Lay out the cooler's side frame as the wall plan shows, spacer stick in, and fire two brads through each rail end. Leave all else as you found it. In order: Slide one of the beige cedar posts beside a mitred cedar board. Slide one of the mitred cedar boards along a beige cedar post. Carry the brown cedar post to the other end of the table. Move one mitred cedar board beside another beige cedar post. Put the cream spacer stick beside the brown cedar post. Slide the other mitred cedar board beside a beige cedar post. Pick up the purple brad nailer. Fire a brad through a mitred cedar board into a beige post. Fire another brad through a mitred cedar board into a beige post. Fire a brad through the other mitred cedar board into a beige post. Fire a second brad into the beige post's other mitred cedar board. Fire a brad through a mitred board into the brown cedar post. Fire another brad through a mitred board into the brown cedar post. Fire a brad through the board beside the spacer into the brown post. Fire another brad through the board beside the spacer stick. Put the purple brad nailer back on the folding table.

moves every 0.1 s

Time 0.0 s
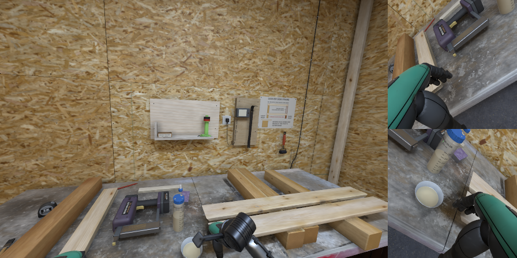C508 R520619352500600501479499598096t515488623i521606624m504606625r487607622l472604602e581607273 L425612320500600501520501402096t515512623i521394624m504394625r487393622l472396602e413613229 E488501

hold
E506510
E521535
E541569
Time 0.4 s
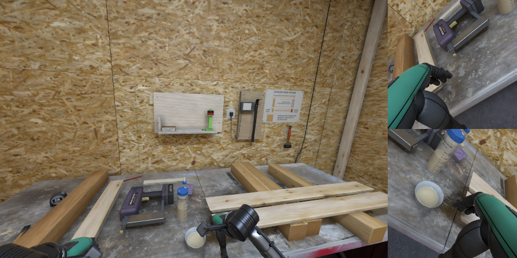C512 R525618351500600501484499599096t515488623i521606624m504606625r487607622l472604602e582605269 L429611323500600501516501401096t515512623i521394624m504394625r487393622l472396602e413611232 E491505

E558598
E566611
E562605
E546579
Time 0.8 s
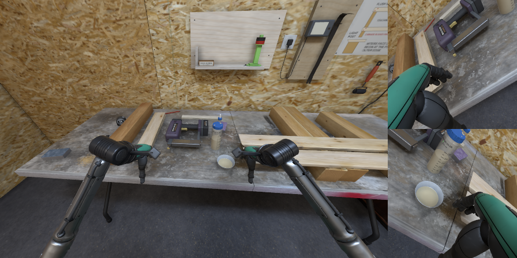C538 R555610341500600501510499599096t515488623i521606624m504606625r487607622l472604602e589598248 L455603340500600501490501401096t515512623i521394624m504394625r487393622l472396602e416604256 E506531

hold
hold
hold
hold
hold
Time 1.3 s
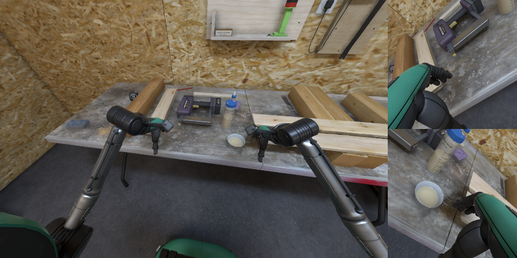C544 R561608338501600501516499599096t515488623i521606624m504606625r487607622l472604602e590596243 L462601343500600501484501401096t515512623i521394624m504394625r487393622l472396602e417602262 E509537

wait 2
E494497
E474489
E443477
E409464
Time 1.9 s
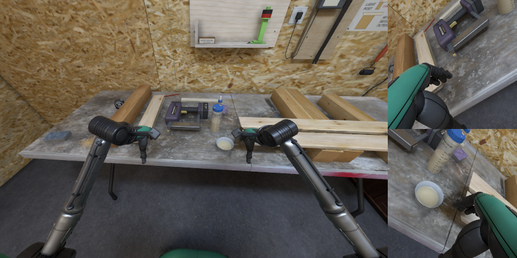C541 R547609345500600501502499600096t515488623i521606624m504606625r487607622l472604602e588597255 L447602336500600501497501400096t515512623i521394624m504394625r487393622l472396602e414603250 E501534

E381453
E366447
E365447
E378452
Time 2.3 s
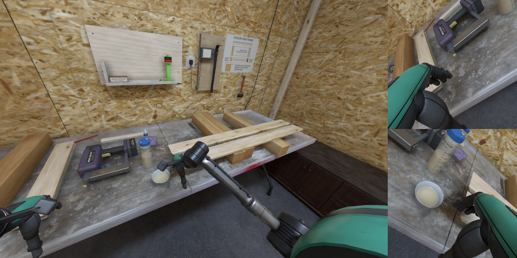C527 R481613353500600501449499586096t515488623i521606624m504606625r487607622l472604602e563601298 L401606293500600501550501414096t515512623i521394624m504394625r487393622l472396602e418607202 E469521

E405462
E441476
hold
hold
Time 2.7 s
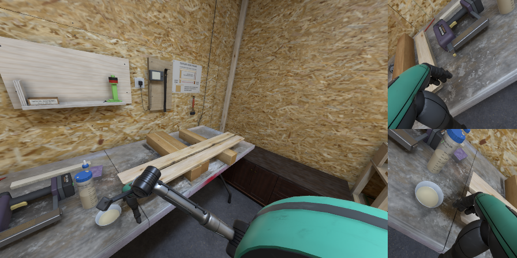C520 R450616344500600501429499570096t515488623i521606624m504606625r487607622l472604602e544603312 L388609265499600500571501430096t515512623i521394624m504394625r487393622l472396602e429609183 E454515

hold
hold
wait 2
R500498500 L495498493500501500500
R500495500 L489497485500502500500
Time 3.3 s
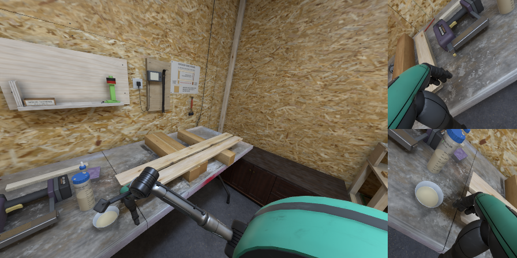C520 R449616344500600501428499570096t515488623i521606624m504606625r487607622l472604602e543603313 L387608264499600500571501430096t515512623i521394624m504394625r487393622l472396602e429609181 E454515

R500491500 L481494474500503500500
R500489499 L474492465500504500500
R500487499 L470491460500504500500
R500486500 L469492457500505500500
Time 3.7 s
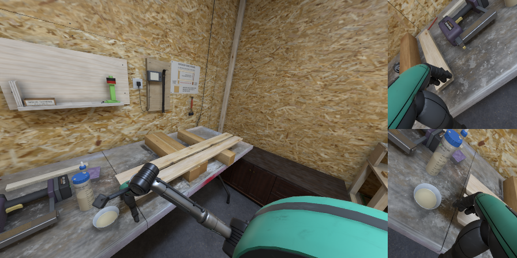C520 R449611344500600501428499570096t515488623i521606624m504606625r487607622l472604602e542602314 L377606250499600501567501426096t515512623i521394624m504394625r487393622l472396602e428607173 E454515

R500487500 L468491456500505500500
R500487500 L467490456500505500500
R500487500 L468491457499505500500e493491488
R500486501 L468491458499505500500
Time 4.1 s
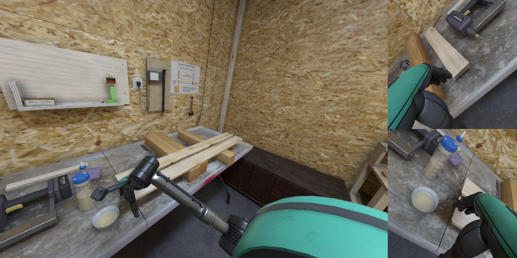C520 R449606344500600501428499570096t515488623i521606624m504606625r487607622l472604602e540601316 L363602231499600500561501421096t515512623i521394624m504394625r487393622l472396602e426603165 E454515

R501485504501499501500 L469491464500506500500
R503484509502498502500t500502501i500498501m500497500r500497500l500498501 L472491473500508500500
R508482519503496505500t500508501i500492501m500492500r500492500l500494503 L477492492499511500500
R512479529505494508500t500511501i500489501m500488500r500488500l500492504 L481493511499514500500
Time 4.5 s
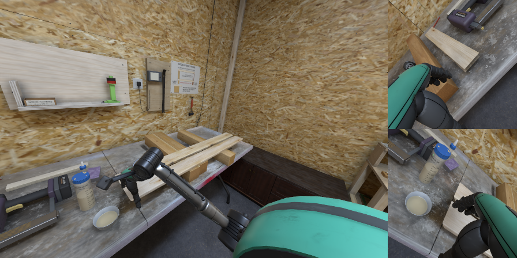C520 R451598348496600504426494567096t515491624i521602625m504603625r488603622l472602604e541599318 L351598221500600500550500414096t515512623i521394624m504394625r487393622l472396602e420597163 E454515

R515477537507493510500t500512500i500487500m500488500r500488500 L484494525500516500500
R516476542508492511500t500512500i500489500m500488500r500488500l500496502 L486494533500517500500
R516476543508492512500t500513500i500488500m500488500r500488500l501493503 L486494536500518500500
R516476543508492512500t500514500i500488500m500488500r500488500l501488503 L486494537500519501500
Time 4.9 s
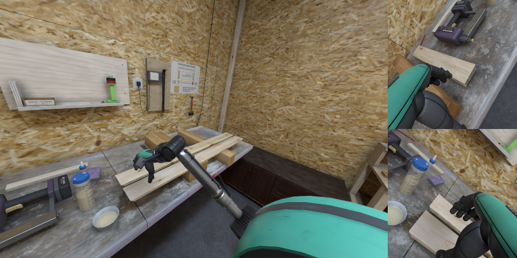C520 R457588365479597513421475556066t515506624i521587626m504588625r488588622l472595607e550596320 L344596233501600499526499404096t515512623i521394624m504394625r487393622l472396602e408589170 E454515

R516477541508492511500t500513500i500488500m500488500r500488500l501484502 L487495535501518501500
R515479538508493510500t500511500i500488500m500488500r500488500l500487500 L489495533501516500500
R512484529506495508500t500509500i500488500m500488500r500488500l500490500 L492496526501512500500
R508489519504497506500t500509500i500488500m500488500r500488500l500489500 L494498517501508501500
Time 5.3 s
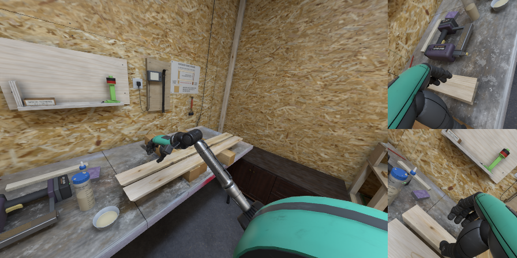C520 R462579381464591521421458544037t515520624i521571626m504573625r488572622l473577609e555593321 L340594247501600500503500400096t515512623i521394624m504394625r487393622l472396602e399582182 E454515

R504494509t500509500i500494500m500489500r500493500l500488500 L497499508500504501500
Rt500509500i500494500m500495500r500495500l500490500
R500500499500500500500t500503500m500497500r500496500l500495500
Rt500503500m500499500r500497500
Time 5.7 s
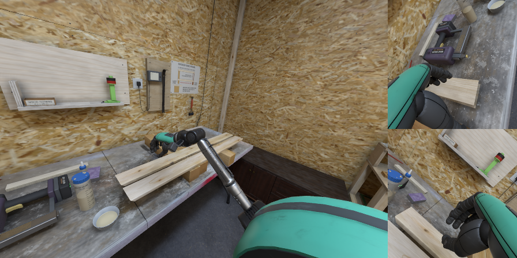C520 R463577384461590522421456543018t515530624i521563626m504563625r488564622l473565609e555593321 L339593249500600499499499400096t515512623i521394624m504394625r487393622l472396602e398581184 E454515

R500500500t500503499i500497499m500497499
Rt500501500i500499500m500499500 B499497500
Rt500501500 B498491500
Ri500501500 B498484500
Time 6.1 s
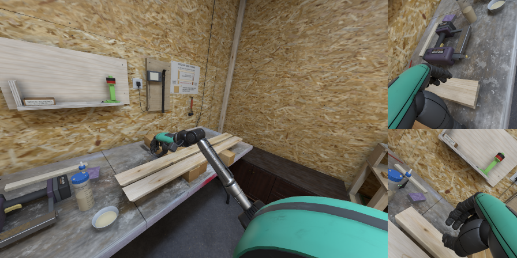C520 R464577384461590522421456543015t515531624i521561625m504562625r488562622l473564609e556593322 L339594249500600500499500400096t515512623i521394624m504394625r487393622l472396602e399581185 E454515

B497478500
B495472500
B494467500
B493461500
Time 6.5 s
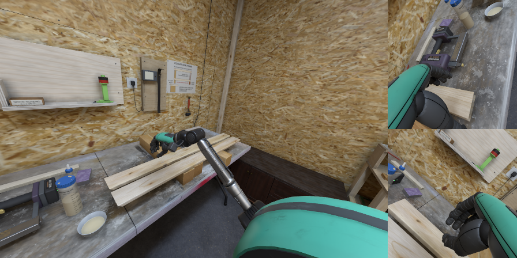C520 R463577384461590522421456543015t515532624i521562625m504562625r488562622l473564609e556593321 L339594249500600500499500400096t515512623i521394624m504394625r487393622l472396602e399581184 E454515

B492456501
B492452501
B491449500
B490446500
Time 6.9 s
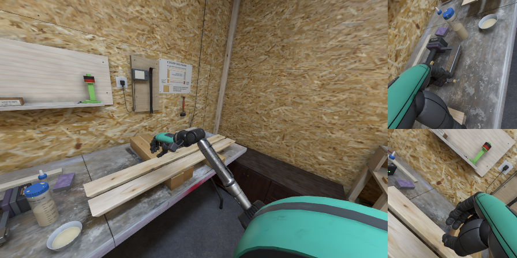C520 R463577384461590522421456543015t515532624i521562625m504562625r488562622l473564609e556593321 L339593249500600500499500400096t515512623i521394624m504394625r487393622l472396602e399581184 E454515

B490444500
B490442500
B490441500
B490441500
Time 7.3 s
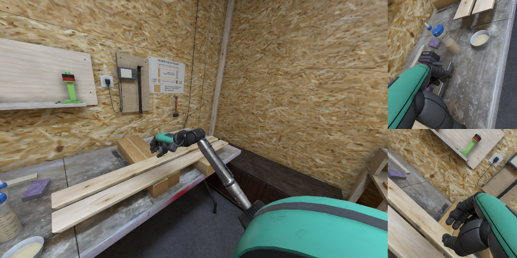C520 R463577384461590522421456543015t515532624i521562625m504562625r488562622l473564609e555593321 L339593249500600500499500400096t515512623i521394624m504394625r487393622l472396602e398581184 E454515

B490441500
B490443501
B490445501
B491448500
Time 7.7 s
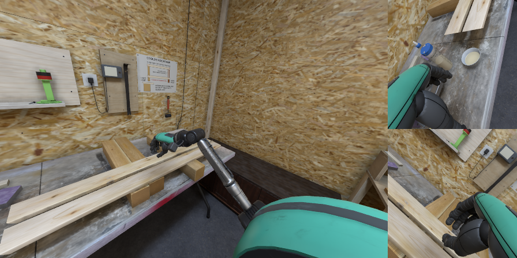C520 R463578384461590522421456543015t515532624i521562625m504562625r488562622l473564609e555593321 L339593249500600499499499400096t515512623i521394624m504394625r487393622l472396602e398581184 E454515

B492452500
B492456500
B493460500
B494465500
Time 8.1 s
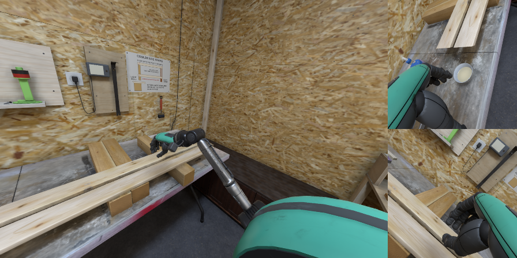C520 R463578384461590522421456543015t515532624i521562625m504562625r488562622l473564609e555593321 L339593249500600499499499400096t515512623i521394624m504394625r487393622l472396602e398581184 E454515

B495471500
B496477500
B497484500
B498490500
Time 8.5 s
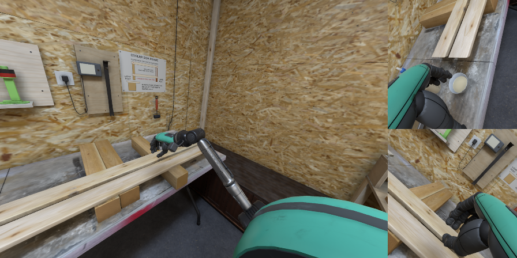C520 R463578384461590522421455543015t515532624i521562625m504562625r488562622l473564609e555593321 L339593249499600499499499400096t515512623i521394624m504394625r487393622l472396602e398581184 E454515

hold
hold
hold
R500503500 L500503500
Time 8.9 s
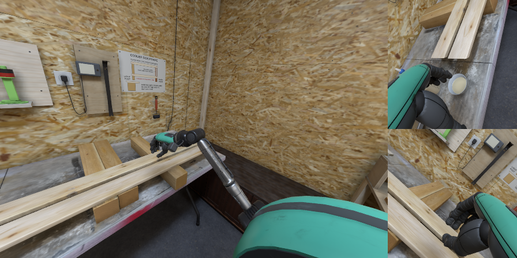C520 R463577384461590522421456543015t515532624i521562625m504562625r488562622l473564609e556593321 L339594249500600500499500400096t515512623i521394624m504394625r487393622l472396602e399581184 E454515

R501510501e505506503 L501509501e499509499
R500519501e507513506 L500518501e497519498
R499526500499500499500e507519506 L499526500499500499500e496526497
R499527501e507521504 L498528500e497526496
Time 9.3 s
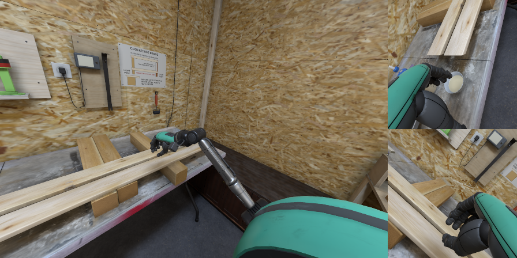C521 R466579382462590521421456543015t515532624i521562625m504562625r488562622l473564609e560591320 L341594247500600499499499400096t515512623i521394624m504394625r487393622l472396602e400581181 E454515

R499525501e506521503 L499526500e497526496
R500522500e505521504 L501522500e497526497
R501520499e504521504 L501520500e496525498
R501520500e504520504 L500519500e496524497
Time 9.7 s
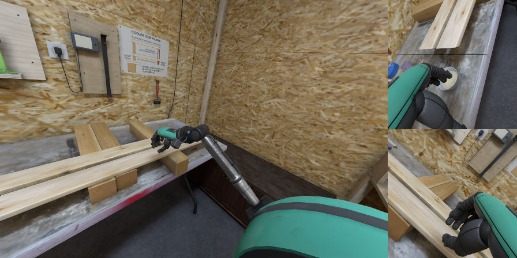C523 R470578378462590522421457544015t515532624i521562625m504562625r488562622l473564609e567589317 L345594244500600499499499400096t515512623i521394624m504394625r487393622l472396602e402581177 E454515

R500519500e504519505 L500518499e496523497
R500517500e504519505 L500516500e495523497
R501512499500500501500e504518507 L500513500e494522497
R501505499e504512507 L500505499501500501500e494515497
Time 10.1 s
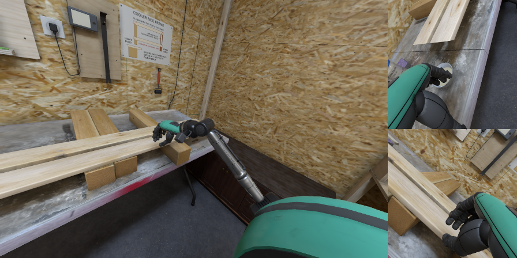C525 R476574374462590522422456544015t515532624i521562625m504562625r488562622l473564609e573586315 L349590240500600499498499400096t515512623i521394624m504394625r487393622l472396602e404579172 E454515

R501499499e503503504 L501499499e497506497
hold
hold
R500502500500500500500
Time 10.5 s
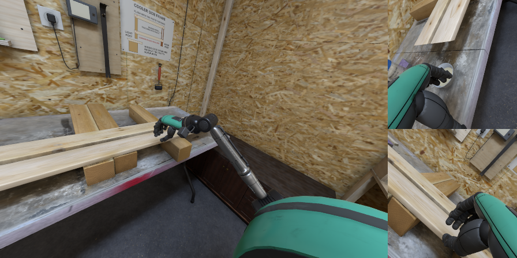C525 R477571373461590522422456544015t515532624i521562625m504562625r488562622l473564609e575584315 L350587239499600500498500400096t515512623i521394624m504394625r487393622l472396602e404578170 E454515

hold
Le499495495
L500500500e496485484
R501500500 Le495476476
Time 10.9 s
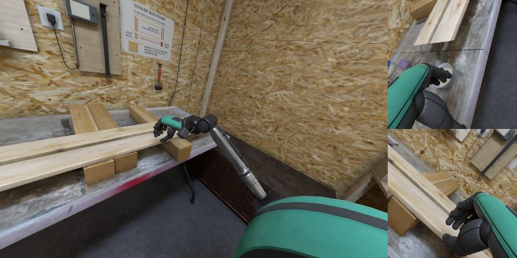C525 R477571373461590522422456544015t515532624i521562625m504562625r488562622l473564609e575584315 L350587240499600499498499400096t515512623i521394624m504394625r487393622l472396602e403576167 E454515

Le495473476
Le496472479
Le497472482
Le498473484
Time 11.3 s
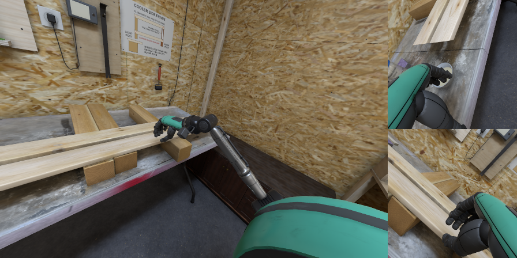C525 R477571373461590522422456544015t515532624i521562625m504562625r488562622l473564609e575584315 L350587240499600499498499400096t515512623i521394624m504394625r487393622l472396602e401564158 E454515

Le498475488
Le499478490
Le499480493
L500500499e499483495
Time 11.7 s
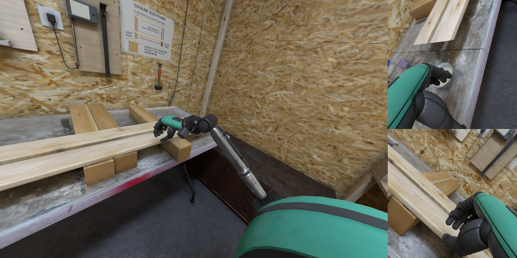C525 R477571373462590522422456544015t515532624i521562625m504562625r488562622l473564609e575584315 L350587240499600499498499400096t515512623i521394624m504394625r487393622l472396602e400554154 E454515

Le500484495
Le500486496
Le500487497
Le500488498
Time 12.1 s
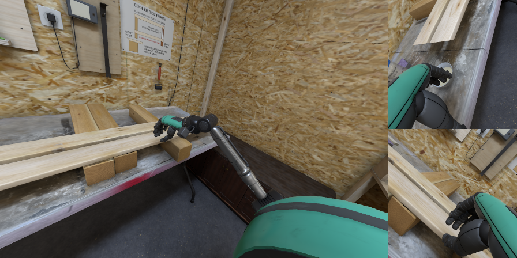C525 R477571373462590522422456544015t515532624i521562625m504562625r488562622l473564609e575584315 L350587239499600499498499400096t515512623i521394624m504394625r487393622l472396602e400547152 E454515

hold
hold
hold
hold
hold
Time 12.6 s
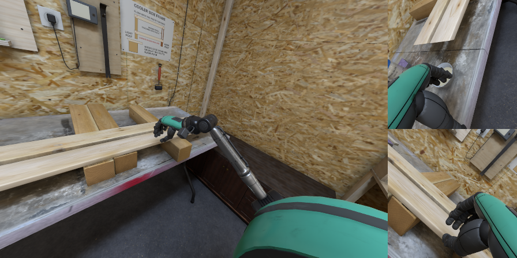C525 R477571373462590522422456544015t515532624i521562625m504562625r488562622l473564609e575584315 L350587240500600500498500400096t515512623i521394624m504394625r487393622l472396602e400546152 E454515

hold
E512498
E539493
E569487
E589483
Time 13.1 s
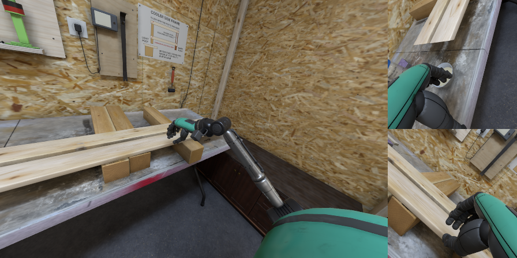C525 R495571374465590527428456554015t515532624i521562625m504562625r488562622l473564609e585584304 L353587258499600500485500401096t515512623i521394624m504394625r487393622l472396602e391546165 E461513

E588483
E564488
hold
hold
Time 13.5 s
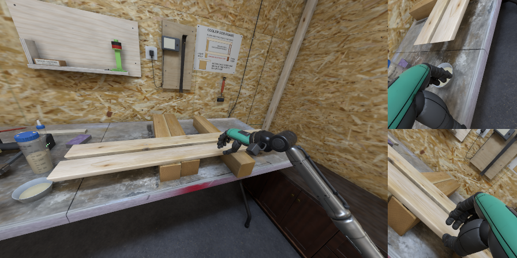C525 R538571368474590536448456573015t515532624i521562625m504562625r488562622l473564609e603584275 L367587300499600500456500410096t515512623i521394624m504394625r487393622l472396602e376546200 E479510

hold
hold
hold
hold
R493503495503502501500
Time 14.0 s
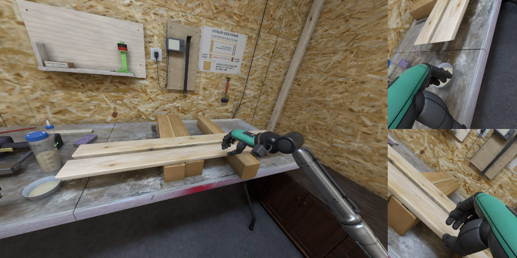C525 R540571368475589537449455573015t515532624i521562625m504562625r488562622l473564609e603584273 L368587302499600500455500411096t515512623i521394624m504394625r487393622l472396602e375546202 E480510

R484506489507504503500
R475510483510507505500
R469512479513509506500
R465514476515510507500
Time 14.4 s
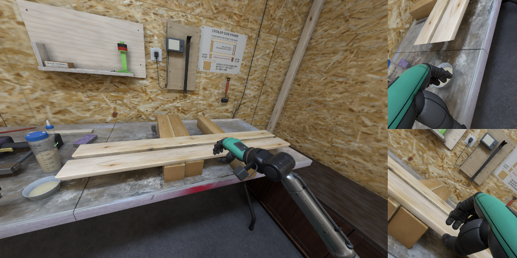C525 R528576361474580554461440570015t515532624i521562625m504562625r488562622l473564609e598595264 L368587302499600500455499411096t515512623i521394624m504394625r487393622l472396602e375546202 E480510

R465514476515510507500
R465513479514510507500
R465513482514509507500
R471517485512508505500
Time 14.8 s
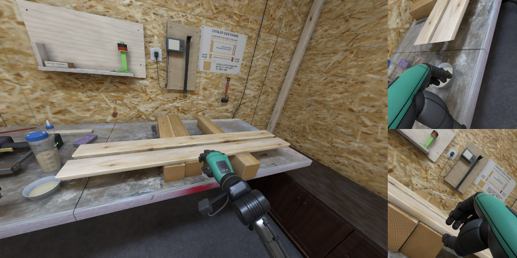C525 R513582353475564572478423560015t515532624i521562625m504562625r488562622l473564609e577611245 L368587302499600500455499411096t515512623i521394624m504394625r487393622l472396602e375546202 E480510

R479522490509506503500e467509462
R487528500505503502500e491502482
R493533509e504499498
R496535513e506499504
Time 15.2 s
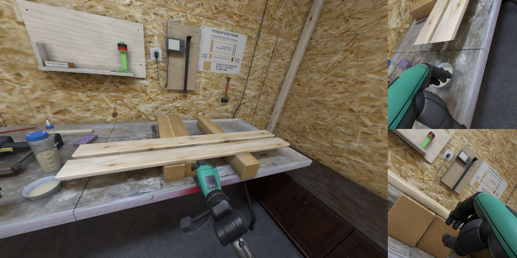C525 R508594354476559577482419556015t515532624i521562625m504562625r488562622l473564609e569613236 L368587302499600500455499411096t515512623i521394624m504394625r487393622l472396602e375546202 E480510

R497533514e503500506
R497527513e498501506
R496518513e496501509
R496508513e498501513
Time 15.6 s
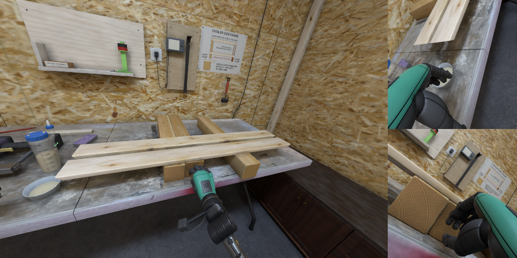C525 R507604360476559577482419556015t515532624i521562625m504562625r488562622l473564609e569613239 L368587302499600500455500411096t515512623i521394624m504394625r487393622l472396602e375546202 E480510

R497503513e501500515
R497500513
R496499512
R493499507
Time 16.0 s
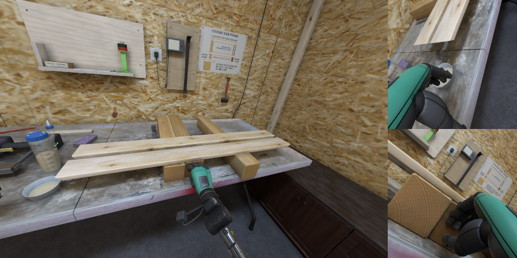C525 R505604365476559578482419556013t515532624i521561625m504558624r488562622l473564609e568613245 L368587302499600500455500411096t515512623i521394624m504394625r487393622l472396602e375546202 E480510

R490501504
R485502502m500506502e494501506 L499501501
R482501498m500507502e497500507
R478500495i500502501m500508502e495501507
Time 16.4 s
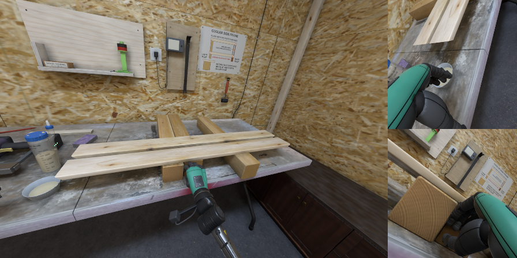C525 R499604364477559578483419556013t515532624i520561625m504559624r488562622l473564609e565614246 L368587302499600500455499411096t515512623i521394624m504394625r487393622l472396602e375546202 E480510

R472500493m500507502e492501508
R469501493i501502501m500507503e493500511 L499500500
R467500493m500507503e495499515
R468500492m500499500e497498517
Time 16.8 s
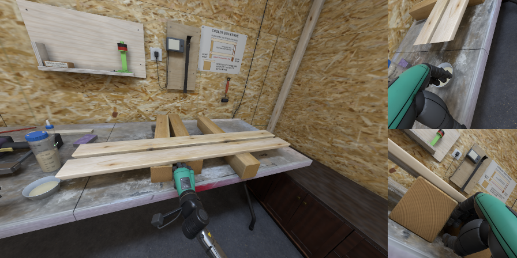C525 R487604361476559577483419556017t515532624i521562626m504565627r488562622l473564609e562614250 L368587302499600500455499411096t515512623i521394624m504394625r487393622l472396602e375546202 E480510

R469500491m500497499e497498518
R471500490e496498516
R474499489i501501500m500498499e495498513
R483499492e497498508
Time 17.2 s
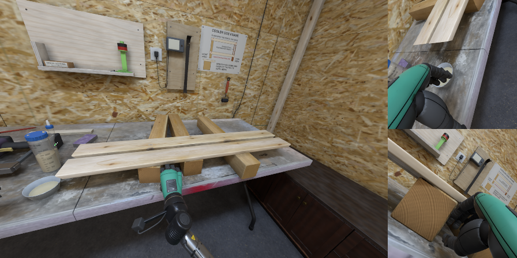C525 R477604358477559577483419556016t515532624i521563626m504562625r488562622l473564609e560613256 L368587302499600500455499411096t515512623i521394624m504394625r487393622l472396602e375546201 E480510

Re499499503
hold
hold
R503495488i500499500
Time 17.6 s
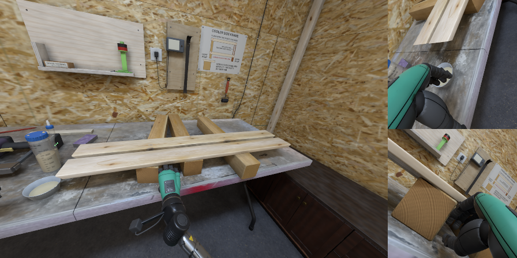C525 R476604357476559577482419556016t515532624i521563626m504562625r488562622l473564609e560613257 L368587302499600500455499411096t515512623i521394624m504394625r487393622l472396602e375546202 E480510

R507491477t500497500i500502499m500503500r500503500l500503500
R511487474499499499500t500491500i500509499m500509500r500509500l500509500 L500499499500501500500
R514482478497499498500t500486500i500514500m500513500r500513500l500511500 L501499499501504501500
R512473487493498497500t500483500i500517500m500514500r500517500l500515500 L501499500502509502500
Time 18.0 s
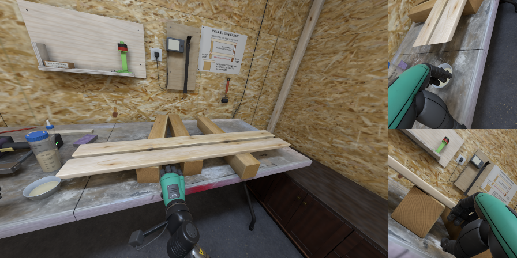C525 R481598347476562575480422559036t515522624i521573625m504572625r488573622l473574610e566613252 L368587302498600501451500413096t515512623i521394624m504394625r487393622l472396602e375546202 E480510

R509465497489497496500t500482500i500517500m500516500r500513500l500518500e508493528 L500500500502514503500
R507460502487496495500t500482500i500517500m500517500r500515500l500518498 L500500500503517503500
R506459503486495494500t500482500i500517500m500519500r500518500l500516496 L501500500503518503500
R505458503486494494500t500485500i500517500m500520500r500521500l500513495 L501500499503518503500
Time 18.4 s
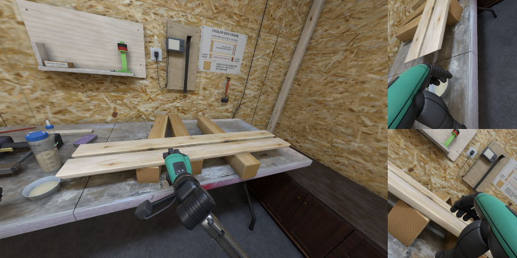C525 R484581347477577560471436571080t515499625i522595625m504593625r487593622l472596607e566609266 L368587302494600506431500428096t515512623i521394624m504394625r487393622l472396602e375547204 E480510

R505459503486494494500t500486498i500513499m500516500r500514500 L502500499503517503500e500499507
R505465503488493494500t500491498r500508499l499507496 L509498501503516503500
R505473504491491493500r500504499 L518496504502514503500
R505484505495488492500 L533494508502511502500
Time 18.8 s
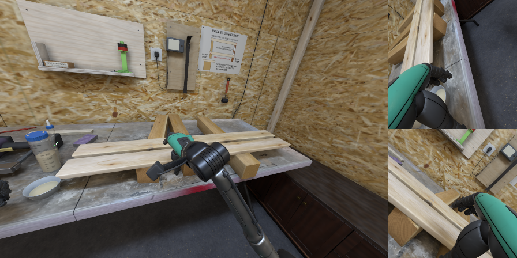C525 R486568348479587545456451575096t515488623i522605624m504606625r487606621l472604602e560602283 L374586303492599512416499446096t515512623i521394624m504394625r487393622l472396602e375547207 E480510

R506494506498485492500r500502500l501500500 L545491510501509502500
R507499506499483493500l501499501 L551490511501508502500
R506500507500483493500 L552490512501507501500
R505500507500483492500l500501500 L551490512501507501500e501499514
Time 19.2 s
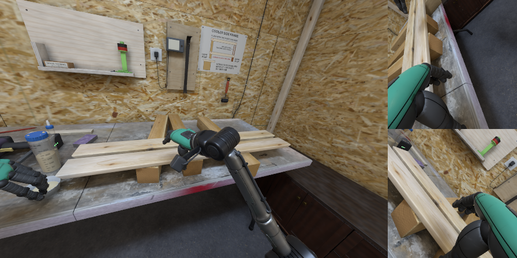C525 R488568350480590539436458564096t515488623i522605624m504606625r487607621l472604603e564597288 L392583308491599514411498455096t515512623i521394624m504394625r487393622l472396602e375548211 E480510

R505500507500484492500 L551490512502508501500
R505500506500484493500 L551490511502508501500
R506499506500483493500 L551491511501507501500
R506500506500483492500 L551491512501507501500
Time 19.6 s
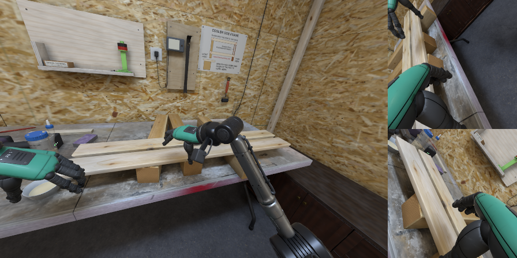C525 R491568353482592534415468542096t515488623i522605624m504606625r487607622l472603603e568591293 L417578313490598517406496466096t515512623i521394624m504394625r487393622l472396602e377548220 E480510

R505500507500484492500 L551490512502508501500e508499529
R505500507500484492500 L551490512502508501500e509497530
R505500506500483492500 L551490511501508501500e512497532
R505500506500483492500 L551491511501507501500e515499534
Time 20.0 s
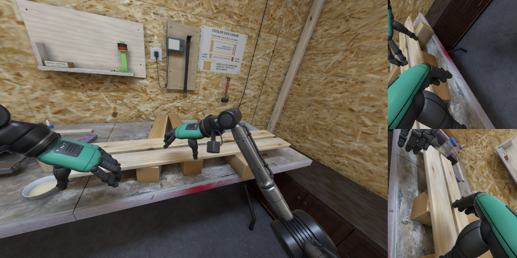C525 R493568356486594530404479519096t515488623i522605624m504606625r487607622l472603603e569586298 L439574319490598520403495477096t515512623i521394624m504394625r487393622l472396602e381548234 E480510

R505499507500484492500 L551490512502507501500e517497534
R505501506500484492500 L551492511502508501500e520497535
R505500506500484493500 L549490511502508501500e522495533
R504499505500487494500 L540492509501506501500e520495527
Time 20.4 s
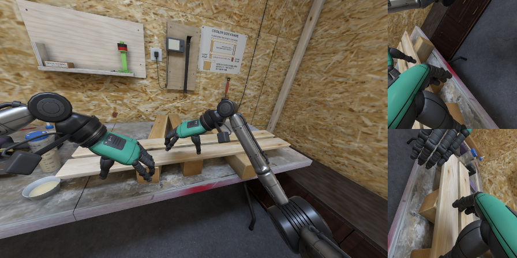C525 R495569358489596527401490496096t515488623i522605624m504606625r487607622l472603603e567579303 L461571324491597523401493488096t515512623i521394624m504394625r487393622l472396602e390546249 E480510

R503499503500491496500 L529494506501504500500e515496519
R501500501500495498500 L515497503
R500499500500498499500
hold
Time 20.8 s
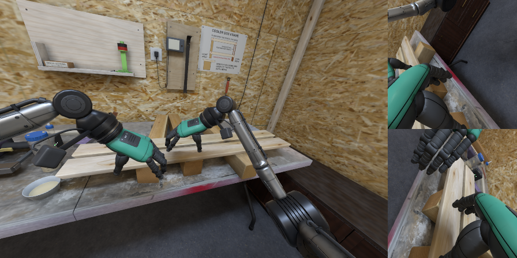C525 R496568359491596527401493489096t515488623i522605624m504606625r487607622l472603603e566576304 L467569325491597524401493491096t515512623i521394624m504394625r487393622l472396602e394545254 E480510

hold
hold
hold
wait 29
Re512492502
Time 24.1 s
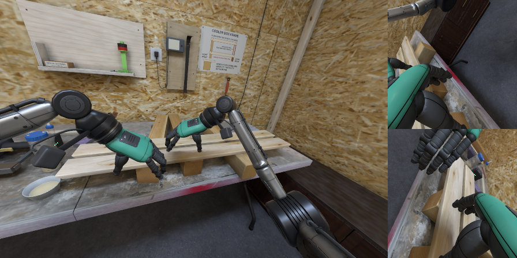C525 R496568359491596527401493489096t515488623i522605624m504606625r487607622l472603603e566576304 L466569325491597524401493490096t515512623i521394624m504394625r487393622l472396602e394545254 E480510

R500500500e524482503
Re528477503
Re526476502
R501500500e524475501
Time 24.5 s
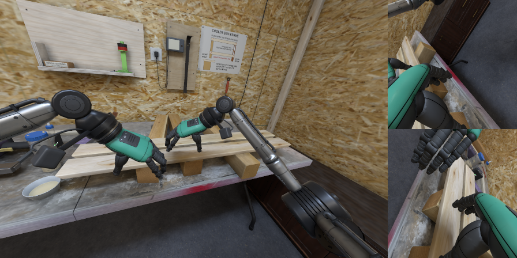C525 R495568359491596527401494489096t515488623i522605624m504606625r487607622l472603603e576567306 L466569325491597524401494490096t515512623i521394624m504394625r487393622l472396602e394545254 E480510

Re521474500
Re519474500
Re517475499
R501500500e512481499
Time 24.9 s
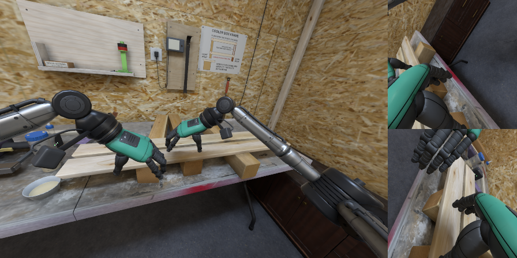C525 R495568359491596527401494489096t515488623i522605624m504606625r487607622l472603603e584556306 L466570325491597524401493490096t515512623i521394624m504394625r487393622l472396602e394545254 E480510

Re506490499
hold
hold
hold
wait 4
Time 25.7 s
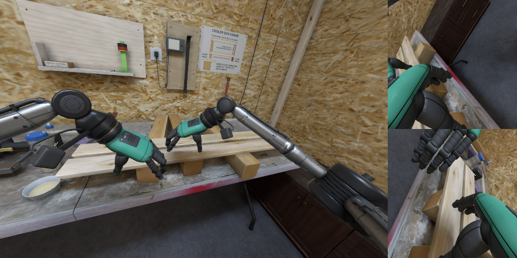C525 R496568359491596527401493489096t515488623i522605624m504606625r487607622l472603603e586554306 L466569325491597524401493490096t515512623i521394624m504394625r487393622l472396602e394545254 E480510

B501500500
B504500500
R500500500 B508500500
B511500500
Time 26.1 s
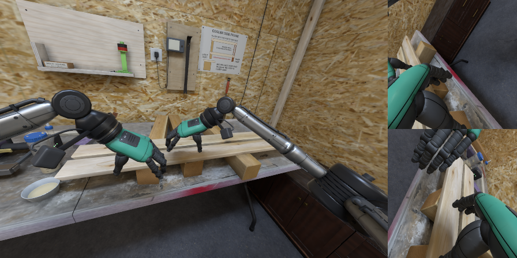C525 R496568359491596527401493489096t515488623i522605624m504606625r487607622l472603603e586554305 L466569325491597524401493490096t515512623i521394624m504394625r487393622l472396602e394545254 E480510

B514501500
L500500500 B517501499
B520501499
B523501500
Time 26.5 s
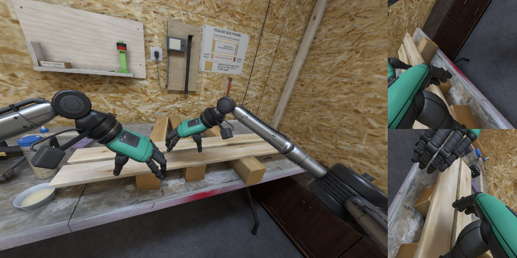C525 R496568359491596527401493489096t515488623i522605624m504606625r487607622l472603603e586554306 L466569325491597524401493490096t515512623i521394624m504394625r487393622l472396602e394545254 E480510

B526502500
B528502499
B530502499
B532502499
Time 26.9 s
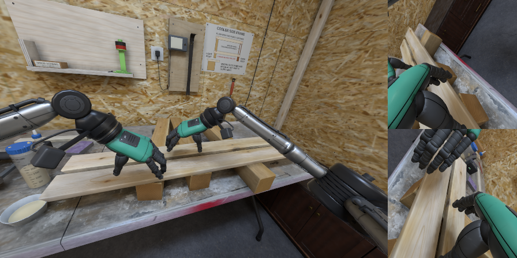C525 R496568359491596527401493489096t515488623i522605624m504606625r487607622l472603603e586554306 L466569325491597524401494490096t515512623i521394624m504394625r487393622l472396602e394545254 E480510

B534502499
B535502499
B536502500
B537502500
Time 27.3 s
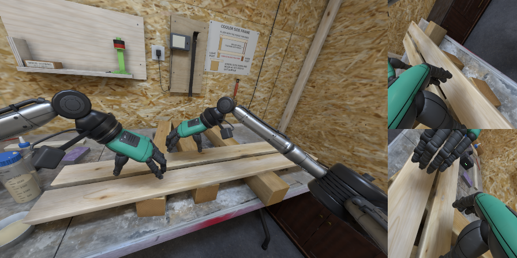C525 R496568359491596527401493489096t515488623i522605624m504606625r487607622l472603603e587554304 L466569325491597524401493490096t515512623i521394624m504394625r487393622l472396602e395545252 E480510

B538502499
B539503499
B539503499
B538502499
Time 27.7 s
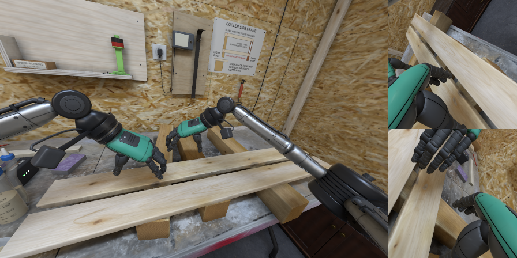C525 R496568359491596527401494489096t515488623i522605624m504606625r487607622l472603603e587554304 L466569325491597524401494490096t515512623i521394624m504394625r487393622l472396602e395545252 E480510

B537502499
B537502499
B536502499
B534502500
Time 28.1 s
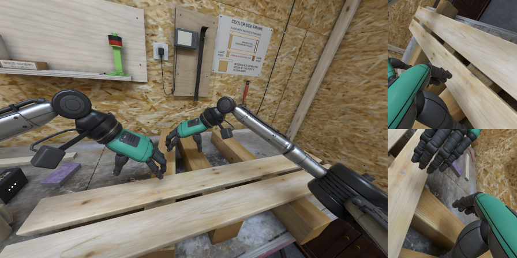C525 R496568359491596527401493489096t515488623i522605624m504606625r487607622l472603603e587554304 L466569325491597524401493490096t515512623i521394624m504394625r487393622l472396602e395545252 E480510

B532502499
B531502499
B529502499
B526502500
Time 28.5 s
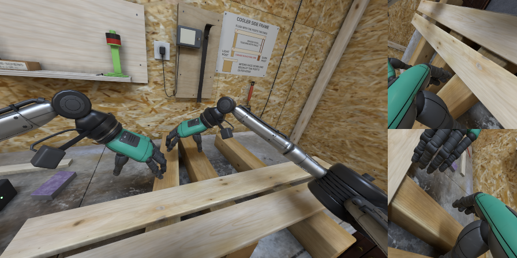C525 R496568359491596527401493489096t515488623i522605624m504606625r487607622l472603603e586554305 L466569325491597524401493490096t515512623i521394624m504394625r487393622l472396602e394545254 E480510

B523501500
B521501500
B518501499
B515501499
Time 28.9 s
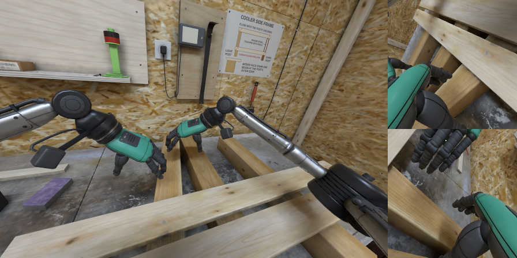C525 R496569359491596527401493489096t515488623i522605624m504606625r487607622l472603603e586554305 L466569325491597524401494491096t515512623i521394624m504394625r487393622l472396602e394545253 E480510

B511501500
B508501500
B505500500
hold
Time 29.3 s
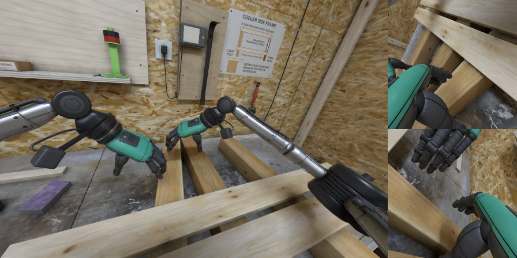C525 R496568359491596527401493489096t515488623i522605624m504606625r487607622l472603603e586554305 L466569325491597524401494490096t515512623i521394624m504394625r487393622l472396602e394545254 E480510

hold
hold
hold
hold
hold
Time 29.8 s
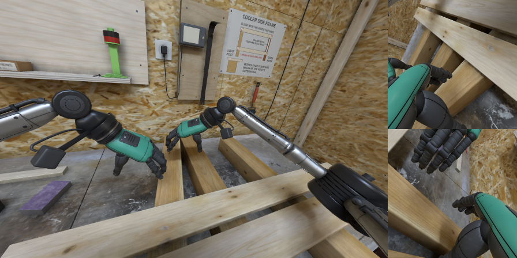C525 R496568359491596527401493489096t515488623i522605624m504606625r487607622l472603603e586554306 L466569325491597524401494490096t515512623i521394624m504394625r487393622l472396602e394545254 E480510

hold
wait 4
E504503
E523515
E550534
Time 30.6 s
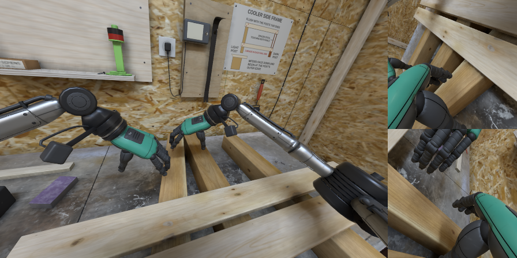C527 R501568359492596527400493494096t515488623i522605624m504606625r487607622l472603603e589553302 L471569326492597524400493495096t515512623i521394624m504394625r487393622l472396602e395544259 E483512

E572548
E573549
E552535
hold
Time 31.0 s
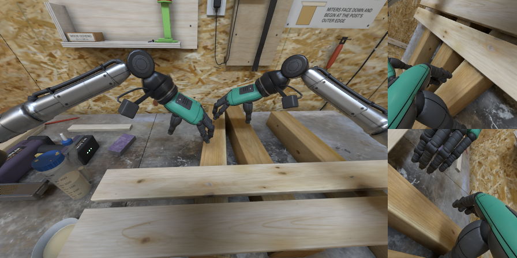C538 R535564355499596529402493520096t515488623i522605624m504606625r487607622l472603603e604550276 L496565331499597525403493521096t515512623i521394624m504394625r487393622l472396602e406541286 E499522

hold
hold
hold
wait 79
Le497490499
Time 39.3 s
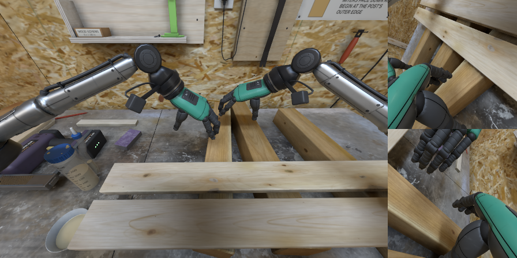C539 R537564354500596529403493522096t515488623i522605624m504606625r487607622l472603603e605549274 L498565331500597525403493523096t515512623i521394624m504394625r487393622l472396602e407541288 E500523

Le496480498
Le494475496
Le496474496
Le496475495
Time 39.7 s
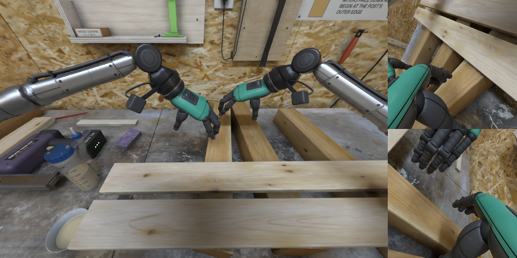C539 R537564354500596529403493522096t515488623i522605624m504606625r487607622l472603603e605549274 L498565331499597525403493523096t515512623i521394624m504394625r487393622l472396602e405531287 E500523

Le498479496
hold
hold
hold
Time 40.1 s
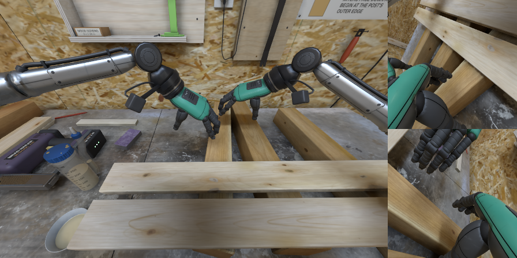C539 R537564354500596528403493522096t515488623i522605624m504606625r487607622l472603603e605549274 L498565331500597525403493523096t515512623i521394624m504394625r487393622l472396602e404525286 E500523

hold
hold
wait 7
R497504502 L507504503
R494510506 L515509506
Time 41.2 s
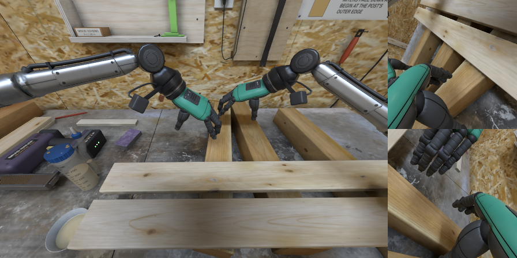C539 R536565355500596529403493522096t515488623i522605624m504606625r487607622l472603603e605550274 L501566332500597525403494524096t515512623i521394624m504394625r487393622l472396602e406526286 E500523

R490518511500499500500 L526517511500499499500
R486523514500498499500 L534523514500498499500e529506515
R483526516500498499500 L539526516501498499500e534507515
R484524515 L538524515e535508513
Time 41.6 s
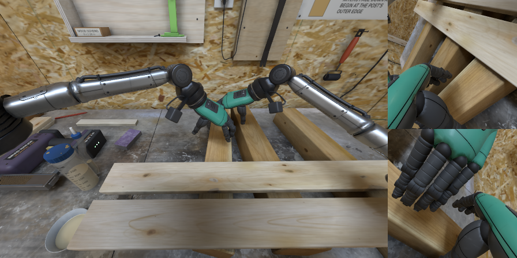C539 R530575361500596528402494520096t515488623i522605624m504606625r487607622l472603603e599553278 L515576338500597525402495521096t515512623i521394624m504394625r487393622l472396602e417529292 E500523

R488518511500499500500 L530519511501499499500
R492513507 L519512508
R496506503 L509506504
L503501501
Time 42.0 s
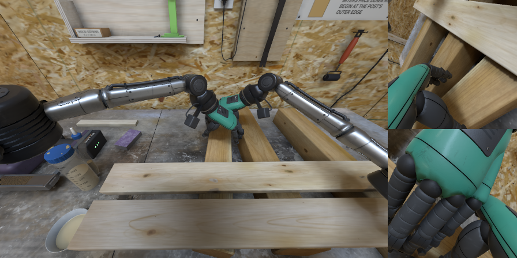C539 R527580364500596528402494519096t515488623i522605624m504606625r487607622l472603603e595555281 L522581341500597525402495521096t515512623i521394624m504394625r487393622l472396602e427532295 E500523

hold
hold
hold
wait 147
R500501500 L500501500
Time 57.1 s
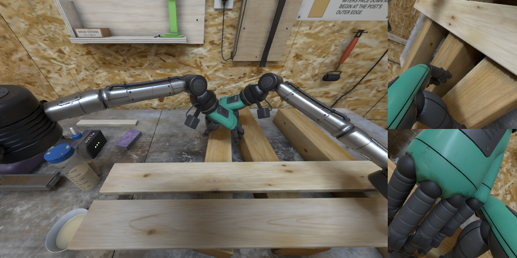C539 R527580364500596528402494519096t515488623i522605624m504606625r487607622l472603603e595555281 L522581341501597526402495521096t515512623i521394624m504394625r487393622l472396602e427532295 E500523

R500507500 L500507500
R500514501501499500500 L501514500500499500500
R500519501 L501520501
R500521500 L501521501
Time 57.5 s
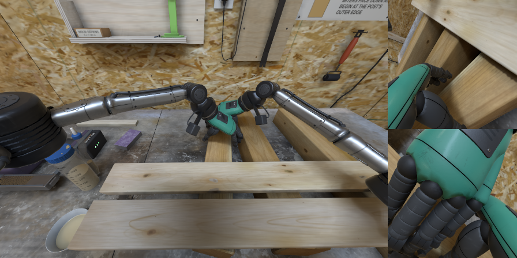C539 R527587364500596529402494518096t515488623i522605624m504606625r487607622l472603603e595557280 L523588342500597526402495520096t515512623i521394624m504394625r487393622l472396602e427534296 E500523

R500518500 L500518500
R500513500 L500512500
R501507500 L499506499e500500500
R501503499500500500500 Le499498500
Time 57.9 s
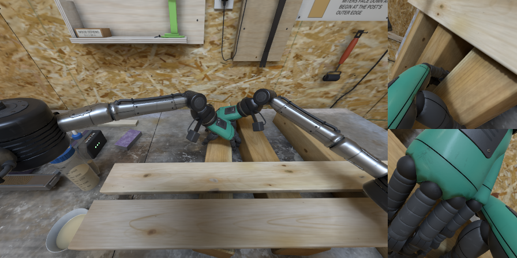C539 R527591365499596529402494518096t515488623i521607624m504606625r487607622l472603603e595560280 L523592342500597526402495520096t515513623i521393624m504394625r487393622l472396602e427537296 E500523

Ri500498501 L500501500
R501501500t500508502i500498501m500498500r500497500l500497502 Lm500503500r500503500l500502501
Rt500510502i500498501m500492500r500491500l500493504 Lm500508500r500508500l500506503
Rm500488500r500488500l500491504 L500500500m500512500r500512500l500508504
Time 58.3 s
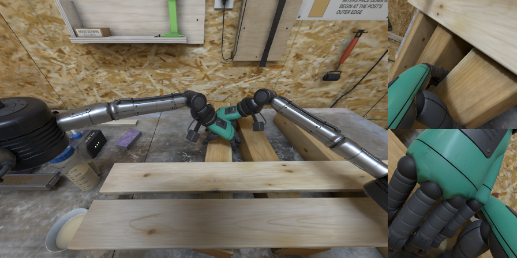C539 R527591364499596529402494518096t515493624i521608623m504603625r487603622l472600605e595560280 L523592342500597526402495520096t515513623i521393624m504397625r488397622l472398604e427536296 E500523

Rt500501500m500488500r500489500l500496502 Lm500505500r500507500l500503502
Rt500511502i500490503m500501500r500499500l500502499 Lt500486503i500507502m500499500r500499500
Rt501525502i500484505m500499501r500502500 Lt501473505i500514504m500501501
Rt501538501i500480505m500496501 Lt501463504i500519504m500505501r500499500
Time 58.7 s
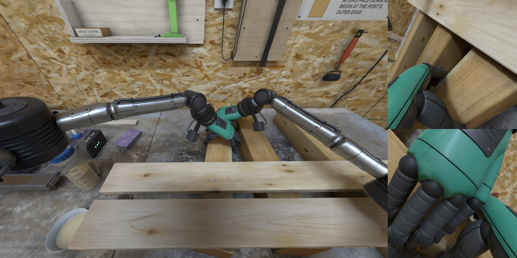C539 R527591364499596529402494518090t515498625i521606624m504599626r487600621l473597606e595560280 L522592342500597526402495520093t515507624i521396625m504401626r487400622l472401605e427536296 E500523

Rt501534500m500493501r500497501 Li499518504m500506501r500505501
Rt501534498i499477505m500490500r500493501l499500500 Lt501465502i499523504m500511500r500505501l500503501
Ri499476505 Lm500511499
Lm500511499
L500501500
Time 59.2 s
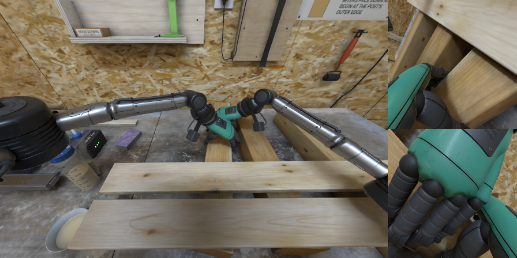C539 R527591364499596529402493518087t515499625i520604625m504598626r487598622l472595607e595560279 L522592342500597526402495520088t515505625i521399626m504403626r487403622l472404606e427536296 E500523

R495500499500499500500i500481504r501494501l500502499 L496501499
R488500498500498499500 L490501498500498499500
R477500496500497499500 L480501496500497499500
R467500494500496499500e487499510 L471501495500496499500
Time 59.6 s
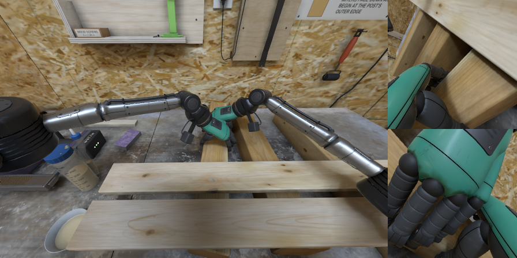C539 R521591364498596529401493515087t515498624i520604625m504597626r487597622l473595607e593560281 L517592340499597526401495516088t514504625i520399625m504403626r487402622l472404606e422536295 E500523

R461500493500494499500e484498511 L466501493499495499500
R459500492500494499500 L464502493499495499500
R460500490500495499500 L464502491500495499500e467496485
R460500487500496499500 L464502489500496499500e467496483
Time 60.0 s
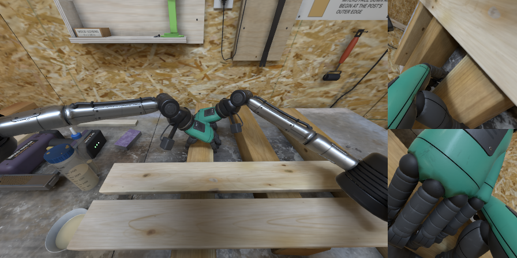C539 R507591361496596529401493508087t514498624i520604625m504597626r487598622l473596607e586560285 L505592338498596526401495509088t515504625i520399625m504403626r487402622l472404606e409534289 E500523

R461500484500496499500 L463502486499497499500
R461500483500497499500 L463502485499498499500
R462500481500498499500 L463502484499498499500
R463500480500498499500 L464502483
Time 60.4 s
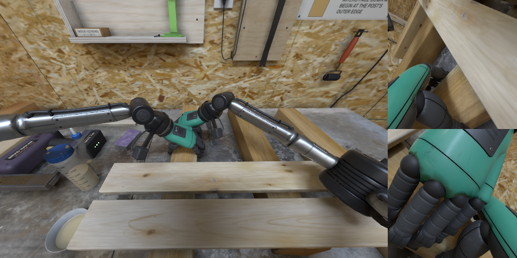C539 R489591354494596528400493504087t514498624i520604625m503597626r487598622l473596607e579561288 L488592330496597526400495504088t515504625i521399625m504403626r487402622l472404606e396534281 E500523

R464500481500498499500 L465503483500499499500t501468501m500511500e471500473
R467500482500498499500 L468503485500498499500
R475500486500498499500 L476503489
R483500490 L483503493
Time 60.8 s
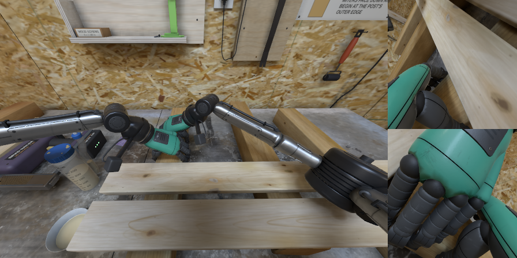C539 R478591348494596528400493501087t514498624i520604625m503597626r487598622l472596607e573562290 L477592325496596526400495502087t515503625i521399625m504403626r487402622l472404606e386534271 E500523

R490500494 L491503497
hold
Rt503536499i501483504m501493500r500495500
hold
Rt502527500i501487503m501494500r500496500 Lt500477502i500515503m500508500l501501501
Rt501509501i500494502m500498500r500499500l500501500 L498502500t500492501i500505501m500503500r500501500l500500501
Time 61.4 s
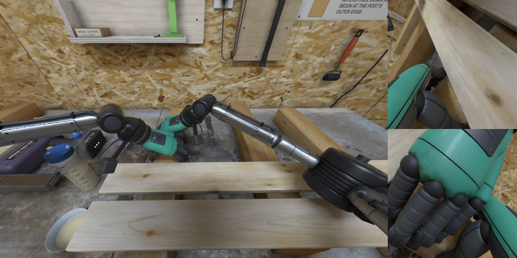C539 R477591347494596528400493501088t514498624i520605624m504597626r487598622l472596607e572562291 L476592324496597526400495502087t515503625i521399625m504403626r487402622l472404606e384534269 E500523

R498499497t500499500i500499500m500501500r500501500 L497501500t500501500i500499500m500499500r500499500l500499500
Rt500499500i500501500r500502500 Lt500501500i500499500m500499500r500498500
R498498498t500499500m500502500r500502500l500502499 L498500500t500502500i500499500m500499500r500498500l500497499
R499494499t501500501i501501500m500503500r500503500l500502499 L498496500t500501500m500498500r500498500l500497498
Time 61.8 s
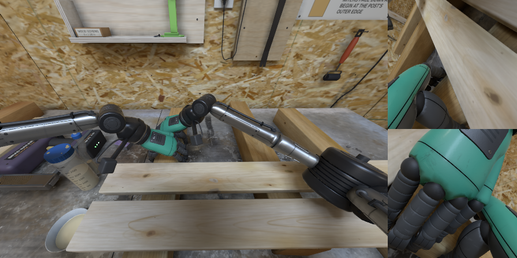C539 R476591347494596528400494501093t513494624i519606624m503598626r487599622l472597606e572562291 L476592324496597526400496502095t515507624i521392623m504400625r487400622l472403606e384534269 E500523

R500488499t501497500m500506500r500505500l500506497e501491503 L498489500t500505499i500503501m500494500r500495500l500495497
R500477499t501494499i501501500m500506500r501505500l500507496 L498477500500500500500t501505499m500493500r500494500l500494497
R502469500i501500500m500505499r501505500 L498468500m500495500l499491495
R509465500 L493464499l499493496
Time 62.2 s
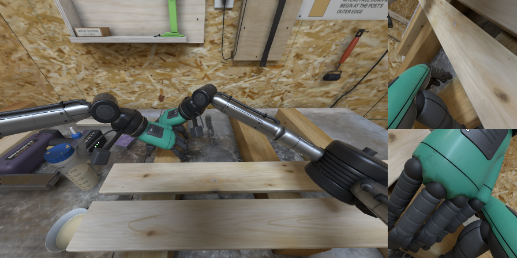C539 R477582347495596528400494501096t515489623i521606624m503605626r488605622l473603603e572557292 L475583324496597526400496502096t515512623i521397625m504393626r487394622l472399604e384532268 E500523

R519465500r500502500l499502499 L487464498i500497499
R531467500i500501500m501501500 L480464497l500498499e491489485
R540468500 L474465497
R544469501 L471466497
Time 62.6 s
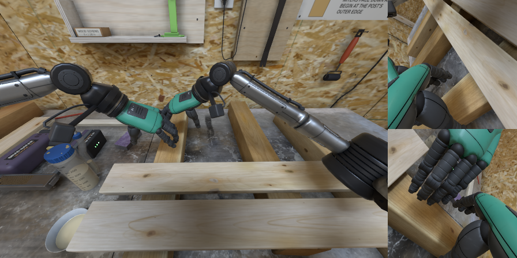C539 R489568347494596529400494501096t515488623i521606624m504607625r488607622l472604602e580552291 L467568323496597526400496502096t515512623i521395624m504393626r487394622l472396603e380528262 E500523

R545471500t500508502i500498501m500496500r500497500l500498501 L471468497499499500500
R547476499499503500500t500514501i500492501m500491500r500491500l501494503e529490487 L475472501499496499500
R549482498498507501500t500516501i500487501m500488500r500488500l501492504e532492483 L481476505500493499500
R551490496497512501500t500512500m500488500r500488500e534496478 L488482511500489498500
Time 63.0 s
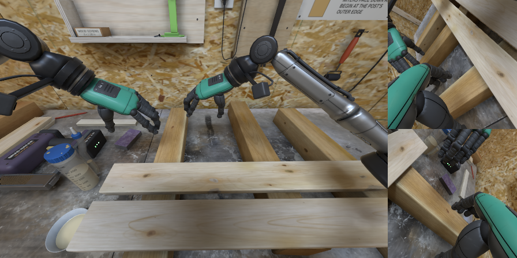C539 R509557346495596528400493506083t515500624i521597627m504598625r488599622l472599605e593548285 L456555324497597526400497497096t515512623i521395624m504393626r487394622l472396602e377527256 E500523

R553497494497515501500t500512500i500494499m500488500r500488500l500495503e535499473 L494487515499485496500
R553500493497517502500t500506500i500493499m500488500r500488500l500494503e535499469 L496490517499483496500
R553501492496517502500t500506500i500489500m500495500r500495500l500492503e533498466 L497492518500482496500
R553500492496517502500m500495500r500495500l500490502e530496465 L497492518500482496500
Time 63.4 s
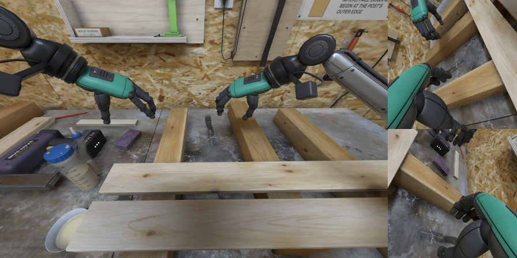C539 R532557343498597525405491530060t515510624i521586625m504585625r488585622l473591608e608548271 L454551331496597523404503473096t515512623i521395624m504393626r487394622l472396602e377526256 E500523

R553500493497517501500m500497500l500496501e527492465 L497491518501483496500
R553501493497517501500t500504500i501500500m500498500l500496500 L497491518501483496500
R553501493497518502500t501500500i501500500m500499500l500499500 L497491518500482496500
R554501493496518502500t500499500 L497491518500482495500
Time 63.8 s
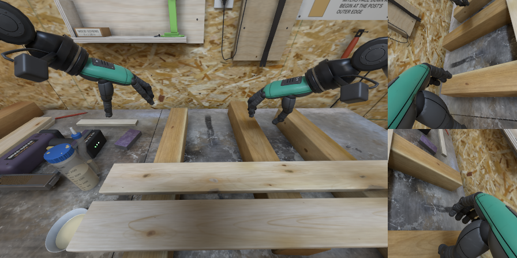C539 R556557340501598520416490554054t515514624i521582626m504582625r488583622l473584610e619545255 L453547339497597522415509449096t515512623i521395624m504393626r487394622l472396602e378524257 E500523

R554500492496517502500 L497491517500483495500
R553501492497517501500t500499500i499500500 L496491517500483496500
R553500493497517501500 L497491518501482496500e506491506
R554501493497517502500 L497491518501482496500
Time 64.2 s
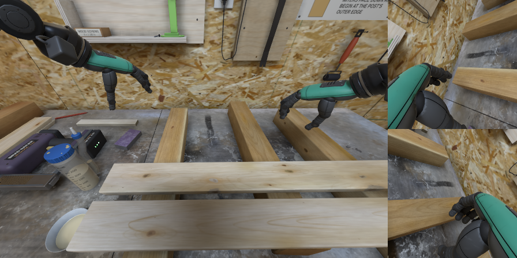C539 R579557336503599515433491574055t515512624i521582626m504582625r488583622l473584610e625539239 L451543346498598521432514428096t515512623i521395624m504393626r487394622l472396602e380522260 E500523

R554501493497518502500 L497491518500482496500
R554501492497518501500 L497491517500483496500
R553500492497517501500 L497491518500483496500
R553500492497517501500 L497491518500482496500
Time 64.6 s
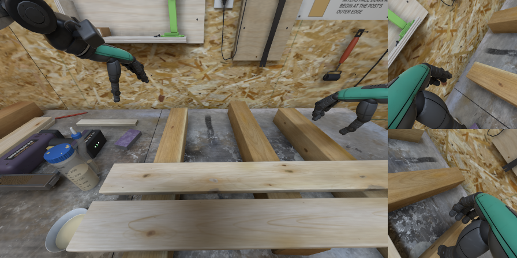C539 R602558333503599510455492589055t515512624i521582626m504582625r488583622l473584610e626532227 L450539354499598521454518413096t515512623i521395624m504393626r487394622l472396602e383519263 E500523

R554501493497517502500 L497491518500482496500
R554501493497518502500 L497491517501483496500
R553501493497518501500 L497491517501483496500e511489509
R551500493497516501500e500500497 L497492517500483496500
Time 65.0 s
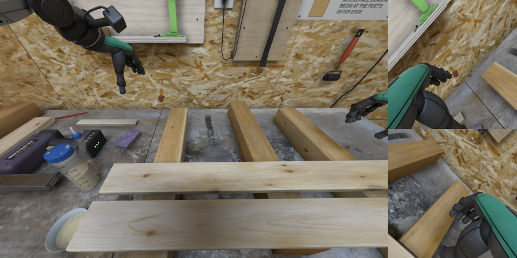C539 R625559329502600505480496598055t515512624i521582626m504582625r488583622l473584610e626529222 L449536362500598520480520404096t515512623i521395624m504393626r487394622l472396602e388515268 E500523

R547500493497515501500e500502500 L497492515500485496500
R536501495498512501500e500502501 L498495512500488497500
R524500497499508500500e500501501 L499495508500492499500
R511499498 L499497503500496500500
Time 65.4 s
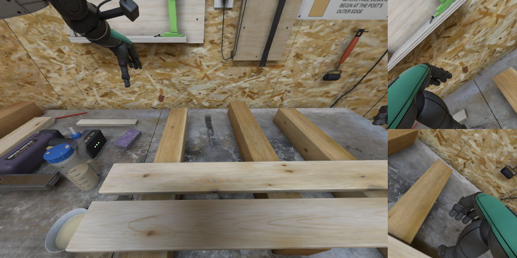C539 R642559327500600502498498600055t515512624i521582626m504582625r488583622l473584610e626530223 L448533367501598520499520402096t515512623i521395624m504393626r487394622l472396602e392512271 E500523

hold
hold
L500500500
hold
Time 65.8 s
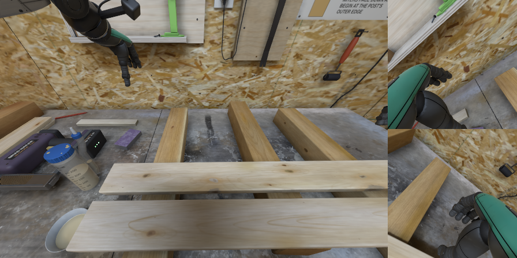C539 R642558327500600502499498600055t515512624i521582626m504582625r488583622l473584610e626530223 L448533367501598520500520402096t515512623i521395624m504393626r487394622l472396602e392512271 E500523

B499497500
B496491500
B493484501
B491478501
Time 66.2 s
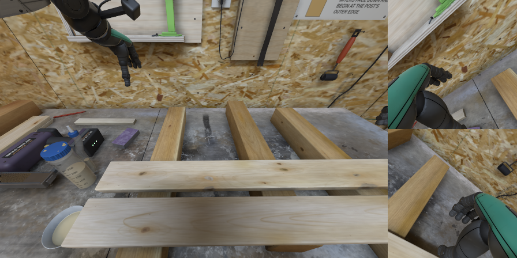C539 R642558327501600502499498600055t515512624i521582626m504582625r488583622l473584610e625530223 L448533367501598520500520402096t515512623i521395624m504393626r487394622l472396602e392512272 E500523

B488472501
B486467501
B484463501
B482459501
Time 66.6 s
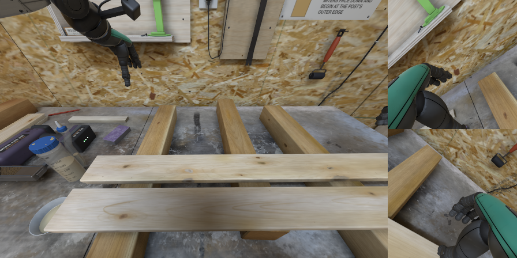C539 R642558327501600502499498600055t515512624i521582626m504582625r488583622l473584610e624530223 L448533367501598520500520402096t515512623i521394624m504393626r487394622l472396602e390512272 E500523

B481455501
B480452501
B479450501
B479450501
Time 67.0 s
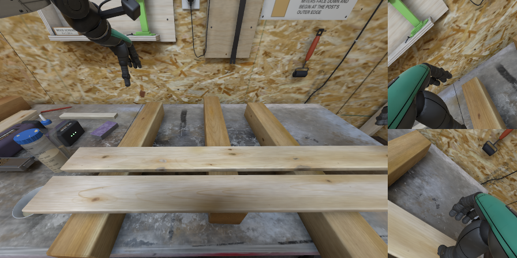C539 R642558327501600502499498600055t515512624i521582626m504582625r488583622l473584610e623530224 L448533367501598520499520402096t515512623i521395624m504393626r487394622l472396602e390512273 E500523

B479450502
B479452502
B480454501
B481456501
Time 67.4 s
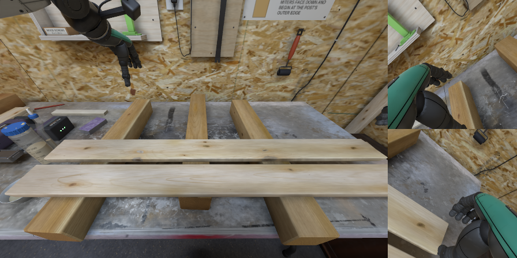C539 R642558327501600502499498600055t515512624i521582626m504582625r488583622l473584610e623530224 L448533367500598520499520402096t515512623i521394624m504393626r487394622l472396602e390512273 E500523

B483459501
B485464501
B487469501
B489475501
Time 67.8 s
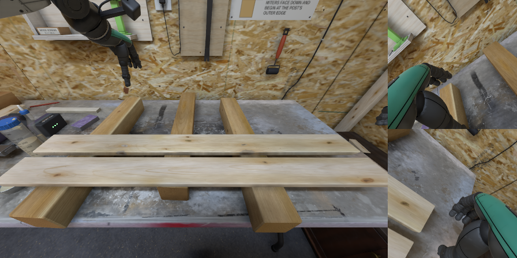C539 R642559327500600502499498600055t515512624i521582626m504582625r488583622l473584610e624530223 L448533367500598520499520402096t515512623i521395624m504393626r487394622l472396602e391512272 E500523

B492481500
B494487500
hold
hold
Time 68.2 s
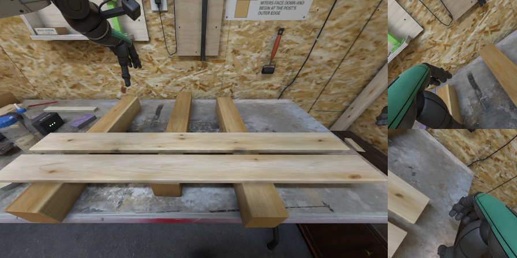C539 R642559327500600502499498600055t515512624i521582626m504582625r488583622l473584610e625530223 L448533368500598520499520402096t515512623i521395624m504393626r487394622l472396602e392512272 E500523

hold
hold
hold
R501508498t500501500i500499500m500499500r500499500
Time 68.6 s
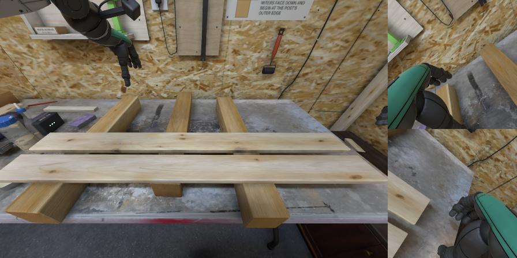C539 R642559327501600502499498600055t515512624i521582626m504582625r488583622l473584610e626530223 L448533367500598520499520402096t515512623i521395624m504393626r487394622l472396602e392512272 E500523

R500516497t500505500i500493500m500493500r500493500l500495500
R499525496500501500500i500490500m500490500l500490500
R499533496t500505500i500495500m500495500
R499537498t500504500i500496500m500496500r500495500l500497499
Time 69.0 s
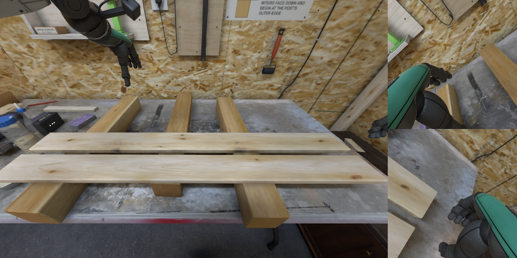C539 R642571326501600501499499600042t515517624i521574626m504574625r488576622l473575610e626528219 L448533367501598520500520402096t515512623i521395624m504393626r487394622l472396602e392512272 E500523

R499535499t500504500l500499500
R495530500t500504500
R490522500t500502500i500497500l500499500
R482513499t500507499i500495499m500497500
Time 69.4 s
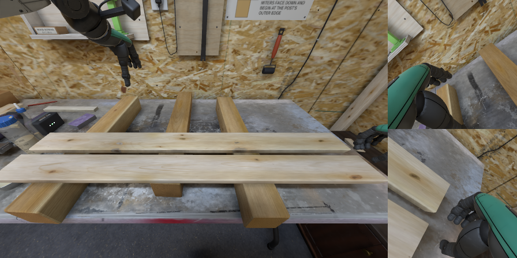C539 R639583326500600501499499600036t515521624i521571626m504573625r488573622l473575609e625528219 L448533367500598520500520402096t515512623i521395624m504393626r487394622l472396602e392512271 E500523

R476506499t500501500i501500500m500499500
R471501500
R468499500i500503500
R464500500
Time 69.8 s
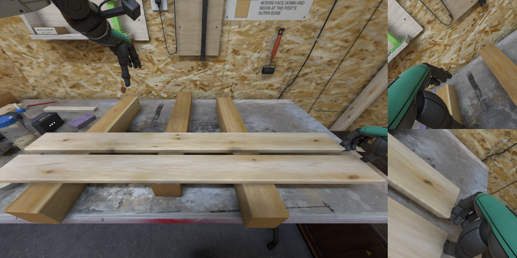C539 R627584326501600502500498600035t512522624i520571625m504571625r488573622l473575609e625526217 L448533367500598520499520402096t515512623i521394624m504393626r487394622l472396602e392512272 E500523

R462499500
R467494500i501501500
R476487500t504500500
R487476500t505500500
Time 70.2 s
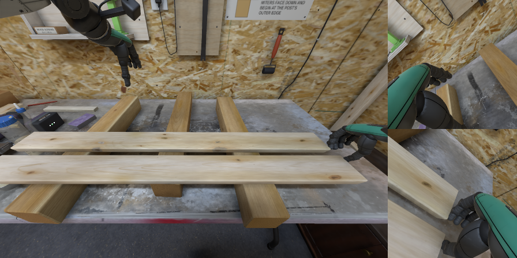C539 R616580325501600501499499600036t513522624i521572625m504572625r488573622l473575609e625525217 L448533367500598520500520402096t515512623i521395624m504393626r487394622l472396602e392512271 E500523

R493467501t505497500i501503500m500503500r500503500l500503500
R488465504501500500500t503491500i501509500m500509500r500509500l500509500
R478468507502500500500t499486500i500513500m500514500r500513500l500513500
R466470510503500500500t498483500i500516500m500517500r500515500l500516498
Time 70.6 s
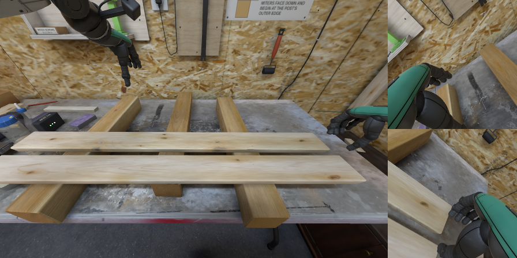C539 R608566328501600504500496600056t516511624i522583625m504582625r488583622l472586609e625526218 L448533367500598520500520402096t515512623i521395624m504393626r487394622l472396602e392512272 E500523

R458472511t498482500i499517500m500518500r500517500l500515496
R455473512502499500500t499482500i499514501m500518500r500517500l500514495
R454473512503499500500t500485499i500514499m500516500r500514500l500511495
R455473512503500500500l500507496
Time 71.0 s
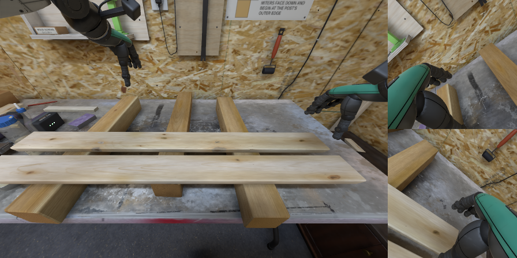C539 R589554333501600508499492600096t515490624i521603625m504604626r488603622l472602604e626534230 L448533367500598520500520402096t515512623i521395624m504393626r487394622l472396602e392512272 E500523

R455474512503500500500t500496499i500505499r500506499e492525548
R455475514503499500500e487519550
R456475518503499500500r500502500
R460478524503500500500
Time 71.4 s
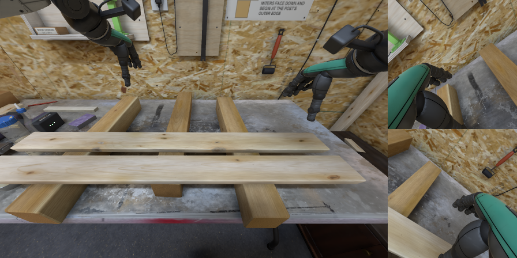C539 R570544340500599512499488599096t515488623i521605624m504607626r488607621l473602604e620543253 L448533368500598520500520402096t515512623i521395624m504393626r487394622l472396602e392512272 E500523

R462481530504500500500
R464482534504500500500
R465482535504500500500
R466483534505500500500
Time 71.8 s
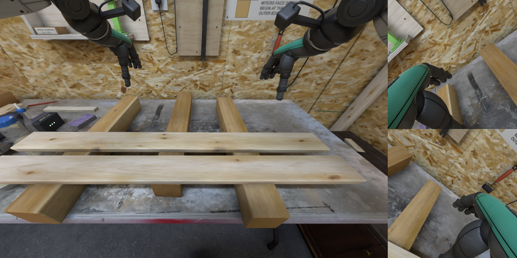C539 R555536355500599517499483599096t515488623i521606624m504607626r488607622l473602604e607544273 L448533367500598520500520402096t515512623i521395624m504393626r487394622l472396602e392512271 E500523

R469485531505500500500
R477489524504500500500
R486492516e487493511
R494496508e495495504
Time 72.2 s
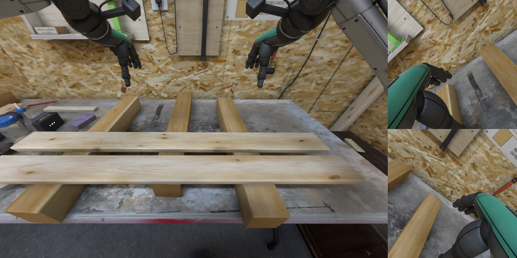C539 R546531364500598520499480598096t515488623i521606624m504607626r488607622l473602604e597540283 L448533367500598520500520402096t515512623i521395624m504393626r487394622l472396602e392512271 E500523

hold
hold
hold
hold
B500502500
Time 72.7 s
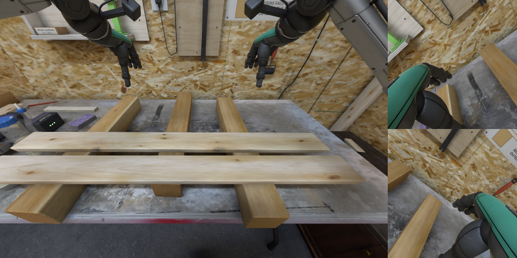C539 R546531364500598521499479598096t515488623i521606624m504607626r488607622l473602604e596540283 L448533368500598520500520402096t515512623i521395624m504393626r487394622l472396602e392512272 E500523

B500505500
B500508499
B500512498
B499515498
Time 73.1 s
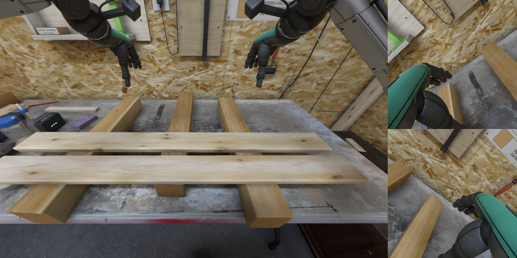C539 R546531364500598521499479598096t515488623i521606624m504607626r488607622l473602604e596540283 L448533368500598520499520402096t515512623i521395624m504393626r487394622l472396602e392512272 E500523

B499519498
B500522498
B500526497
B499529497
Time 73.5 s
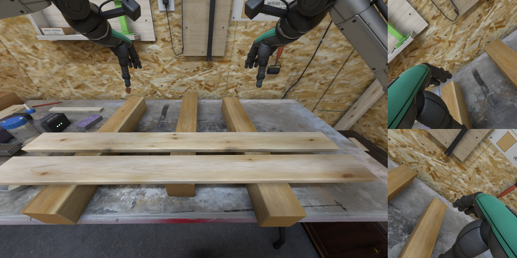C539 R546531364500598521499479598096t515488623i521606624m504607626r488607622l473602604e596540283 L448533368500598520499520402096t515512623i521395624m504393626r487394622l472396602e392512272 E500523

B499532496
B499535496
B499538496
B499541496
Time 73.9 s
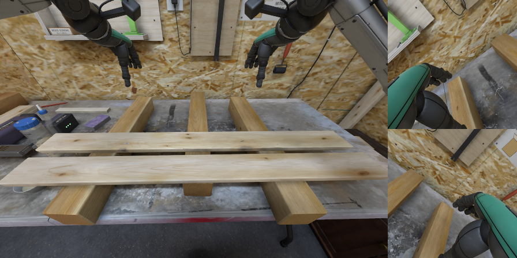C539 R546531364500598521499479598096t515488623i521606624m504607626r488607622l473602604e596540283 L448533368500598520499520402096t515512623i521395624m504393626r487394622l472396602e392512272 E500523

B500544495
B500547494
B499550494
B499552494
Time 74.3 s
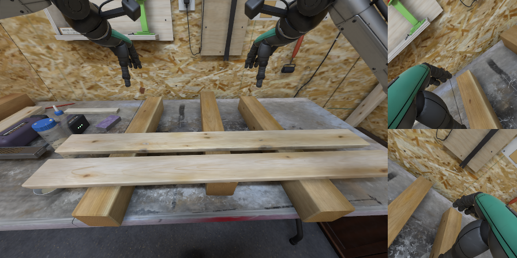C539 R546532364500598521499479598096t515488623i521606624m504607626r488607622l473602604e596540283 L448533368500598520499520402096t515512623i521395624m504393626r487394622l472396602e392512271 E500523

B499554494
B499556494
B499559494
B499561493
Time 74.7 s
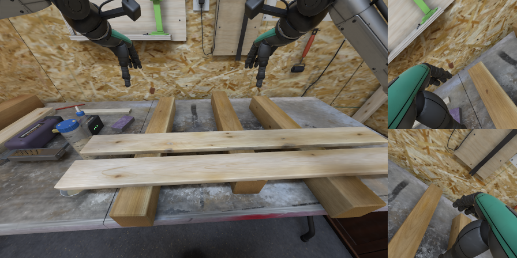C539 R546531364500598521499479598096t515488623i521606624m504607626r488607622l473602604e596540283 L448533368500598520499520402096t515512623i521395624m504393626r487394622l472396602e392512272 E500523

B499563493
B499564493
B498566493
B498567492
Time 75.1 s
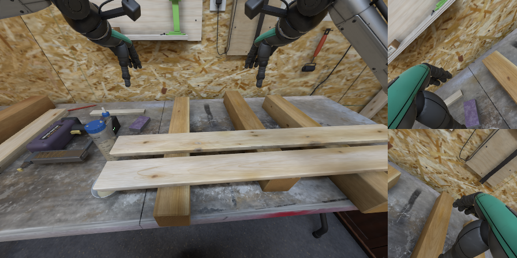C539 R546532364500598521499479598096t515488623i521606624m504607626r488607622l473602604e596540283 L448533368500598520500520402096t515512623i521395624m504393626r487394622l472396602e392512271 E500523

B499569492
B499570493
B499570492
B499571492
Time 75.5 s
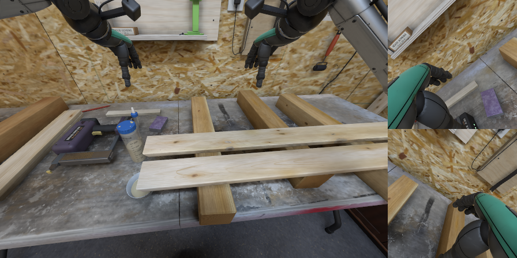C539 R546531364500598521499479598096t515488623i521606624m504607626r488607622l473602604e597540283 L448533368501598520500520402096t515512623i521395624m504393626r487394622l472396602e393512272 E500523

B499572492
B499572492
B499572492
B499573492
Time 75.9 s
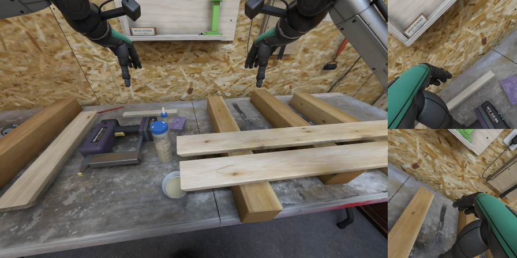C539 R546531364500598521499479598096t515488623i521606624m504607626r488607622l473602604e597540283 L448533368500598520500520402096t515512623i521395624m504393626r487394622l472396602e392512272 E500523

B499572492
B498572492
B498571492
B499571492
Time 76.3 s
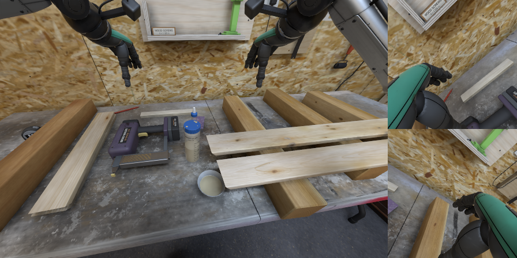C539 R546531364500598521499479598096t515488623i521606624m504607626r488607622l473602604e597540283 L448533368501598520500520402096t515512623i521395624m504393626r487394622l472396602e392512272 E500523

B499570492
B499569492
B499568493
B499567493
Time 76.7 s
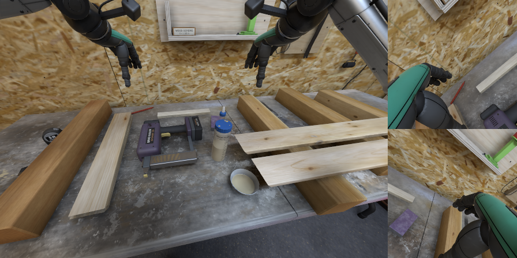C539 R546531364500598521499479598096t515488623i521606624m504607626r488607622l473602604e596540283 L448533368500598520500520402096t515512623i521395624m504393626r487394622l472396602e392512272 E500523

B499565492
B499563493
B499561493
B499560493
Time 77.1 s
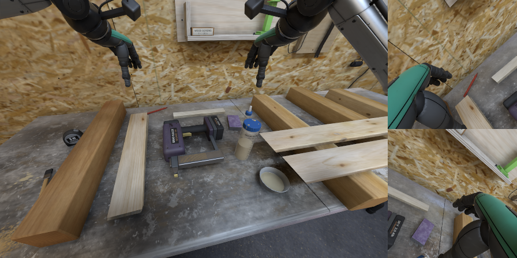C539 R546531364500598521499479598096t515488623i521606624m504607626r488607622l473602604e597540283 L448533368501598520500520402096t515512623i521395624m504393626r487394622l472396602e392512272 E500523

B499558494
B499555494
B499553494
B499551494
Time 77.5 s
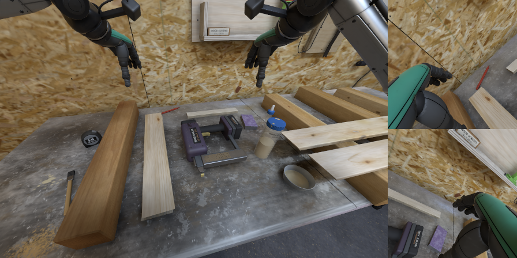C539 R546531364500598521499479598096t515488623i521606624m504607626r488607622l473602604e597540283 L448533368501598520500520402096t515512623i521395624m504393626r487394622l472396602e392512272 E500523

B499548495
B499545495
B499542495
B499540496
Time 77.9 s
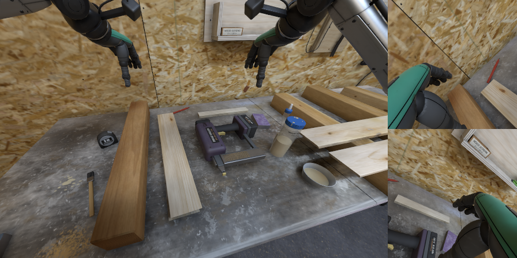C539 R546531364500598521499479598096t515488623i521606624m504607626r488607622l473602604e597540283 L448533368501598520500520402096t515512623i521395624m504393626r487394622l472396602e393512272 E500523

B499537496
B499533496
B500530497
B500527497
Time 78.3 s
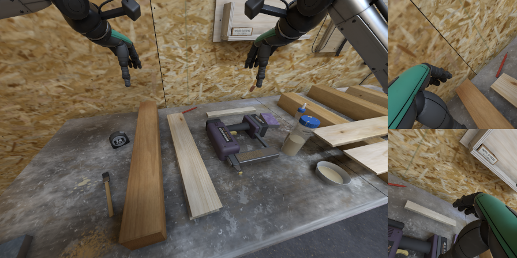C539 R546531364500598521499479598096t515488623i521606624m504607626r488607622l473602604e597540283 L448533368501598520500520402096t515512623i521395624m504393626r487394622l472396602e393512272 E500523

B499524497
B499520498
B500517498
B500514498
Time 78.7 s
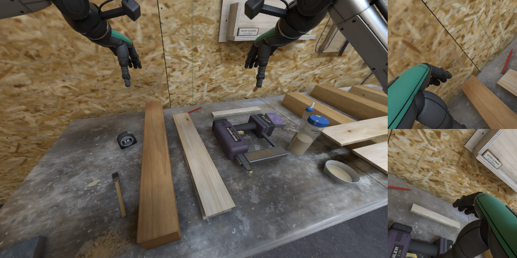C539 R546531364500598521499479598096t515488623i521606624m504607626r488607622l473602604e597540283 L448533368501598520500520402096t515512623i521395624m504393626r487394622l472396602e393512272 E500523

B500510499
B500506500
hold
hold
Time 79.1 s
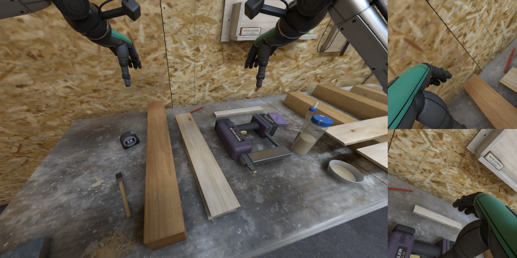C539 R546531364500598521499479598096t515488623i521606624m504607626r488607622l473602604e597540283 L448533368501598520500520402096t515512623i521394624m504393626r487394622l472396602e393512271 E500523

hold
hold
hold
E501501
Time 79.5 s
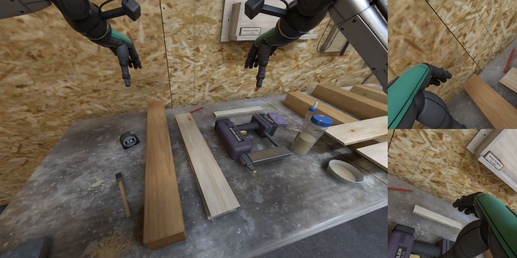C539 R546531364500598521499479598096t515488623i521606624m504607626r488607622l473602604e596540283 L448533368501598520500520402096t515512623i521394624m504393626r487394622l472396602e392512271 E500523

E514507
E538518
E561529
E569533
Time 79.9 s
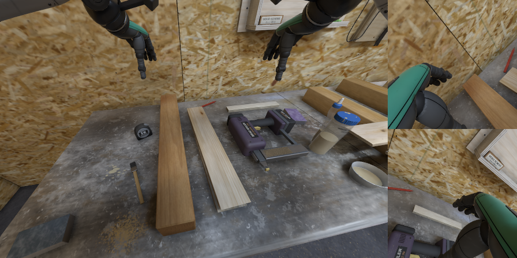C542 R561530358503598521511479597096t515488623i521606624m504607626r488607622l473602604e602539271 L464532373503598520488520403096t515512623i521395624m504393626r487394622l472396602e398511284 E507527

E554526
hold
hold
hold
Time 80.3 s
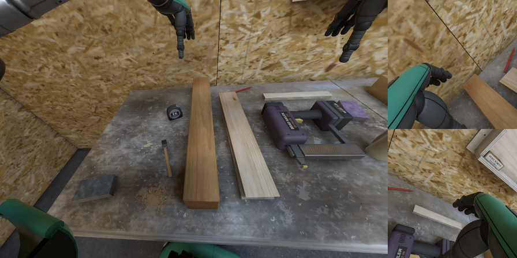C546 R582529346506598520527479594096t515488623i521606624m504607626r488607622l473602604e607538254 L489531377506598519471520406096t515512623i521395624m504393626r487394622l472396602e408510301 E517532

hold
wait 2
R496502499500497500500 L500502500500502500500
R490505498499494500500 L501505500500504501500
R483509496499490499500 L502509500500507501500
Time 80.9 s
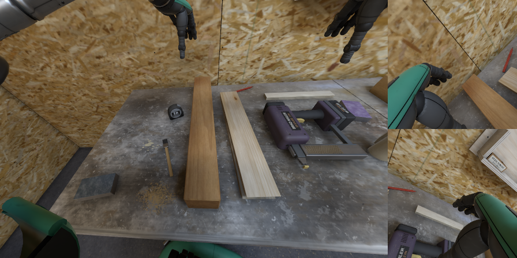C547 R581530345506598520524479595096t515488623i521606624m504607626r488607622l473602604e607538253 L491532378506598519468520408096t515512623i521395624m504393626r487394622l472396602e409511302 E518532

R477513495499486499500 L502512500499510501500
R473515494498484499500 L502514500499512502500
R471516493498483499500 L503515500499513502500
R470516493498482499500 L503516500499513502500
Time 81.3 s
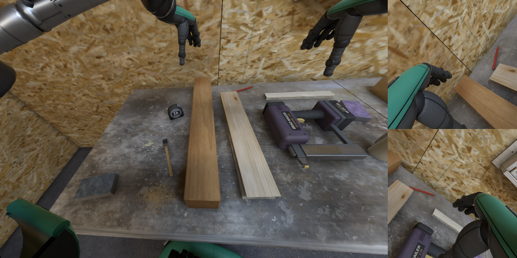C547 R570536343504598519501481598096t515488623i521606624m504607626r488607622l473602604e607542252 L492538378507598516452518414096t515512623i521395624m504393626r487394622l472396602e407514303 E518532

R471516494498482499500 L503516500500513501500
R470515494498482499500 L503515500500513501500
R470516494498482499500 L503516501499513502500
R471516494498482499500 L503515501499512502500
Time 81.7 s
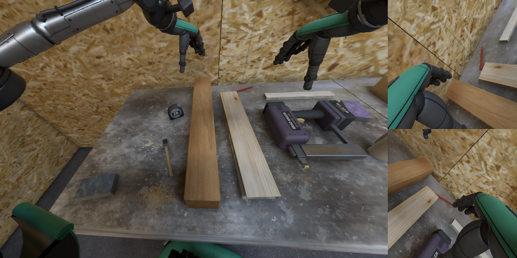C547 R557544340501599517474484595096t515488623i521606624m504607626r488607622l473602604e606547253 L493545378507599514436515425096t515512623i521395624m504393626r487394622l472396602e407518304 E518532

R471517494498482499500 L504516500499512502500
R470516493498482499500 L503516500499513502500e503505503
R471516493498482499500 L503515500499513501500
R471516494498482499500e493505507 L503515500499513501500
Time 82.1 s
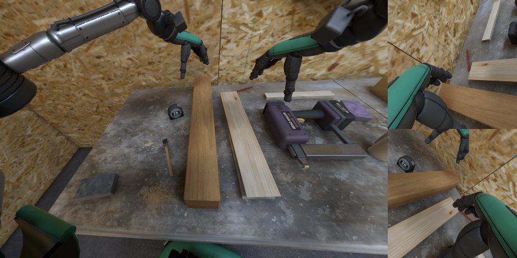C547 R544551337499599514449488585096t515488623i521606624m504607626r488607622l473602604e603550255 L495552378506599512422512439096t515512623i521395624m504393626r487394622l472396602e408521305 E518532

R471516494498483499500 L503516500500513502500
R470516494498483499500 L503516500500513502500
R470516494498482499500 L503515500499512502500
R470516494498482499500 L504515500499513502500
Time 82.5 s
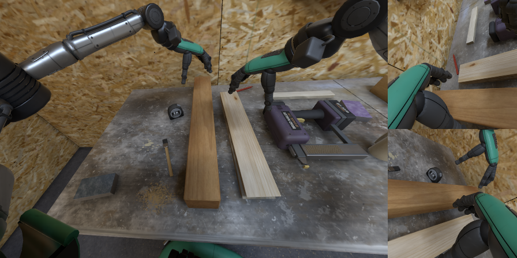C547 R531558335498599510428492569096t515488623i521606624m504607626r488607622l473602604e599553259 L496559378505599510411509455096t515512623i521394624m504393626r487394622l472396602e411525307 E518532

R471516494498482499500 L504516500499513502500
R471516494498482499500 L503516500499513502500
R471516494498483499500 L503515500499513501500
R470516493498483499500 L503515500499512501500
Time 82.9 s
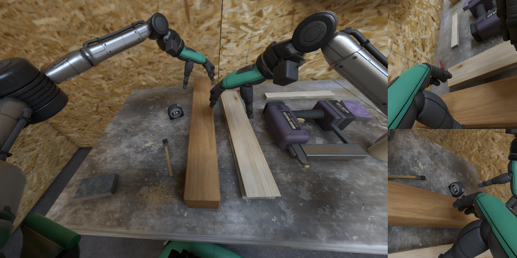C547 R518565332498600507412495548096t515488623i521606624m504607626r488607622l473602604e592556264 L498565378504600507404506473096t515512623i521395624m504393626r487394622l472396602e415529310 E518532

R470515493498482499500 L504516500499512502500
R471516494498482498500 L504515500500513502500e515504506
R471516494498483499500 L503515500500513502500
R472515494499483499500 L503514500499512502500
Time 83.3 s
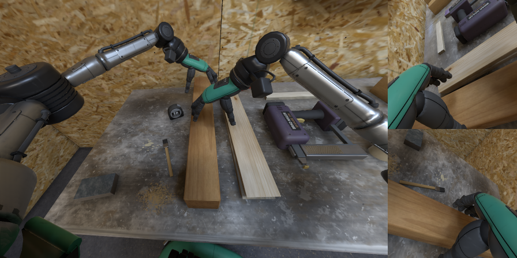C547 R506573330499600503403499523096t515488623i521606624m504607626r488607622l473602604e583558270 L499572378503600506400503492096t515512623i521394624m504393626r487394622l472396602e421532312 E518532

R474513494499485499500 L503514500499511502500
R481510496499489499500 L502510500500508501500
R488506497499492500500 L501507500500505501500
R494502498
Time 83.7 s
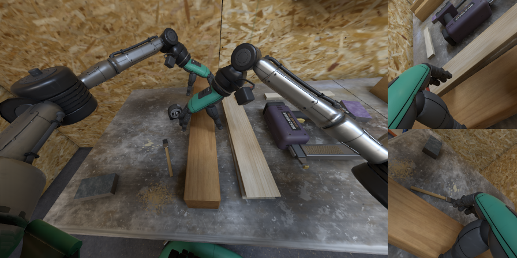C547 R497577328500600501400500505096t515488623i521606624m504607626r488607622l473602604e576558273 L500577378502600505400501505096t515512623i521395624m504393626r487394622l472396602e426534313 E518532

R498501499500499500500
L500499500500500500500
hold
R500499500
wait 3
R500499500
hold
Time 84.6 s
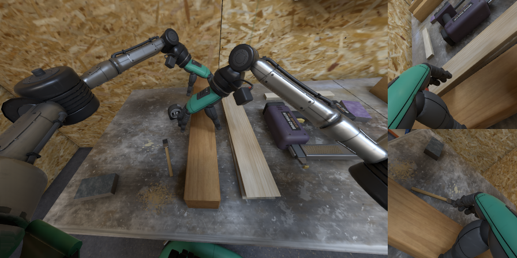C547 R497577328500600501400500504096t515488623i521606624m504607626r488607622l473602604e575559273 L500578379501600505400501505096t515512623i521394624m504393626r487394622l472396602e427534314 E518532

hold
hold
R501506500 L500507499
R502513500 L501514499500501500500
R503518500500501500500 L501520499
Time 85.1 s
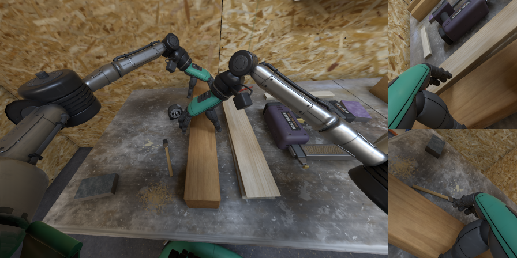C547 R497581328500600501400500504096t515488623i521606624m504607626r488607622l473602604e575560273 L500582378501600505400501506096t515512623i521394624m504393626r487394622l472396602e427536314 E518532

R503520500 L501521500
R502517500 L500518500
R500512500 L500512499
L500505499
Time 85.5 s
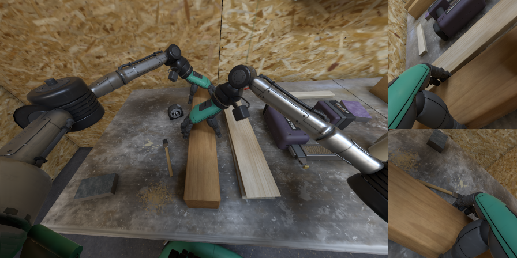C547 R498588328500600501400500505096t515488623i521606624m504607626r488607622l473602604e576563271 L501589378501600505400501506096t515512623i521394624m504393626r487394622l472396602e427539313 E518532

hold
L500500500
R500500500
Rt500502501i500493502m500497500r500497500l499497502 Lt500498501i500503501m500503500r500502500l500502501
Rt500508502i500487502m500491500r500492500l499492504 Lt500492501i500508501m500509499r500508500l500506503
Rt500512501i500485501m500488500r500489500l500489505 Lt500497501i500506502m500512500r500511500l500508504
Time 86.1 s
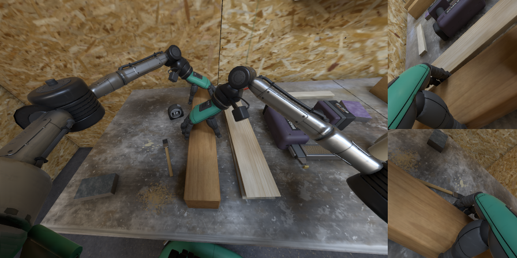C547 R498588328500600501400500505096t515490624i521600626m504603626r488603622l472598605e576563271 L501589378501600505400501506096t515513623i521396625m504397625r487397622l472398604e427539313 E518532

Rt500509501i500499500m500489500r500489500l500490504 Lt500499500i500499500m500512500r500510499
Rt500502501i500504500m500488500r500489500l500501500 Lm500513500r500511499l500504502
Rt501510503i500495501m499500500r499500500l500499500 Lt500491503i500502501m500501500r501500500l500501501
Rt500508502m499500500r500499500 Lt499478505i500510503m500503500r500500501
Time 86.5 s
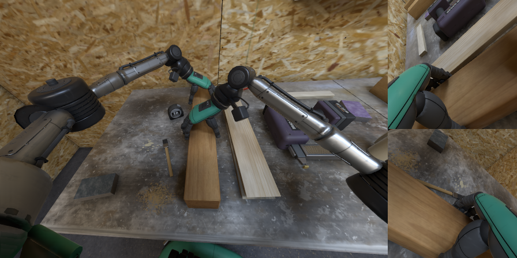C547 R497588328500600502400500505090t515492624i521599626m504595626r487595622l472595607e576563271 L501589378501600505400501506095t516511623i521397625m504406625r487406621l472404607e427539313 E518532

Rt500510503i500492501l500497501 Lt500465504i500516503m500506500r500499500
Rt499510502m501497500 Lt500463503i500517503m500511499r500506501
Rt499512502i500494501m501496500r500498500 Li500517503m500513499l500501500
Rt499512502i500492500r500497500 Lt501469502m500514499r500508501l500503501
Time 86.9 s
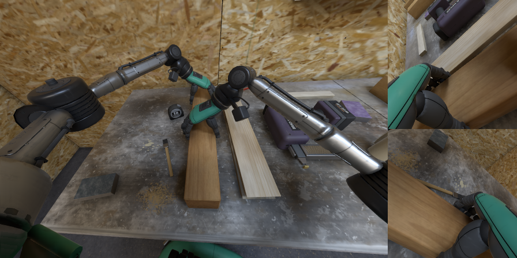C547 R498588328500600502400500505088t515494625i521596626m504597625r487596621l472594607e576563271 L500588378501600505400501506086t515504625i521400626m504404625r487403622l472405607e427539314 E518532

Rt499513502m500496500 Ll500502501
Ll499500500
Rt499515502i500491501m500495500r500496501
R501499500 L500500500
R501498500t499517502i500489501m500494500l501496501 L500499500
R501496500 L500497500
R501494500t499518502i500488501m500493500e502495501 L500495500
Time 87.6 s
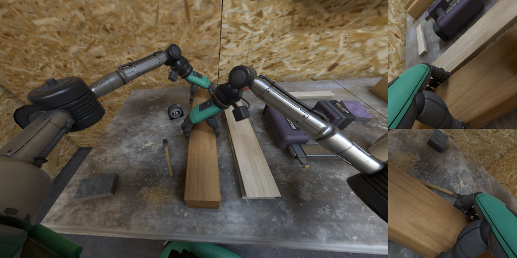C547 R498588328500600502400500505086t515496625i521596625m504596625r487596622l472594607e576563271 L500588378501600505400501507086t515504625i521401626m504404625r487404622l472406607e427539313 E518532

R500491499t499519502i499487501r501496500l500497502e502493502 L500492499
R500488499t499520502i499486501 L500489499t499470502
R499485498t499522502m500492500r501495500 L500484497
R499482496 L500480496e498489500
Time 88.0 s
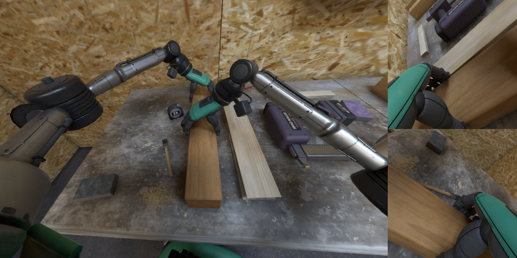C547 R498584328500600501400500505085t514496625i521595625m504596625r488596622l473592608e577561271 L500585378502600504400501506086t516504625i521401626m503404625r487404622l472406608e427538313 E518532

R499482496t500524502i499485501r500494501l499500500 L500477496e498488500
R499481497t500525502i499484501m500491500 L500479497e499491500
R499485497t500527502i500483501 L500485497e499495500
R499489498 L500490498t498471502m501513500r501507500e500496500
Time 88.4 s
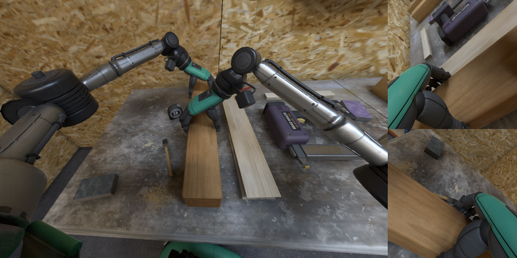C547 R497578327500600501400500505085t514496625i521595625m504596626r488596622l472592608e577559272 L500580377502600504400501506086t516504625i521401626m504404625r487404622l472406608e426535313 E518532

R500494498t500529502i500482501m501491500r500495500 L500493498e500497500
R500495498t500530502m501490500 L500494498e501498501
Le500499500
Rt500531502i499480501r500494501
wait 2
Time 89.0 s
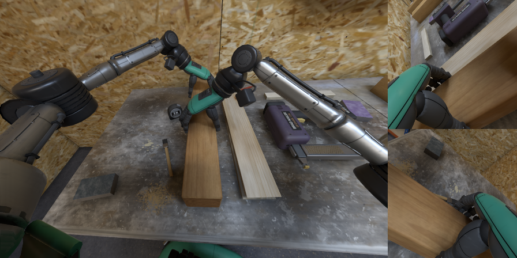C547 R497578327500600501400500505085t514496625i521595625m504596626r488596622l472593608e577558272 L500579377502600504400501506086t515504625i521401626m504404626r488404622l472406608e426535313 E518532

L500494498
R500496497 L500493497
hold
Rt500530502 L500495497
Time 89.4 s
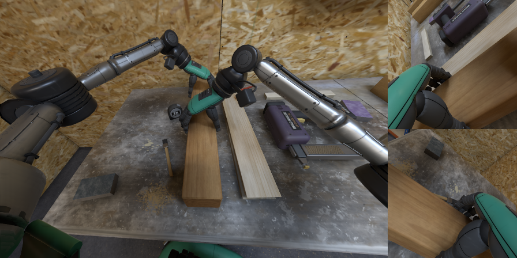C547 R497578327500600501400500505085t514496625i521595625m504596626r488596622l472593608e577559272 L500578377502600505400502506086t515504625i521401626m504404626r487404622l472406608e425534313 E518532

hold
L500496498500500501500
R500495497 L500494498t497472502r501508501l501500500
R502491496 L502489497
R504484495500499499500 L503482495501499501500
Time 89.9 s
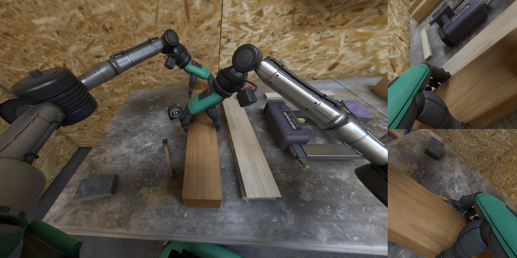C547 R498577326500600501400500505085t514496625i521595626m504596626r487596622l472593608e577558272 L500578376501600504400501506086t515504625i521401626m504404626r488405622l473406607e425534313 E518532

R507477493 L505475493501498501500
R509471492500499499500 L507470492500498501500
R511468492500498499500 L508467491500498501500e503485500
R512466491500498499500 L508466491e503484499
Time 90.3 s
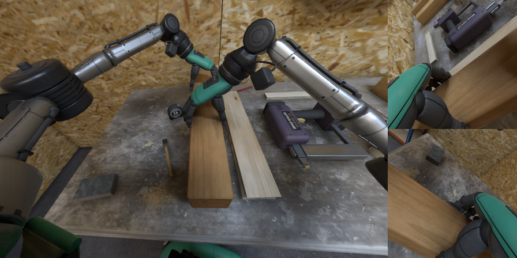C547 R501567324500600501400500502085t515496625i521595626m504596626r487596622l472593608e579554272 L503568374501600505400501504086t515504625i521402626m504404626r488404622l473406607e425530312 E518532

R512466491500498499500 L508466491500498501500e504484499
R512466491500498499500t500529502r501495500l501500500 L509465490500498501500e504484498
R513466490499498500500 L509464490500497501500e504484498
R514464490499497500500 L509462489500497501500t498473502i499514502r500507501l499499500e504483497
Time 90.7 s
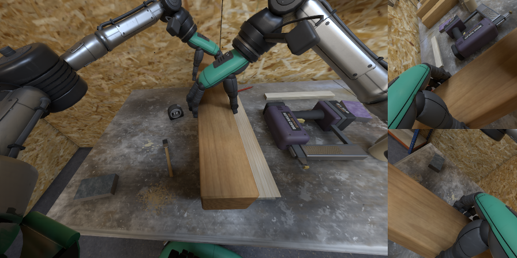C547 R507554320499600501400499499085t515496625i521595626m504596626r488596622l472593608e582549273 L507555371501600504400501500086t515505625i521402626m504404626r488404622l473406607e427524312 E518532

R516463489500496499500 L509462489500497501500e506483497
R517461489500496499500r500494501 L510461488500496500500e506482497
R517462488500496499500 L510462487500496501500e508482497
R517464489500496499500 L510463488500496501500e508482496
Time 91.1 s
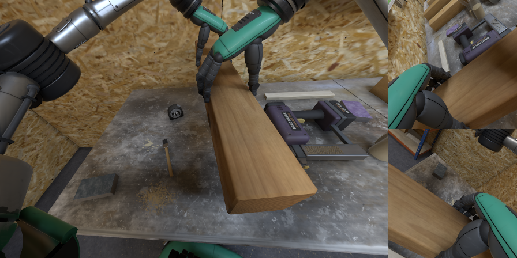C547 R514539316499600501400499493085t515496625i521595626m505596626r488596622l473593608e583542273 L511540366500600504400500495086t515505625i520403626m504405626r487405623l472406607e429517311 E518532

R516465490500496499500e507477497 L510463489500496501500e508483496
R513469491499497499500e509475494 L508468490500497501500e508486497
R509475492500498499500e506481495 L506475492500498501500e506488497
R505485494t499528502e502491498 L503484494500498501500e504492498
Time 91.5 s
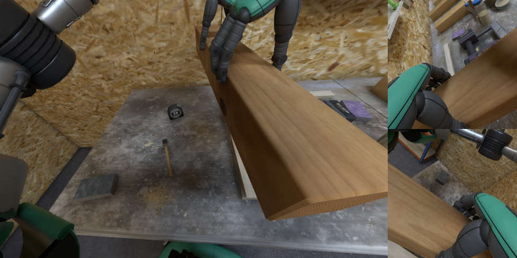C547 R520527313499600501401499488085t515495625i521595626m504596626r488596622l473593608e586533272 L515528363500600504400500490086t514505625i520403626m504405626r487405623l472406607e432511310 E518532

R502492497e501497499 L501491497t499473502i499512502r500506500e501496499
Re500498500 Le500498499
hold
hold
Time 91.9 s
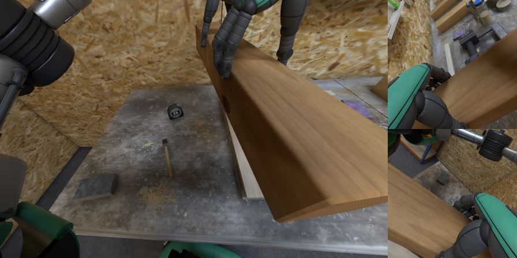C547 R521526312499600501401499488085t515495625i521595626m504596626r488596622l473593608e586532271 L515527363500600504401500489086t514505625i520402626m504405626r487404622l472406607e433510310 E518532

L499494497t500473502r501507501
hold
hold
hold
R499496497
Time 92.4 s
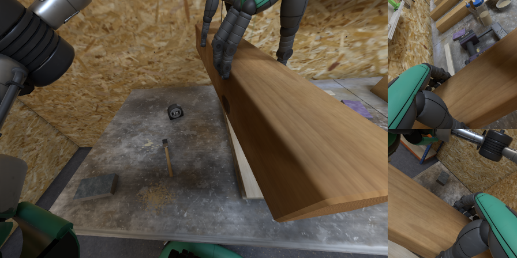C547 R521526313499600501401499488085t515495625i521595626m504596626r488596622l473593608e586532272 L515527363500600504401500489086t515504625i520402626m504405626r488404623l472406607e433510310 E518532

B501496500
B501490500
B502484500
B503479499
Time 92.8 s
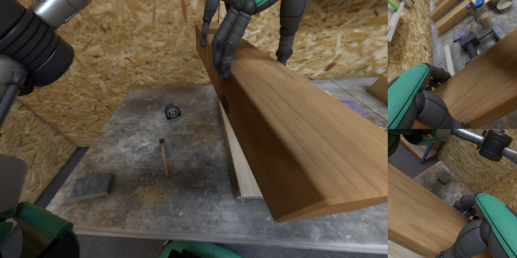C547 R521526312499600501401499488085t514495625i521595626m504596626r488596622l473593608e585532272 L515527363500600504401500489086t515504625i520402626m504405626r488405623l472406607e432510310 E518532

B504474500
B504469500
B505464500
B505458500
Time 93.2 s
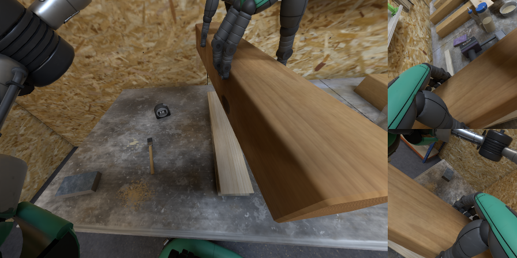C547 R521526312499600501401499488085t514495625i521595626m504596626r488596622l473593608e584532272 L515527363500600504401500489086t515504625i520402626m504405626r488405623l472406607e431510310 E518532

B506453500
B507449499
Ri499479501 B507446499
B508442500
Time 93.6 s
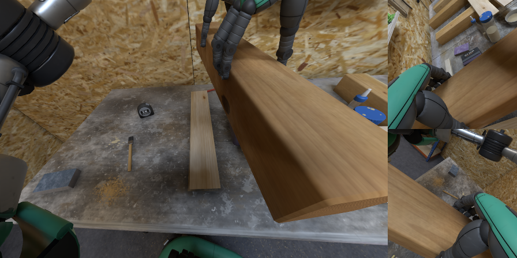C547 R521526312499600500401499488085t514495625i521595626m504596626r488596622l473593608e583532272 L515527363500600504401500489086t515504625i520402626m504405626r488405623l472406607e430510310 E518532

B509438500
B509435500
B508433499
Lt501473502r500507501 B509430499
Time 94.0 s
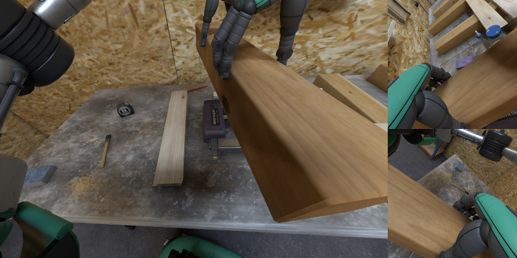C547 R521526312499600500401499488085t514495625i521595626m504596626r488596622l473593608e586532271 L515527363500600504401500489086t515504625i520402626m504405626r488405623l472406607e433510310 E518532

B510428499
B510427500
B510427500
Lr500506500 B510426500
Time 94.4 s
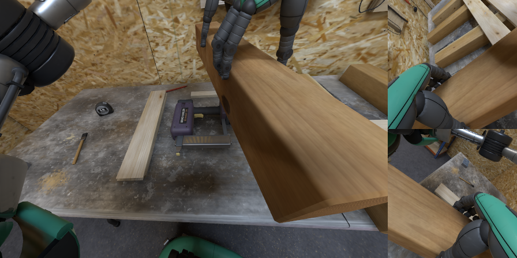C547 R521526312499600500401499488085t514495625i521595626m504596626r488596622l473593608e582532272 L515527363500600504401500489086t515504625i520402626m504405626r487405623l472406607e428510310 E518532

B510426499
L500495497500499501500 B509427499
B509428499
B509429500
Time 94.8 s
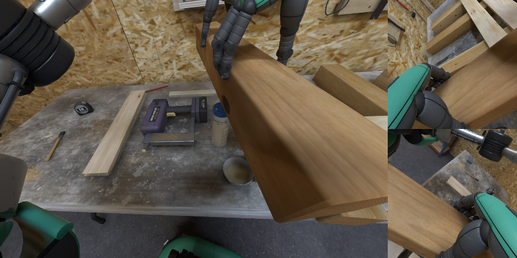C547 R521526312499600500401499488085t514495625i521595626m504596626r488596622l473593608e582532272 L515527362500600504401500489086t515504625i520402626m504405626r487404623l472406607e429510310 E518532

B510430500
Lr500507501 B509433499
B509435499
B508438500
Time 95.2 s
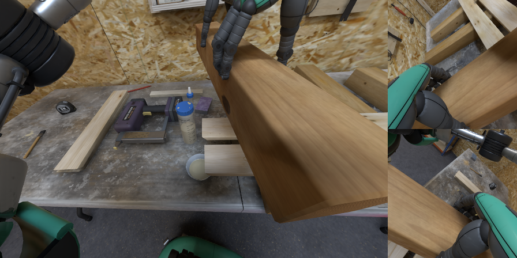C547 R521526312499600500401499488085t514495625i521595626m504596626r488596622l473593608e582532272 L515527362500600504401500489086t515504625i520402626m504405626r487405623l472406607e429510310 E518532

B508442500
B507446499
B507450500
B506454500
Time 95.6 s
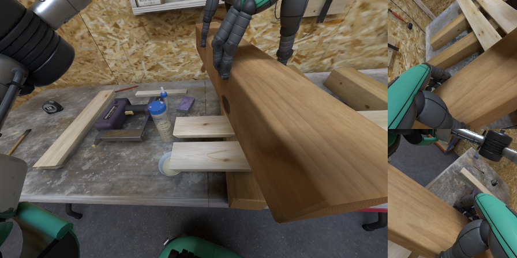C547 R521526312499600501401499488085t514495625i521595626m504596626r488596622l473593608e583532272 L515527362499600504401500489086t515504625i520402626m504405626r487405623l472406607e430510310 E518532

B506458500
B505463500
B504469499
B503474499
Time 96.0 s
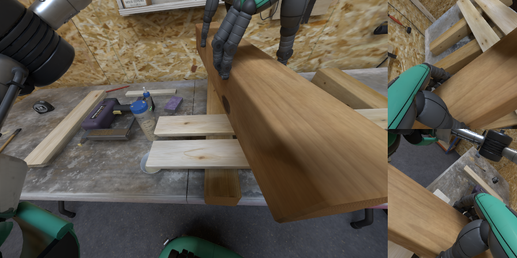C547 R521526312499600500401499488085t514495625i521595626m504596626r488596622l473593608e584532272 L515527362499600504401500489086t515504625i520402626m504405626r487405623l472406607e431510310 E518532

B503479500
B502485500
B501491500
B501496500
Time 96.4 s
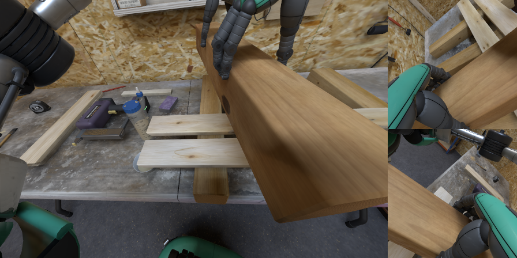C547 R521526312499600500401499488085t514495625i521595626m504596626r488596622l473593608e585532272 L515527362499600504401500489086t515504625i520402626m504405626r487405623l472406607e432510310 E518532

B501495499
B503489496
B505480493
B507471490
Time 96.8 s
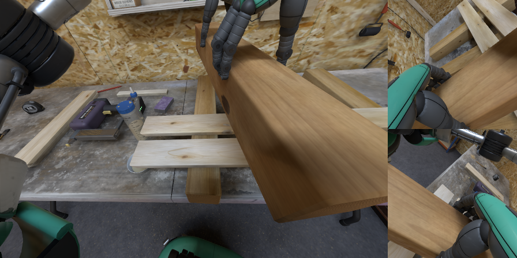C547 R521526312499600500401500488085t514495625i521595626m504596626r488596622l473593608e585532272 L515527363500600504401500489086t515505625i520403626m504405626r487405623l472406607e431510310 E518532

B508463488
B510457486
L501495497500499501500 B511450484
B512444482
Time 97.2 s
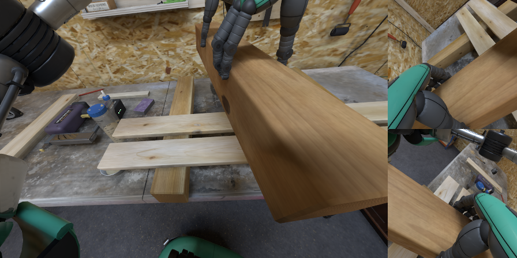C547 R521526312499600500401499488085t514495625i521595626m504596626r488596622l473593608e583532272 L515527362500600504401500489086t515505625i520403626m504405626r487405623l472406607e430510309 E518532

L502495497 B513440480
B514436478
B515433478
B516431478
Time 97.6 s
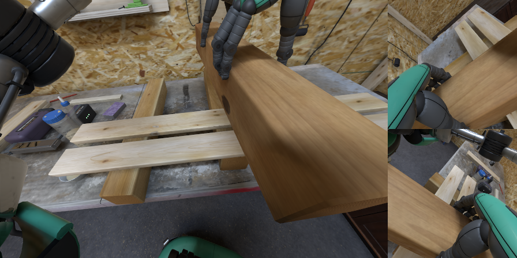C547 R521526312499600500401499488085t514495625i521595626m504596626r488596622l473593608e582532273 L515527362500600504401500489086t515505625i520403626m504405626r487405623l472406607e428510309 E518532

B515431477
B515432477
Lt500472502i500511502m500512500r500506501 B515434478
B514436480
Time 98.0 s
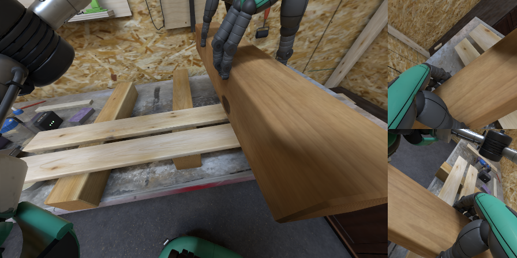C547 R521526312499600500401499488085t514495625i521595626m504596626r488596622l473593608e582532273 L515527362500600504401500489086t515504625i521402626m504405626r487404623l472406607e428510310 E518532

B513440481
B512445482
Lr500505500 B511451483
B510458486
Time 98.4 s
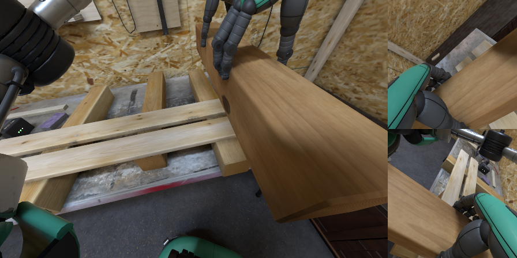C547 R521526312499600500401499488085t514495625i521595626m504595626r488596622l473593608e583532272 L515527362499600504401500489086t515504625i521402626m504404626r487404623l472406607e429510310 E518532

B508466489
B506473491
B504481494
B502490497
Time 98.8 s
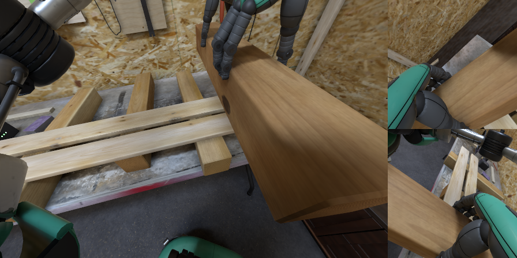C547 R521526312499600500401499488085t514495625i521595626m504595626r488596622l473593608e585532272 L515527362499600504401500489086t515504625i521402626m504404626r487404623l472406607e431510310 E518532

L497495498
hold
hold
hold
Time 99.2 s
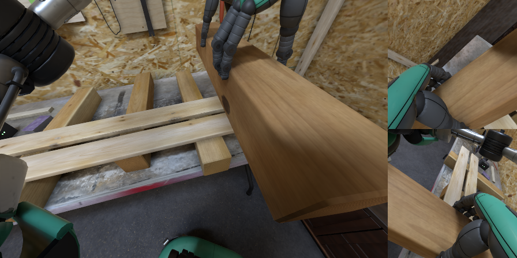C547 R521526312499600500401499488085t514495625i521595626m504596626r488596622l473593608e586532272 L515527363500600503401500489086t515504625i521402626m504404626r487404623l472406607e433510310 E518532

hold
hold
hold
hold
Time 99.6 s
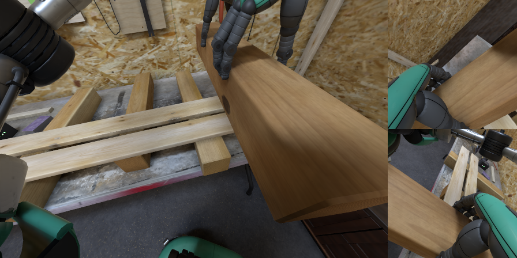C547 R521526312499600500401499488085t514495625i521595626m504595626r488596622l473593608e586532272 L515527362500600503401500489086t515504625i521402626m504404626r487404623l472406607e433510310 E518532

B501499500
B504496500
B508493500
B512490500
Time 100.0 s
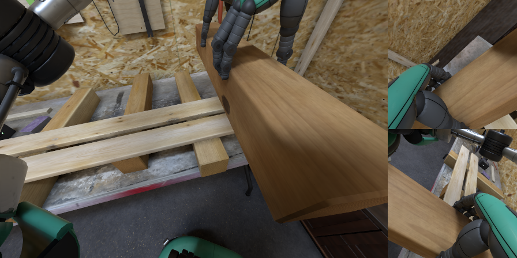C547 R521526312499600501401499488085t514495625i521595626m504595626r488596622l473593608e586532272 L515527363500600504401500489086t515504625i521402626m504404626r487404623l472406607e432510310 E518532

B516486500
B520482500
B523479500
B526476500
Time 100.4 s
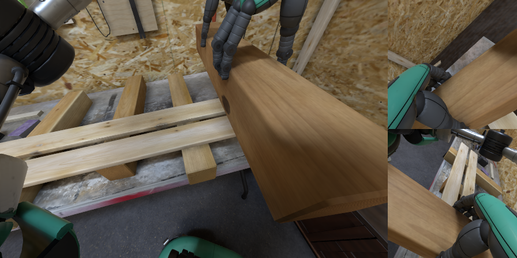C547 R521526312499600501401499488085t514495625i521595626m504595626r488596622l473593608e585532271 L515527362500600504401500489086t515504625i521402626m504404626r487404623l472406607e431510309 E518532

B529474500
B531472500
B533471500
B534469500
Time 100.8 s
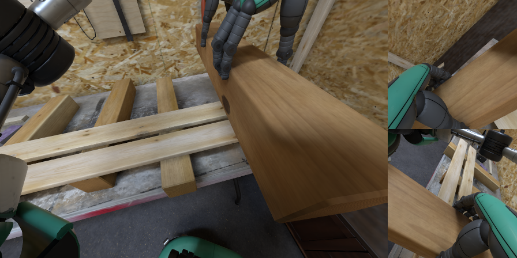C547 R521526312499600501401499488085t514495625i521595626m504595626r488596622l473593608e584532270 L515527362500600504401500489086t515504625i521402626m504404626r487404623l472406607e431510309 E518532

B535468500
B535468500
B535469499
B535469500
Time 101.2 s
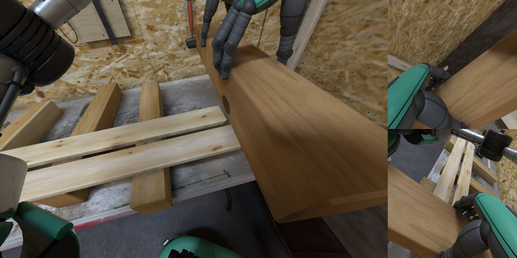C547 R521526312499600500401499488085t514495625i521595626m504595626r488596622l473593608e584532270 L515527362499600504401500489086t515504625i521402626m504404626r487404623l472406607e430510308 E518532

B534470500
B531472500
B529474500
B526476500
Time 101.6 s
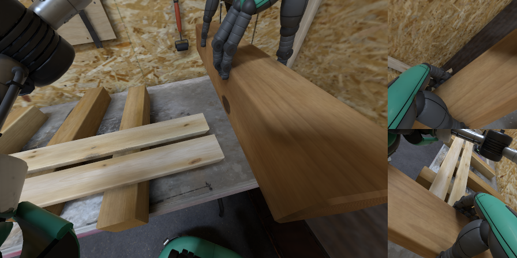C547 R521526312499600500401499488085t514495625i521595626m504595626r488596622l473593608e586532271 L515527362499600503401500489086t515504625i521402626m504404626r487404623l472406607e432510310 E518532

B523479500
B520482500
Lt502473502i499512502r500506501 B517486500
B512489500
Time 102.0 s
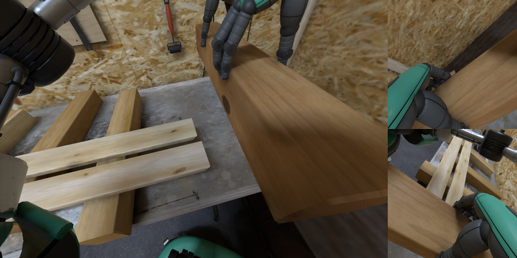C547 R521526312499600500401499488085t514495625i521595626m504595626r488596622l473593608e585532271 L515527362499600503401500489086t515504625i521402626m504404626r487404623l472406607e432510309 E518532

B508493500
B504496500
hold
hold
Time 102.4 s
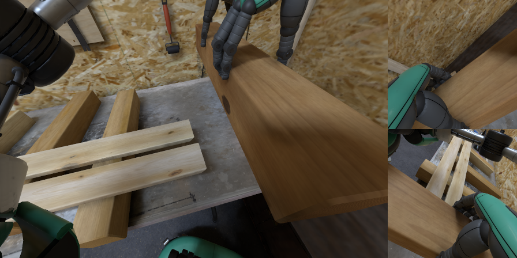C547 R521526312499600500401499488085t514495625i521595626m504595626r488596622l473593608e586532272 L515527362500600504401500489086t515504625i521402626m504404626r487404623l472406607e433510310 E518532

hold
hold
hold
Rt500529502m499490500r501495500
hold
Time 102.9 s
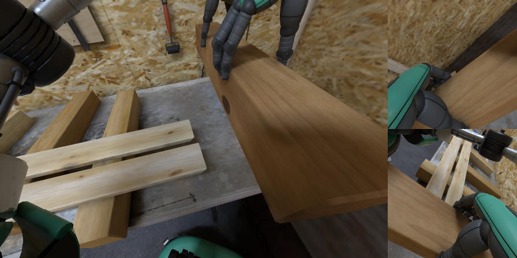C547 R521526312499600500401499488085t514495625i521595626m504595626r488596622l473593608e586532272 L515527363500600503401500489086t515504625i521402626m504404626r487404623l472406607e433510310 E518532

hold
R498504501 L497503500
R496513504500499499500 L493512504500498501500
R493524509500497499500 L488523508500496501500
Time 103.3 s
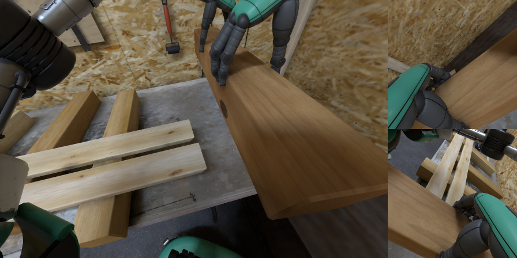C547 R520531314499600500401499486085t514495625i521595626m503595626r488596622l473593608e586534272 L513532364499600503401500488086t515504625i520402626m504404626r487404623l472406607e431512310 E518532

R491530512501497499500 L486529511501496501500
R490534512501497499500 L485533511500496501500
R491533511501497499500 L486532510500496500500e485514499
R493531508 L489530507501497500500e487512499
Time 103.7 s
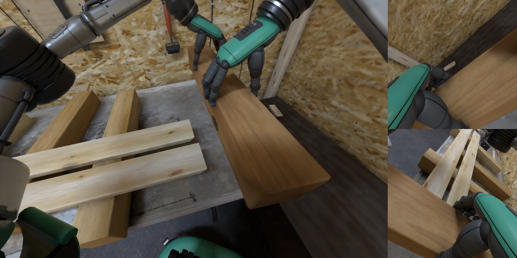C547 R516547320500600500402500482085t514495625i521595626m503595626r488596622l473593608e583542273 L507548370500600504401500483086t515504625i520402626m504404626r487404623l472406607e425519311 E518532

R495529504501499499500 L493528504501498501500e492512500
R498527501 L497527501e495510500
R500526499 L500525499e496510500
R500526498501500500500 L500524498t500472502r501505500e496510500
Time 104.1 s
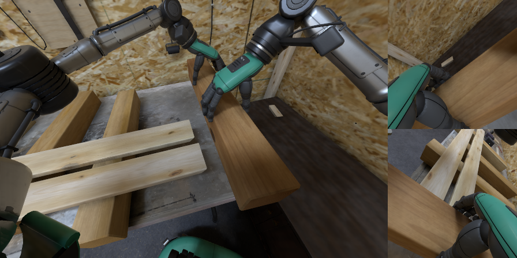C547 R515561322500600501402500481085t514495625i520595626m503595626r488596622l473593608e584549271 L506562371499600504402500482086t515504625i520402626m504404626r487404623l472406607e422525311 E518532

R500526498 L500525497500499501500e495510499
R499525498 L500525498e497510500
R499525498 L500525498e498510500
R499526498 L500525498e499510500
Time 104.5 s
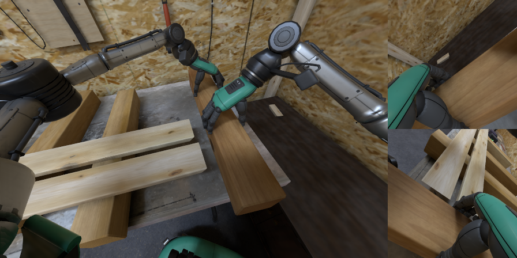C547 R515573322499600501402500481085t514495625i520595626m503595626r488596622l473593608e585555268 L506574371499600504402500482086t515504625i520402626m504404626r488404623l472406607e420530311 E518532

R500525498m501490500r500494501 L500524498e500509500
R500521498 L500521498e500508500
R500518498 L500517498e500507500
R499512499 L500511499e500504500
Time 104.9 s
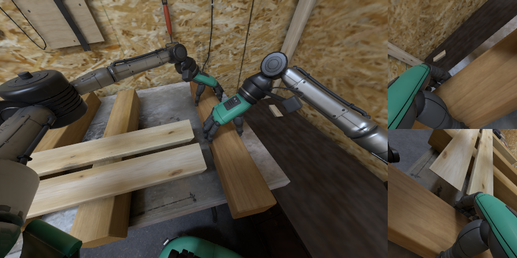C547 R515583322499600501402499481085t515495625i521594626m504595626r488595622l473593608e586561266 L506584371499600504402500482086t515504625i520402626m504404626r488404623l472406607e420534311 E518532

R499506499 L499505499e500502500
R500502498r500495500 L500501498e500501500
R500500498 L500499498e501499500
Le501499500
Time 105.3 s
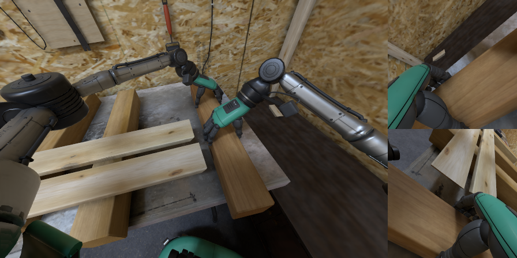C547 R515587322499600501402500481085t515495625i520594626m504595626r488595622l473593608e586562266 L506587372499600504402500482086t514504625i520402626m504404626r488404623l472406607e420536311 E518532

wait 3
R501498498 L501497498
L502497498
R501497498
Lt502472502r499506501
hold
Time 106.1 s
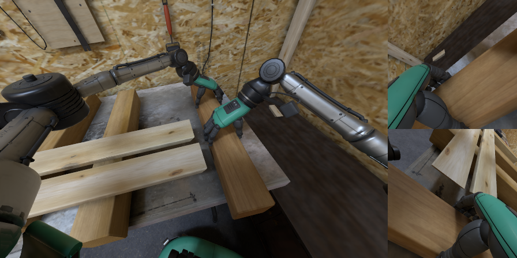C547 R516586322499600501402500481085t514495625i520594626m504595626r488595622l473593608e586562266 L507587371499600504402500482086t515504625i520402626m504404626r487404623l472406607e421536312 E518532

L501497499
hold
R500500499500500500500t499522502i500485501m501493500r500496501 L501500499500500500500t502479503i499509502m500510500r500504500
Rt500507501i500495500m500498500r500499500 L501499499t500493501i500503501m500503500r500501500
R500499499t500499500i500501500m500501500r500501500 L501498499500500501500t499500500i500499500m500499500r500499500
Rt500499500i500502500m500502500r500502500l500501499 Lt501500500m500498500r500498500
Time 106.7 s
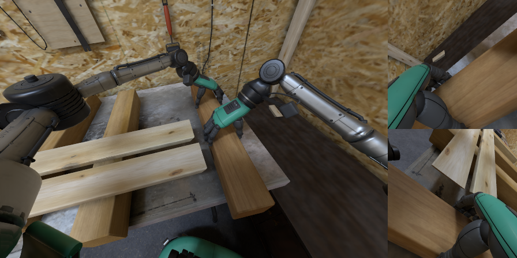C547 R515587322499600501402499481087t514493624i520595625m504596626r487596622l473593608e586562266 L507587371500600504402500483089t514507624i520400626m504404626r487404623l472406607e421536312 E518532

R501497499t500499500i500502500m500502500r500502500l500502499 L500498499t500501500i500499500m500497500r500497500l500498499
R501494499t500499500i500502500m500502500r500503500l500504499 L500494499i500499500m500497500r500497500l500497499
R500488499t501498500i500505500m500507500r500507500l500504498 L500488499t500502500i500497500m500493500r500494500l500494497
R500479500t501497499i500507499m500508500r500507500l500508496 L500479499t501503499i501497499m500493499r500494499l500493496e500488500
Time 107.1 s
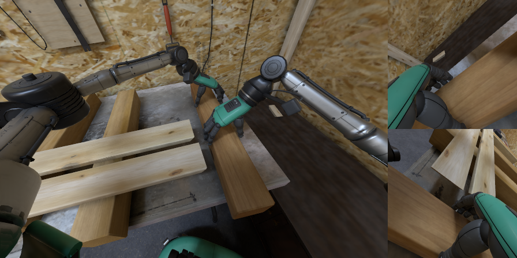C547 R516584322499600501402500481093t514491624i520600626m504599626r487600622l473596607e586561266 L507585371499600504402500483094t514508624i520398626m503400627r487400623l472403606e421535312 E518532

R501471500t501498499i500504499m500504499r500504499 L499471500t501502500i501498500m500496499r501497499l500493497
R503468498500502500500t500499500m500501499r500501499l499506497 L496467500500499500500r501499499l500496498
R507469497500505500500l499504498 L492469500500497499500r501499499l500499500
R515474496500509500500i501503499r500501500e515489494 L484473501500495498500i500499500l499500500
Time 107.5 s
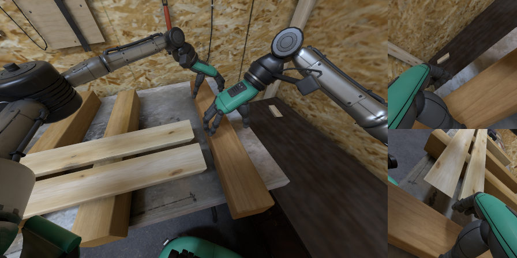C547 R517572322499600501401500484096t515489623i520600626m504604625r487604621l473600604e587556268 L506572371500600504402501481096t515510624i521397625m503396626r488396622l472397603e420530311 E518532

R522479494500513500500 L476479502501493498500r500499500
R527484492500516500500 L472483502501491497500l500499500
R529486492500517500500i500504499 L470485501500490497500e473496487
R530487492500517500500 L468487502500490497500e474495486
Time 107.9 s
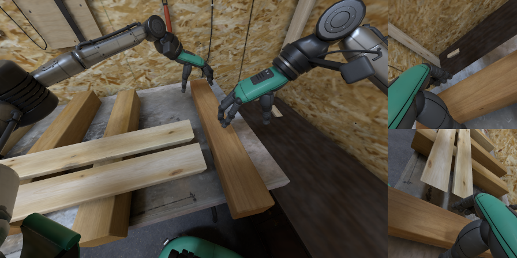C547 R528564318499600502400499507096t515490624i521601626m504604625r487605622l472603603e597554260 L494565372503600505405505468096t515510624i521396625m503396626r488395622l472398603e409528307 E518532

R530487492499518500500 L468487502501491497500
R530487491499518500500 L468486502501491497500
R530488491500517500500 L468487502500490497500
R530487492500517500500 L468487502500490497500
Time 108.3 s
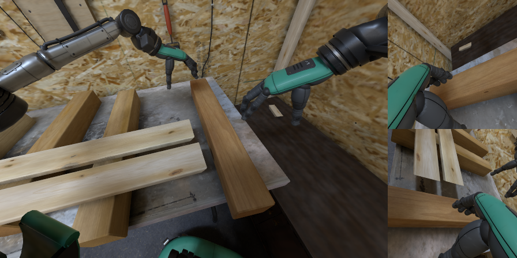C547 R541559315499600502406499533096t515490624i521604625m504604625r487605622l472603603e607552250 L480559373507599507411510455096t515510624i521396625m503396626r488395622l472397603e399527300 E518532

R531487492500518500500 L469487502501490497500
R530488492500518500500 L470487502501490497500
R530489492500518500500t500501500i500499500m500499500r500499500l500499500e515489473 L471488501500490497500t500499500i500501500m501501499r500501500l500501501
R529491492499518500500 L474490497499491498500
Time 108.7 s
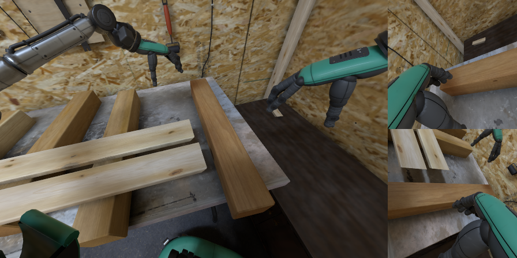C547 R554554311499600502418498557096t515490624i521603625m504604625r487605622l472603603e614549238 L467554374511599510420515442096t515510624i521397625m504396625r488395622l472397603e390528293 E518532

R528493492500517500500 L478493494499491499500m500501500
R527497493500517500500 L483497491499491501500
R527498494500518500500 L486499489498491501500
R526500493499518500500 L487499488498491501500
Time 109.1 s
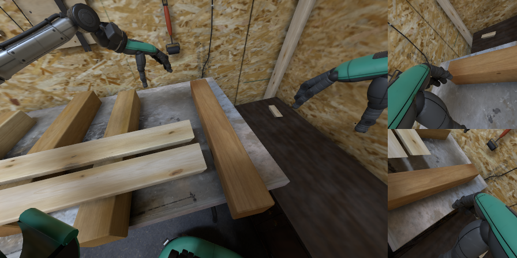C547 R566552308499600502436498577096t515491624i521603625m504603625r487604622l472602603e619546227 L459553371510599509428514431096t515509624i521397625m504397625r488396622l472398604e385528287 E518532

R526500493500517500500 L487499488498491502500
R526500493500517500500 L487499488498491502500
R527500493500518500500 L487500488498492501500
R526500493500518500500 L487500488498492501500
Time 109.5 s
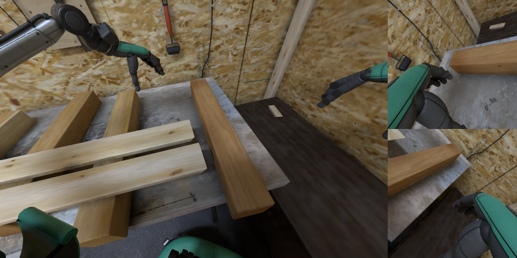C547 R576552306499600502455498589096t515491624i521603625m504603625r487604622l472602603e621543215 L454553366507599508437511423096t515509624i521397625m504397625r488396622l472398604e381529282 E518532

R526500493500518500500 L487500488498491502500
R526499493499518500500 L487499488498491502500
R526499493499517500500 L487499488498491501500
R527500493500517499500 L487500488498491501500
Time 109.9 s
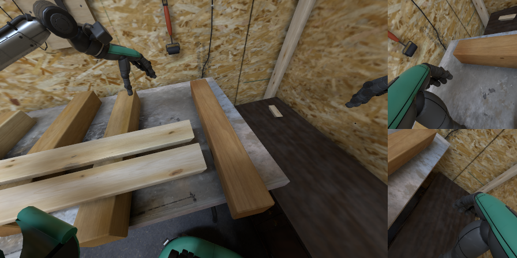C547 R589552303499600501484498599096t515491624i521603625m504603625r487604622l472602603e621538206 L448553361504600506449507414096t515509624i521397625m504397625r488396622l472398604e378530277 E518532

R526500493500518499500 L487500488498492501500
R526500493500518500500 L487500488498492502500
R526500493500518500500 L487500488497491502500
R525500494500517500500 L488499489497491501500
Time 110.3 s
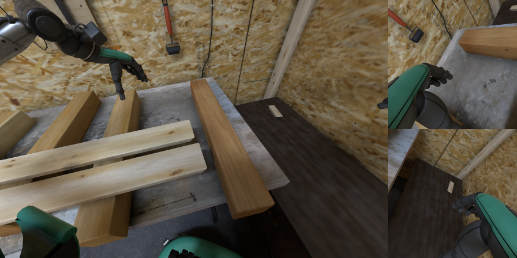C547 R599553300499600502508498600096t515491624i521603625m504603625r487604622l472602603e621534198 L443553356502600504459504409096t515509624i521397625m504397625r488396622l472398604e376531272 E518532

R522500494500515500500 L489499490498492501500
R517500495500511500500 L491500492499495501500
R511500497500508499500 L494500495499497501500
R505500499
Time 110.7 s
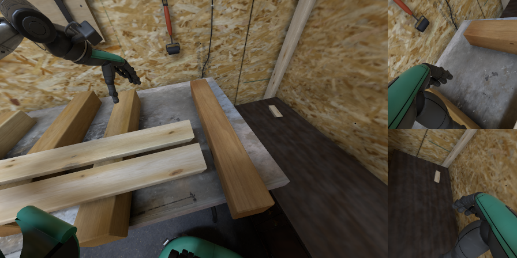C547 R608553298500600502529498596096t515491624i521603625m504603625r487604622l472602603e620532195 L438553352500600502469502405096t515509624i521397625m504397625r488396622l472398604e375532269 E518532

hold
hold
R500499499
hold
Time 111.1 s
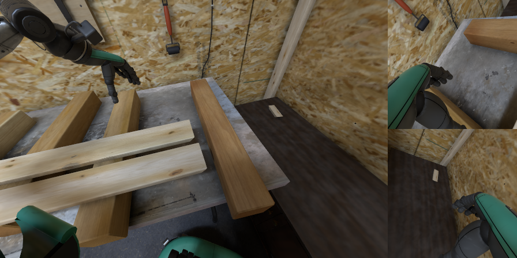C547 R609553297500600502529498596096t515491624i521603625m504603625r487604622l472602603e620532194 L438553352500600501469501405096t515509624i521397625m504397625r488396622l472398604e375532269 E518532

hold
hold
R500500501 L500500500
R501501502 L500501501
R501501502
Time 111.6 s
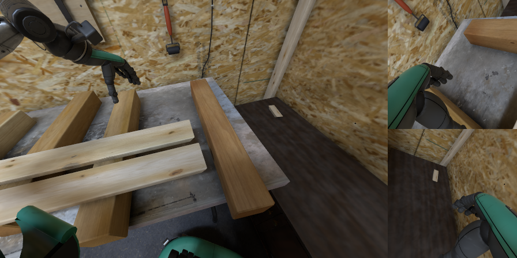C547 R609553298500600502529498596096t515491624i521603625m504603625r487604622l472602603e620532195 L438553352500600501469501405096t515509624i521397625m504397625r488396622l472398604e375532270 E518532

hold
hold
hold
B499501503
B496506513
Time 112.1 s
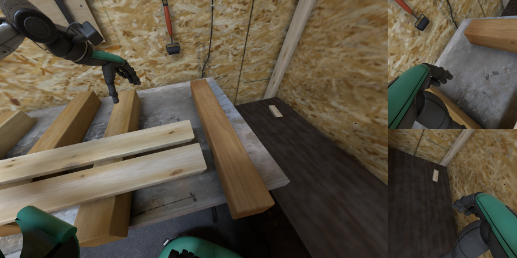C547 R609553298500600502529498596096t515491624i521603625m504603625r487604622l472602603e620532195 L438553352500600501469501405096t515509624i521397625m504397625r488396622l472398604e374532270 E518532

B491512528
B486517542
B482522553
R498498499500500500500 B479526562
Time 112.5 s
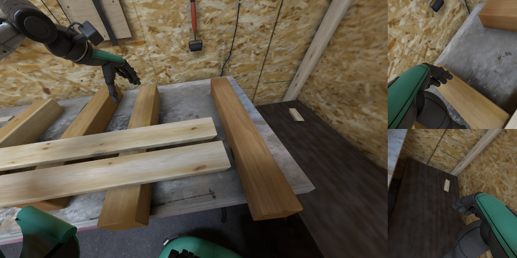C547 R609553298500600502529498596096t515491624i521603625m504603625r487604622l472602603e618532197 L438553352500600501469501405096t515509624i521397625m504397625r488396622l472398604e371532266 E518532

B476529569
B475530572
B475529572
B476528570
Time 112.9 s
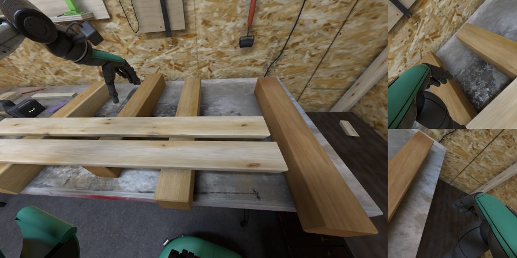C547 R609553298500600502529498596096t515491624i521603625m504603625r487604622l472602603e621532195 L438553352500600501469501405096t515509624i521397625m504397625r488396622l472398604e375532269 E518532

B478526563
B482522553
B486517542
B491512529
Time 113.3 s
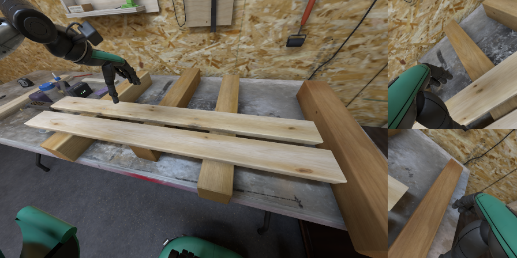C547 R609553298500600502529498596096t515491624i521603625m504603625r487604622l472602603e621532195 L438553352501600501469501405096t515509624i521397625m504397625r488396622l472398604e375532270 E518532

B496506514
B501506503
B506514499
B511525499
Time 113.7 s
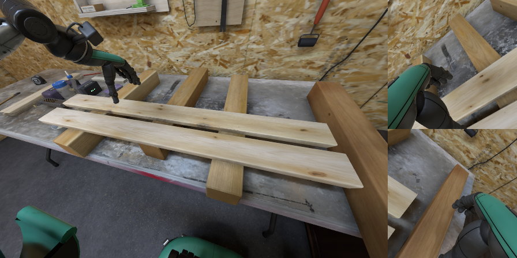C546 R609553298499600502529498596096t515491624i521603625m504603625r487604622l472602603e619532196 L438553352500600501469501405096t515509624i521397625m504397625r488396622l472398604e373532271 E518532

B516535500
B520544500
B523551499
B525556499
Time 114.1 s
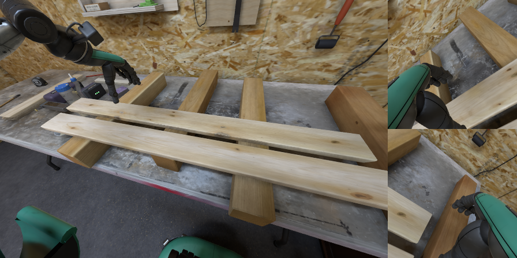C547 R609553298500600502529498596096t515491624i521603625m504603625r487604622l472602603e620532195 L438553352500600501469501405096t515509624i521397625m504397625r488396622l472398604e374532270 E518532

B526559499
B526559499
R499499500 B526557499
B524552500
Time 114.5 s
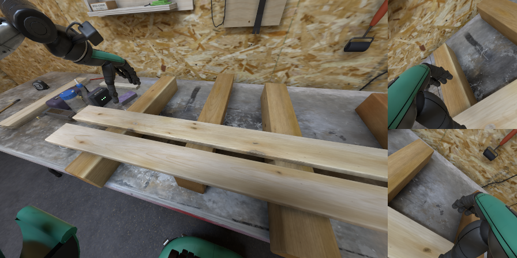C547 R609553298500600502529498596096t515491624i521603625m504603625r487604622l472602603e621532195 L438553352500600501469501405096t515509624i521397625m504397625r488396622l472398604e375532269 E518532

B520546500
B516537500
B512527500
B507516500
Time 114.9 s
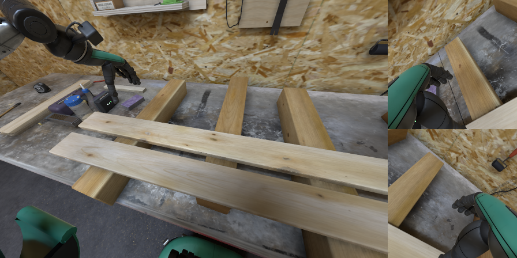C547 R609553298500600502529498596096t515491624i521603625m504603625r487604622l472602603e621532195 L438554352501600501469501405096t515509624i521397625m504397625r488396622l472398604e375532269 E518532

hold
hold
hold
hold
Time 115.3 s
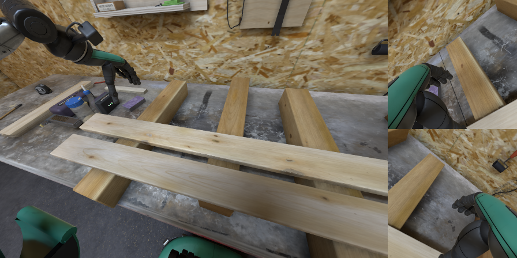C547 R609553298500600502529498596096t515491624i521603625m504603625r487604622l472602603e620532195 L438553352500600501469501405096t515509624i521397625m504397625r488396622l472398604e374532270 E518532

hold
E494498
E475492
E449484
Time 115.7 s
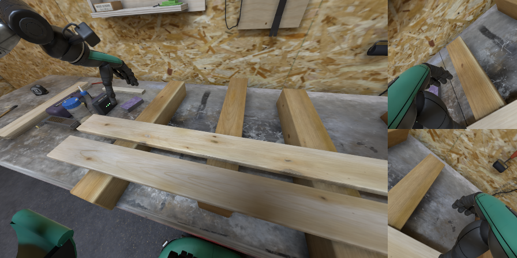C546 R607553301500600502527498596096t515491624i521603625m504603625r487604622l472602603e621532198 L434553350500600501472501404096t515509624i521397625m504397625r488396622l472398604e374532266 E516531

E432479
E437480
hold
hold
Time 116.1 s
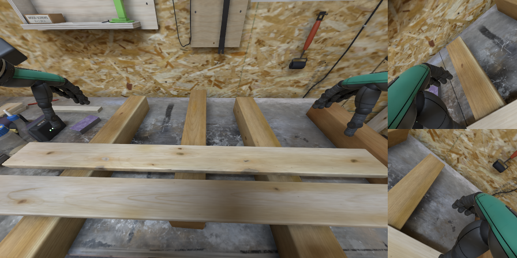C542 R587554325499600502502498600096t515491624i521603625m504603625r487604622l472602603e626534229 L408555331500600501496501400096t515509624i521397625m504397625r488396622l472398604e369533234 E501527

hold
hold
hold
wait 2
R500505495 L502505495
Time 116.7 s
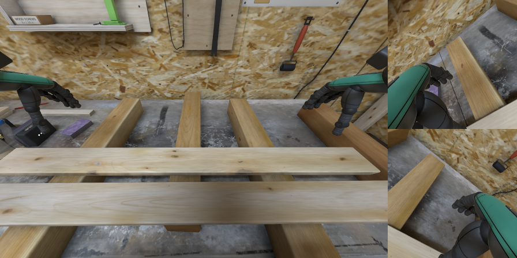C542 R585554327499600502500498600096t515491624i521603625m504603625r487604622l472602603e626534232 L406555329500600501498501400096t515509624i521397625m504397625r488396622l472398604e369534231 E500526

R501511490 L503512490
R502519483 L505520481
R502526477500500499500 L507527475500499500500
R502530474500499499500 L509531472
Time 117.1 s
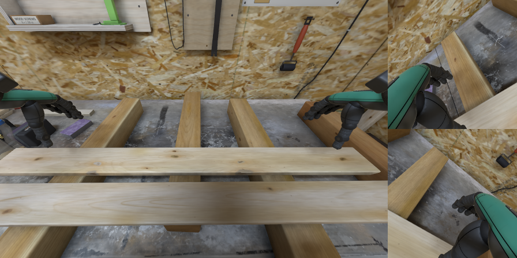C542 R586562320500600502500498600096t515491624i521603625m504603625r487604622l472602603e625526220 L408563322500600501499501400096t515509624i521397625m504397625r488396622l472398604e369536223 E500526

R502530475 L508531474
R501523481 L506524480
R501515488 L504515487
R501507494 L502508494
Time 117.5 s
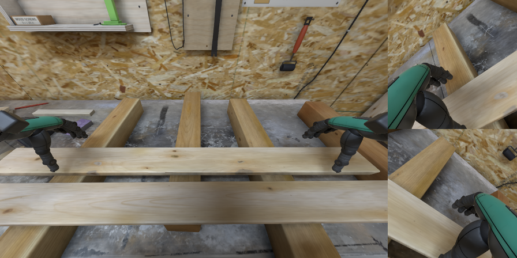C542 R586573312500600502499498600096t515491624i521603625m504603625r487604622l472602603e623519210 L411573313500600501499501400096t515509624i521397625m504397625r488396622l472398604e370538214 E500526

L501503498
hold
hold
R500506502 L500506500
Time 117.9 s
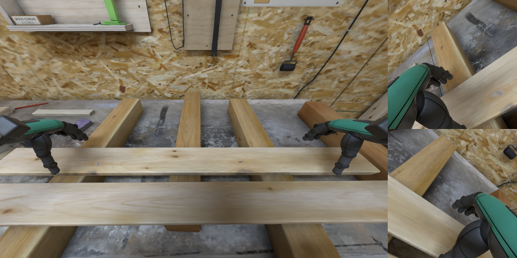C542 R586573312500600502499498600096t515491624i521603625m504603625r487604622l472602603e622518209 L411574312500600501499501400096t515509624i521397625m504397625r488396622l472398604e370538213 E500526

R500512503499500499500 L500512500500499501500
R500517502 L500517500
R500519501 L501519500
R500516500 L500516499499500500500
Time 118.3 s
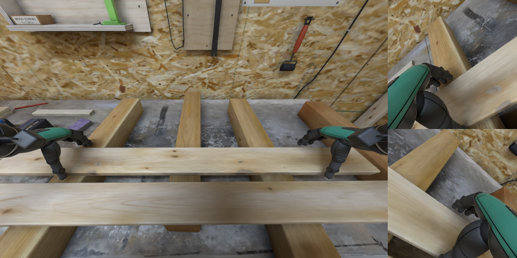C542 R586581313501600501499499600096t515491624i521603625m504603625r487604622l472602603e623519212 L411582312499600501500501400096t515509624i521397625m504397625r488396622l472398604e370537213 E500526

R500511499 L500511499
R500505500 Le499505499
L500501500
L500501500m501500500
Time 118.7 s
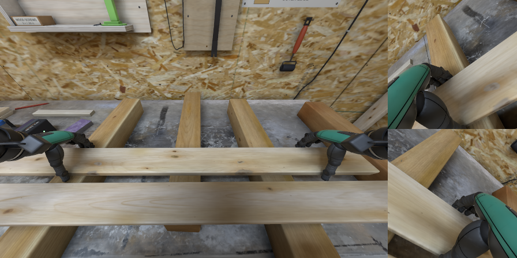C542 R586583313501600501499499600096t515491624i521603625m504603625r487604622l472602603e623520213 L411584312499600501500501400096t515509624i521397625m504397625r488396622l472398604e370539213 E500526

Rt500506501i500495501m500498500r500497500l500491505 Lt500494501i500505501m501503500r500502500l500502501
Rt500508501i500493501m500492500r500492500 Lt500492501i500507501m500508500r500508500l500504502
Rm500489500r500489500l500495503 Li500506500m500511500r500511500l500504502
Rt500501500i500496500m500495500r500495500l500499501 Lt499500500i500504500m500506500r500504500l500505502
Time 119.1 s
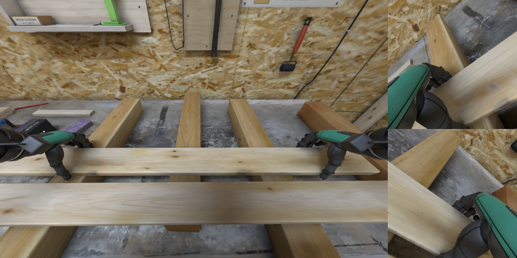C542 R586583313501600501499499600087t515495624i521597626m504597625r487596621l472595607e623520213 L411584312499600501500501400087t515505624i521403625m504403625r488403622l473404606e370539213 E500526

Rt500506501i500498500m501500500r500499500 Li500498500m500506500r500499500
Rt500521502i500493501m500498500r500498500l500499500 Lt500491502i500503501m500502501r500501500
Rt501535500i500487502m500494500r500497500 Lt501476502i500510502m500505501l499499500
Rt501537499i500483502m500491500r500495501 Lt502464499i499518501m500509500r500504500
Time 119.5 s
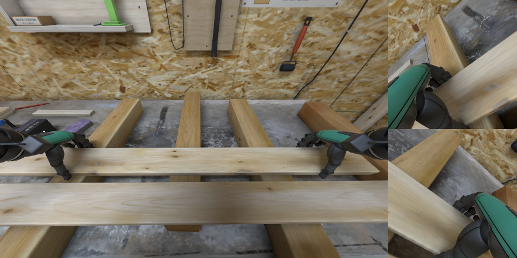C542 R586583313501600501499499600084t515499625i521597626m504598625r487598621l472594607e623520213 L411584312499600501500501400085t515503625i521403626m504402625r488402622l473409608e370539213 E500526

Ri499481502m500489500 Lt502463498i499519501m500511500r500505501
Rr501493501 Li499520501m500512500r500506501
Rr501494501
Ri500481501
Lt501466499
R500499500 L500500500
R501496500 L501497501
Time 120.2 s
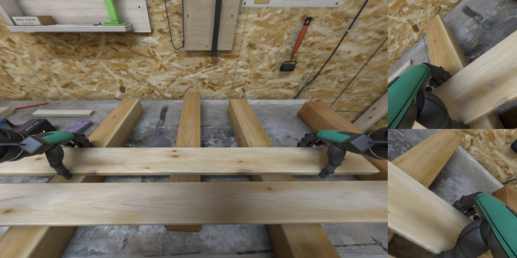C542 R586583313501600501499499600083t515499625i521597626m504597625r488597622l472594607e623520213 L411584312499600501500501400083t515501625i521403625m503403625r488403622l472407608e370539213 E500526

R503492501 L503493502
R505486504 L505486505
R506483508 L506482509
R506484518 L506484519
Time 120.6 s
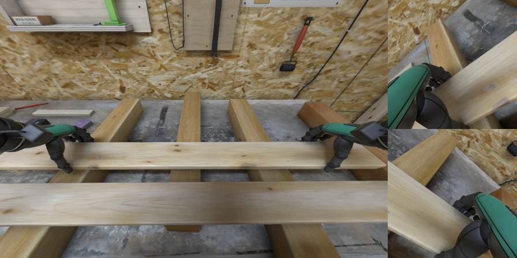C542 R589578315501600501499499600083t515499625i521597626m504597625r488597622l472594607e623520213 L413579315499600500500500400083t515502625i521404626m504403625r488403622l472407608e369538217 E500526

R504488528 L505489530500500500500
R503494538 L503493541
R501498544501501500500 L502496548
R500499546 L502497551501501500500
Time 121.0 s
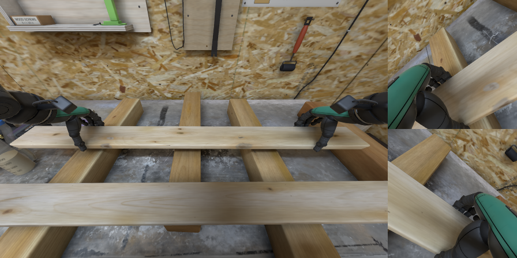C542 R590576332501600500500500600083t515499625i521597626m504597625r488597622l472594607e626532228 L415577334499600500499500400083t514502625i521404626m503403625r487403622l472407608e369535234 E500526

R500498546 L502498551
R500498546e488533547 L501498550
R500498546501501499500e484525546 L501499550
R500498547 L502498551501501500500
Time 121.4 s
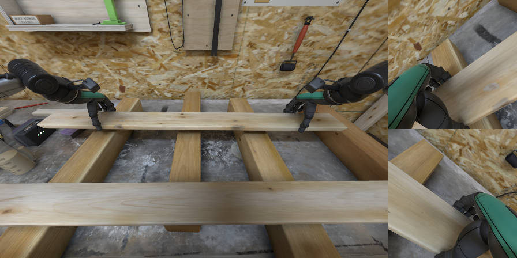C542 R590575352501600500501500600083t515499625i521597626m504597625r488597622l472594607e621547248 L415577356499600500498500400083t514502625i521404626m503403625r487403622l472407608e375534253 E500526

R500498547 L502498551e522494542
R500498546 L502498550e525495541
R499497545502501500500 L502497550e528497539
R499497543 L502498547501501500500e531499537
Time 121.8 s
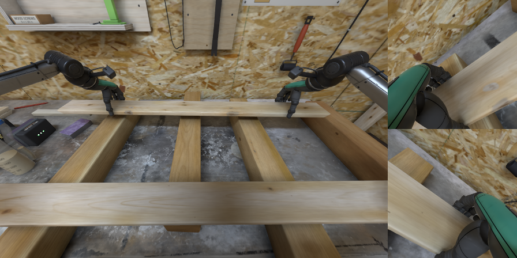C542 R591575372500600500503500600083t515499625i521597626m504597625r488597622l472594607e610552267 L416577377500600499497499400083t514502625i520404626m503403625r487403622l472407608e385532271 E500526

R499497540 L502497543t504465499m501511500
R499496530502500499500 L502496532
R499497519 L502497521
R499496509 L502497510
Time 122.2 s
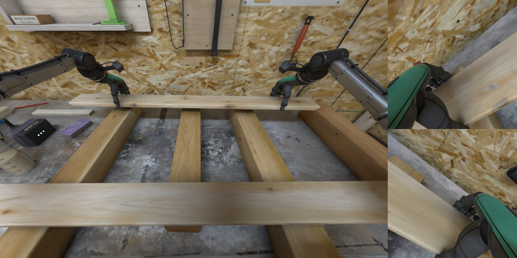C542 R591575383501600499503500600083t515499625i521597626m503597625r487597622l472594607e601550278 L416577389500600499496499400083t514502625i520404626m503403625r487403622l472407608e398533282 E500526

hold
hold
hold
Rr500495500 B500499500
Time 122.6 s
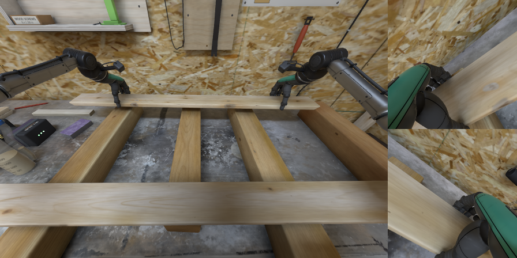C542 R591575384501600500503500600083t515499625i521597626m503597625r487597622l472594607e600550278 L416577391500600500496500400083t514502625i520404626m503403625r487403622l472407608e398533283 E500526

B501492500
B503478500
L504496499 B505463500
B506452499
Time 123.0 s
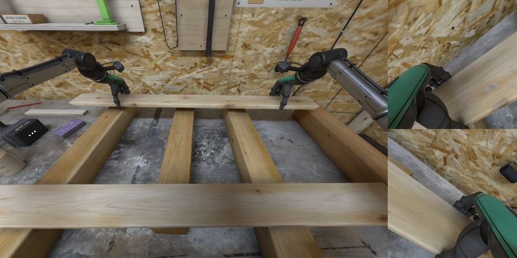C542 R591575384501600500503500600083t515499625i521597626m503597625r487597621l472594607e598550278 L416577391500600500496500400083t514502625i520404626m503403625r487403622l472407608e396533283 E500526

B507446499
B507445500
B507450501
B506460500
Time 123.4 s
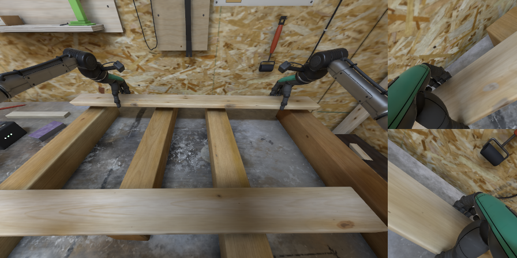C542 R591575384501600500503500600083t515499625i520597626m503597625r487597621l472594607e597550278 L416577391499600500496500400083t514502625i520404626m503403625r487403622l472407608e395533283 E500526

B504473500
B501487500
hold
Lt505465499
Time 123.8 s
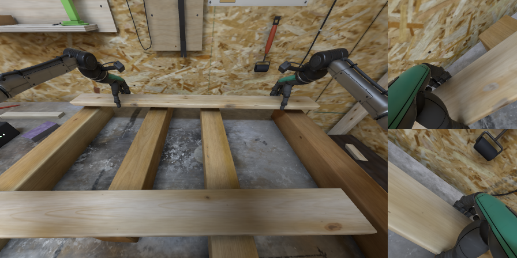C542 R591575384501600500503500600083t515499625i520597626m503597625r487597621l472594607e600550278 L416577391500600500496500400083t514502625i520404626m503403625r487403622l472407608e399533283 E500526

hold
hold
hold
hold
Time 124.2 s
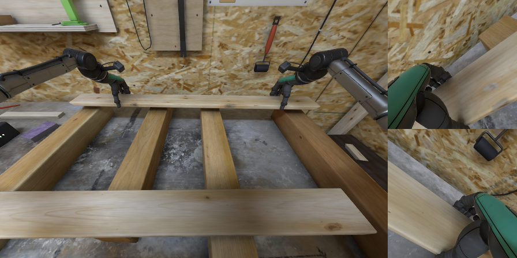C542 R591575384501600500503500600083t515499625i520597626m503597625r487597621l472594607e600550278 L416577391499600500496500400083t515502625i520404626m504403625r487403622l472407608e398533283 E500526

hold
hold
hold
R498501504 L501500503
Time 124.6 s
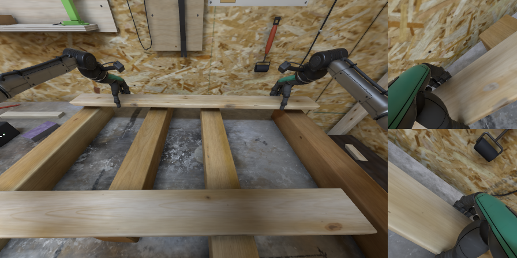C542 R591575384501600500503500600083t515499625i520597626m503597625r487597621l472594607e600550278 L416577391500600500496500400083t515502625i520404626m504403625r487403622l472407608e398533283 E500526

R497505508 L500504506
R497508511 L499508509
R497509511 L499510509501500501500
R498508507 L500508505
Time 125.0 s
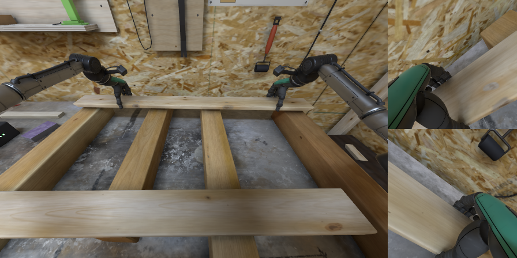C542 R590580388501600500503500600083t514499625i520597626m503597625r487597621l472594607e596550281 L415582394499600501496500400083t515502625i520404626m504403625r487403622l472407608e402535286 E500526

R498506503 L501506501
R499503500 L501503499
R499501499 L501502499
R499500499
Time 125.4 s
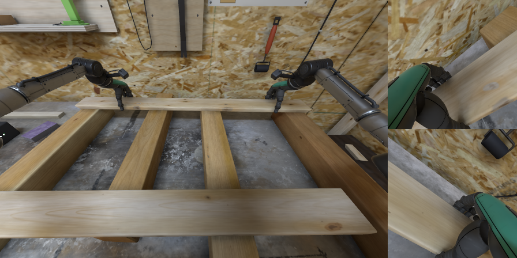C542 R590583389501600501503499600083t514499625i520597626m503597625r487597621l472594607e595551282 L415584395499600501496501400083t515502625i520404626m504403625r487403622l472407608e403536286 E500526

hold
hold
R498497499
R498497498501500500500 L501498499
R498497497
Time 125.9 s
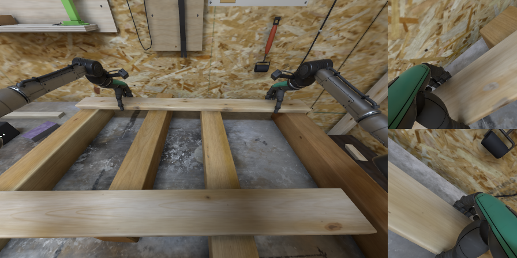C542 R590583389501600501503499600083t514499625i520597626m503597625r487597621l472594607e596552281 L415584395499600501496501400083t515502625i520404626m504403625r487403622l472407608e403536286 E500526

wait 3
R498497499t501517501i500490501m500494500r500497500 Lt502483501i500510501m500505500r500502500
R498496499t501500500i500499500m500499500r500499500 Lt499500500i500500501m500501500r500500501
Rt500499500i500501500m500501500r500501500l500501500 Lt500501500i500499500m500499500r500499500l500499500
Rt500499500i500502500m500502500r500502500l500502499 L500497499t501501500i500499500m500498500r500498500l500498499
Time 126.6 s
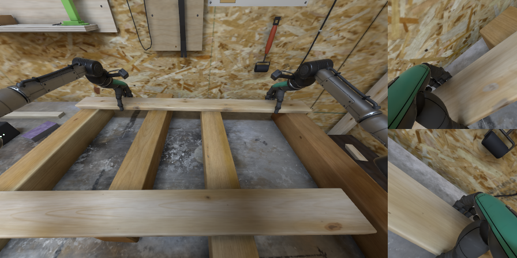C542 R590583388501600501503499600087t514496624i520598625m503598625r487598621l472595607e596552281 L416584395499600501496501400087t514504624i520402626m503402625r487402622l472407608e403536286 E500526

R500492499t500500501i500502500m500503500r500503500l500502499 L500493499t501501501i500498500m500498500r500498500l500497499
R501487499t500499500i500503500m500503500r500504500l500503499 L499488498t501502500i500498500m500497500r500497500l500496498
R499479497500499500500t501496500m501504500r500505500 L499479496t500504499i500496499m500495500r500496500l500493497
R497472493500497500500t501501500i501497500m501497500r501496500l500495502 L497472492501500500500t500503499l499493497
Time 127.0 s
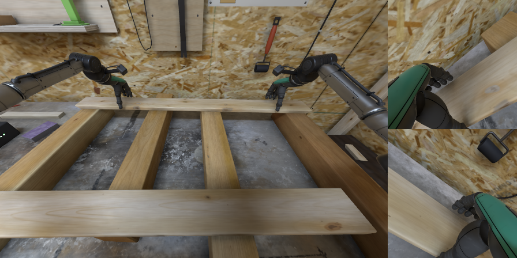C542 R589577388500600501502499600092t514494625i520601625m503601625r487602621l472598606e597550281 L416579394499600501496501400092t515506624i520399625m503399625r487399622l473405607e402534286 E500526

R493469485500493500500t501508500i501489500m501490500r501489500 L495468482m501498500
R487470477500488500500t501511500i501489500m500488500r501488500l500498501 L494469472502499499500l499496498
R483473470500485500500i500496500m500495500r500495500l500498501 L493470463503499499500t500501500e465487468
R481474465499483500500t500499499i500499500r500497500 L492472458502499499500
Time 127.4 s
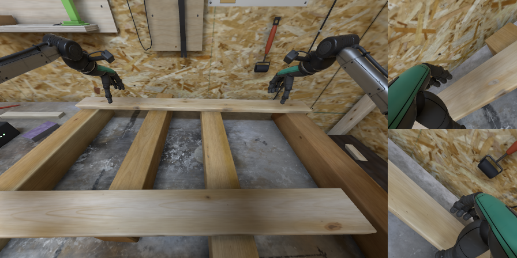C542 R584565379501600502487498599073t515503625i521591625m504591625r488591621l472594607e602549277 L413565384499600505497505400096t515509624i520397625m504397625r487397622l472398604e390529276 E500526

R480475463499482500500t500504500i500494500m500496499 L492473455502499499500
R480476464499481501500t500501500i500498500m500498500 L491473456502499499500
R480476465499481501500t500507500i500498500 L491474457502499499500
R480478466499482501500t500500499m500498501r500498500l500498501e510494490 L491476459502499499500
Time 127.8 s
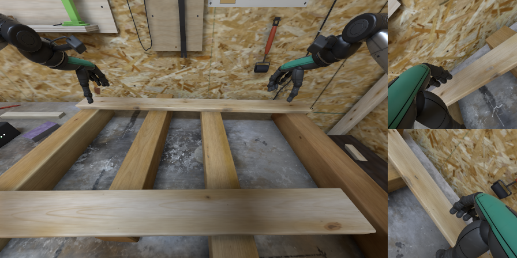C542 R576554364501600503461498592069t515505625i521588625m504590625r488590621l472591608e608548271 L410554365500600510499510400096t515510624i520397625m504397625r487397622l472398603e378528260 E500526

R480482469499482500500t500501500i500498500m500499500 L491481462502499499500
R481485472499481500500t500506500i500495500m500496500 L491486466502500500500
R482488474499481501500t500501500i500499500m500499500 L491490469502500500500
R483490476499482501500t500499500i500501500 L491492471502500500500
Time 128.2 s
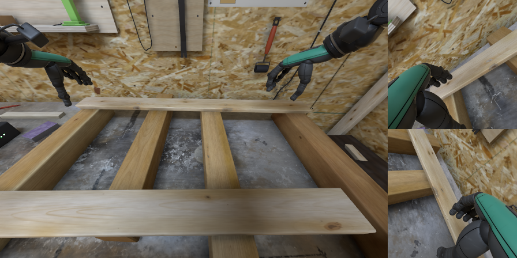C542 R568548351500600502437498578061t515510625i521585625m504587625r488588621l472590609e610546269 L406548350500599514500514401096t515510624i520397625m504397625r487397622l472398603e372530246 E500526

R483491477499482500500 L491493472502500499500
R482491477499482500500 L491493473
R482491477499482500500 L491493473502500500500
R482491477500482500500 L491493473
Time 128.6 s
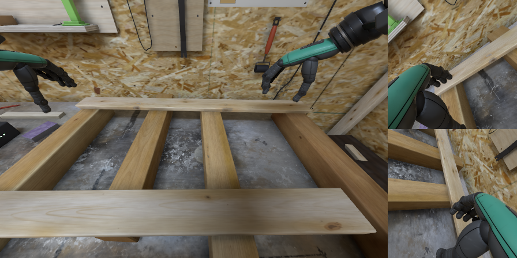C542 R560544341501600502419499558066t515506624i521587625m504587626r488588621l472589609e610546269 L402545339500598518500518402096t515510624i520397625m504397625r487397622l472398603e370533234 E500526

R483491478500482500500 L491494473502501500500
R485492480499484500500 L492495476
R488494485499488501500 L494495482501500500500
R492496491499492501500 L496497488
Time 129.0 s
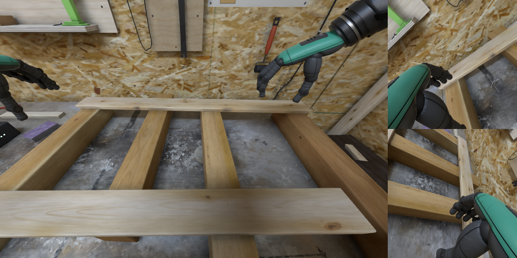C542 R554541333500600502408499538066t515506624i521587625m504587626r488588621l472589609e609547271 L398542329500598520500520402096t515510624i520397625m504397625r487397622l472398603e369535224 E500526

R497498496499496500500
L500499499
hold
hold
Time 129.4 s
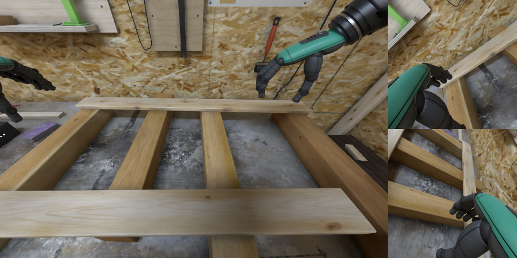C542 R553540332500600501406500535066t515506624i521587625m504587626r488588621l472589609e608546271 L398542327500598520500520402096t515510624i520397625m504397625r487397622l472398603e369535222 E500526

R500500499
B500502500
B499507499
B499512498
L498500499501500499500 B499517498
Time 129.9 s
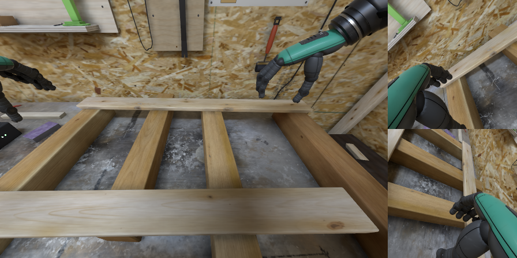C542 R553541332500600501406499535066t515506624i521587625m504587626r488588621l472589609e608546271 L398542328500598520500520402096t515510624i520397625m504397625r487397622l472398603e368535222 E500526

B498522498
L499501500500500500500 B497527497
B497531496
B497535496
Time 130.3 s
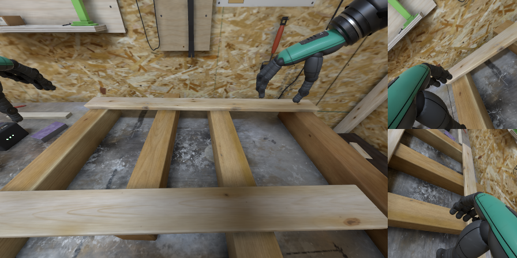C542 R553541332500600501406499535066t515506624i521587625m504587626r488588621l472589609e608546271 L398542328500598521500521402096t515510624i520397625m504397625r487397622l472398603e369535222 E500526

B497539496
B497544495
B496548494
R498499500 B496551494
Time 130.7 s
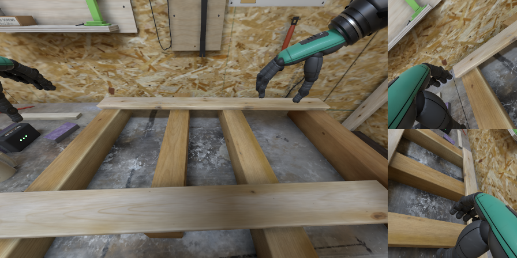C542 R553541332500600501406499535066t515506624i521587625m504587626r488588621l472589609e608546271 L398542327500598521500521402096t515510624i520397625m504397625r487397622l472398603e369535222 E500526

L499499499 B496553494
B495556494
B495558493
B495560493
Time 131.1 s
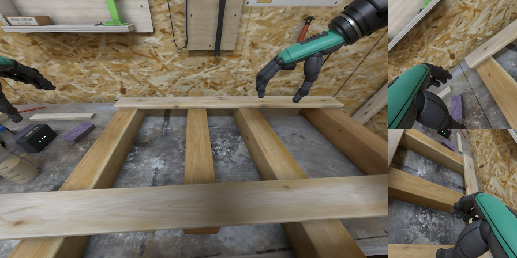C542 R553541332500600501406500535066t515506624i521587625m504587626r488588621l472589609e608546271 L398542327500598521500521402096t515510624i520397625m504397625r487397622l472398603e369535222 E500526

B495562493
B495564493
B495564493
B495564492
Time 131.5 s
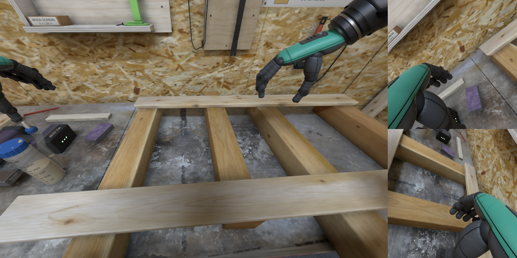C542 R553540332500600501406500535066t515506624i521587625m504587626r488588621l472589609e608546271 L398542327500598521500521402096t515510624i520397625m504397625r487397622l472398603e369535222 E500526

B495565492
B495564493
B495563493
B495562493
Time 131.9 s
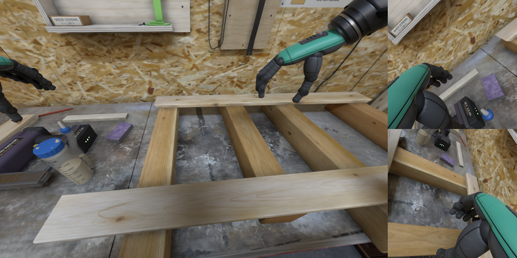C542 R553540332500600501406500535066t515506624i521587625m504587626r488588621l472589609e608546271 L398542327500598521500521402096t515510624i520397625m504397625r487397622l472398603e369535222 E500526

B495561493
B495558493
B495556493
B495553494
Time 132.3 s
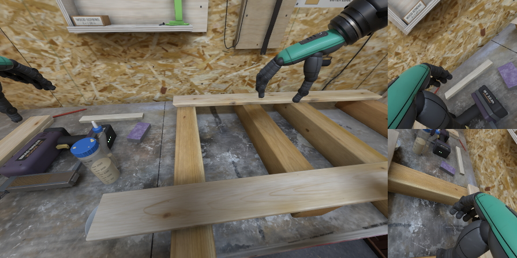C542 R553540332500600501406500535066t515506624i521587625m504587626r488588621l472589609e608546271 L398542327500598521500521402096t515510624i520397625m504397625r487397622l472398603e369535222 E500526

B496550494
B496547495
B497544495
B497540496
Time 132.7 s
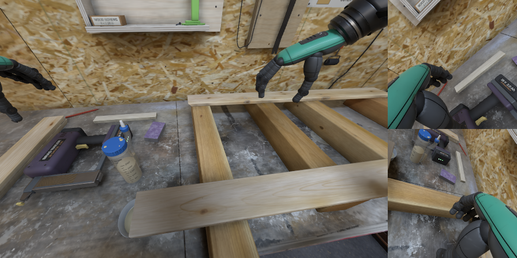C542 R553540332500600501406500535066t515506624i521587625m504587626r488588621l472589609e608546272 L398542327500598521500521402096t515510624i520397625m504397625r487397622l472398603e369535222 E500526

B497535496
B497531496
B498526497
B498522498
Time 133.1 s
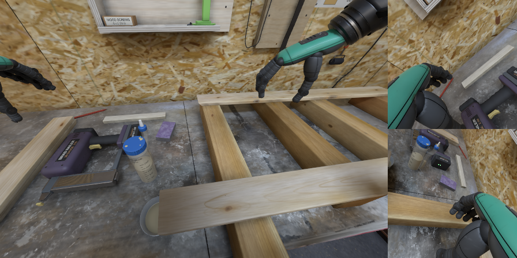C542 R553540332500600501406500535066t515506624i521587625m504587626r488588621l472589609e608546272 L398542327500598521500521402096t515510624i520397625m504397625r487397622l472398603e369535222 E500526

B499517498
B499512498
B499506499
hold
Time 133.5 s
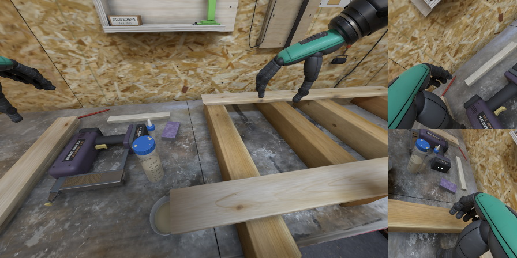C542 R553540332500600501406500535066t515506624i521587625m504587626r488588621l472589609e609546271 L398542327500598521500521402096t515510624i520397625m504397625r487397622l472398603e369535222 E500526

hold
hold
hold
hold
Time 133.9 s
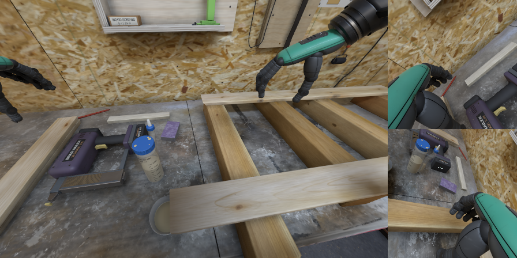C542 R553540332500600501406500535066t515506624i521587625m504587626r488588621l472589609e608546271 L398542327500598521500521402096t515510624i520397625m504397625r487397622l472398603e369535222 E500526

hold
hold
E505500
E526501
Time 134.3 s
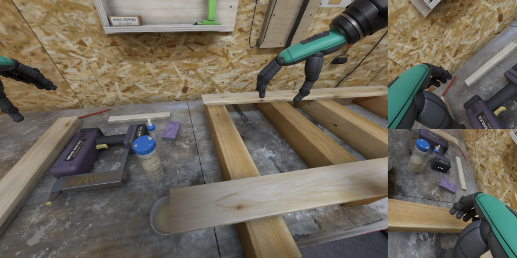C542 R554540331500600501407500536066t515506624i521587625m504587626r488588621l472589609e608546270 L399542329500598521499521402096t515510624i520397625m504397625r487397622l472398603e369535223 E501526

E557503
E584504
E595504
E584503
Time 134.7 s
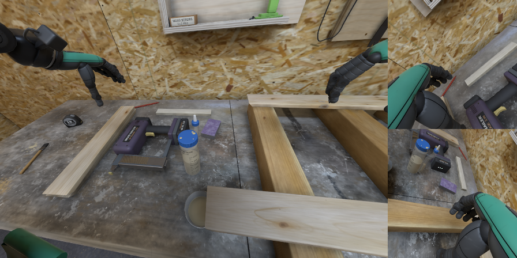C542 R582540308501600501423500564066t515506624i521587625m504587626r488588621l472589609e615546233 L435542355507598520467521408096t515510624i520397625m504397625r487397622l472398603e373535265 E520527

E555502
hold
hold
hold
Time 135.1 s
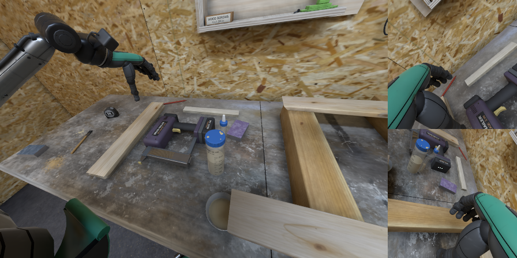C541 R592540296501600501432500574066t515506624i521587625m504587626r488588621l472589609e614546217 L452542362510598518455521413096t515510624i520397625m504397625r487397622l472398603e378535282 E528527

hold
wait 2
L506503505t500495501i501506501m500503500r500501500l500502501
L513506511499499500500t500490501i501511501m500509500r500507500l500506503
L524511519499498501500t500487500i500514500m500513500r500511500l500509504
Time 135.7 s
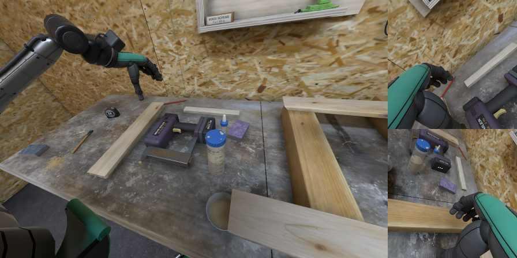C541 R592540296501600501432500574066t515506624i521587625m504587626r488588621l472589609e614546217 L455543365510598518456520413089t515505625i521403625m504400625r487399622l472400605e380535285 E528527

L532516525499498501500t500489500i500510500m500513500r500511499
L538518529498497501500t500497499m500505500r500509499l501507503
L540519531498497500500t500499500i500502500r500505500
L540519532499497500500t500498500m500501500
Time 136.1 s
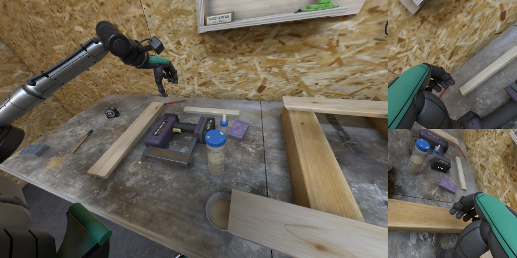C541 R592540296501600501432500574066t515506624i521587625m504587626r488588621l472589609e614546217 L468549375508599515458517411069t515496624i521412625m504411625r487411621l472408608e390532300 E528527

L540519532499497501500m500502500e535495533
L540519532499497501500e538496531
L540519532499497501500e540498528
L540520532499497501500e544500526
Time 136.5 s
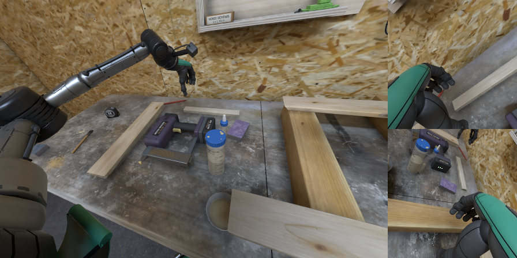C541 R592540296501600501432500574066t515506624i521587625m504587626r488588621l472589609e614546217 L487559390506599512462513408066t515494624i521413625m504412625r487412622l473410609e407530313 E528527

L540519532499497500500e548501524
L537522530499497500500e545503518
L532526527
L524534522500499500500
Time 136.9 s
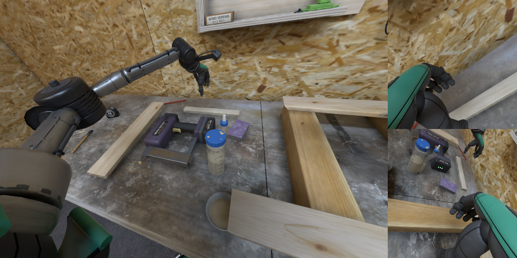C541 R592540296501600501432500574066t515506624i521587625m504587626r488588621l472589609e614546217 L503569403505599509465510407066t515494624i521413625m504412625r487412622l473410609e427532322 E528527

L515542517501499500500
L508546512501499500500
L504545509
L502536507
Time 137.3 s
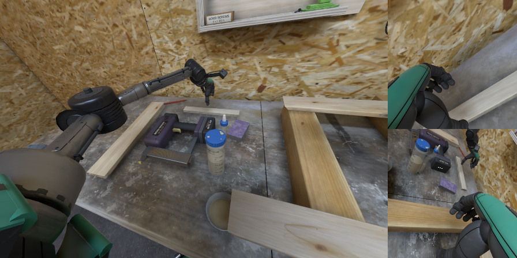C541 R592540296501600501432500574066t515506624i521587625m504587626r488588621l472589609e614546217 L508587409504600509466510406066t515494624i521413625m504412625r487412622l473410609e435539323 E528527

L501524504e506507500
L501511502
hold
hold
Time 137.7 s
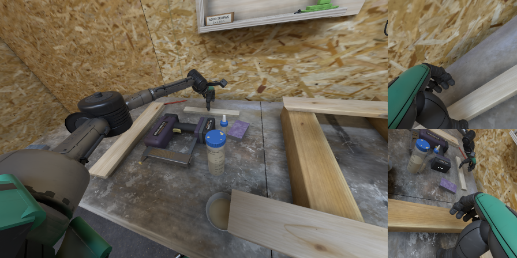C541 R592541296501600501432500574066t515506624i521587625m504587626r488588621l472589609e614546217 L509594410504599509466510406066t515494624i521413625m504412625r487412622l473410609e437542324 E528527

hold
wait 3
L499499500
L499499500
hold
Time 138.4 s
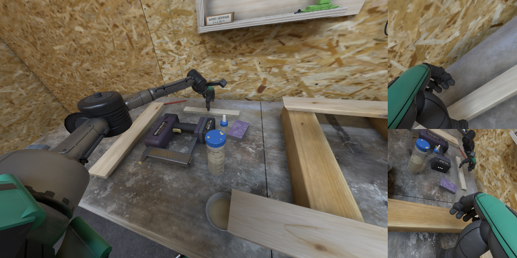C541 R592541296501600501432500574066t515506624i521587625m504587626r488588621l472589609e614546217 L509594410505599509466510406066t515494624i521413625m504412625r487412622l473410609e437542324 E528527

hold
L501506499
L502514499
L502521499
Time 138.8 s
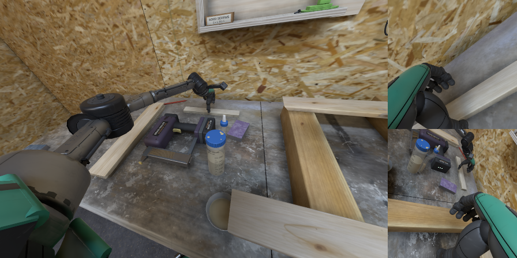C541 R592541296501600501432500574066t515506624i521587625m504587626r488588621l472589609e614546217 L509598410505599509466510406066t515494624i521413625m504412625r487412622l473410609e438543324 E528527

L502522499
L502518499
L500512499
hold
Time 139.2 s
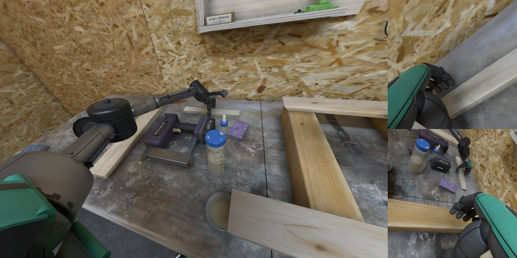C541 R592541296501600501432500574066t515506624i521587625m504587626r488588621l472589609e614546217 L510605410505599509466510406066t515494624i521413625m504412625r487412622l473410609e439546323 E528527

L500501500
Lt500498500i500504500m500503500r500502500l500502500
Lt500492500i500509500m500508500r500508500l500507500
Lt500488500i500513500m500512500r500512500l499511500
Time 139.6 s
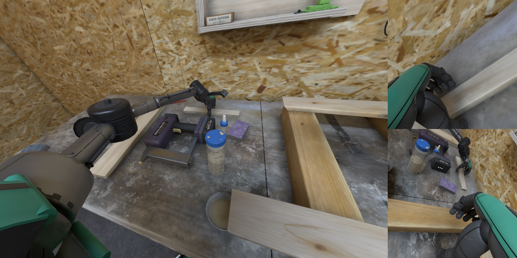C541 R592541296501600501432500574066t515506624i521587625m504587626r488588621l472589609e614546217 L510605410505599509466510406058t515491624i521419625m504417625r487417622l473415609e439546323 E528527

Lt500488500i500512500m500512500r500512500l499511500
Lt500489500i500505500m500510500r500507500l500510500
Lt500492500i500504500m500505500r500506500l500505500
L499501500t500502500i500499500m499500500r500504500l500504500
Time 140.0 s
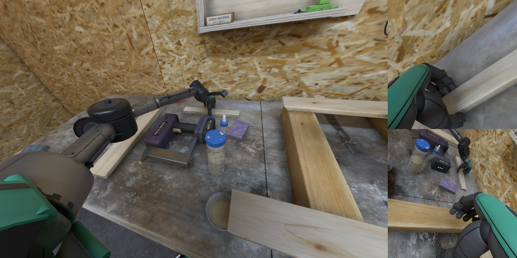C541 R592541296501600501432500574066t515506624i521587625m504587626r488588621l472589609e614546217 L510605410505599509466510406040t514482625i521427625m504427625r487427622l473426609e439546323 E528527

Lt501490498i500506499m500502499r500505500l500504500
Lt502478495i500512498m500506498r500504499l500503500
Lt503470492i500515497m500508498r501505499
Lt502473493m500506498
Lt502473493i499515496m500508498l500503500
Lt502476494i499514497r500504499
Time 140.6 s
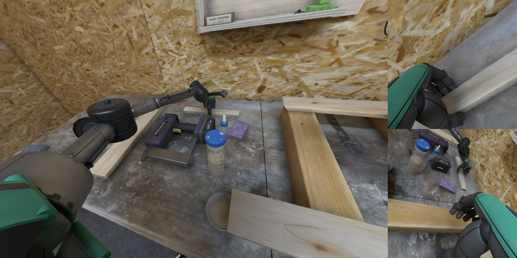C541 R592541296501600501432500574066t515506624i521587625m504587626r488588621l472589609e614546217 L510605410505599509466510406036t515480624i521429625m504428625r488428622l473431609e439546323 E528527

Lt501478495i499512498m500507499
Lt501481496i500511498m500506499
L500500500t501484497i500509498m500505499r500503499
L500496500t501486497i500508498
L500489500t501487498i499507499m500504499
L500478500t500488498r500502500
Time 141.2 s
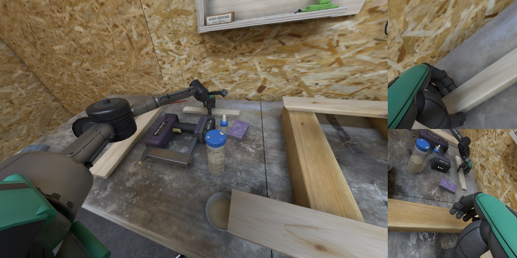C541 R592541296501600501432500574066t515506624i521587625m504587626r488588621l472589609e614546217 L510604410504599509466510406037t515481624i521429625m504429625r487429622l473432609e439546323 E528527

L500469499r500501500
L499462497t499488498e493482501
L498457496t499489498i500506498m501503499e492480501
L497452494e491480500
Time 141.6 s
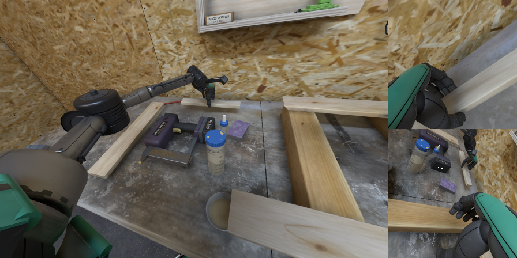C541 R592540296501600501432500574066t515506624i521587625m504587626r488588621l472589609e614546217 L509588409505599510467511406038t515482624i521429626m504429625r487428622l473432609e435539323 E528527

L497449492t500490498e491481499
L496450491500501500500t500487498e491482498
L498455488500503500500t500484497i500508499m500504499r500502499e492484498
L500463485500507500500t501482497i500509499e490488497
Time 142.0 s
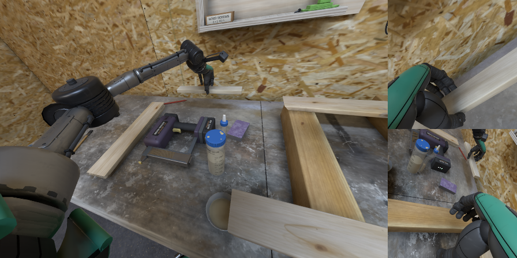C541 R592540296501600501432500574066t515506624i521587625m504587626r488588621l472589609e614546217 L508567405505599510465511407038t515482624i521429625m504429625r487428622l473432609e431531323 E528527

L502473481499512500500m500505499e488492497
L503481478499516500500t500483497i500509498
L504487476500518500500t500485497
L504487476500518500500t500487498i500508498m500504499r501501500
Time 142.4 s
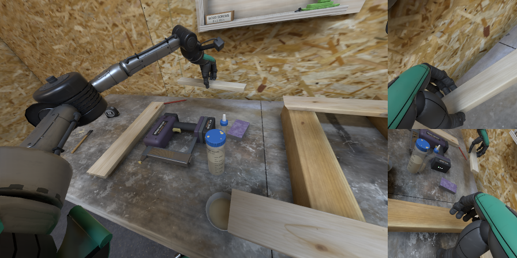C541 R592540296501600501432500574066t515506624i521587625m504587626r488588621l472589609e614546217 L509558396507599509446511417037t515481624i521429626m504429625r487428621l473432609e425529321 E528527

L504488475500518500500t500488498i500507499
L504488475500518500500i500506499m500503499
L504489476499518500500t500488498r500501500
L505489476499519500500t500489498
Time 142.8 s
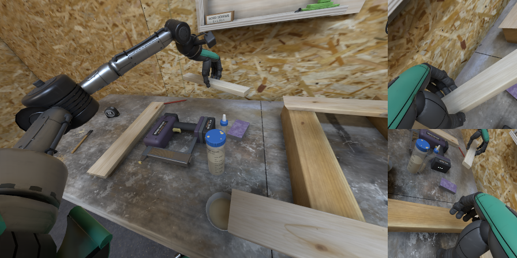C541 R592540296501600501432500574066t515506624i521587625m504587626r488588621l472589609e614546217 L511553385508599507425511434038t515482624i521429626m504429625r488428622l473432609e421529320 E528527

L504489476499519500500
L504488475499518500500
L504488475500518500500e498496499
L504488476500518500500
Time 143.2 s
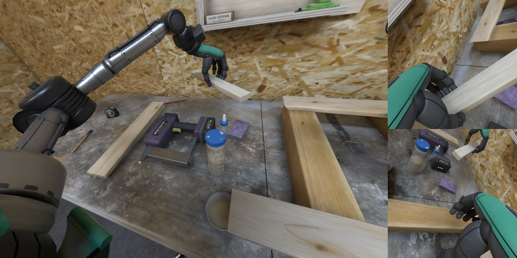C541 R592540296501600501432500574066t515506624i521587625m504587626r488588621l472589609e614546217 L512549376509599505412510454038t515482624i521429626m504429625r488428622l473432609e419529319 E528527

L504487476499518500500t500488498
L504489476499518500500
L504489477499518500500
L504489478500518500500
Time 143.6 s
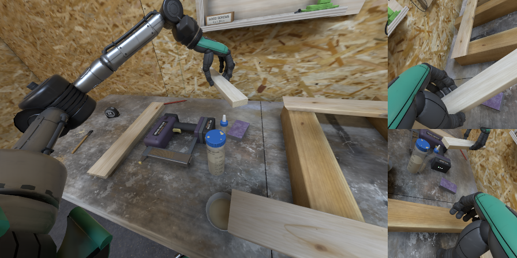C541 R592541296501600501432500574066t515506624i521587625m504587626r488588621l472589609e614546217 L514544364510599502402510483038t515482624i521429626m504429625r488428622l473432609e420529319 E528527

L504489479500516500500
L503491484500512501500
L502494490499508501500
L501497495499504500500
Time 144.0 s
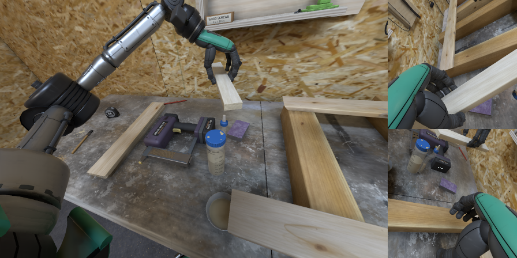C541 R592540296501600501432500574066t515506624i521587625m504587626r488588621l472589609e614546217 L516541357509600500400509502038t515482624i521429626m504428625r488428622l473432609e422529320 E528527

hold
hold
hold
B501498500
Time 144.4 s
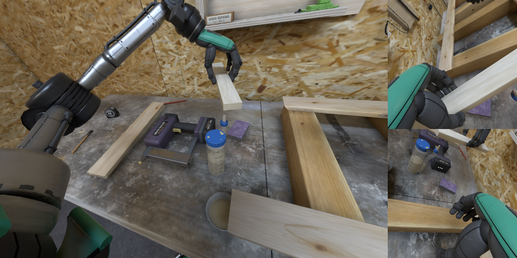C541 R592540296501600501432500574066t515506624i521587625m504587626r488588621l472589609e614546217 L516541357510600499401510503038t515482624i521429626m504428625r488428622l473432609e422529320 E528527

B502493499
B503488497
B503483496
B505477495
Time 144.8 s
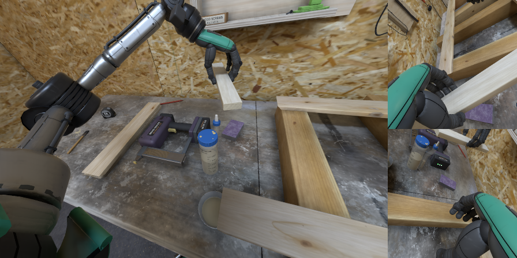C541 R592540296501600501432500574066t515506624i521587625m504587626r488588621l472589609e613546217 L516541357510600499401510503038t515482624i521429626m504428625r488428622l473432609e421529320 E528527

B506472495
B507468494
B508464492
B509459491
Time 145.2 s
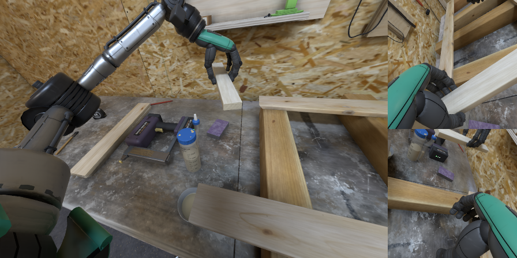C541 R592540296501600501432500574066t515506624i521587625m504587626r488588621l472589609e612546218 L516541357510600499401510503038t515482624i521429626m504428625r488428622l473432609e420529320 E528527

B510455491
B511451490
B512447489
L501499499 B512443489
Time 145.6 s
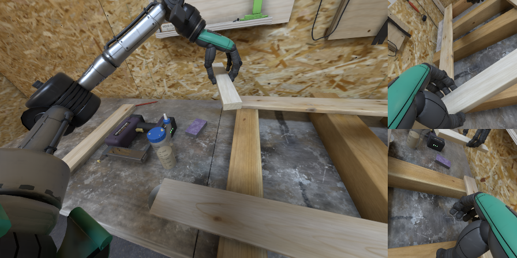C541 R592540296501600501432500574066t515506624i521587625m504587626r488588621l472589609e611546218 L516541357510600499401510503038t515482624i521429626m504428625r488428622l473432609e419529321 E528527

B513440488
B513437487
B514435487
B514433486
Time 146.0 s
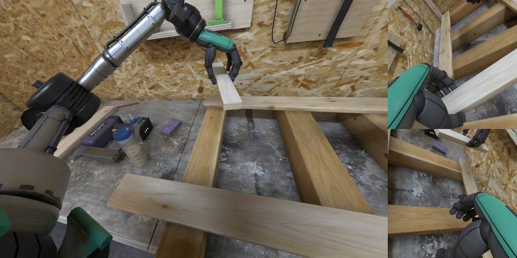C541 R592540296501600501432500574066t515506624i521587625m504587626r488588621l472589609e614546217 L516541357510600499401510503038t515482624i521429626m504428625r488428622l473432609e422529320 E528527

B515431485
B515429486
B516428486
B516427485
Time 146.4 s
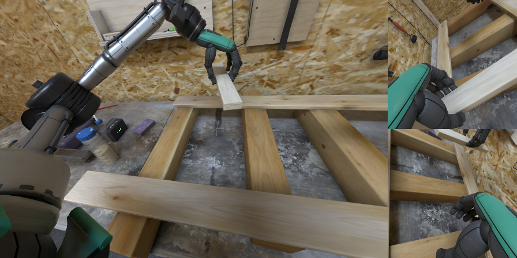C541 R592540296501600501432500574066t515506624i521587625m504587626r488588621l472589609e610546219 L516541357510600499401510503038t515482624i521429626m504428625r488428622l473432609e418529321 E528527

B516427485
B515426485
B515427485
B515427485
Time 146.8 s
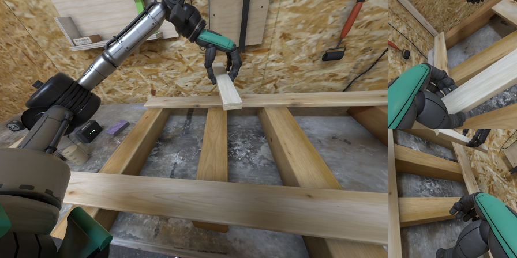C541 R592541296501600501432500574066t515506624i521587625m504587626r488588621l472589609e610546219 L516541357510600499401510503038t515482624i521429626m504428625r488428622l473432609e418529321 E528527

B516428485
B515430486
B515432486
B514434486
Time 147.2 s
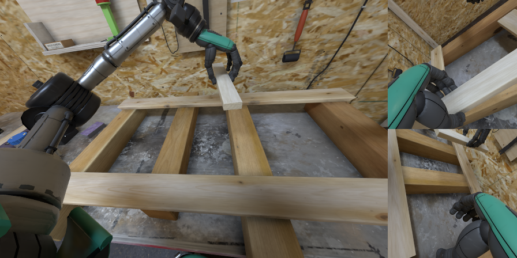C541 R592541296501600501432500574066t515506624i521587625m504587626r488588621l472589609e614546217 L516541357510600499401510503038t515482624i521429626m504428625r488428622l473432609e422529320 E528527

B514436487
B513439488
B513442488
B512445488
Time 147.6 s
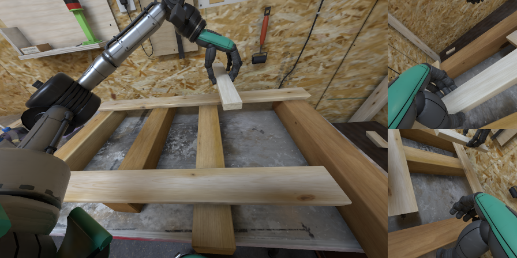C541 R592541296501600501432500574066t515506624i521587625m504587626r488588621l472589609e610546218 L516541357510600499401510503038t515482624i521429626m504428625r488428622l473432609e419529321 E528527

B511448489
B510452491
B510457491
L498499500 B509461492
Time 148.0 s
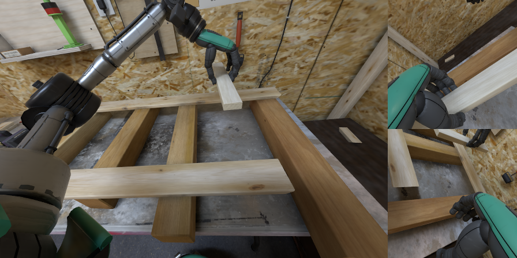C541 R592541296501600501432499574066t515506624i521587625m504587626r488588621l472589609e611546218 L516541357509600499401509503038t515482624i521429626m504428625r488428622l473432609e420529321 E528527

B507465493
B506470494
B506475495
B505480496
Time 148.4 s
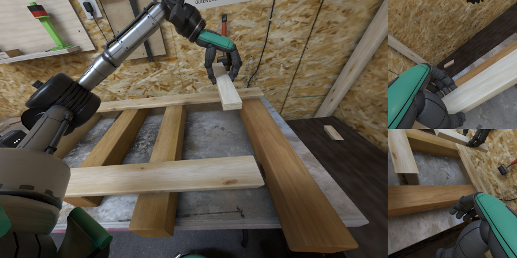C541 R592540296501600501432499574066t515506624i521587625m504587626r488588621l472589609e612546218 L516541357510600499401510503038t515482624i521429626m504428625r488428622l473432609e421529321 E528527

B503485497
B502490498
hold
hold
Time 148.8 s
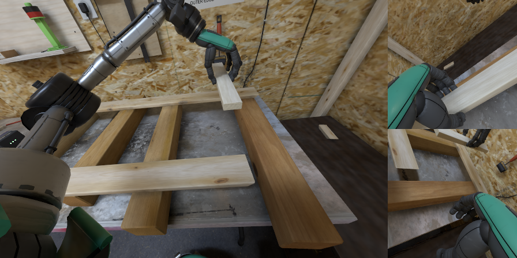C541 R592541296500600501432499574066t515506624i521587625m504587626r488588621l472589609e613546217 L516541357509600499400509503038t515482624i521429626m504428625r488428622l473432609e422529321 E528527

Lt501488498i499507498m500504499
hold
hold
L507504498
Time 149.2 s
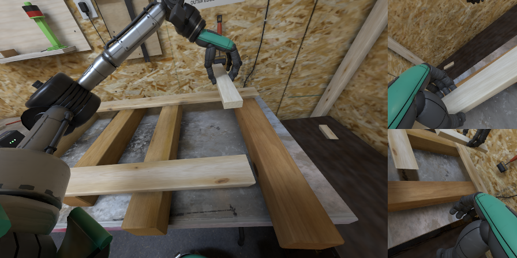C541 R592541296501600501432500574066t515506624i521587625m504587626r488588621l472589609e614546217 L516541357510600499401510503038t515482624i521429625m504429625r488428622l473432609e422529320 E528527

L513511497t501485498i500508499
L523520495500501501500t501485497i500508498
L532526493500501502500
L538530492500501502500t501486498
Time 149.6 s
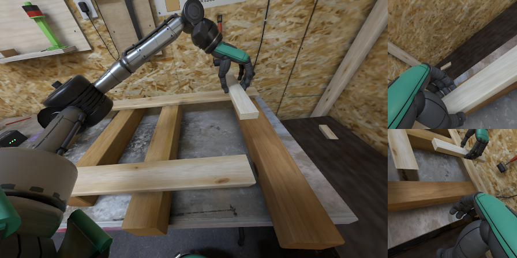C541 R592540296501600501432500574066t515506624i521587625m504587626r488588621l472589609e614546217 L527550354508600499400508504037t515481624i521429625m504429625r488428622l473432609e428531322 E528527

L539532492
L538534493501500501500e526507504
L535533495501500501500e526506503
L528531498501501501500
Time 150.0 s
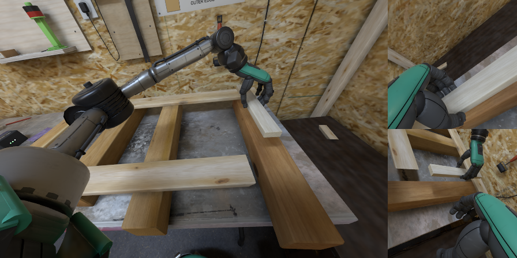C541 R592541296501600501432500574066t515506624i521587625m504587626r488588621l472589609e614546217 L543565352505600499400505505037t515481625i521429625m504429625r488428622l473432609e440535324 E528527

L521531502t500487498
L515529506
L510526507
L507519506
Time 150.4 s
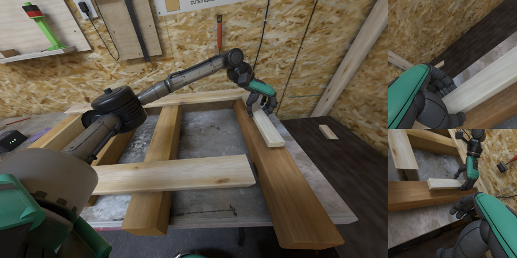C541 R592540296501600501432500574066t515506624i521587625m504587626r488588621l472589609e614546217 L549577354505600499400505506037t515481625i521429625m504429625r488428622l473432609e447540324 E528527

L504512504
L502505501
L500501500
hold
hold
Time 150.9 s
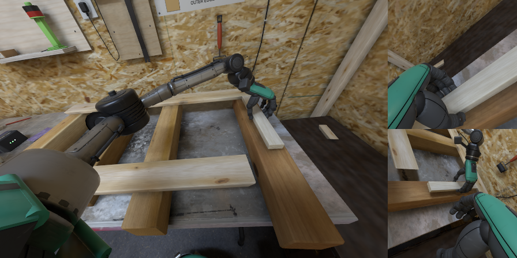C541 R592540296501600501432500574066t515506624i521587625m504587626r488588621l472589609e614546217 L550580355505600499400505505037t515481625i521429625m504429625r488428622l473432609e448542324 E528527

L500501503501500501500
L500502506
L500504507501501501500
L500505505502501501500
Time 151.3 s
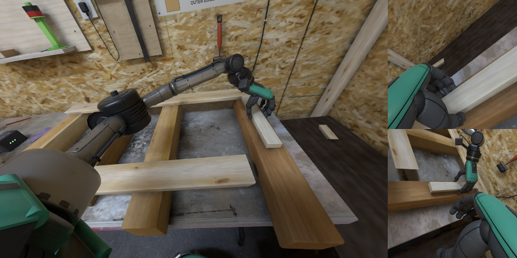C541 R592541296501600501432500574066t515506624i521587625m504587626r488588621l472589609e614546217 L550581358504600500400504506037t515481625i521429625m504429625r488428622l473432609e450542324 E528527

L500505502
L500504500
Lt499487498i500507499
hold
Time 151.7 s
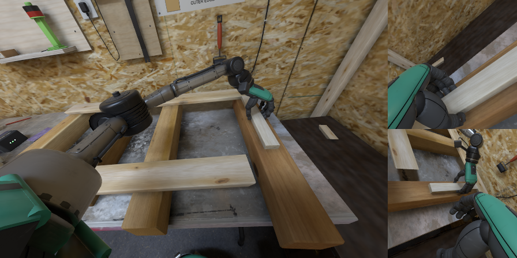C541 R592540296501600501432500574066t515506624i521587625m504587626r488588621l472589609e614546217 L550583358504600502400503506037t515482625i521429625m504429625r488428622l473432609e450543324 E528527

hold
R500499500 L500500500t500493499i500504499m500502499
Lt501500500i500500499m500501500r500501500
Lt500501500i500499500m500499500r500499500l500499500
Lt500501500i500498500m500498500r500498500l500498500
L500499500t500502500i500498500m500497500r500496500l500497500
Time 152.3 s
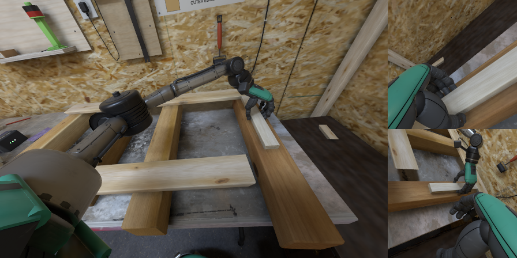C541 R592540296501600501432500574066t515506624i521587625m504587626r488588621l472589609e614546217 L550583358503600502400503506041t515484625i521428625m504428625r488428622l473432609e450543324 E528527

L500498500t500502500i500497500m500497500r500496500l500496500
L500494500t500507499i500491500m500491500r500491500l500487500
R500500500 L500489500i500491500m500491500r500491500l500485500
R501501499500501500500 L498481500500499500500t500504500e497489501
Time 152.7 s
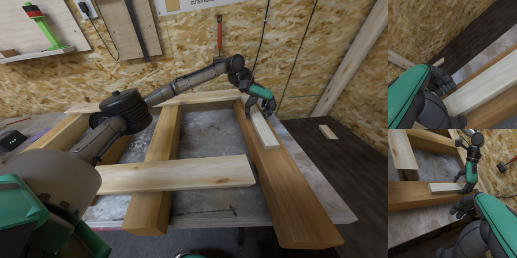C541 R592540296501600501432500574066t515506624i521587625m504587626r488588621l472589609e614546217 L550581358503600502400503506054t515489624i521420625m504420625r488419622l473419610e450542324 E528527

R502501499500503500500t500497500i500503500m500503500r500503500l500503499 L493476500499497500500t500499500i500498500m500498500r500499500l500496500e493486501
R505502498500507500500t500492500i500509500m500509500r500508500l500507497 L485476501499494500500t500504500i500495500m500495500r500495500l500495500
R507504497500510500500t500486500i500513500m500514500r500511500l500511495 L476480501500490500500t500509500i500489501m500490500r500490500l500494499
R510506496500514500500t500487500i500512500m500513500r500513500l500510495 L468488501500487500500t500515500i500485500m500485500r500485500l500487496
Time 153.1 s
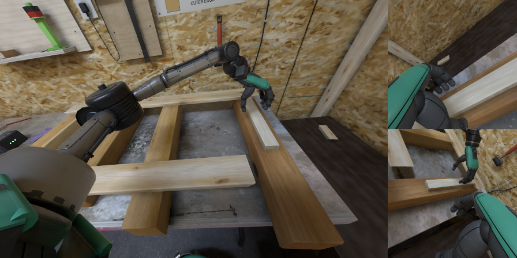C541 R594542296501600501440500580082t515499625i521595626m504595626r488595622l473594607e614547214 L544572359503600502400503497065t515493624i521413625m504413625r488412622l473411609e443537324 E528527

R512507497500516500500r500508500 L463492503499484500500t500514500i500487501m500483500r500486500l500488495
R514507497501518500500i500503499l499506497 L460494503499483501500t500511499r500490500l499490495
R514507496501518500500i500501500r500501500 L460493503499483501500i500496500m500494500r500494500e461493492
R514507495500517500500 L461493502499483501500i500497499e463492490
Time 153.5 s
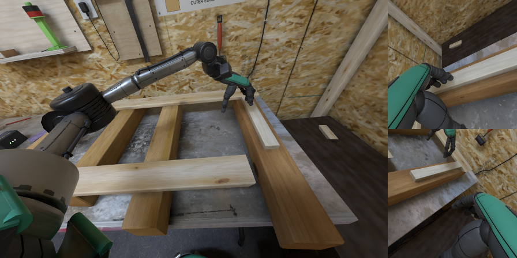C541 R600545294500600502462499593096t515491624i521603625m504603626r488603622l473601604e615547206 L527568360503600502404503473095t515508624i521399626m504397625r488398622l473400605e426535322 E528527

R514508495500517500500 L461493503499483501500
R514507496500518500500 L461493503499484501500
R513507496500518500500 L460493503500484500500
R513507496500517500500 L460494503500483500500
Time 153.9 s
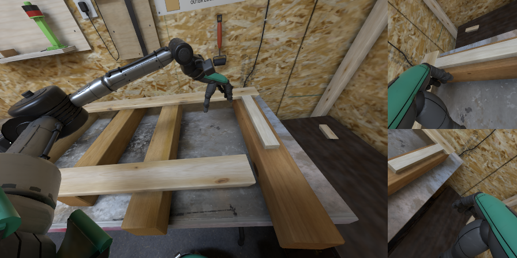C541 R606548292500600501488499599096t515491624i521603625m504603626r488604622l472602604e616546198 L510565361502600502414503449096t515509624i521399626m504397625r488397622l473401605e411533316 E528527

R513507496500517500500 L461494502499483501500
R514507496500518500500 L461493502499483501500
R514508496500518500500 L461493503499484501500
R513507496500517499500 L460493503499484501500
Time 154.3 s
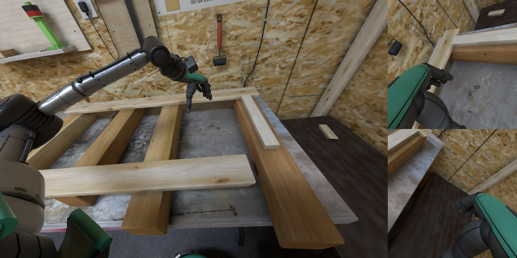C541 R612551291500600502515498599096t515491624i521603625m504603626r488604622l472602604e615545193 L493563362502600501430502429096t515509624i521399626m504397625r488397622l473401605e400533309 E528527

R513507496500517499500 L461494503499483501500
R513507497500517500500 L463494503499484501500
R511507497500515500500 L466495502499486501500
R508505497500511500500 L474496502500489501500
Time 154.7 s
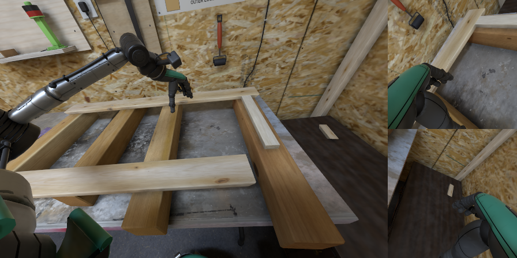C541 R617554289500600502538498592096t515491624i521603625m504603626r488604622l472602604e615545190 L477560364501600500448501414096t515509624i521399626m504397625r488397622l473401605e392533301 E528527

R506503498500507500500 L484497501500493500500
R503501499500504500500 L492498501
R501500500 L498499500500499501500
L500500500
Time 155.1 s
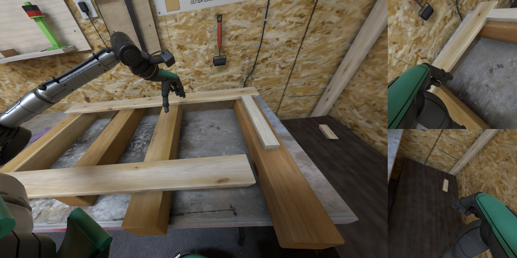C541 R619555289500600502545498589096t515491624i521603625m504603626r488604622l472602604e615544190 L472560364501600501454501411096t515509624i521399626m504397625r488397622l473401605e390533299 E528527

hold
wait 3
L501501499
hold
L500500500
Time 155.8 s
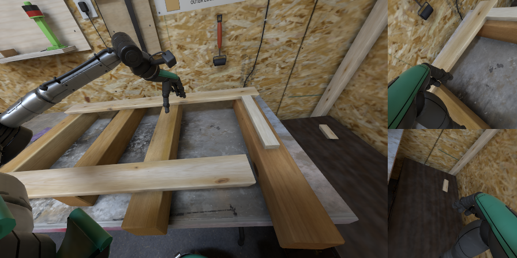C541 R619555289500600502545498589096t515491624i521603625m504603626r488604622l472602604e615544190 L473560364500600501454501411096t515509624i521399626m504397625r488397622l473401605e390533299 E528527

hold
hold
B499501501
B496506506
B491512512
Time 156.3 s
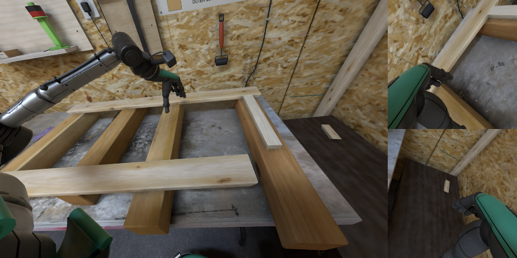C541 R618556289500600502545499589096t515491624i521603625m504603626r488604622l472602604e615544189 L472560364500600501454501411096t515509624i521398626m504397625r488397622l472400605e390533300 E528527

B485518518
B481524524
B477529530
B473533534
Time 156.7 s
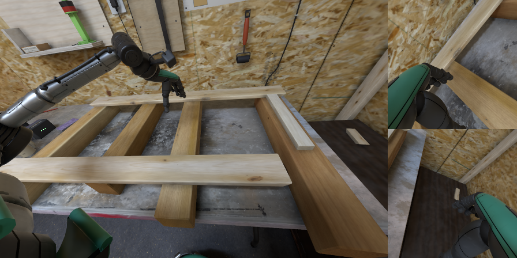C541 R619555289500600502545498589096t515491624i521603625m504603626r488604622l472602604e617544189 L472560364500600501454501411096t515509624i521398626m504397625r488397622l472400605e393533301 E528527

B469537538
B467540541
B465542543
B464543545
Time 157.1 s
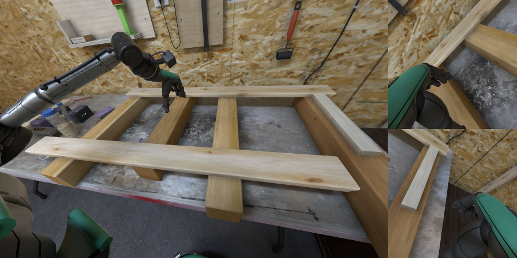C541 R619555289500600502545498589096t515491624i521603625m504603626r488604622l472602604e618544188 L473560364500600501454501411096t515509624i521398626m504397625r488397622l472400605e395533301 E528527

B464543545
B464542544
B466541543
B468539541
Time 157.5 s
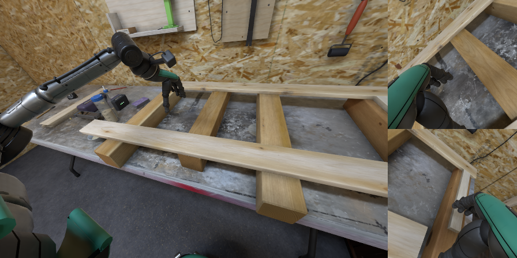C541 R619555289501600502545498589096t515491624i521603625m504603626r488604622l472602604e618545189 L473560364501600501454501411096t515509624i521398626m504397625r488397622l472400605e394533301 E528527

B471536537
B474531532
B478526527
B483522522
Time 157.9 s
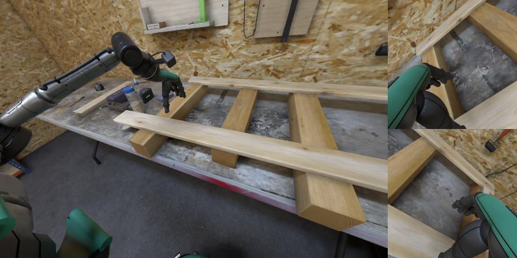C541 R619555289501600502545498589096t515491624i521603625m504603626r488604622l472602604e617545189 L473560364501600501454501411096t515509624i521398626m504397625r488397622l472400604e393533301 E528527

B488516516
B493509509
hold
hold
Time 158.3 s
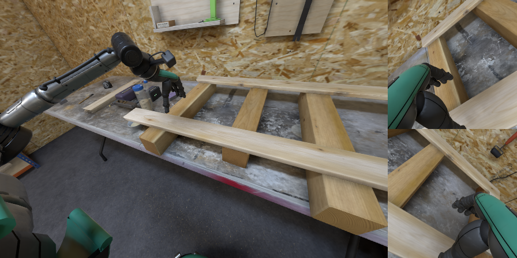C541 R619555289501600502545498589096t515491624i521603625m504603626r488604622l472602604e615545190 L473560364501600501454501411096t515509624i521398626m504397625r488397622l472399604e390533299 E528527

hold
hold
hold
hold
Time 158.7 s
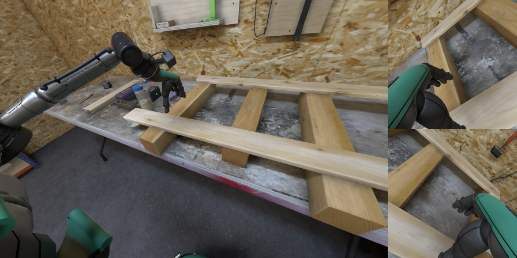C541 R619555289501600502545498589096t515491624i521603625m504603626r488604622l472602604e615545190 L473560364500600501454501411096t515509624i521398626m504397625r488397622l472399604e390533299 E528527

hold
hold
E488497
E462491
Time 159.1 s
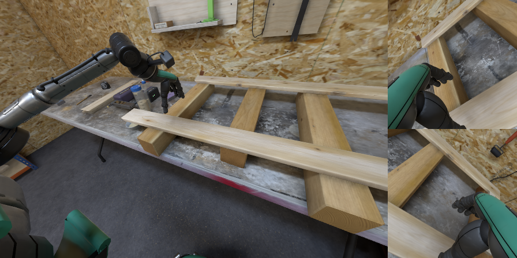C541 R617555292500600502543498590096t515491624i521603625m504603626r488604622l472602604e616545193 L469560363500600501456501410096t515509624i521398626m504397625r488397622l472399604e388533297 E527527

E431484
E409479
E406478
E426483
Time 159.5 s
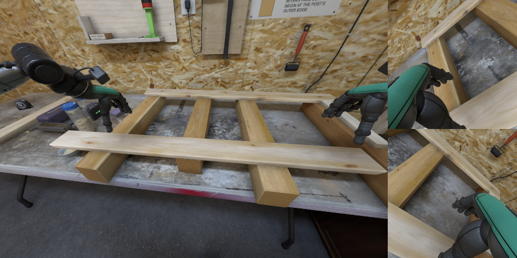C538 R590556329500600502509498600096t515491624i521603625m504603626r488604622l472602604e623546235 L426561345500600501490501401096t515509624i521398626m504397625r488397622l472399604e373534255 E506522

hold
hold
hold
hold
hold
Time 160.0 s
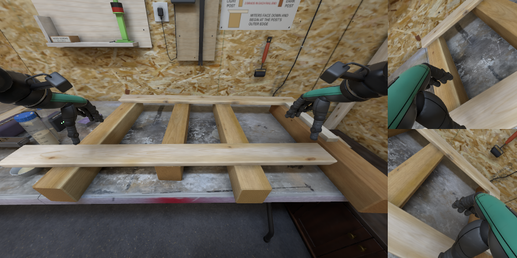C537 R580557337500600502499498600096t515491624i521603625m504603626r488604622l472602604e622546247 L415561337500600501500501400096t515509624i521398626m504397625r488397622l472399604e371535242 E500521

hold
hold
R495504499 L502503498
R489511497 L505508497
R480519495 L509515495
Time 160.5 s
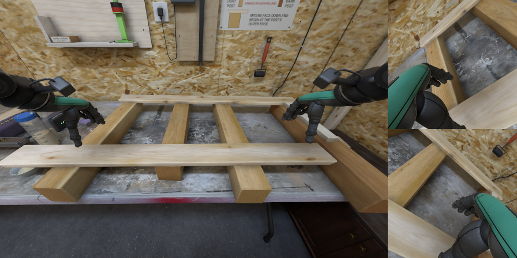C537 R576560336500600502499498600096t515491624i521603625m504603626r488604622l472602604e622547247 L417564337500600501500501400096t515509624i521398626m504397625r488397622l472399604e371535242 E500521

R473525494 L512521493
R470528493 L513523492
R471528493500500499500 L513522493
R477522495 L510517494
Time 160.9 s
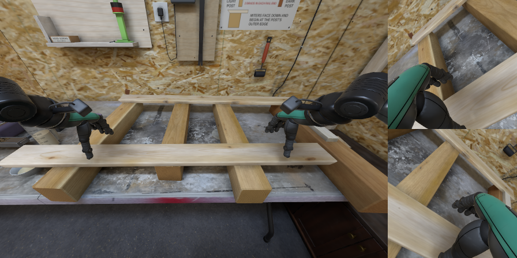C537 R564572334501600502499499600096t515491624i521603625m504603626r488604622l472602604e620551249 L422574334500600501500501400096t515509624i521398626m504397625r488397622l472399604e371537241 E500521

R485514497 L507511496
R493506498 L504505498
hold
hold
hold
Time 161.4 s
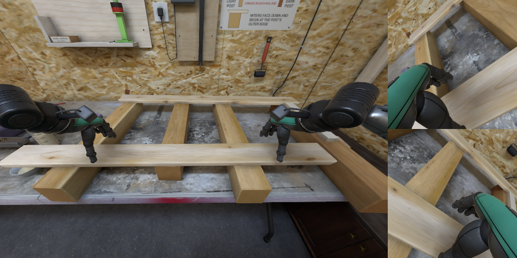C537 R561574333501600501499499600096t515491624i521603625m504603626r488604622l472602604e619553250 L424576333500600501500501400096t515509624i521398626m504397625r488397622l472399604e371537241 E500521

hold
hold
L499499500
hold
L499500500
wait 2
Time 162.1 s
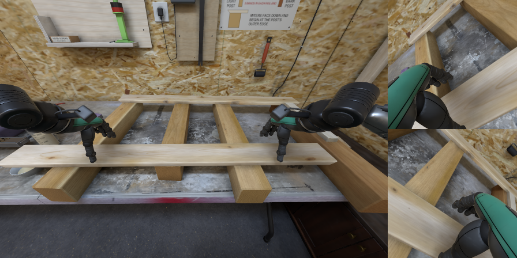C537 R562574333501600501499499600096t515491624i521603625m504603626r488604622l472602604e619553250 L423576333500600501500501400096t515509624i521398626m504397625r488397622l472399604e371537241 E500521

R500506500500499500500 L500506499500499501500
R500513500 L500513498
R500518500 L501518498
R500518500 L500519499
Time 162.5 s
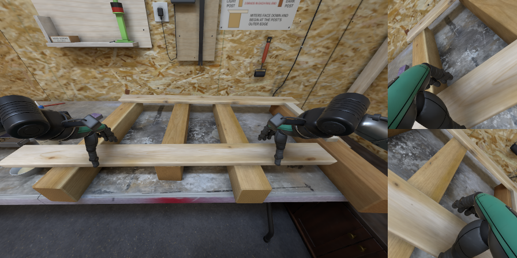C537 R561580333501600501498499600096t515491624i521603625m504603626r488604622l472602604e620553249 L423582332499600501501501400096t515509624i521398626m504397625r488397622l472399604e371538240 E500521

R500516499 L500516499
R500511500 L500511499
R500506500 L500506500
L500502500
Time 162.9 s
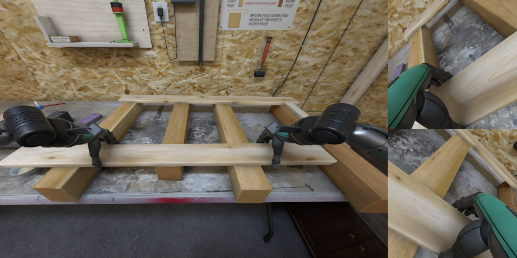C537 R562585334501600501498499600096t515491624i521603625m504603626r488604622l472602604e620554248 L423586333499600501500501400096t515509624i521397625m504397625r488397622l472399604e371539240 E500521

hold
Rt500504500i500497500m500498499r500497500l500498501 Lt500494501i500498500m500502500r500501499l500503501
Rt500509500i500491500m500493499r500492500l500493503 Lt500492501m500508500r500507499l500505502
Rt500506500i500489500m500489500r500489500l500496502 Lm500511500r500511500l500505502
Rt500505500i500499500m500494500r500495500l500495502 Lt500497501i500503501m500499500r500504500l499499500
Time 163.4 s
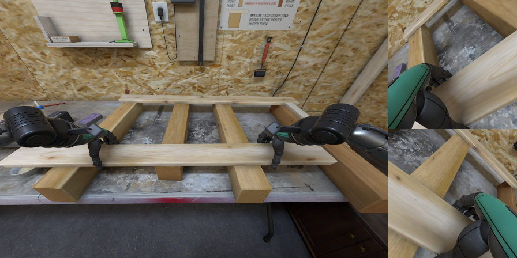C537 R562585334501600501498499600087t515496624i521597625m504597625r488597622l473595607e620554248 L423586332499600501500501400090t515504624i521396625m504402625r488402621l473406607e371539240 E500521

Rt500508502i500497501m500499501r500499500 Lt500486502i499509502m500499500r500502500
R500499499t500522501i500492501m500498500r500499500 Lt501471501i499516503m500502500l499496498
Rt501533500i499484501m500494500r500497500l499501500 Lt501463499i499518503m500507500r500505501
Rt501538498i499481501m500490500r500495501 Lr500508501
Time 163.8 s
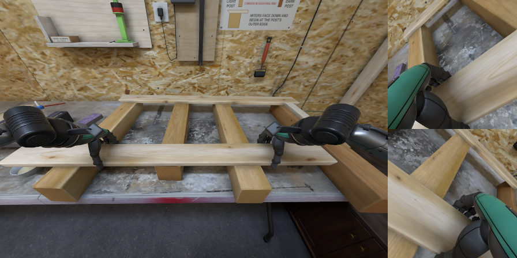C537 R562585333501600502498498600085t515498624i521597625m504597625r487597621l474590609e620554248 L423586332499600501500501400085t515501625i521401626m504401625r488402621l472405607e371539240 E500521

Rt501536498i499480501m500489500 Lt502466498i500519502m500509500l500499500
Rt501534498
Rt501533498
Ri500481502 Li500517502
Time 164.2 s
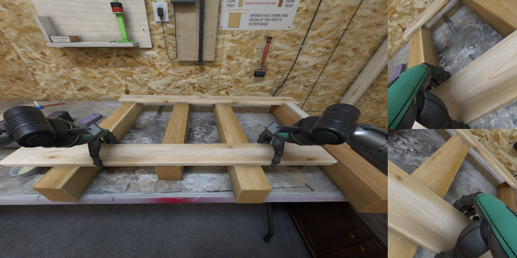C537 R562584333501600502498498600083t515499624i521597625m504597625r487597622l472592608e620554248 L423586332499600501500501400084t515501625i521402626m504402625r487402621l473404607e371539240 E500521

Rt501532499i500482501m500490500r501495500
R500499500t500531499
R500496500m500491500 L500496500
R502492500 L502492500
R510489501t500530499i499483501r500495501 L510489502
R519490501 L519489504500500500500
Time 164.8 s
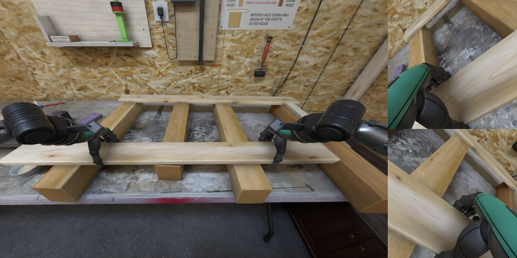C537 R562583333501600501498499600083t515499624i521597625m504597625r488597621l472592608e621553247 L424584332499600501500501400084t515501625i521402626m504402625r487402621l473404607e371538241 E500521

R527493501500501500500 L528493506500501500500
R532497502 L532497507
R534499503500501501500 L534497508500501500500e511498529
R534499502500502501500 L534497508
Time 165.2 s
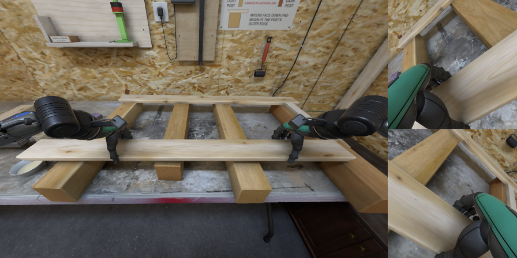C537 R574581335501600501499499600083t515499624i521597625m503597625r487597622l472592608e624547240 L436583335499600500499500400084t515501625i521402626m504402625r487402621l473404607e375539252 E500521

R534498502 L534497507501501500500
R534499502500501500500 L534499507
R534498503 L534498508500501500500
R532499503500502500500 L532499508
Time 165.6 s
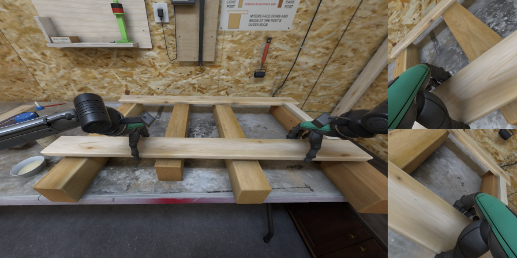C537 R591581336500600501501499600083t515499624i521597625m503597625r487597622l472592608e625541234 L453583340499600500497500400084t515501625i521402626m504402625r487402621l473404607e382540265 E500521

R524501504 L525501507e515499521
R516503504 L516504507501500500500t500466498e511499514
R508506503 L507505505
R502506501 L502506502
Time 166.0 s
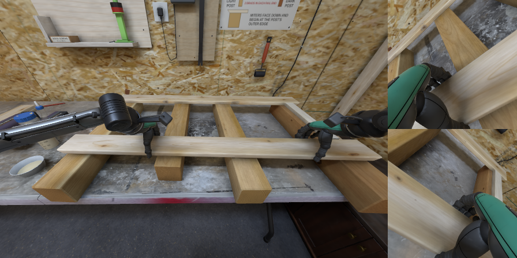C537 R598583338500600501502499600083t515499624i521597625m503597625r487597622l472592608e625540232 L461584342499600501496501400084t515501625i521402626m504402625r487402621l473404607e387540272 E500521

R500506499 L499505499
R500503499 L499503499
hold
hold
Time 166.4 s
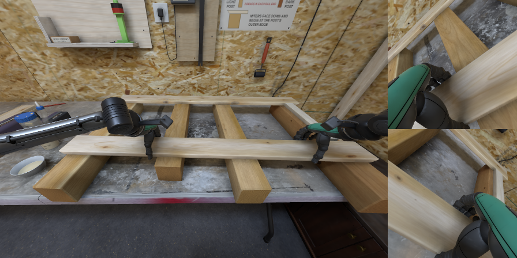C537 R599585338500600502502498600083t515499624i521597625m504597625r487597622l472592608e626540233 L461586343500600501496501400084t515501625i521402626m504402625r487402621l473404607e387541272 E500521

R500500501 L500501501
R500500502 L499501503
R500500504 L499500505500500500500
R499500505t500529500m501492500r500496500 L499500507
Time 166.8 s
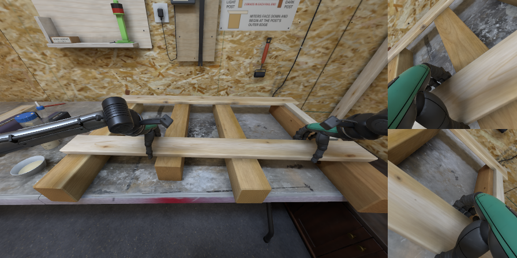C537 R599585339500600501502499600083t515498624i521596625m504597625r487597622l472592608e625541234 L461586344499600501496501400084t515501625i521402626m504402625r487402621l473404607e387541273 E500521

R499500506 L500500507
R500500506 L500500506
R500500505 L500500505
R500500504 L500500504
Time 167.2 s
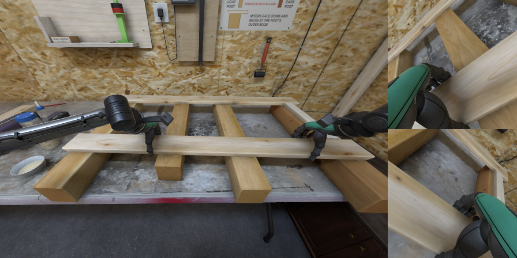C537 R598585341500600501502499600084t515498624i521596625m504597625r487597621l472592608e625544236 L461586346499600501496501400084t515501625i521402626m504402625r487402621l473404607e388541273 E500521

hold
L500500501
Rt500531499i500484501r500495501
hold
Rt500523500i500488501m500494500r500496501 L500501501t501474500i499512502m500506501r500505501
Rt500508501i500496501m500498500r500499500 Lt500491501i500504501m500502500r500502500
R500499500t500499500i500501500m500501500r500501500 L500500500t500501500i500499500m500499500r500499500
Rt500499500i500501500m500501500l500501499 Lt500501500i500499500m500499500r500499500l500499499
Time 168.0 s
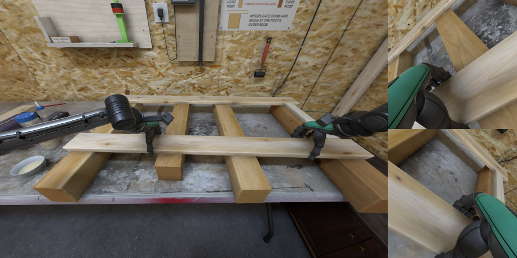C537 R598585342500600501502499600086t515497624i521597625m504598625r487597622l472592608e625544237 L461586347500600501496501400086t515503624i521401626m504402625r487402621l473404607e388541274 E500521

R500498500t500498500i500502500m500502500r500502500l500502499 L500499500t500501500i500499500m500498500r500498500l500498499
R500495500t500499500i500502500m500503500r500503500l500503499 L500495500t500501500i500499500m500497500r500497500l500497499
R500489500t500495500i500502501m500506500r500506500l500507497 L500490500t500504500i500497500m500495500r500495500l500495498
R499481499i500502501m500504500l500507497 L498481499t500505499i500496499m500497500
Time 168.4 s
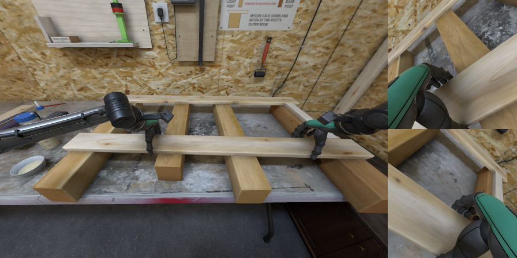C537 R598582342500600501502499600093t515493624i521600625m504601625r487601622l473594607e625544237 L461584347499600501496501400092t514506624i521398625m504398625r487398621l472401605e388540274 E500521

R498474498501500500500t500499500i500501500m501500500r500501500l499507497 L494474499t501498501i500503500m500503500r500504500l500502501
R496469496502500499500t500497499i500504498m500503500r500504500l499507496 L485471498501497500500t501495500i500504500
R494468494503500499500l499506497 L475473497501495500500i500502500m500504500e489488487
R492469492504499500500 L466474496502493500500t500498500m500503500
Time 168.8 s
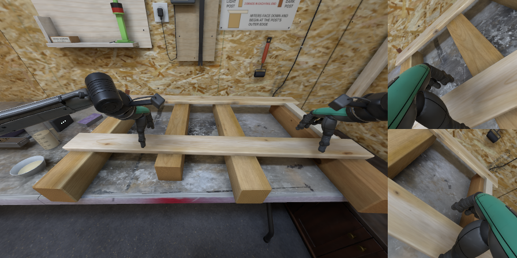C537 R597570340501600504502496600096t515489623i521600626m504605625r487606622l473601604e625542236 L454573346499600502500502400085t515503624i521405627m504401625r487402621l473402606e385536270 E500521

R491470490505499500500 L459476496502492501500i500496498
R489470489505499500500 L456476495502492501500i500496498
R489470489505499500500 L456477495502491500500t500497501i500492498
R490471489505499500500 L456478495502491500500t500492501i500495499m500501500
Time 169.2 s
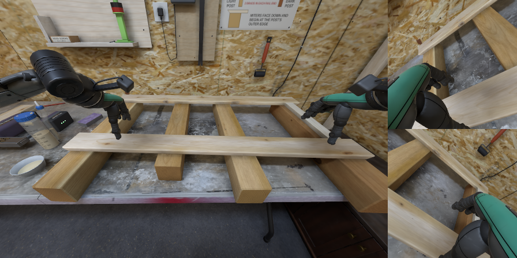C537 R593557336501599512501488599096t515488623i521601626m504606625r487607622l472604602e626537232 L436562344499600506513506401085t515503625i521404627m504403625r487402621l473403606e378534260 E500521

R490471489505499501500 L457478495503491501500t500500499i500497498
R490472490505499501500 L459479496503491501500t500502499
R491475491504499500500 L463481496502493501500i500502499
R493482493503499500500 L472486497501495500500t500502500
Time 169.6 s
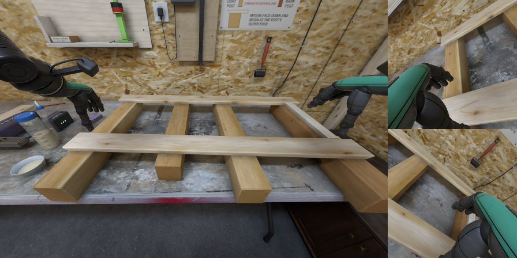C537 R588545332501598519499481598096t515488623i521601626m504606625r487607622l472604602e626533229 L418553343497600509525510404084t515502624i521402625m504404625r487402621l473403606e374534251 E500521

R496488496 L482490498501496500500
R498495498501500500500 L491495499i500501500
hold
hold
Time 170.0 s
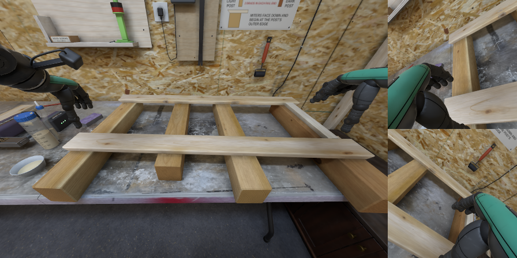C537 R587542331501598521499479598096t515488623i521601626m504606625r487607622l472604602e626532228 L413551342497599510528511405084t515503624i521403625m504404625r487402621l473403606e373533248 E500521

hold
hold
hold
hold
R500499500
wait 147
L500499502501500500500
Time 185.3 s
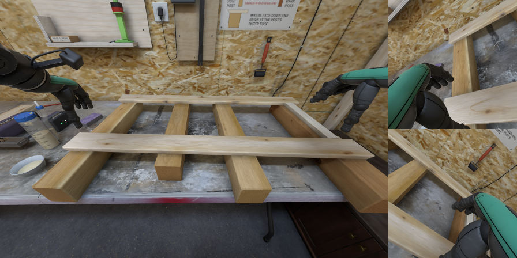C537 R587542331501598521499479598096t515488623i521601626m504606625r487607622l472604602e626533228 L413551342497599510528511405084t515503624i521403625m504404625r487402621l473403606e373533248 E500521

L499499506504500500500e500497499
L498499510507499500500e499497497
L498499513509500500500m500499500e498499495
L498499515511501500500e498501495
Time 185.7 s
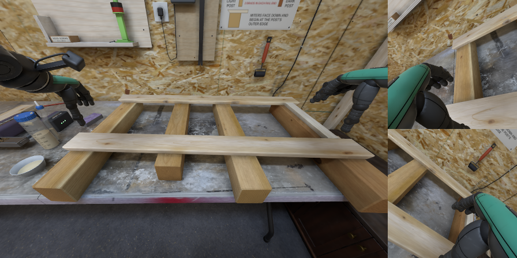C537 R587542331501598521499479598096t515488623i521601626m504606625r487607622l472604602e626533228 L413551346497598519529519406084t515503624i521403625m504404625r487402621l473403606e373533248 E500521

L498497517514501500500e497501492
L500497518516502500500e497502492
L503496518518504500500e497501492
L506496518519507500500
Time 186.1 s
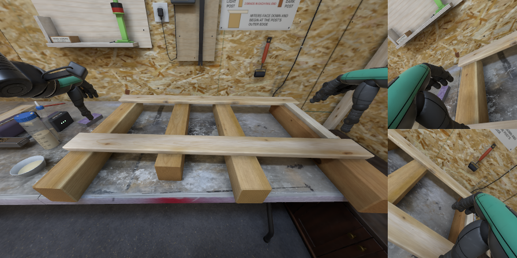C537 R587542331501598521499479598096t515488623i521601626m504606625r487607622l472604602e626533228 L413549355498591541525540412085t515503624i521403625m504403625r487402621l473403606e372533245 E500521

L509494516519510500500
L515492513519514501500
L521485511520517503500e497500494
L529478510522521507500e500497499
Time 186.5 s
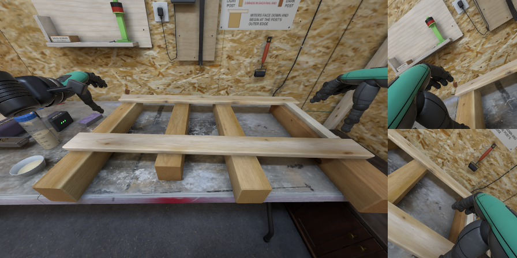C537 R587542331501598521499479598096t515488623i521601626m504606625r487607622l472604602e626533228 L420544362506576564507564423085t515503624i521403625m504403625r487402621l472403606e371534242 E500521

L536469509523525513500e501496504
L542464505524528519500e503495509
L546461500526530524500e504493513
L548465494526531528500
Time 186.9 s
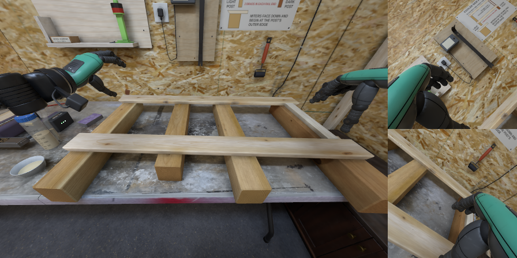C537 R587542331501598521499479598096t515488623i521601626m504606625r487607622l472604602e626533228 L438529365519553583462582456085t515503624i521403625m504403625r487402621l472403606e372532245 E500521

L548474488524531532500
Re501500500 L544485484523530534500e507490516
L537497482521529536500e507492516
L528510482517527538500e507491516
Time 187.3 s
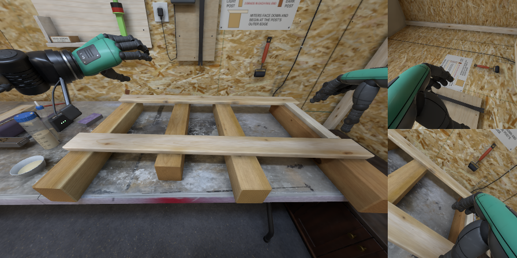C537 R587542331501598521499479598096t515488623i521601626m504606625r487607622l472604602e626533228 L455522360533539586421561503085t515503624i521403625m504403625r487402621l472403606e375528251 E500521

L518518483514525540500e508488514
L506524485511523540500e509486513
L495527488508521540500e509487513
L484527492505518540500e509488512
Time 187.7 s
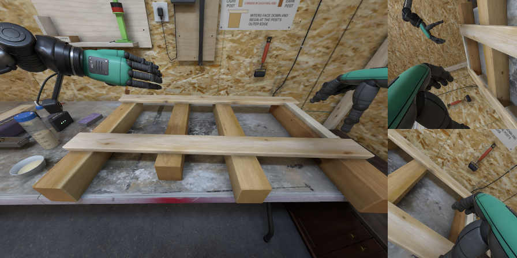C537 R587542331501598521499479598096t515488623i521601626m504606625r487607622l472604602e626533228 L461533352539546580411496545085t515503624i521403625m504403625r487402621l472403606e378523257 E500521

L475524495503514540500e509488511
L468519497501511538500
L463513498500509536500
L461507499498506534500
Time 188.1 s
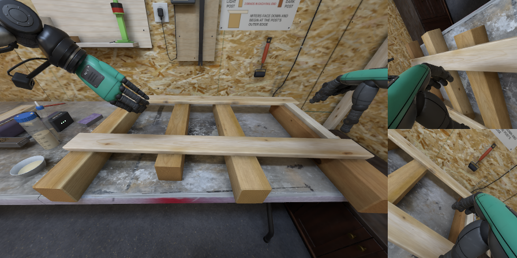C537 R587542331501598521499479598096t515488623i521601626m504606625r487607622l472604602e626533228 L447543350523561576437450559085t515503624i521403625m504403625r487402621l472403606e382518260 E500521

L461502499497504531500e509489508
L462497499497502528500e508493508
L465494498497500525500
L470491497497499521500
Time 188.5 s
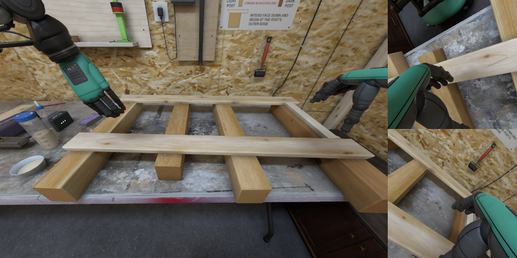C537 R587542331501598521499479598096t515488623i521601626m504606625r487607622l472604602e626533228 L429543350498568573465431563085t515503624i521403625m504403625r487402621l472403606e385514263 E500521

L475490497497498518500
L480491497497498514500
L485492497498498510500e504498505
L490494498499498507500
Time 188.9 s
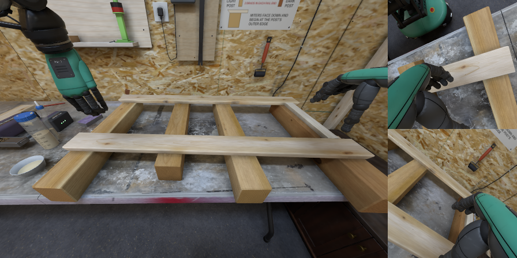C537 R587542331501598521499479598096t515488623i521601626m504606625r487607622l472604602e626533228 L419539348481569570479427565085t515503624i521403625m504403625r487402621l472403606e387511264 E500521

L495497499
L499499500500500501500
hold
hold
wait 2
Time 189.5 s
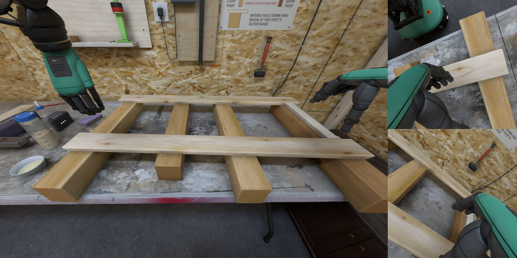C537 R587542331501598521499479598096t515488623i521601626m504606625r487607622l472604602e626533228 L418539348479568570480427565085t515503624i521403625m504403625r487402621l472403606e387511264 E500521

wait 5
B500503500
B501509498
B502515497
B502520496
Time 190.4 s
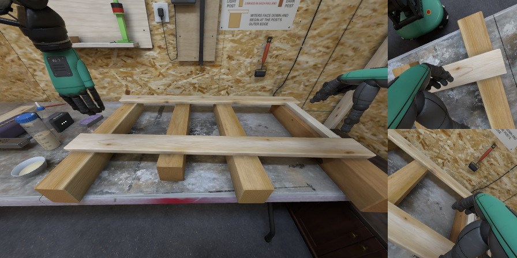C537 R587542331500598521499479598096t515488623i521601626m504606625r487607622l472604602e625533228 L418538348479568570481427565085t515503624i521403625m504403625r487402621l472403606e386511265 E500521

B503526495
B504532493
B504537492
B505542491
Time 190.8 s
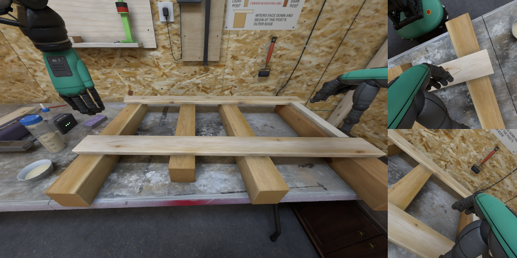C537 R587542331500598521499479598096t515488623i521601626m504606625r487607622l472604602e625533228 L418539348479568570481427565085t515503624i521403625m504403625r487402621l472403606e387511264 E500521

B506547490
B506552488
B506556488
B507559487
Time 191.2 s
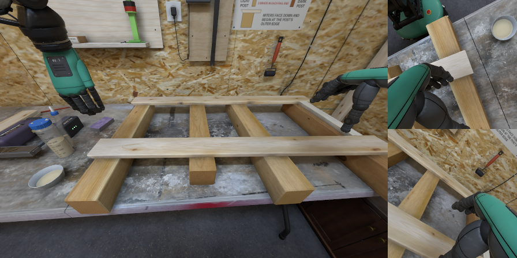C537 R587542331500598521499479598096t515488623i521601626m504606625r487607622l472604602e626533228 L418539348479568570481427565085t515503624i521403625m504403625r487402621l472403606e387511264 E500521

B508563487
R500500500 B508566486
B508568485
B509570485
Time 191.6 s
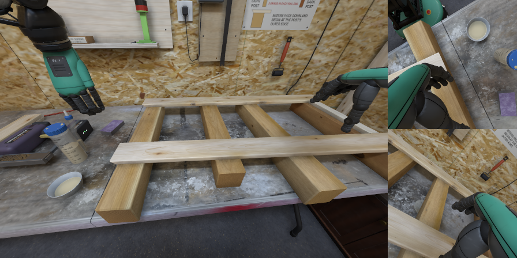C537 R587542331501598521499479598096t515488623i521601626m504606625r487607622l472604602e626533228 L418539348479568570480427565085t515503624i521403625m504403625r487402621l472403606e387511264 E500521

B509572485
B509573484
B509574484
B509574484
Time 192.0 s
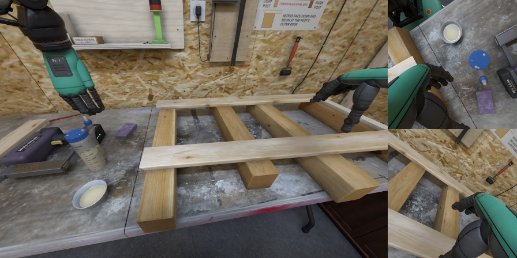C537 R587542331501598521499479598096t515488623i521601626m504606625r487607622l472604602e626533228 L418539348479568570480427565085t515503624i521403625m504403625r487402621l472403606e387511265 E500521

B509573484
B509572485
B509571485
B508569485
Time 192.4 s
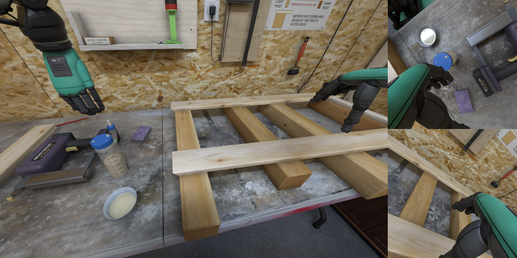C537 R587542331501598521499479598096t515488623i521601626m504606625r487607622l472604602e626533228 L418539348479568570480427565085t515503624i521403625m504403625r487402621l472403606e387511265 E500521

B508566486
B508563486
B507560487
B506557488
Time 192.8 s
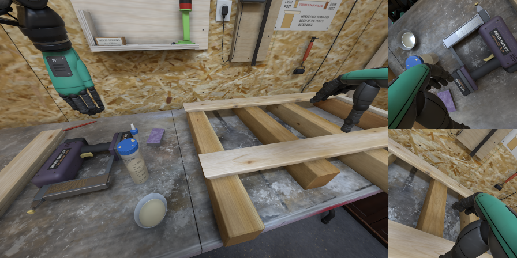C537 R587542331501598521499479598096t515488623i521601626m504606625r487607622l472604602e626533228 L418539348479568570480427565085t515503624i521403625m504403625r487402621l472403606e387511264 E500521

B506552489
B506548490
B505543491
B505538491
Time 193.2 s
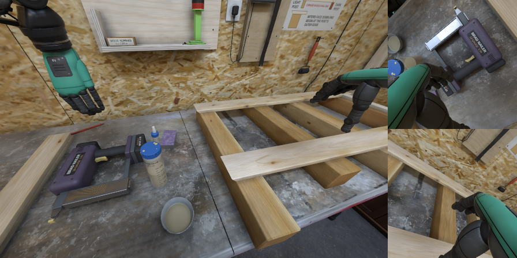C537 R587542331501598521499479598096t515488623i521601626m504606625r487607622l472604602e626533228 L418539348479568570480427565085t515503624i521403625m504403625r487402621l472403606e387511264 E500521

B504532493
B503527494
B502521496
B502515497
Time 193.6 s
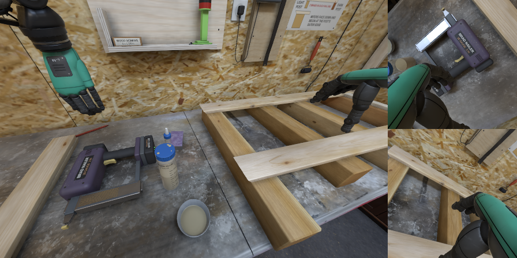C537 R587542331501598521499479598096t515488623i521601626m504606625r487607622l472604602e626533228 L418539348479568570480427565085t515503624i521403625m504403625r487402621l472403606e387511264 E500521

B501509498
hold
hold
hold
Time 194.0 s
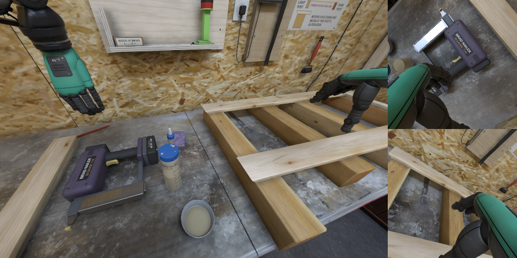C537 R587542331501598521499479598096t515488623i521601626m504606625r487607622l472604602e626533228 L418539348479568570480427565085t515503624i521403625m504403625r487402621l472403606e387511264 E500521

hold
hold
hold
hold
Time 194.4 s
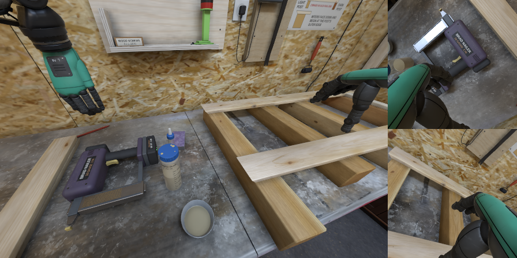C537 R587542331501598521499479598096t515488623i521601626m504606625r487607622l472604602e626533228 L418539348479568570480427565085t515503624i521403625m504403625r487402621l472403606e387511264 E500521

E514500
E541502
E570503
E586504
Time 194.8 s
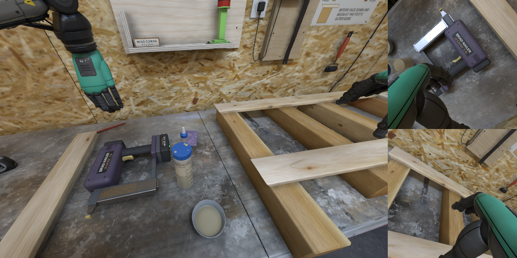C537 R599542318503598521512479597096t515488623i521601626m504606625r487607622l472604602e624532211 L433539358488568572489427567085t515503624i521403625m504403625r487402621l472403606e392511279 E508521

E578504
E551503
hold
hold
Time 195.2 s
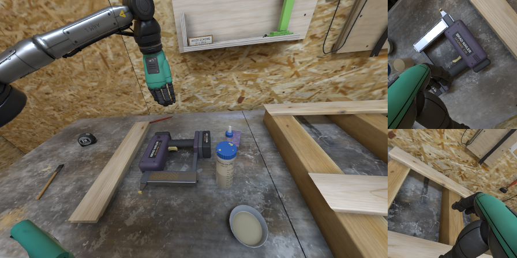C536 R618542290509598519536479591096t515488623i521601626m504606625r487607622l472604602e615532180 L468538370507568573507427568085t515503624i521403625m504403625r487402621l472403606e408511304 E523522

hold
hold
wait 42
L500505499498500500500t500497500i500503500m500503500r500504500l500502501
L499512499496500500500t500496501m500501500
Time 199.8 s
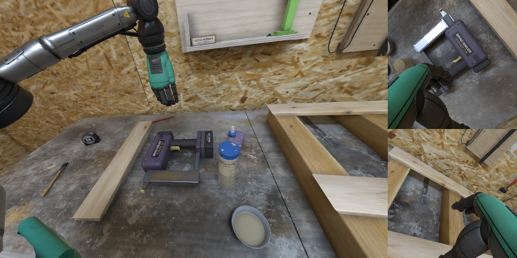C536 R618542289509598519537479590096t515488623i521601626m504606625r487607622l472604602e614532179 L469539370508569572507428569084t515503624i521404625m504403625r487403621l472403606e408511305 E524522

L499522499493500501500t500489501i500506501m500503500l500502501
L499530498491500501500t500499500i500501500m500501500
L499537497489501501500t500494500i500504500m500502500
L498539497488501501500t500504499i500498500
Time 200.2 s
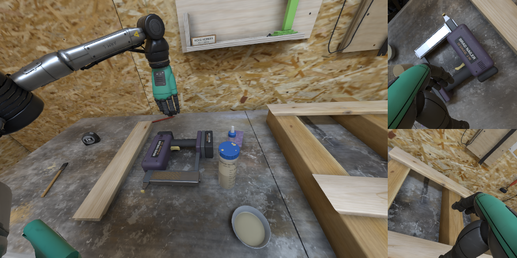C536 R618542289509598519537479590096t515488623i521601626m504606625r487607622l472604602e614532179 L468552369507578563509437577075t515497625i521408626m504406625r487406621l473405607e409515307 E524522

L498540498488500501500
L498540498488500501500
L499540497487501501500e508511507
L499540497487501502500e512509508
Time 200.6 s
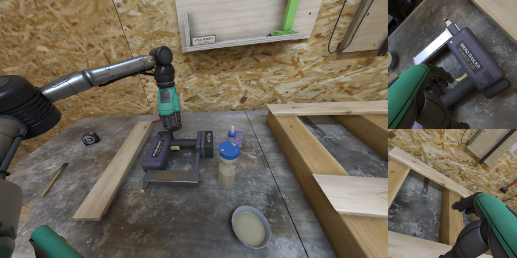C536 R618542289509598519537479590096t515488623i521601626m504606625r487607622l472604602e614532179 L468570368506588547510453588078t515499624i521406626m504406625r487406621l473405607e412521310 E524522

L498538497489500502500
L498534498490500501500
L499525498492500500500
L500516499495500500500
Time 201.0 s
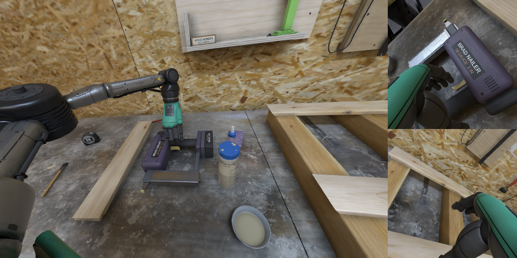C536 R618542289509598519537479590096t515488623i521601626m504606625r487607622l472604602e614532179 L467585366504594533511467594078t515499624i521406626m504406625r487406621l473405607e417526313 E524522

L500507499
hold
hold
hold
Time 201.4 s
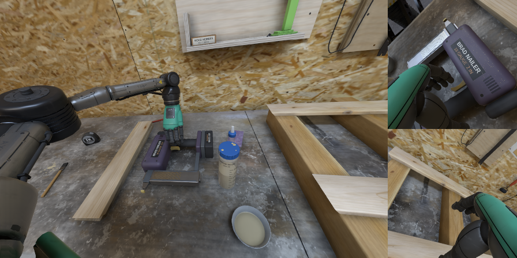C536 R618542289509598519537479590096t515488623i521601626m504606625r487607622l472604602e614532179 L467587366504595531511469594078t515499624i521406626m504406625r487406621l473405607e417526314 E524522

hold
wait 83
L500508501498500501500
L500516502495501501500
L500524502493501501500
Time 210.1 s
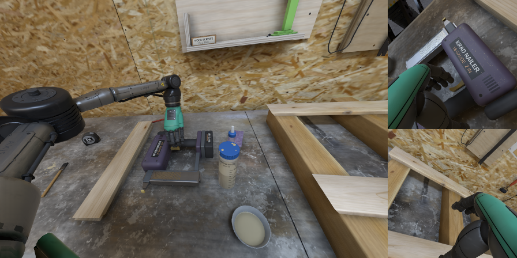C536 R618542289509598519537479590096t515488623i521601626m504606625r487607622l472604602e614532179 L467590366503596528512472595078t515499624i521406626m504406625r487406621l473405607e420528315 E524522

L499528503493500501500
L499527502494500501500
L500523502496500500500
L500518501498500500500i500502500m500502500
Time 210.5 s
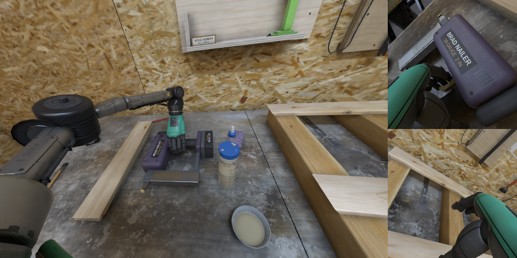C536 R618542289509598519537479590096t515488623i521601626m504606625r487607622l472604602e614532179 L467601367502598518512481597078t515499624i521406626m504406625r487406621l473405607e426534317 E524522

L500512500499500500500
L500506500
L500501500500500500500
L500500500
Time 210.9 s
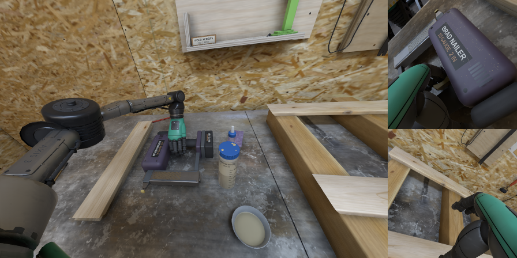C536 R618542289509598519537479590096t515488623i521601626m504606625r487607622l472604602e614532179 L467605367502598517512483598077t515499624i521407626m504407625r487406621l473405607e427535318 E524522

Lt500496500i500502500m500503500r500503500l500502501
Lt500491500i500507500m500508500r500509500l500507502
Lt500487500i500511500m500512500r500513500l500511502
Lt500488500i500505500m500512500r500512500l500510501
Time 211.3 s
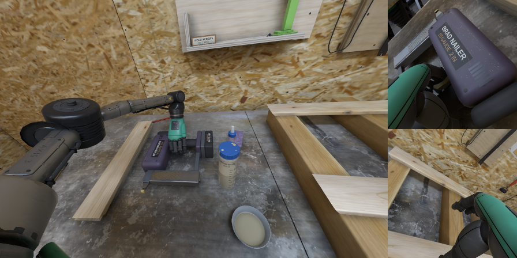C536 R618542289509598519537479590096t515488623i521601626m504606625r487607622l472604602e614532179 L467605367502598517512483598060t515489624i521413625m504416625r487416621l473414609e427536318 E524522

Lt500489500i500496500m500512500r500512500l500511500
Lt500490500i500495500m500512500r500512500l500512500
Lt500491500m500507500r500510500l500511500
Lt500501500i500503500m500501500r500497500l500497500
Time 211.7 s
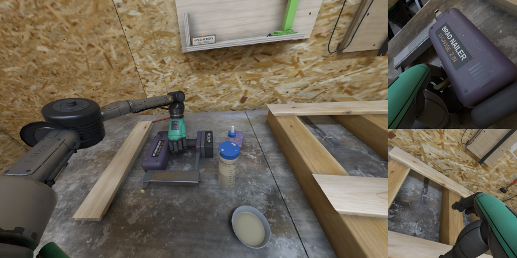C536 R618542289509598519537479590096t515488623i521601626m504606625r487607622l472604602e614532179 L467605367502598517512483598046t515478624i521409625m504425626r487430621l473428609e427536318 E524522

Lt501493498i500509500m500502498r500493500
Lt501482495i500515500m500505498
Lt502473492i500517499m500509497
Lt502478493
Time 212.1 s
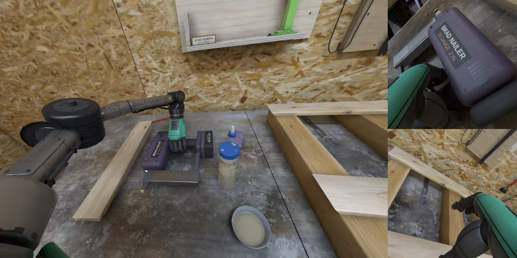C536 R618542288509598519537479590096t515488623i521601626m504606625r487607622l472604602e614532179 L467605367502598518512482598032t516471623i521420625m504429624r487422622l473420609e427535317 E524522

Lt502475491i500516497m500511498r500504500l500505500
Lt502476492i500515498m500510499r500507500l500507500
Lt502475491r500507500l500507500
Li500512499
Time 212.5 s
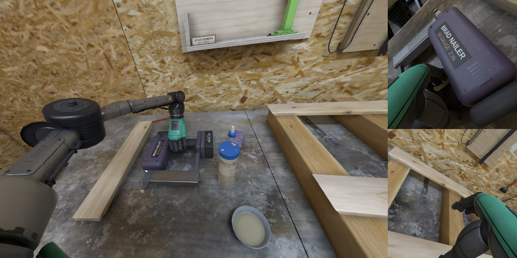C536 R618542288509598519537479590096t515488623i521601626m504606625r487607622l472604602e614532179 L467605367502598518512482598030t516472623i521423624m504431624r487429622l473427609e427536317 E524522

Lt502475491i500511499
Lt502476492
hold
Lt502477492i499510499
Lt502478492m501507498
Lt502479493i500509499
Lt502478493
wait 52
Lt503478493i499508500m500507499
hold
hold
hold
hold
hold
L499497499t503479493i500510499
L498493498503500500500t503474491i500512498m500509497
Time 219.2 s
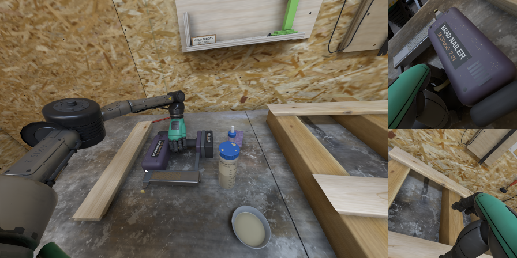C536 R618542288509598519537479590096t515488623i521601626m504606625r487607622l472604602e614532179 L467605367502598517512482598031t516472623i521422625m504431625r487430621l473427609e427536317 E524522

L496486498506500499500t503473490i500513498
L494476497510500498500
L493466497514500497500t502474490i500514498
L493456496515501497500
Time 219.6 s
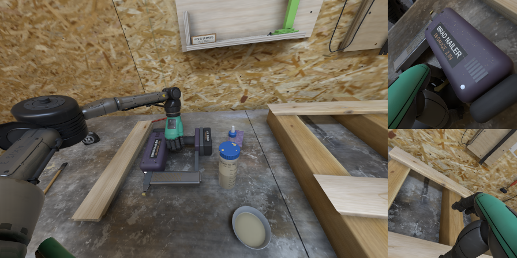C536 R618542288509598519537479591096t515488623i521601626m504606625r487607622l472604602e614532178 L465599367504595532512468594030t519471623i521421625m504430625r487430621l473427609e417531313 E524522

L493454497515503498500e472482485
L494455500514504498500e478483486
L494459501513505497500e481487487
L495459502513508497500
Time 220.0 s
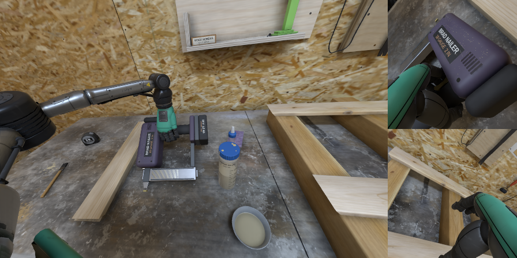C536 R618542289509598519537479590096t515488623i521601626m504606625r487607622l472604602e614532178 L462583368510584553514446583027t519466621i521420625m504429625r487430621l473427609e405525307 E524522

L496462502512509497500
L497468502510507498500
L498476500506505498500t499482494
L499485498502503499500
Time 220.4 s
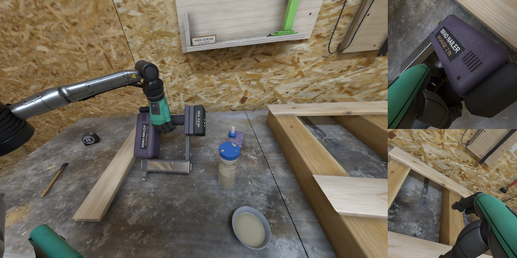C536 R618542289509598519537479591096t515488623i521601626m504606625r487607622l472604602e614532178 L461572371519573566519432570026t519465621i521419624m504428625r487430621l473427609e398525302 E524522

L500490498
hold
hold
L500493496
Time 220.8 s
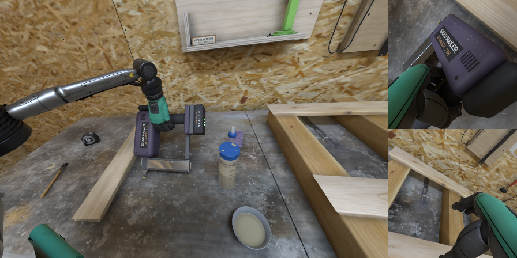C536 R618542289509598519537479591096t515488623i521601626m504606625r487607622l472604602e614532178 L461571371520572567520430569026t518464621i521418624m504428625r487430621l473427609e398525301 E524522

hold
L500493495
L501493494
hold
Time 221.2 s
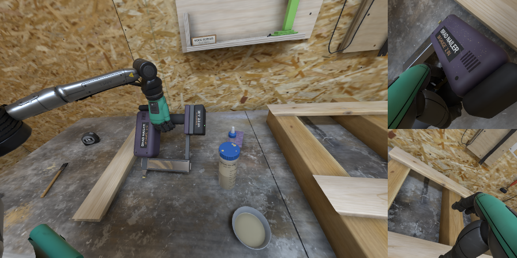C536 R618542289509598519537479591096t515488623i521601626m504606625r487607622l472604602e614532178 L462571370520572567520430569026t518464621i521419624m504428625r487430621l473427609e398524301 E524522

hold
L499493496
hold
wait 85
L499489497501503500500
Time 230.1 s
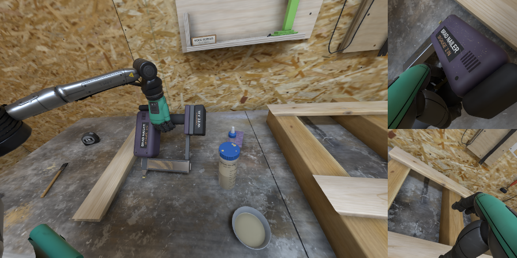C536 R618542289509598519537479591096t515488623i521601626m504606625r487607622l472604602e614532178 L462571370520572567520430569026t518464621i521419624m504428625r487430621l473427609e398524301 E524522

L499484499504506499500
L500477501508509497500
L500473503510510495500
L500472503510512495500
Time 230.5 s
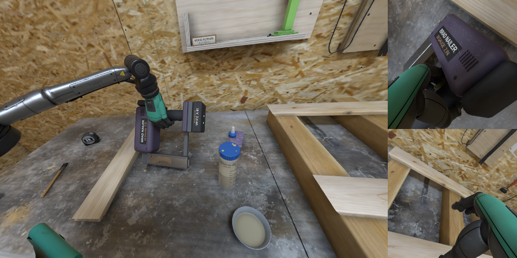C536 R618542289509598519537479591096t515488623i521601626m504606625r487607622l472604602e614532178 L462565372531561573523421557025t518463621i521418624m504427625r487430621l473427609e393526298 E524522

L500472504511512495500
L500472504511512494500
L500471505511512494500
L500471505510512493500
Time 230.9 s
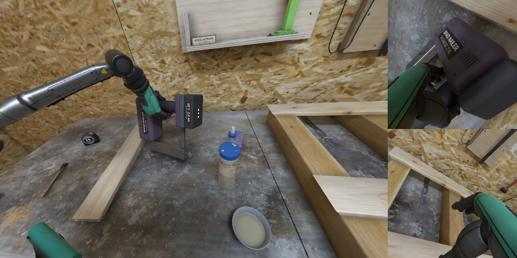C536 R618542289509598519537479591096t515488623i521601626m504606625r487607622l472604602e614532178 L463555376550543575523410536021t517459620i521419624m504428625r487430621l473427609e388528292 E524522

L501470505509512492500
L501470505509512492500t501490496
L501470505509512493500
L501475504507510494500
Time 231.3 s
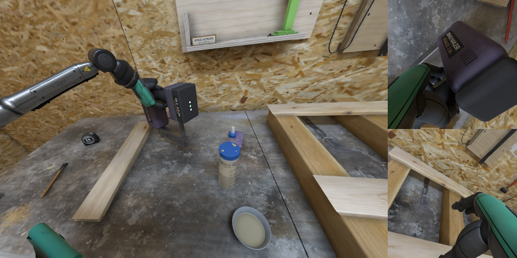C536 R618542289509598519537479591096t515488623i521601626m504606625r487607622l472604602e614532178 L464546379565526571516403520019t517458619i521419624m504429625r487430621l473427609e384531288 E524522

L501479502505507496500
hold
L500489497
hold
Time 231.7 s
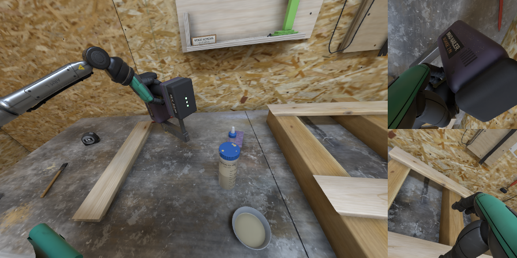C536 R618542289509598519537479591096t515488623i521601626m504606625r487607622l472604602e614532178 L464541380573516567511401512019t517458619i522419624m504429625r487430621l473427609e384531287 E524522

L500492497
hold
hold
hold
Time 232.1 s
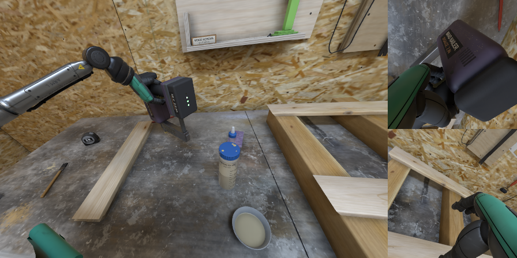C536 R618542289509598519537479591096t515488623i521601626m504606625r487607622l472604602e614532178 L464541380573516567511401512019t517458619i521419624m504429625r487430621l473427609e384531287 E524522

hold
hold
hold
hold
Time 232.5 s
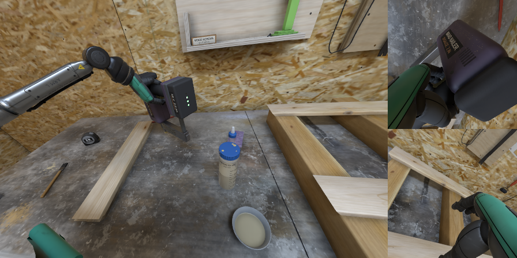C536 R618542289509598519537479591096t515488623i521601626m504606625r487607622l472604602e614532178 L464541380573516567511401512019t517458619i521419624m504429625r487430621l473427609e384531287 E524522

hold
hold
hold
hold
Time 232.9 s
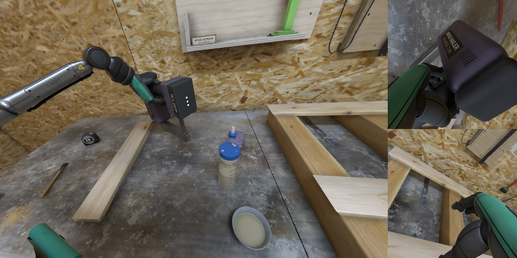C536 R618542289509598519537479591096t515488623i521601626m504606625r487607622l472604602e614532178 L464541380573516567511401512019t517458619i521419624m504429625r487430621l473427609e384531287 E524522

hold
hold
hold
hold
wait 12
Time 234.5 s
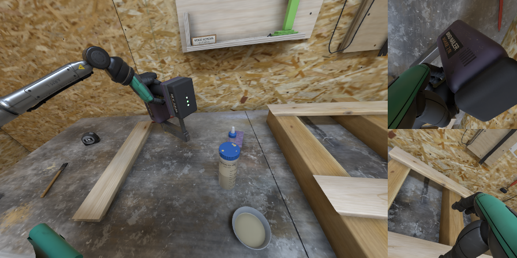C536 R618542289509598519537479591096t515488623i521601626m504606625r487607622l472604602e614532178 L464541380573516567511401512019t517458619i521419624m504429625r487430621l473427609e384531287 E524522

hold
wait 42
R498495500502501502500 L502489496
R496490504503502505500 L505485496
R493484509505502509500 L510479496
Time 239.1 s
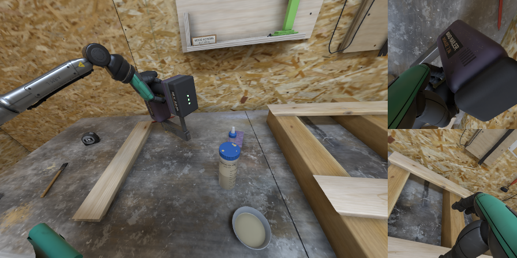C536 R617540291504598522540479589096t515488623i521601626m504606625r487607622l472604602e615534180 L466539380573517567511401512019t517458619i521419624m504429625r487430621l473427609e384531288 E524522

R490479513507503512500 L513475496
R488476516508504514500 L515472496
R487473518509505515500 L515471496e510486508
R486473518509505515500 L515471495e510485508
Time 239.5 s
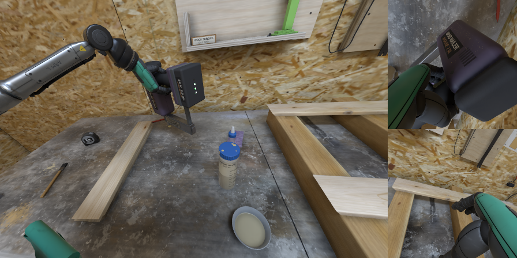C536 R611529299485593533550478584096t515488623i521601626m504606625r487607622l472604602e618542194 L472530380573516567511401512019t517458619i521419624m504429625r487430621l473427609e388526292 E524522

R486474518509505515500 L514470495e511487509
R486473517509505515500 L515470495e513486510
R486473517509504515500 L516470496e513485509
R484475517509504514500 L518471495e514485509
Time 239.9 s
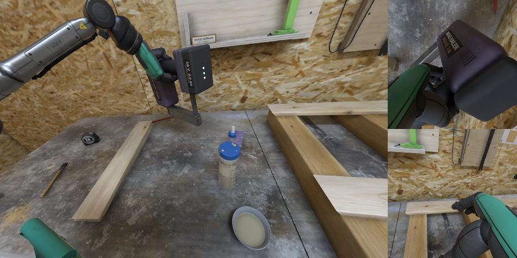C536 R604518309468583546560480578096t515488623i521601626m504606625r487607622l472604602e618545207 L479521379573517567511401512019t517458619i521419624m504429625r487430621l473427609e393521296 E524522

R481477516509505514500 L521473495499501502500e516484509
R475479515508505514500 L528477494499502502500e519483510
R471480514508504513500 L535480494500502502500
R468481513508504513500 L540482493500502501500
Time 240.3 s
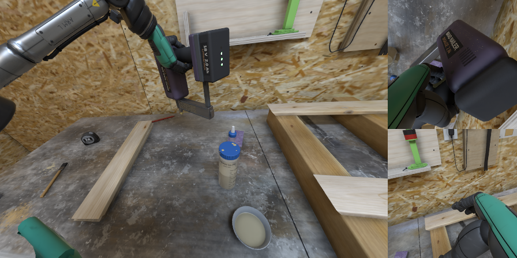C536 R592509317456569557568485571096t515488623i521601626m504606625r487607622l472604602e617545218 L492514378574517565512401512019t517458619i521419624m504429625r487430621l473427609e400515300 E524522

R465483511508504512500 L542483492499502501500
R464483511508503512500 L543484492499503501500
R463483512507503512500 L543483492500503501500
R463483512507504512500 L542484492500503502500
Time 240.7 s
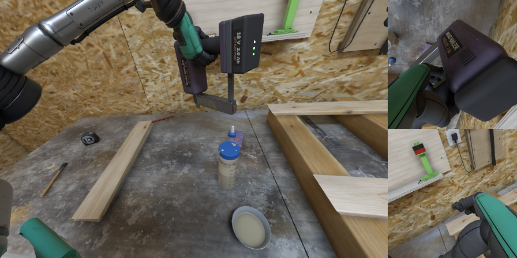C536 R576502324448554566574491566096t515488623i521601626m504606625r487607622l472604602e613546229 L511511376577517562512401512019t517458619i521419624m504429625r487430621l473427609e413509306 E524522

R464483511508504512500 L541484492500503502500e533485506
R465484510507503512500 L539484492499502501500e533486504
R468485509506503511500e489497521 L536484493499502501500e532488503
R475488507505503508500 L527486493e526491501
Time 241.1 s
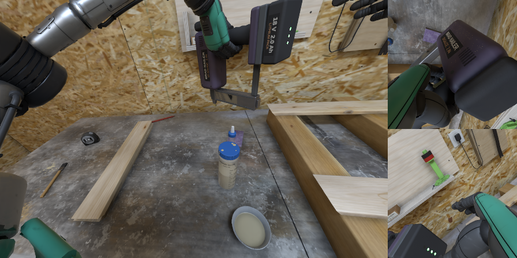C536 R562495330443538573578498562096t515488623i521601626m504606625r487607622l472604602e608545239 L528507375579517559513401511019t517458619i521419624m504429625r487430621l473427609e427505309 E524522

R483491503504502505500 L516489494500501502500e517494500
R491495499 L506491495e509497499
R496497497501500501500 Le502497499
hold
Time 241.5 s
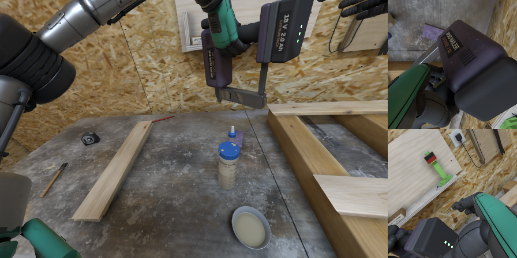C536 R559494331443534575579500561096t515488623i521601626m504606625r487607622l472604602e606545243 L531507375579517559513401511019t517458619i521419624m504429625r487430621l473427609e431504309 E524522

hold
hold
hold
R499497495
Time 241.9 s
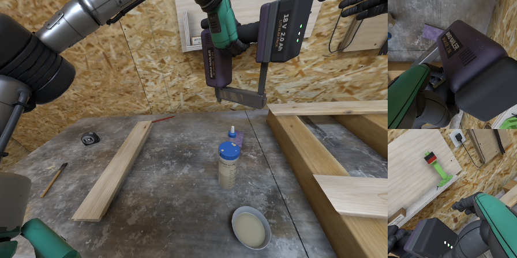C536 R559494331443534574579500561096t515488623i521601626m504606625r487607622l472604602e606545243 L531507375579517559513401511019t517458619i521419624m504429625r487430621l473427609e431504309 E524522

R499496494
R499496493
hold
hold
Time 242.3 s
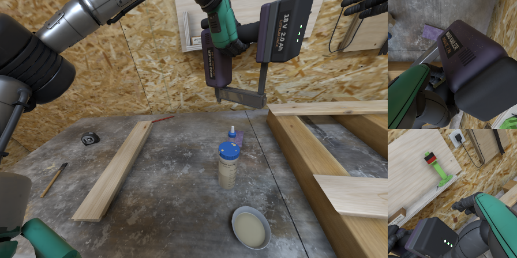C536 R559494330443534575579500561096t515488623i521601626m504606625r487607622l472604602e606544242 L531507375579517559513401511019t517458619i521419624m504429625r487430621l473427609e431503309 E524522

hold
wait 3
E500499
E495486
E487462
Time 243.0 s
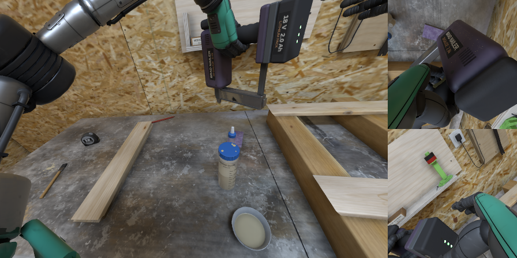C536 R559494331443534574579500561096t515488623i521601626m504606625r487607622l472604602e606545243 L531507375579517559513401511019t517458619i521419624m504429625r487430621l473427609e431504309 E523521

E479438
E477431
E483448
hold
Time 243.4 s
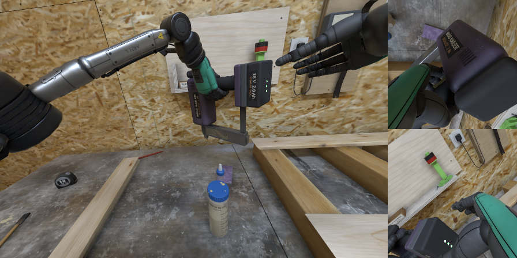C522 R550498334437534569574500568096t515488623i521601626m504606625r487607622l472604602e604549250 L519511376574517565512401512019t517458619i521419624m504429625r487430621l473427609e424508302 E519507

hold
hold
hold
hold
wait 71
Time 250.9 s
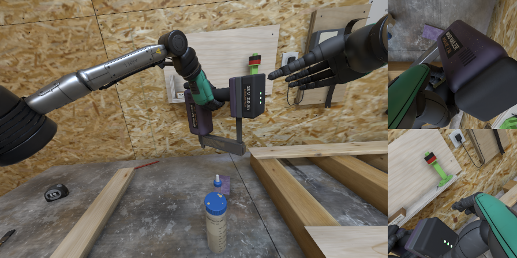C520 R549499335436534569573500568096t515488623i521601626m504606625r487607622l472604602e604549251 L517512376573517566512401512019t517458619i521419624m504429625r487430621l473427609e423508301 E518505

R495499500501500499500
R490502504501499499500
R484505508501499499500
R481506511501499499500
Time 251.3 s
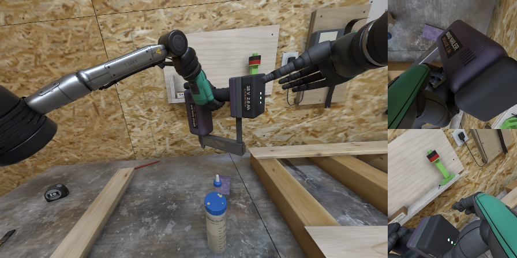C520 R545500338436535568572498569096t515488623i521601626m504606625r487607622l472604602e602550254 L517512376573517566512401512019t517458619i521419624m504429625r487430621l473427609e423509301 E518505

R481506513
R482506513
R483507512
R485506511
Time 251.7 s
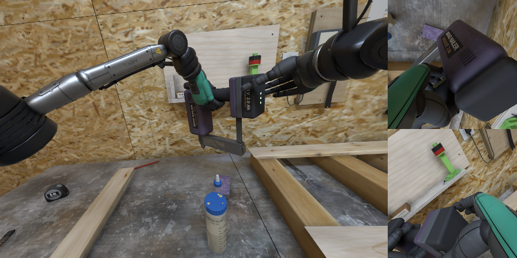C520 R537504345435535568572497570096t515488623i521601626m504606625r487607622l472604602e597551259 L517512376573517566512401512019t517458619i521419624m504429625r487430621l473427609e423508301 E518505

R488504509
R490502505i500505498e496498504
R495501501i500506498
hold
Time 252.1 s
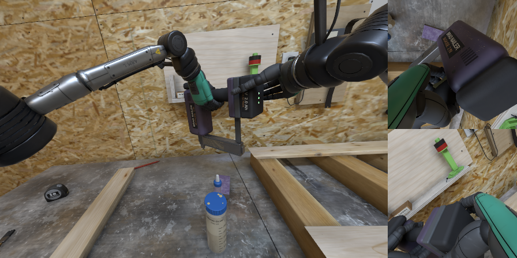C520 R534506349435535568572498570096t515486622i521604625m504606625r487607622l472604602e595551261 L516512376573517566512401512019t517458619i522419624m504429625r487430621l473427609e423509301 E518505

Ri500505498
Rt500506502i500501500m500497500r501497500l500498501 L500492494499500501500
Ri500498501m500491500r501491500l500494503 L500492495
R498498497m500488500r500488500l500492504
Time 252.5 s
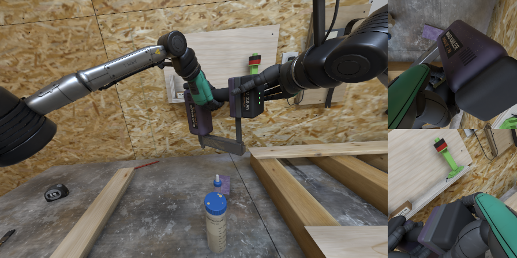C520 R534506349435535568572498570096t515489623i521608623m504603625r488604622l472602604e595551261 L517512376573517566512401512019t517458619i522419624m504429625r487430621l473427609e423509301 E518505

Rm500488500r500489500
Rt501499500m500488500r500488500l500495502
Rm500488500r500488500l501493503
Rt501507502i500495502m500501500r500502500l501500500
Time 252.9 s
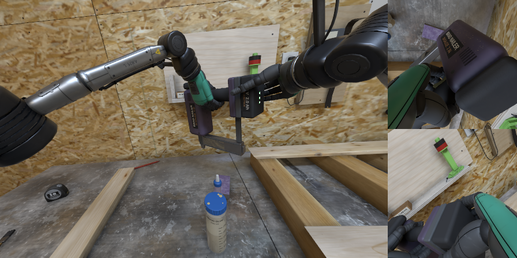C520 R534506349435535568572498570096t515487623i521608623m504589625r488590622l472595607e595551261 L517512376573517566512401512019t517458619i522419624m504429625r487430621l473427609e423509301 E518505

Rt500524505i500489503m500501500r500507500
Rt500537505i500484504m500498500l500502499
Rt500535504i500484504m500493500r500500499l499499500
Rt500528502m500492499r500496500l499496502
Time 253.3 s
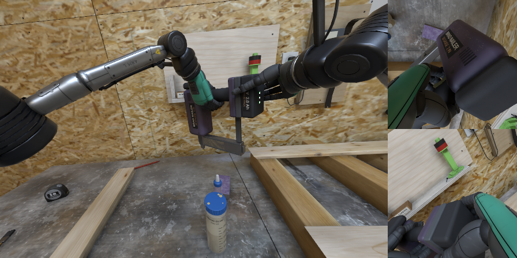C520 R534506349435535568572497570083t515498626i521602625m504590625r488595622l473596607e595551261 L516512376573517566512401512019t518458619i522419624m504429625r487430621l473427609e423509301 E518505

Ri500485503l500495502
Rt499526502r500502500l500497501
Rl500497501
Ri500488503m501492499l500496502
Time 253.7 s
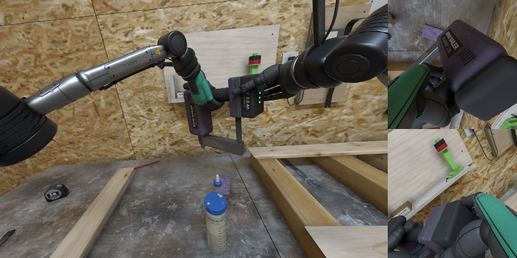C520 R534506349435535568572497569080t515500626i521599626m504590625r488594621l472594607e595551261 L517512376573517566512401512019t518458619i522419624m504429625r487430621l473427609e423509301 E518505

Rr500499500l500497501
Rr500497500l500495502 B501496501
Rm500493500l500497501 B503489504
Rt499525502r500501500 B504481507
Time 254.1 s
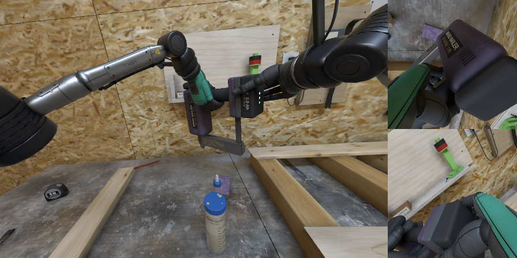C520 R534506349436535568572497569084t515498625i521606624m504589625r488592621l472594608e596551261 L516512376573517566511401512019t518458619i522419624m504429625r487430621l473427609e424509301 E518505

B506473509
B508465512
B510457515
Rt499525502r500499500 B511451517
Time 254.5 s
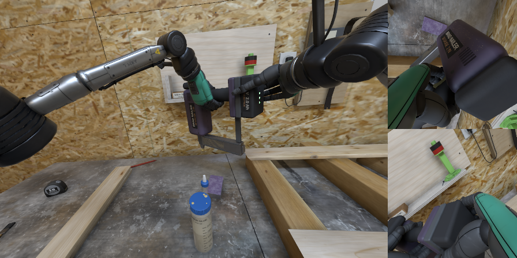C520 R534506349436535568572497569084t515498625i521605624m504589626r488594621l472594607e596550261 L516512376573517566512401512019t518458619i522419624m504429625r487430621l473427609e424509301 E518505

B513446519
B514441521
L502492494 B515437522
Rr500501500l500496501 B516434523
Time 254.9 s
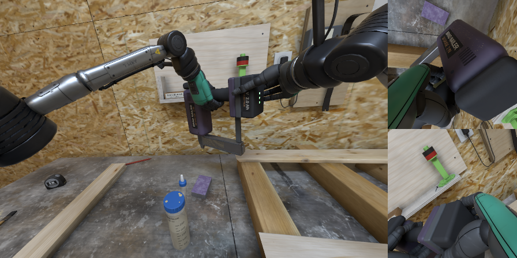C520 R534506349436535568572497569084t515498625i521605624m504589626r488593621l472594607e595550261 L516512376573517566512401512019t518458619i522419624m504429625r487430621l473427609e423509301 E518505

B516432524
B516431524
B516432524
Rt499525502m500494499r500499500 B517432524
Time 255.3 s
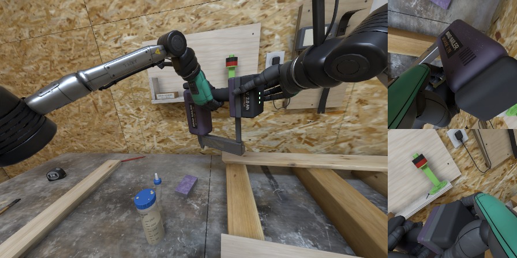C520 R534506349436535568572497569084t515497625i521605625m504589626r488594621l472594607e595550261 L516512376573517566512401512019t518458619i522419624m504429625r487430621l473427609e423509301 E518505

B516434523
B515437522
B514441520
Rr500501500l501496501 B513446519
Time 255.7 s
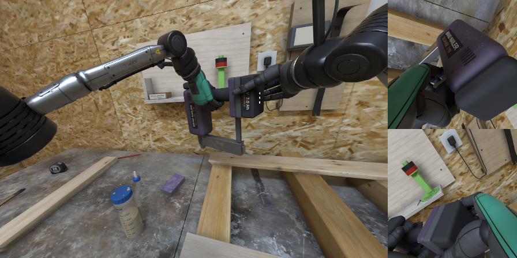C520 R534506349436535568572497569084t515497625i521604625m504588626r488593621l472594608e595550261 L516512376573517566512401512019t518458619i522419624m504429625r487430621l473427609e423509301 E518505

B511452517
B509458514
B508465512
Rr500499500 B506473510
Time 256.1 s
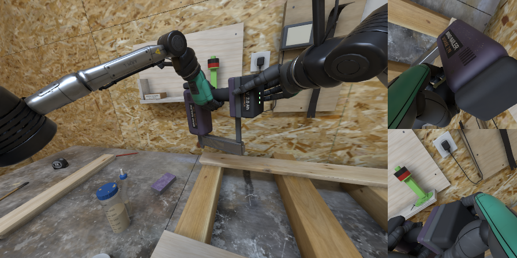C520 R534506349436535568572497569084t515497625i521604625m504588626r488594621l472594608e594550261 L516512376573517566512401512019t518458619i522419624m504429625r487430621l473427609e423509301 E518505

B504481507
B503489504
hold
hold
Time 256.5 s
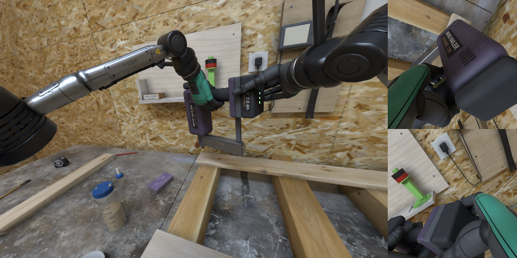C520 R534506349436535568572497569084t515497625i521604625m504588626r488593621l472594608e595550261 L516512376573517566512401512019t518458619i522419624m504429625r487430621l473427609e423509301 E518505

Rt498524502r500501500
hold
hold
hold
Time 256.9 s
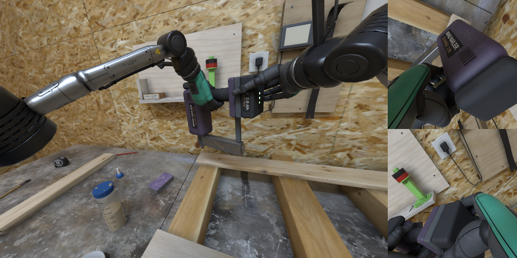C520 R534506349436535568572497569084t515497625i521604625m504588626r488594621l472593608e595550261 L516512376573517566512401512019t518458619i522419624m504429625r487430621l473427609e423509301 E518505

Rr500499500
hold
hold
hold
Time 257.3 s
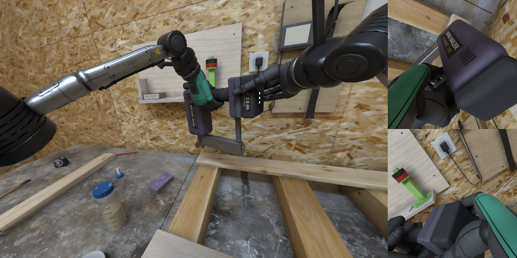C520 R534506349436535568572497569084t515497625i521604625m504588626r488593621l472593608e595550261 L516512376573517566512401512019t518458619i522419624m504429625r487430621l473427609e423509301 E518505

R499504502i500485503r500501500l500496502 L503503500500500500500t500494498i499510500m500507499
R501512508 L504510506t500499500i500502500m500501500
R502519515 L505517513t500499500i500501500
R504521518500500500500t500522502i500491502m500492499r500499500l501493502 L506518516t499500500i500503500m500502499
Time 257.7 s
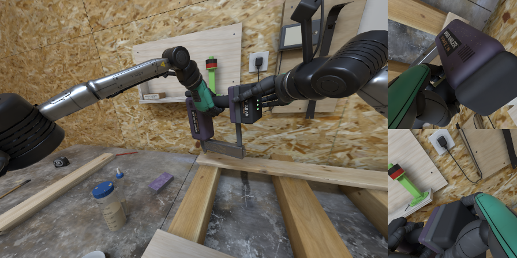C520 R535513354436536568572498569079t514500626i521598626m504589626r488594621l472594607e595553260 L518519382573516566511401511025t518457619i522411624m504423626r487430621l473427609e424512303 E518505

R503519515500500500500 L505516514499500502500t497514505i499504502m500502499r500497500l500497500
R502515510 L503512509t498512505i499507502m500504499
R501513503r500501500l500496502 L501510502t498514504m500503499r500495500l500496500
R500512498 L500512497t499515502i499514502m500501500r500494500l500494500
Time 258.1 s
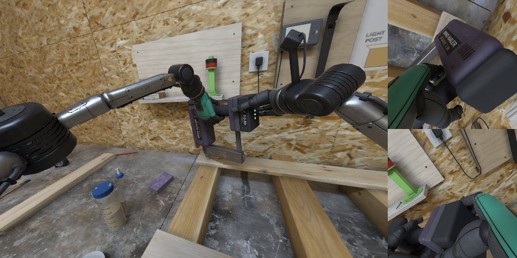C520 R537521360436536568572498569080t514500626i521600626m503589625r488593621l472593608e594558260 L520527387574515566511401511041t515471624i522407624m504422625r487425622l473424609e427515305 E518505

R499510496 L499514495t500517501m500499500r500493500l500493500
R498509497e503505496 L499519497498500502500i499513501m500497500
R497509500r500499500l501494502 L499521499i499511500
R497509503 L499519500i500508500m500499500
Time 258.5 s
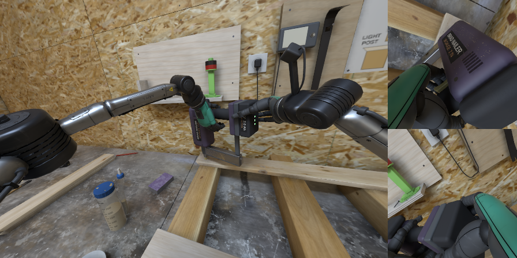C519 R537525360436535569572497569080t514499626i520600626m504589626r488593621l472593608e595561259 L520534387573516566512401512051t515486625i521421625m504419625r487420622l473418609e425518307 E518505

R497507503 L498517501i500501500
R497504501 L498516501i500498500
R497503501 L498516500t499497500
R497502502 L498516501t499494500
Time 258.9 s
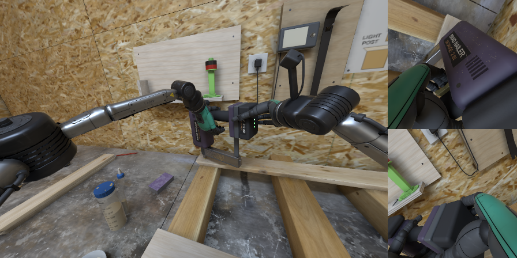C519 R537526360436534569572497569080t513500625i520600626m504589626r488593621l472593608e595562259 L520537387573516566512401511060t515495624i521420625m504420626r487420622l473418609e424520308 E518505

Lt500490500
Lt500486500
Lt500484500
Lt500483500
Rt502521502m500492500r500501500l500494502 Lt500493501i500503500m500503500r500503500l499502500
L498513502t501497501i500508500m500509500r500508500l499508500
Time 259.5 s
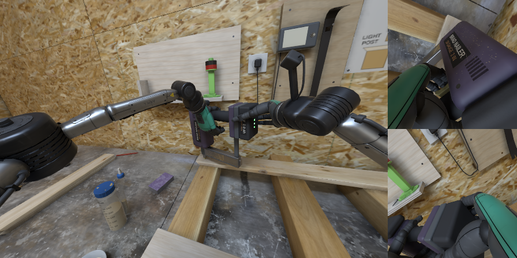C519 R537527360436534569572497569080t513500625i520600626m504589626r488593621l472593608e595562259 L520537387573517566512401512059t514494624i521421625m504420626r487420622l473418609e425520308 E518505

Lt501498501i500512500m500512500r500512500l500512500
L498513502t500496501i500512500m500512500r500512500l500512500
Ri501491502m499492499r500499500 L498513503t500495501i500506500m500505500r500506500l500506500
Lt500486500i500500499m500499499
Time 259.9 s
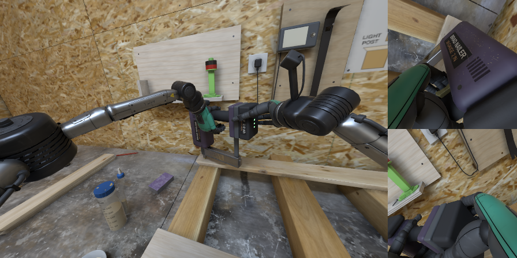C519 R537527360436534569573497569080t514499626i520600626m504589626r488594621l472593608e595562259 L520538387573517566512401512051t515500624i521434626m504433626r487433622l472431609e424520308 E518505

Lt501473499i500504498m500499498
Lt502462495i500510496m500503497
Rr500501500 Lt502463495i500511497m500505498
R497500503498499500500
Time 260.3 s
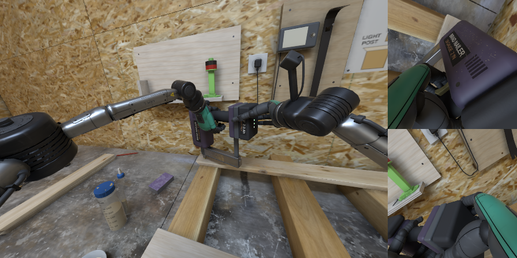C519 R537527360436534569572497569080t514500626i520599626m504589626r488593621l472593608e595563259 L520537387573517566512401512034t516486623i521440623m504435623r487433622l472431609e425520308 E518505

Li500504499
hold
Ri502492502r500499500l500493502 Lt501475496
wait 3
Rt503520502r500501500l500495502
L498517503
L498516503
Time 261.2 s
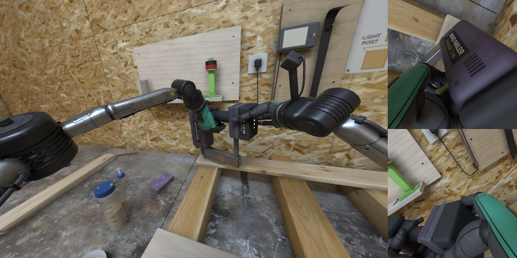C519 R537527360436534569572497569080t513500626i521600626m504589626r488594621l472593608e595563259 L520536387573517566512401512030t516484623i521440623m504436623r487433622l472431609e425520308 E518505

R497499504i501492502r500499500l500492502
L497515503
hold
Rt503520502r500501500l499495502
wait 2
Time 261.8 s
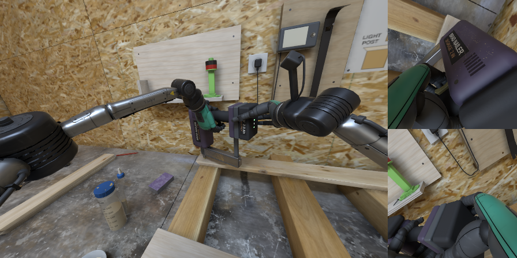C519 R537527360436534569572497569080t513500626i521600626m504589626r488594621l471593608e595563259 L520536387573517566512402512029t516483623i521440623m504436623r487433622l472431609e425520308 E518505

Ri501492502r500499500l501492502 L498514502
L498513502
L498511502
Rt504520502r500501500l500495502 L498511502
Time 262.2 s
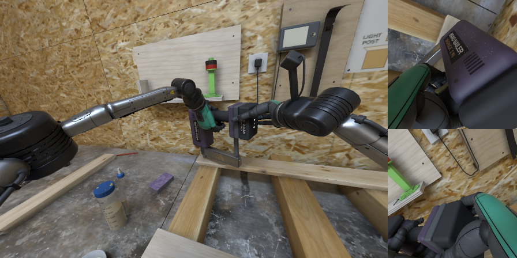C519 R537527360436534569572497569080t514500626i521600626m504589626r488593621l472591608e595563258 L520536387573518566513402512027t516480622i521439623m504436623r487433622l472431609e425519308 E518505

L498511502t501479497
hold
Rm499492500r500499500l500492502 Lt501481497
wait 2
Rt503520502r500501500l500496502 L498512502
L498511501
L498510501
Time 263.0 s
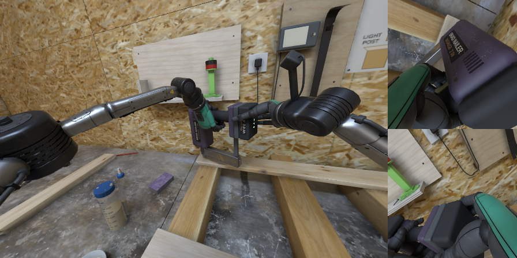C519 R537527360436534569572497569080t514500626i521600626m504589626r488594621l472593608e595563258 L520535387573518566513402512025t516478623i521439623m504436623r487433622l472431609e425519307 E518505

Rr500499500l500494502 Li499506498
L499510502
hold
Lt501483497
Ri500493502r500502500l500493502
hold
L498510501
Rt502520502r500497500l500495502 L498509501
L498508501
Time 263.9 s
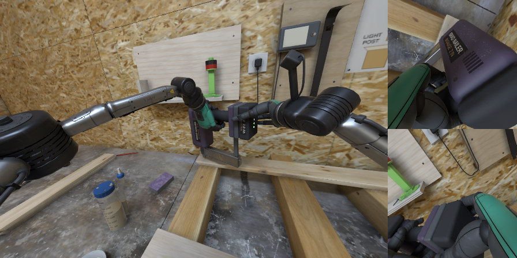C519 R537527360436534569572496569081t514500626i520603625m504589626r488594621l472592608e595562258 L520535387573518566513402512024t516477623i520439622m504436623r487433622l472431609e425519307 E518505

hold
Ri501490503r500502500 Lt501484497
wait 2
Rm499494499r500499500 L499508501
L499507501
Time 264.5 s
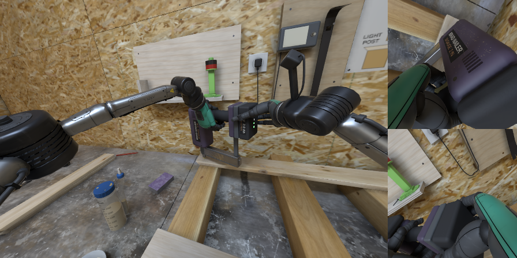C519 R537526360436534569572497569084t514499625i521606624m504589626r488593621l472592608e595562258 L520535387573518566513402512023t516476623i520439623m504436623r487433622l472431609e425519307 E518505

L498506501
Ri501488504r500501500 L498506501
Lt501478494i500512497m500505500r500501500l500501500
Li500516496m500509499r500506500l500506500
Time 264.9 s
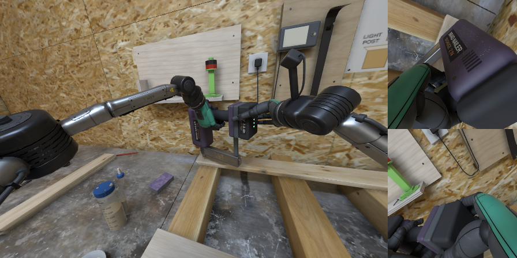C519 R537526359436534569572497569084t514498625i521606624m503589626r488593622l472592608e595562258 L520534387573518566513402512019t516473622i521438623m504439623r487433622l472431609e425519307 E518505

Lr500510500l500510500
Rt502521502i500489503r500499500 Li499517495l500508500
L499506501t501481495
L499503501t502482495m500501500
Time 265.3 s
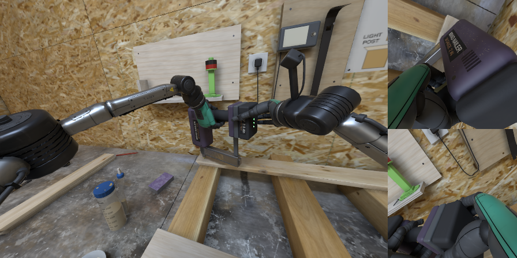C519 R537526359436534569572497569084t514498625i521606624m503588626r488593621l472592608e595562258 L519534387573518566513402513016t515473622i520438624m504444622r487443622l472440609e426519307 E518505

R498499502 L499498501t502483496i500515495
R497494502r500501500 L499490501t502485497i500513497m500500501e502492498
R497488502 L499482501t501490498i500510497e503490497
R497481501 L499474500t500497500i499505499m500501500
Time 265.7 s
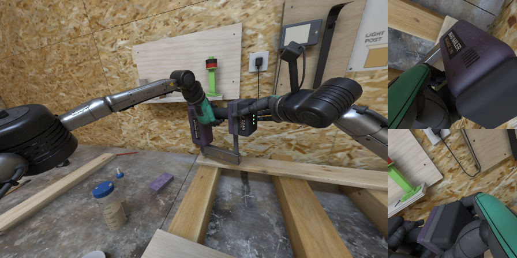C520 R536523360436535568572497569084t514498625i521606624m503588626r488593622l472592608e595560258 L519531386573520566513402514018t517469621i521432625m504441624r487443622l472440609e427516305 E518505

R501478498 L502469497t499502500i499506499m500503498
R510482499i499488503m500495500r500499500 L511471499t498505500i499507499m500504498r500499500l500499500
R520491504 L521481503
R525499509 L527493508t499503500i500509498m500504498r500498500l500499500
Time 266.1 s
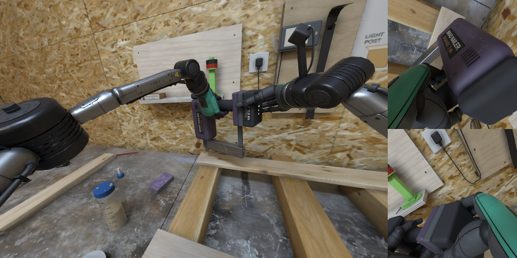C520 R542517362436536568572497569084t516498625i521605624m503588626r488593621l472591609e595556260 L525524389573517566512401512026t515473621i520426626m504437624r487442622l472439610e433514306 E518505

R524504510 L526497509t500505501i500508499m500502498r500495500l500497500
R514502505t499522502i500489503m501495500r500501500l501496501 L515496504t500503500i500510498m501503497l500496500
Lt500501500i499512498r500497500l500496500
L497490494t500499500i499516497m501506497
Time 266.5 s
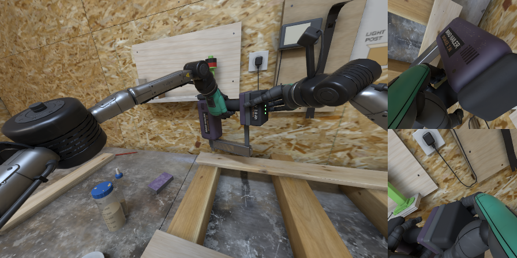C520 R547518365436536568572498569084t515498625i521605624m503588626r488593622l472591609e596556258 L530525391573516566511401512032t515476622i521423625m504435623r487438622l472434610e441515306 E518505

Li499518497m500507497l500500499
Rt499521502r500499500l500497501 Lt500499500i499519497m500508497l500501500
Li499520497m500508498
Li500521497m500509498
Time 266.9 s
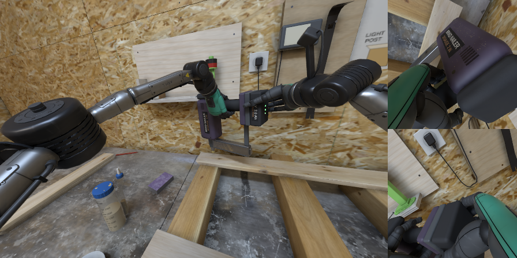C520 R547518365436536568572498569084t514498625i521605624m503588626r488593621l472591608e596556258 L530525391573516566511401512028t515475622i520427625m504437623r487438622l472435610e441515306 E518505

Li500521496
Rr500501500 Li500521496m500508498
Li499521495m501507497
Li499521495m501507497
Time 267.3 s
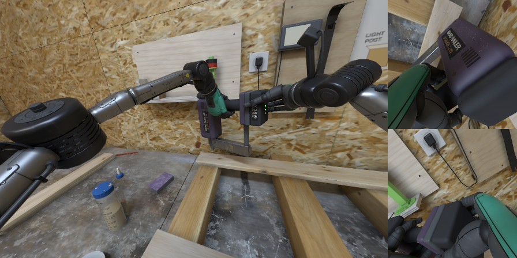C520 R547518365436536568572498569084t514498625i521605624m503588627r488593622l472591608e596557259 L530525392573516566511401512025t515475622i520430624m504439622r487438622l472435610e441515306 E518505

Li499521495
R499503496r500499500 L500497494t500506501i500514497m500496500r500492500l500492500
R500510493e506505493 L501505492t500511502i500507499m500490502r500487500l500487500
R501513493 L502512491i500505499m500487502l500487500
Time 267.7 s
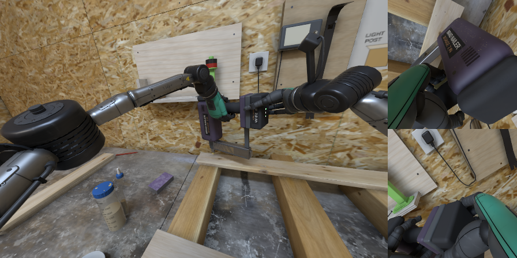C520 R548522364436536568572498569084t514498625i521605624m503588627r488593621l472591608e597558257 L531529391574516566511401512038t515482623i520425625m504433623r487428622l472425610e440516307 E518505

R501510495 L501514493i500506499m500486502r500489500l500489499
R499506496r500501500 L499513496t500503501i500508500m500486502r500493500
R498506498 L498518498i500505500m500492501r500495500
R497506501 L498518500i500502501l500499500
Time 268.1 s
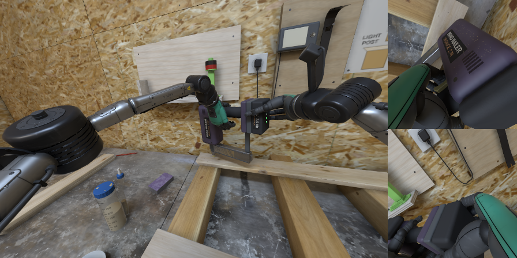C519 R548525363436535568572497569084t514498625i521605624m503588627r488593622l472591608e598560256 L531534391573516566511401511047t515487624i520430625m504419625r487420622l472417609e438518309 E518505

R497506502 L498517501i501497500
R497505502i500488503r500499500 L498517501i501491500m500501500
R497504502 L498516501i500491500
L498515502t501493500
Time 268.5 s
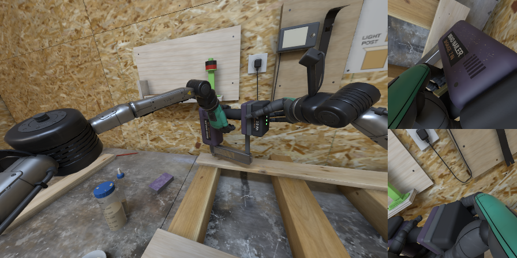C519 R549526363436535569572497569084t513498625i521605624m503588627r488593622l472591608e598562256 L531537390573516566512401511059t514495624i521422625m504420625r487419622l472417609e437520310 E518505

R496502504 Lt501490500i500497500
Rr500501500l499496501 Lt501487500
L498512503t502486500
Lt502485500
Lt501495501i500505500m500505500r500506500l500506500
Rt502522502i499488503r500499500l499498501 Lt501497501i500511500m500511500r500511500l500512500
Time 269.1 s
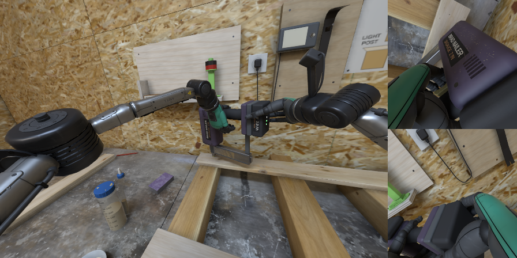C519 R549526363436535569572497569084t513498625i521605624m503588627r488593622l472590609e598562256 L531537390573517566512401512057t514493623i521421625m504421625r487420622l473418609e437520310 E518505

L498513503t501498501i500512500m500512500r500512500l500513500
Lt501497501i500511500m500512500r500512500l500512500
Rr500501500l500495501 L498512503t501493501i500499500m500499500r500503500l500503500
Lt501481500i500501499m500498499
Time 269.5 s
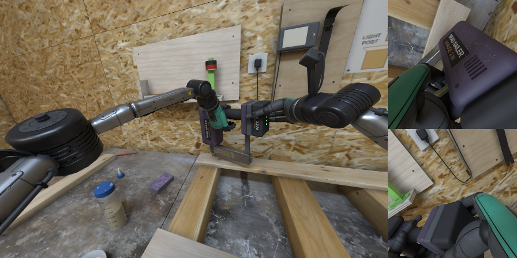C519 R549526363436535569573497569083t513499625i520605624m503588627r488593622l472591609e598562256 L531537390573517566512401512049t515498624i521433625m504434625r487434622l473433609e437520310 E518505

Lt502468497i499506497m500500498
Rt503521502r500499500l500498501 Lt503460494i499513496m500505498
hold
Lt502472495
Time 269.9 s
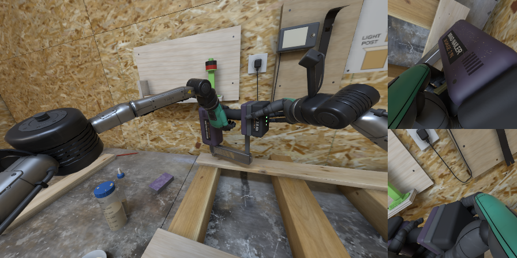C519 R549526363436535569572497569083t513499625i520605624m503588627r488593622l472592608e599562256 L531536391573517566512401511029t515481623i520440622m504435623r487432622l473431609e438519310 E518505

Rr500501500l500495502 Li500504499
hold
hold
Rr500499500 Lt502478496
hold
hold
hold
Rt504522503r500501500
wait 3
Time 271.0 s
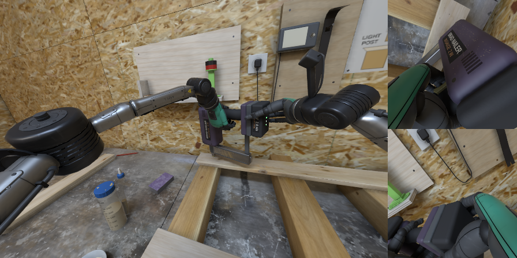C519 R549527363436535569572496569086t513495625i520604625m504588627r488593622l471592608e599562256 L531536391573517566512402512027t515480622i520440622m504436623r487432622l473431609e438519310 E518505

Rt505524503m500497500r500499500l499496501
hold
L498516503
L498514503
Rr500501500l500496501 L498513503
L499512502
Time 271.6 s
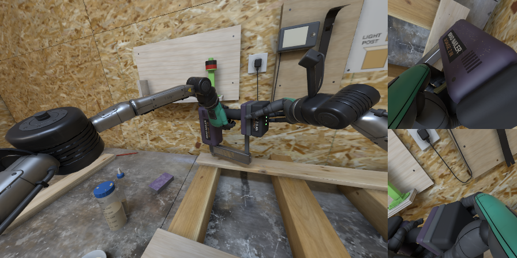C519 R549526363436535569572496569085t514496625i520604625m504588627r488593622l471591608e599562256 L531535390573518566513402512025t516478622i521440622m504436623r487432622l473431609e438519309 E518505

L499511502
L498510502
Rt504524503r500499500 L498510502t501482497
L498509502i500505499
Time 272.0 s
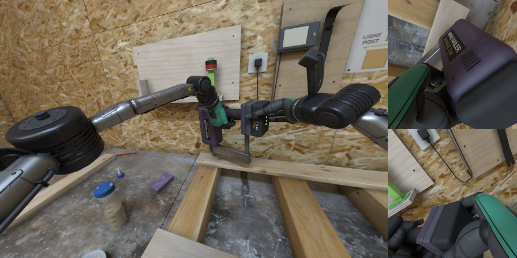C519 R548526363436535569572496569085t514496625i520604625m504588627r488593622l472591608e599562256 L531535390573518566513402512022t516475622i521439623m504436623r487432622l473431609e438519309 E518505

L498509502t501484497
L499508502t501485497i500506498
Rt503524503i500489503r500501500
L498507501t501486497
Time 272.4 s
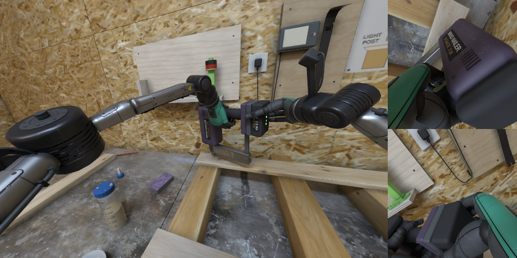C519 R548526363436535569572496569085t515495625i520603625m504588627r488593622l472591609e599562256 L531534390573518566513402513021t516473622i521439622m504436623r487432622l473431609e439518309 E518505

L498507501
L498506501t501479494i499514497m500509499r500502500l500501500
Rr500499500l500496501 L498505501r500508500l500507500
Lr500509500l500508500
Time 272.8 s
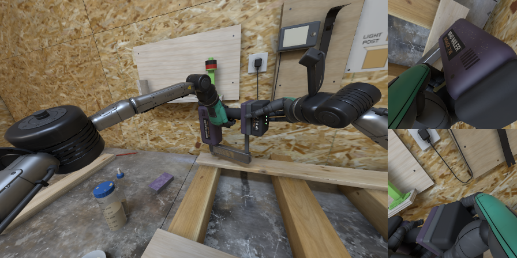C519 R548526363436535569572496569085t515495625i521603625m504588627r488593622l472591608e599562255 L531534390573518566513402513015t516471621i520439624m504443622r487436622l472435609e439518309 E518505

L498505501i500516495l500507500
hold
Rt502524503r500501500 L499503501t502482495
L499502501
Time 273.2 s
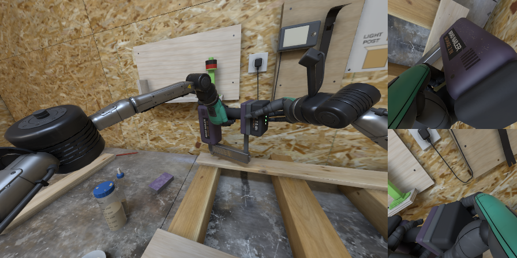C519 R548526363436535568572496569085t514495625i521603625m504588627r488593622l472591609e599562255 L531533390573518566513402513014t516471621i522439624m504444622r487441622l473439609e439518309 E518505

L499501501
R498497502 L499495500t501485496i498513496
R498490502m499496499r500499500 L499486500t501489498i498511497m500499501
R498483502 L500477500t501495499i499507498
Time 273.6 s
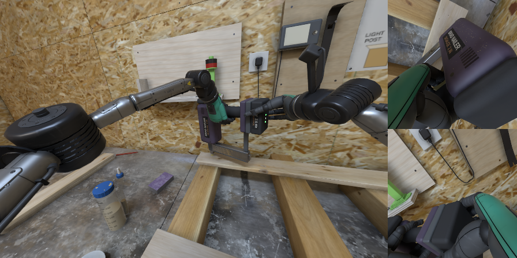C520 R548524363436535568572497570085t515495625i521603625m503587627r488593622l472591609e598561255 L531532390573520566513402514015t516468621i521434624m504442623r487441622l473439609e440517307 E518505

R498477499 L501470497t500502500i501503499m500501499
R499474495 L501464494t498505504i500502501m500491502r500492500l500492500
R499473494r500501500l501496501 L500463493t498503503i499502500m500498501r500497500l500497500
R490479491e497488505 L490468490t499496500i498507499m500502500r500499500l500499500
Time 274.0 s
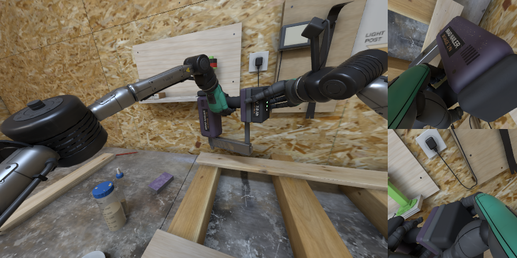C520 R548514363436536568572498569085t517496625i520604625m503587626r488593622l471591609e596555259 L531521390574517566512401512028t515472624i522422626m504434626r487437622l473435609e442514306 E518505

R474490486t498524503m501497500l501497501e495494505 L475483486t501488497i499514498m500508499
R461497482r500499500e492500507 L462491482t501488496i499516498m500509498
R456498480e489501509 L457494479t501489497i499516498
R458498478t498524503l501497501e488500510 L457491479t500493498l500501500
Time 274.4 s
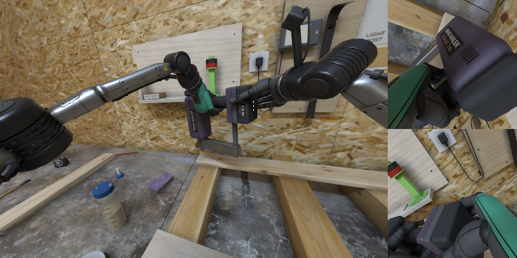C520 R532513356436536568572498569087t515494625i521605625m503588627r488593622l472591609e594553262 L516520383573516566511401512018t516463621i521424625m504435626r487439622l473437609e426513304 E518505

R460497478i500489503r500501500e487498511 L460490478e463498487
R461498478 L461490479e466499486
R461497479 L460490480i500515498
R460497479t498524502r500499500 L459490480t501495499l500501500
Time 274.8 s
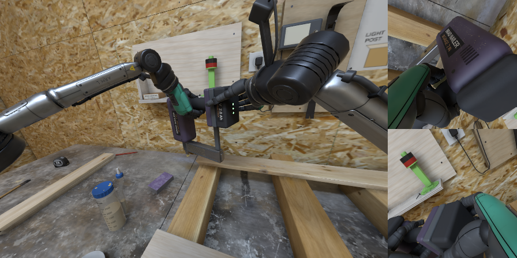C520 R515512349436536568572498569087t515494625i521605625m503588627r488593622l472592608e587551267 L498518376573516566511401511018t515463621i521424625m504435626r487439622l472437609e409515298 E518505

R459497479 L459491480
R460497478 L459487479t501496499i499514499
R461497478t499521502i500487503m500494499r500501500l500495501e478491511 L460487480
R461497478e477490510 L460488480t501497499i499513499
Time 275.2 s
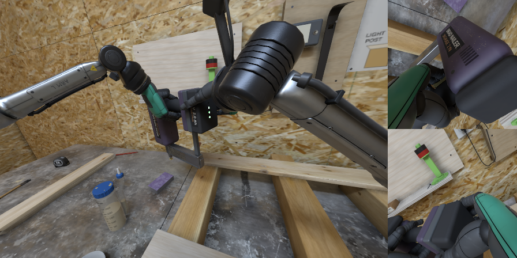C520 R498512341436536568572498569083t514499625i521605625m503588626r488593622l472590609e577548273 L481517368573516566511401511019t515463622i521424625m504435626r487439622l472436609e395520290 E518505

R461498478t499520502i500489503e479483509 L460490480t501497499m500507498
R461498478m500495500r500499500l500499501e481478508 L460489480
R462498479e477481507 L460490481
R471498483500499500500 L469490485
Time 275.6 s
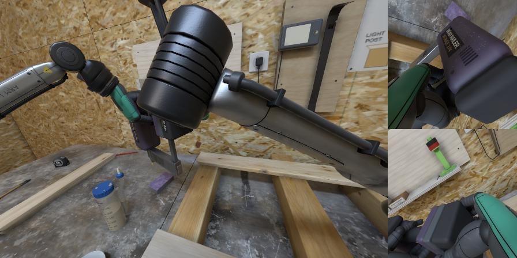C520 R481511333436536568572498569083t514498625i521604625m503588627r488593622l472591609e567540276 L464517361573516566511401511019t515463622i521424625m503434626r487439622l472436610e385526281 E518505

R486498489r500501500l500496501 L485490491t501496499
hold
hold
Rr500499500l499498501 L502492499498500501500
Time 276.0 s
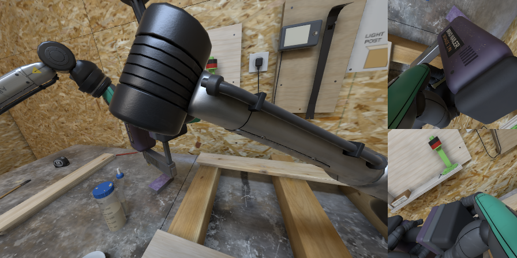C520 R479511332436535568572498569083t514498625i521604625m504588627r488593622l473590609e564539277 L462517360573516566512401512019t515463622i521424625m503434626r487439622l472436610e382527279 E518505

R501499497 L500492498
hold
R503499498r500501500l500495501 L502492499
R509499501 L508492502
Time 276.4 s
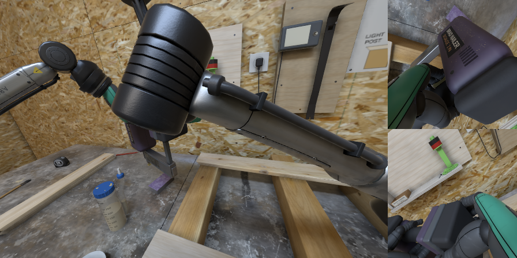C520 R480511333436536568572498569083t514498625i521604625m504588627r488593622l472590609e565539277 L463517361573516566511401512019t515463621i521424625m503434626r487439622l472436610e383527279 E518505

R517499505 L516492506
R525499508t500522502r500499500l500499501 L524492509
R531499511500498500500 L529492511499499501500
R534499513 L532493512
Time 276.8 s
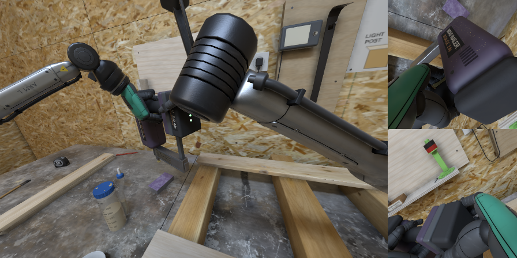C520 R490511338436536568572498570083t514498625i521605625m504588627r488593622l472591609e571542275 L473517365573516566511401512019t515463621i521424625m503434626r487439622l472436610e388523284 E518505

R535498514t500521502r500501500l500496501e527508490 L534493513
R535498514500498500500e526507489 L534493513499499501500e527483519
R535498514e524508488 L533493513e528483517
R535498514i499489503r500499500l500497501 L533492512499499501500e530485517
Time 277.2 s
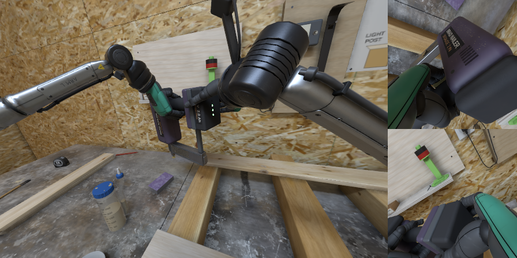C520 R504511345435536567571497570083t515498625i521605625m503588627r488593622l472590609e581545271 L487517373572516567511401512018t516463621i521424625m503434626r487439622l472436610e398518292 E518505

R535498514500498501500 L533492512e532487517
R536499514 L533494512499499502500e533489516
R534498514500498500500i500488503r500501500 L532492511e533489514
R532498512 L530493510499499501500e532491512
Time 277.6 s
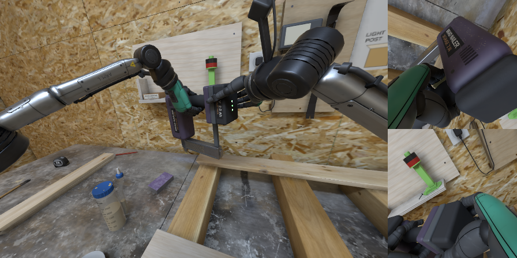C520 R519510352434536566570498571083t515499625i520605624m503588627r488593622l472591609e588547266 L501517379571517568511401512019t516463622i521424625m503434626r487439622l472436610e410514298 E518505

R526498509 L524493507e528491509
R518498505500499501500t499521502i500488503r500499500 L517492503e521492505
R510498502 L509492500
hold
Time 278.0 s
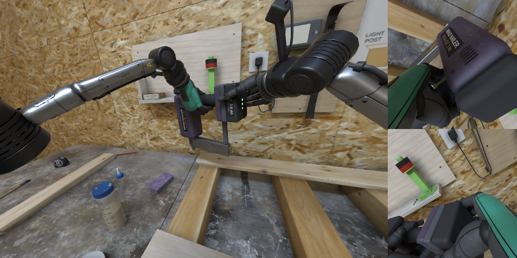C520 R526510356434536566570498571083t514498625i521605624m503588627r488593622l472591609e591548264 L508517382571516568511401513019t516463622i521424625m503434626r487439622l472436609e418512301 E518505

hold
Rm501495499r500501500
hold
B498500500
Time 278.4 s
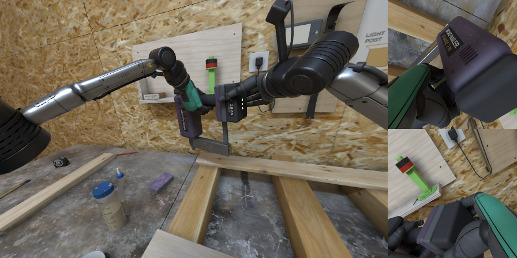C520 R526511356434536566570498572083t514498625i521605624m504588626r488593622l472591609e591548264 L508517383571516568510401513019t516463622i521424625m503434626r487439622l472436609e418513301 E518505

B491499500
Rr500499500 B481499500
B471499499
B462498499
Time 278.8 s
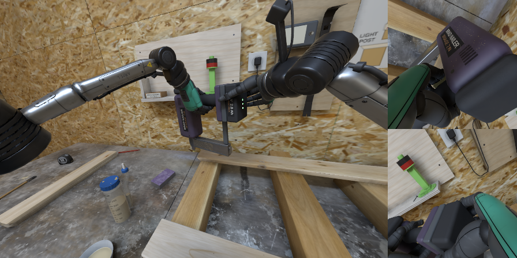C520 R526511356434536565570498572083t514498625i521605624m504588626r488593622l472591609e592548265 L508517383571516568510401513019t516463622i521424625m503434626r487439622l472436609e419512302 E518505

B453498499
Rt500521502i499488503r500501500l499497501 B446498499
B441497499
B436497500
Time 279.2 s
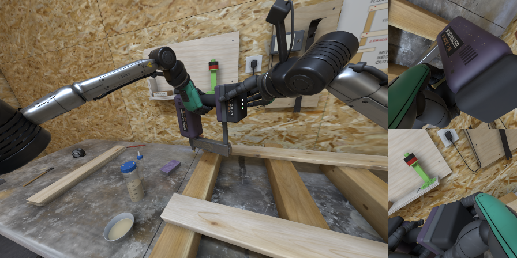C520 R526511356434536565570498572083t514498625i521605624m504588626r488593622l472591609e592548267 L508517383571516568510401513019t516463622i521424625m503434626r487439622l472436609e419512304 E518505

B433497499
Rt501521502r500499500l500497501 B432497498
B432497499
B433497499
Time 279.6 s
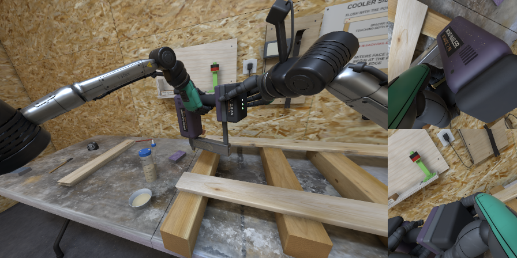C520 R526511356434536566570498572083t514498625i521605624m504588626r488593622l472591609e592548268 L508517383571516568510401512019t516463622i521424625m503434626r487439622l472436609e419513305 E518505

B437497499
Rm500495500r500501500 B442497499
B449497499
B456498499
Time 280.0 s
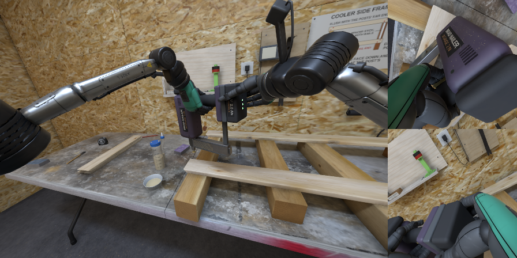C519 R526510356434536566570498572083t514498625i521605624m504588627r488593622l472591609e592548267 L508517383571516568510401512019t516463622i521424625m503434626r487439622l472436609e419513304 E518505

B464499500
Rt500521502r500499500l501496501 B474499500
B484499500
hold
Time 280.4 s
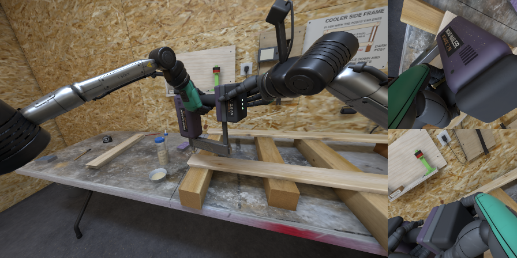C519 R526510356434536566570498572083t514498625i521605624m504588627r488593622l472590609e592548265 L508517383571516568510401512019t516463622i521424625m503434626r487439622l472436609e419513302 E518505

hold
Rr500501500l500498501
hold
hold
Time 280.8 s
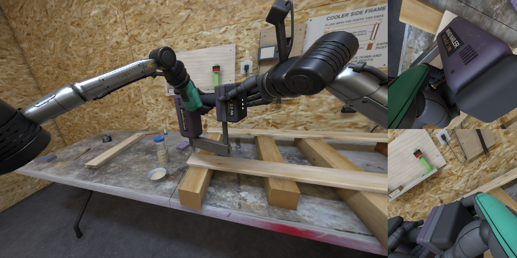C520 R526511356434536566570498572083t514498625i521605624m504588627r488593622l472592608e591548264 L508517383571516568510401513019t516463622i521424625m503434626r487439622l472436609e418512301 E518505

R499496494r500499500l500495501
hold
hold
Rr500501500l500499501
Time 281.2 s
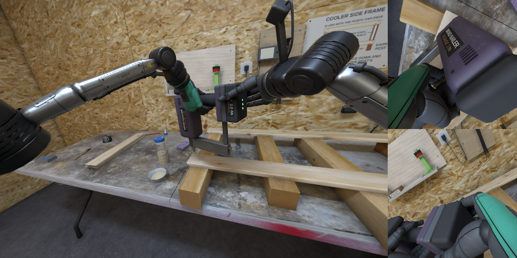C520 R526511356434536566570498572083t514498625i521605624m504588627r488592622l472589609e591548264 L508517383571516568510401513019t516463622i521424625m503434626r487439622l472436609e418512301 E518505

hold
R500499496 L500498496500500500500t500498499i500510499m501505498
R501506498501500500500r500499500l500496501 L501506498t500499500i500503500m500502500l500501500
R501513501 L501512501500500501500t500501500i500499500m500499500r500499500l500499500
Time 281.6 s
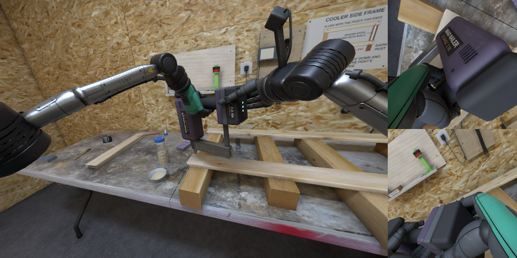C520 R526513357434536566570498571083t514498625i521605624m503588627r488593622l472591608e592549264 L508520383571515569509401512020t516463621i521422625m504434626r487439622l472437609e418514302 E518505

R502515503 L501512503i500499500m500499500r500498500l500498500
R503515501r500501500l500497501 L501512502i500503500
R502514498 L500513499t500502500i500505500m500503499r500498500l500499500
R501512496 L499513497t500508501i500503501m500499499r500494500l500496500
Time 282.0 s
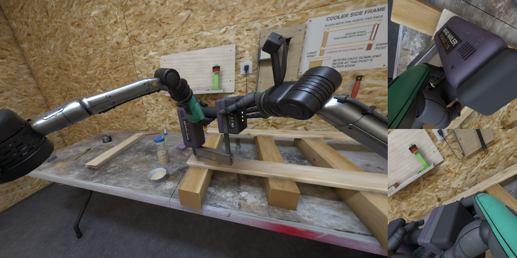C520 R527521359434536566570498571083t514498625i521605625m503588627r488593622l472591609e592554262 L509528385571513569508401511028t516465622i520415625m503428627r487437622l472433610e416517303 E518505

R501509495 L498513497t499518502i500497501m501491498r500488500l500483499
R500508497i500488503r500499500l501497501 L498518497t499518502i501496501m501489498l501482499
R499507500 L498520499t499514502i501497501r500489500l501488499
R497506501 L499521501t500508501i501499500m500498500r500492500l500497500
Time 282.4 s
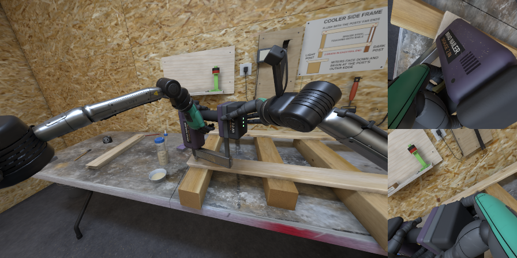C519 R528525359434535566570497571083t514498625i521605625m504588627r488593622l472591609e593558262 L509534385571514569509401511055t515484624i521411626m504418625r487423622l473416609e415520304 E518505

R496506502 L499518501i500502500l500501500
R496505502r500501500e501499500 L498516500t500501500i500503499
R496504502 L499516501t501497500i500504499l500501500
L499516502t501494501i500504500
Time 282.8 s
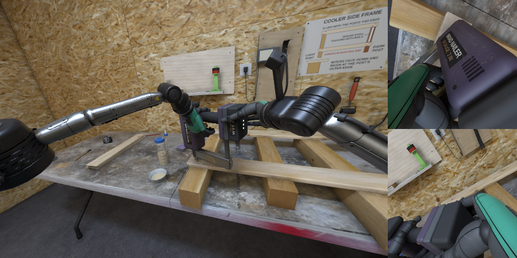C519 R528526358434535567570497571083t514498625i520605624m504588627r488593622l472591609e594558261 L509537385571514569510401510063t514495624i521415625m504419625r487419622l473417609e415521305 E518505

R495502505 Lt501490501i500504500
R495502505r500499500 L498514503t501487501i500505500
Lt501484501
Lt502482500i500502500
Lt502480500
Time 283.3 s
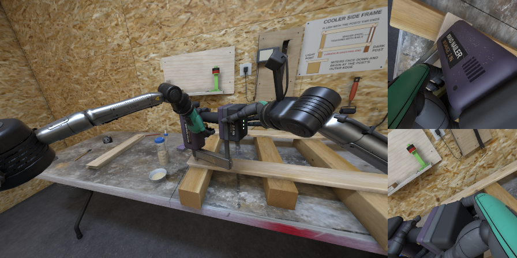C519 R528526358434535567570497571083t514498625i520605624m504588627r488592622l472591609e594558261 L509537385571515569510401511060t514495624i521420625m504419625r487419622l473417609e415521305 E518505

Rr500501500 Lt502479500
Lt502479500
Lt501491501i500503500m500503500r500504500l500504500
L497514503t500497500i500509500m500509500r500509500l500510500
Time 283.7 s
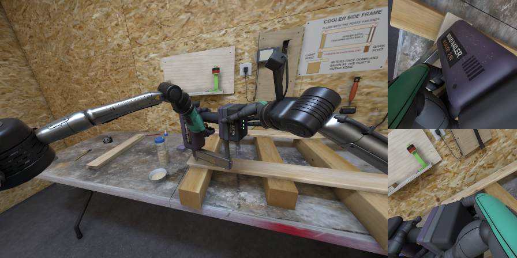C519 R528526358434535567570497571083t514498625i520605624m504588627r488593622l472591609e594558261 L509537385571515569510401511057t515493624i521421625m504421625r487421622l473419609e415521305 E518505

Rr500499500 Lt500498500i500512500m500512500r500512500l500513500
L498512503t501497500i500512500m500511500r500513500l500512500
L498511503t501497501i500511500m500511500r500508500l500505500
Lt501488501i500500499m500498500r500501500l500501500
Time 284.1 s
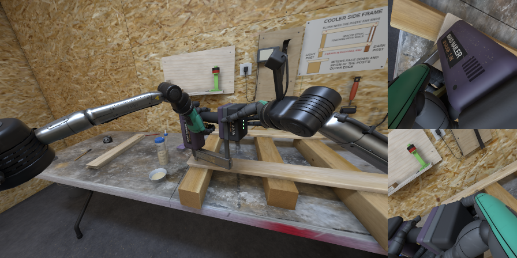C519 R528526358434535567570497571083t514498625i520605624m504588627r488592622l472591609e594558261 L509537385571515569511401511046t515496624i521436625m504435625r487435622l473432609e415521305 E518505

Rt501521502i500487503r500501500l500496501 Lt501476499i499503498m500499499
Lt502462495i499507497m500500498l500499500
Lt503462494i499510497m500504498
Li500507498
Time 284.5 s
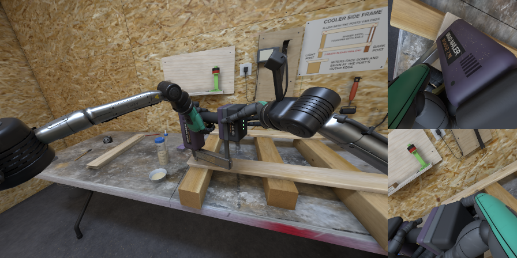C519 R528526358434535567570497571083t513498625i520604625m504587627r488593622l472590609e594558261 L509536385571515569510401511029t515481623i520439623m504435623r487432622l473431609e415521305 E518505

Rr500499500l500498501 Lt502475495
hold
Rt503522502m499496499
L498515503
Rr500501500l500495501 L498514503
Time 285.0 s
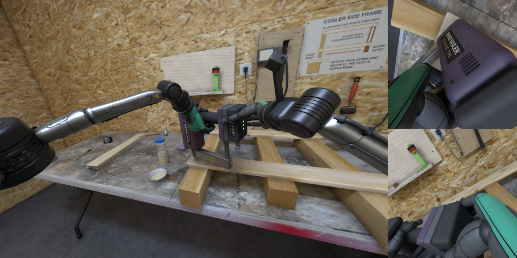C519 R528527358434535567570497571082t513499625i520604625m503587626r488592622l472591609e594559261 L509536385571515569511401511026t515478622i521440623m504435623r487432622l473431609e415521305 E518505

L498513503
L498511503
Rt504521503m500496500r500499500l500499501 L498510503
L499510502t502482497
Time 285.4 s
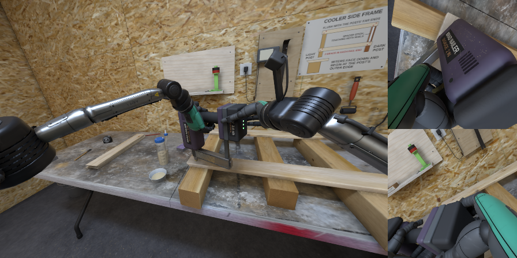C519 R528526358434534567570497571082t513498625i520604625m503587626r488593622l472590609e594558261 L509535385571516568511401512022t515475622i521440623m504435623r487432622l473431609e415520305 E518505

L499509502
Rm500497500r500501500l500497501 L499509502
L499508502
L498507502t501485497i500506498
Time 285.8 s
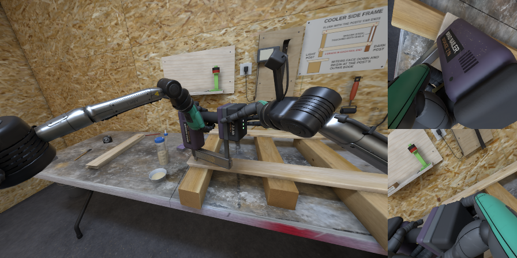C519 R528526358434535567570497571086t514495625i521604625m504588627r488593622l472591609e594558261 L509534385571516568511401512021t516473622i521439623m504435623r487432622l473431609e416520305 E518505

Rr500499500 Lt501486497
L499506501
L499506501
Rr500501500 L499505501t502479494i499515496m500509499r500503500l500502500
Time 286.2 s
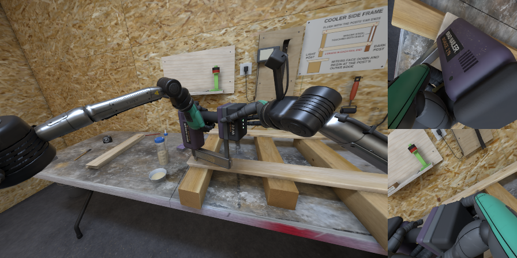C519 R528526358434535566570497571086t514495625i521604625m504588627r488592622l472591609e594558261 L509534385571516568511401512020t516472622i521439622m504435623r487432622l473431609e416520305 E518505

L498505501r500509500l500508500
L498504501l500509500e498497498
Rr500499500 Lt501482495i499516496
L499504501i499517495
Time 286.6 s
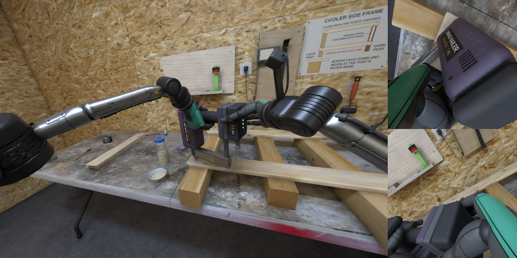C519 R528526358434535566570497572086t514495625i521604625m504588627r488593622l472591609e594558261 L509533385571516569511401512014t515470621i521438624m504444622r487441622l473439609e416519304 E518505

L499503501
Rr500501500 L500501500
L500500500
R497501503 L500497500t503484496i500515496
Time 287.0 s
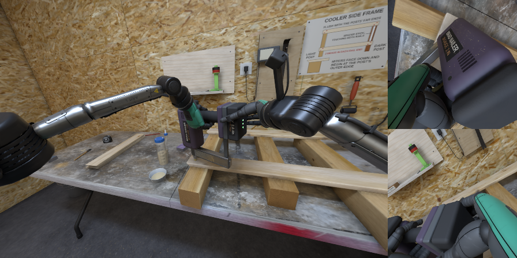C519 R528526358434534566570497572086t514495625i521604625m504588627r488593622l472591609e595558261 L509533385571517568511401512014t514470622i520438624m504444622r487441622l473440609e416518304 E518505

R496495503t504524503r500499500 L500490500t502488498i500513497m500499501
R496488503 L500483500t501493499i500509498
R497481502 L500477499t500498500i499505499m500500499
R501478499t503524503r500501500 L503472497t499502500i499504499m500501499
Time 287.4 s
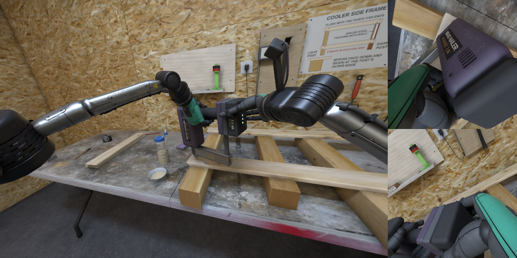C520 R527522358434536566570497572085t515496625i521604625m503588627r488592622l472591609e593555261 L509530385571517568511401513017t516468622i521431625m504442623r487441622l473440609e417517302 E518505

R511483501 L513474499t498503500i499506499m500501499r500498500l500498500
R521491505 L522483504
R526499509t501524503r500499500 L527492508t499503500i500508499m500502499r500498500l500498500
R523504510e508500493 L524497509t500506500i500506499m500498499r500495500l500495500
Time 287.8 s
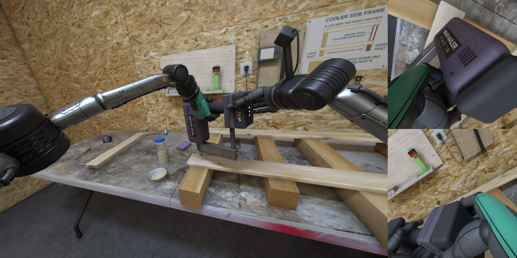C520 R535518362434536566570498571085t516495625i521604625m503587627r488593622l472590609e594553261 L516526389571515568510401512024t514471622i520426625m504439623r487439622l473438609e425516305 E518505

R512508505t500524503l501498501 L513503503t500513501i500500499m500490500r500489500l500486500
R502511498r500501500 L503508497t500514502i500497500m501482501r500483500l500485501
R497511495 L497510495t500510502i500499500m501480501l500487500
R497509497t500525503l502496501 L497514496i500501501m501487501r500490500l500491500
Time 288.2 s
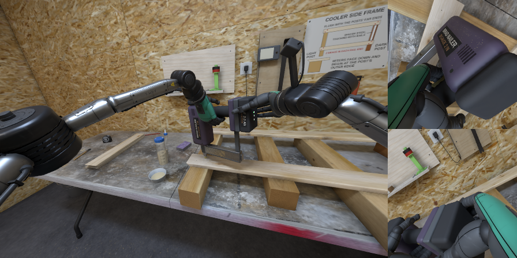C519 R538523364434536566570497571087t515494625i521604625m503588627r488593622l472591609e596555259 L520529390572513569509401510050t514485624i521418625m504422624r487424622l473423610e428517307 E518505

R499509500t500525503r500499500l501496501 L499518499t501501501m500497501
R499509502 L499518501m500503501
R497507503 L499517501
R496505502t499525503r500501500 L498514500
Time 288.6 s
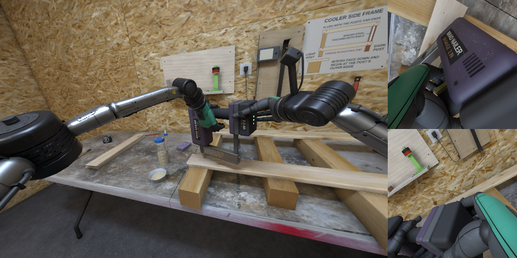C519 R539525364434535566570497571086t515495625i520604625m503587627r488592622l472590609e597557259 L520535390571515569510401511054t515489624i521420626m504419625r487419622l473417610e427519307 E518505

L498513500
R496503501 L499513501t500495500
Rr500499500l501497501 Lt500493500
Lt500490500
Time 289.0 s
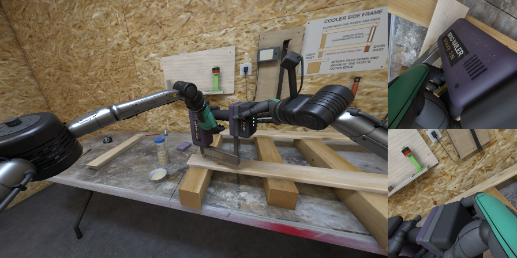C519 R539527364434535567570497571086t515494625i520604625m503587627r488593622l472590609e597558259 L520537390571515569510401511059t515494624i521420626m504420625r487419622l473417610e427520308 E518505

R496500503 L498509502t500489500
Rt499525502r500501500 Lt500488501
L498510502t501487501
L499513502t501486501
Ri501489503m500496499r500499500 L499515502t501485500
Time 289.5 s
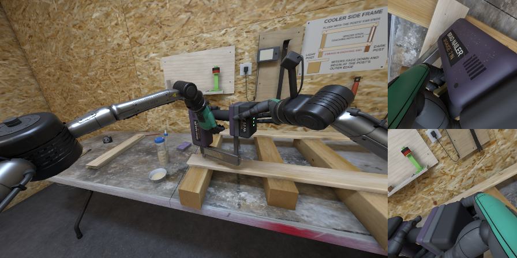C519 R539527364434535567570498571082t514498625i520604625m503587627r488593622l472591609e597558259 L520537390571515569510401511058t514493624i521420626m504420625r487419622l473417610e427520308 E518505

L498516503t501483500
Lt501482500
Rt500521502i501489503r500501500l501496501 Lt501481500
Lt502480500
Lt501492501i500503500m500503500r500504500l500502500
Ri501488503r500499500 Lt501498500i500509500m500509500r500509500l500507500
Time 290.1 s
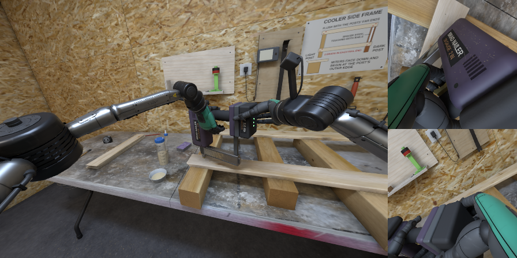C519 R539527364434535567571497571081t513499625i520603625m504587626r488593622l472591609e597559259 L520537390571515568511401511058t514494624i521421626m504421625r487421622l473418610e427520309 E518505

L498515503t500499500i500512500m500512500r500512500l500510500
Lt501497501i500512500m500512500r500513499l500510500
Lt500495501i500504500m500502500r500505499
Rt501521502i501490502r500502500 Lt501485500i500501499m500498499
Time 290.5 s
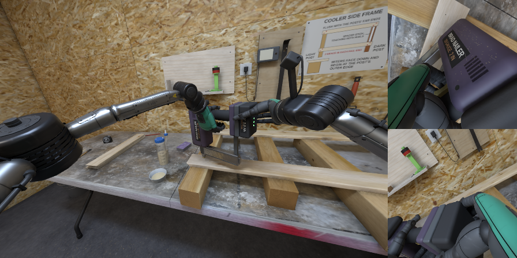C519 R539527364434535567571497571080t514499625i520601626m504587626r488592622l472591609e597558259 L520537390571515568511401511053t515500624i521433626m504432625r487434621l473429610e427520308 E518505

Lt501472499i500505498m500499499
Lt502461495i500512496m500505498
Rt501521502i501494502m500495500r500497500l501495502 Lt502463495
Rr500496500 Lm500504498
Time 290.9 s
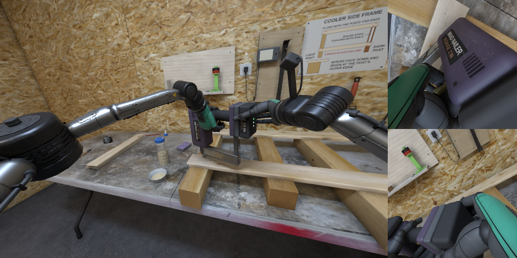C519 R538527364434535567570497571079t513500625i520600626m503588626r488592622l472591609e597559259 L520536390571515568510401511031t516484623i521441623m504435623r487432621l473430610e427520309 E518505

Rr500497500 Lt502474496m500501499
Rr500503500
Rt502520502i501488503
hold
Rr500497500
hold
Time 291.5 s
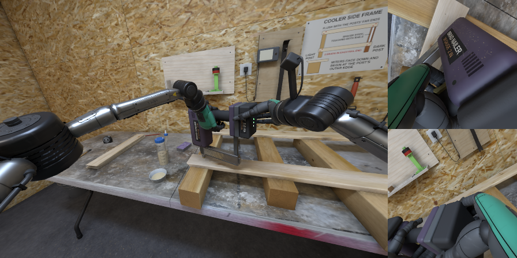C519 R538527364434534567570497571080t513500625i520601626m503588627r488594622l472591609e597559259 L520536390571515568511401511029t516483623i521441622m504436623r487432621l473430610e427520309 E518505

hold
Rt503520502i501491502r500503500l500495501
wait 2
Rt503520502m499494499r500497500l500497501
hold
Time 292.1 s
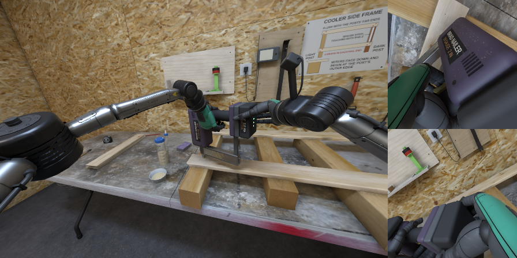C519 R538527364434534566570497571078t513501625i520600626m503588627r488594622l472591608e597559259 L520536390571516568511401511029t516483623i521441622m504436623r487432621l473430610e427520309 E518505

L498517503
Rt504519502r500503500l500495502 L498516503
L498514503
L498513503
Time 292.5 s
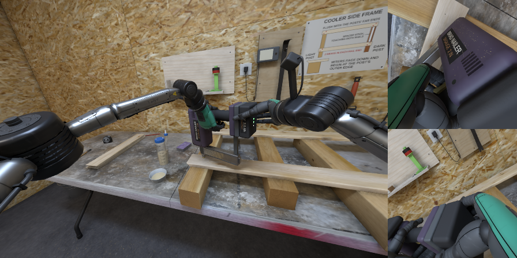C519 R538527364434534566570497571079t514501626i520600626m503589626r488594622l471592608e597559259 L520536390571516568511401512028t516481623i521441622m504436623r487432621l473430610e427520308 E518505

Rr500497500l501493502 L498512502
L498511502
L498510502
Rt502520502r500503500l500495502 L498510502
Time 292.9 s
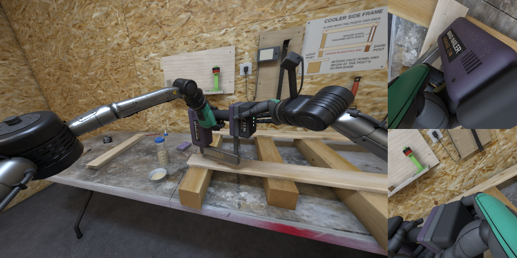C519 R538527364434534566570497572079t514500626i520600626m503589626r488591622l472591609e597559258 L520535390571516568511401512025t516478622i521440623m504436623r487432621l473430610e428520308 E518505

L498509502
L498509502t501482497
Rt502520502m500493500r500497500l501493502 L499508502t501483497
L499507501t501484497
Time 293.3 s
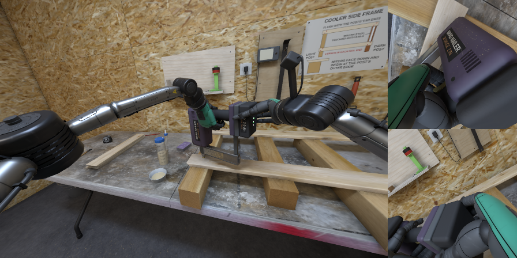C519 R538527364434535566570496572080t514500626i520600626m503589626r488594622l471592608e597558258 L520535390571516568511401512023t516476622i521440623m504436623r487432621l473430610e428519308 E518505

L498507501
Ri501493502r500503500 L498507501i499506498
L498506501
L498505501
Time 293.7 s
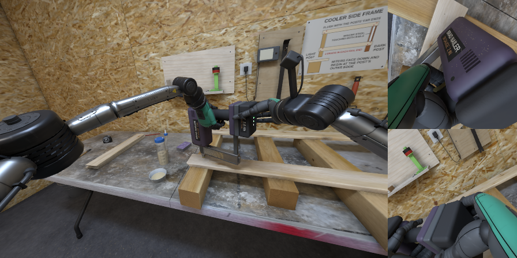C519 R538526364434535566570496571081t515499626i520602625m503588627r488594622l472592608e597558258 L520534390571516568511401512021t516474622i520440622m504436623r487432621l473430610e428519308 E518505

Rt501520502m500494499r500496500l501494502 L499505501t501486497
L499505501t502478494i500513497m500509499r500502500l500502500
Li500515496r500507500l500508500
Rt500520502r500504500 Lt501480495r500509500l500510500
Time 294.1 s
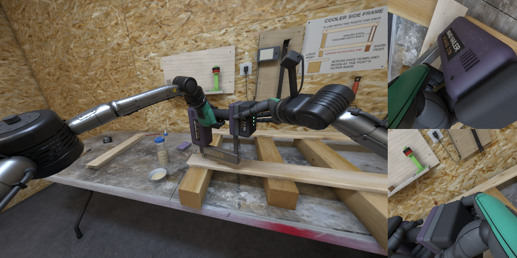C519 R538526364434535566570496572081t514499626i521602625m503588627r488590622l472592608e597558258 L520534390571516568511401512015t516472622i521439623m504443622r487436621l473434610e428519308 E518505

Lt501482495i499516495
hold
Rr500496500
Rr500496500l500494502 Li500516495
L499504501
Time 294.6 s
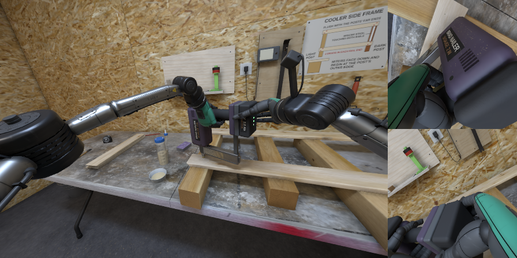C519 R538526364434535566570496572081t514499626i521602625m503588627r488591622l472592608e597558258 L520534390571516568511401512015t515472622i520440623m504445622r487442621l473440610e428519308 E518505

Rr500503500 L499502501
L499501501
R497501503 L499498501t502483496i499514496m500500501
R497495503t502520502r500497500 L499491501t502487498i499512497m500499501
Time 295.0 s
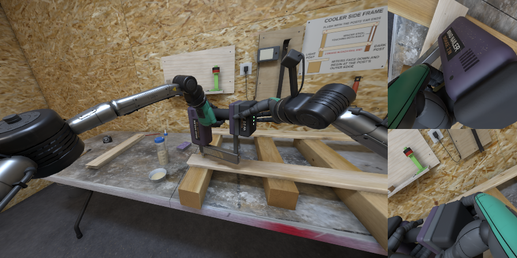C519 R538526364434535566570496572081t514499626i521602625m504588627r488594622l472592608e597558258 L520533390571517568511401513015t516472622i521439624m504444622r487442621l473440610e428519308 E518505

R497488502 L499483501t501492499i500508498
R497481501 L499476500t500498500i500505499
R496475500t501520502r500503500 L498469499t499501500i500506499m500502499r500501500l500501500e504487495
R488474506 L488465506
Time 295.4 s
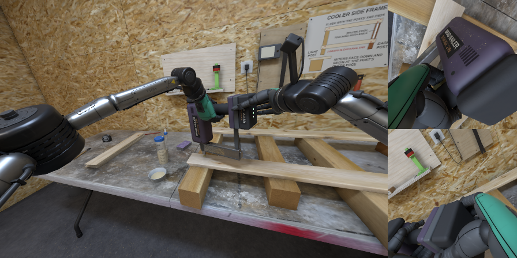C520 R537519364434536566570497571080t516500626i521602625m503588627r488591622l471592608e595553260 L520528390571516568510401513019t517470622i521429625m504441623r487442621l473440610e430516305 E518505

R479476515 L478468515t499501502i500503500m500498502r500497500l500497500
R473485522t499520501r500497500e475482520 L473475522t500496501i500506499m500499501r500498500l500497500
R472492524 L473483524t500490499i499509498m500501500
R474494523 L475490524t500489498i499514498
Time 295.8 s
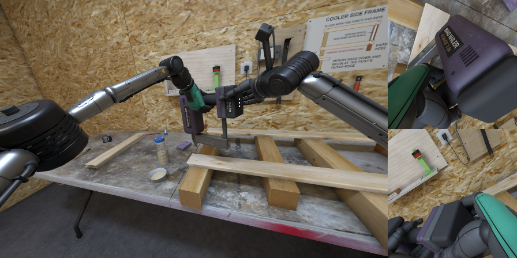C520 R528512374434536566570498572078t516502626i521602625m503588627r488591622l472591609e585546269 L510519401571514569509401511022t516468623i521425625m504436626r487440621l473437610e433515306 E518505

R475492521t497519501r500503500l501495501 L476487521t500493498l500501499
R477491518 L478485518t500496499i500512499
R479492515 L479484515
R484495510t496519501r500497500l502494502 L485490509
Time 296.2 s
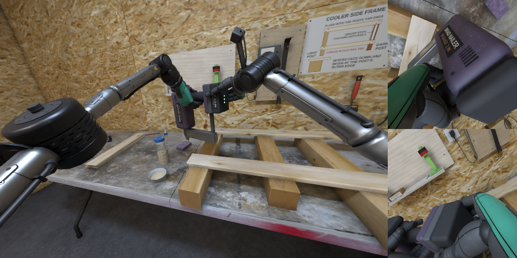C520 R518510384434536566570498571078t516502626i521602625m503588627r488594622l472592608e572540275 L500516411572514568509401511020t515465622i521425625m504436625r487440621l473437609e444515306 E518505

hold
hold
R501498494t496519501r500503500l501495501
hold
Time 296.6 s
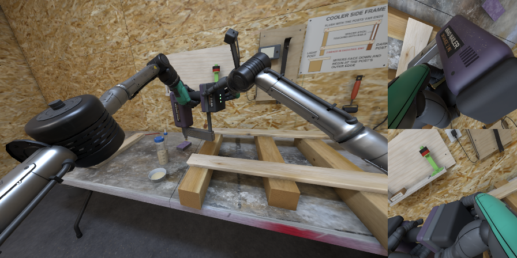C520 R516509386434536566570498571078t516502626i521602625m503589627r488591622l472592608e569539275 L498516413571514568509401511020t515465622i521425625m504436625r487440621l473437609e450514305 E518505

R500498493500499500500 L500494491
R503498489t495519501r500497500 L503495487
R507498483 L507495480
R511498475500499501500e522507492 L511494473499501501500
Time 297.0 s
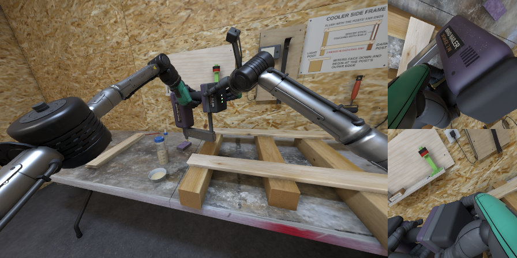C520 R517510383435536567571497571079t515502626i521602625m503588627r488591622l472592608e572541274 L500516411571514569509401511019t515465622i521424625m504436625r487440621l473437609e441515306 E518505

R514497469500500500500r500503500 L515493468499502501500
R517497466500500500500 L518493465499502502500
R518497465 L519494464498502502500
R518497465500500501500t496519501r500497500 L519494464
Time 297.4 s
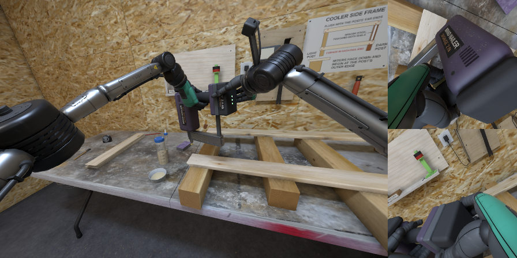C520 R523510373436537568572497569079t515501626i521602625m503588627r488593622l472592608e583544270 L506516400572514567509401511020t515465622i521425625m504436625r487440621l473437609e430515305 E518505

R516497467 L517493466499502501500
R514497469499500500500 L515493468499502501500
R511497474r500503499e517501488 L512493474
R508497481 L509493480
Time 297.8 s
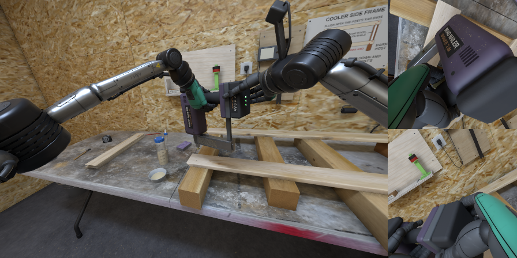C520 R531509360437537569573498568079t514501626i521602625m503588627r488591622l472592608e591547264 L514516387574514566508401512020t515465622i521424625m504436625r487440621l473437609e425514304 E518505

R504498488 L505493487499501502500
hold
R499498496
Rr500499501
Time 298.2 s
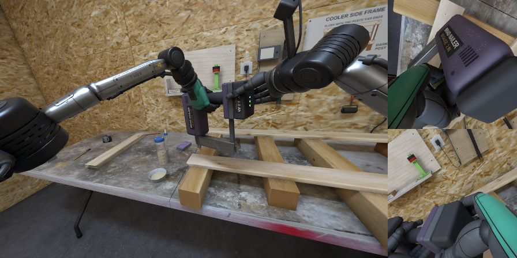C520 R532509358437538568573498568079t514501626i521602625m503588627r488594621l472592608e593547263 L515516385574514566509401512020t516465622i521424625m504436625r487440621l473437609e425513303 E518505

hold
B500498499
Rm501494499r500496500 B501494497
B502487495
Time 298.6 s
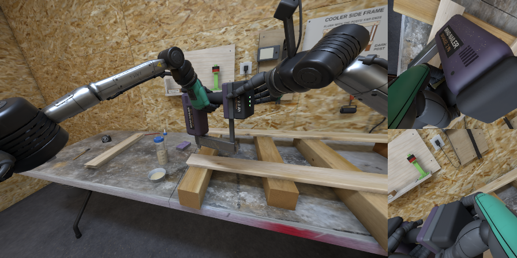C520 R532509358437538568573498568079t514501626i521602625m503588627r488592622l472592608e593547263 L515516385574514565508401512020t516465622i521424625m504436625r487440621l473437609e425513303 E518505

Rr500498500 B502479492
Rr500504500l501494502 B503472488
B504465485
B504459483
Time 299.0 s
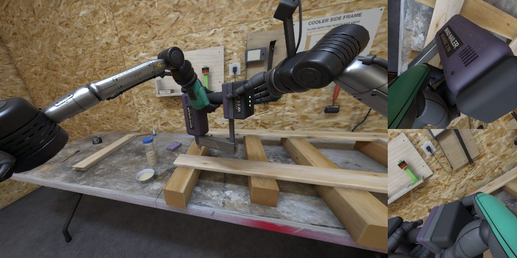C520 R532509358437538568573498568079t514501626i521602625m504588627r488593622l472592608e593547263 L515516385574514565509401512020t516465622i521424625m504436625r487440621l473437609e425513303 E518505

Rr500497500 B504453481
R501497495501500500500 B505448479
B506443477
Ri500492502r500503500 B506439474
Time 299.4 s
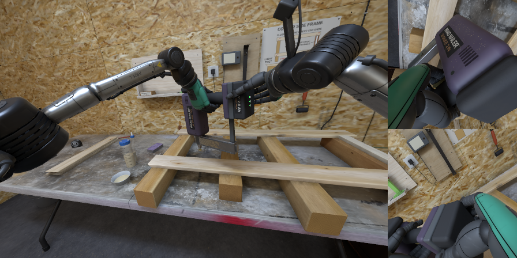C520 R532509357438537569573497568079t514501626i521602625m504588627r488591622l472592608e593547263 L515516385574514565508401512020t516465622i521424625m504436625r487440621l473437609e425513303 E518505

B506435473
B507432472
Rr500497500 B507430471
B507428470
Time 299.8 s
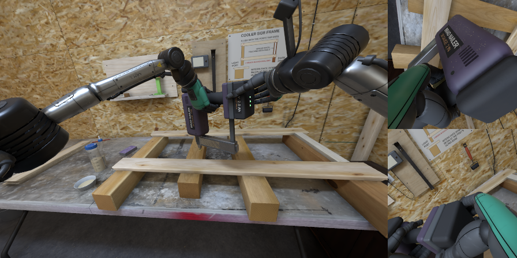C520 R532509358438537569573498568078t514502626i520601626m504588627r488594622l472592608e597547261 L515516385574514565508401512020t516465622i521424625m504436625r487440621l473437609e430513303 E518505

B507428470
Rt498519501r500503500 B507428471
R499497496 B506429471
B506430471
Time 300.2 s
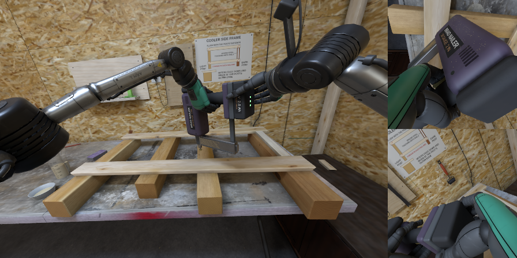C520 R532509358438537569573498568078t514502626i520601626m504588627r488592622l472592608e597547261 L515516385574514565509401512020t516465622i521424625m504436625r487440621l473437609e429513303 E518505

Rr500497500 B507432472
L498492495498500502500 B507435473
B506439475
Rr500502500 L498492495499501502500 B505444477
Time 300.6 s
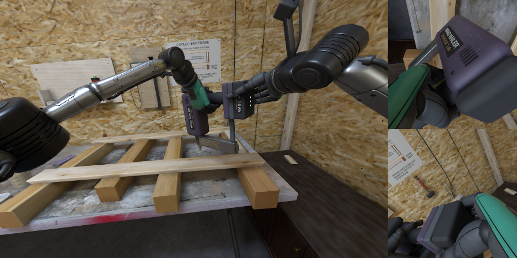C520 R532510358438537569573498568078t514502626i520601625m504588627r488591622l472592608e592547263 L515517385574515565509401513019t516465622i521424625m504436625r487440621l473437609e424513303 E518505

B505449479
B505454481
Rr500498500 L497493495498500502500 B504460483
L497493496498500503500 B504466486
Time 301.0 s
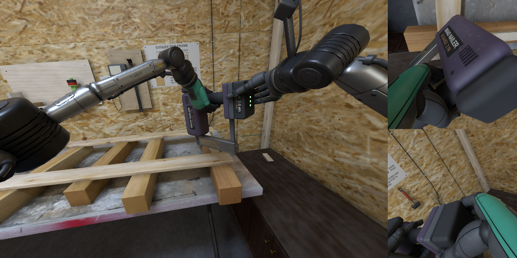C520 R532509358438537569573498568078t514502626i520601625m504588627r488593622l472592608e592547263 L515516385574515565509401512019t516465622i521425625m504436625r487440621l473437609e424513304 E518505

B503473489
Rr500502500 B502480492
B501488494
B501495498
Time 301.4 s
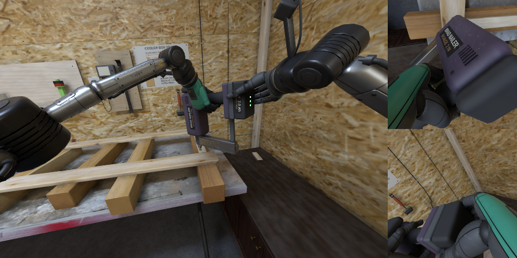C520 R532509358437537569573498568078t514502626i520601625m504588627r488593622l472592608e592547263 L515516385574516565510401513019t516465622i521424625m504436625r487440621l473437609e425513304 E518505

Rt499518501i501492502r500498500
hold
hold
Rr500502500
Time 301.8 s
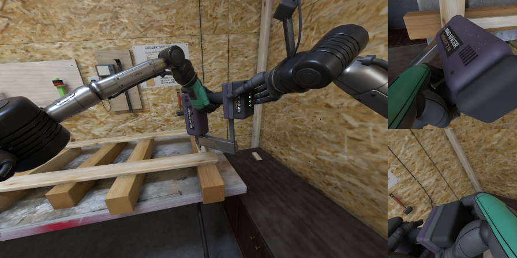C520 R532509358438538568573498568077t515502626i521600626m504588627r488591622l472592608e593547263 L515516385574516565510401513019t516465622i521424625m504436625r487440621l473437609e426513303 E518505

hold
hold
Rm500494500r500498500
hold
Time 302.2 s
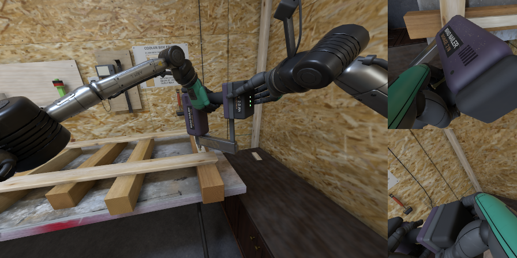C520 R532509358438537569573498568077t515502626i521600626m504588627r488593622l472592608e593547263 L515516385574516565510401513019t516465622i521424625m504436625r487440621l473437609e425513304 E518505

hold
R499506499t498518501r500502500 L499502499i500511499m500504499
R498516502501500500500 L498515502501500500500t500499500i500504500m500502500l500500501
R498521504502500499500 L497520504502500499500t500501500i500499500m500499500l500499500
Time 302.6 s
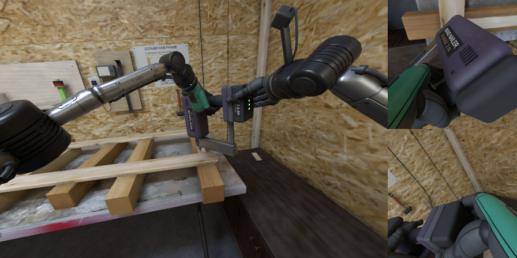C520 R532513359438537569573497568077t514502626i521600626m503588627r488593622l472592608e593549263 L515520386574514565509401512020t516465622i521424625m504435626r487440621l473437609e424515305 E518505

R498519503r500498500 L497517504r500499500
R499515499 L497512501t500502500i500503500m500501499r500498500l500499499
R500512496 L498512497t500502500i500505500m500502499r500497500l500499500
R500508494r500502500 L498512495t500505500i500503500m500500499r500495500l500496500
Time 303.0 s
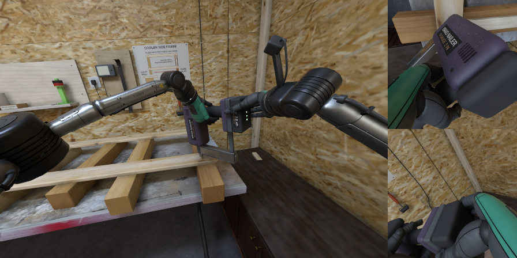C520 R531521361438538569574496568077t514502626i521600626m503588627r488591622l472592608e593554261 L515528388575511566507401510027t516466622i521417625m504431626r487439621l473435609e421519305 E518505

R500508496 L498517497t499515502i500496501m500490499r500484500l499488501
R499508500e504503497 L498520500t499517502i500493501m500485499l500487500
R498507502r500497500 L498520501t500517501i500492500m500488499r501488500l500488500
R497506503 L499518501t501512500i500498499m500496500r500493500l500492499
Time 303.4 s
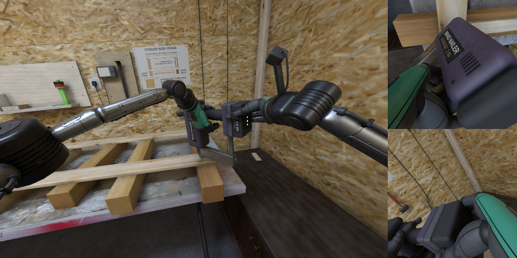C519 R532525361438536570574495567077t514502626i521601626m504588627r488593622l472592608e594556261 L514535388574513566508401510056t514486624i521412626m504418625r487423621l473422609e420522307 E518505

R496505503 L499517501t501506500i500503499
R496505503r500504499 L498516501i500505500m500502501r500498500l500498500
L498516502t501496501i500505501
R496504505 Lt502493501i500505500
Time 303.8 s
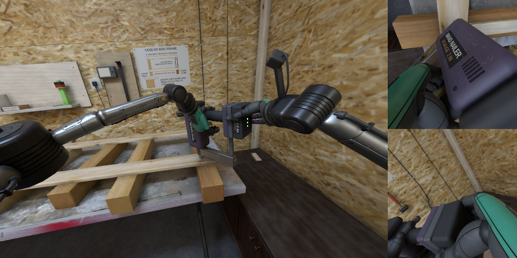C519 R532526361438536570574495567077t514502626i521601626m504588627r488593622l472592608e595557261 L515537388575512565508401509065t514497624i521415625m504419625r487419621l472417609e419523308 E518505

Rr500499500 L498515504t502490501i500505500
R495503505 Lt502487501i500503500
Lt502484501
Rr500501500 Lt502482501
Lt503480501
Lt503479500
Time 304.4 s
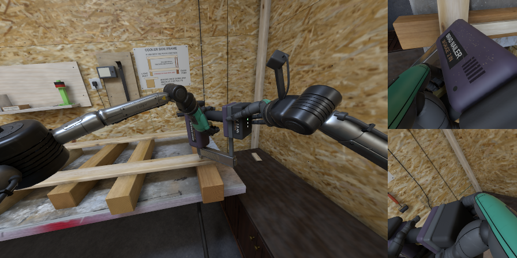C519 R532526360438536570574495567077t514502626i521601626m504588627r488593621l472592608e595557261 L515537388574513566509401509062t514497624i521420626m504420626r487419621l473417609e420523308 E518505

Rr500499500 Lt503477500
Lt504477500
Lt502494501i500505500m500506500r500505500l500505500
L498515504t501499501i500511500m500511500r500510500l500511500
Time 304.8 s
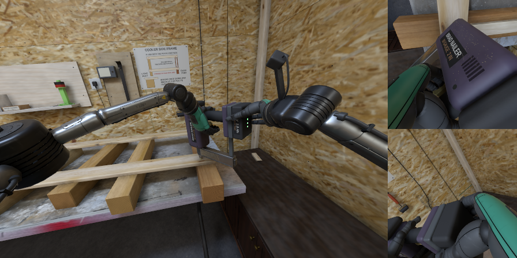C519 R532526360438536570574495567077t514502626i521601626m504588627r488593621l472592608e595558261 L515536388574513565509401509057t515493624i521421626m504421626r487420621l473418609e420523308 E518505

Rr500501500 L498514504t501500501i500512500m500513500r500512500l500512500
L498512504t501497501i500513500m500513500r500512500l500512500
Lt501491500i500500499m500499499r500504500l500504500
Lt502480500i500502498m500498498r500501500
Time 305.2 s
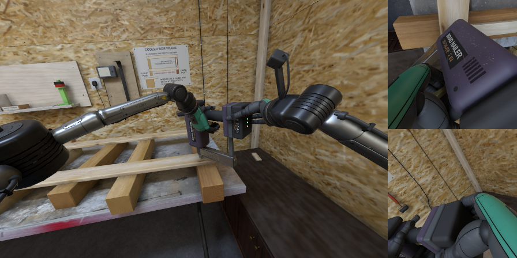C519 R532526360438536570574495567077t514502626i521601626m504588627r488593621l472592608e595557261 L515537388574513566509401510050t514500624i521434626m504435626r487434621l473432609e420523307 E518505

L498511503t502469498i500506497m500499498
Rr500499500 Lt503463495i500512496m500505498
hold
Li500505499
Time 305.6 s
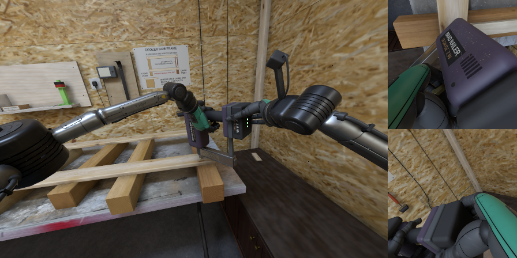C519 R532526360438536570574495567077t514502626i521601626m504588627r488593621l472592608e595558261 L515536388574513566509401509030t515483623i521440622m504435623r487433621l473431609e420522307 E518505

hold
Rr500501500 Lt502478497
L498516504
L498515504
L498514503
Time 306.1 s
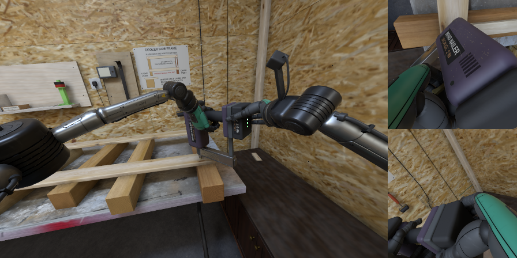C519 R532526360438536570574495567077t514502626i521601626m504588627r488593621l472592608e595558261 L515535388574513565509401510027t514481623i521440623m504436623r487433621l473431609e420522307 E518505

Rt500518501r500499500 L498513503
L498511503
L498510503
L498510503t502482497
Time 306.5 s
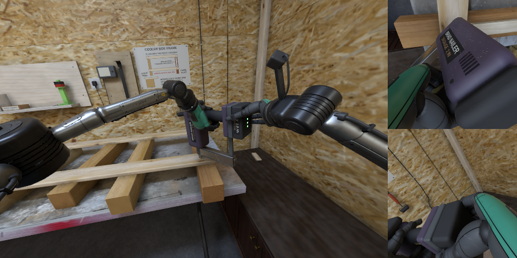C519 R532526360438536570574495568077t514503626i521601626m504588627r488593621l472592608e595557261 L514535388574514565509401510024t515477623i521439623m504436623r487433621l473431609e420522307 E518505

Rr500501500 L498510503i499505498
L498509503t502484497
L498508502
L499508502
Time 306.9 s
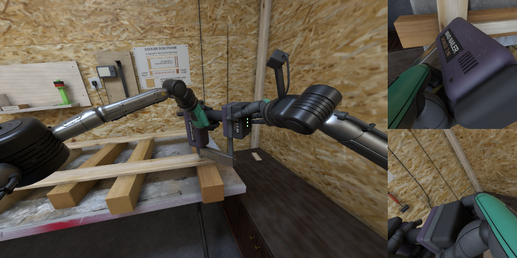C519 R532526360438536570574495568077t514503626i521601626m504588627r488593621l472592608e595557261 L514534388574514565509401510022t515474622i520439622m504436623r487433621l473431609e420522307 E518505

Rr500499500l500494502 L499507502t503478494i500515497m500510499r500503500l500503500
Lr500508500l500508500
L498506501i499516496r500510500l500510500
L498505502t502481495l500507500
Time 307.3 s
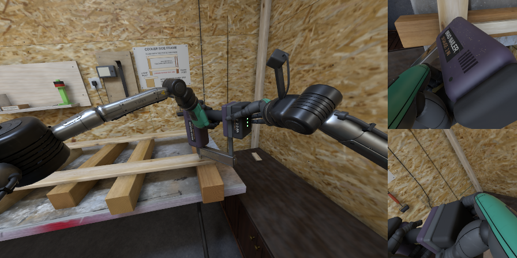C519 R532526360438536570573495568077t514503626i521601626m504588627r488593621l472592608e595557261 L514534388574514565509401511015t515472622i521439624m504445622r487439622l473438609e420521307 E518505

Rr500501500 L499505502i499518494
L499504502
hold
L499504501
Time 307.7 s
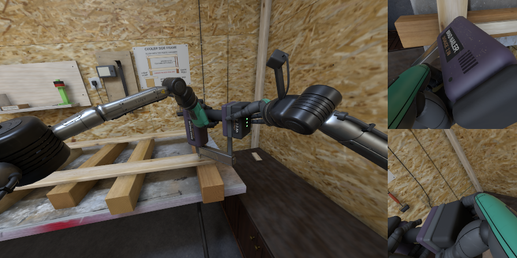C519 R532526360438536570573495568077t514503626i521601626m504588627r488593621l472592608e595557260 L514533388574514565509401511015t515472622i522439624m504446622r487443621l473441609e421521307 E518505

Ri500493502r500499500 L500503501
L500501500i498515495
L500499500
R497499503 L500495500t502488498i499513497m500499501e500496499
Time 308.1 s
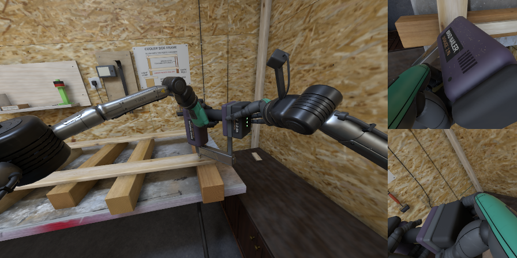C519 R532526360438535570573495568078t514502626i521603625m504588627r488593621l472591609e595557260 L514533388574515565510401511015t514472622i521438624m504445622r487443621l473441609e421521307 E518505

R497492503t500518501m499494499r500501500 L500488500t502492499i499511497m500498501e501493497
R497485502 L500481500t501496499i499507498m500499500
R498479500 L501475498t499500500i499503499m500501499
R503478500 L505472498t499501500i500504499r500499500l500499500
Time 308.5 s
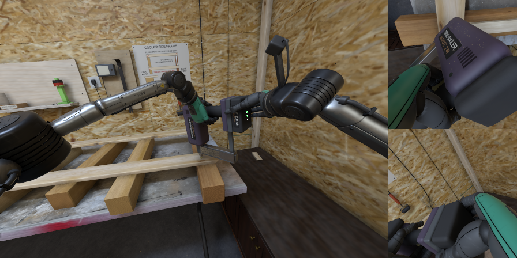C520 R532520361438537569573496568078t514502626i521603625m503588627r488593621l471592609e594554261 L514529388574514565509401512020t515470622i521429625m504441623r487443621l473441609e422519305 E518505

R511485506r500499500l501495501 L512476505t499503500i500506499m500502499r500498500l500498500
R517494512 L518486512t499503500m500502499
R519501517 L520494516t499503500i499507499m500502499r500497500l500497500
R515506514 L516500513t500508501i499504499m500495499r500491500l500492500
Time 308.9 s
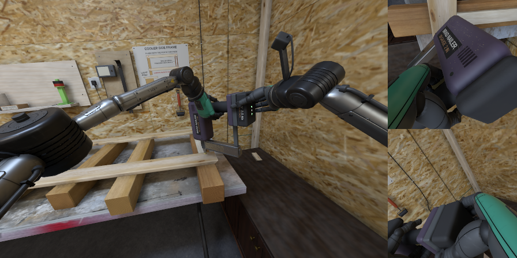C520 R539519368438538569574496568078t515502626i520602625m503588627r488593621l471591608e593552262 L521527395575513565508401511027t514474622i521426625m504438624r487440621l473438609e432518307 E518505

R506510505r500501500 L508505505t500514502i499497500m500488500r500485500l500486501
R500511497 L501510497t501512502i499496500m501480500r500481500l500487501
R497508495e505506495 L498512494i500499500m501480500l500487500
R497508497 L498518496t501502501m500491501r500492500l500491499
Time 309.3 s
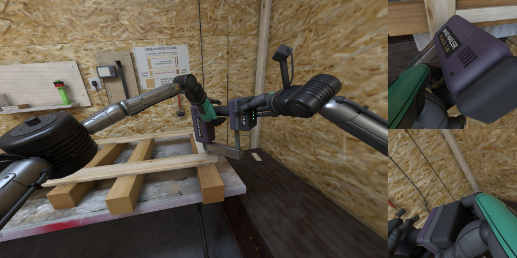C519 R540523369439537570574495567078t514502626i520602625m503588627r488593621l472591608e594554262 L523531396575512565507401509054t515487624i521418625m504417624r487421621l473421610e434521309 E518505

R498509500t499519501r500499500l502495502 L499520500m500500501
R497509502 L499520502
R496508503 L499517502i500501501
R496506502 L498515501
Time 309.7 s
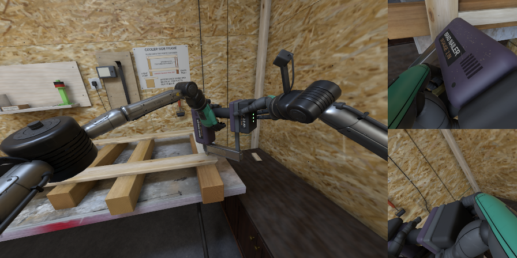C519 R540525369438536570574495567078t514502626i520602625m503588627r488593621l472591609e594556261 L523536396575513565508401510057t515491624i521419625m504419625r487419621l473417609e433523310 E518505

R496506503t498519501r500501500l500496501 L498516501t500495500
R496506504 L498516503t501492500
Lt501488500
L498514504t501486501
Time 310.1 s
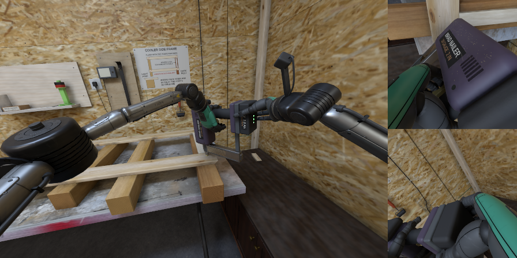C519 R541526369438536570574495567078t513502626i520603625m503588627r488593621l472591609e595557262 L523537396575513565509401510060t514494624i521420626m504419625r487419621l473417609e432523311 E518505

Rr500499500 Lt501485501
Lt501484501
Lt501494501i500506500m500505500r500505500l500504500
L498513504t501497500i500511499m500510500r500511500l500510500
Rt500518501r500501500 L498512504i500513499m500512500r500512500l500511500
Lt501496501i500513500m500512500r500512500l500511500
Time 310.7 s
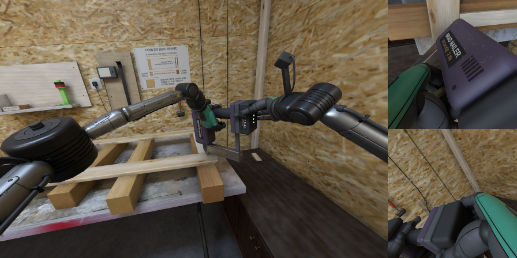C519 R541525369438536570574496567078t513502626i520603625m503588627r488593621l472591609e595557261 L523537396574514565509401510052t514496624i521430625m504428625r487429622l473426609e433523311 E518505

L498511504t501494501i500499500m500502500r500504500l500505500
Lt501484500i500501499m500498499
Rr500499500 Lt502471498i499505497m500499498r500499500
Lt503461495i499513496m500504498
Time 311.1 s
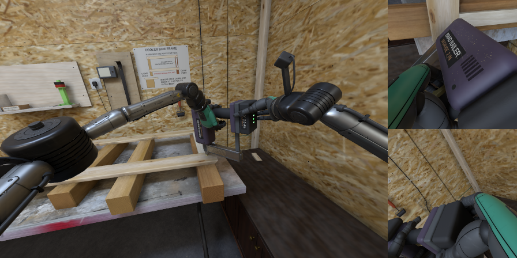C519 R541525369438536570574496567078t513502626i520603625m503588627r488593621l472591609e595556261 L523537396574513565509401510045t514493624i521435624m504431624r487433622l473431609e433523310 E518505

Lt503465495
hold
Rt501518502r500501500l500496501
hold
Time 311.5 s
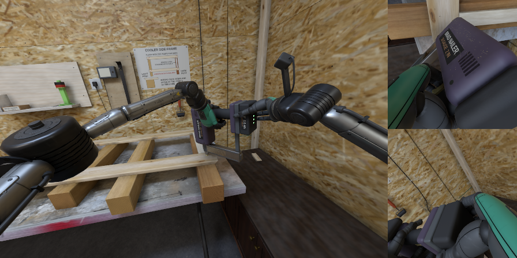C519 R541526369438535570574495568079t513501626i520603625m503588627r488593622l472591608e595557262 L523535396575513565509401510027t515481623i520441622m504435623r487433622l473431609e433523311 E518505

L498515504
L498514504
Rt503519502r500499500 L498513504t502478496
L498512504
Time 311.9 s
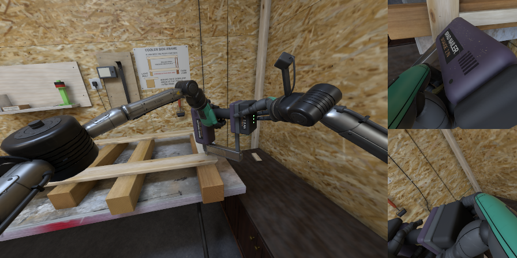C519 R541526369438535570573495568080t513500626i520603625m503588627r488593621l472591608e595557261 L523535396574514565509401510025t515479622i520441622m504435623r487433622l473431609e433522310 E518505

L498511504
L498510504
Rt503520502r500501500l499496501 L498509503
L498508503t502482497
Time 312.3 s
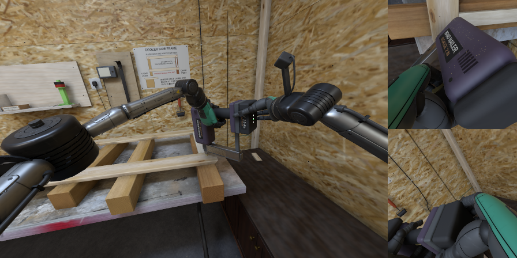C519 R540525369438535570573495568080t513500626i521603625m503588627r488593622l472591608e595557261 L523535396574514565509401511022t516475622i520441622m504435623r487433622l473431609e434522310 E518505

L498508503t501484497
L498507503i500506498
Rr500499500l499497501 L498507502
L498506502
L498505502
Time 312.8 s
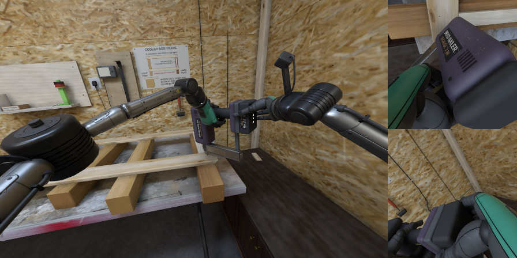C519 R540525369438535570573495568080t514501626i521603625m503588627r488593621l471591608e595556261 L523534396574514565509401511020t516473622i521440622m504435623r487433622l473431609e434522310 E518505

hold
Ri499490503r500501500 L499504502t502479494i500514497m500509499r500502500l500502500
L498504502i500516496r500507500l500507500
L498503502t502481495r500509500l500509500
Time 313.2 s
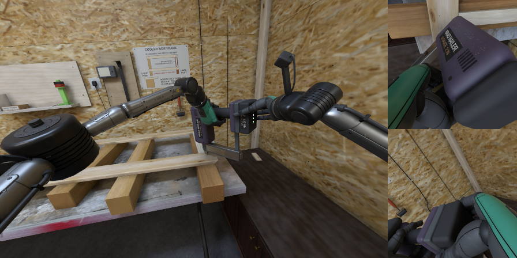C519 R540525369438536570573495568082t513500626i520606624m503588627r488593622l471591608e595556261 L523533396574514565509401511015t516471621i522439624m504443622r487437622l473435609e434522310 E518505

L498503502i498518494
Rr500499500l500497501 L499503501i498517494
L500501500
L500500500
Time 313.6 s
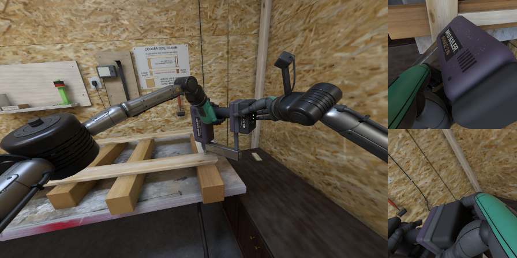C519 R540525369438535570573495568082t513500626i520606624m503588627r488593621l471591608e595556261 L523533396574515565510401511015t515472622i521440623m504444622r487442622l473440609e434521309 E518505

L500499500i499515495
R496500503r500501500 L499495500t502485496i499513496m500499500
R496494502 L499488500t502489498i499512497m500498501
R496487501 L500481500t501495499i499508498m500499500
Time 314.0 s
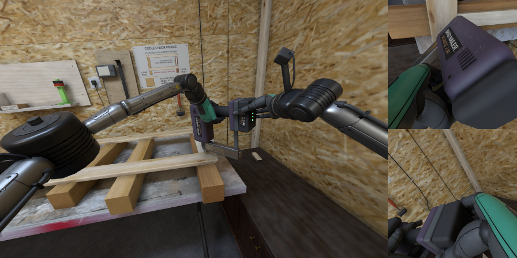C520 R540524369438536569573495568082t513500626i520606624m503588627r488593622l471591608e595555260 L522532396574515565510401512015t516469622i522436624m504443622r487442622l473440609e435520308 E518505

R498480499 L501475498t499501500i500503499m500501500
R499475496r500499500 L501468495t498504503i499500501m500491503r500492500l500493500
R499474494 L500465493t498503503i499501501m500495503r500495500l499496500
R492478494 L492466493t500497501i499507499m500499501r500499500l499499500
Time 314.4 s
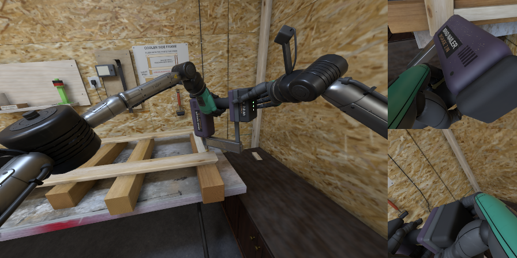C520 R539514369438537569574496568082t515500626i520606624m502588627r488593621l471590609e592550263 L522522396575512565507401510028t515472624i522423626m504436625r487437622l473436609e436518307 E518505

R476487495e490490509 L477481494t501489498i499514498m500505499e488490495
R462494495t500519501i500488503r500501500l502497501e485493511 L463489495t501490497l500502500
R456496495e481495513 L457489494t500494498
R457494493t499519501e479494513 L457483493t500497499
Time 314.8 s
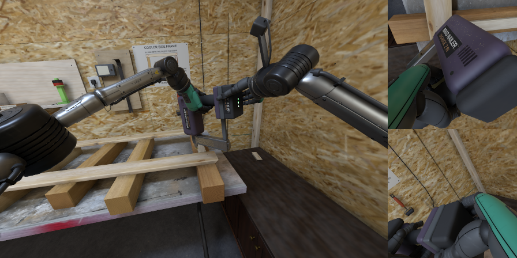C520 R525511367438537569574496568081t516501626i520606624m503587627r488593622l472590609e586546267 L507518395575512566507401510019t516465622i522425625m504436625r487440622l472438609e426516305 E518505

R460494492i500490503m501495499r500499500e479494512 L460485491t500496499
R468495492 L470488492t501495498i499515498
R484497494t498519502i500488504m501496500l500498501 L485490495
Rr500501500 Lt501496499i499514498
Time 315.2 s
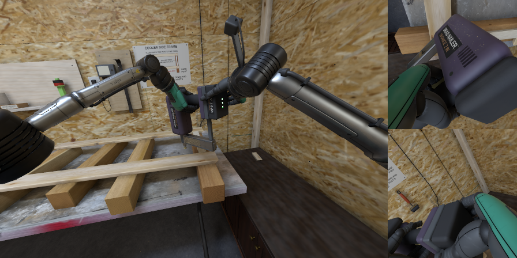C520 R514510366438537569574496568080t515501626i520604625m503588627r488593622l472591609e579544272 L497517394575512566507401510018t516464621i522425625m504436625r487440622l472437610e417517302 E518505

R502499497
Rt498519501m500493499l501494502 Lt501495499i499514498m500505498
hold
Rr500498500 Li499514499
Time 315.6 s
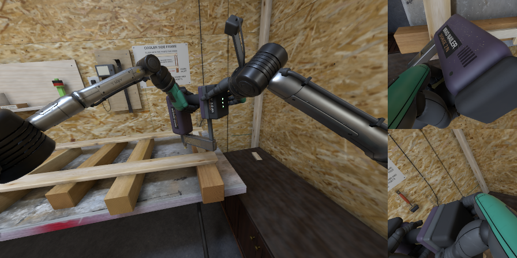C520 R514510366438537569574496568078t515503626i520602625m503589627r488594622l471592608e579544272 L497517394575512565507401510017t516464622i521426625m504437625r487440622l472437610e417517303 E518505

L499491494
L500490493
Rr500502500
L501490494
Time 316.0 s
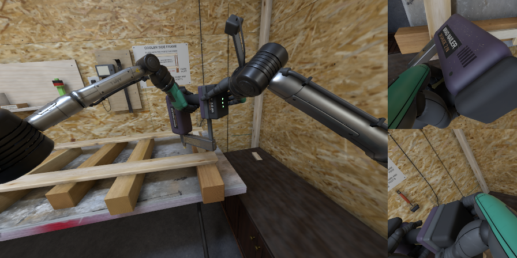C520 R514510366438537569573496568078t515502626i520602625m503588627r488593622l471591609e579544272 L497517394575512566508401510018t516464622i521425625m504437625r487440622l472437610e417517302 E518505

hold
Rt497518501r500499500l502495501
Rr500497500
B502501500
Ri501490502r500501500 B505503499
B508504498
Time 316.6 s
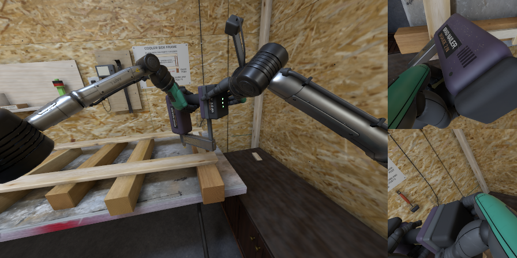C520 R514510366438537569573496568077t515502626i520601625m503588627r488592622l472591608e579544272 L497516394575512566508401509018t516464622i521425625m504437625r487440622l472437610e416517303 E518505

B512506498
B515508497
Rt496518501i501495502r500499500l501494502 B518510496
B521511496
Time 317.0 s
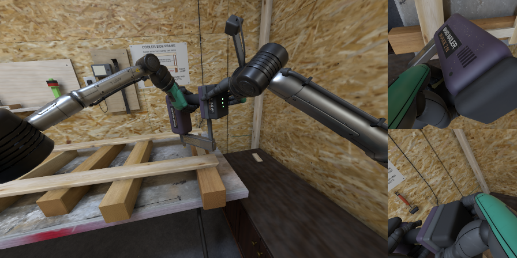C520 R514510366438537569573496568077t515502626i520599626m503588627r488593622l472591608e579544272 L497517394575512566508401510018t516464622i521424625m504437625r487440622l472437610e417517303 E518505

B524512496
B526514495
Rm501495499r500501500l501496501 B528515495
B530516494
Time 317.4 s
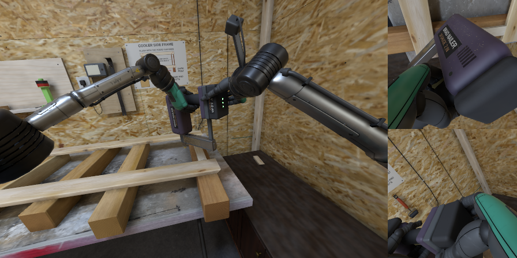C520 R514510366438537569574496568081t514501626i521605624m503588627r488593622l472591609e579544272 L497517394575512566508401510018t516464622i521425625m504437625r487440622l472437610e416517302 E518505

B532517494
B534518494
Rr500499500 B535519494
B536519493
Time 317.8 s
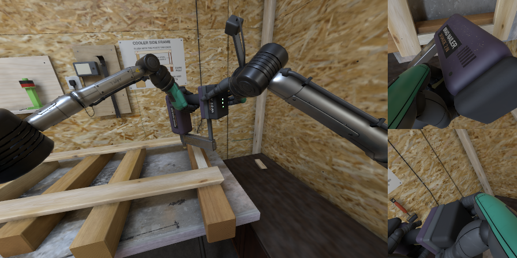C520 R514510366438537569574496568081t514501626i521605624m504588627r488593622l472591608e579544272 L497517394575512566508401509018t516464622i521425625m504437625r487440622l472437610e416517302 E518505

B537519493
B537519493
Rt498519501r500501500 B536520493
B536519493
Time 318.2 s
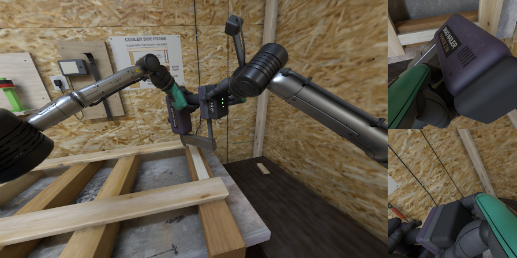C520 R514511366438537569574496568081t514501626i521605624m504588627r488593622l472591608e579544271 L497517394575512566508401510018t516464622i521425625m504437625r487440622l472437610e416517302 E518505

B536519493
B534518494
Rr500499500 B533517494
B531516494
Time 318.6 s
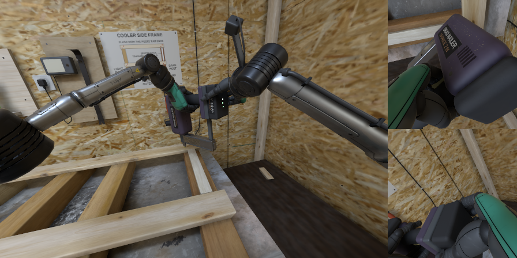C520 R514511366438537569574496568080t514501626i521605625m504588627r488593622l472591609e579544271 L497517394575512566508401510018t516464622i521425625m504437625r487440622l472437610e417517302 E518505

B529516494
B527515495
Rt499519501r500501500 B525513496
B522512496
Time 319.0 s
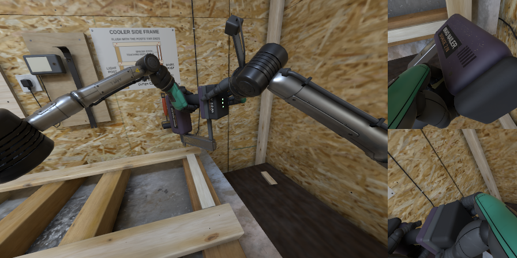C520 R514511366438537569574496568080t514501626i521605625m504588627r488593622l472591609e579544271 L497517394575512566508401510018t516464622i521425625m504437625r487440622l472437610e417517302 E518505

B520510496
L501490493 B517509497
Ri499488503m499495500r500499500 B513507498
B510505498
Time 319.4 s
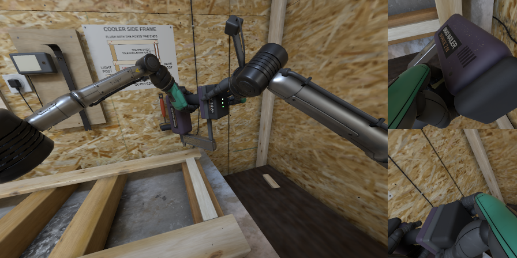C520 R514511366438537569574496568079t514502626i521604625m504588627r488593622l472591609e579544271 L497517394575512566508401510018t516464622i521425625m504437625r487440622l472437610e416517302 E518505

B507503498
hold
Rr500501500l502495501
hold
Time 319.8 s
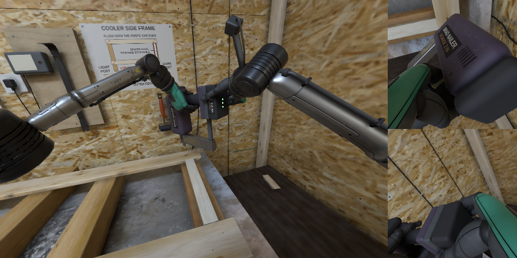C520 R514511366438537569574496568077t514502626i520600626m503588627r488593622l472591609e579544271 L497517394575512566508401510018t516464622i521425625m504437625r487440622l472437610e416517302 E518505

hold
hold
Ri501492502r500499500l501496501
hold
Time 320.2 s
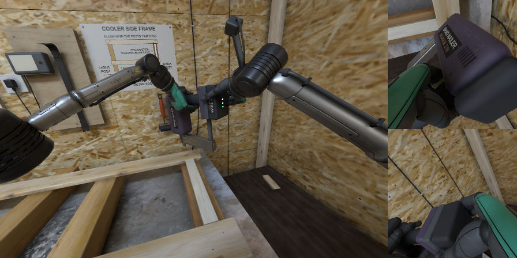C520 R514511366438537569574496568077t515502626i520600626m503587627r488593622l472591609e579544271 L496517394575512566508401510018t516464622i521425625m504437625r487440622l472437610e417517302 E518505

hold
R497503497500500499500 L497500497500500499500t501496499i499514498
R494510499499500498500t498519501r500501500 L494511498499500498500t500498500i500506500m500502500
R492513500 L492516500t500500499i500499500m500499500l500499500
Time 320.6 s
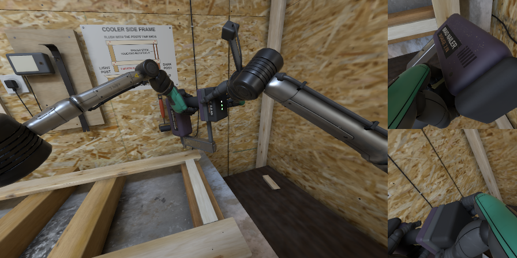C520 R513512367439539569574495567077t515502626i521600626m503587627r488593622l472591609e578545272 L496519394575510566506401509018t516464622i521425625m504437625r487440622l472437610e414520303 E518505

R493512500499499499500 L493512500498500500500t500500499r500499500
R496511497 L496511498t500502500i500502500m500500499r500498500l500498500
R499510495t498519501m501495499r500499500 L498513496t500503501i500504500m500501499r500497500l500499500
R501508495 L499513496t500504501i500503500m500500499r500496500l500497500
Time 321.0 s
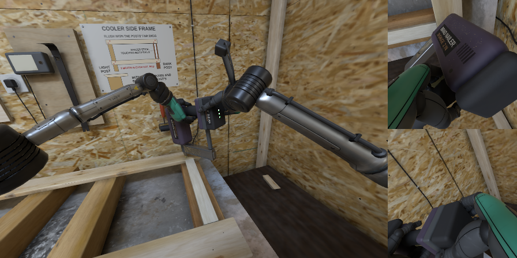C520 R511520368440542569574495567077t514502626i521600626m503587627r488593622l472591609e578548272 L494528395575509566503401510026t516465622i521417625m504432625r487438622l472435610e411523302 E518505

R501507496 L499517497t499514502i500498501m500490500r500490500l500491500
R499507498 L499521499t499518502i500494501m501487500r500486500l501484499
R498506501r500501500 L498522501t500518502i500493501m501487500
R497505502 L498521502t501513501i500498500m500495500r500490500l500491499
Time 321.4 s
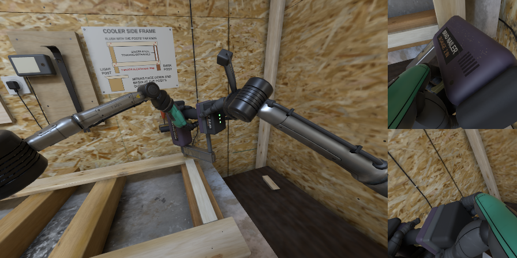C519 R512523368440540569574495567077t514502626i521600626m504587627r488593622l472591609e579551273 L494534396575510566504401510054t514485624i521412626m504420625r487425622l473421609e409526304 E518505

R497504502 L498519501t501507500i500502499
R497504502e501499500 L498518501t502501500i500505499
Rr500499500 L498518502t503495501i500504500
R496503504 L498518503t502493501i500504500
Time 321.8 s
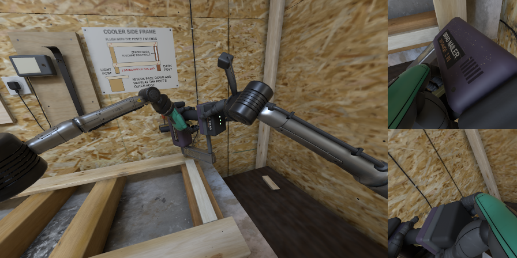C519 R512524368440540569574495567077t514502626i521600626m504587627r488593622l472591609e579551273 L494536396575510566505401509065t514497624i521416625m504419625r487419622l473417609e409527304 E518505

Lt502490501i500504500
Lt502486501
Ri500493502r500501500 Lt503484501
Lt503482500
Lt503480500
Lt503479500
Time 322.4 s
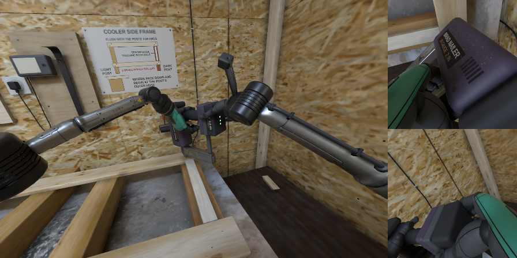C519 R512525368440540569574495567079t514502626i520604625m504587627r488593622l472591609e579551273 L494536396575510566505401509061t514496624i521419625m504419625r487419622l473417609e409527304 E518505

Ri501489503r500499500 Lt503485501r500501500l500502500
L497516504t501495501i500506500m500506500r500506500l500508500
L497515504t501497501i500512500m500512500r500512500l500513500
L498513504t501497501i500512500m500512500r500512500l500514500
Rm500496499r500501500 L498512503t501496501i500512500m500512500r500512500l500511500
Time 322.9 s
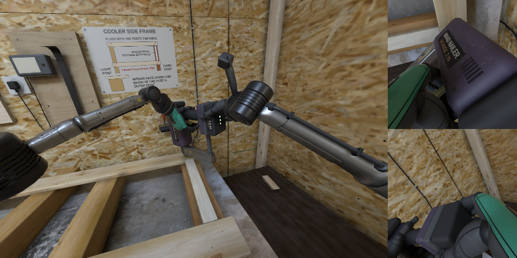C519 R512524368440540569574495567080t514501626i521605625m504587627r488593622l472590609e579551273 L494536396575511566506401510053t514498624i521430625m504429625r487430622l472429609e409527304 E518505

L498511503t501492501i500499500m500499500r500503500l500501500
Lt502480500i499502499m500499499
Lt503468497i499506497m500500498
Rm500496500r500499500 Lt504461495i499513496m501505498
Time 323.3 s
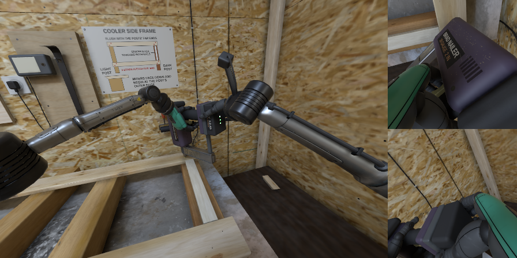C519 R512524368440540569574495567080t514501626i521604625m504587626r488593622l472590609e579551273 L494535396575510566505401510043t514491624i521434624m504431624r487433622l473431609e409527304 E518505

Li500510497
Lt503475495
R496502504 Lt502478496i500504499
Rt499519502r500501500
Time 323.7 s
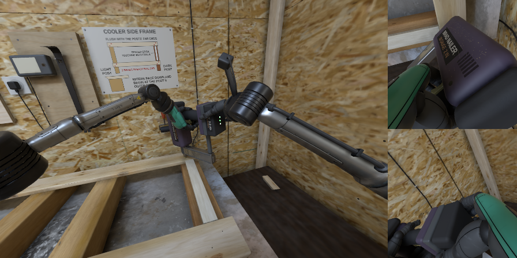C519 R512525368440540569574494567081t513500625i521604625m504587627r488593622l472590609e579551273 L494534396575510566505401510026t515479623i521440622m505436623r487433622l473431609e409526304 E518505

L498517503
L498516503
L498514503
Rt501521502r500499500 L498513503
L498512503
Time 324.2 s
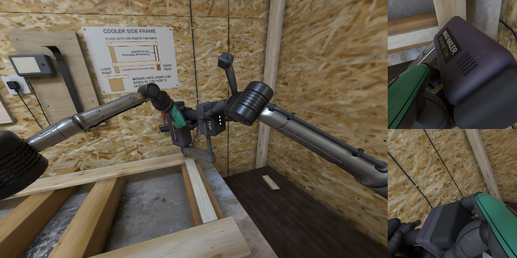C519 R512524368440540569574494567082t513499625i521604625m504587627r488593622l472590609e579551272 L494534396575511565506401510024t515477622i521440622m505436623r487433622l473431609e410526304 E518505

L498511503t502482497
L498510503
Rt501520502m499496500r500501500l500497501 L498510502t502484497
L498509502t502485497i500505498
L499509502t502486497
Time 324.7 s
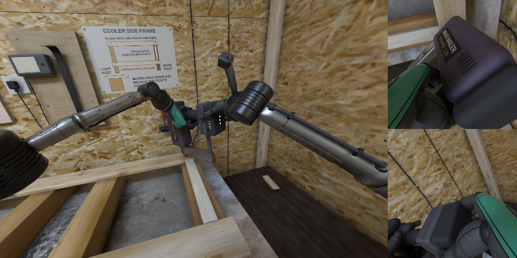C519 R512524368440540569574494567082t513499625i521604625m503587627r488593622l472590609e579551272 L494533395575511565505401510021t515474622i521439623m505436623r487433622l473431609e410526304 E518505

R497502503499500500500 L499508502t503478494i500515496m500510499r500502500l500502500
Rt502520502m500496499r500499500 L499507502r500507500l500508500
L498507502r500509500l500509500
L498507502t502481495i498515496
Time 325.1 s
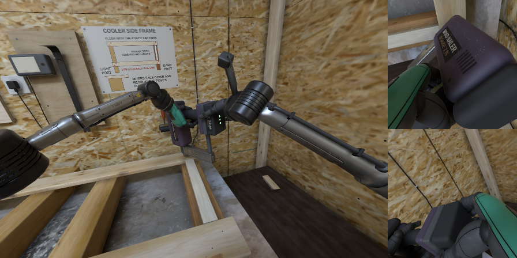C519 R512524368440539569574494567081t514499626i521604625m503587627r488593622l472590609e579551272 L494533395575511565505401511014t515472622i522440623m505445622r487438622l472437609e410525304 E518505

L498506502
Rr500501500 L498505502i499516495
Li500517494
L499505501
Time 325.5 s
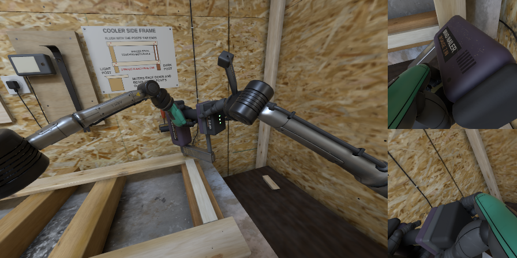C519 R512524368440539569574494567081t514499626i521604625m503587627r488593622l472590609e579551272 L494533395575511566505401511014t515472622i522439623m505446622r487442622l473440609e410525304 E518505

L498504502i499515495
Ri499488503r500499500 L498503502
L498501502
R497503503 L499500501
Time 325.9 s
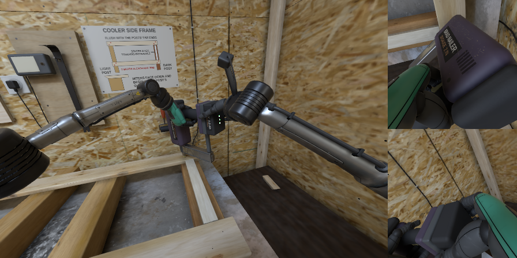C519 R512524368440539569574494567081t514499626i521604625m503587627r488593622l472590609e580551272 L494532396575512565506401511014t514471622i522439623m505446622r487442622l473440609e411525304 E518505

R498498502i500489503r500501500 L500494500t503487498i499512497m500498501
R498491502 L500486500t503492499i499510498m500497501
R498484502 L500480500t501497500i499506499m500499500
R499478499i500488503r500499500e496491502 L501473498t499501500i500504499m500502499e505488499
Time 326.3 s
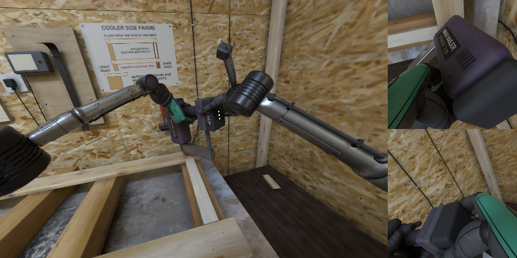C520 R511520368440540569574495568081t515499626i521604625m503587627r488594622l472590609e579548271 L493529395575512565505401512017t516470622i522432625m505443623r487442622l473440609e412524302 E518505

R504479501e497487502 L505472500t498502500i500505499m500502499r500499500l500499500e512487501
R509486508e498489501 L510478508m500502499e523490506
R513496516e498495501 L514490516t499502499i499507498m500501499r500498500l500498500e531493510
R515502521t499520502i500489503r500501500e498499501 L515496521t500503500m500501499r500498500l500498500
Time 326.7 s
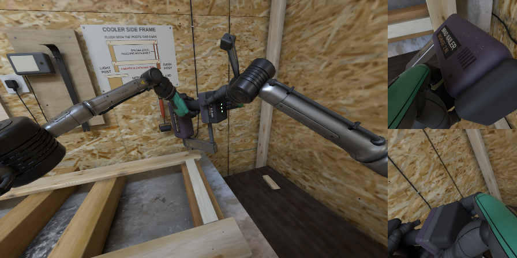C520 R515516374440541569574495567081t515499626i521604625m503587627r488593622l472590609e577544273 L498524402575510565504401511023t514472622i522428625m505440623r487441622l473438609e419521305 E518505

R510507515 L511503514t500509501i499502499m500491500r500491500l500491500
R504510504 L505508503t500515502i499494501m500480501r500479500l500484501
R500511496 L500512495i498493501m500478501r500481500l500485500
R498508494t499521502i500489503r500499500 L498513494t501507501i498498501m499483501l500489500
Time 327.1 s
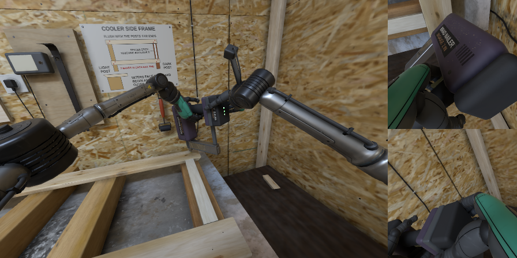C520 R518521377440541569574495567082t514499626i521604625m503587627r488593622l472590609e577547273 L500528405575509565503400509052t514486623i521417625m505420624r487421622l473423609e423523307 E518505

R498508496 L498519497t501502501m499495501l500493500
R499509500 L499521500m500502501
R499509503 L499520501i500502500l500498500
R497508503m501496500r500501500 L499517501m500502500
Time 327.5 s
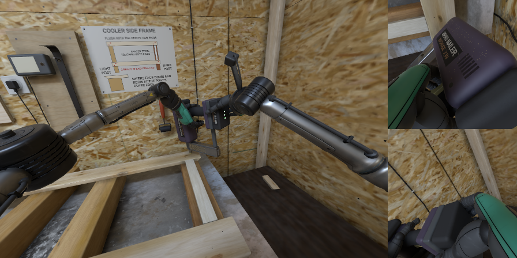C519 R518523377440540569574494567081t513499626i521604625m503587627r488593622l472591609e578549273 L500535405575510566505401510056t515490624i520419625m504419625r487419622l473417609e421525308 E518505

R496506502 L498516501i501501500
R496506502 L498516501t500495500
L498516502t500491501
Rt501520502r500499500l500496501 Lt500488501
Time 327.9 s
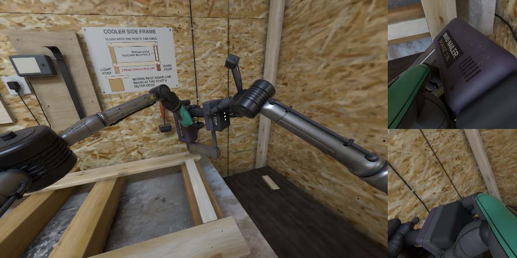C519 R518524377440540570574494567082t513499626i521604625m504587627r488593622l472591609e578550274 L500536405575511565505401510062t514496624i521419625m504420625r487419622l473417609e421526309 E518505

Lt500486501
Lt501483501
Lt501482500
Rt502520502r500501500 L497514504499500499500t501480500
Lt501480500
Lt501486501r500501500
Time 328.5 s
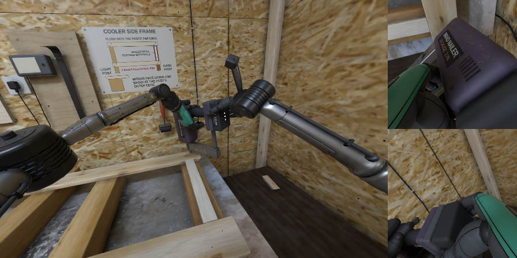C519 R518524377440540570574494567081t514499626i521604625m504587627r488593622l472591609e578550274 L500536405575511566505401511058t515492624i521419625m504420625r487419622l473417609e421526309 E518505

L497514504t501495501i500506500m500506500r500506500l500505500
Ri499488503r500499500 L497513504t500498500i500512500m500512500r500512500l500511500
L497511504t500498500i500512500m500512500r500512500l500511500
L498509504t501497501i500512500m500512500r500513500l500511500
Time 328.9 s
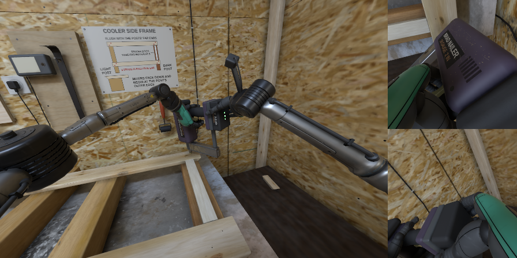C519 R518524377440540570574494567080t514500626i520601626m504587627r488593622l472591609e578550273 L500536405575511565506401511051t514497624i521431625m504431625r487431622l473428609e421526309 E518505

Lt501492501i500500499m500499500r500503500l500504500
Ri500491502m500495499r500501500 Lt501481500i500502499m500499499
Lt502468497i499507497m500500498
Lt503461494i499512496m500505497
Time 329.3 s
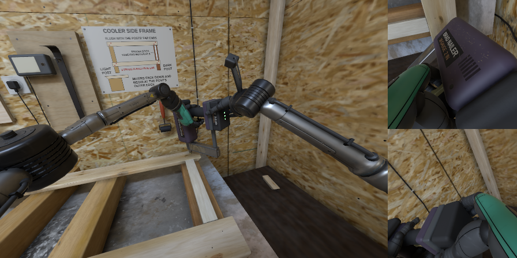C519 R518524377440540570574494567078t514500626i520599626m504587626r488593622l472591609e578550273 L500535405575511566505401510037t515487624i521437623m504433624r487433622l473431609e422526309 E518505

Lm500505498
Rt501520502i500494502m500495500r500499500 Lt502475495
Lt501479496i500504499
hold
L497514503
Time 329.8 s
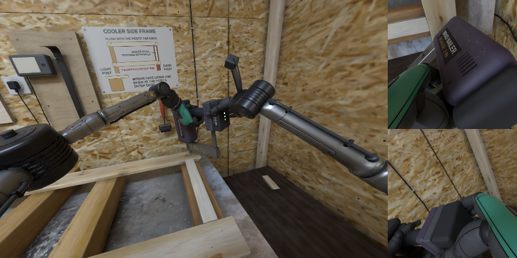C519 R518524377440540570574494567081t514499626i520603625m504587627r488593622l472591609e578550273 L500534405575511566505401511024t516478622i521440622m504437622r487433622l473431609e422525309 E518505

Rt502520502r500501500 L497513503
L498512503
L498510503
L498509503
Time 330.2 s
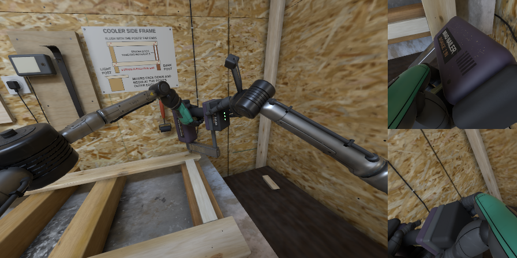C519 R518524377440540569574494567081t514499626i520603625m504587627r488593622l472591609e578550273 L500534405575511565505401511022t516476622i521440622m504437622r487433622l473431609e422525309 E518505

Rr500499500 L497508503t501484497
L497508502
L498507502i500505499
L498507502
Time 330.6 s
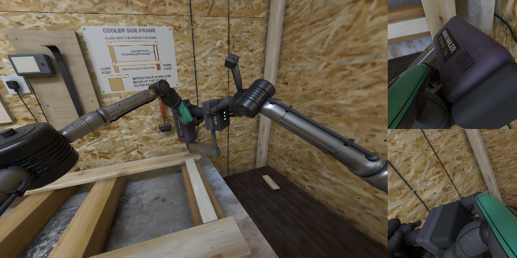C519 R518524377440540569574493567081t514500626i521603625m504587627r488593622l472591609e578550273 L500533405575511565505401511019t516473622i521440622m504437622r487433622l473431609e422525308 E518505

Rt502520502r500501500 L498506502t501483496i500508498m500502500r500501500l500501500
L498506502t501480495i499515497m500509500r500506500l500506500
L498505502r500510500l500510500
L498505502i499515496
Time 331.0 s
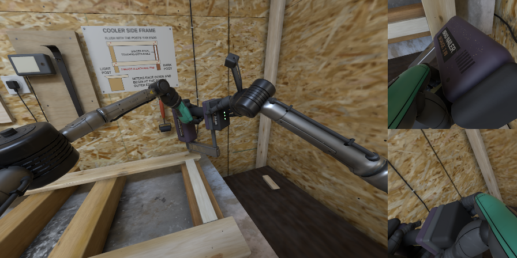C519 R518523377440540569574493567081t514500626i521603625m504587627r488593622l472591609e578550273 L500533405575512565505401511014t515471622i520439624m504444623r487440622l473438610e423524308 E518505

Rr500499500 L498504501t502481495
L498503501i500517494
Li500516495
L498502502i500514496
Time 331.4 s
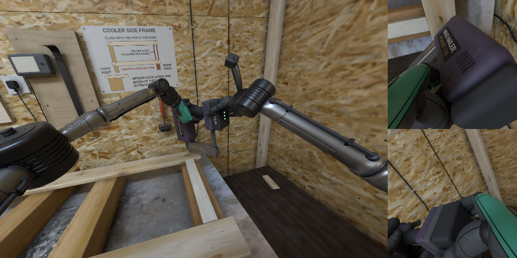C519 R518524377440540569573494568081t514500626i521603625m504587627r488593622l472591609e578550273 L500532405575512566505401511014t516472622i521440623m504446622r487443622l473441609e423524308 E518505

Rr500501500
L499501500
L499500500t502483496
L499499501t502484496i499514496m500499500
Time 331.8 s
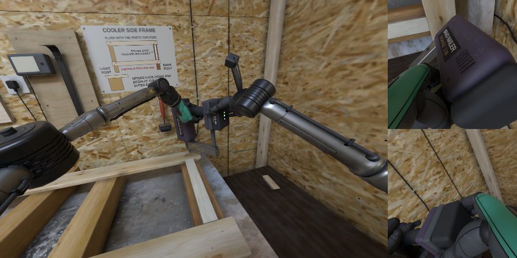C519 R518524377440539569573494568081t514500626i521603625m504587627r488593622l472590609e578550273 L500532405575512565506401512014t516472622i522439624m504446622r487443622l473441609e423524308 E518505

Rr500499500 L499497501t502485496i499513496
R497499503 L499492501t501490498i499511497m500498501
R497492503 L499485500t501495500i498509498m500497501
R498484501 L500478498t500498500i499505499m500499500
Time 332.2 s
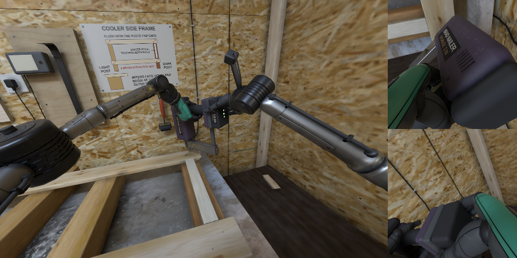C520 R517522377440540569573494568081t514500626i520603625m504587627r488593622l472590609e578549272 L499531405575513565506401513016t516471622i522437624m504444623r487443622l473441609e424523307 E518505

R499478498r500501500e496484502 L501472496t500501500i500502500m500501500
R500474495 L502466494m500502499
R500474493 L501464493t499501500
R498476486 L498465485t499499501i499503499m500497501r500496500l500496500
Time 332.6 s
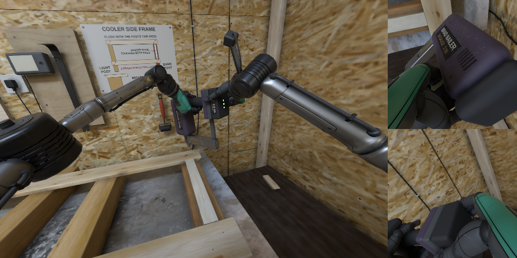C520 R517513377440541569574495567080t516500626i520603625m503587627r488593622l472590609e576542273 L500522405575510565504401511021t516472622i523429626m504442623r487443622l473441609e426520307 E518505

R495478474t498520502i501489503r500499500 L495467473t500494500i498506499m500499501r500497500l500497500
R492478465 L493474464t500489498i498510498m500501500
R491477461e508492496 L493475460t501486497i498515498m500506499l500501500
R492477462t498521501m500496499r500501500l501497501e508490496 L493469460i499515498
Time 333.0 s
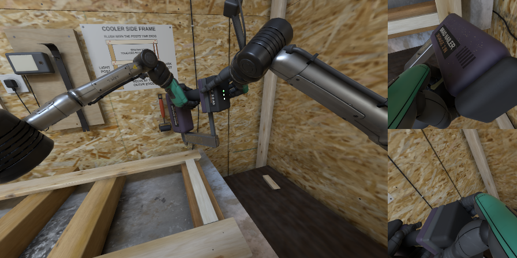C520 R514503363440540569574495567083t515498626i521605625m503587627r488593622l472590609e578539272 L497512391575509566503401510017t516464622i521426625m504438625r487440622l473438609e416517302 E518505

R493479462e506490497 L493468462t500493498i499514498e484486487
R492480463 L493471462t500495498i500513498m501505498e486487487
R492479463t498519501r500499500 L493473462t501496499i499512499e487491488
R494484472 L494477471e493493492
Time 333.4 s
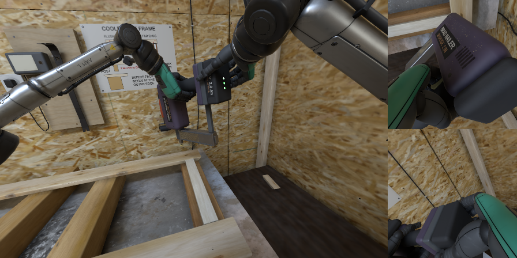C520 R511494349440540569574495567079t515501626i521604625m503587626r488593622l472590609e579534271 L493502376575509566503401510017t516464621i521426625m504438625r487440622l473438610e408514297 E518505

R497492485 Le501493497
L500492496
Rr500501500
hold
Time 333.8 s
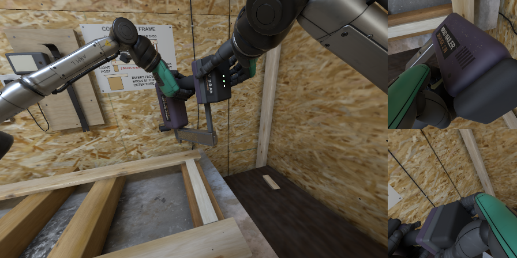C520 R511494348440540569574495567079t515501626i521604625m503587626r488593622l472590609e579533271 L493502375575509565503401510018t516464622i521425625m504438625r487440622l473438610e407513296 E518505

B496500500
B484500500
Rt498519501r500499500 B469501500
B456501500
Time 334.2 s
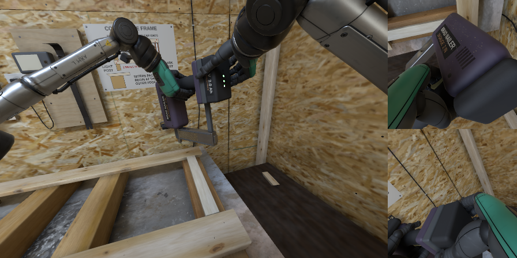C520 R511495348440541569574496567079t515501626i521604625m503587626r488593622l472590609e580533272 L493502375575509565504401510018t516464622i521425625m504438625r487440622l473438610e407513297 E518505

B447501501
B443500501
Rt497519501r500501500 B444500500
B450501500
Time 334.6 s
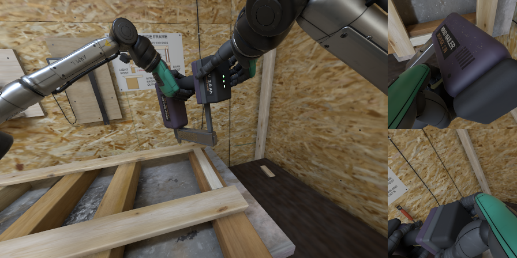C519 R511494348440540569574495567079t515501626i521604625m503587626r488593622l472590609e581533274 L493501375575509566503401509018t516464622i521425625m504438625r487440622l473438610e408513299 E518505

B460501500
B473500500
Rr500499500 B487500500
hold
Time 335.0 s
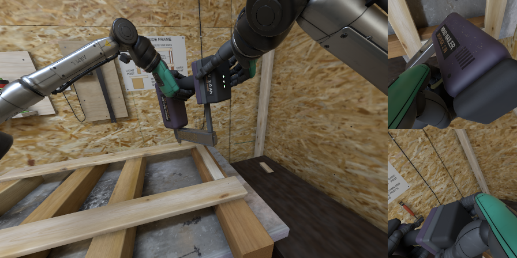C519 R511494348440540569574495567079t515501626i521604625m503587626r488593622l472590609e580534272 L493501375575509566503400509018t516464622i521425625m504438625r487440622l473438610e407514297 E518505

hold
hold
Rr500501500
hold
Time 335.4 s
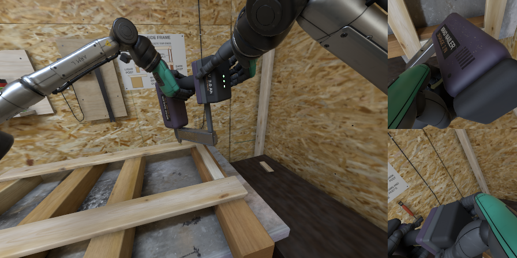C520 R511494348440540569574495567079t514501626i521604625m503587626r488593622l472590609e580533271 L493501375575509566503401510018t516464622i521425625m504438625r487440622l473438610e407513296 E518505

hold
hold
Rm501496500r500499500
hold
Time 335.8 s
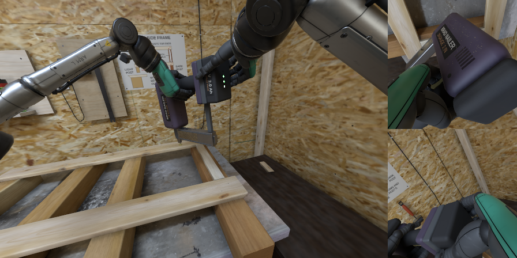C520 R511494348440540569574495567079t514501626i521604625m504587627r488593622l472590609e579533271 L493502375575509566503401510018t516464622i521425625m504438625r487440622l473438610e407513296 E518505

L500493495500500500500
B499502500
Rr500501500 B497505501
B496509502
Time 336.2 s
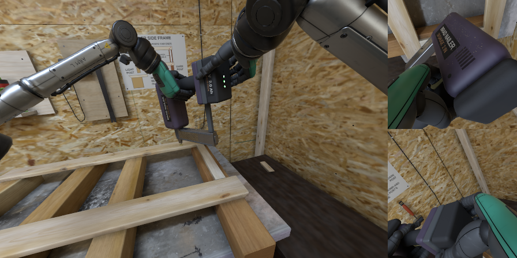C520 R511494348440540569574495567079t514502626i521604625m504587627r488593622l472591609e580533271 L493502375575507566502400509018t516465622i521425625m504438625r487440622l473438610e406514296 E518505

B494513503
L497493496 B492517504
Rr500499500 B490520505
B489523505
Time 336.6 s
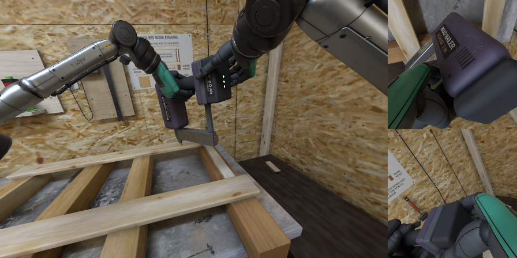C520 R511494348440540569574495567079t514502626i521604625m504587627r488593622l472591609e581533271 L493502375575507566502400509018t516465622i521425625m504438625r487440622l473438610e407514296 E518505

B488527506
B486531507
R499498496500500500500t499519501r500501500 B484534507
B483536508
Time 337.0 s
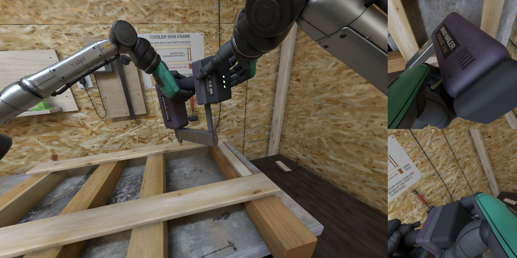C520 R511495348440541569574495567079t514501626i521604625m504587627r488593622l472591609e582533271 L493502375575507566502400509018t516465622i521425625m504438625r487440622l473438610e408514296 E518505

B482539509
R500497496r500499500 B480541509
L499493496 B479544509
B479546510
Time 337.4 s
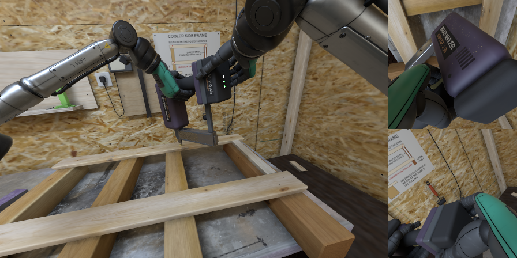C520 R511494348440540569574495567079t514501626i521604625m504587627r488592622l472591609e582533271 L493502375575507566502400509018t516465622i521425625m504438625r487440622l473438610e409514296 E518505

Rr500501500 B478548511
R499498496 B476549511
B476551511
Rr500499500 B476552512
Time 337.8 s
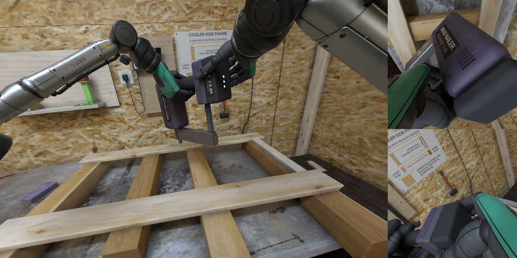C520 R511494348440540569574495567079t514501626i521604625m504587627r488593622l472591609e583533271 L493502375575507566502400509018t516465622i521425625m504438625r487440622l473438610e409514297 E518505

B475553512
B474553512
Rt500519501m500495499r500501500 B475553511
B475553512
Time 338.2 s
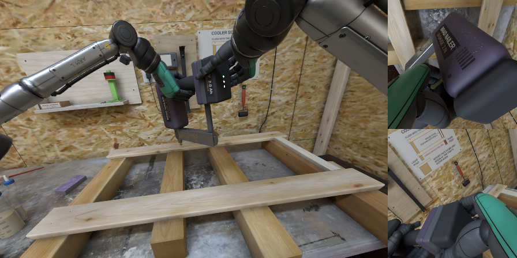C520 R511494348440541569574495567079t514501626i521604625m504587627r488593622l472591609e583533271 L493502375575507566502400509018t516465622i521425625m504438625r487440622l473438610e410514297 E518505

B475554512
Rm500496500r500499500 B475553512
B475552511
B476551511
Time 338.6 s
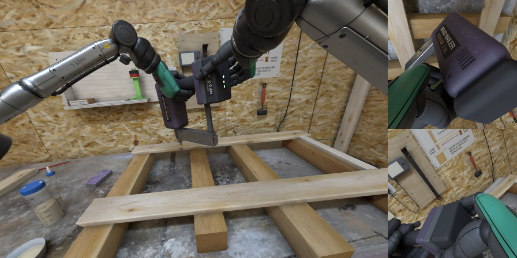C520 R511494348440541569574495567079t514501626i521604625m504587627r488592622l472591609e583533271 L493502375575507566502400509018t516465622i521425625m504438625r487440622l473438610e410514296 E518505

Rr500501500 B477550511
B477548511
B478546510
Rr500499500 B480544509
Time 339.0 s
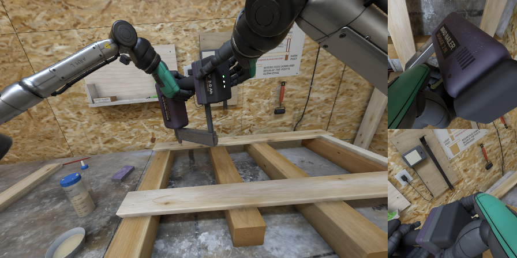C520 R511494348440541569574495567079t514501626i521604625m504587627r488593622l472591609e583533271 L493502375575507566502400509018t516465622i521425625m504438625r487440622l473438610e409514296 E518505

B481541509
B481539509
Ri499488503r500501500 B482536508
B484534507
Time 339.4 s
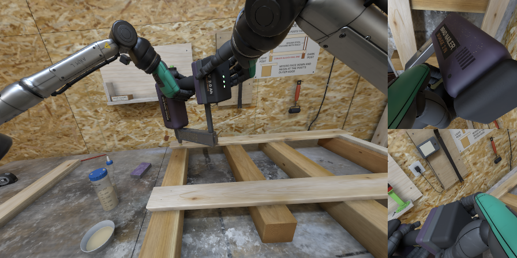C520 R511494348440541569574495567078t514502626i521602625m504587627r488593622l472591609e582533271 L493502375575507566502400509018t516465622i521425625m504438625r487440622l473438610e408514296 E518505

B486531507
Rm500495499r500499500 B488527506
B489523506
B490520505
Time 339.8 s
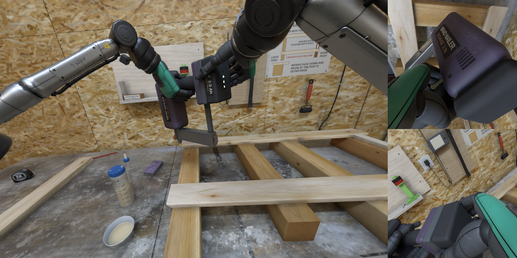C520 R511495348440541569574495567078t514502626i520601626m504587627r488592622l472590609e581533271 L493502375575507566502400509018t516465622i521425625m504438625r487440622l473438610e407514296 E518505

Rr500501500 B492517503
B494513503
B496509502
Rr500499500 B498506501
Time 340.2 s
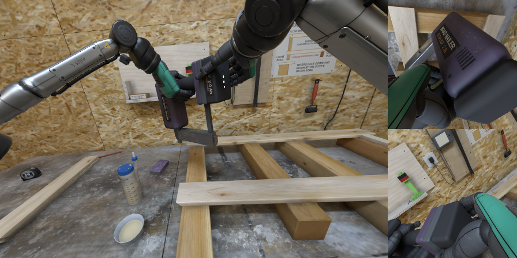C520 R511494348440541569574495567078t515502626i520601626m504587627r488593622l472590609e580533271 L493502375575507566502400509018t516465622i521425625m504438625r487440622l473438610e407514296 E518505

hold
hold
Ri501491502r500501500
hold
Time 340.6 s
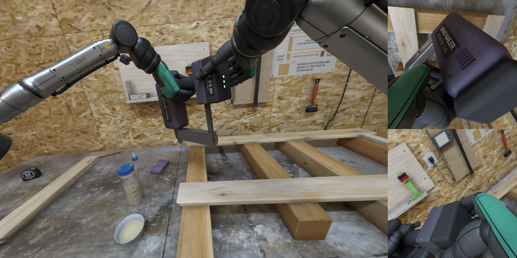C520 R511494348440541569574495567077t515502626i521600626m504587627r488593622l472591609e579533271 L493502375575507566502400509018t516465622i521425625m504438625r487440622l473438610e406514296 E518505

hold
Rr500499500l500496501
hold
hold
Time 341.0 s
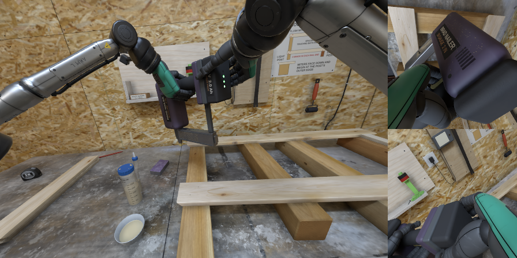C520 R511494348440541569574495567076t515502626i521599626m504587627r488592622l472590609e579533271 L493502375575507566502400509018t516465622i521425625m504438625r487440622l473438610e406514296 E518505

L500494496500500500500 B500501500
Rm500494500r500502500 B501507500
B503516500
B504526500
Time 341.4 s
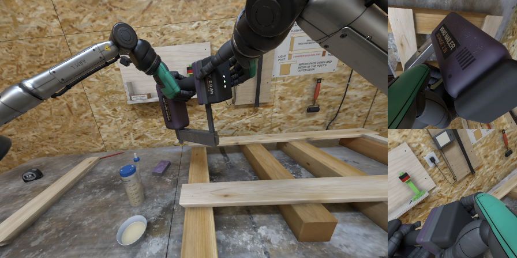C519 R511494348440540569574495567076t514502626i521599626m504588627r488594622l472590609e580533271 L493502375575506566501400508018t516465622i521425625m504438625r487440622l473438610e406515296 E518505

Rr500497500 B506535500
B507544500
B509552500
Rr500503500 B510558499
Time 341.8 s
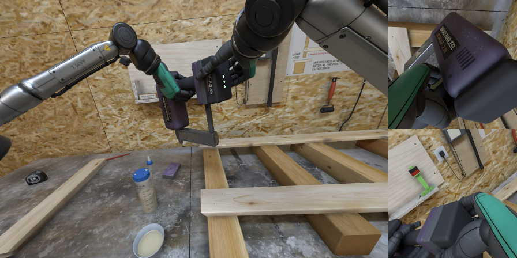C520 R511494348440540569574495567076t514502626i521599626m504588627r488591622l472590609e582533270 L493502375575506566500400508018t516465622i521425625m504438625r487440622l473438610e408515294 E518505

B510562499
B510566500
Ri499494501r500497500 B511568500
B511567499
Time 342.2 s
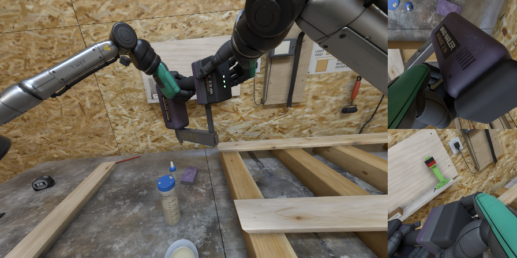C520 R511494348440541569574495567076t514502626i521598626m504588627r488593622l472590609e583533269 L493502376575506566500400508018t516465622i521425625m504438625r487440622l473438610e409515294 E518505

B511565499
Rr500503500 B511563500
B510558500
B508551500
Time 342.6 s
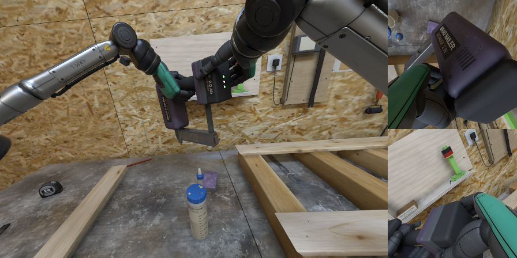C520 R511495348440541569574495567075t514503626i520597626m503588627r488594622l472591609e582533269 L493502376575506566500400508018t516465622i521425625m504438625r487440622l473438610e408514294 E518505

Rr500497500 B507544500
B506536500
B504526499
Rr500503500 B502516500
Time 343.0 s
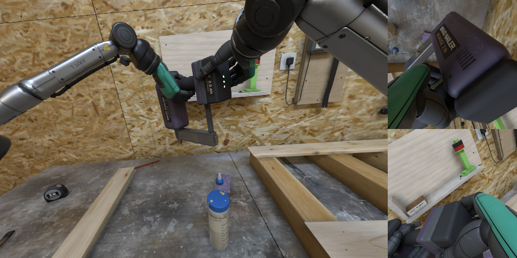C520 R511495348440541569574495567075t514503626i520597626m503588627r488591622l472591609e581533270 L493502376575506566500400508018t516465622i521425625m504438625r487440622l473438610e407514295 E518505

hold
hold
Rr500496500
hold
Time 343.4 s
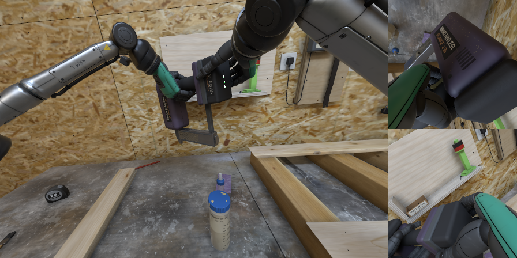C520 R511494348440540569574495567075t514503626i520597626m503588627r488592622l472591609e579533271 L493502375575506566501400508018t516465622i521425625m504438625r487440622l473438610e405515296 E518505

hold
Rr500503500
hold
hold
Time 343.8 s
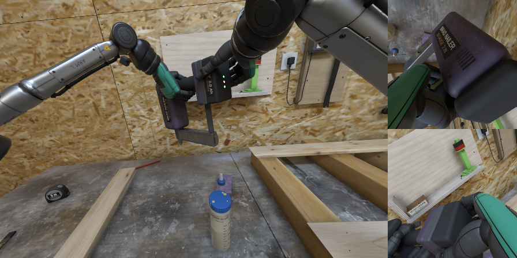C520 R511494348440541569574495567075t514503626i520597626m503588627r488593622l472591609e579533271 L493502376575506566500400508018t516465622i521425625m504438625r487440622l473438610e405515296 E518505

Ri501496501r500499500
Rr500497500
L499494496500500500500 E502503
Rr500501500 E514520
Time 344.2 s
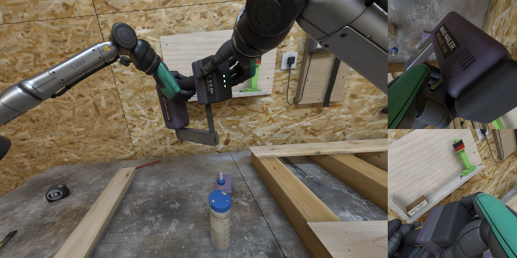C520 R511494348440541569574495567075t514503626i521597626m503588627r488591622l472591609e580533271 L494502376575504566499400507018t516465622i521425625m504438625r487440622l473438610e405515296 E518505

R500498496 E533548
E548571
E551575
Rr500499500 E538555
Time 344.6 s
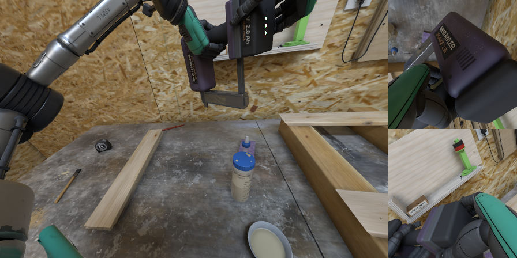C534 R532490345454541579585495553075t514503626i521597626m503588627r488593622l472591609e586529256 L520498375586504551501400507018t516465622i521425625m504438625r487440622l473438610e418511313 E529521

hold
L499493496
hold
Rr500501500
R499497496
hold
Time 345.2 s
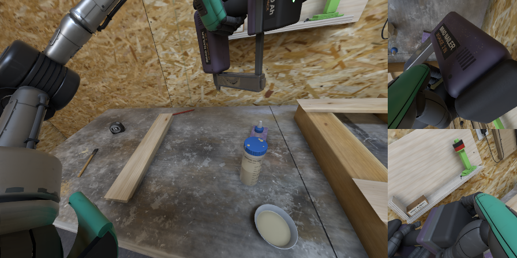C538 R538489343458541581587495548075t514503626i521597626m503588627r488593622l472591609e587528253 L527497374588504547501400507018t516465622i521425625m504438625r487440622l473438610e423510317 E532525

Rt500516501m500494499r500499500l499498501 Lt500493498i500514498
Rt500506501i500498501m500498500r500499500l500498501 L499492496t501486495i499518497m500507498
R499496496t500499500i500501500m500501500r500501500l500499500 Lt501485495m500508498
Rt500499500m500501500l501500500 L499492496
Rt500499500i500500501m500502500r500503500l500501500
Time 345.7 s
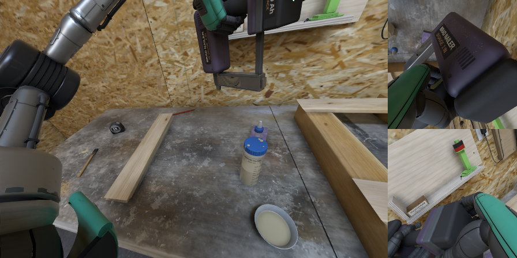C538 R538489343458541581587495548081t514499625i521600626m503589627r487593622l473592608e587528253 L527497374588505547501400508016t516463621i521426624m504438625r487440622l473438610e423509317 E532525

Rt500500501i500501500m500503500r500503500l500502499
Rt500498500i500502499m500505500r500506500l499504499 L499493496500500502500
R502495490t501494499i500501500m500514499r500509500l500508497 L499493496499500503500
R507492481t502494499m500515499l500513494 L499494495t501488496
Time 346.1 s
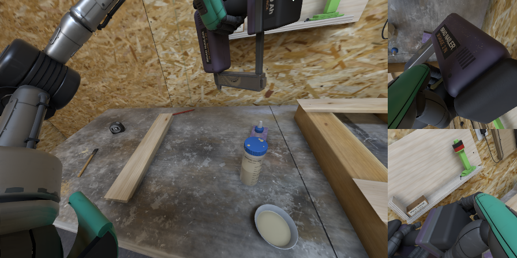C538 R539488341457540581587495548095t514492624i521603625m503599627r487601622l472598606e587528252 L527497374588505547502400508015t516463621i521426624m504438625r487440622l473438610e423509317 E532525

R514486471t503494498i500502499r500507500l500509495
R518482464t501496499m501504499 L499493495
R526484466t500499500 L493494495500500503500
R535491473500502500500e521503478 L487496494499499504500
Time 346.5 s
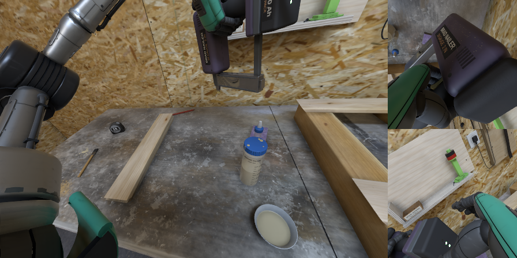C538 R549483329458540581588495548096t515487623i521602626m504606626r487607622l473602603e593528247 L525497374588506547503400507015t516463621i521426624m504438625r487440622l473438610e422510317 E532525

R543498481500503500500e522508476 L480498494499498506500t501489497i500516498m500507498
R548501486500503499500e521511475 L476498493499498506500
R552503489500503499500 L474499492499498506500
R553503488500503500500 L474499492499498507500
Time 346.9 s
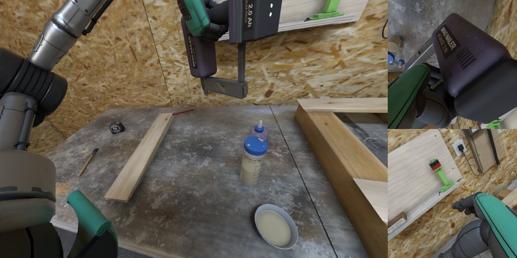C538 R570484324462541583590495544096t515488623i521602626m504606626r487607622l473602603e602532236 L515500373586511550508401508016t515463621i521426625m504438625r487440622l473438610e416511315 E532525

R553504488500504500500 L474499493499497507500t502490497i499516498
R553504489500504500500 L474499493499497507500
R552503489501504500500e512509475 L475500493499497507500
R552503489501504500500e510507476 L475500493499498507500t501490497
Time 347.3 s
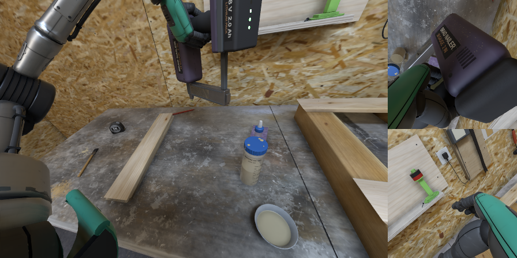C538 R594486321467540585592495539096t515488623i521602626m504606626r487607622l473602603e608537225 L505503372583517554515401509016t516463622i521426625m504438625r487440622l473438610e410513312 E532525

R549503489500504500500e508506479 L475502492498498507500
R544503489500503500500 L476504490498497506500
R531502491 L479513488498497506500
R516500494501501500500 L483521486498497505500
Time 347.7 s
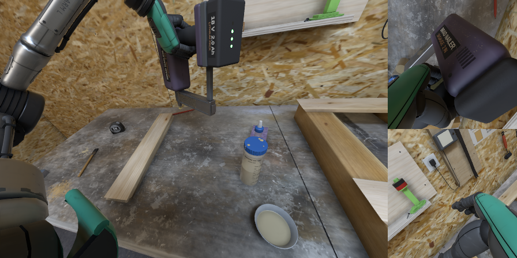C538 R610488319469541586593495536096t515488623i521602626m504606626r487607622l473602603e611539218 L495509369579522557519402510016t516463621i521426625m504438625r487440622l473438610e403517309 E532525

R505498496 L485529485498497505500
R500498497500501500500 L486531484498497504500
L486531483497496504500
L486530482497496504500
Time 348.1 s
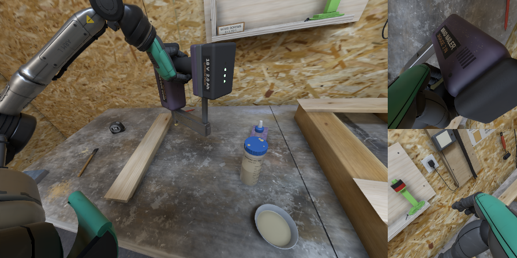C538 R611488319470541586594495535096t515488623i521602626m504606626r487607622l473602603e611540218 L489525363576524561520403513016t516463621i521426625m503438625r487440622l473438610e395525304 E532525

R500498496 L486531483497497505500
L486530484497497505500
L488525486497497504500
L491517488497498503500
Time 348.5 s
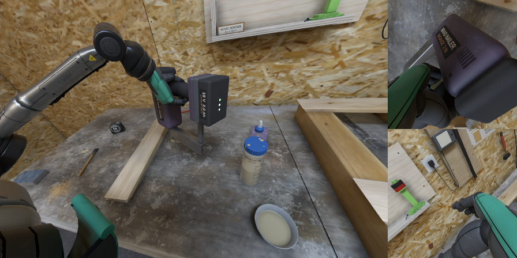C538 R611488319470541586594495535096t515488623i521602626m504606626r487607622l473602603e611540218 L484540358572526564522404515016t516463621i521426625m503438625r487440622l473438610e388532297 E532525

L495506492
hold
L499494497498500504500
hold
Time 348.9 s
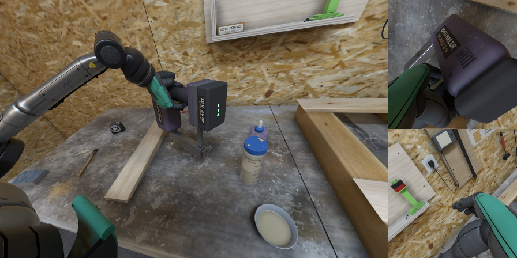C538 R611488319470541586594495535096t515488623i521602626m504606626r487607622l473602603e611540218 L483542358572527564522404516016t516463621i521426625m503438625r487440622l473438610e387533296 E532525

hold
hold
hold
L500494496
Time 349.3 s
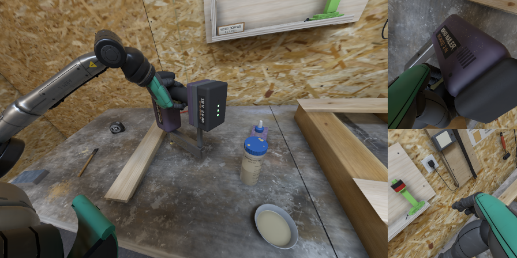C538 R611488319470541586594495535096t515488623i521602626m504606626r487607622l473602603e611540218 L483542358572527564522404516016t516463621i521426625m503438625r487440622l473438610e387533296 E532525

R501498497
hold
hold
L499499497498499502500
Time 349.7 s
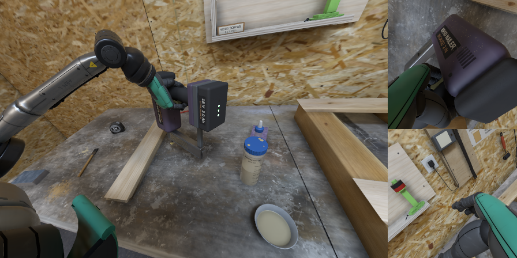C538 R611488319470541586594495535096t515488623i521602626m504606626r487607622l473602603e611539218 L484542358572527564522404516016t516463621i521426625m503438625r487440622l473438610e387533296 E532525

L500504498498498503500
R500499497 L501511498498498504500
L502514498498498504500
L504516500496497505500
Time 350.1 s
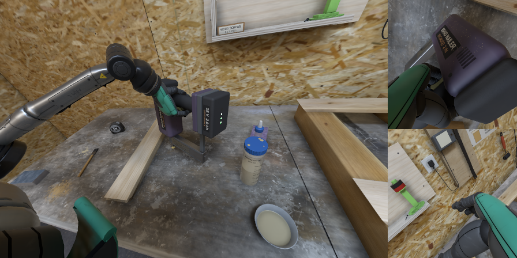C538 R611488319470541586594495535096t515488623i521602626m504606626r487607622l473602603e611540218 L484550358570529566523404518016t516463621i521426625m503438625r487440622l473438610e387534296 E532525

L506514504494496506500
L509511511491494509500e519487522
L512509516488493511500e529481530
Re500499499 L515508519485493513500e536478531
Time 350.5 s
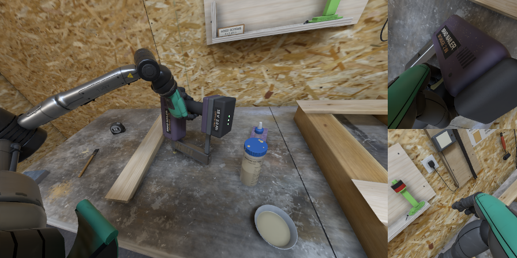C537 R611489319470540586594495535096t515488623i521602626m504606626r487607622l473602603e611540218 L489558366560543567530410531016t516463621i521426625m503438625r487440622l473438610e394531305 E532525

L514510519484493513500e539481530
L509513519484491513500e538486525
L505518518484491512500e536490521
L501524516483491511500t503490497i500511498m501504498e535494518
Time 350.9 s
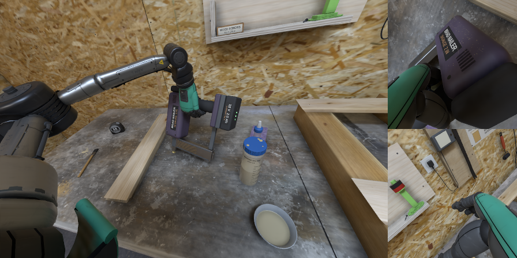C538 R611488319470540586594495535096t515488623i521602626m504606626r487607622l473602603e611540218 L493566375545565562537424553015t513466622i521431625m504441625r487440622l473438610e410524316 E532525

L498527513483490510500t503490497i500508499m501502499e533498515
L495530509483491509500t504490497i499506499e529503512
L493532503483492508500t505490498e524507509
L490533497484492507500t505488497l499501499e517510506
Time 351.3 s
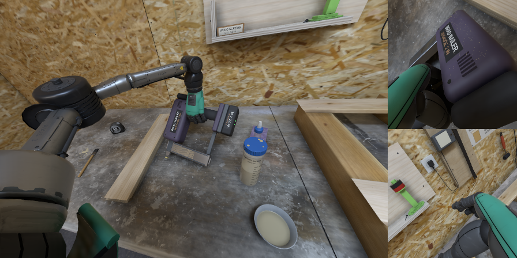C538 R611488319470541586594495535096t515488623i521602626m504606626r487607622l473602603e611540218 L492581380527583549539444573017t514468622i521431624m505440625r487440622l474437610e425525322 E532525

L490531493485492505500e512512504
L490528490486494504500e509512503
L491525488487495503500t504485496i500507499l498501500e507512502
L491522487487495503500t504483495i500508499e507510501
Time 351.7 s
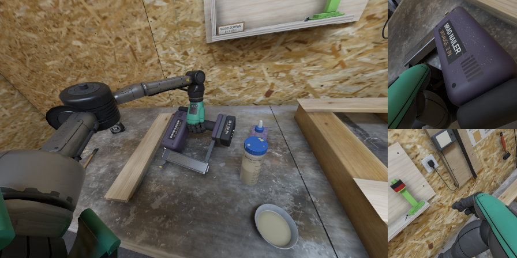C538 R611488319470541586594495535096t515488623i521602626m504606626r487607622l473602603e611540218 L489595376518593533537463585019t515469623i521431625m505439625r487440622l473436609e432530325 E532525

L492519487488496503500m499504499e508509501
L493517488489496504500e508510501
L494516489489497503500t502482494e508511501
L496511492491498502500e507509500
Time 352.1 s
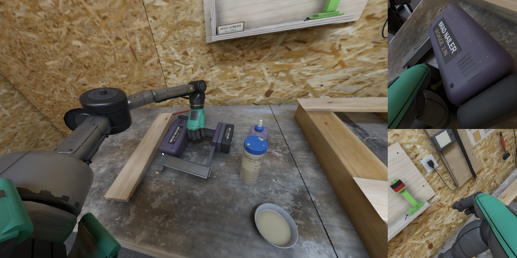C538 R611488318470541586594495535096t515488623i521602626m504606626r487607622l473602603e611539218 L486603372511598517535480592018t518468623i521430625m504440625r487440622l472436609e439534326 E532525

L497504495494499501500t500483495l500502500e504504499
L498500496e500501498
Le495499498
Lt499484495m501502500
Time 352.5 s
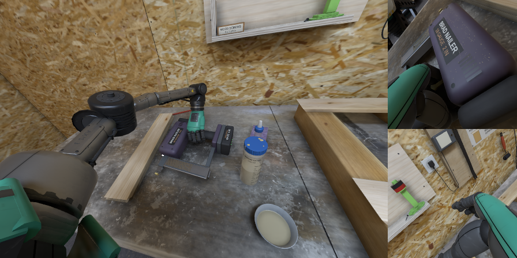C538 R611488319470540586594495535096t515488623i521602626m504606626r487607622l473602603e611539218 L486605371510599512535485592018t517469623i521431625m504440625r487440622l472436609e442537326 E532525

hold
L500495498501499500500
L502495496501498500500t498485495i500508499m500503499l501502500
L504496494501496500500
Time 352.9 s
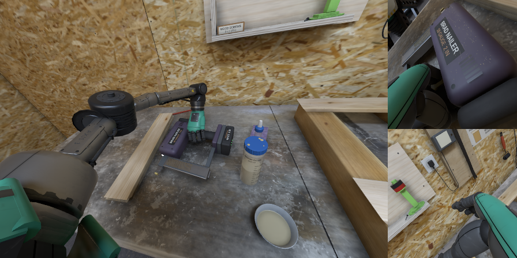C538 R611488319470541586594495535096t515488623i521602626m504606626r487607622l473602603e611539218 L487605371509599512533486593018t516469623i522431625m504439625r487440622l473436610e442537326 E532525

L505496493501495499500
L505499494503495497500t500488497i499505499m500502499l501502499
L504499496t501496499i500501500m500501500l500501500
Lt501500500i500499500m500499500l499500500
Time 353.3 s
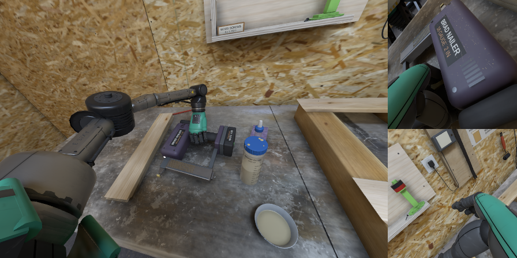C538 R611487319470540586594495535096t515488623i521602626m504606626r487607622l473602603e611539218 L489606369511599513529484594020t515471623i522432624m504439625r487440622l473434610e440537326 E532525

Lt501500500i500497501m500498501r500498500l499499500
Lt501500500i500496501m500498500r500497500l500499500
Lt500499500i500495501m500498500r500496500l500498500
Lt500502499i499491501m500494499r500493500l500496500
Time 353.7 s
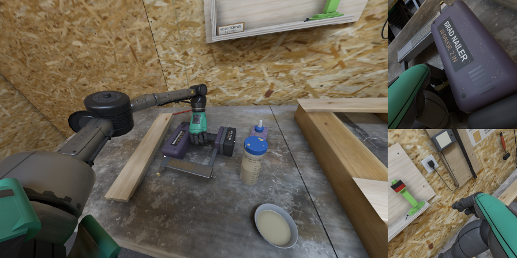C538 R611488319470540586594495535096t515488623i521602626m504606626r487607622l473602603e611539218 L489606369511598515528483594029t515477624i522430624m504435626r487437622l473432610e440537326 E532525

Lt500509500i499483501m500487499r500485500l500489500
Lt500517500i499476500m500480498r500480500l498479499
Lt500525500i498472499m500474498r501483501l500480498
L499501500t500521500i498471496m500476499r500481500l500484496
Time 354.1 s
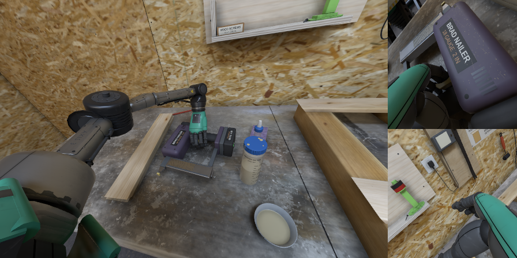C537 R611488319470540586594495535096t515488623i521602626m504606626r487607622l473602603e611540219 L489605370511598515528482594076t515497624i521402625m504410624r488416623l472410609e439536327 E532525

Lt500511500i498478495m500487500r500485499l501492497
Lm500497501l500495498
Li501506502
Li502514505l500499500
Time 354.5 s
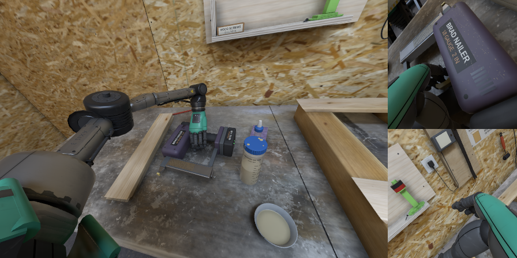C538 R611488318470540586594495535096t515488623i521602626m504606626r487607622l473602603e611540219 L489605370511598514528483595092t515504624i520390622m504403625r487403621l473403606e439536327 E532525

Li502515504m500500501l500499500
Li501510502
Li500507501
Li500505501
Lm500499501
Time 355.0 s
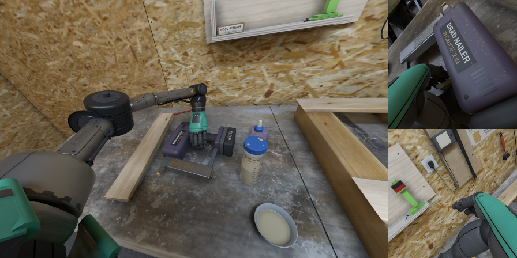C538 R611488318470540586594495535096t515488623i521602626m504606626r487607622l473602603e611540219 L489605369511598514528483595085t515504624i521402625m504404625r487403621l473402606e439536327 E532525

L499501501
L499500501
Lm500498500
L499500500i500499500
L500499500
L500499500
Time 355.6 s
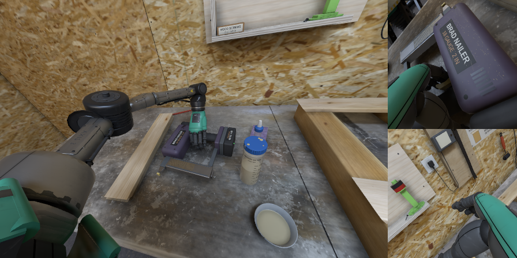C538 R611487318470540586594495535096t515488623i521602626m504606626r487607622l473602603e611539218 L489604370511598515528483595085t515504624i521404626m504402626r487403621l473402606e439536326 E532525

Li500499500
Lm500501499
L500498500
L499493499501500500500
L499486499502500499500
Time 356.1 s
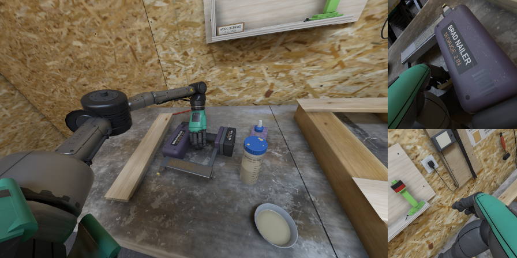C538 R611487318470540586594495535096t515488623i521602626m504606626r487607622l473602603e611539218 L488602369511598516528482594085t515504624i521403626m504403625r487403621l473402606e439536326 E532525

L499478499503500499500
L499471499504500499500
L499464498507500498500
L498460497509499498500e480479494
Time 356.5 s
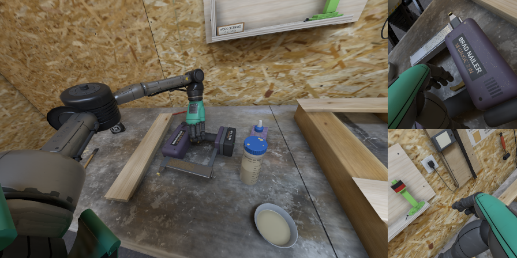C538 R611488318470540586594495535096t515488623i521602626m504606626r487607622l473602603e611539218 L488589369514596524527473592085t515504624i521403626m504403625r487403621l473402606e433530325 E532525

L496457492511499498500
L494455487512500497500
L492455483513500497500
L491454482513500497500
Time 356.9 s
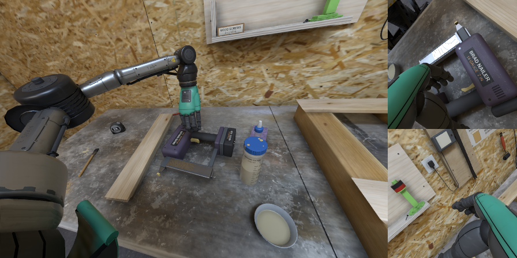C537 R611488319470540586594495535096t515488623i521602626m504606626r487607622l473602603e611540218 L486570364517589542525454585085t515504624i521403626m504403625r487403621l473402606e420523321 E532525

L491455481513500497500
L492457481513499497500
L493465485510499498500
L495475490507500498500
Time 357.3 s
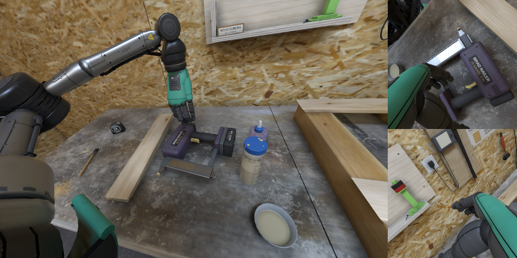C537 R611488319470540586594495535096t515488623i521602626m504606626r487607622l473602603e611540219 L482553358521579557522439576085t515504624i521403626m504403625r487403621l473402606e410520315 E532525

L498488495
L499496498501500500500
hold
hold
L500500500
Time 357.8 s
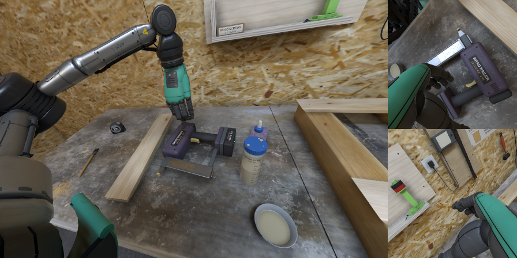C537 R611488319470540586594495535096t515488623i521602626m504606626r487607622l473602603e611540218 L482551357521578559522437575085t515504624i521403626m504403625r487403621l473402606e409519314 E532525

hold
L500501501
L501502502e502496500
L501503503
L501502502
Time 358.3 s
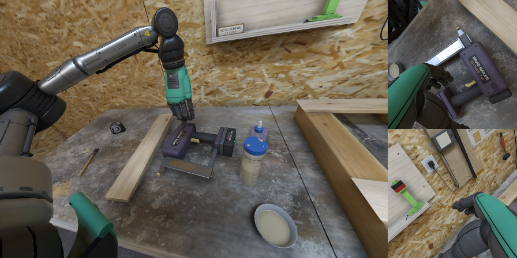C537 R611488319470540586594495535096t515488623i521602626m504606626r487607622l473602603e611540218 L482552358521578559522438575085t515504624i521403626m504403625r487403621l473402606e409519314 E532525

hold
hold
hold
hold
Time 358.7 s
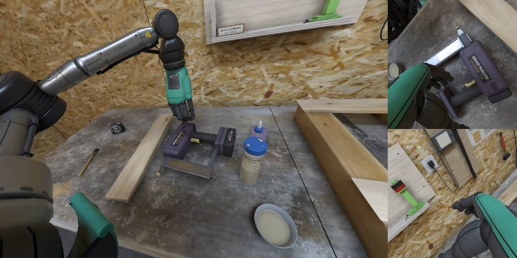C537 R611488319470540586594495535096t515488623i521602626m504606626r487607622l473602603e611540218 L482552358521578559522438575085t515504624i521403626m504403625r487403621l473402606e409519314 E532525

hold
hold
hold
hold
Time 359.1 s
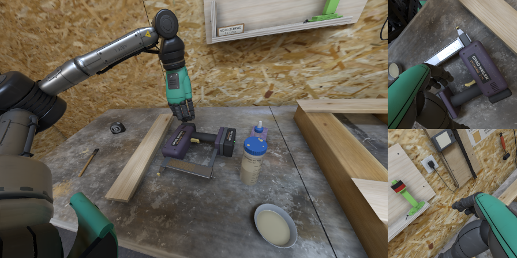C537 R611488319470540586594495535096t515488623i521602626m504606626r487607622l473602603e611540218 L482552358521578559522438575085t515504624i521403626m504403625r487403621l473402606e409519314 E532525

done
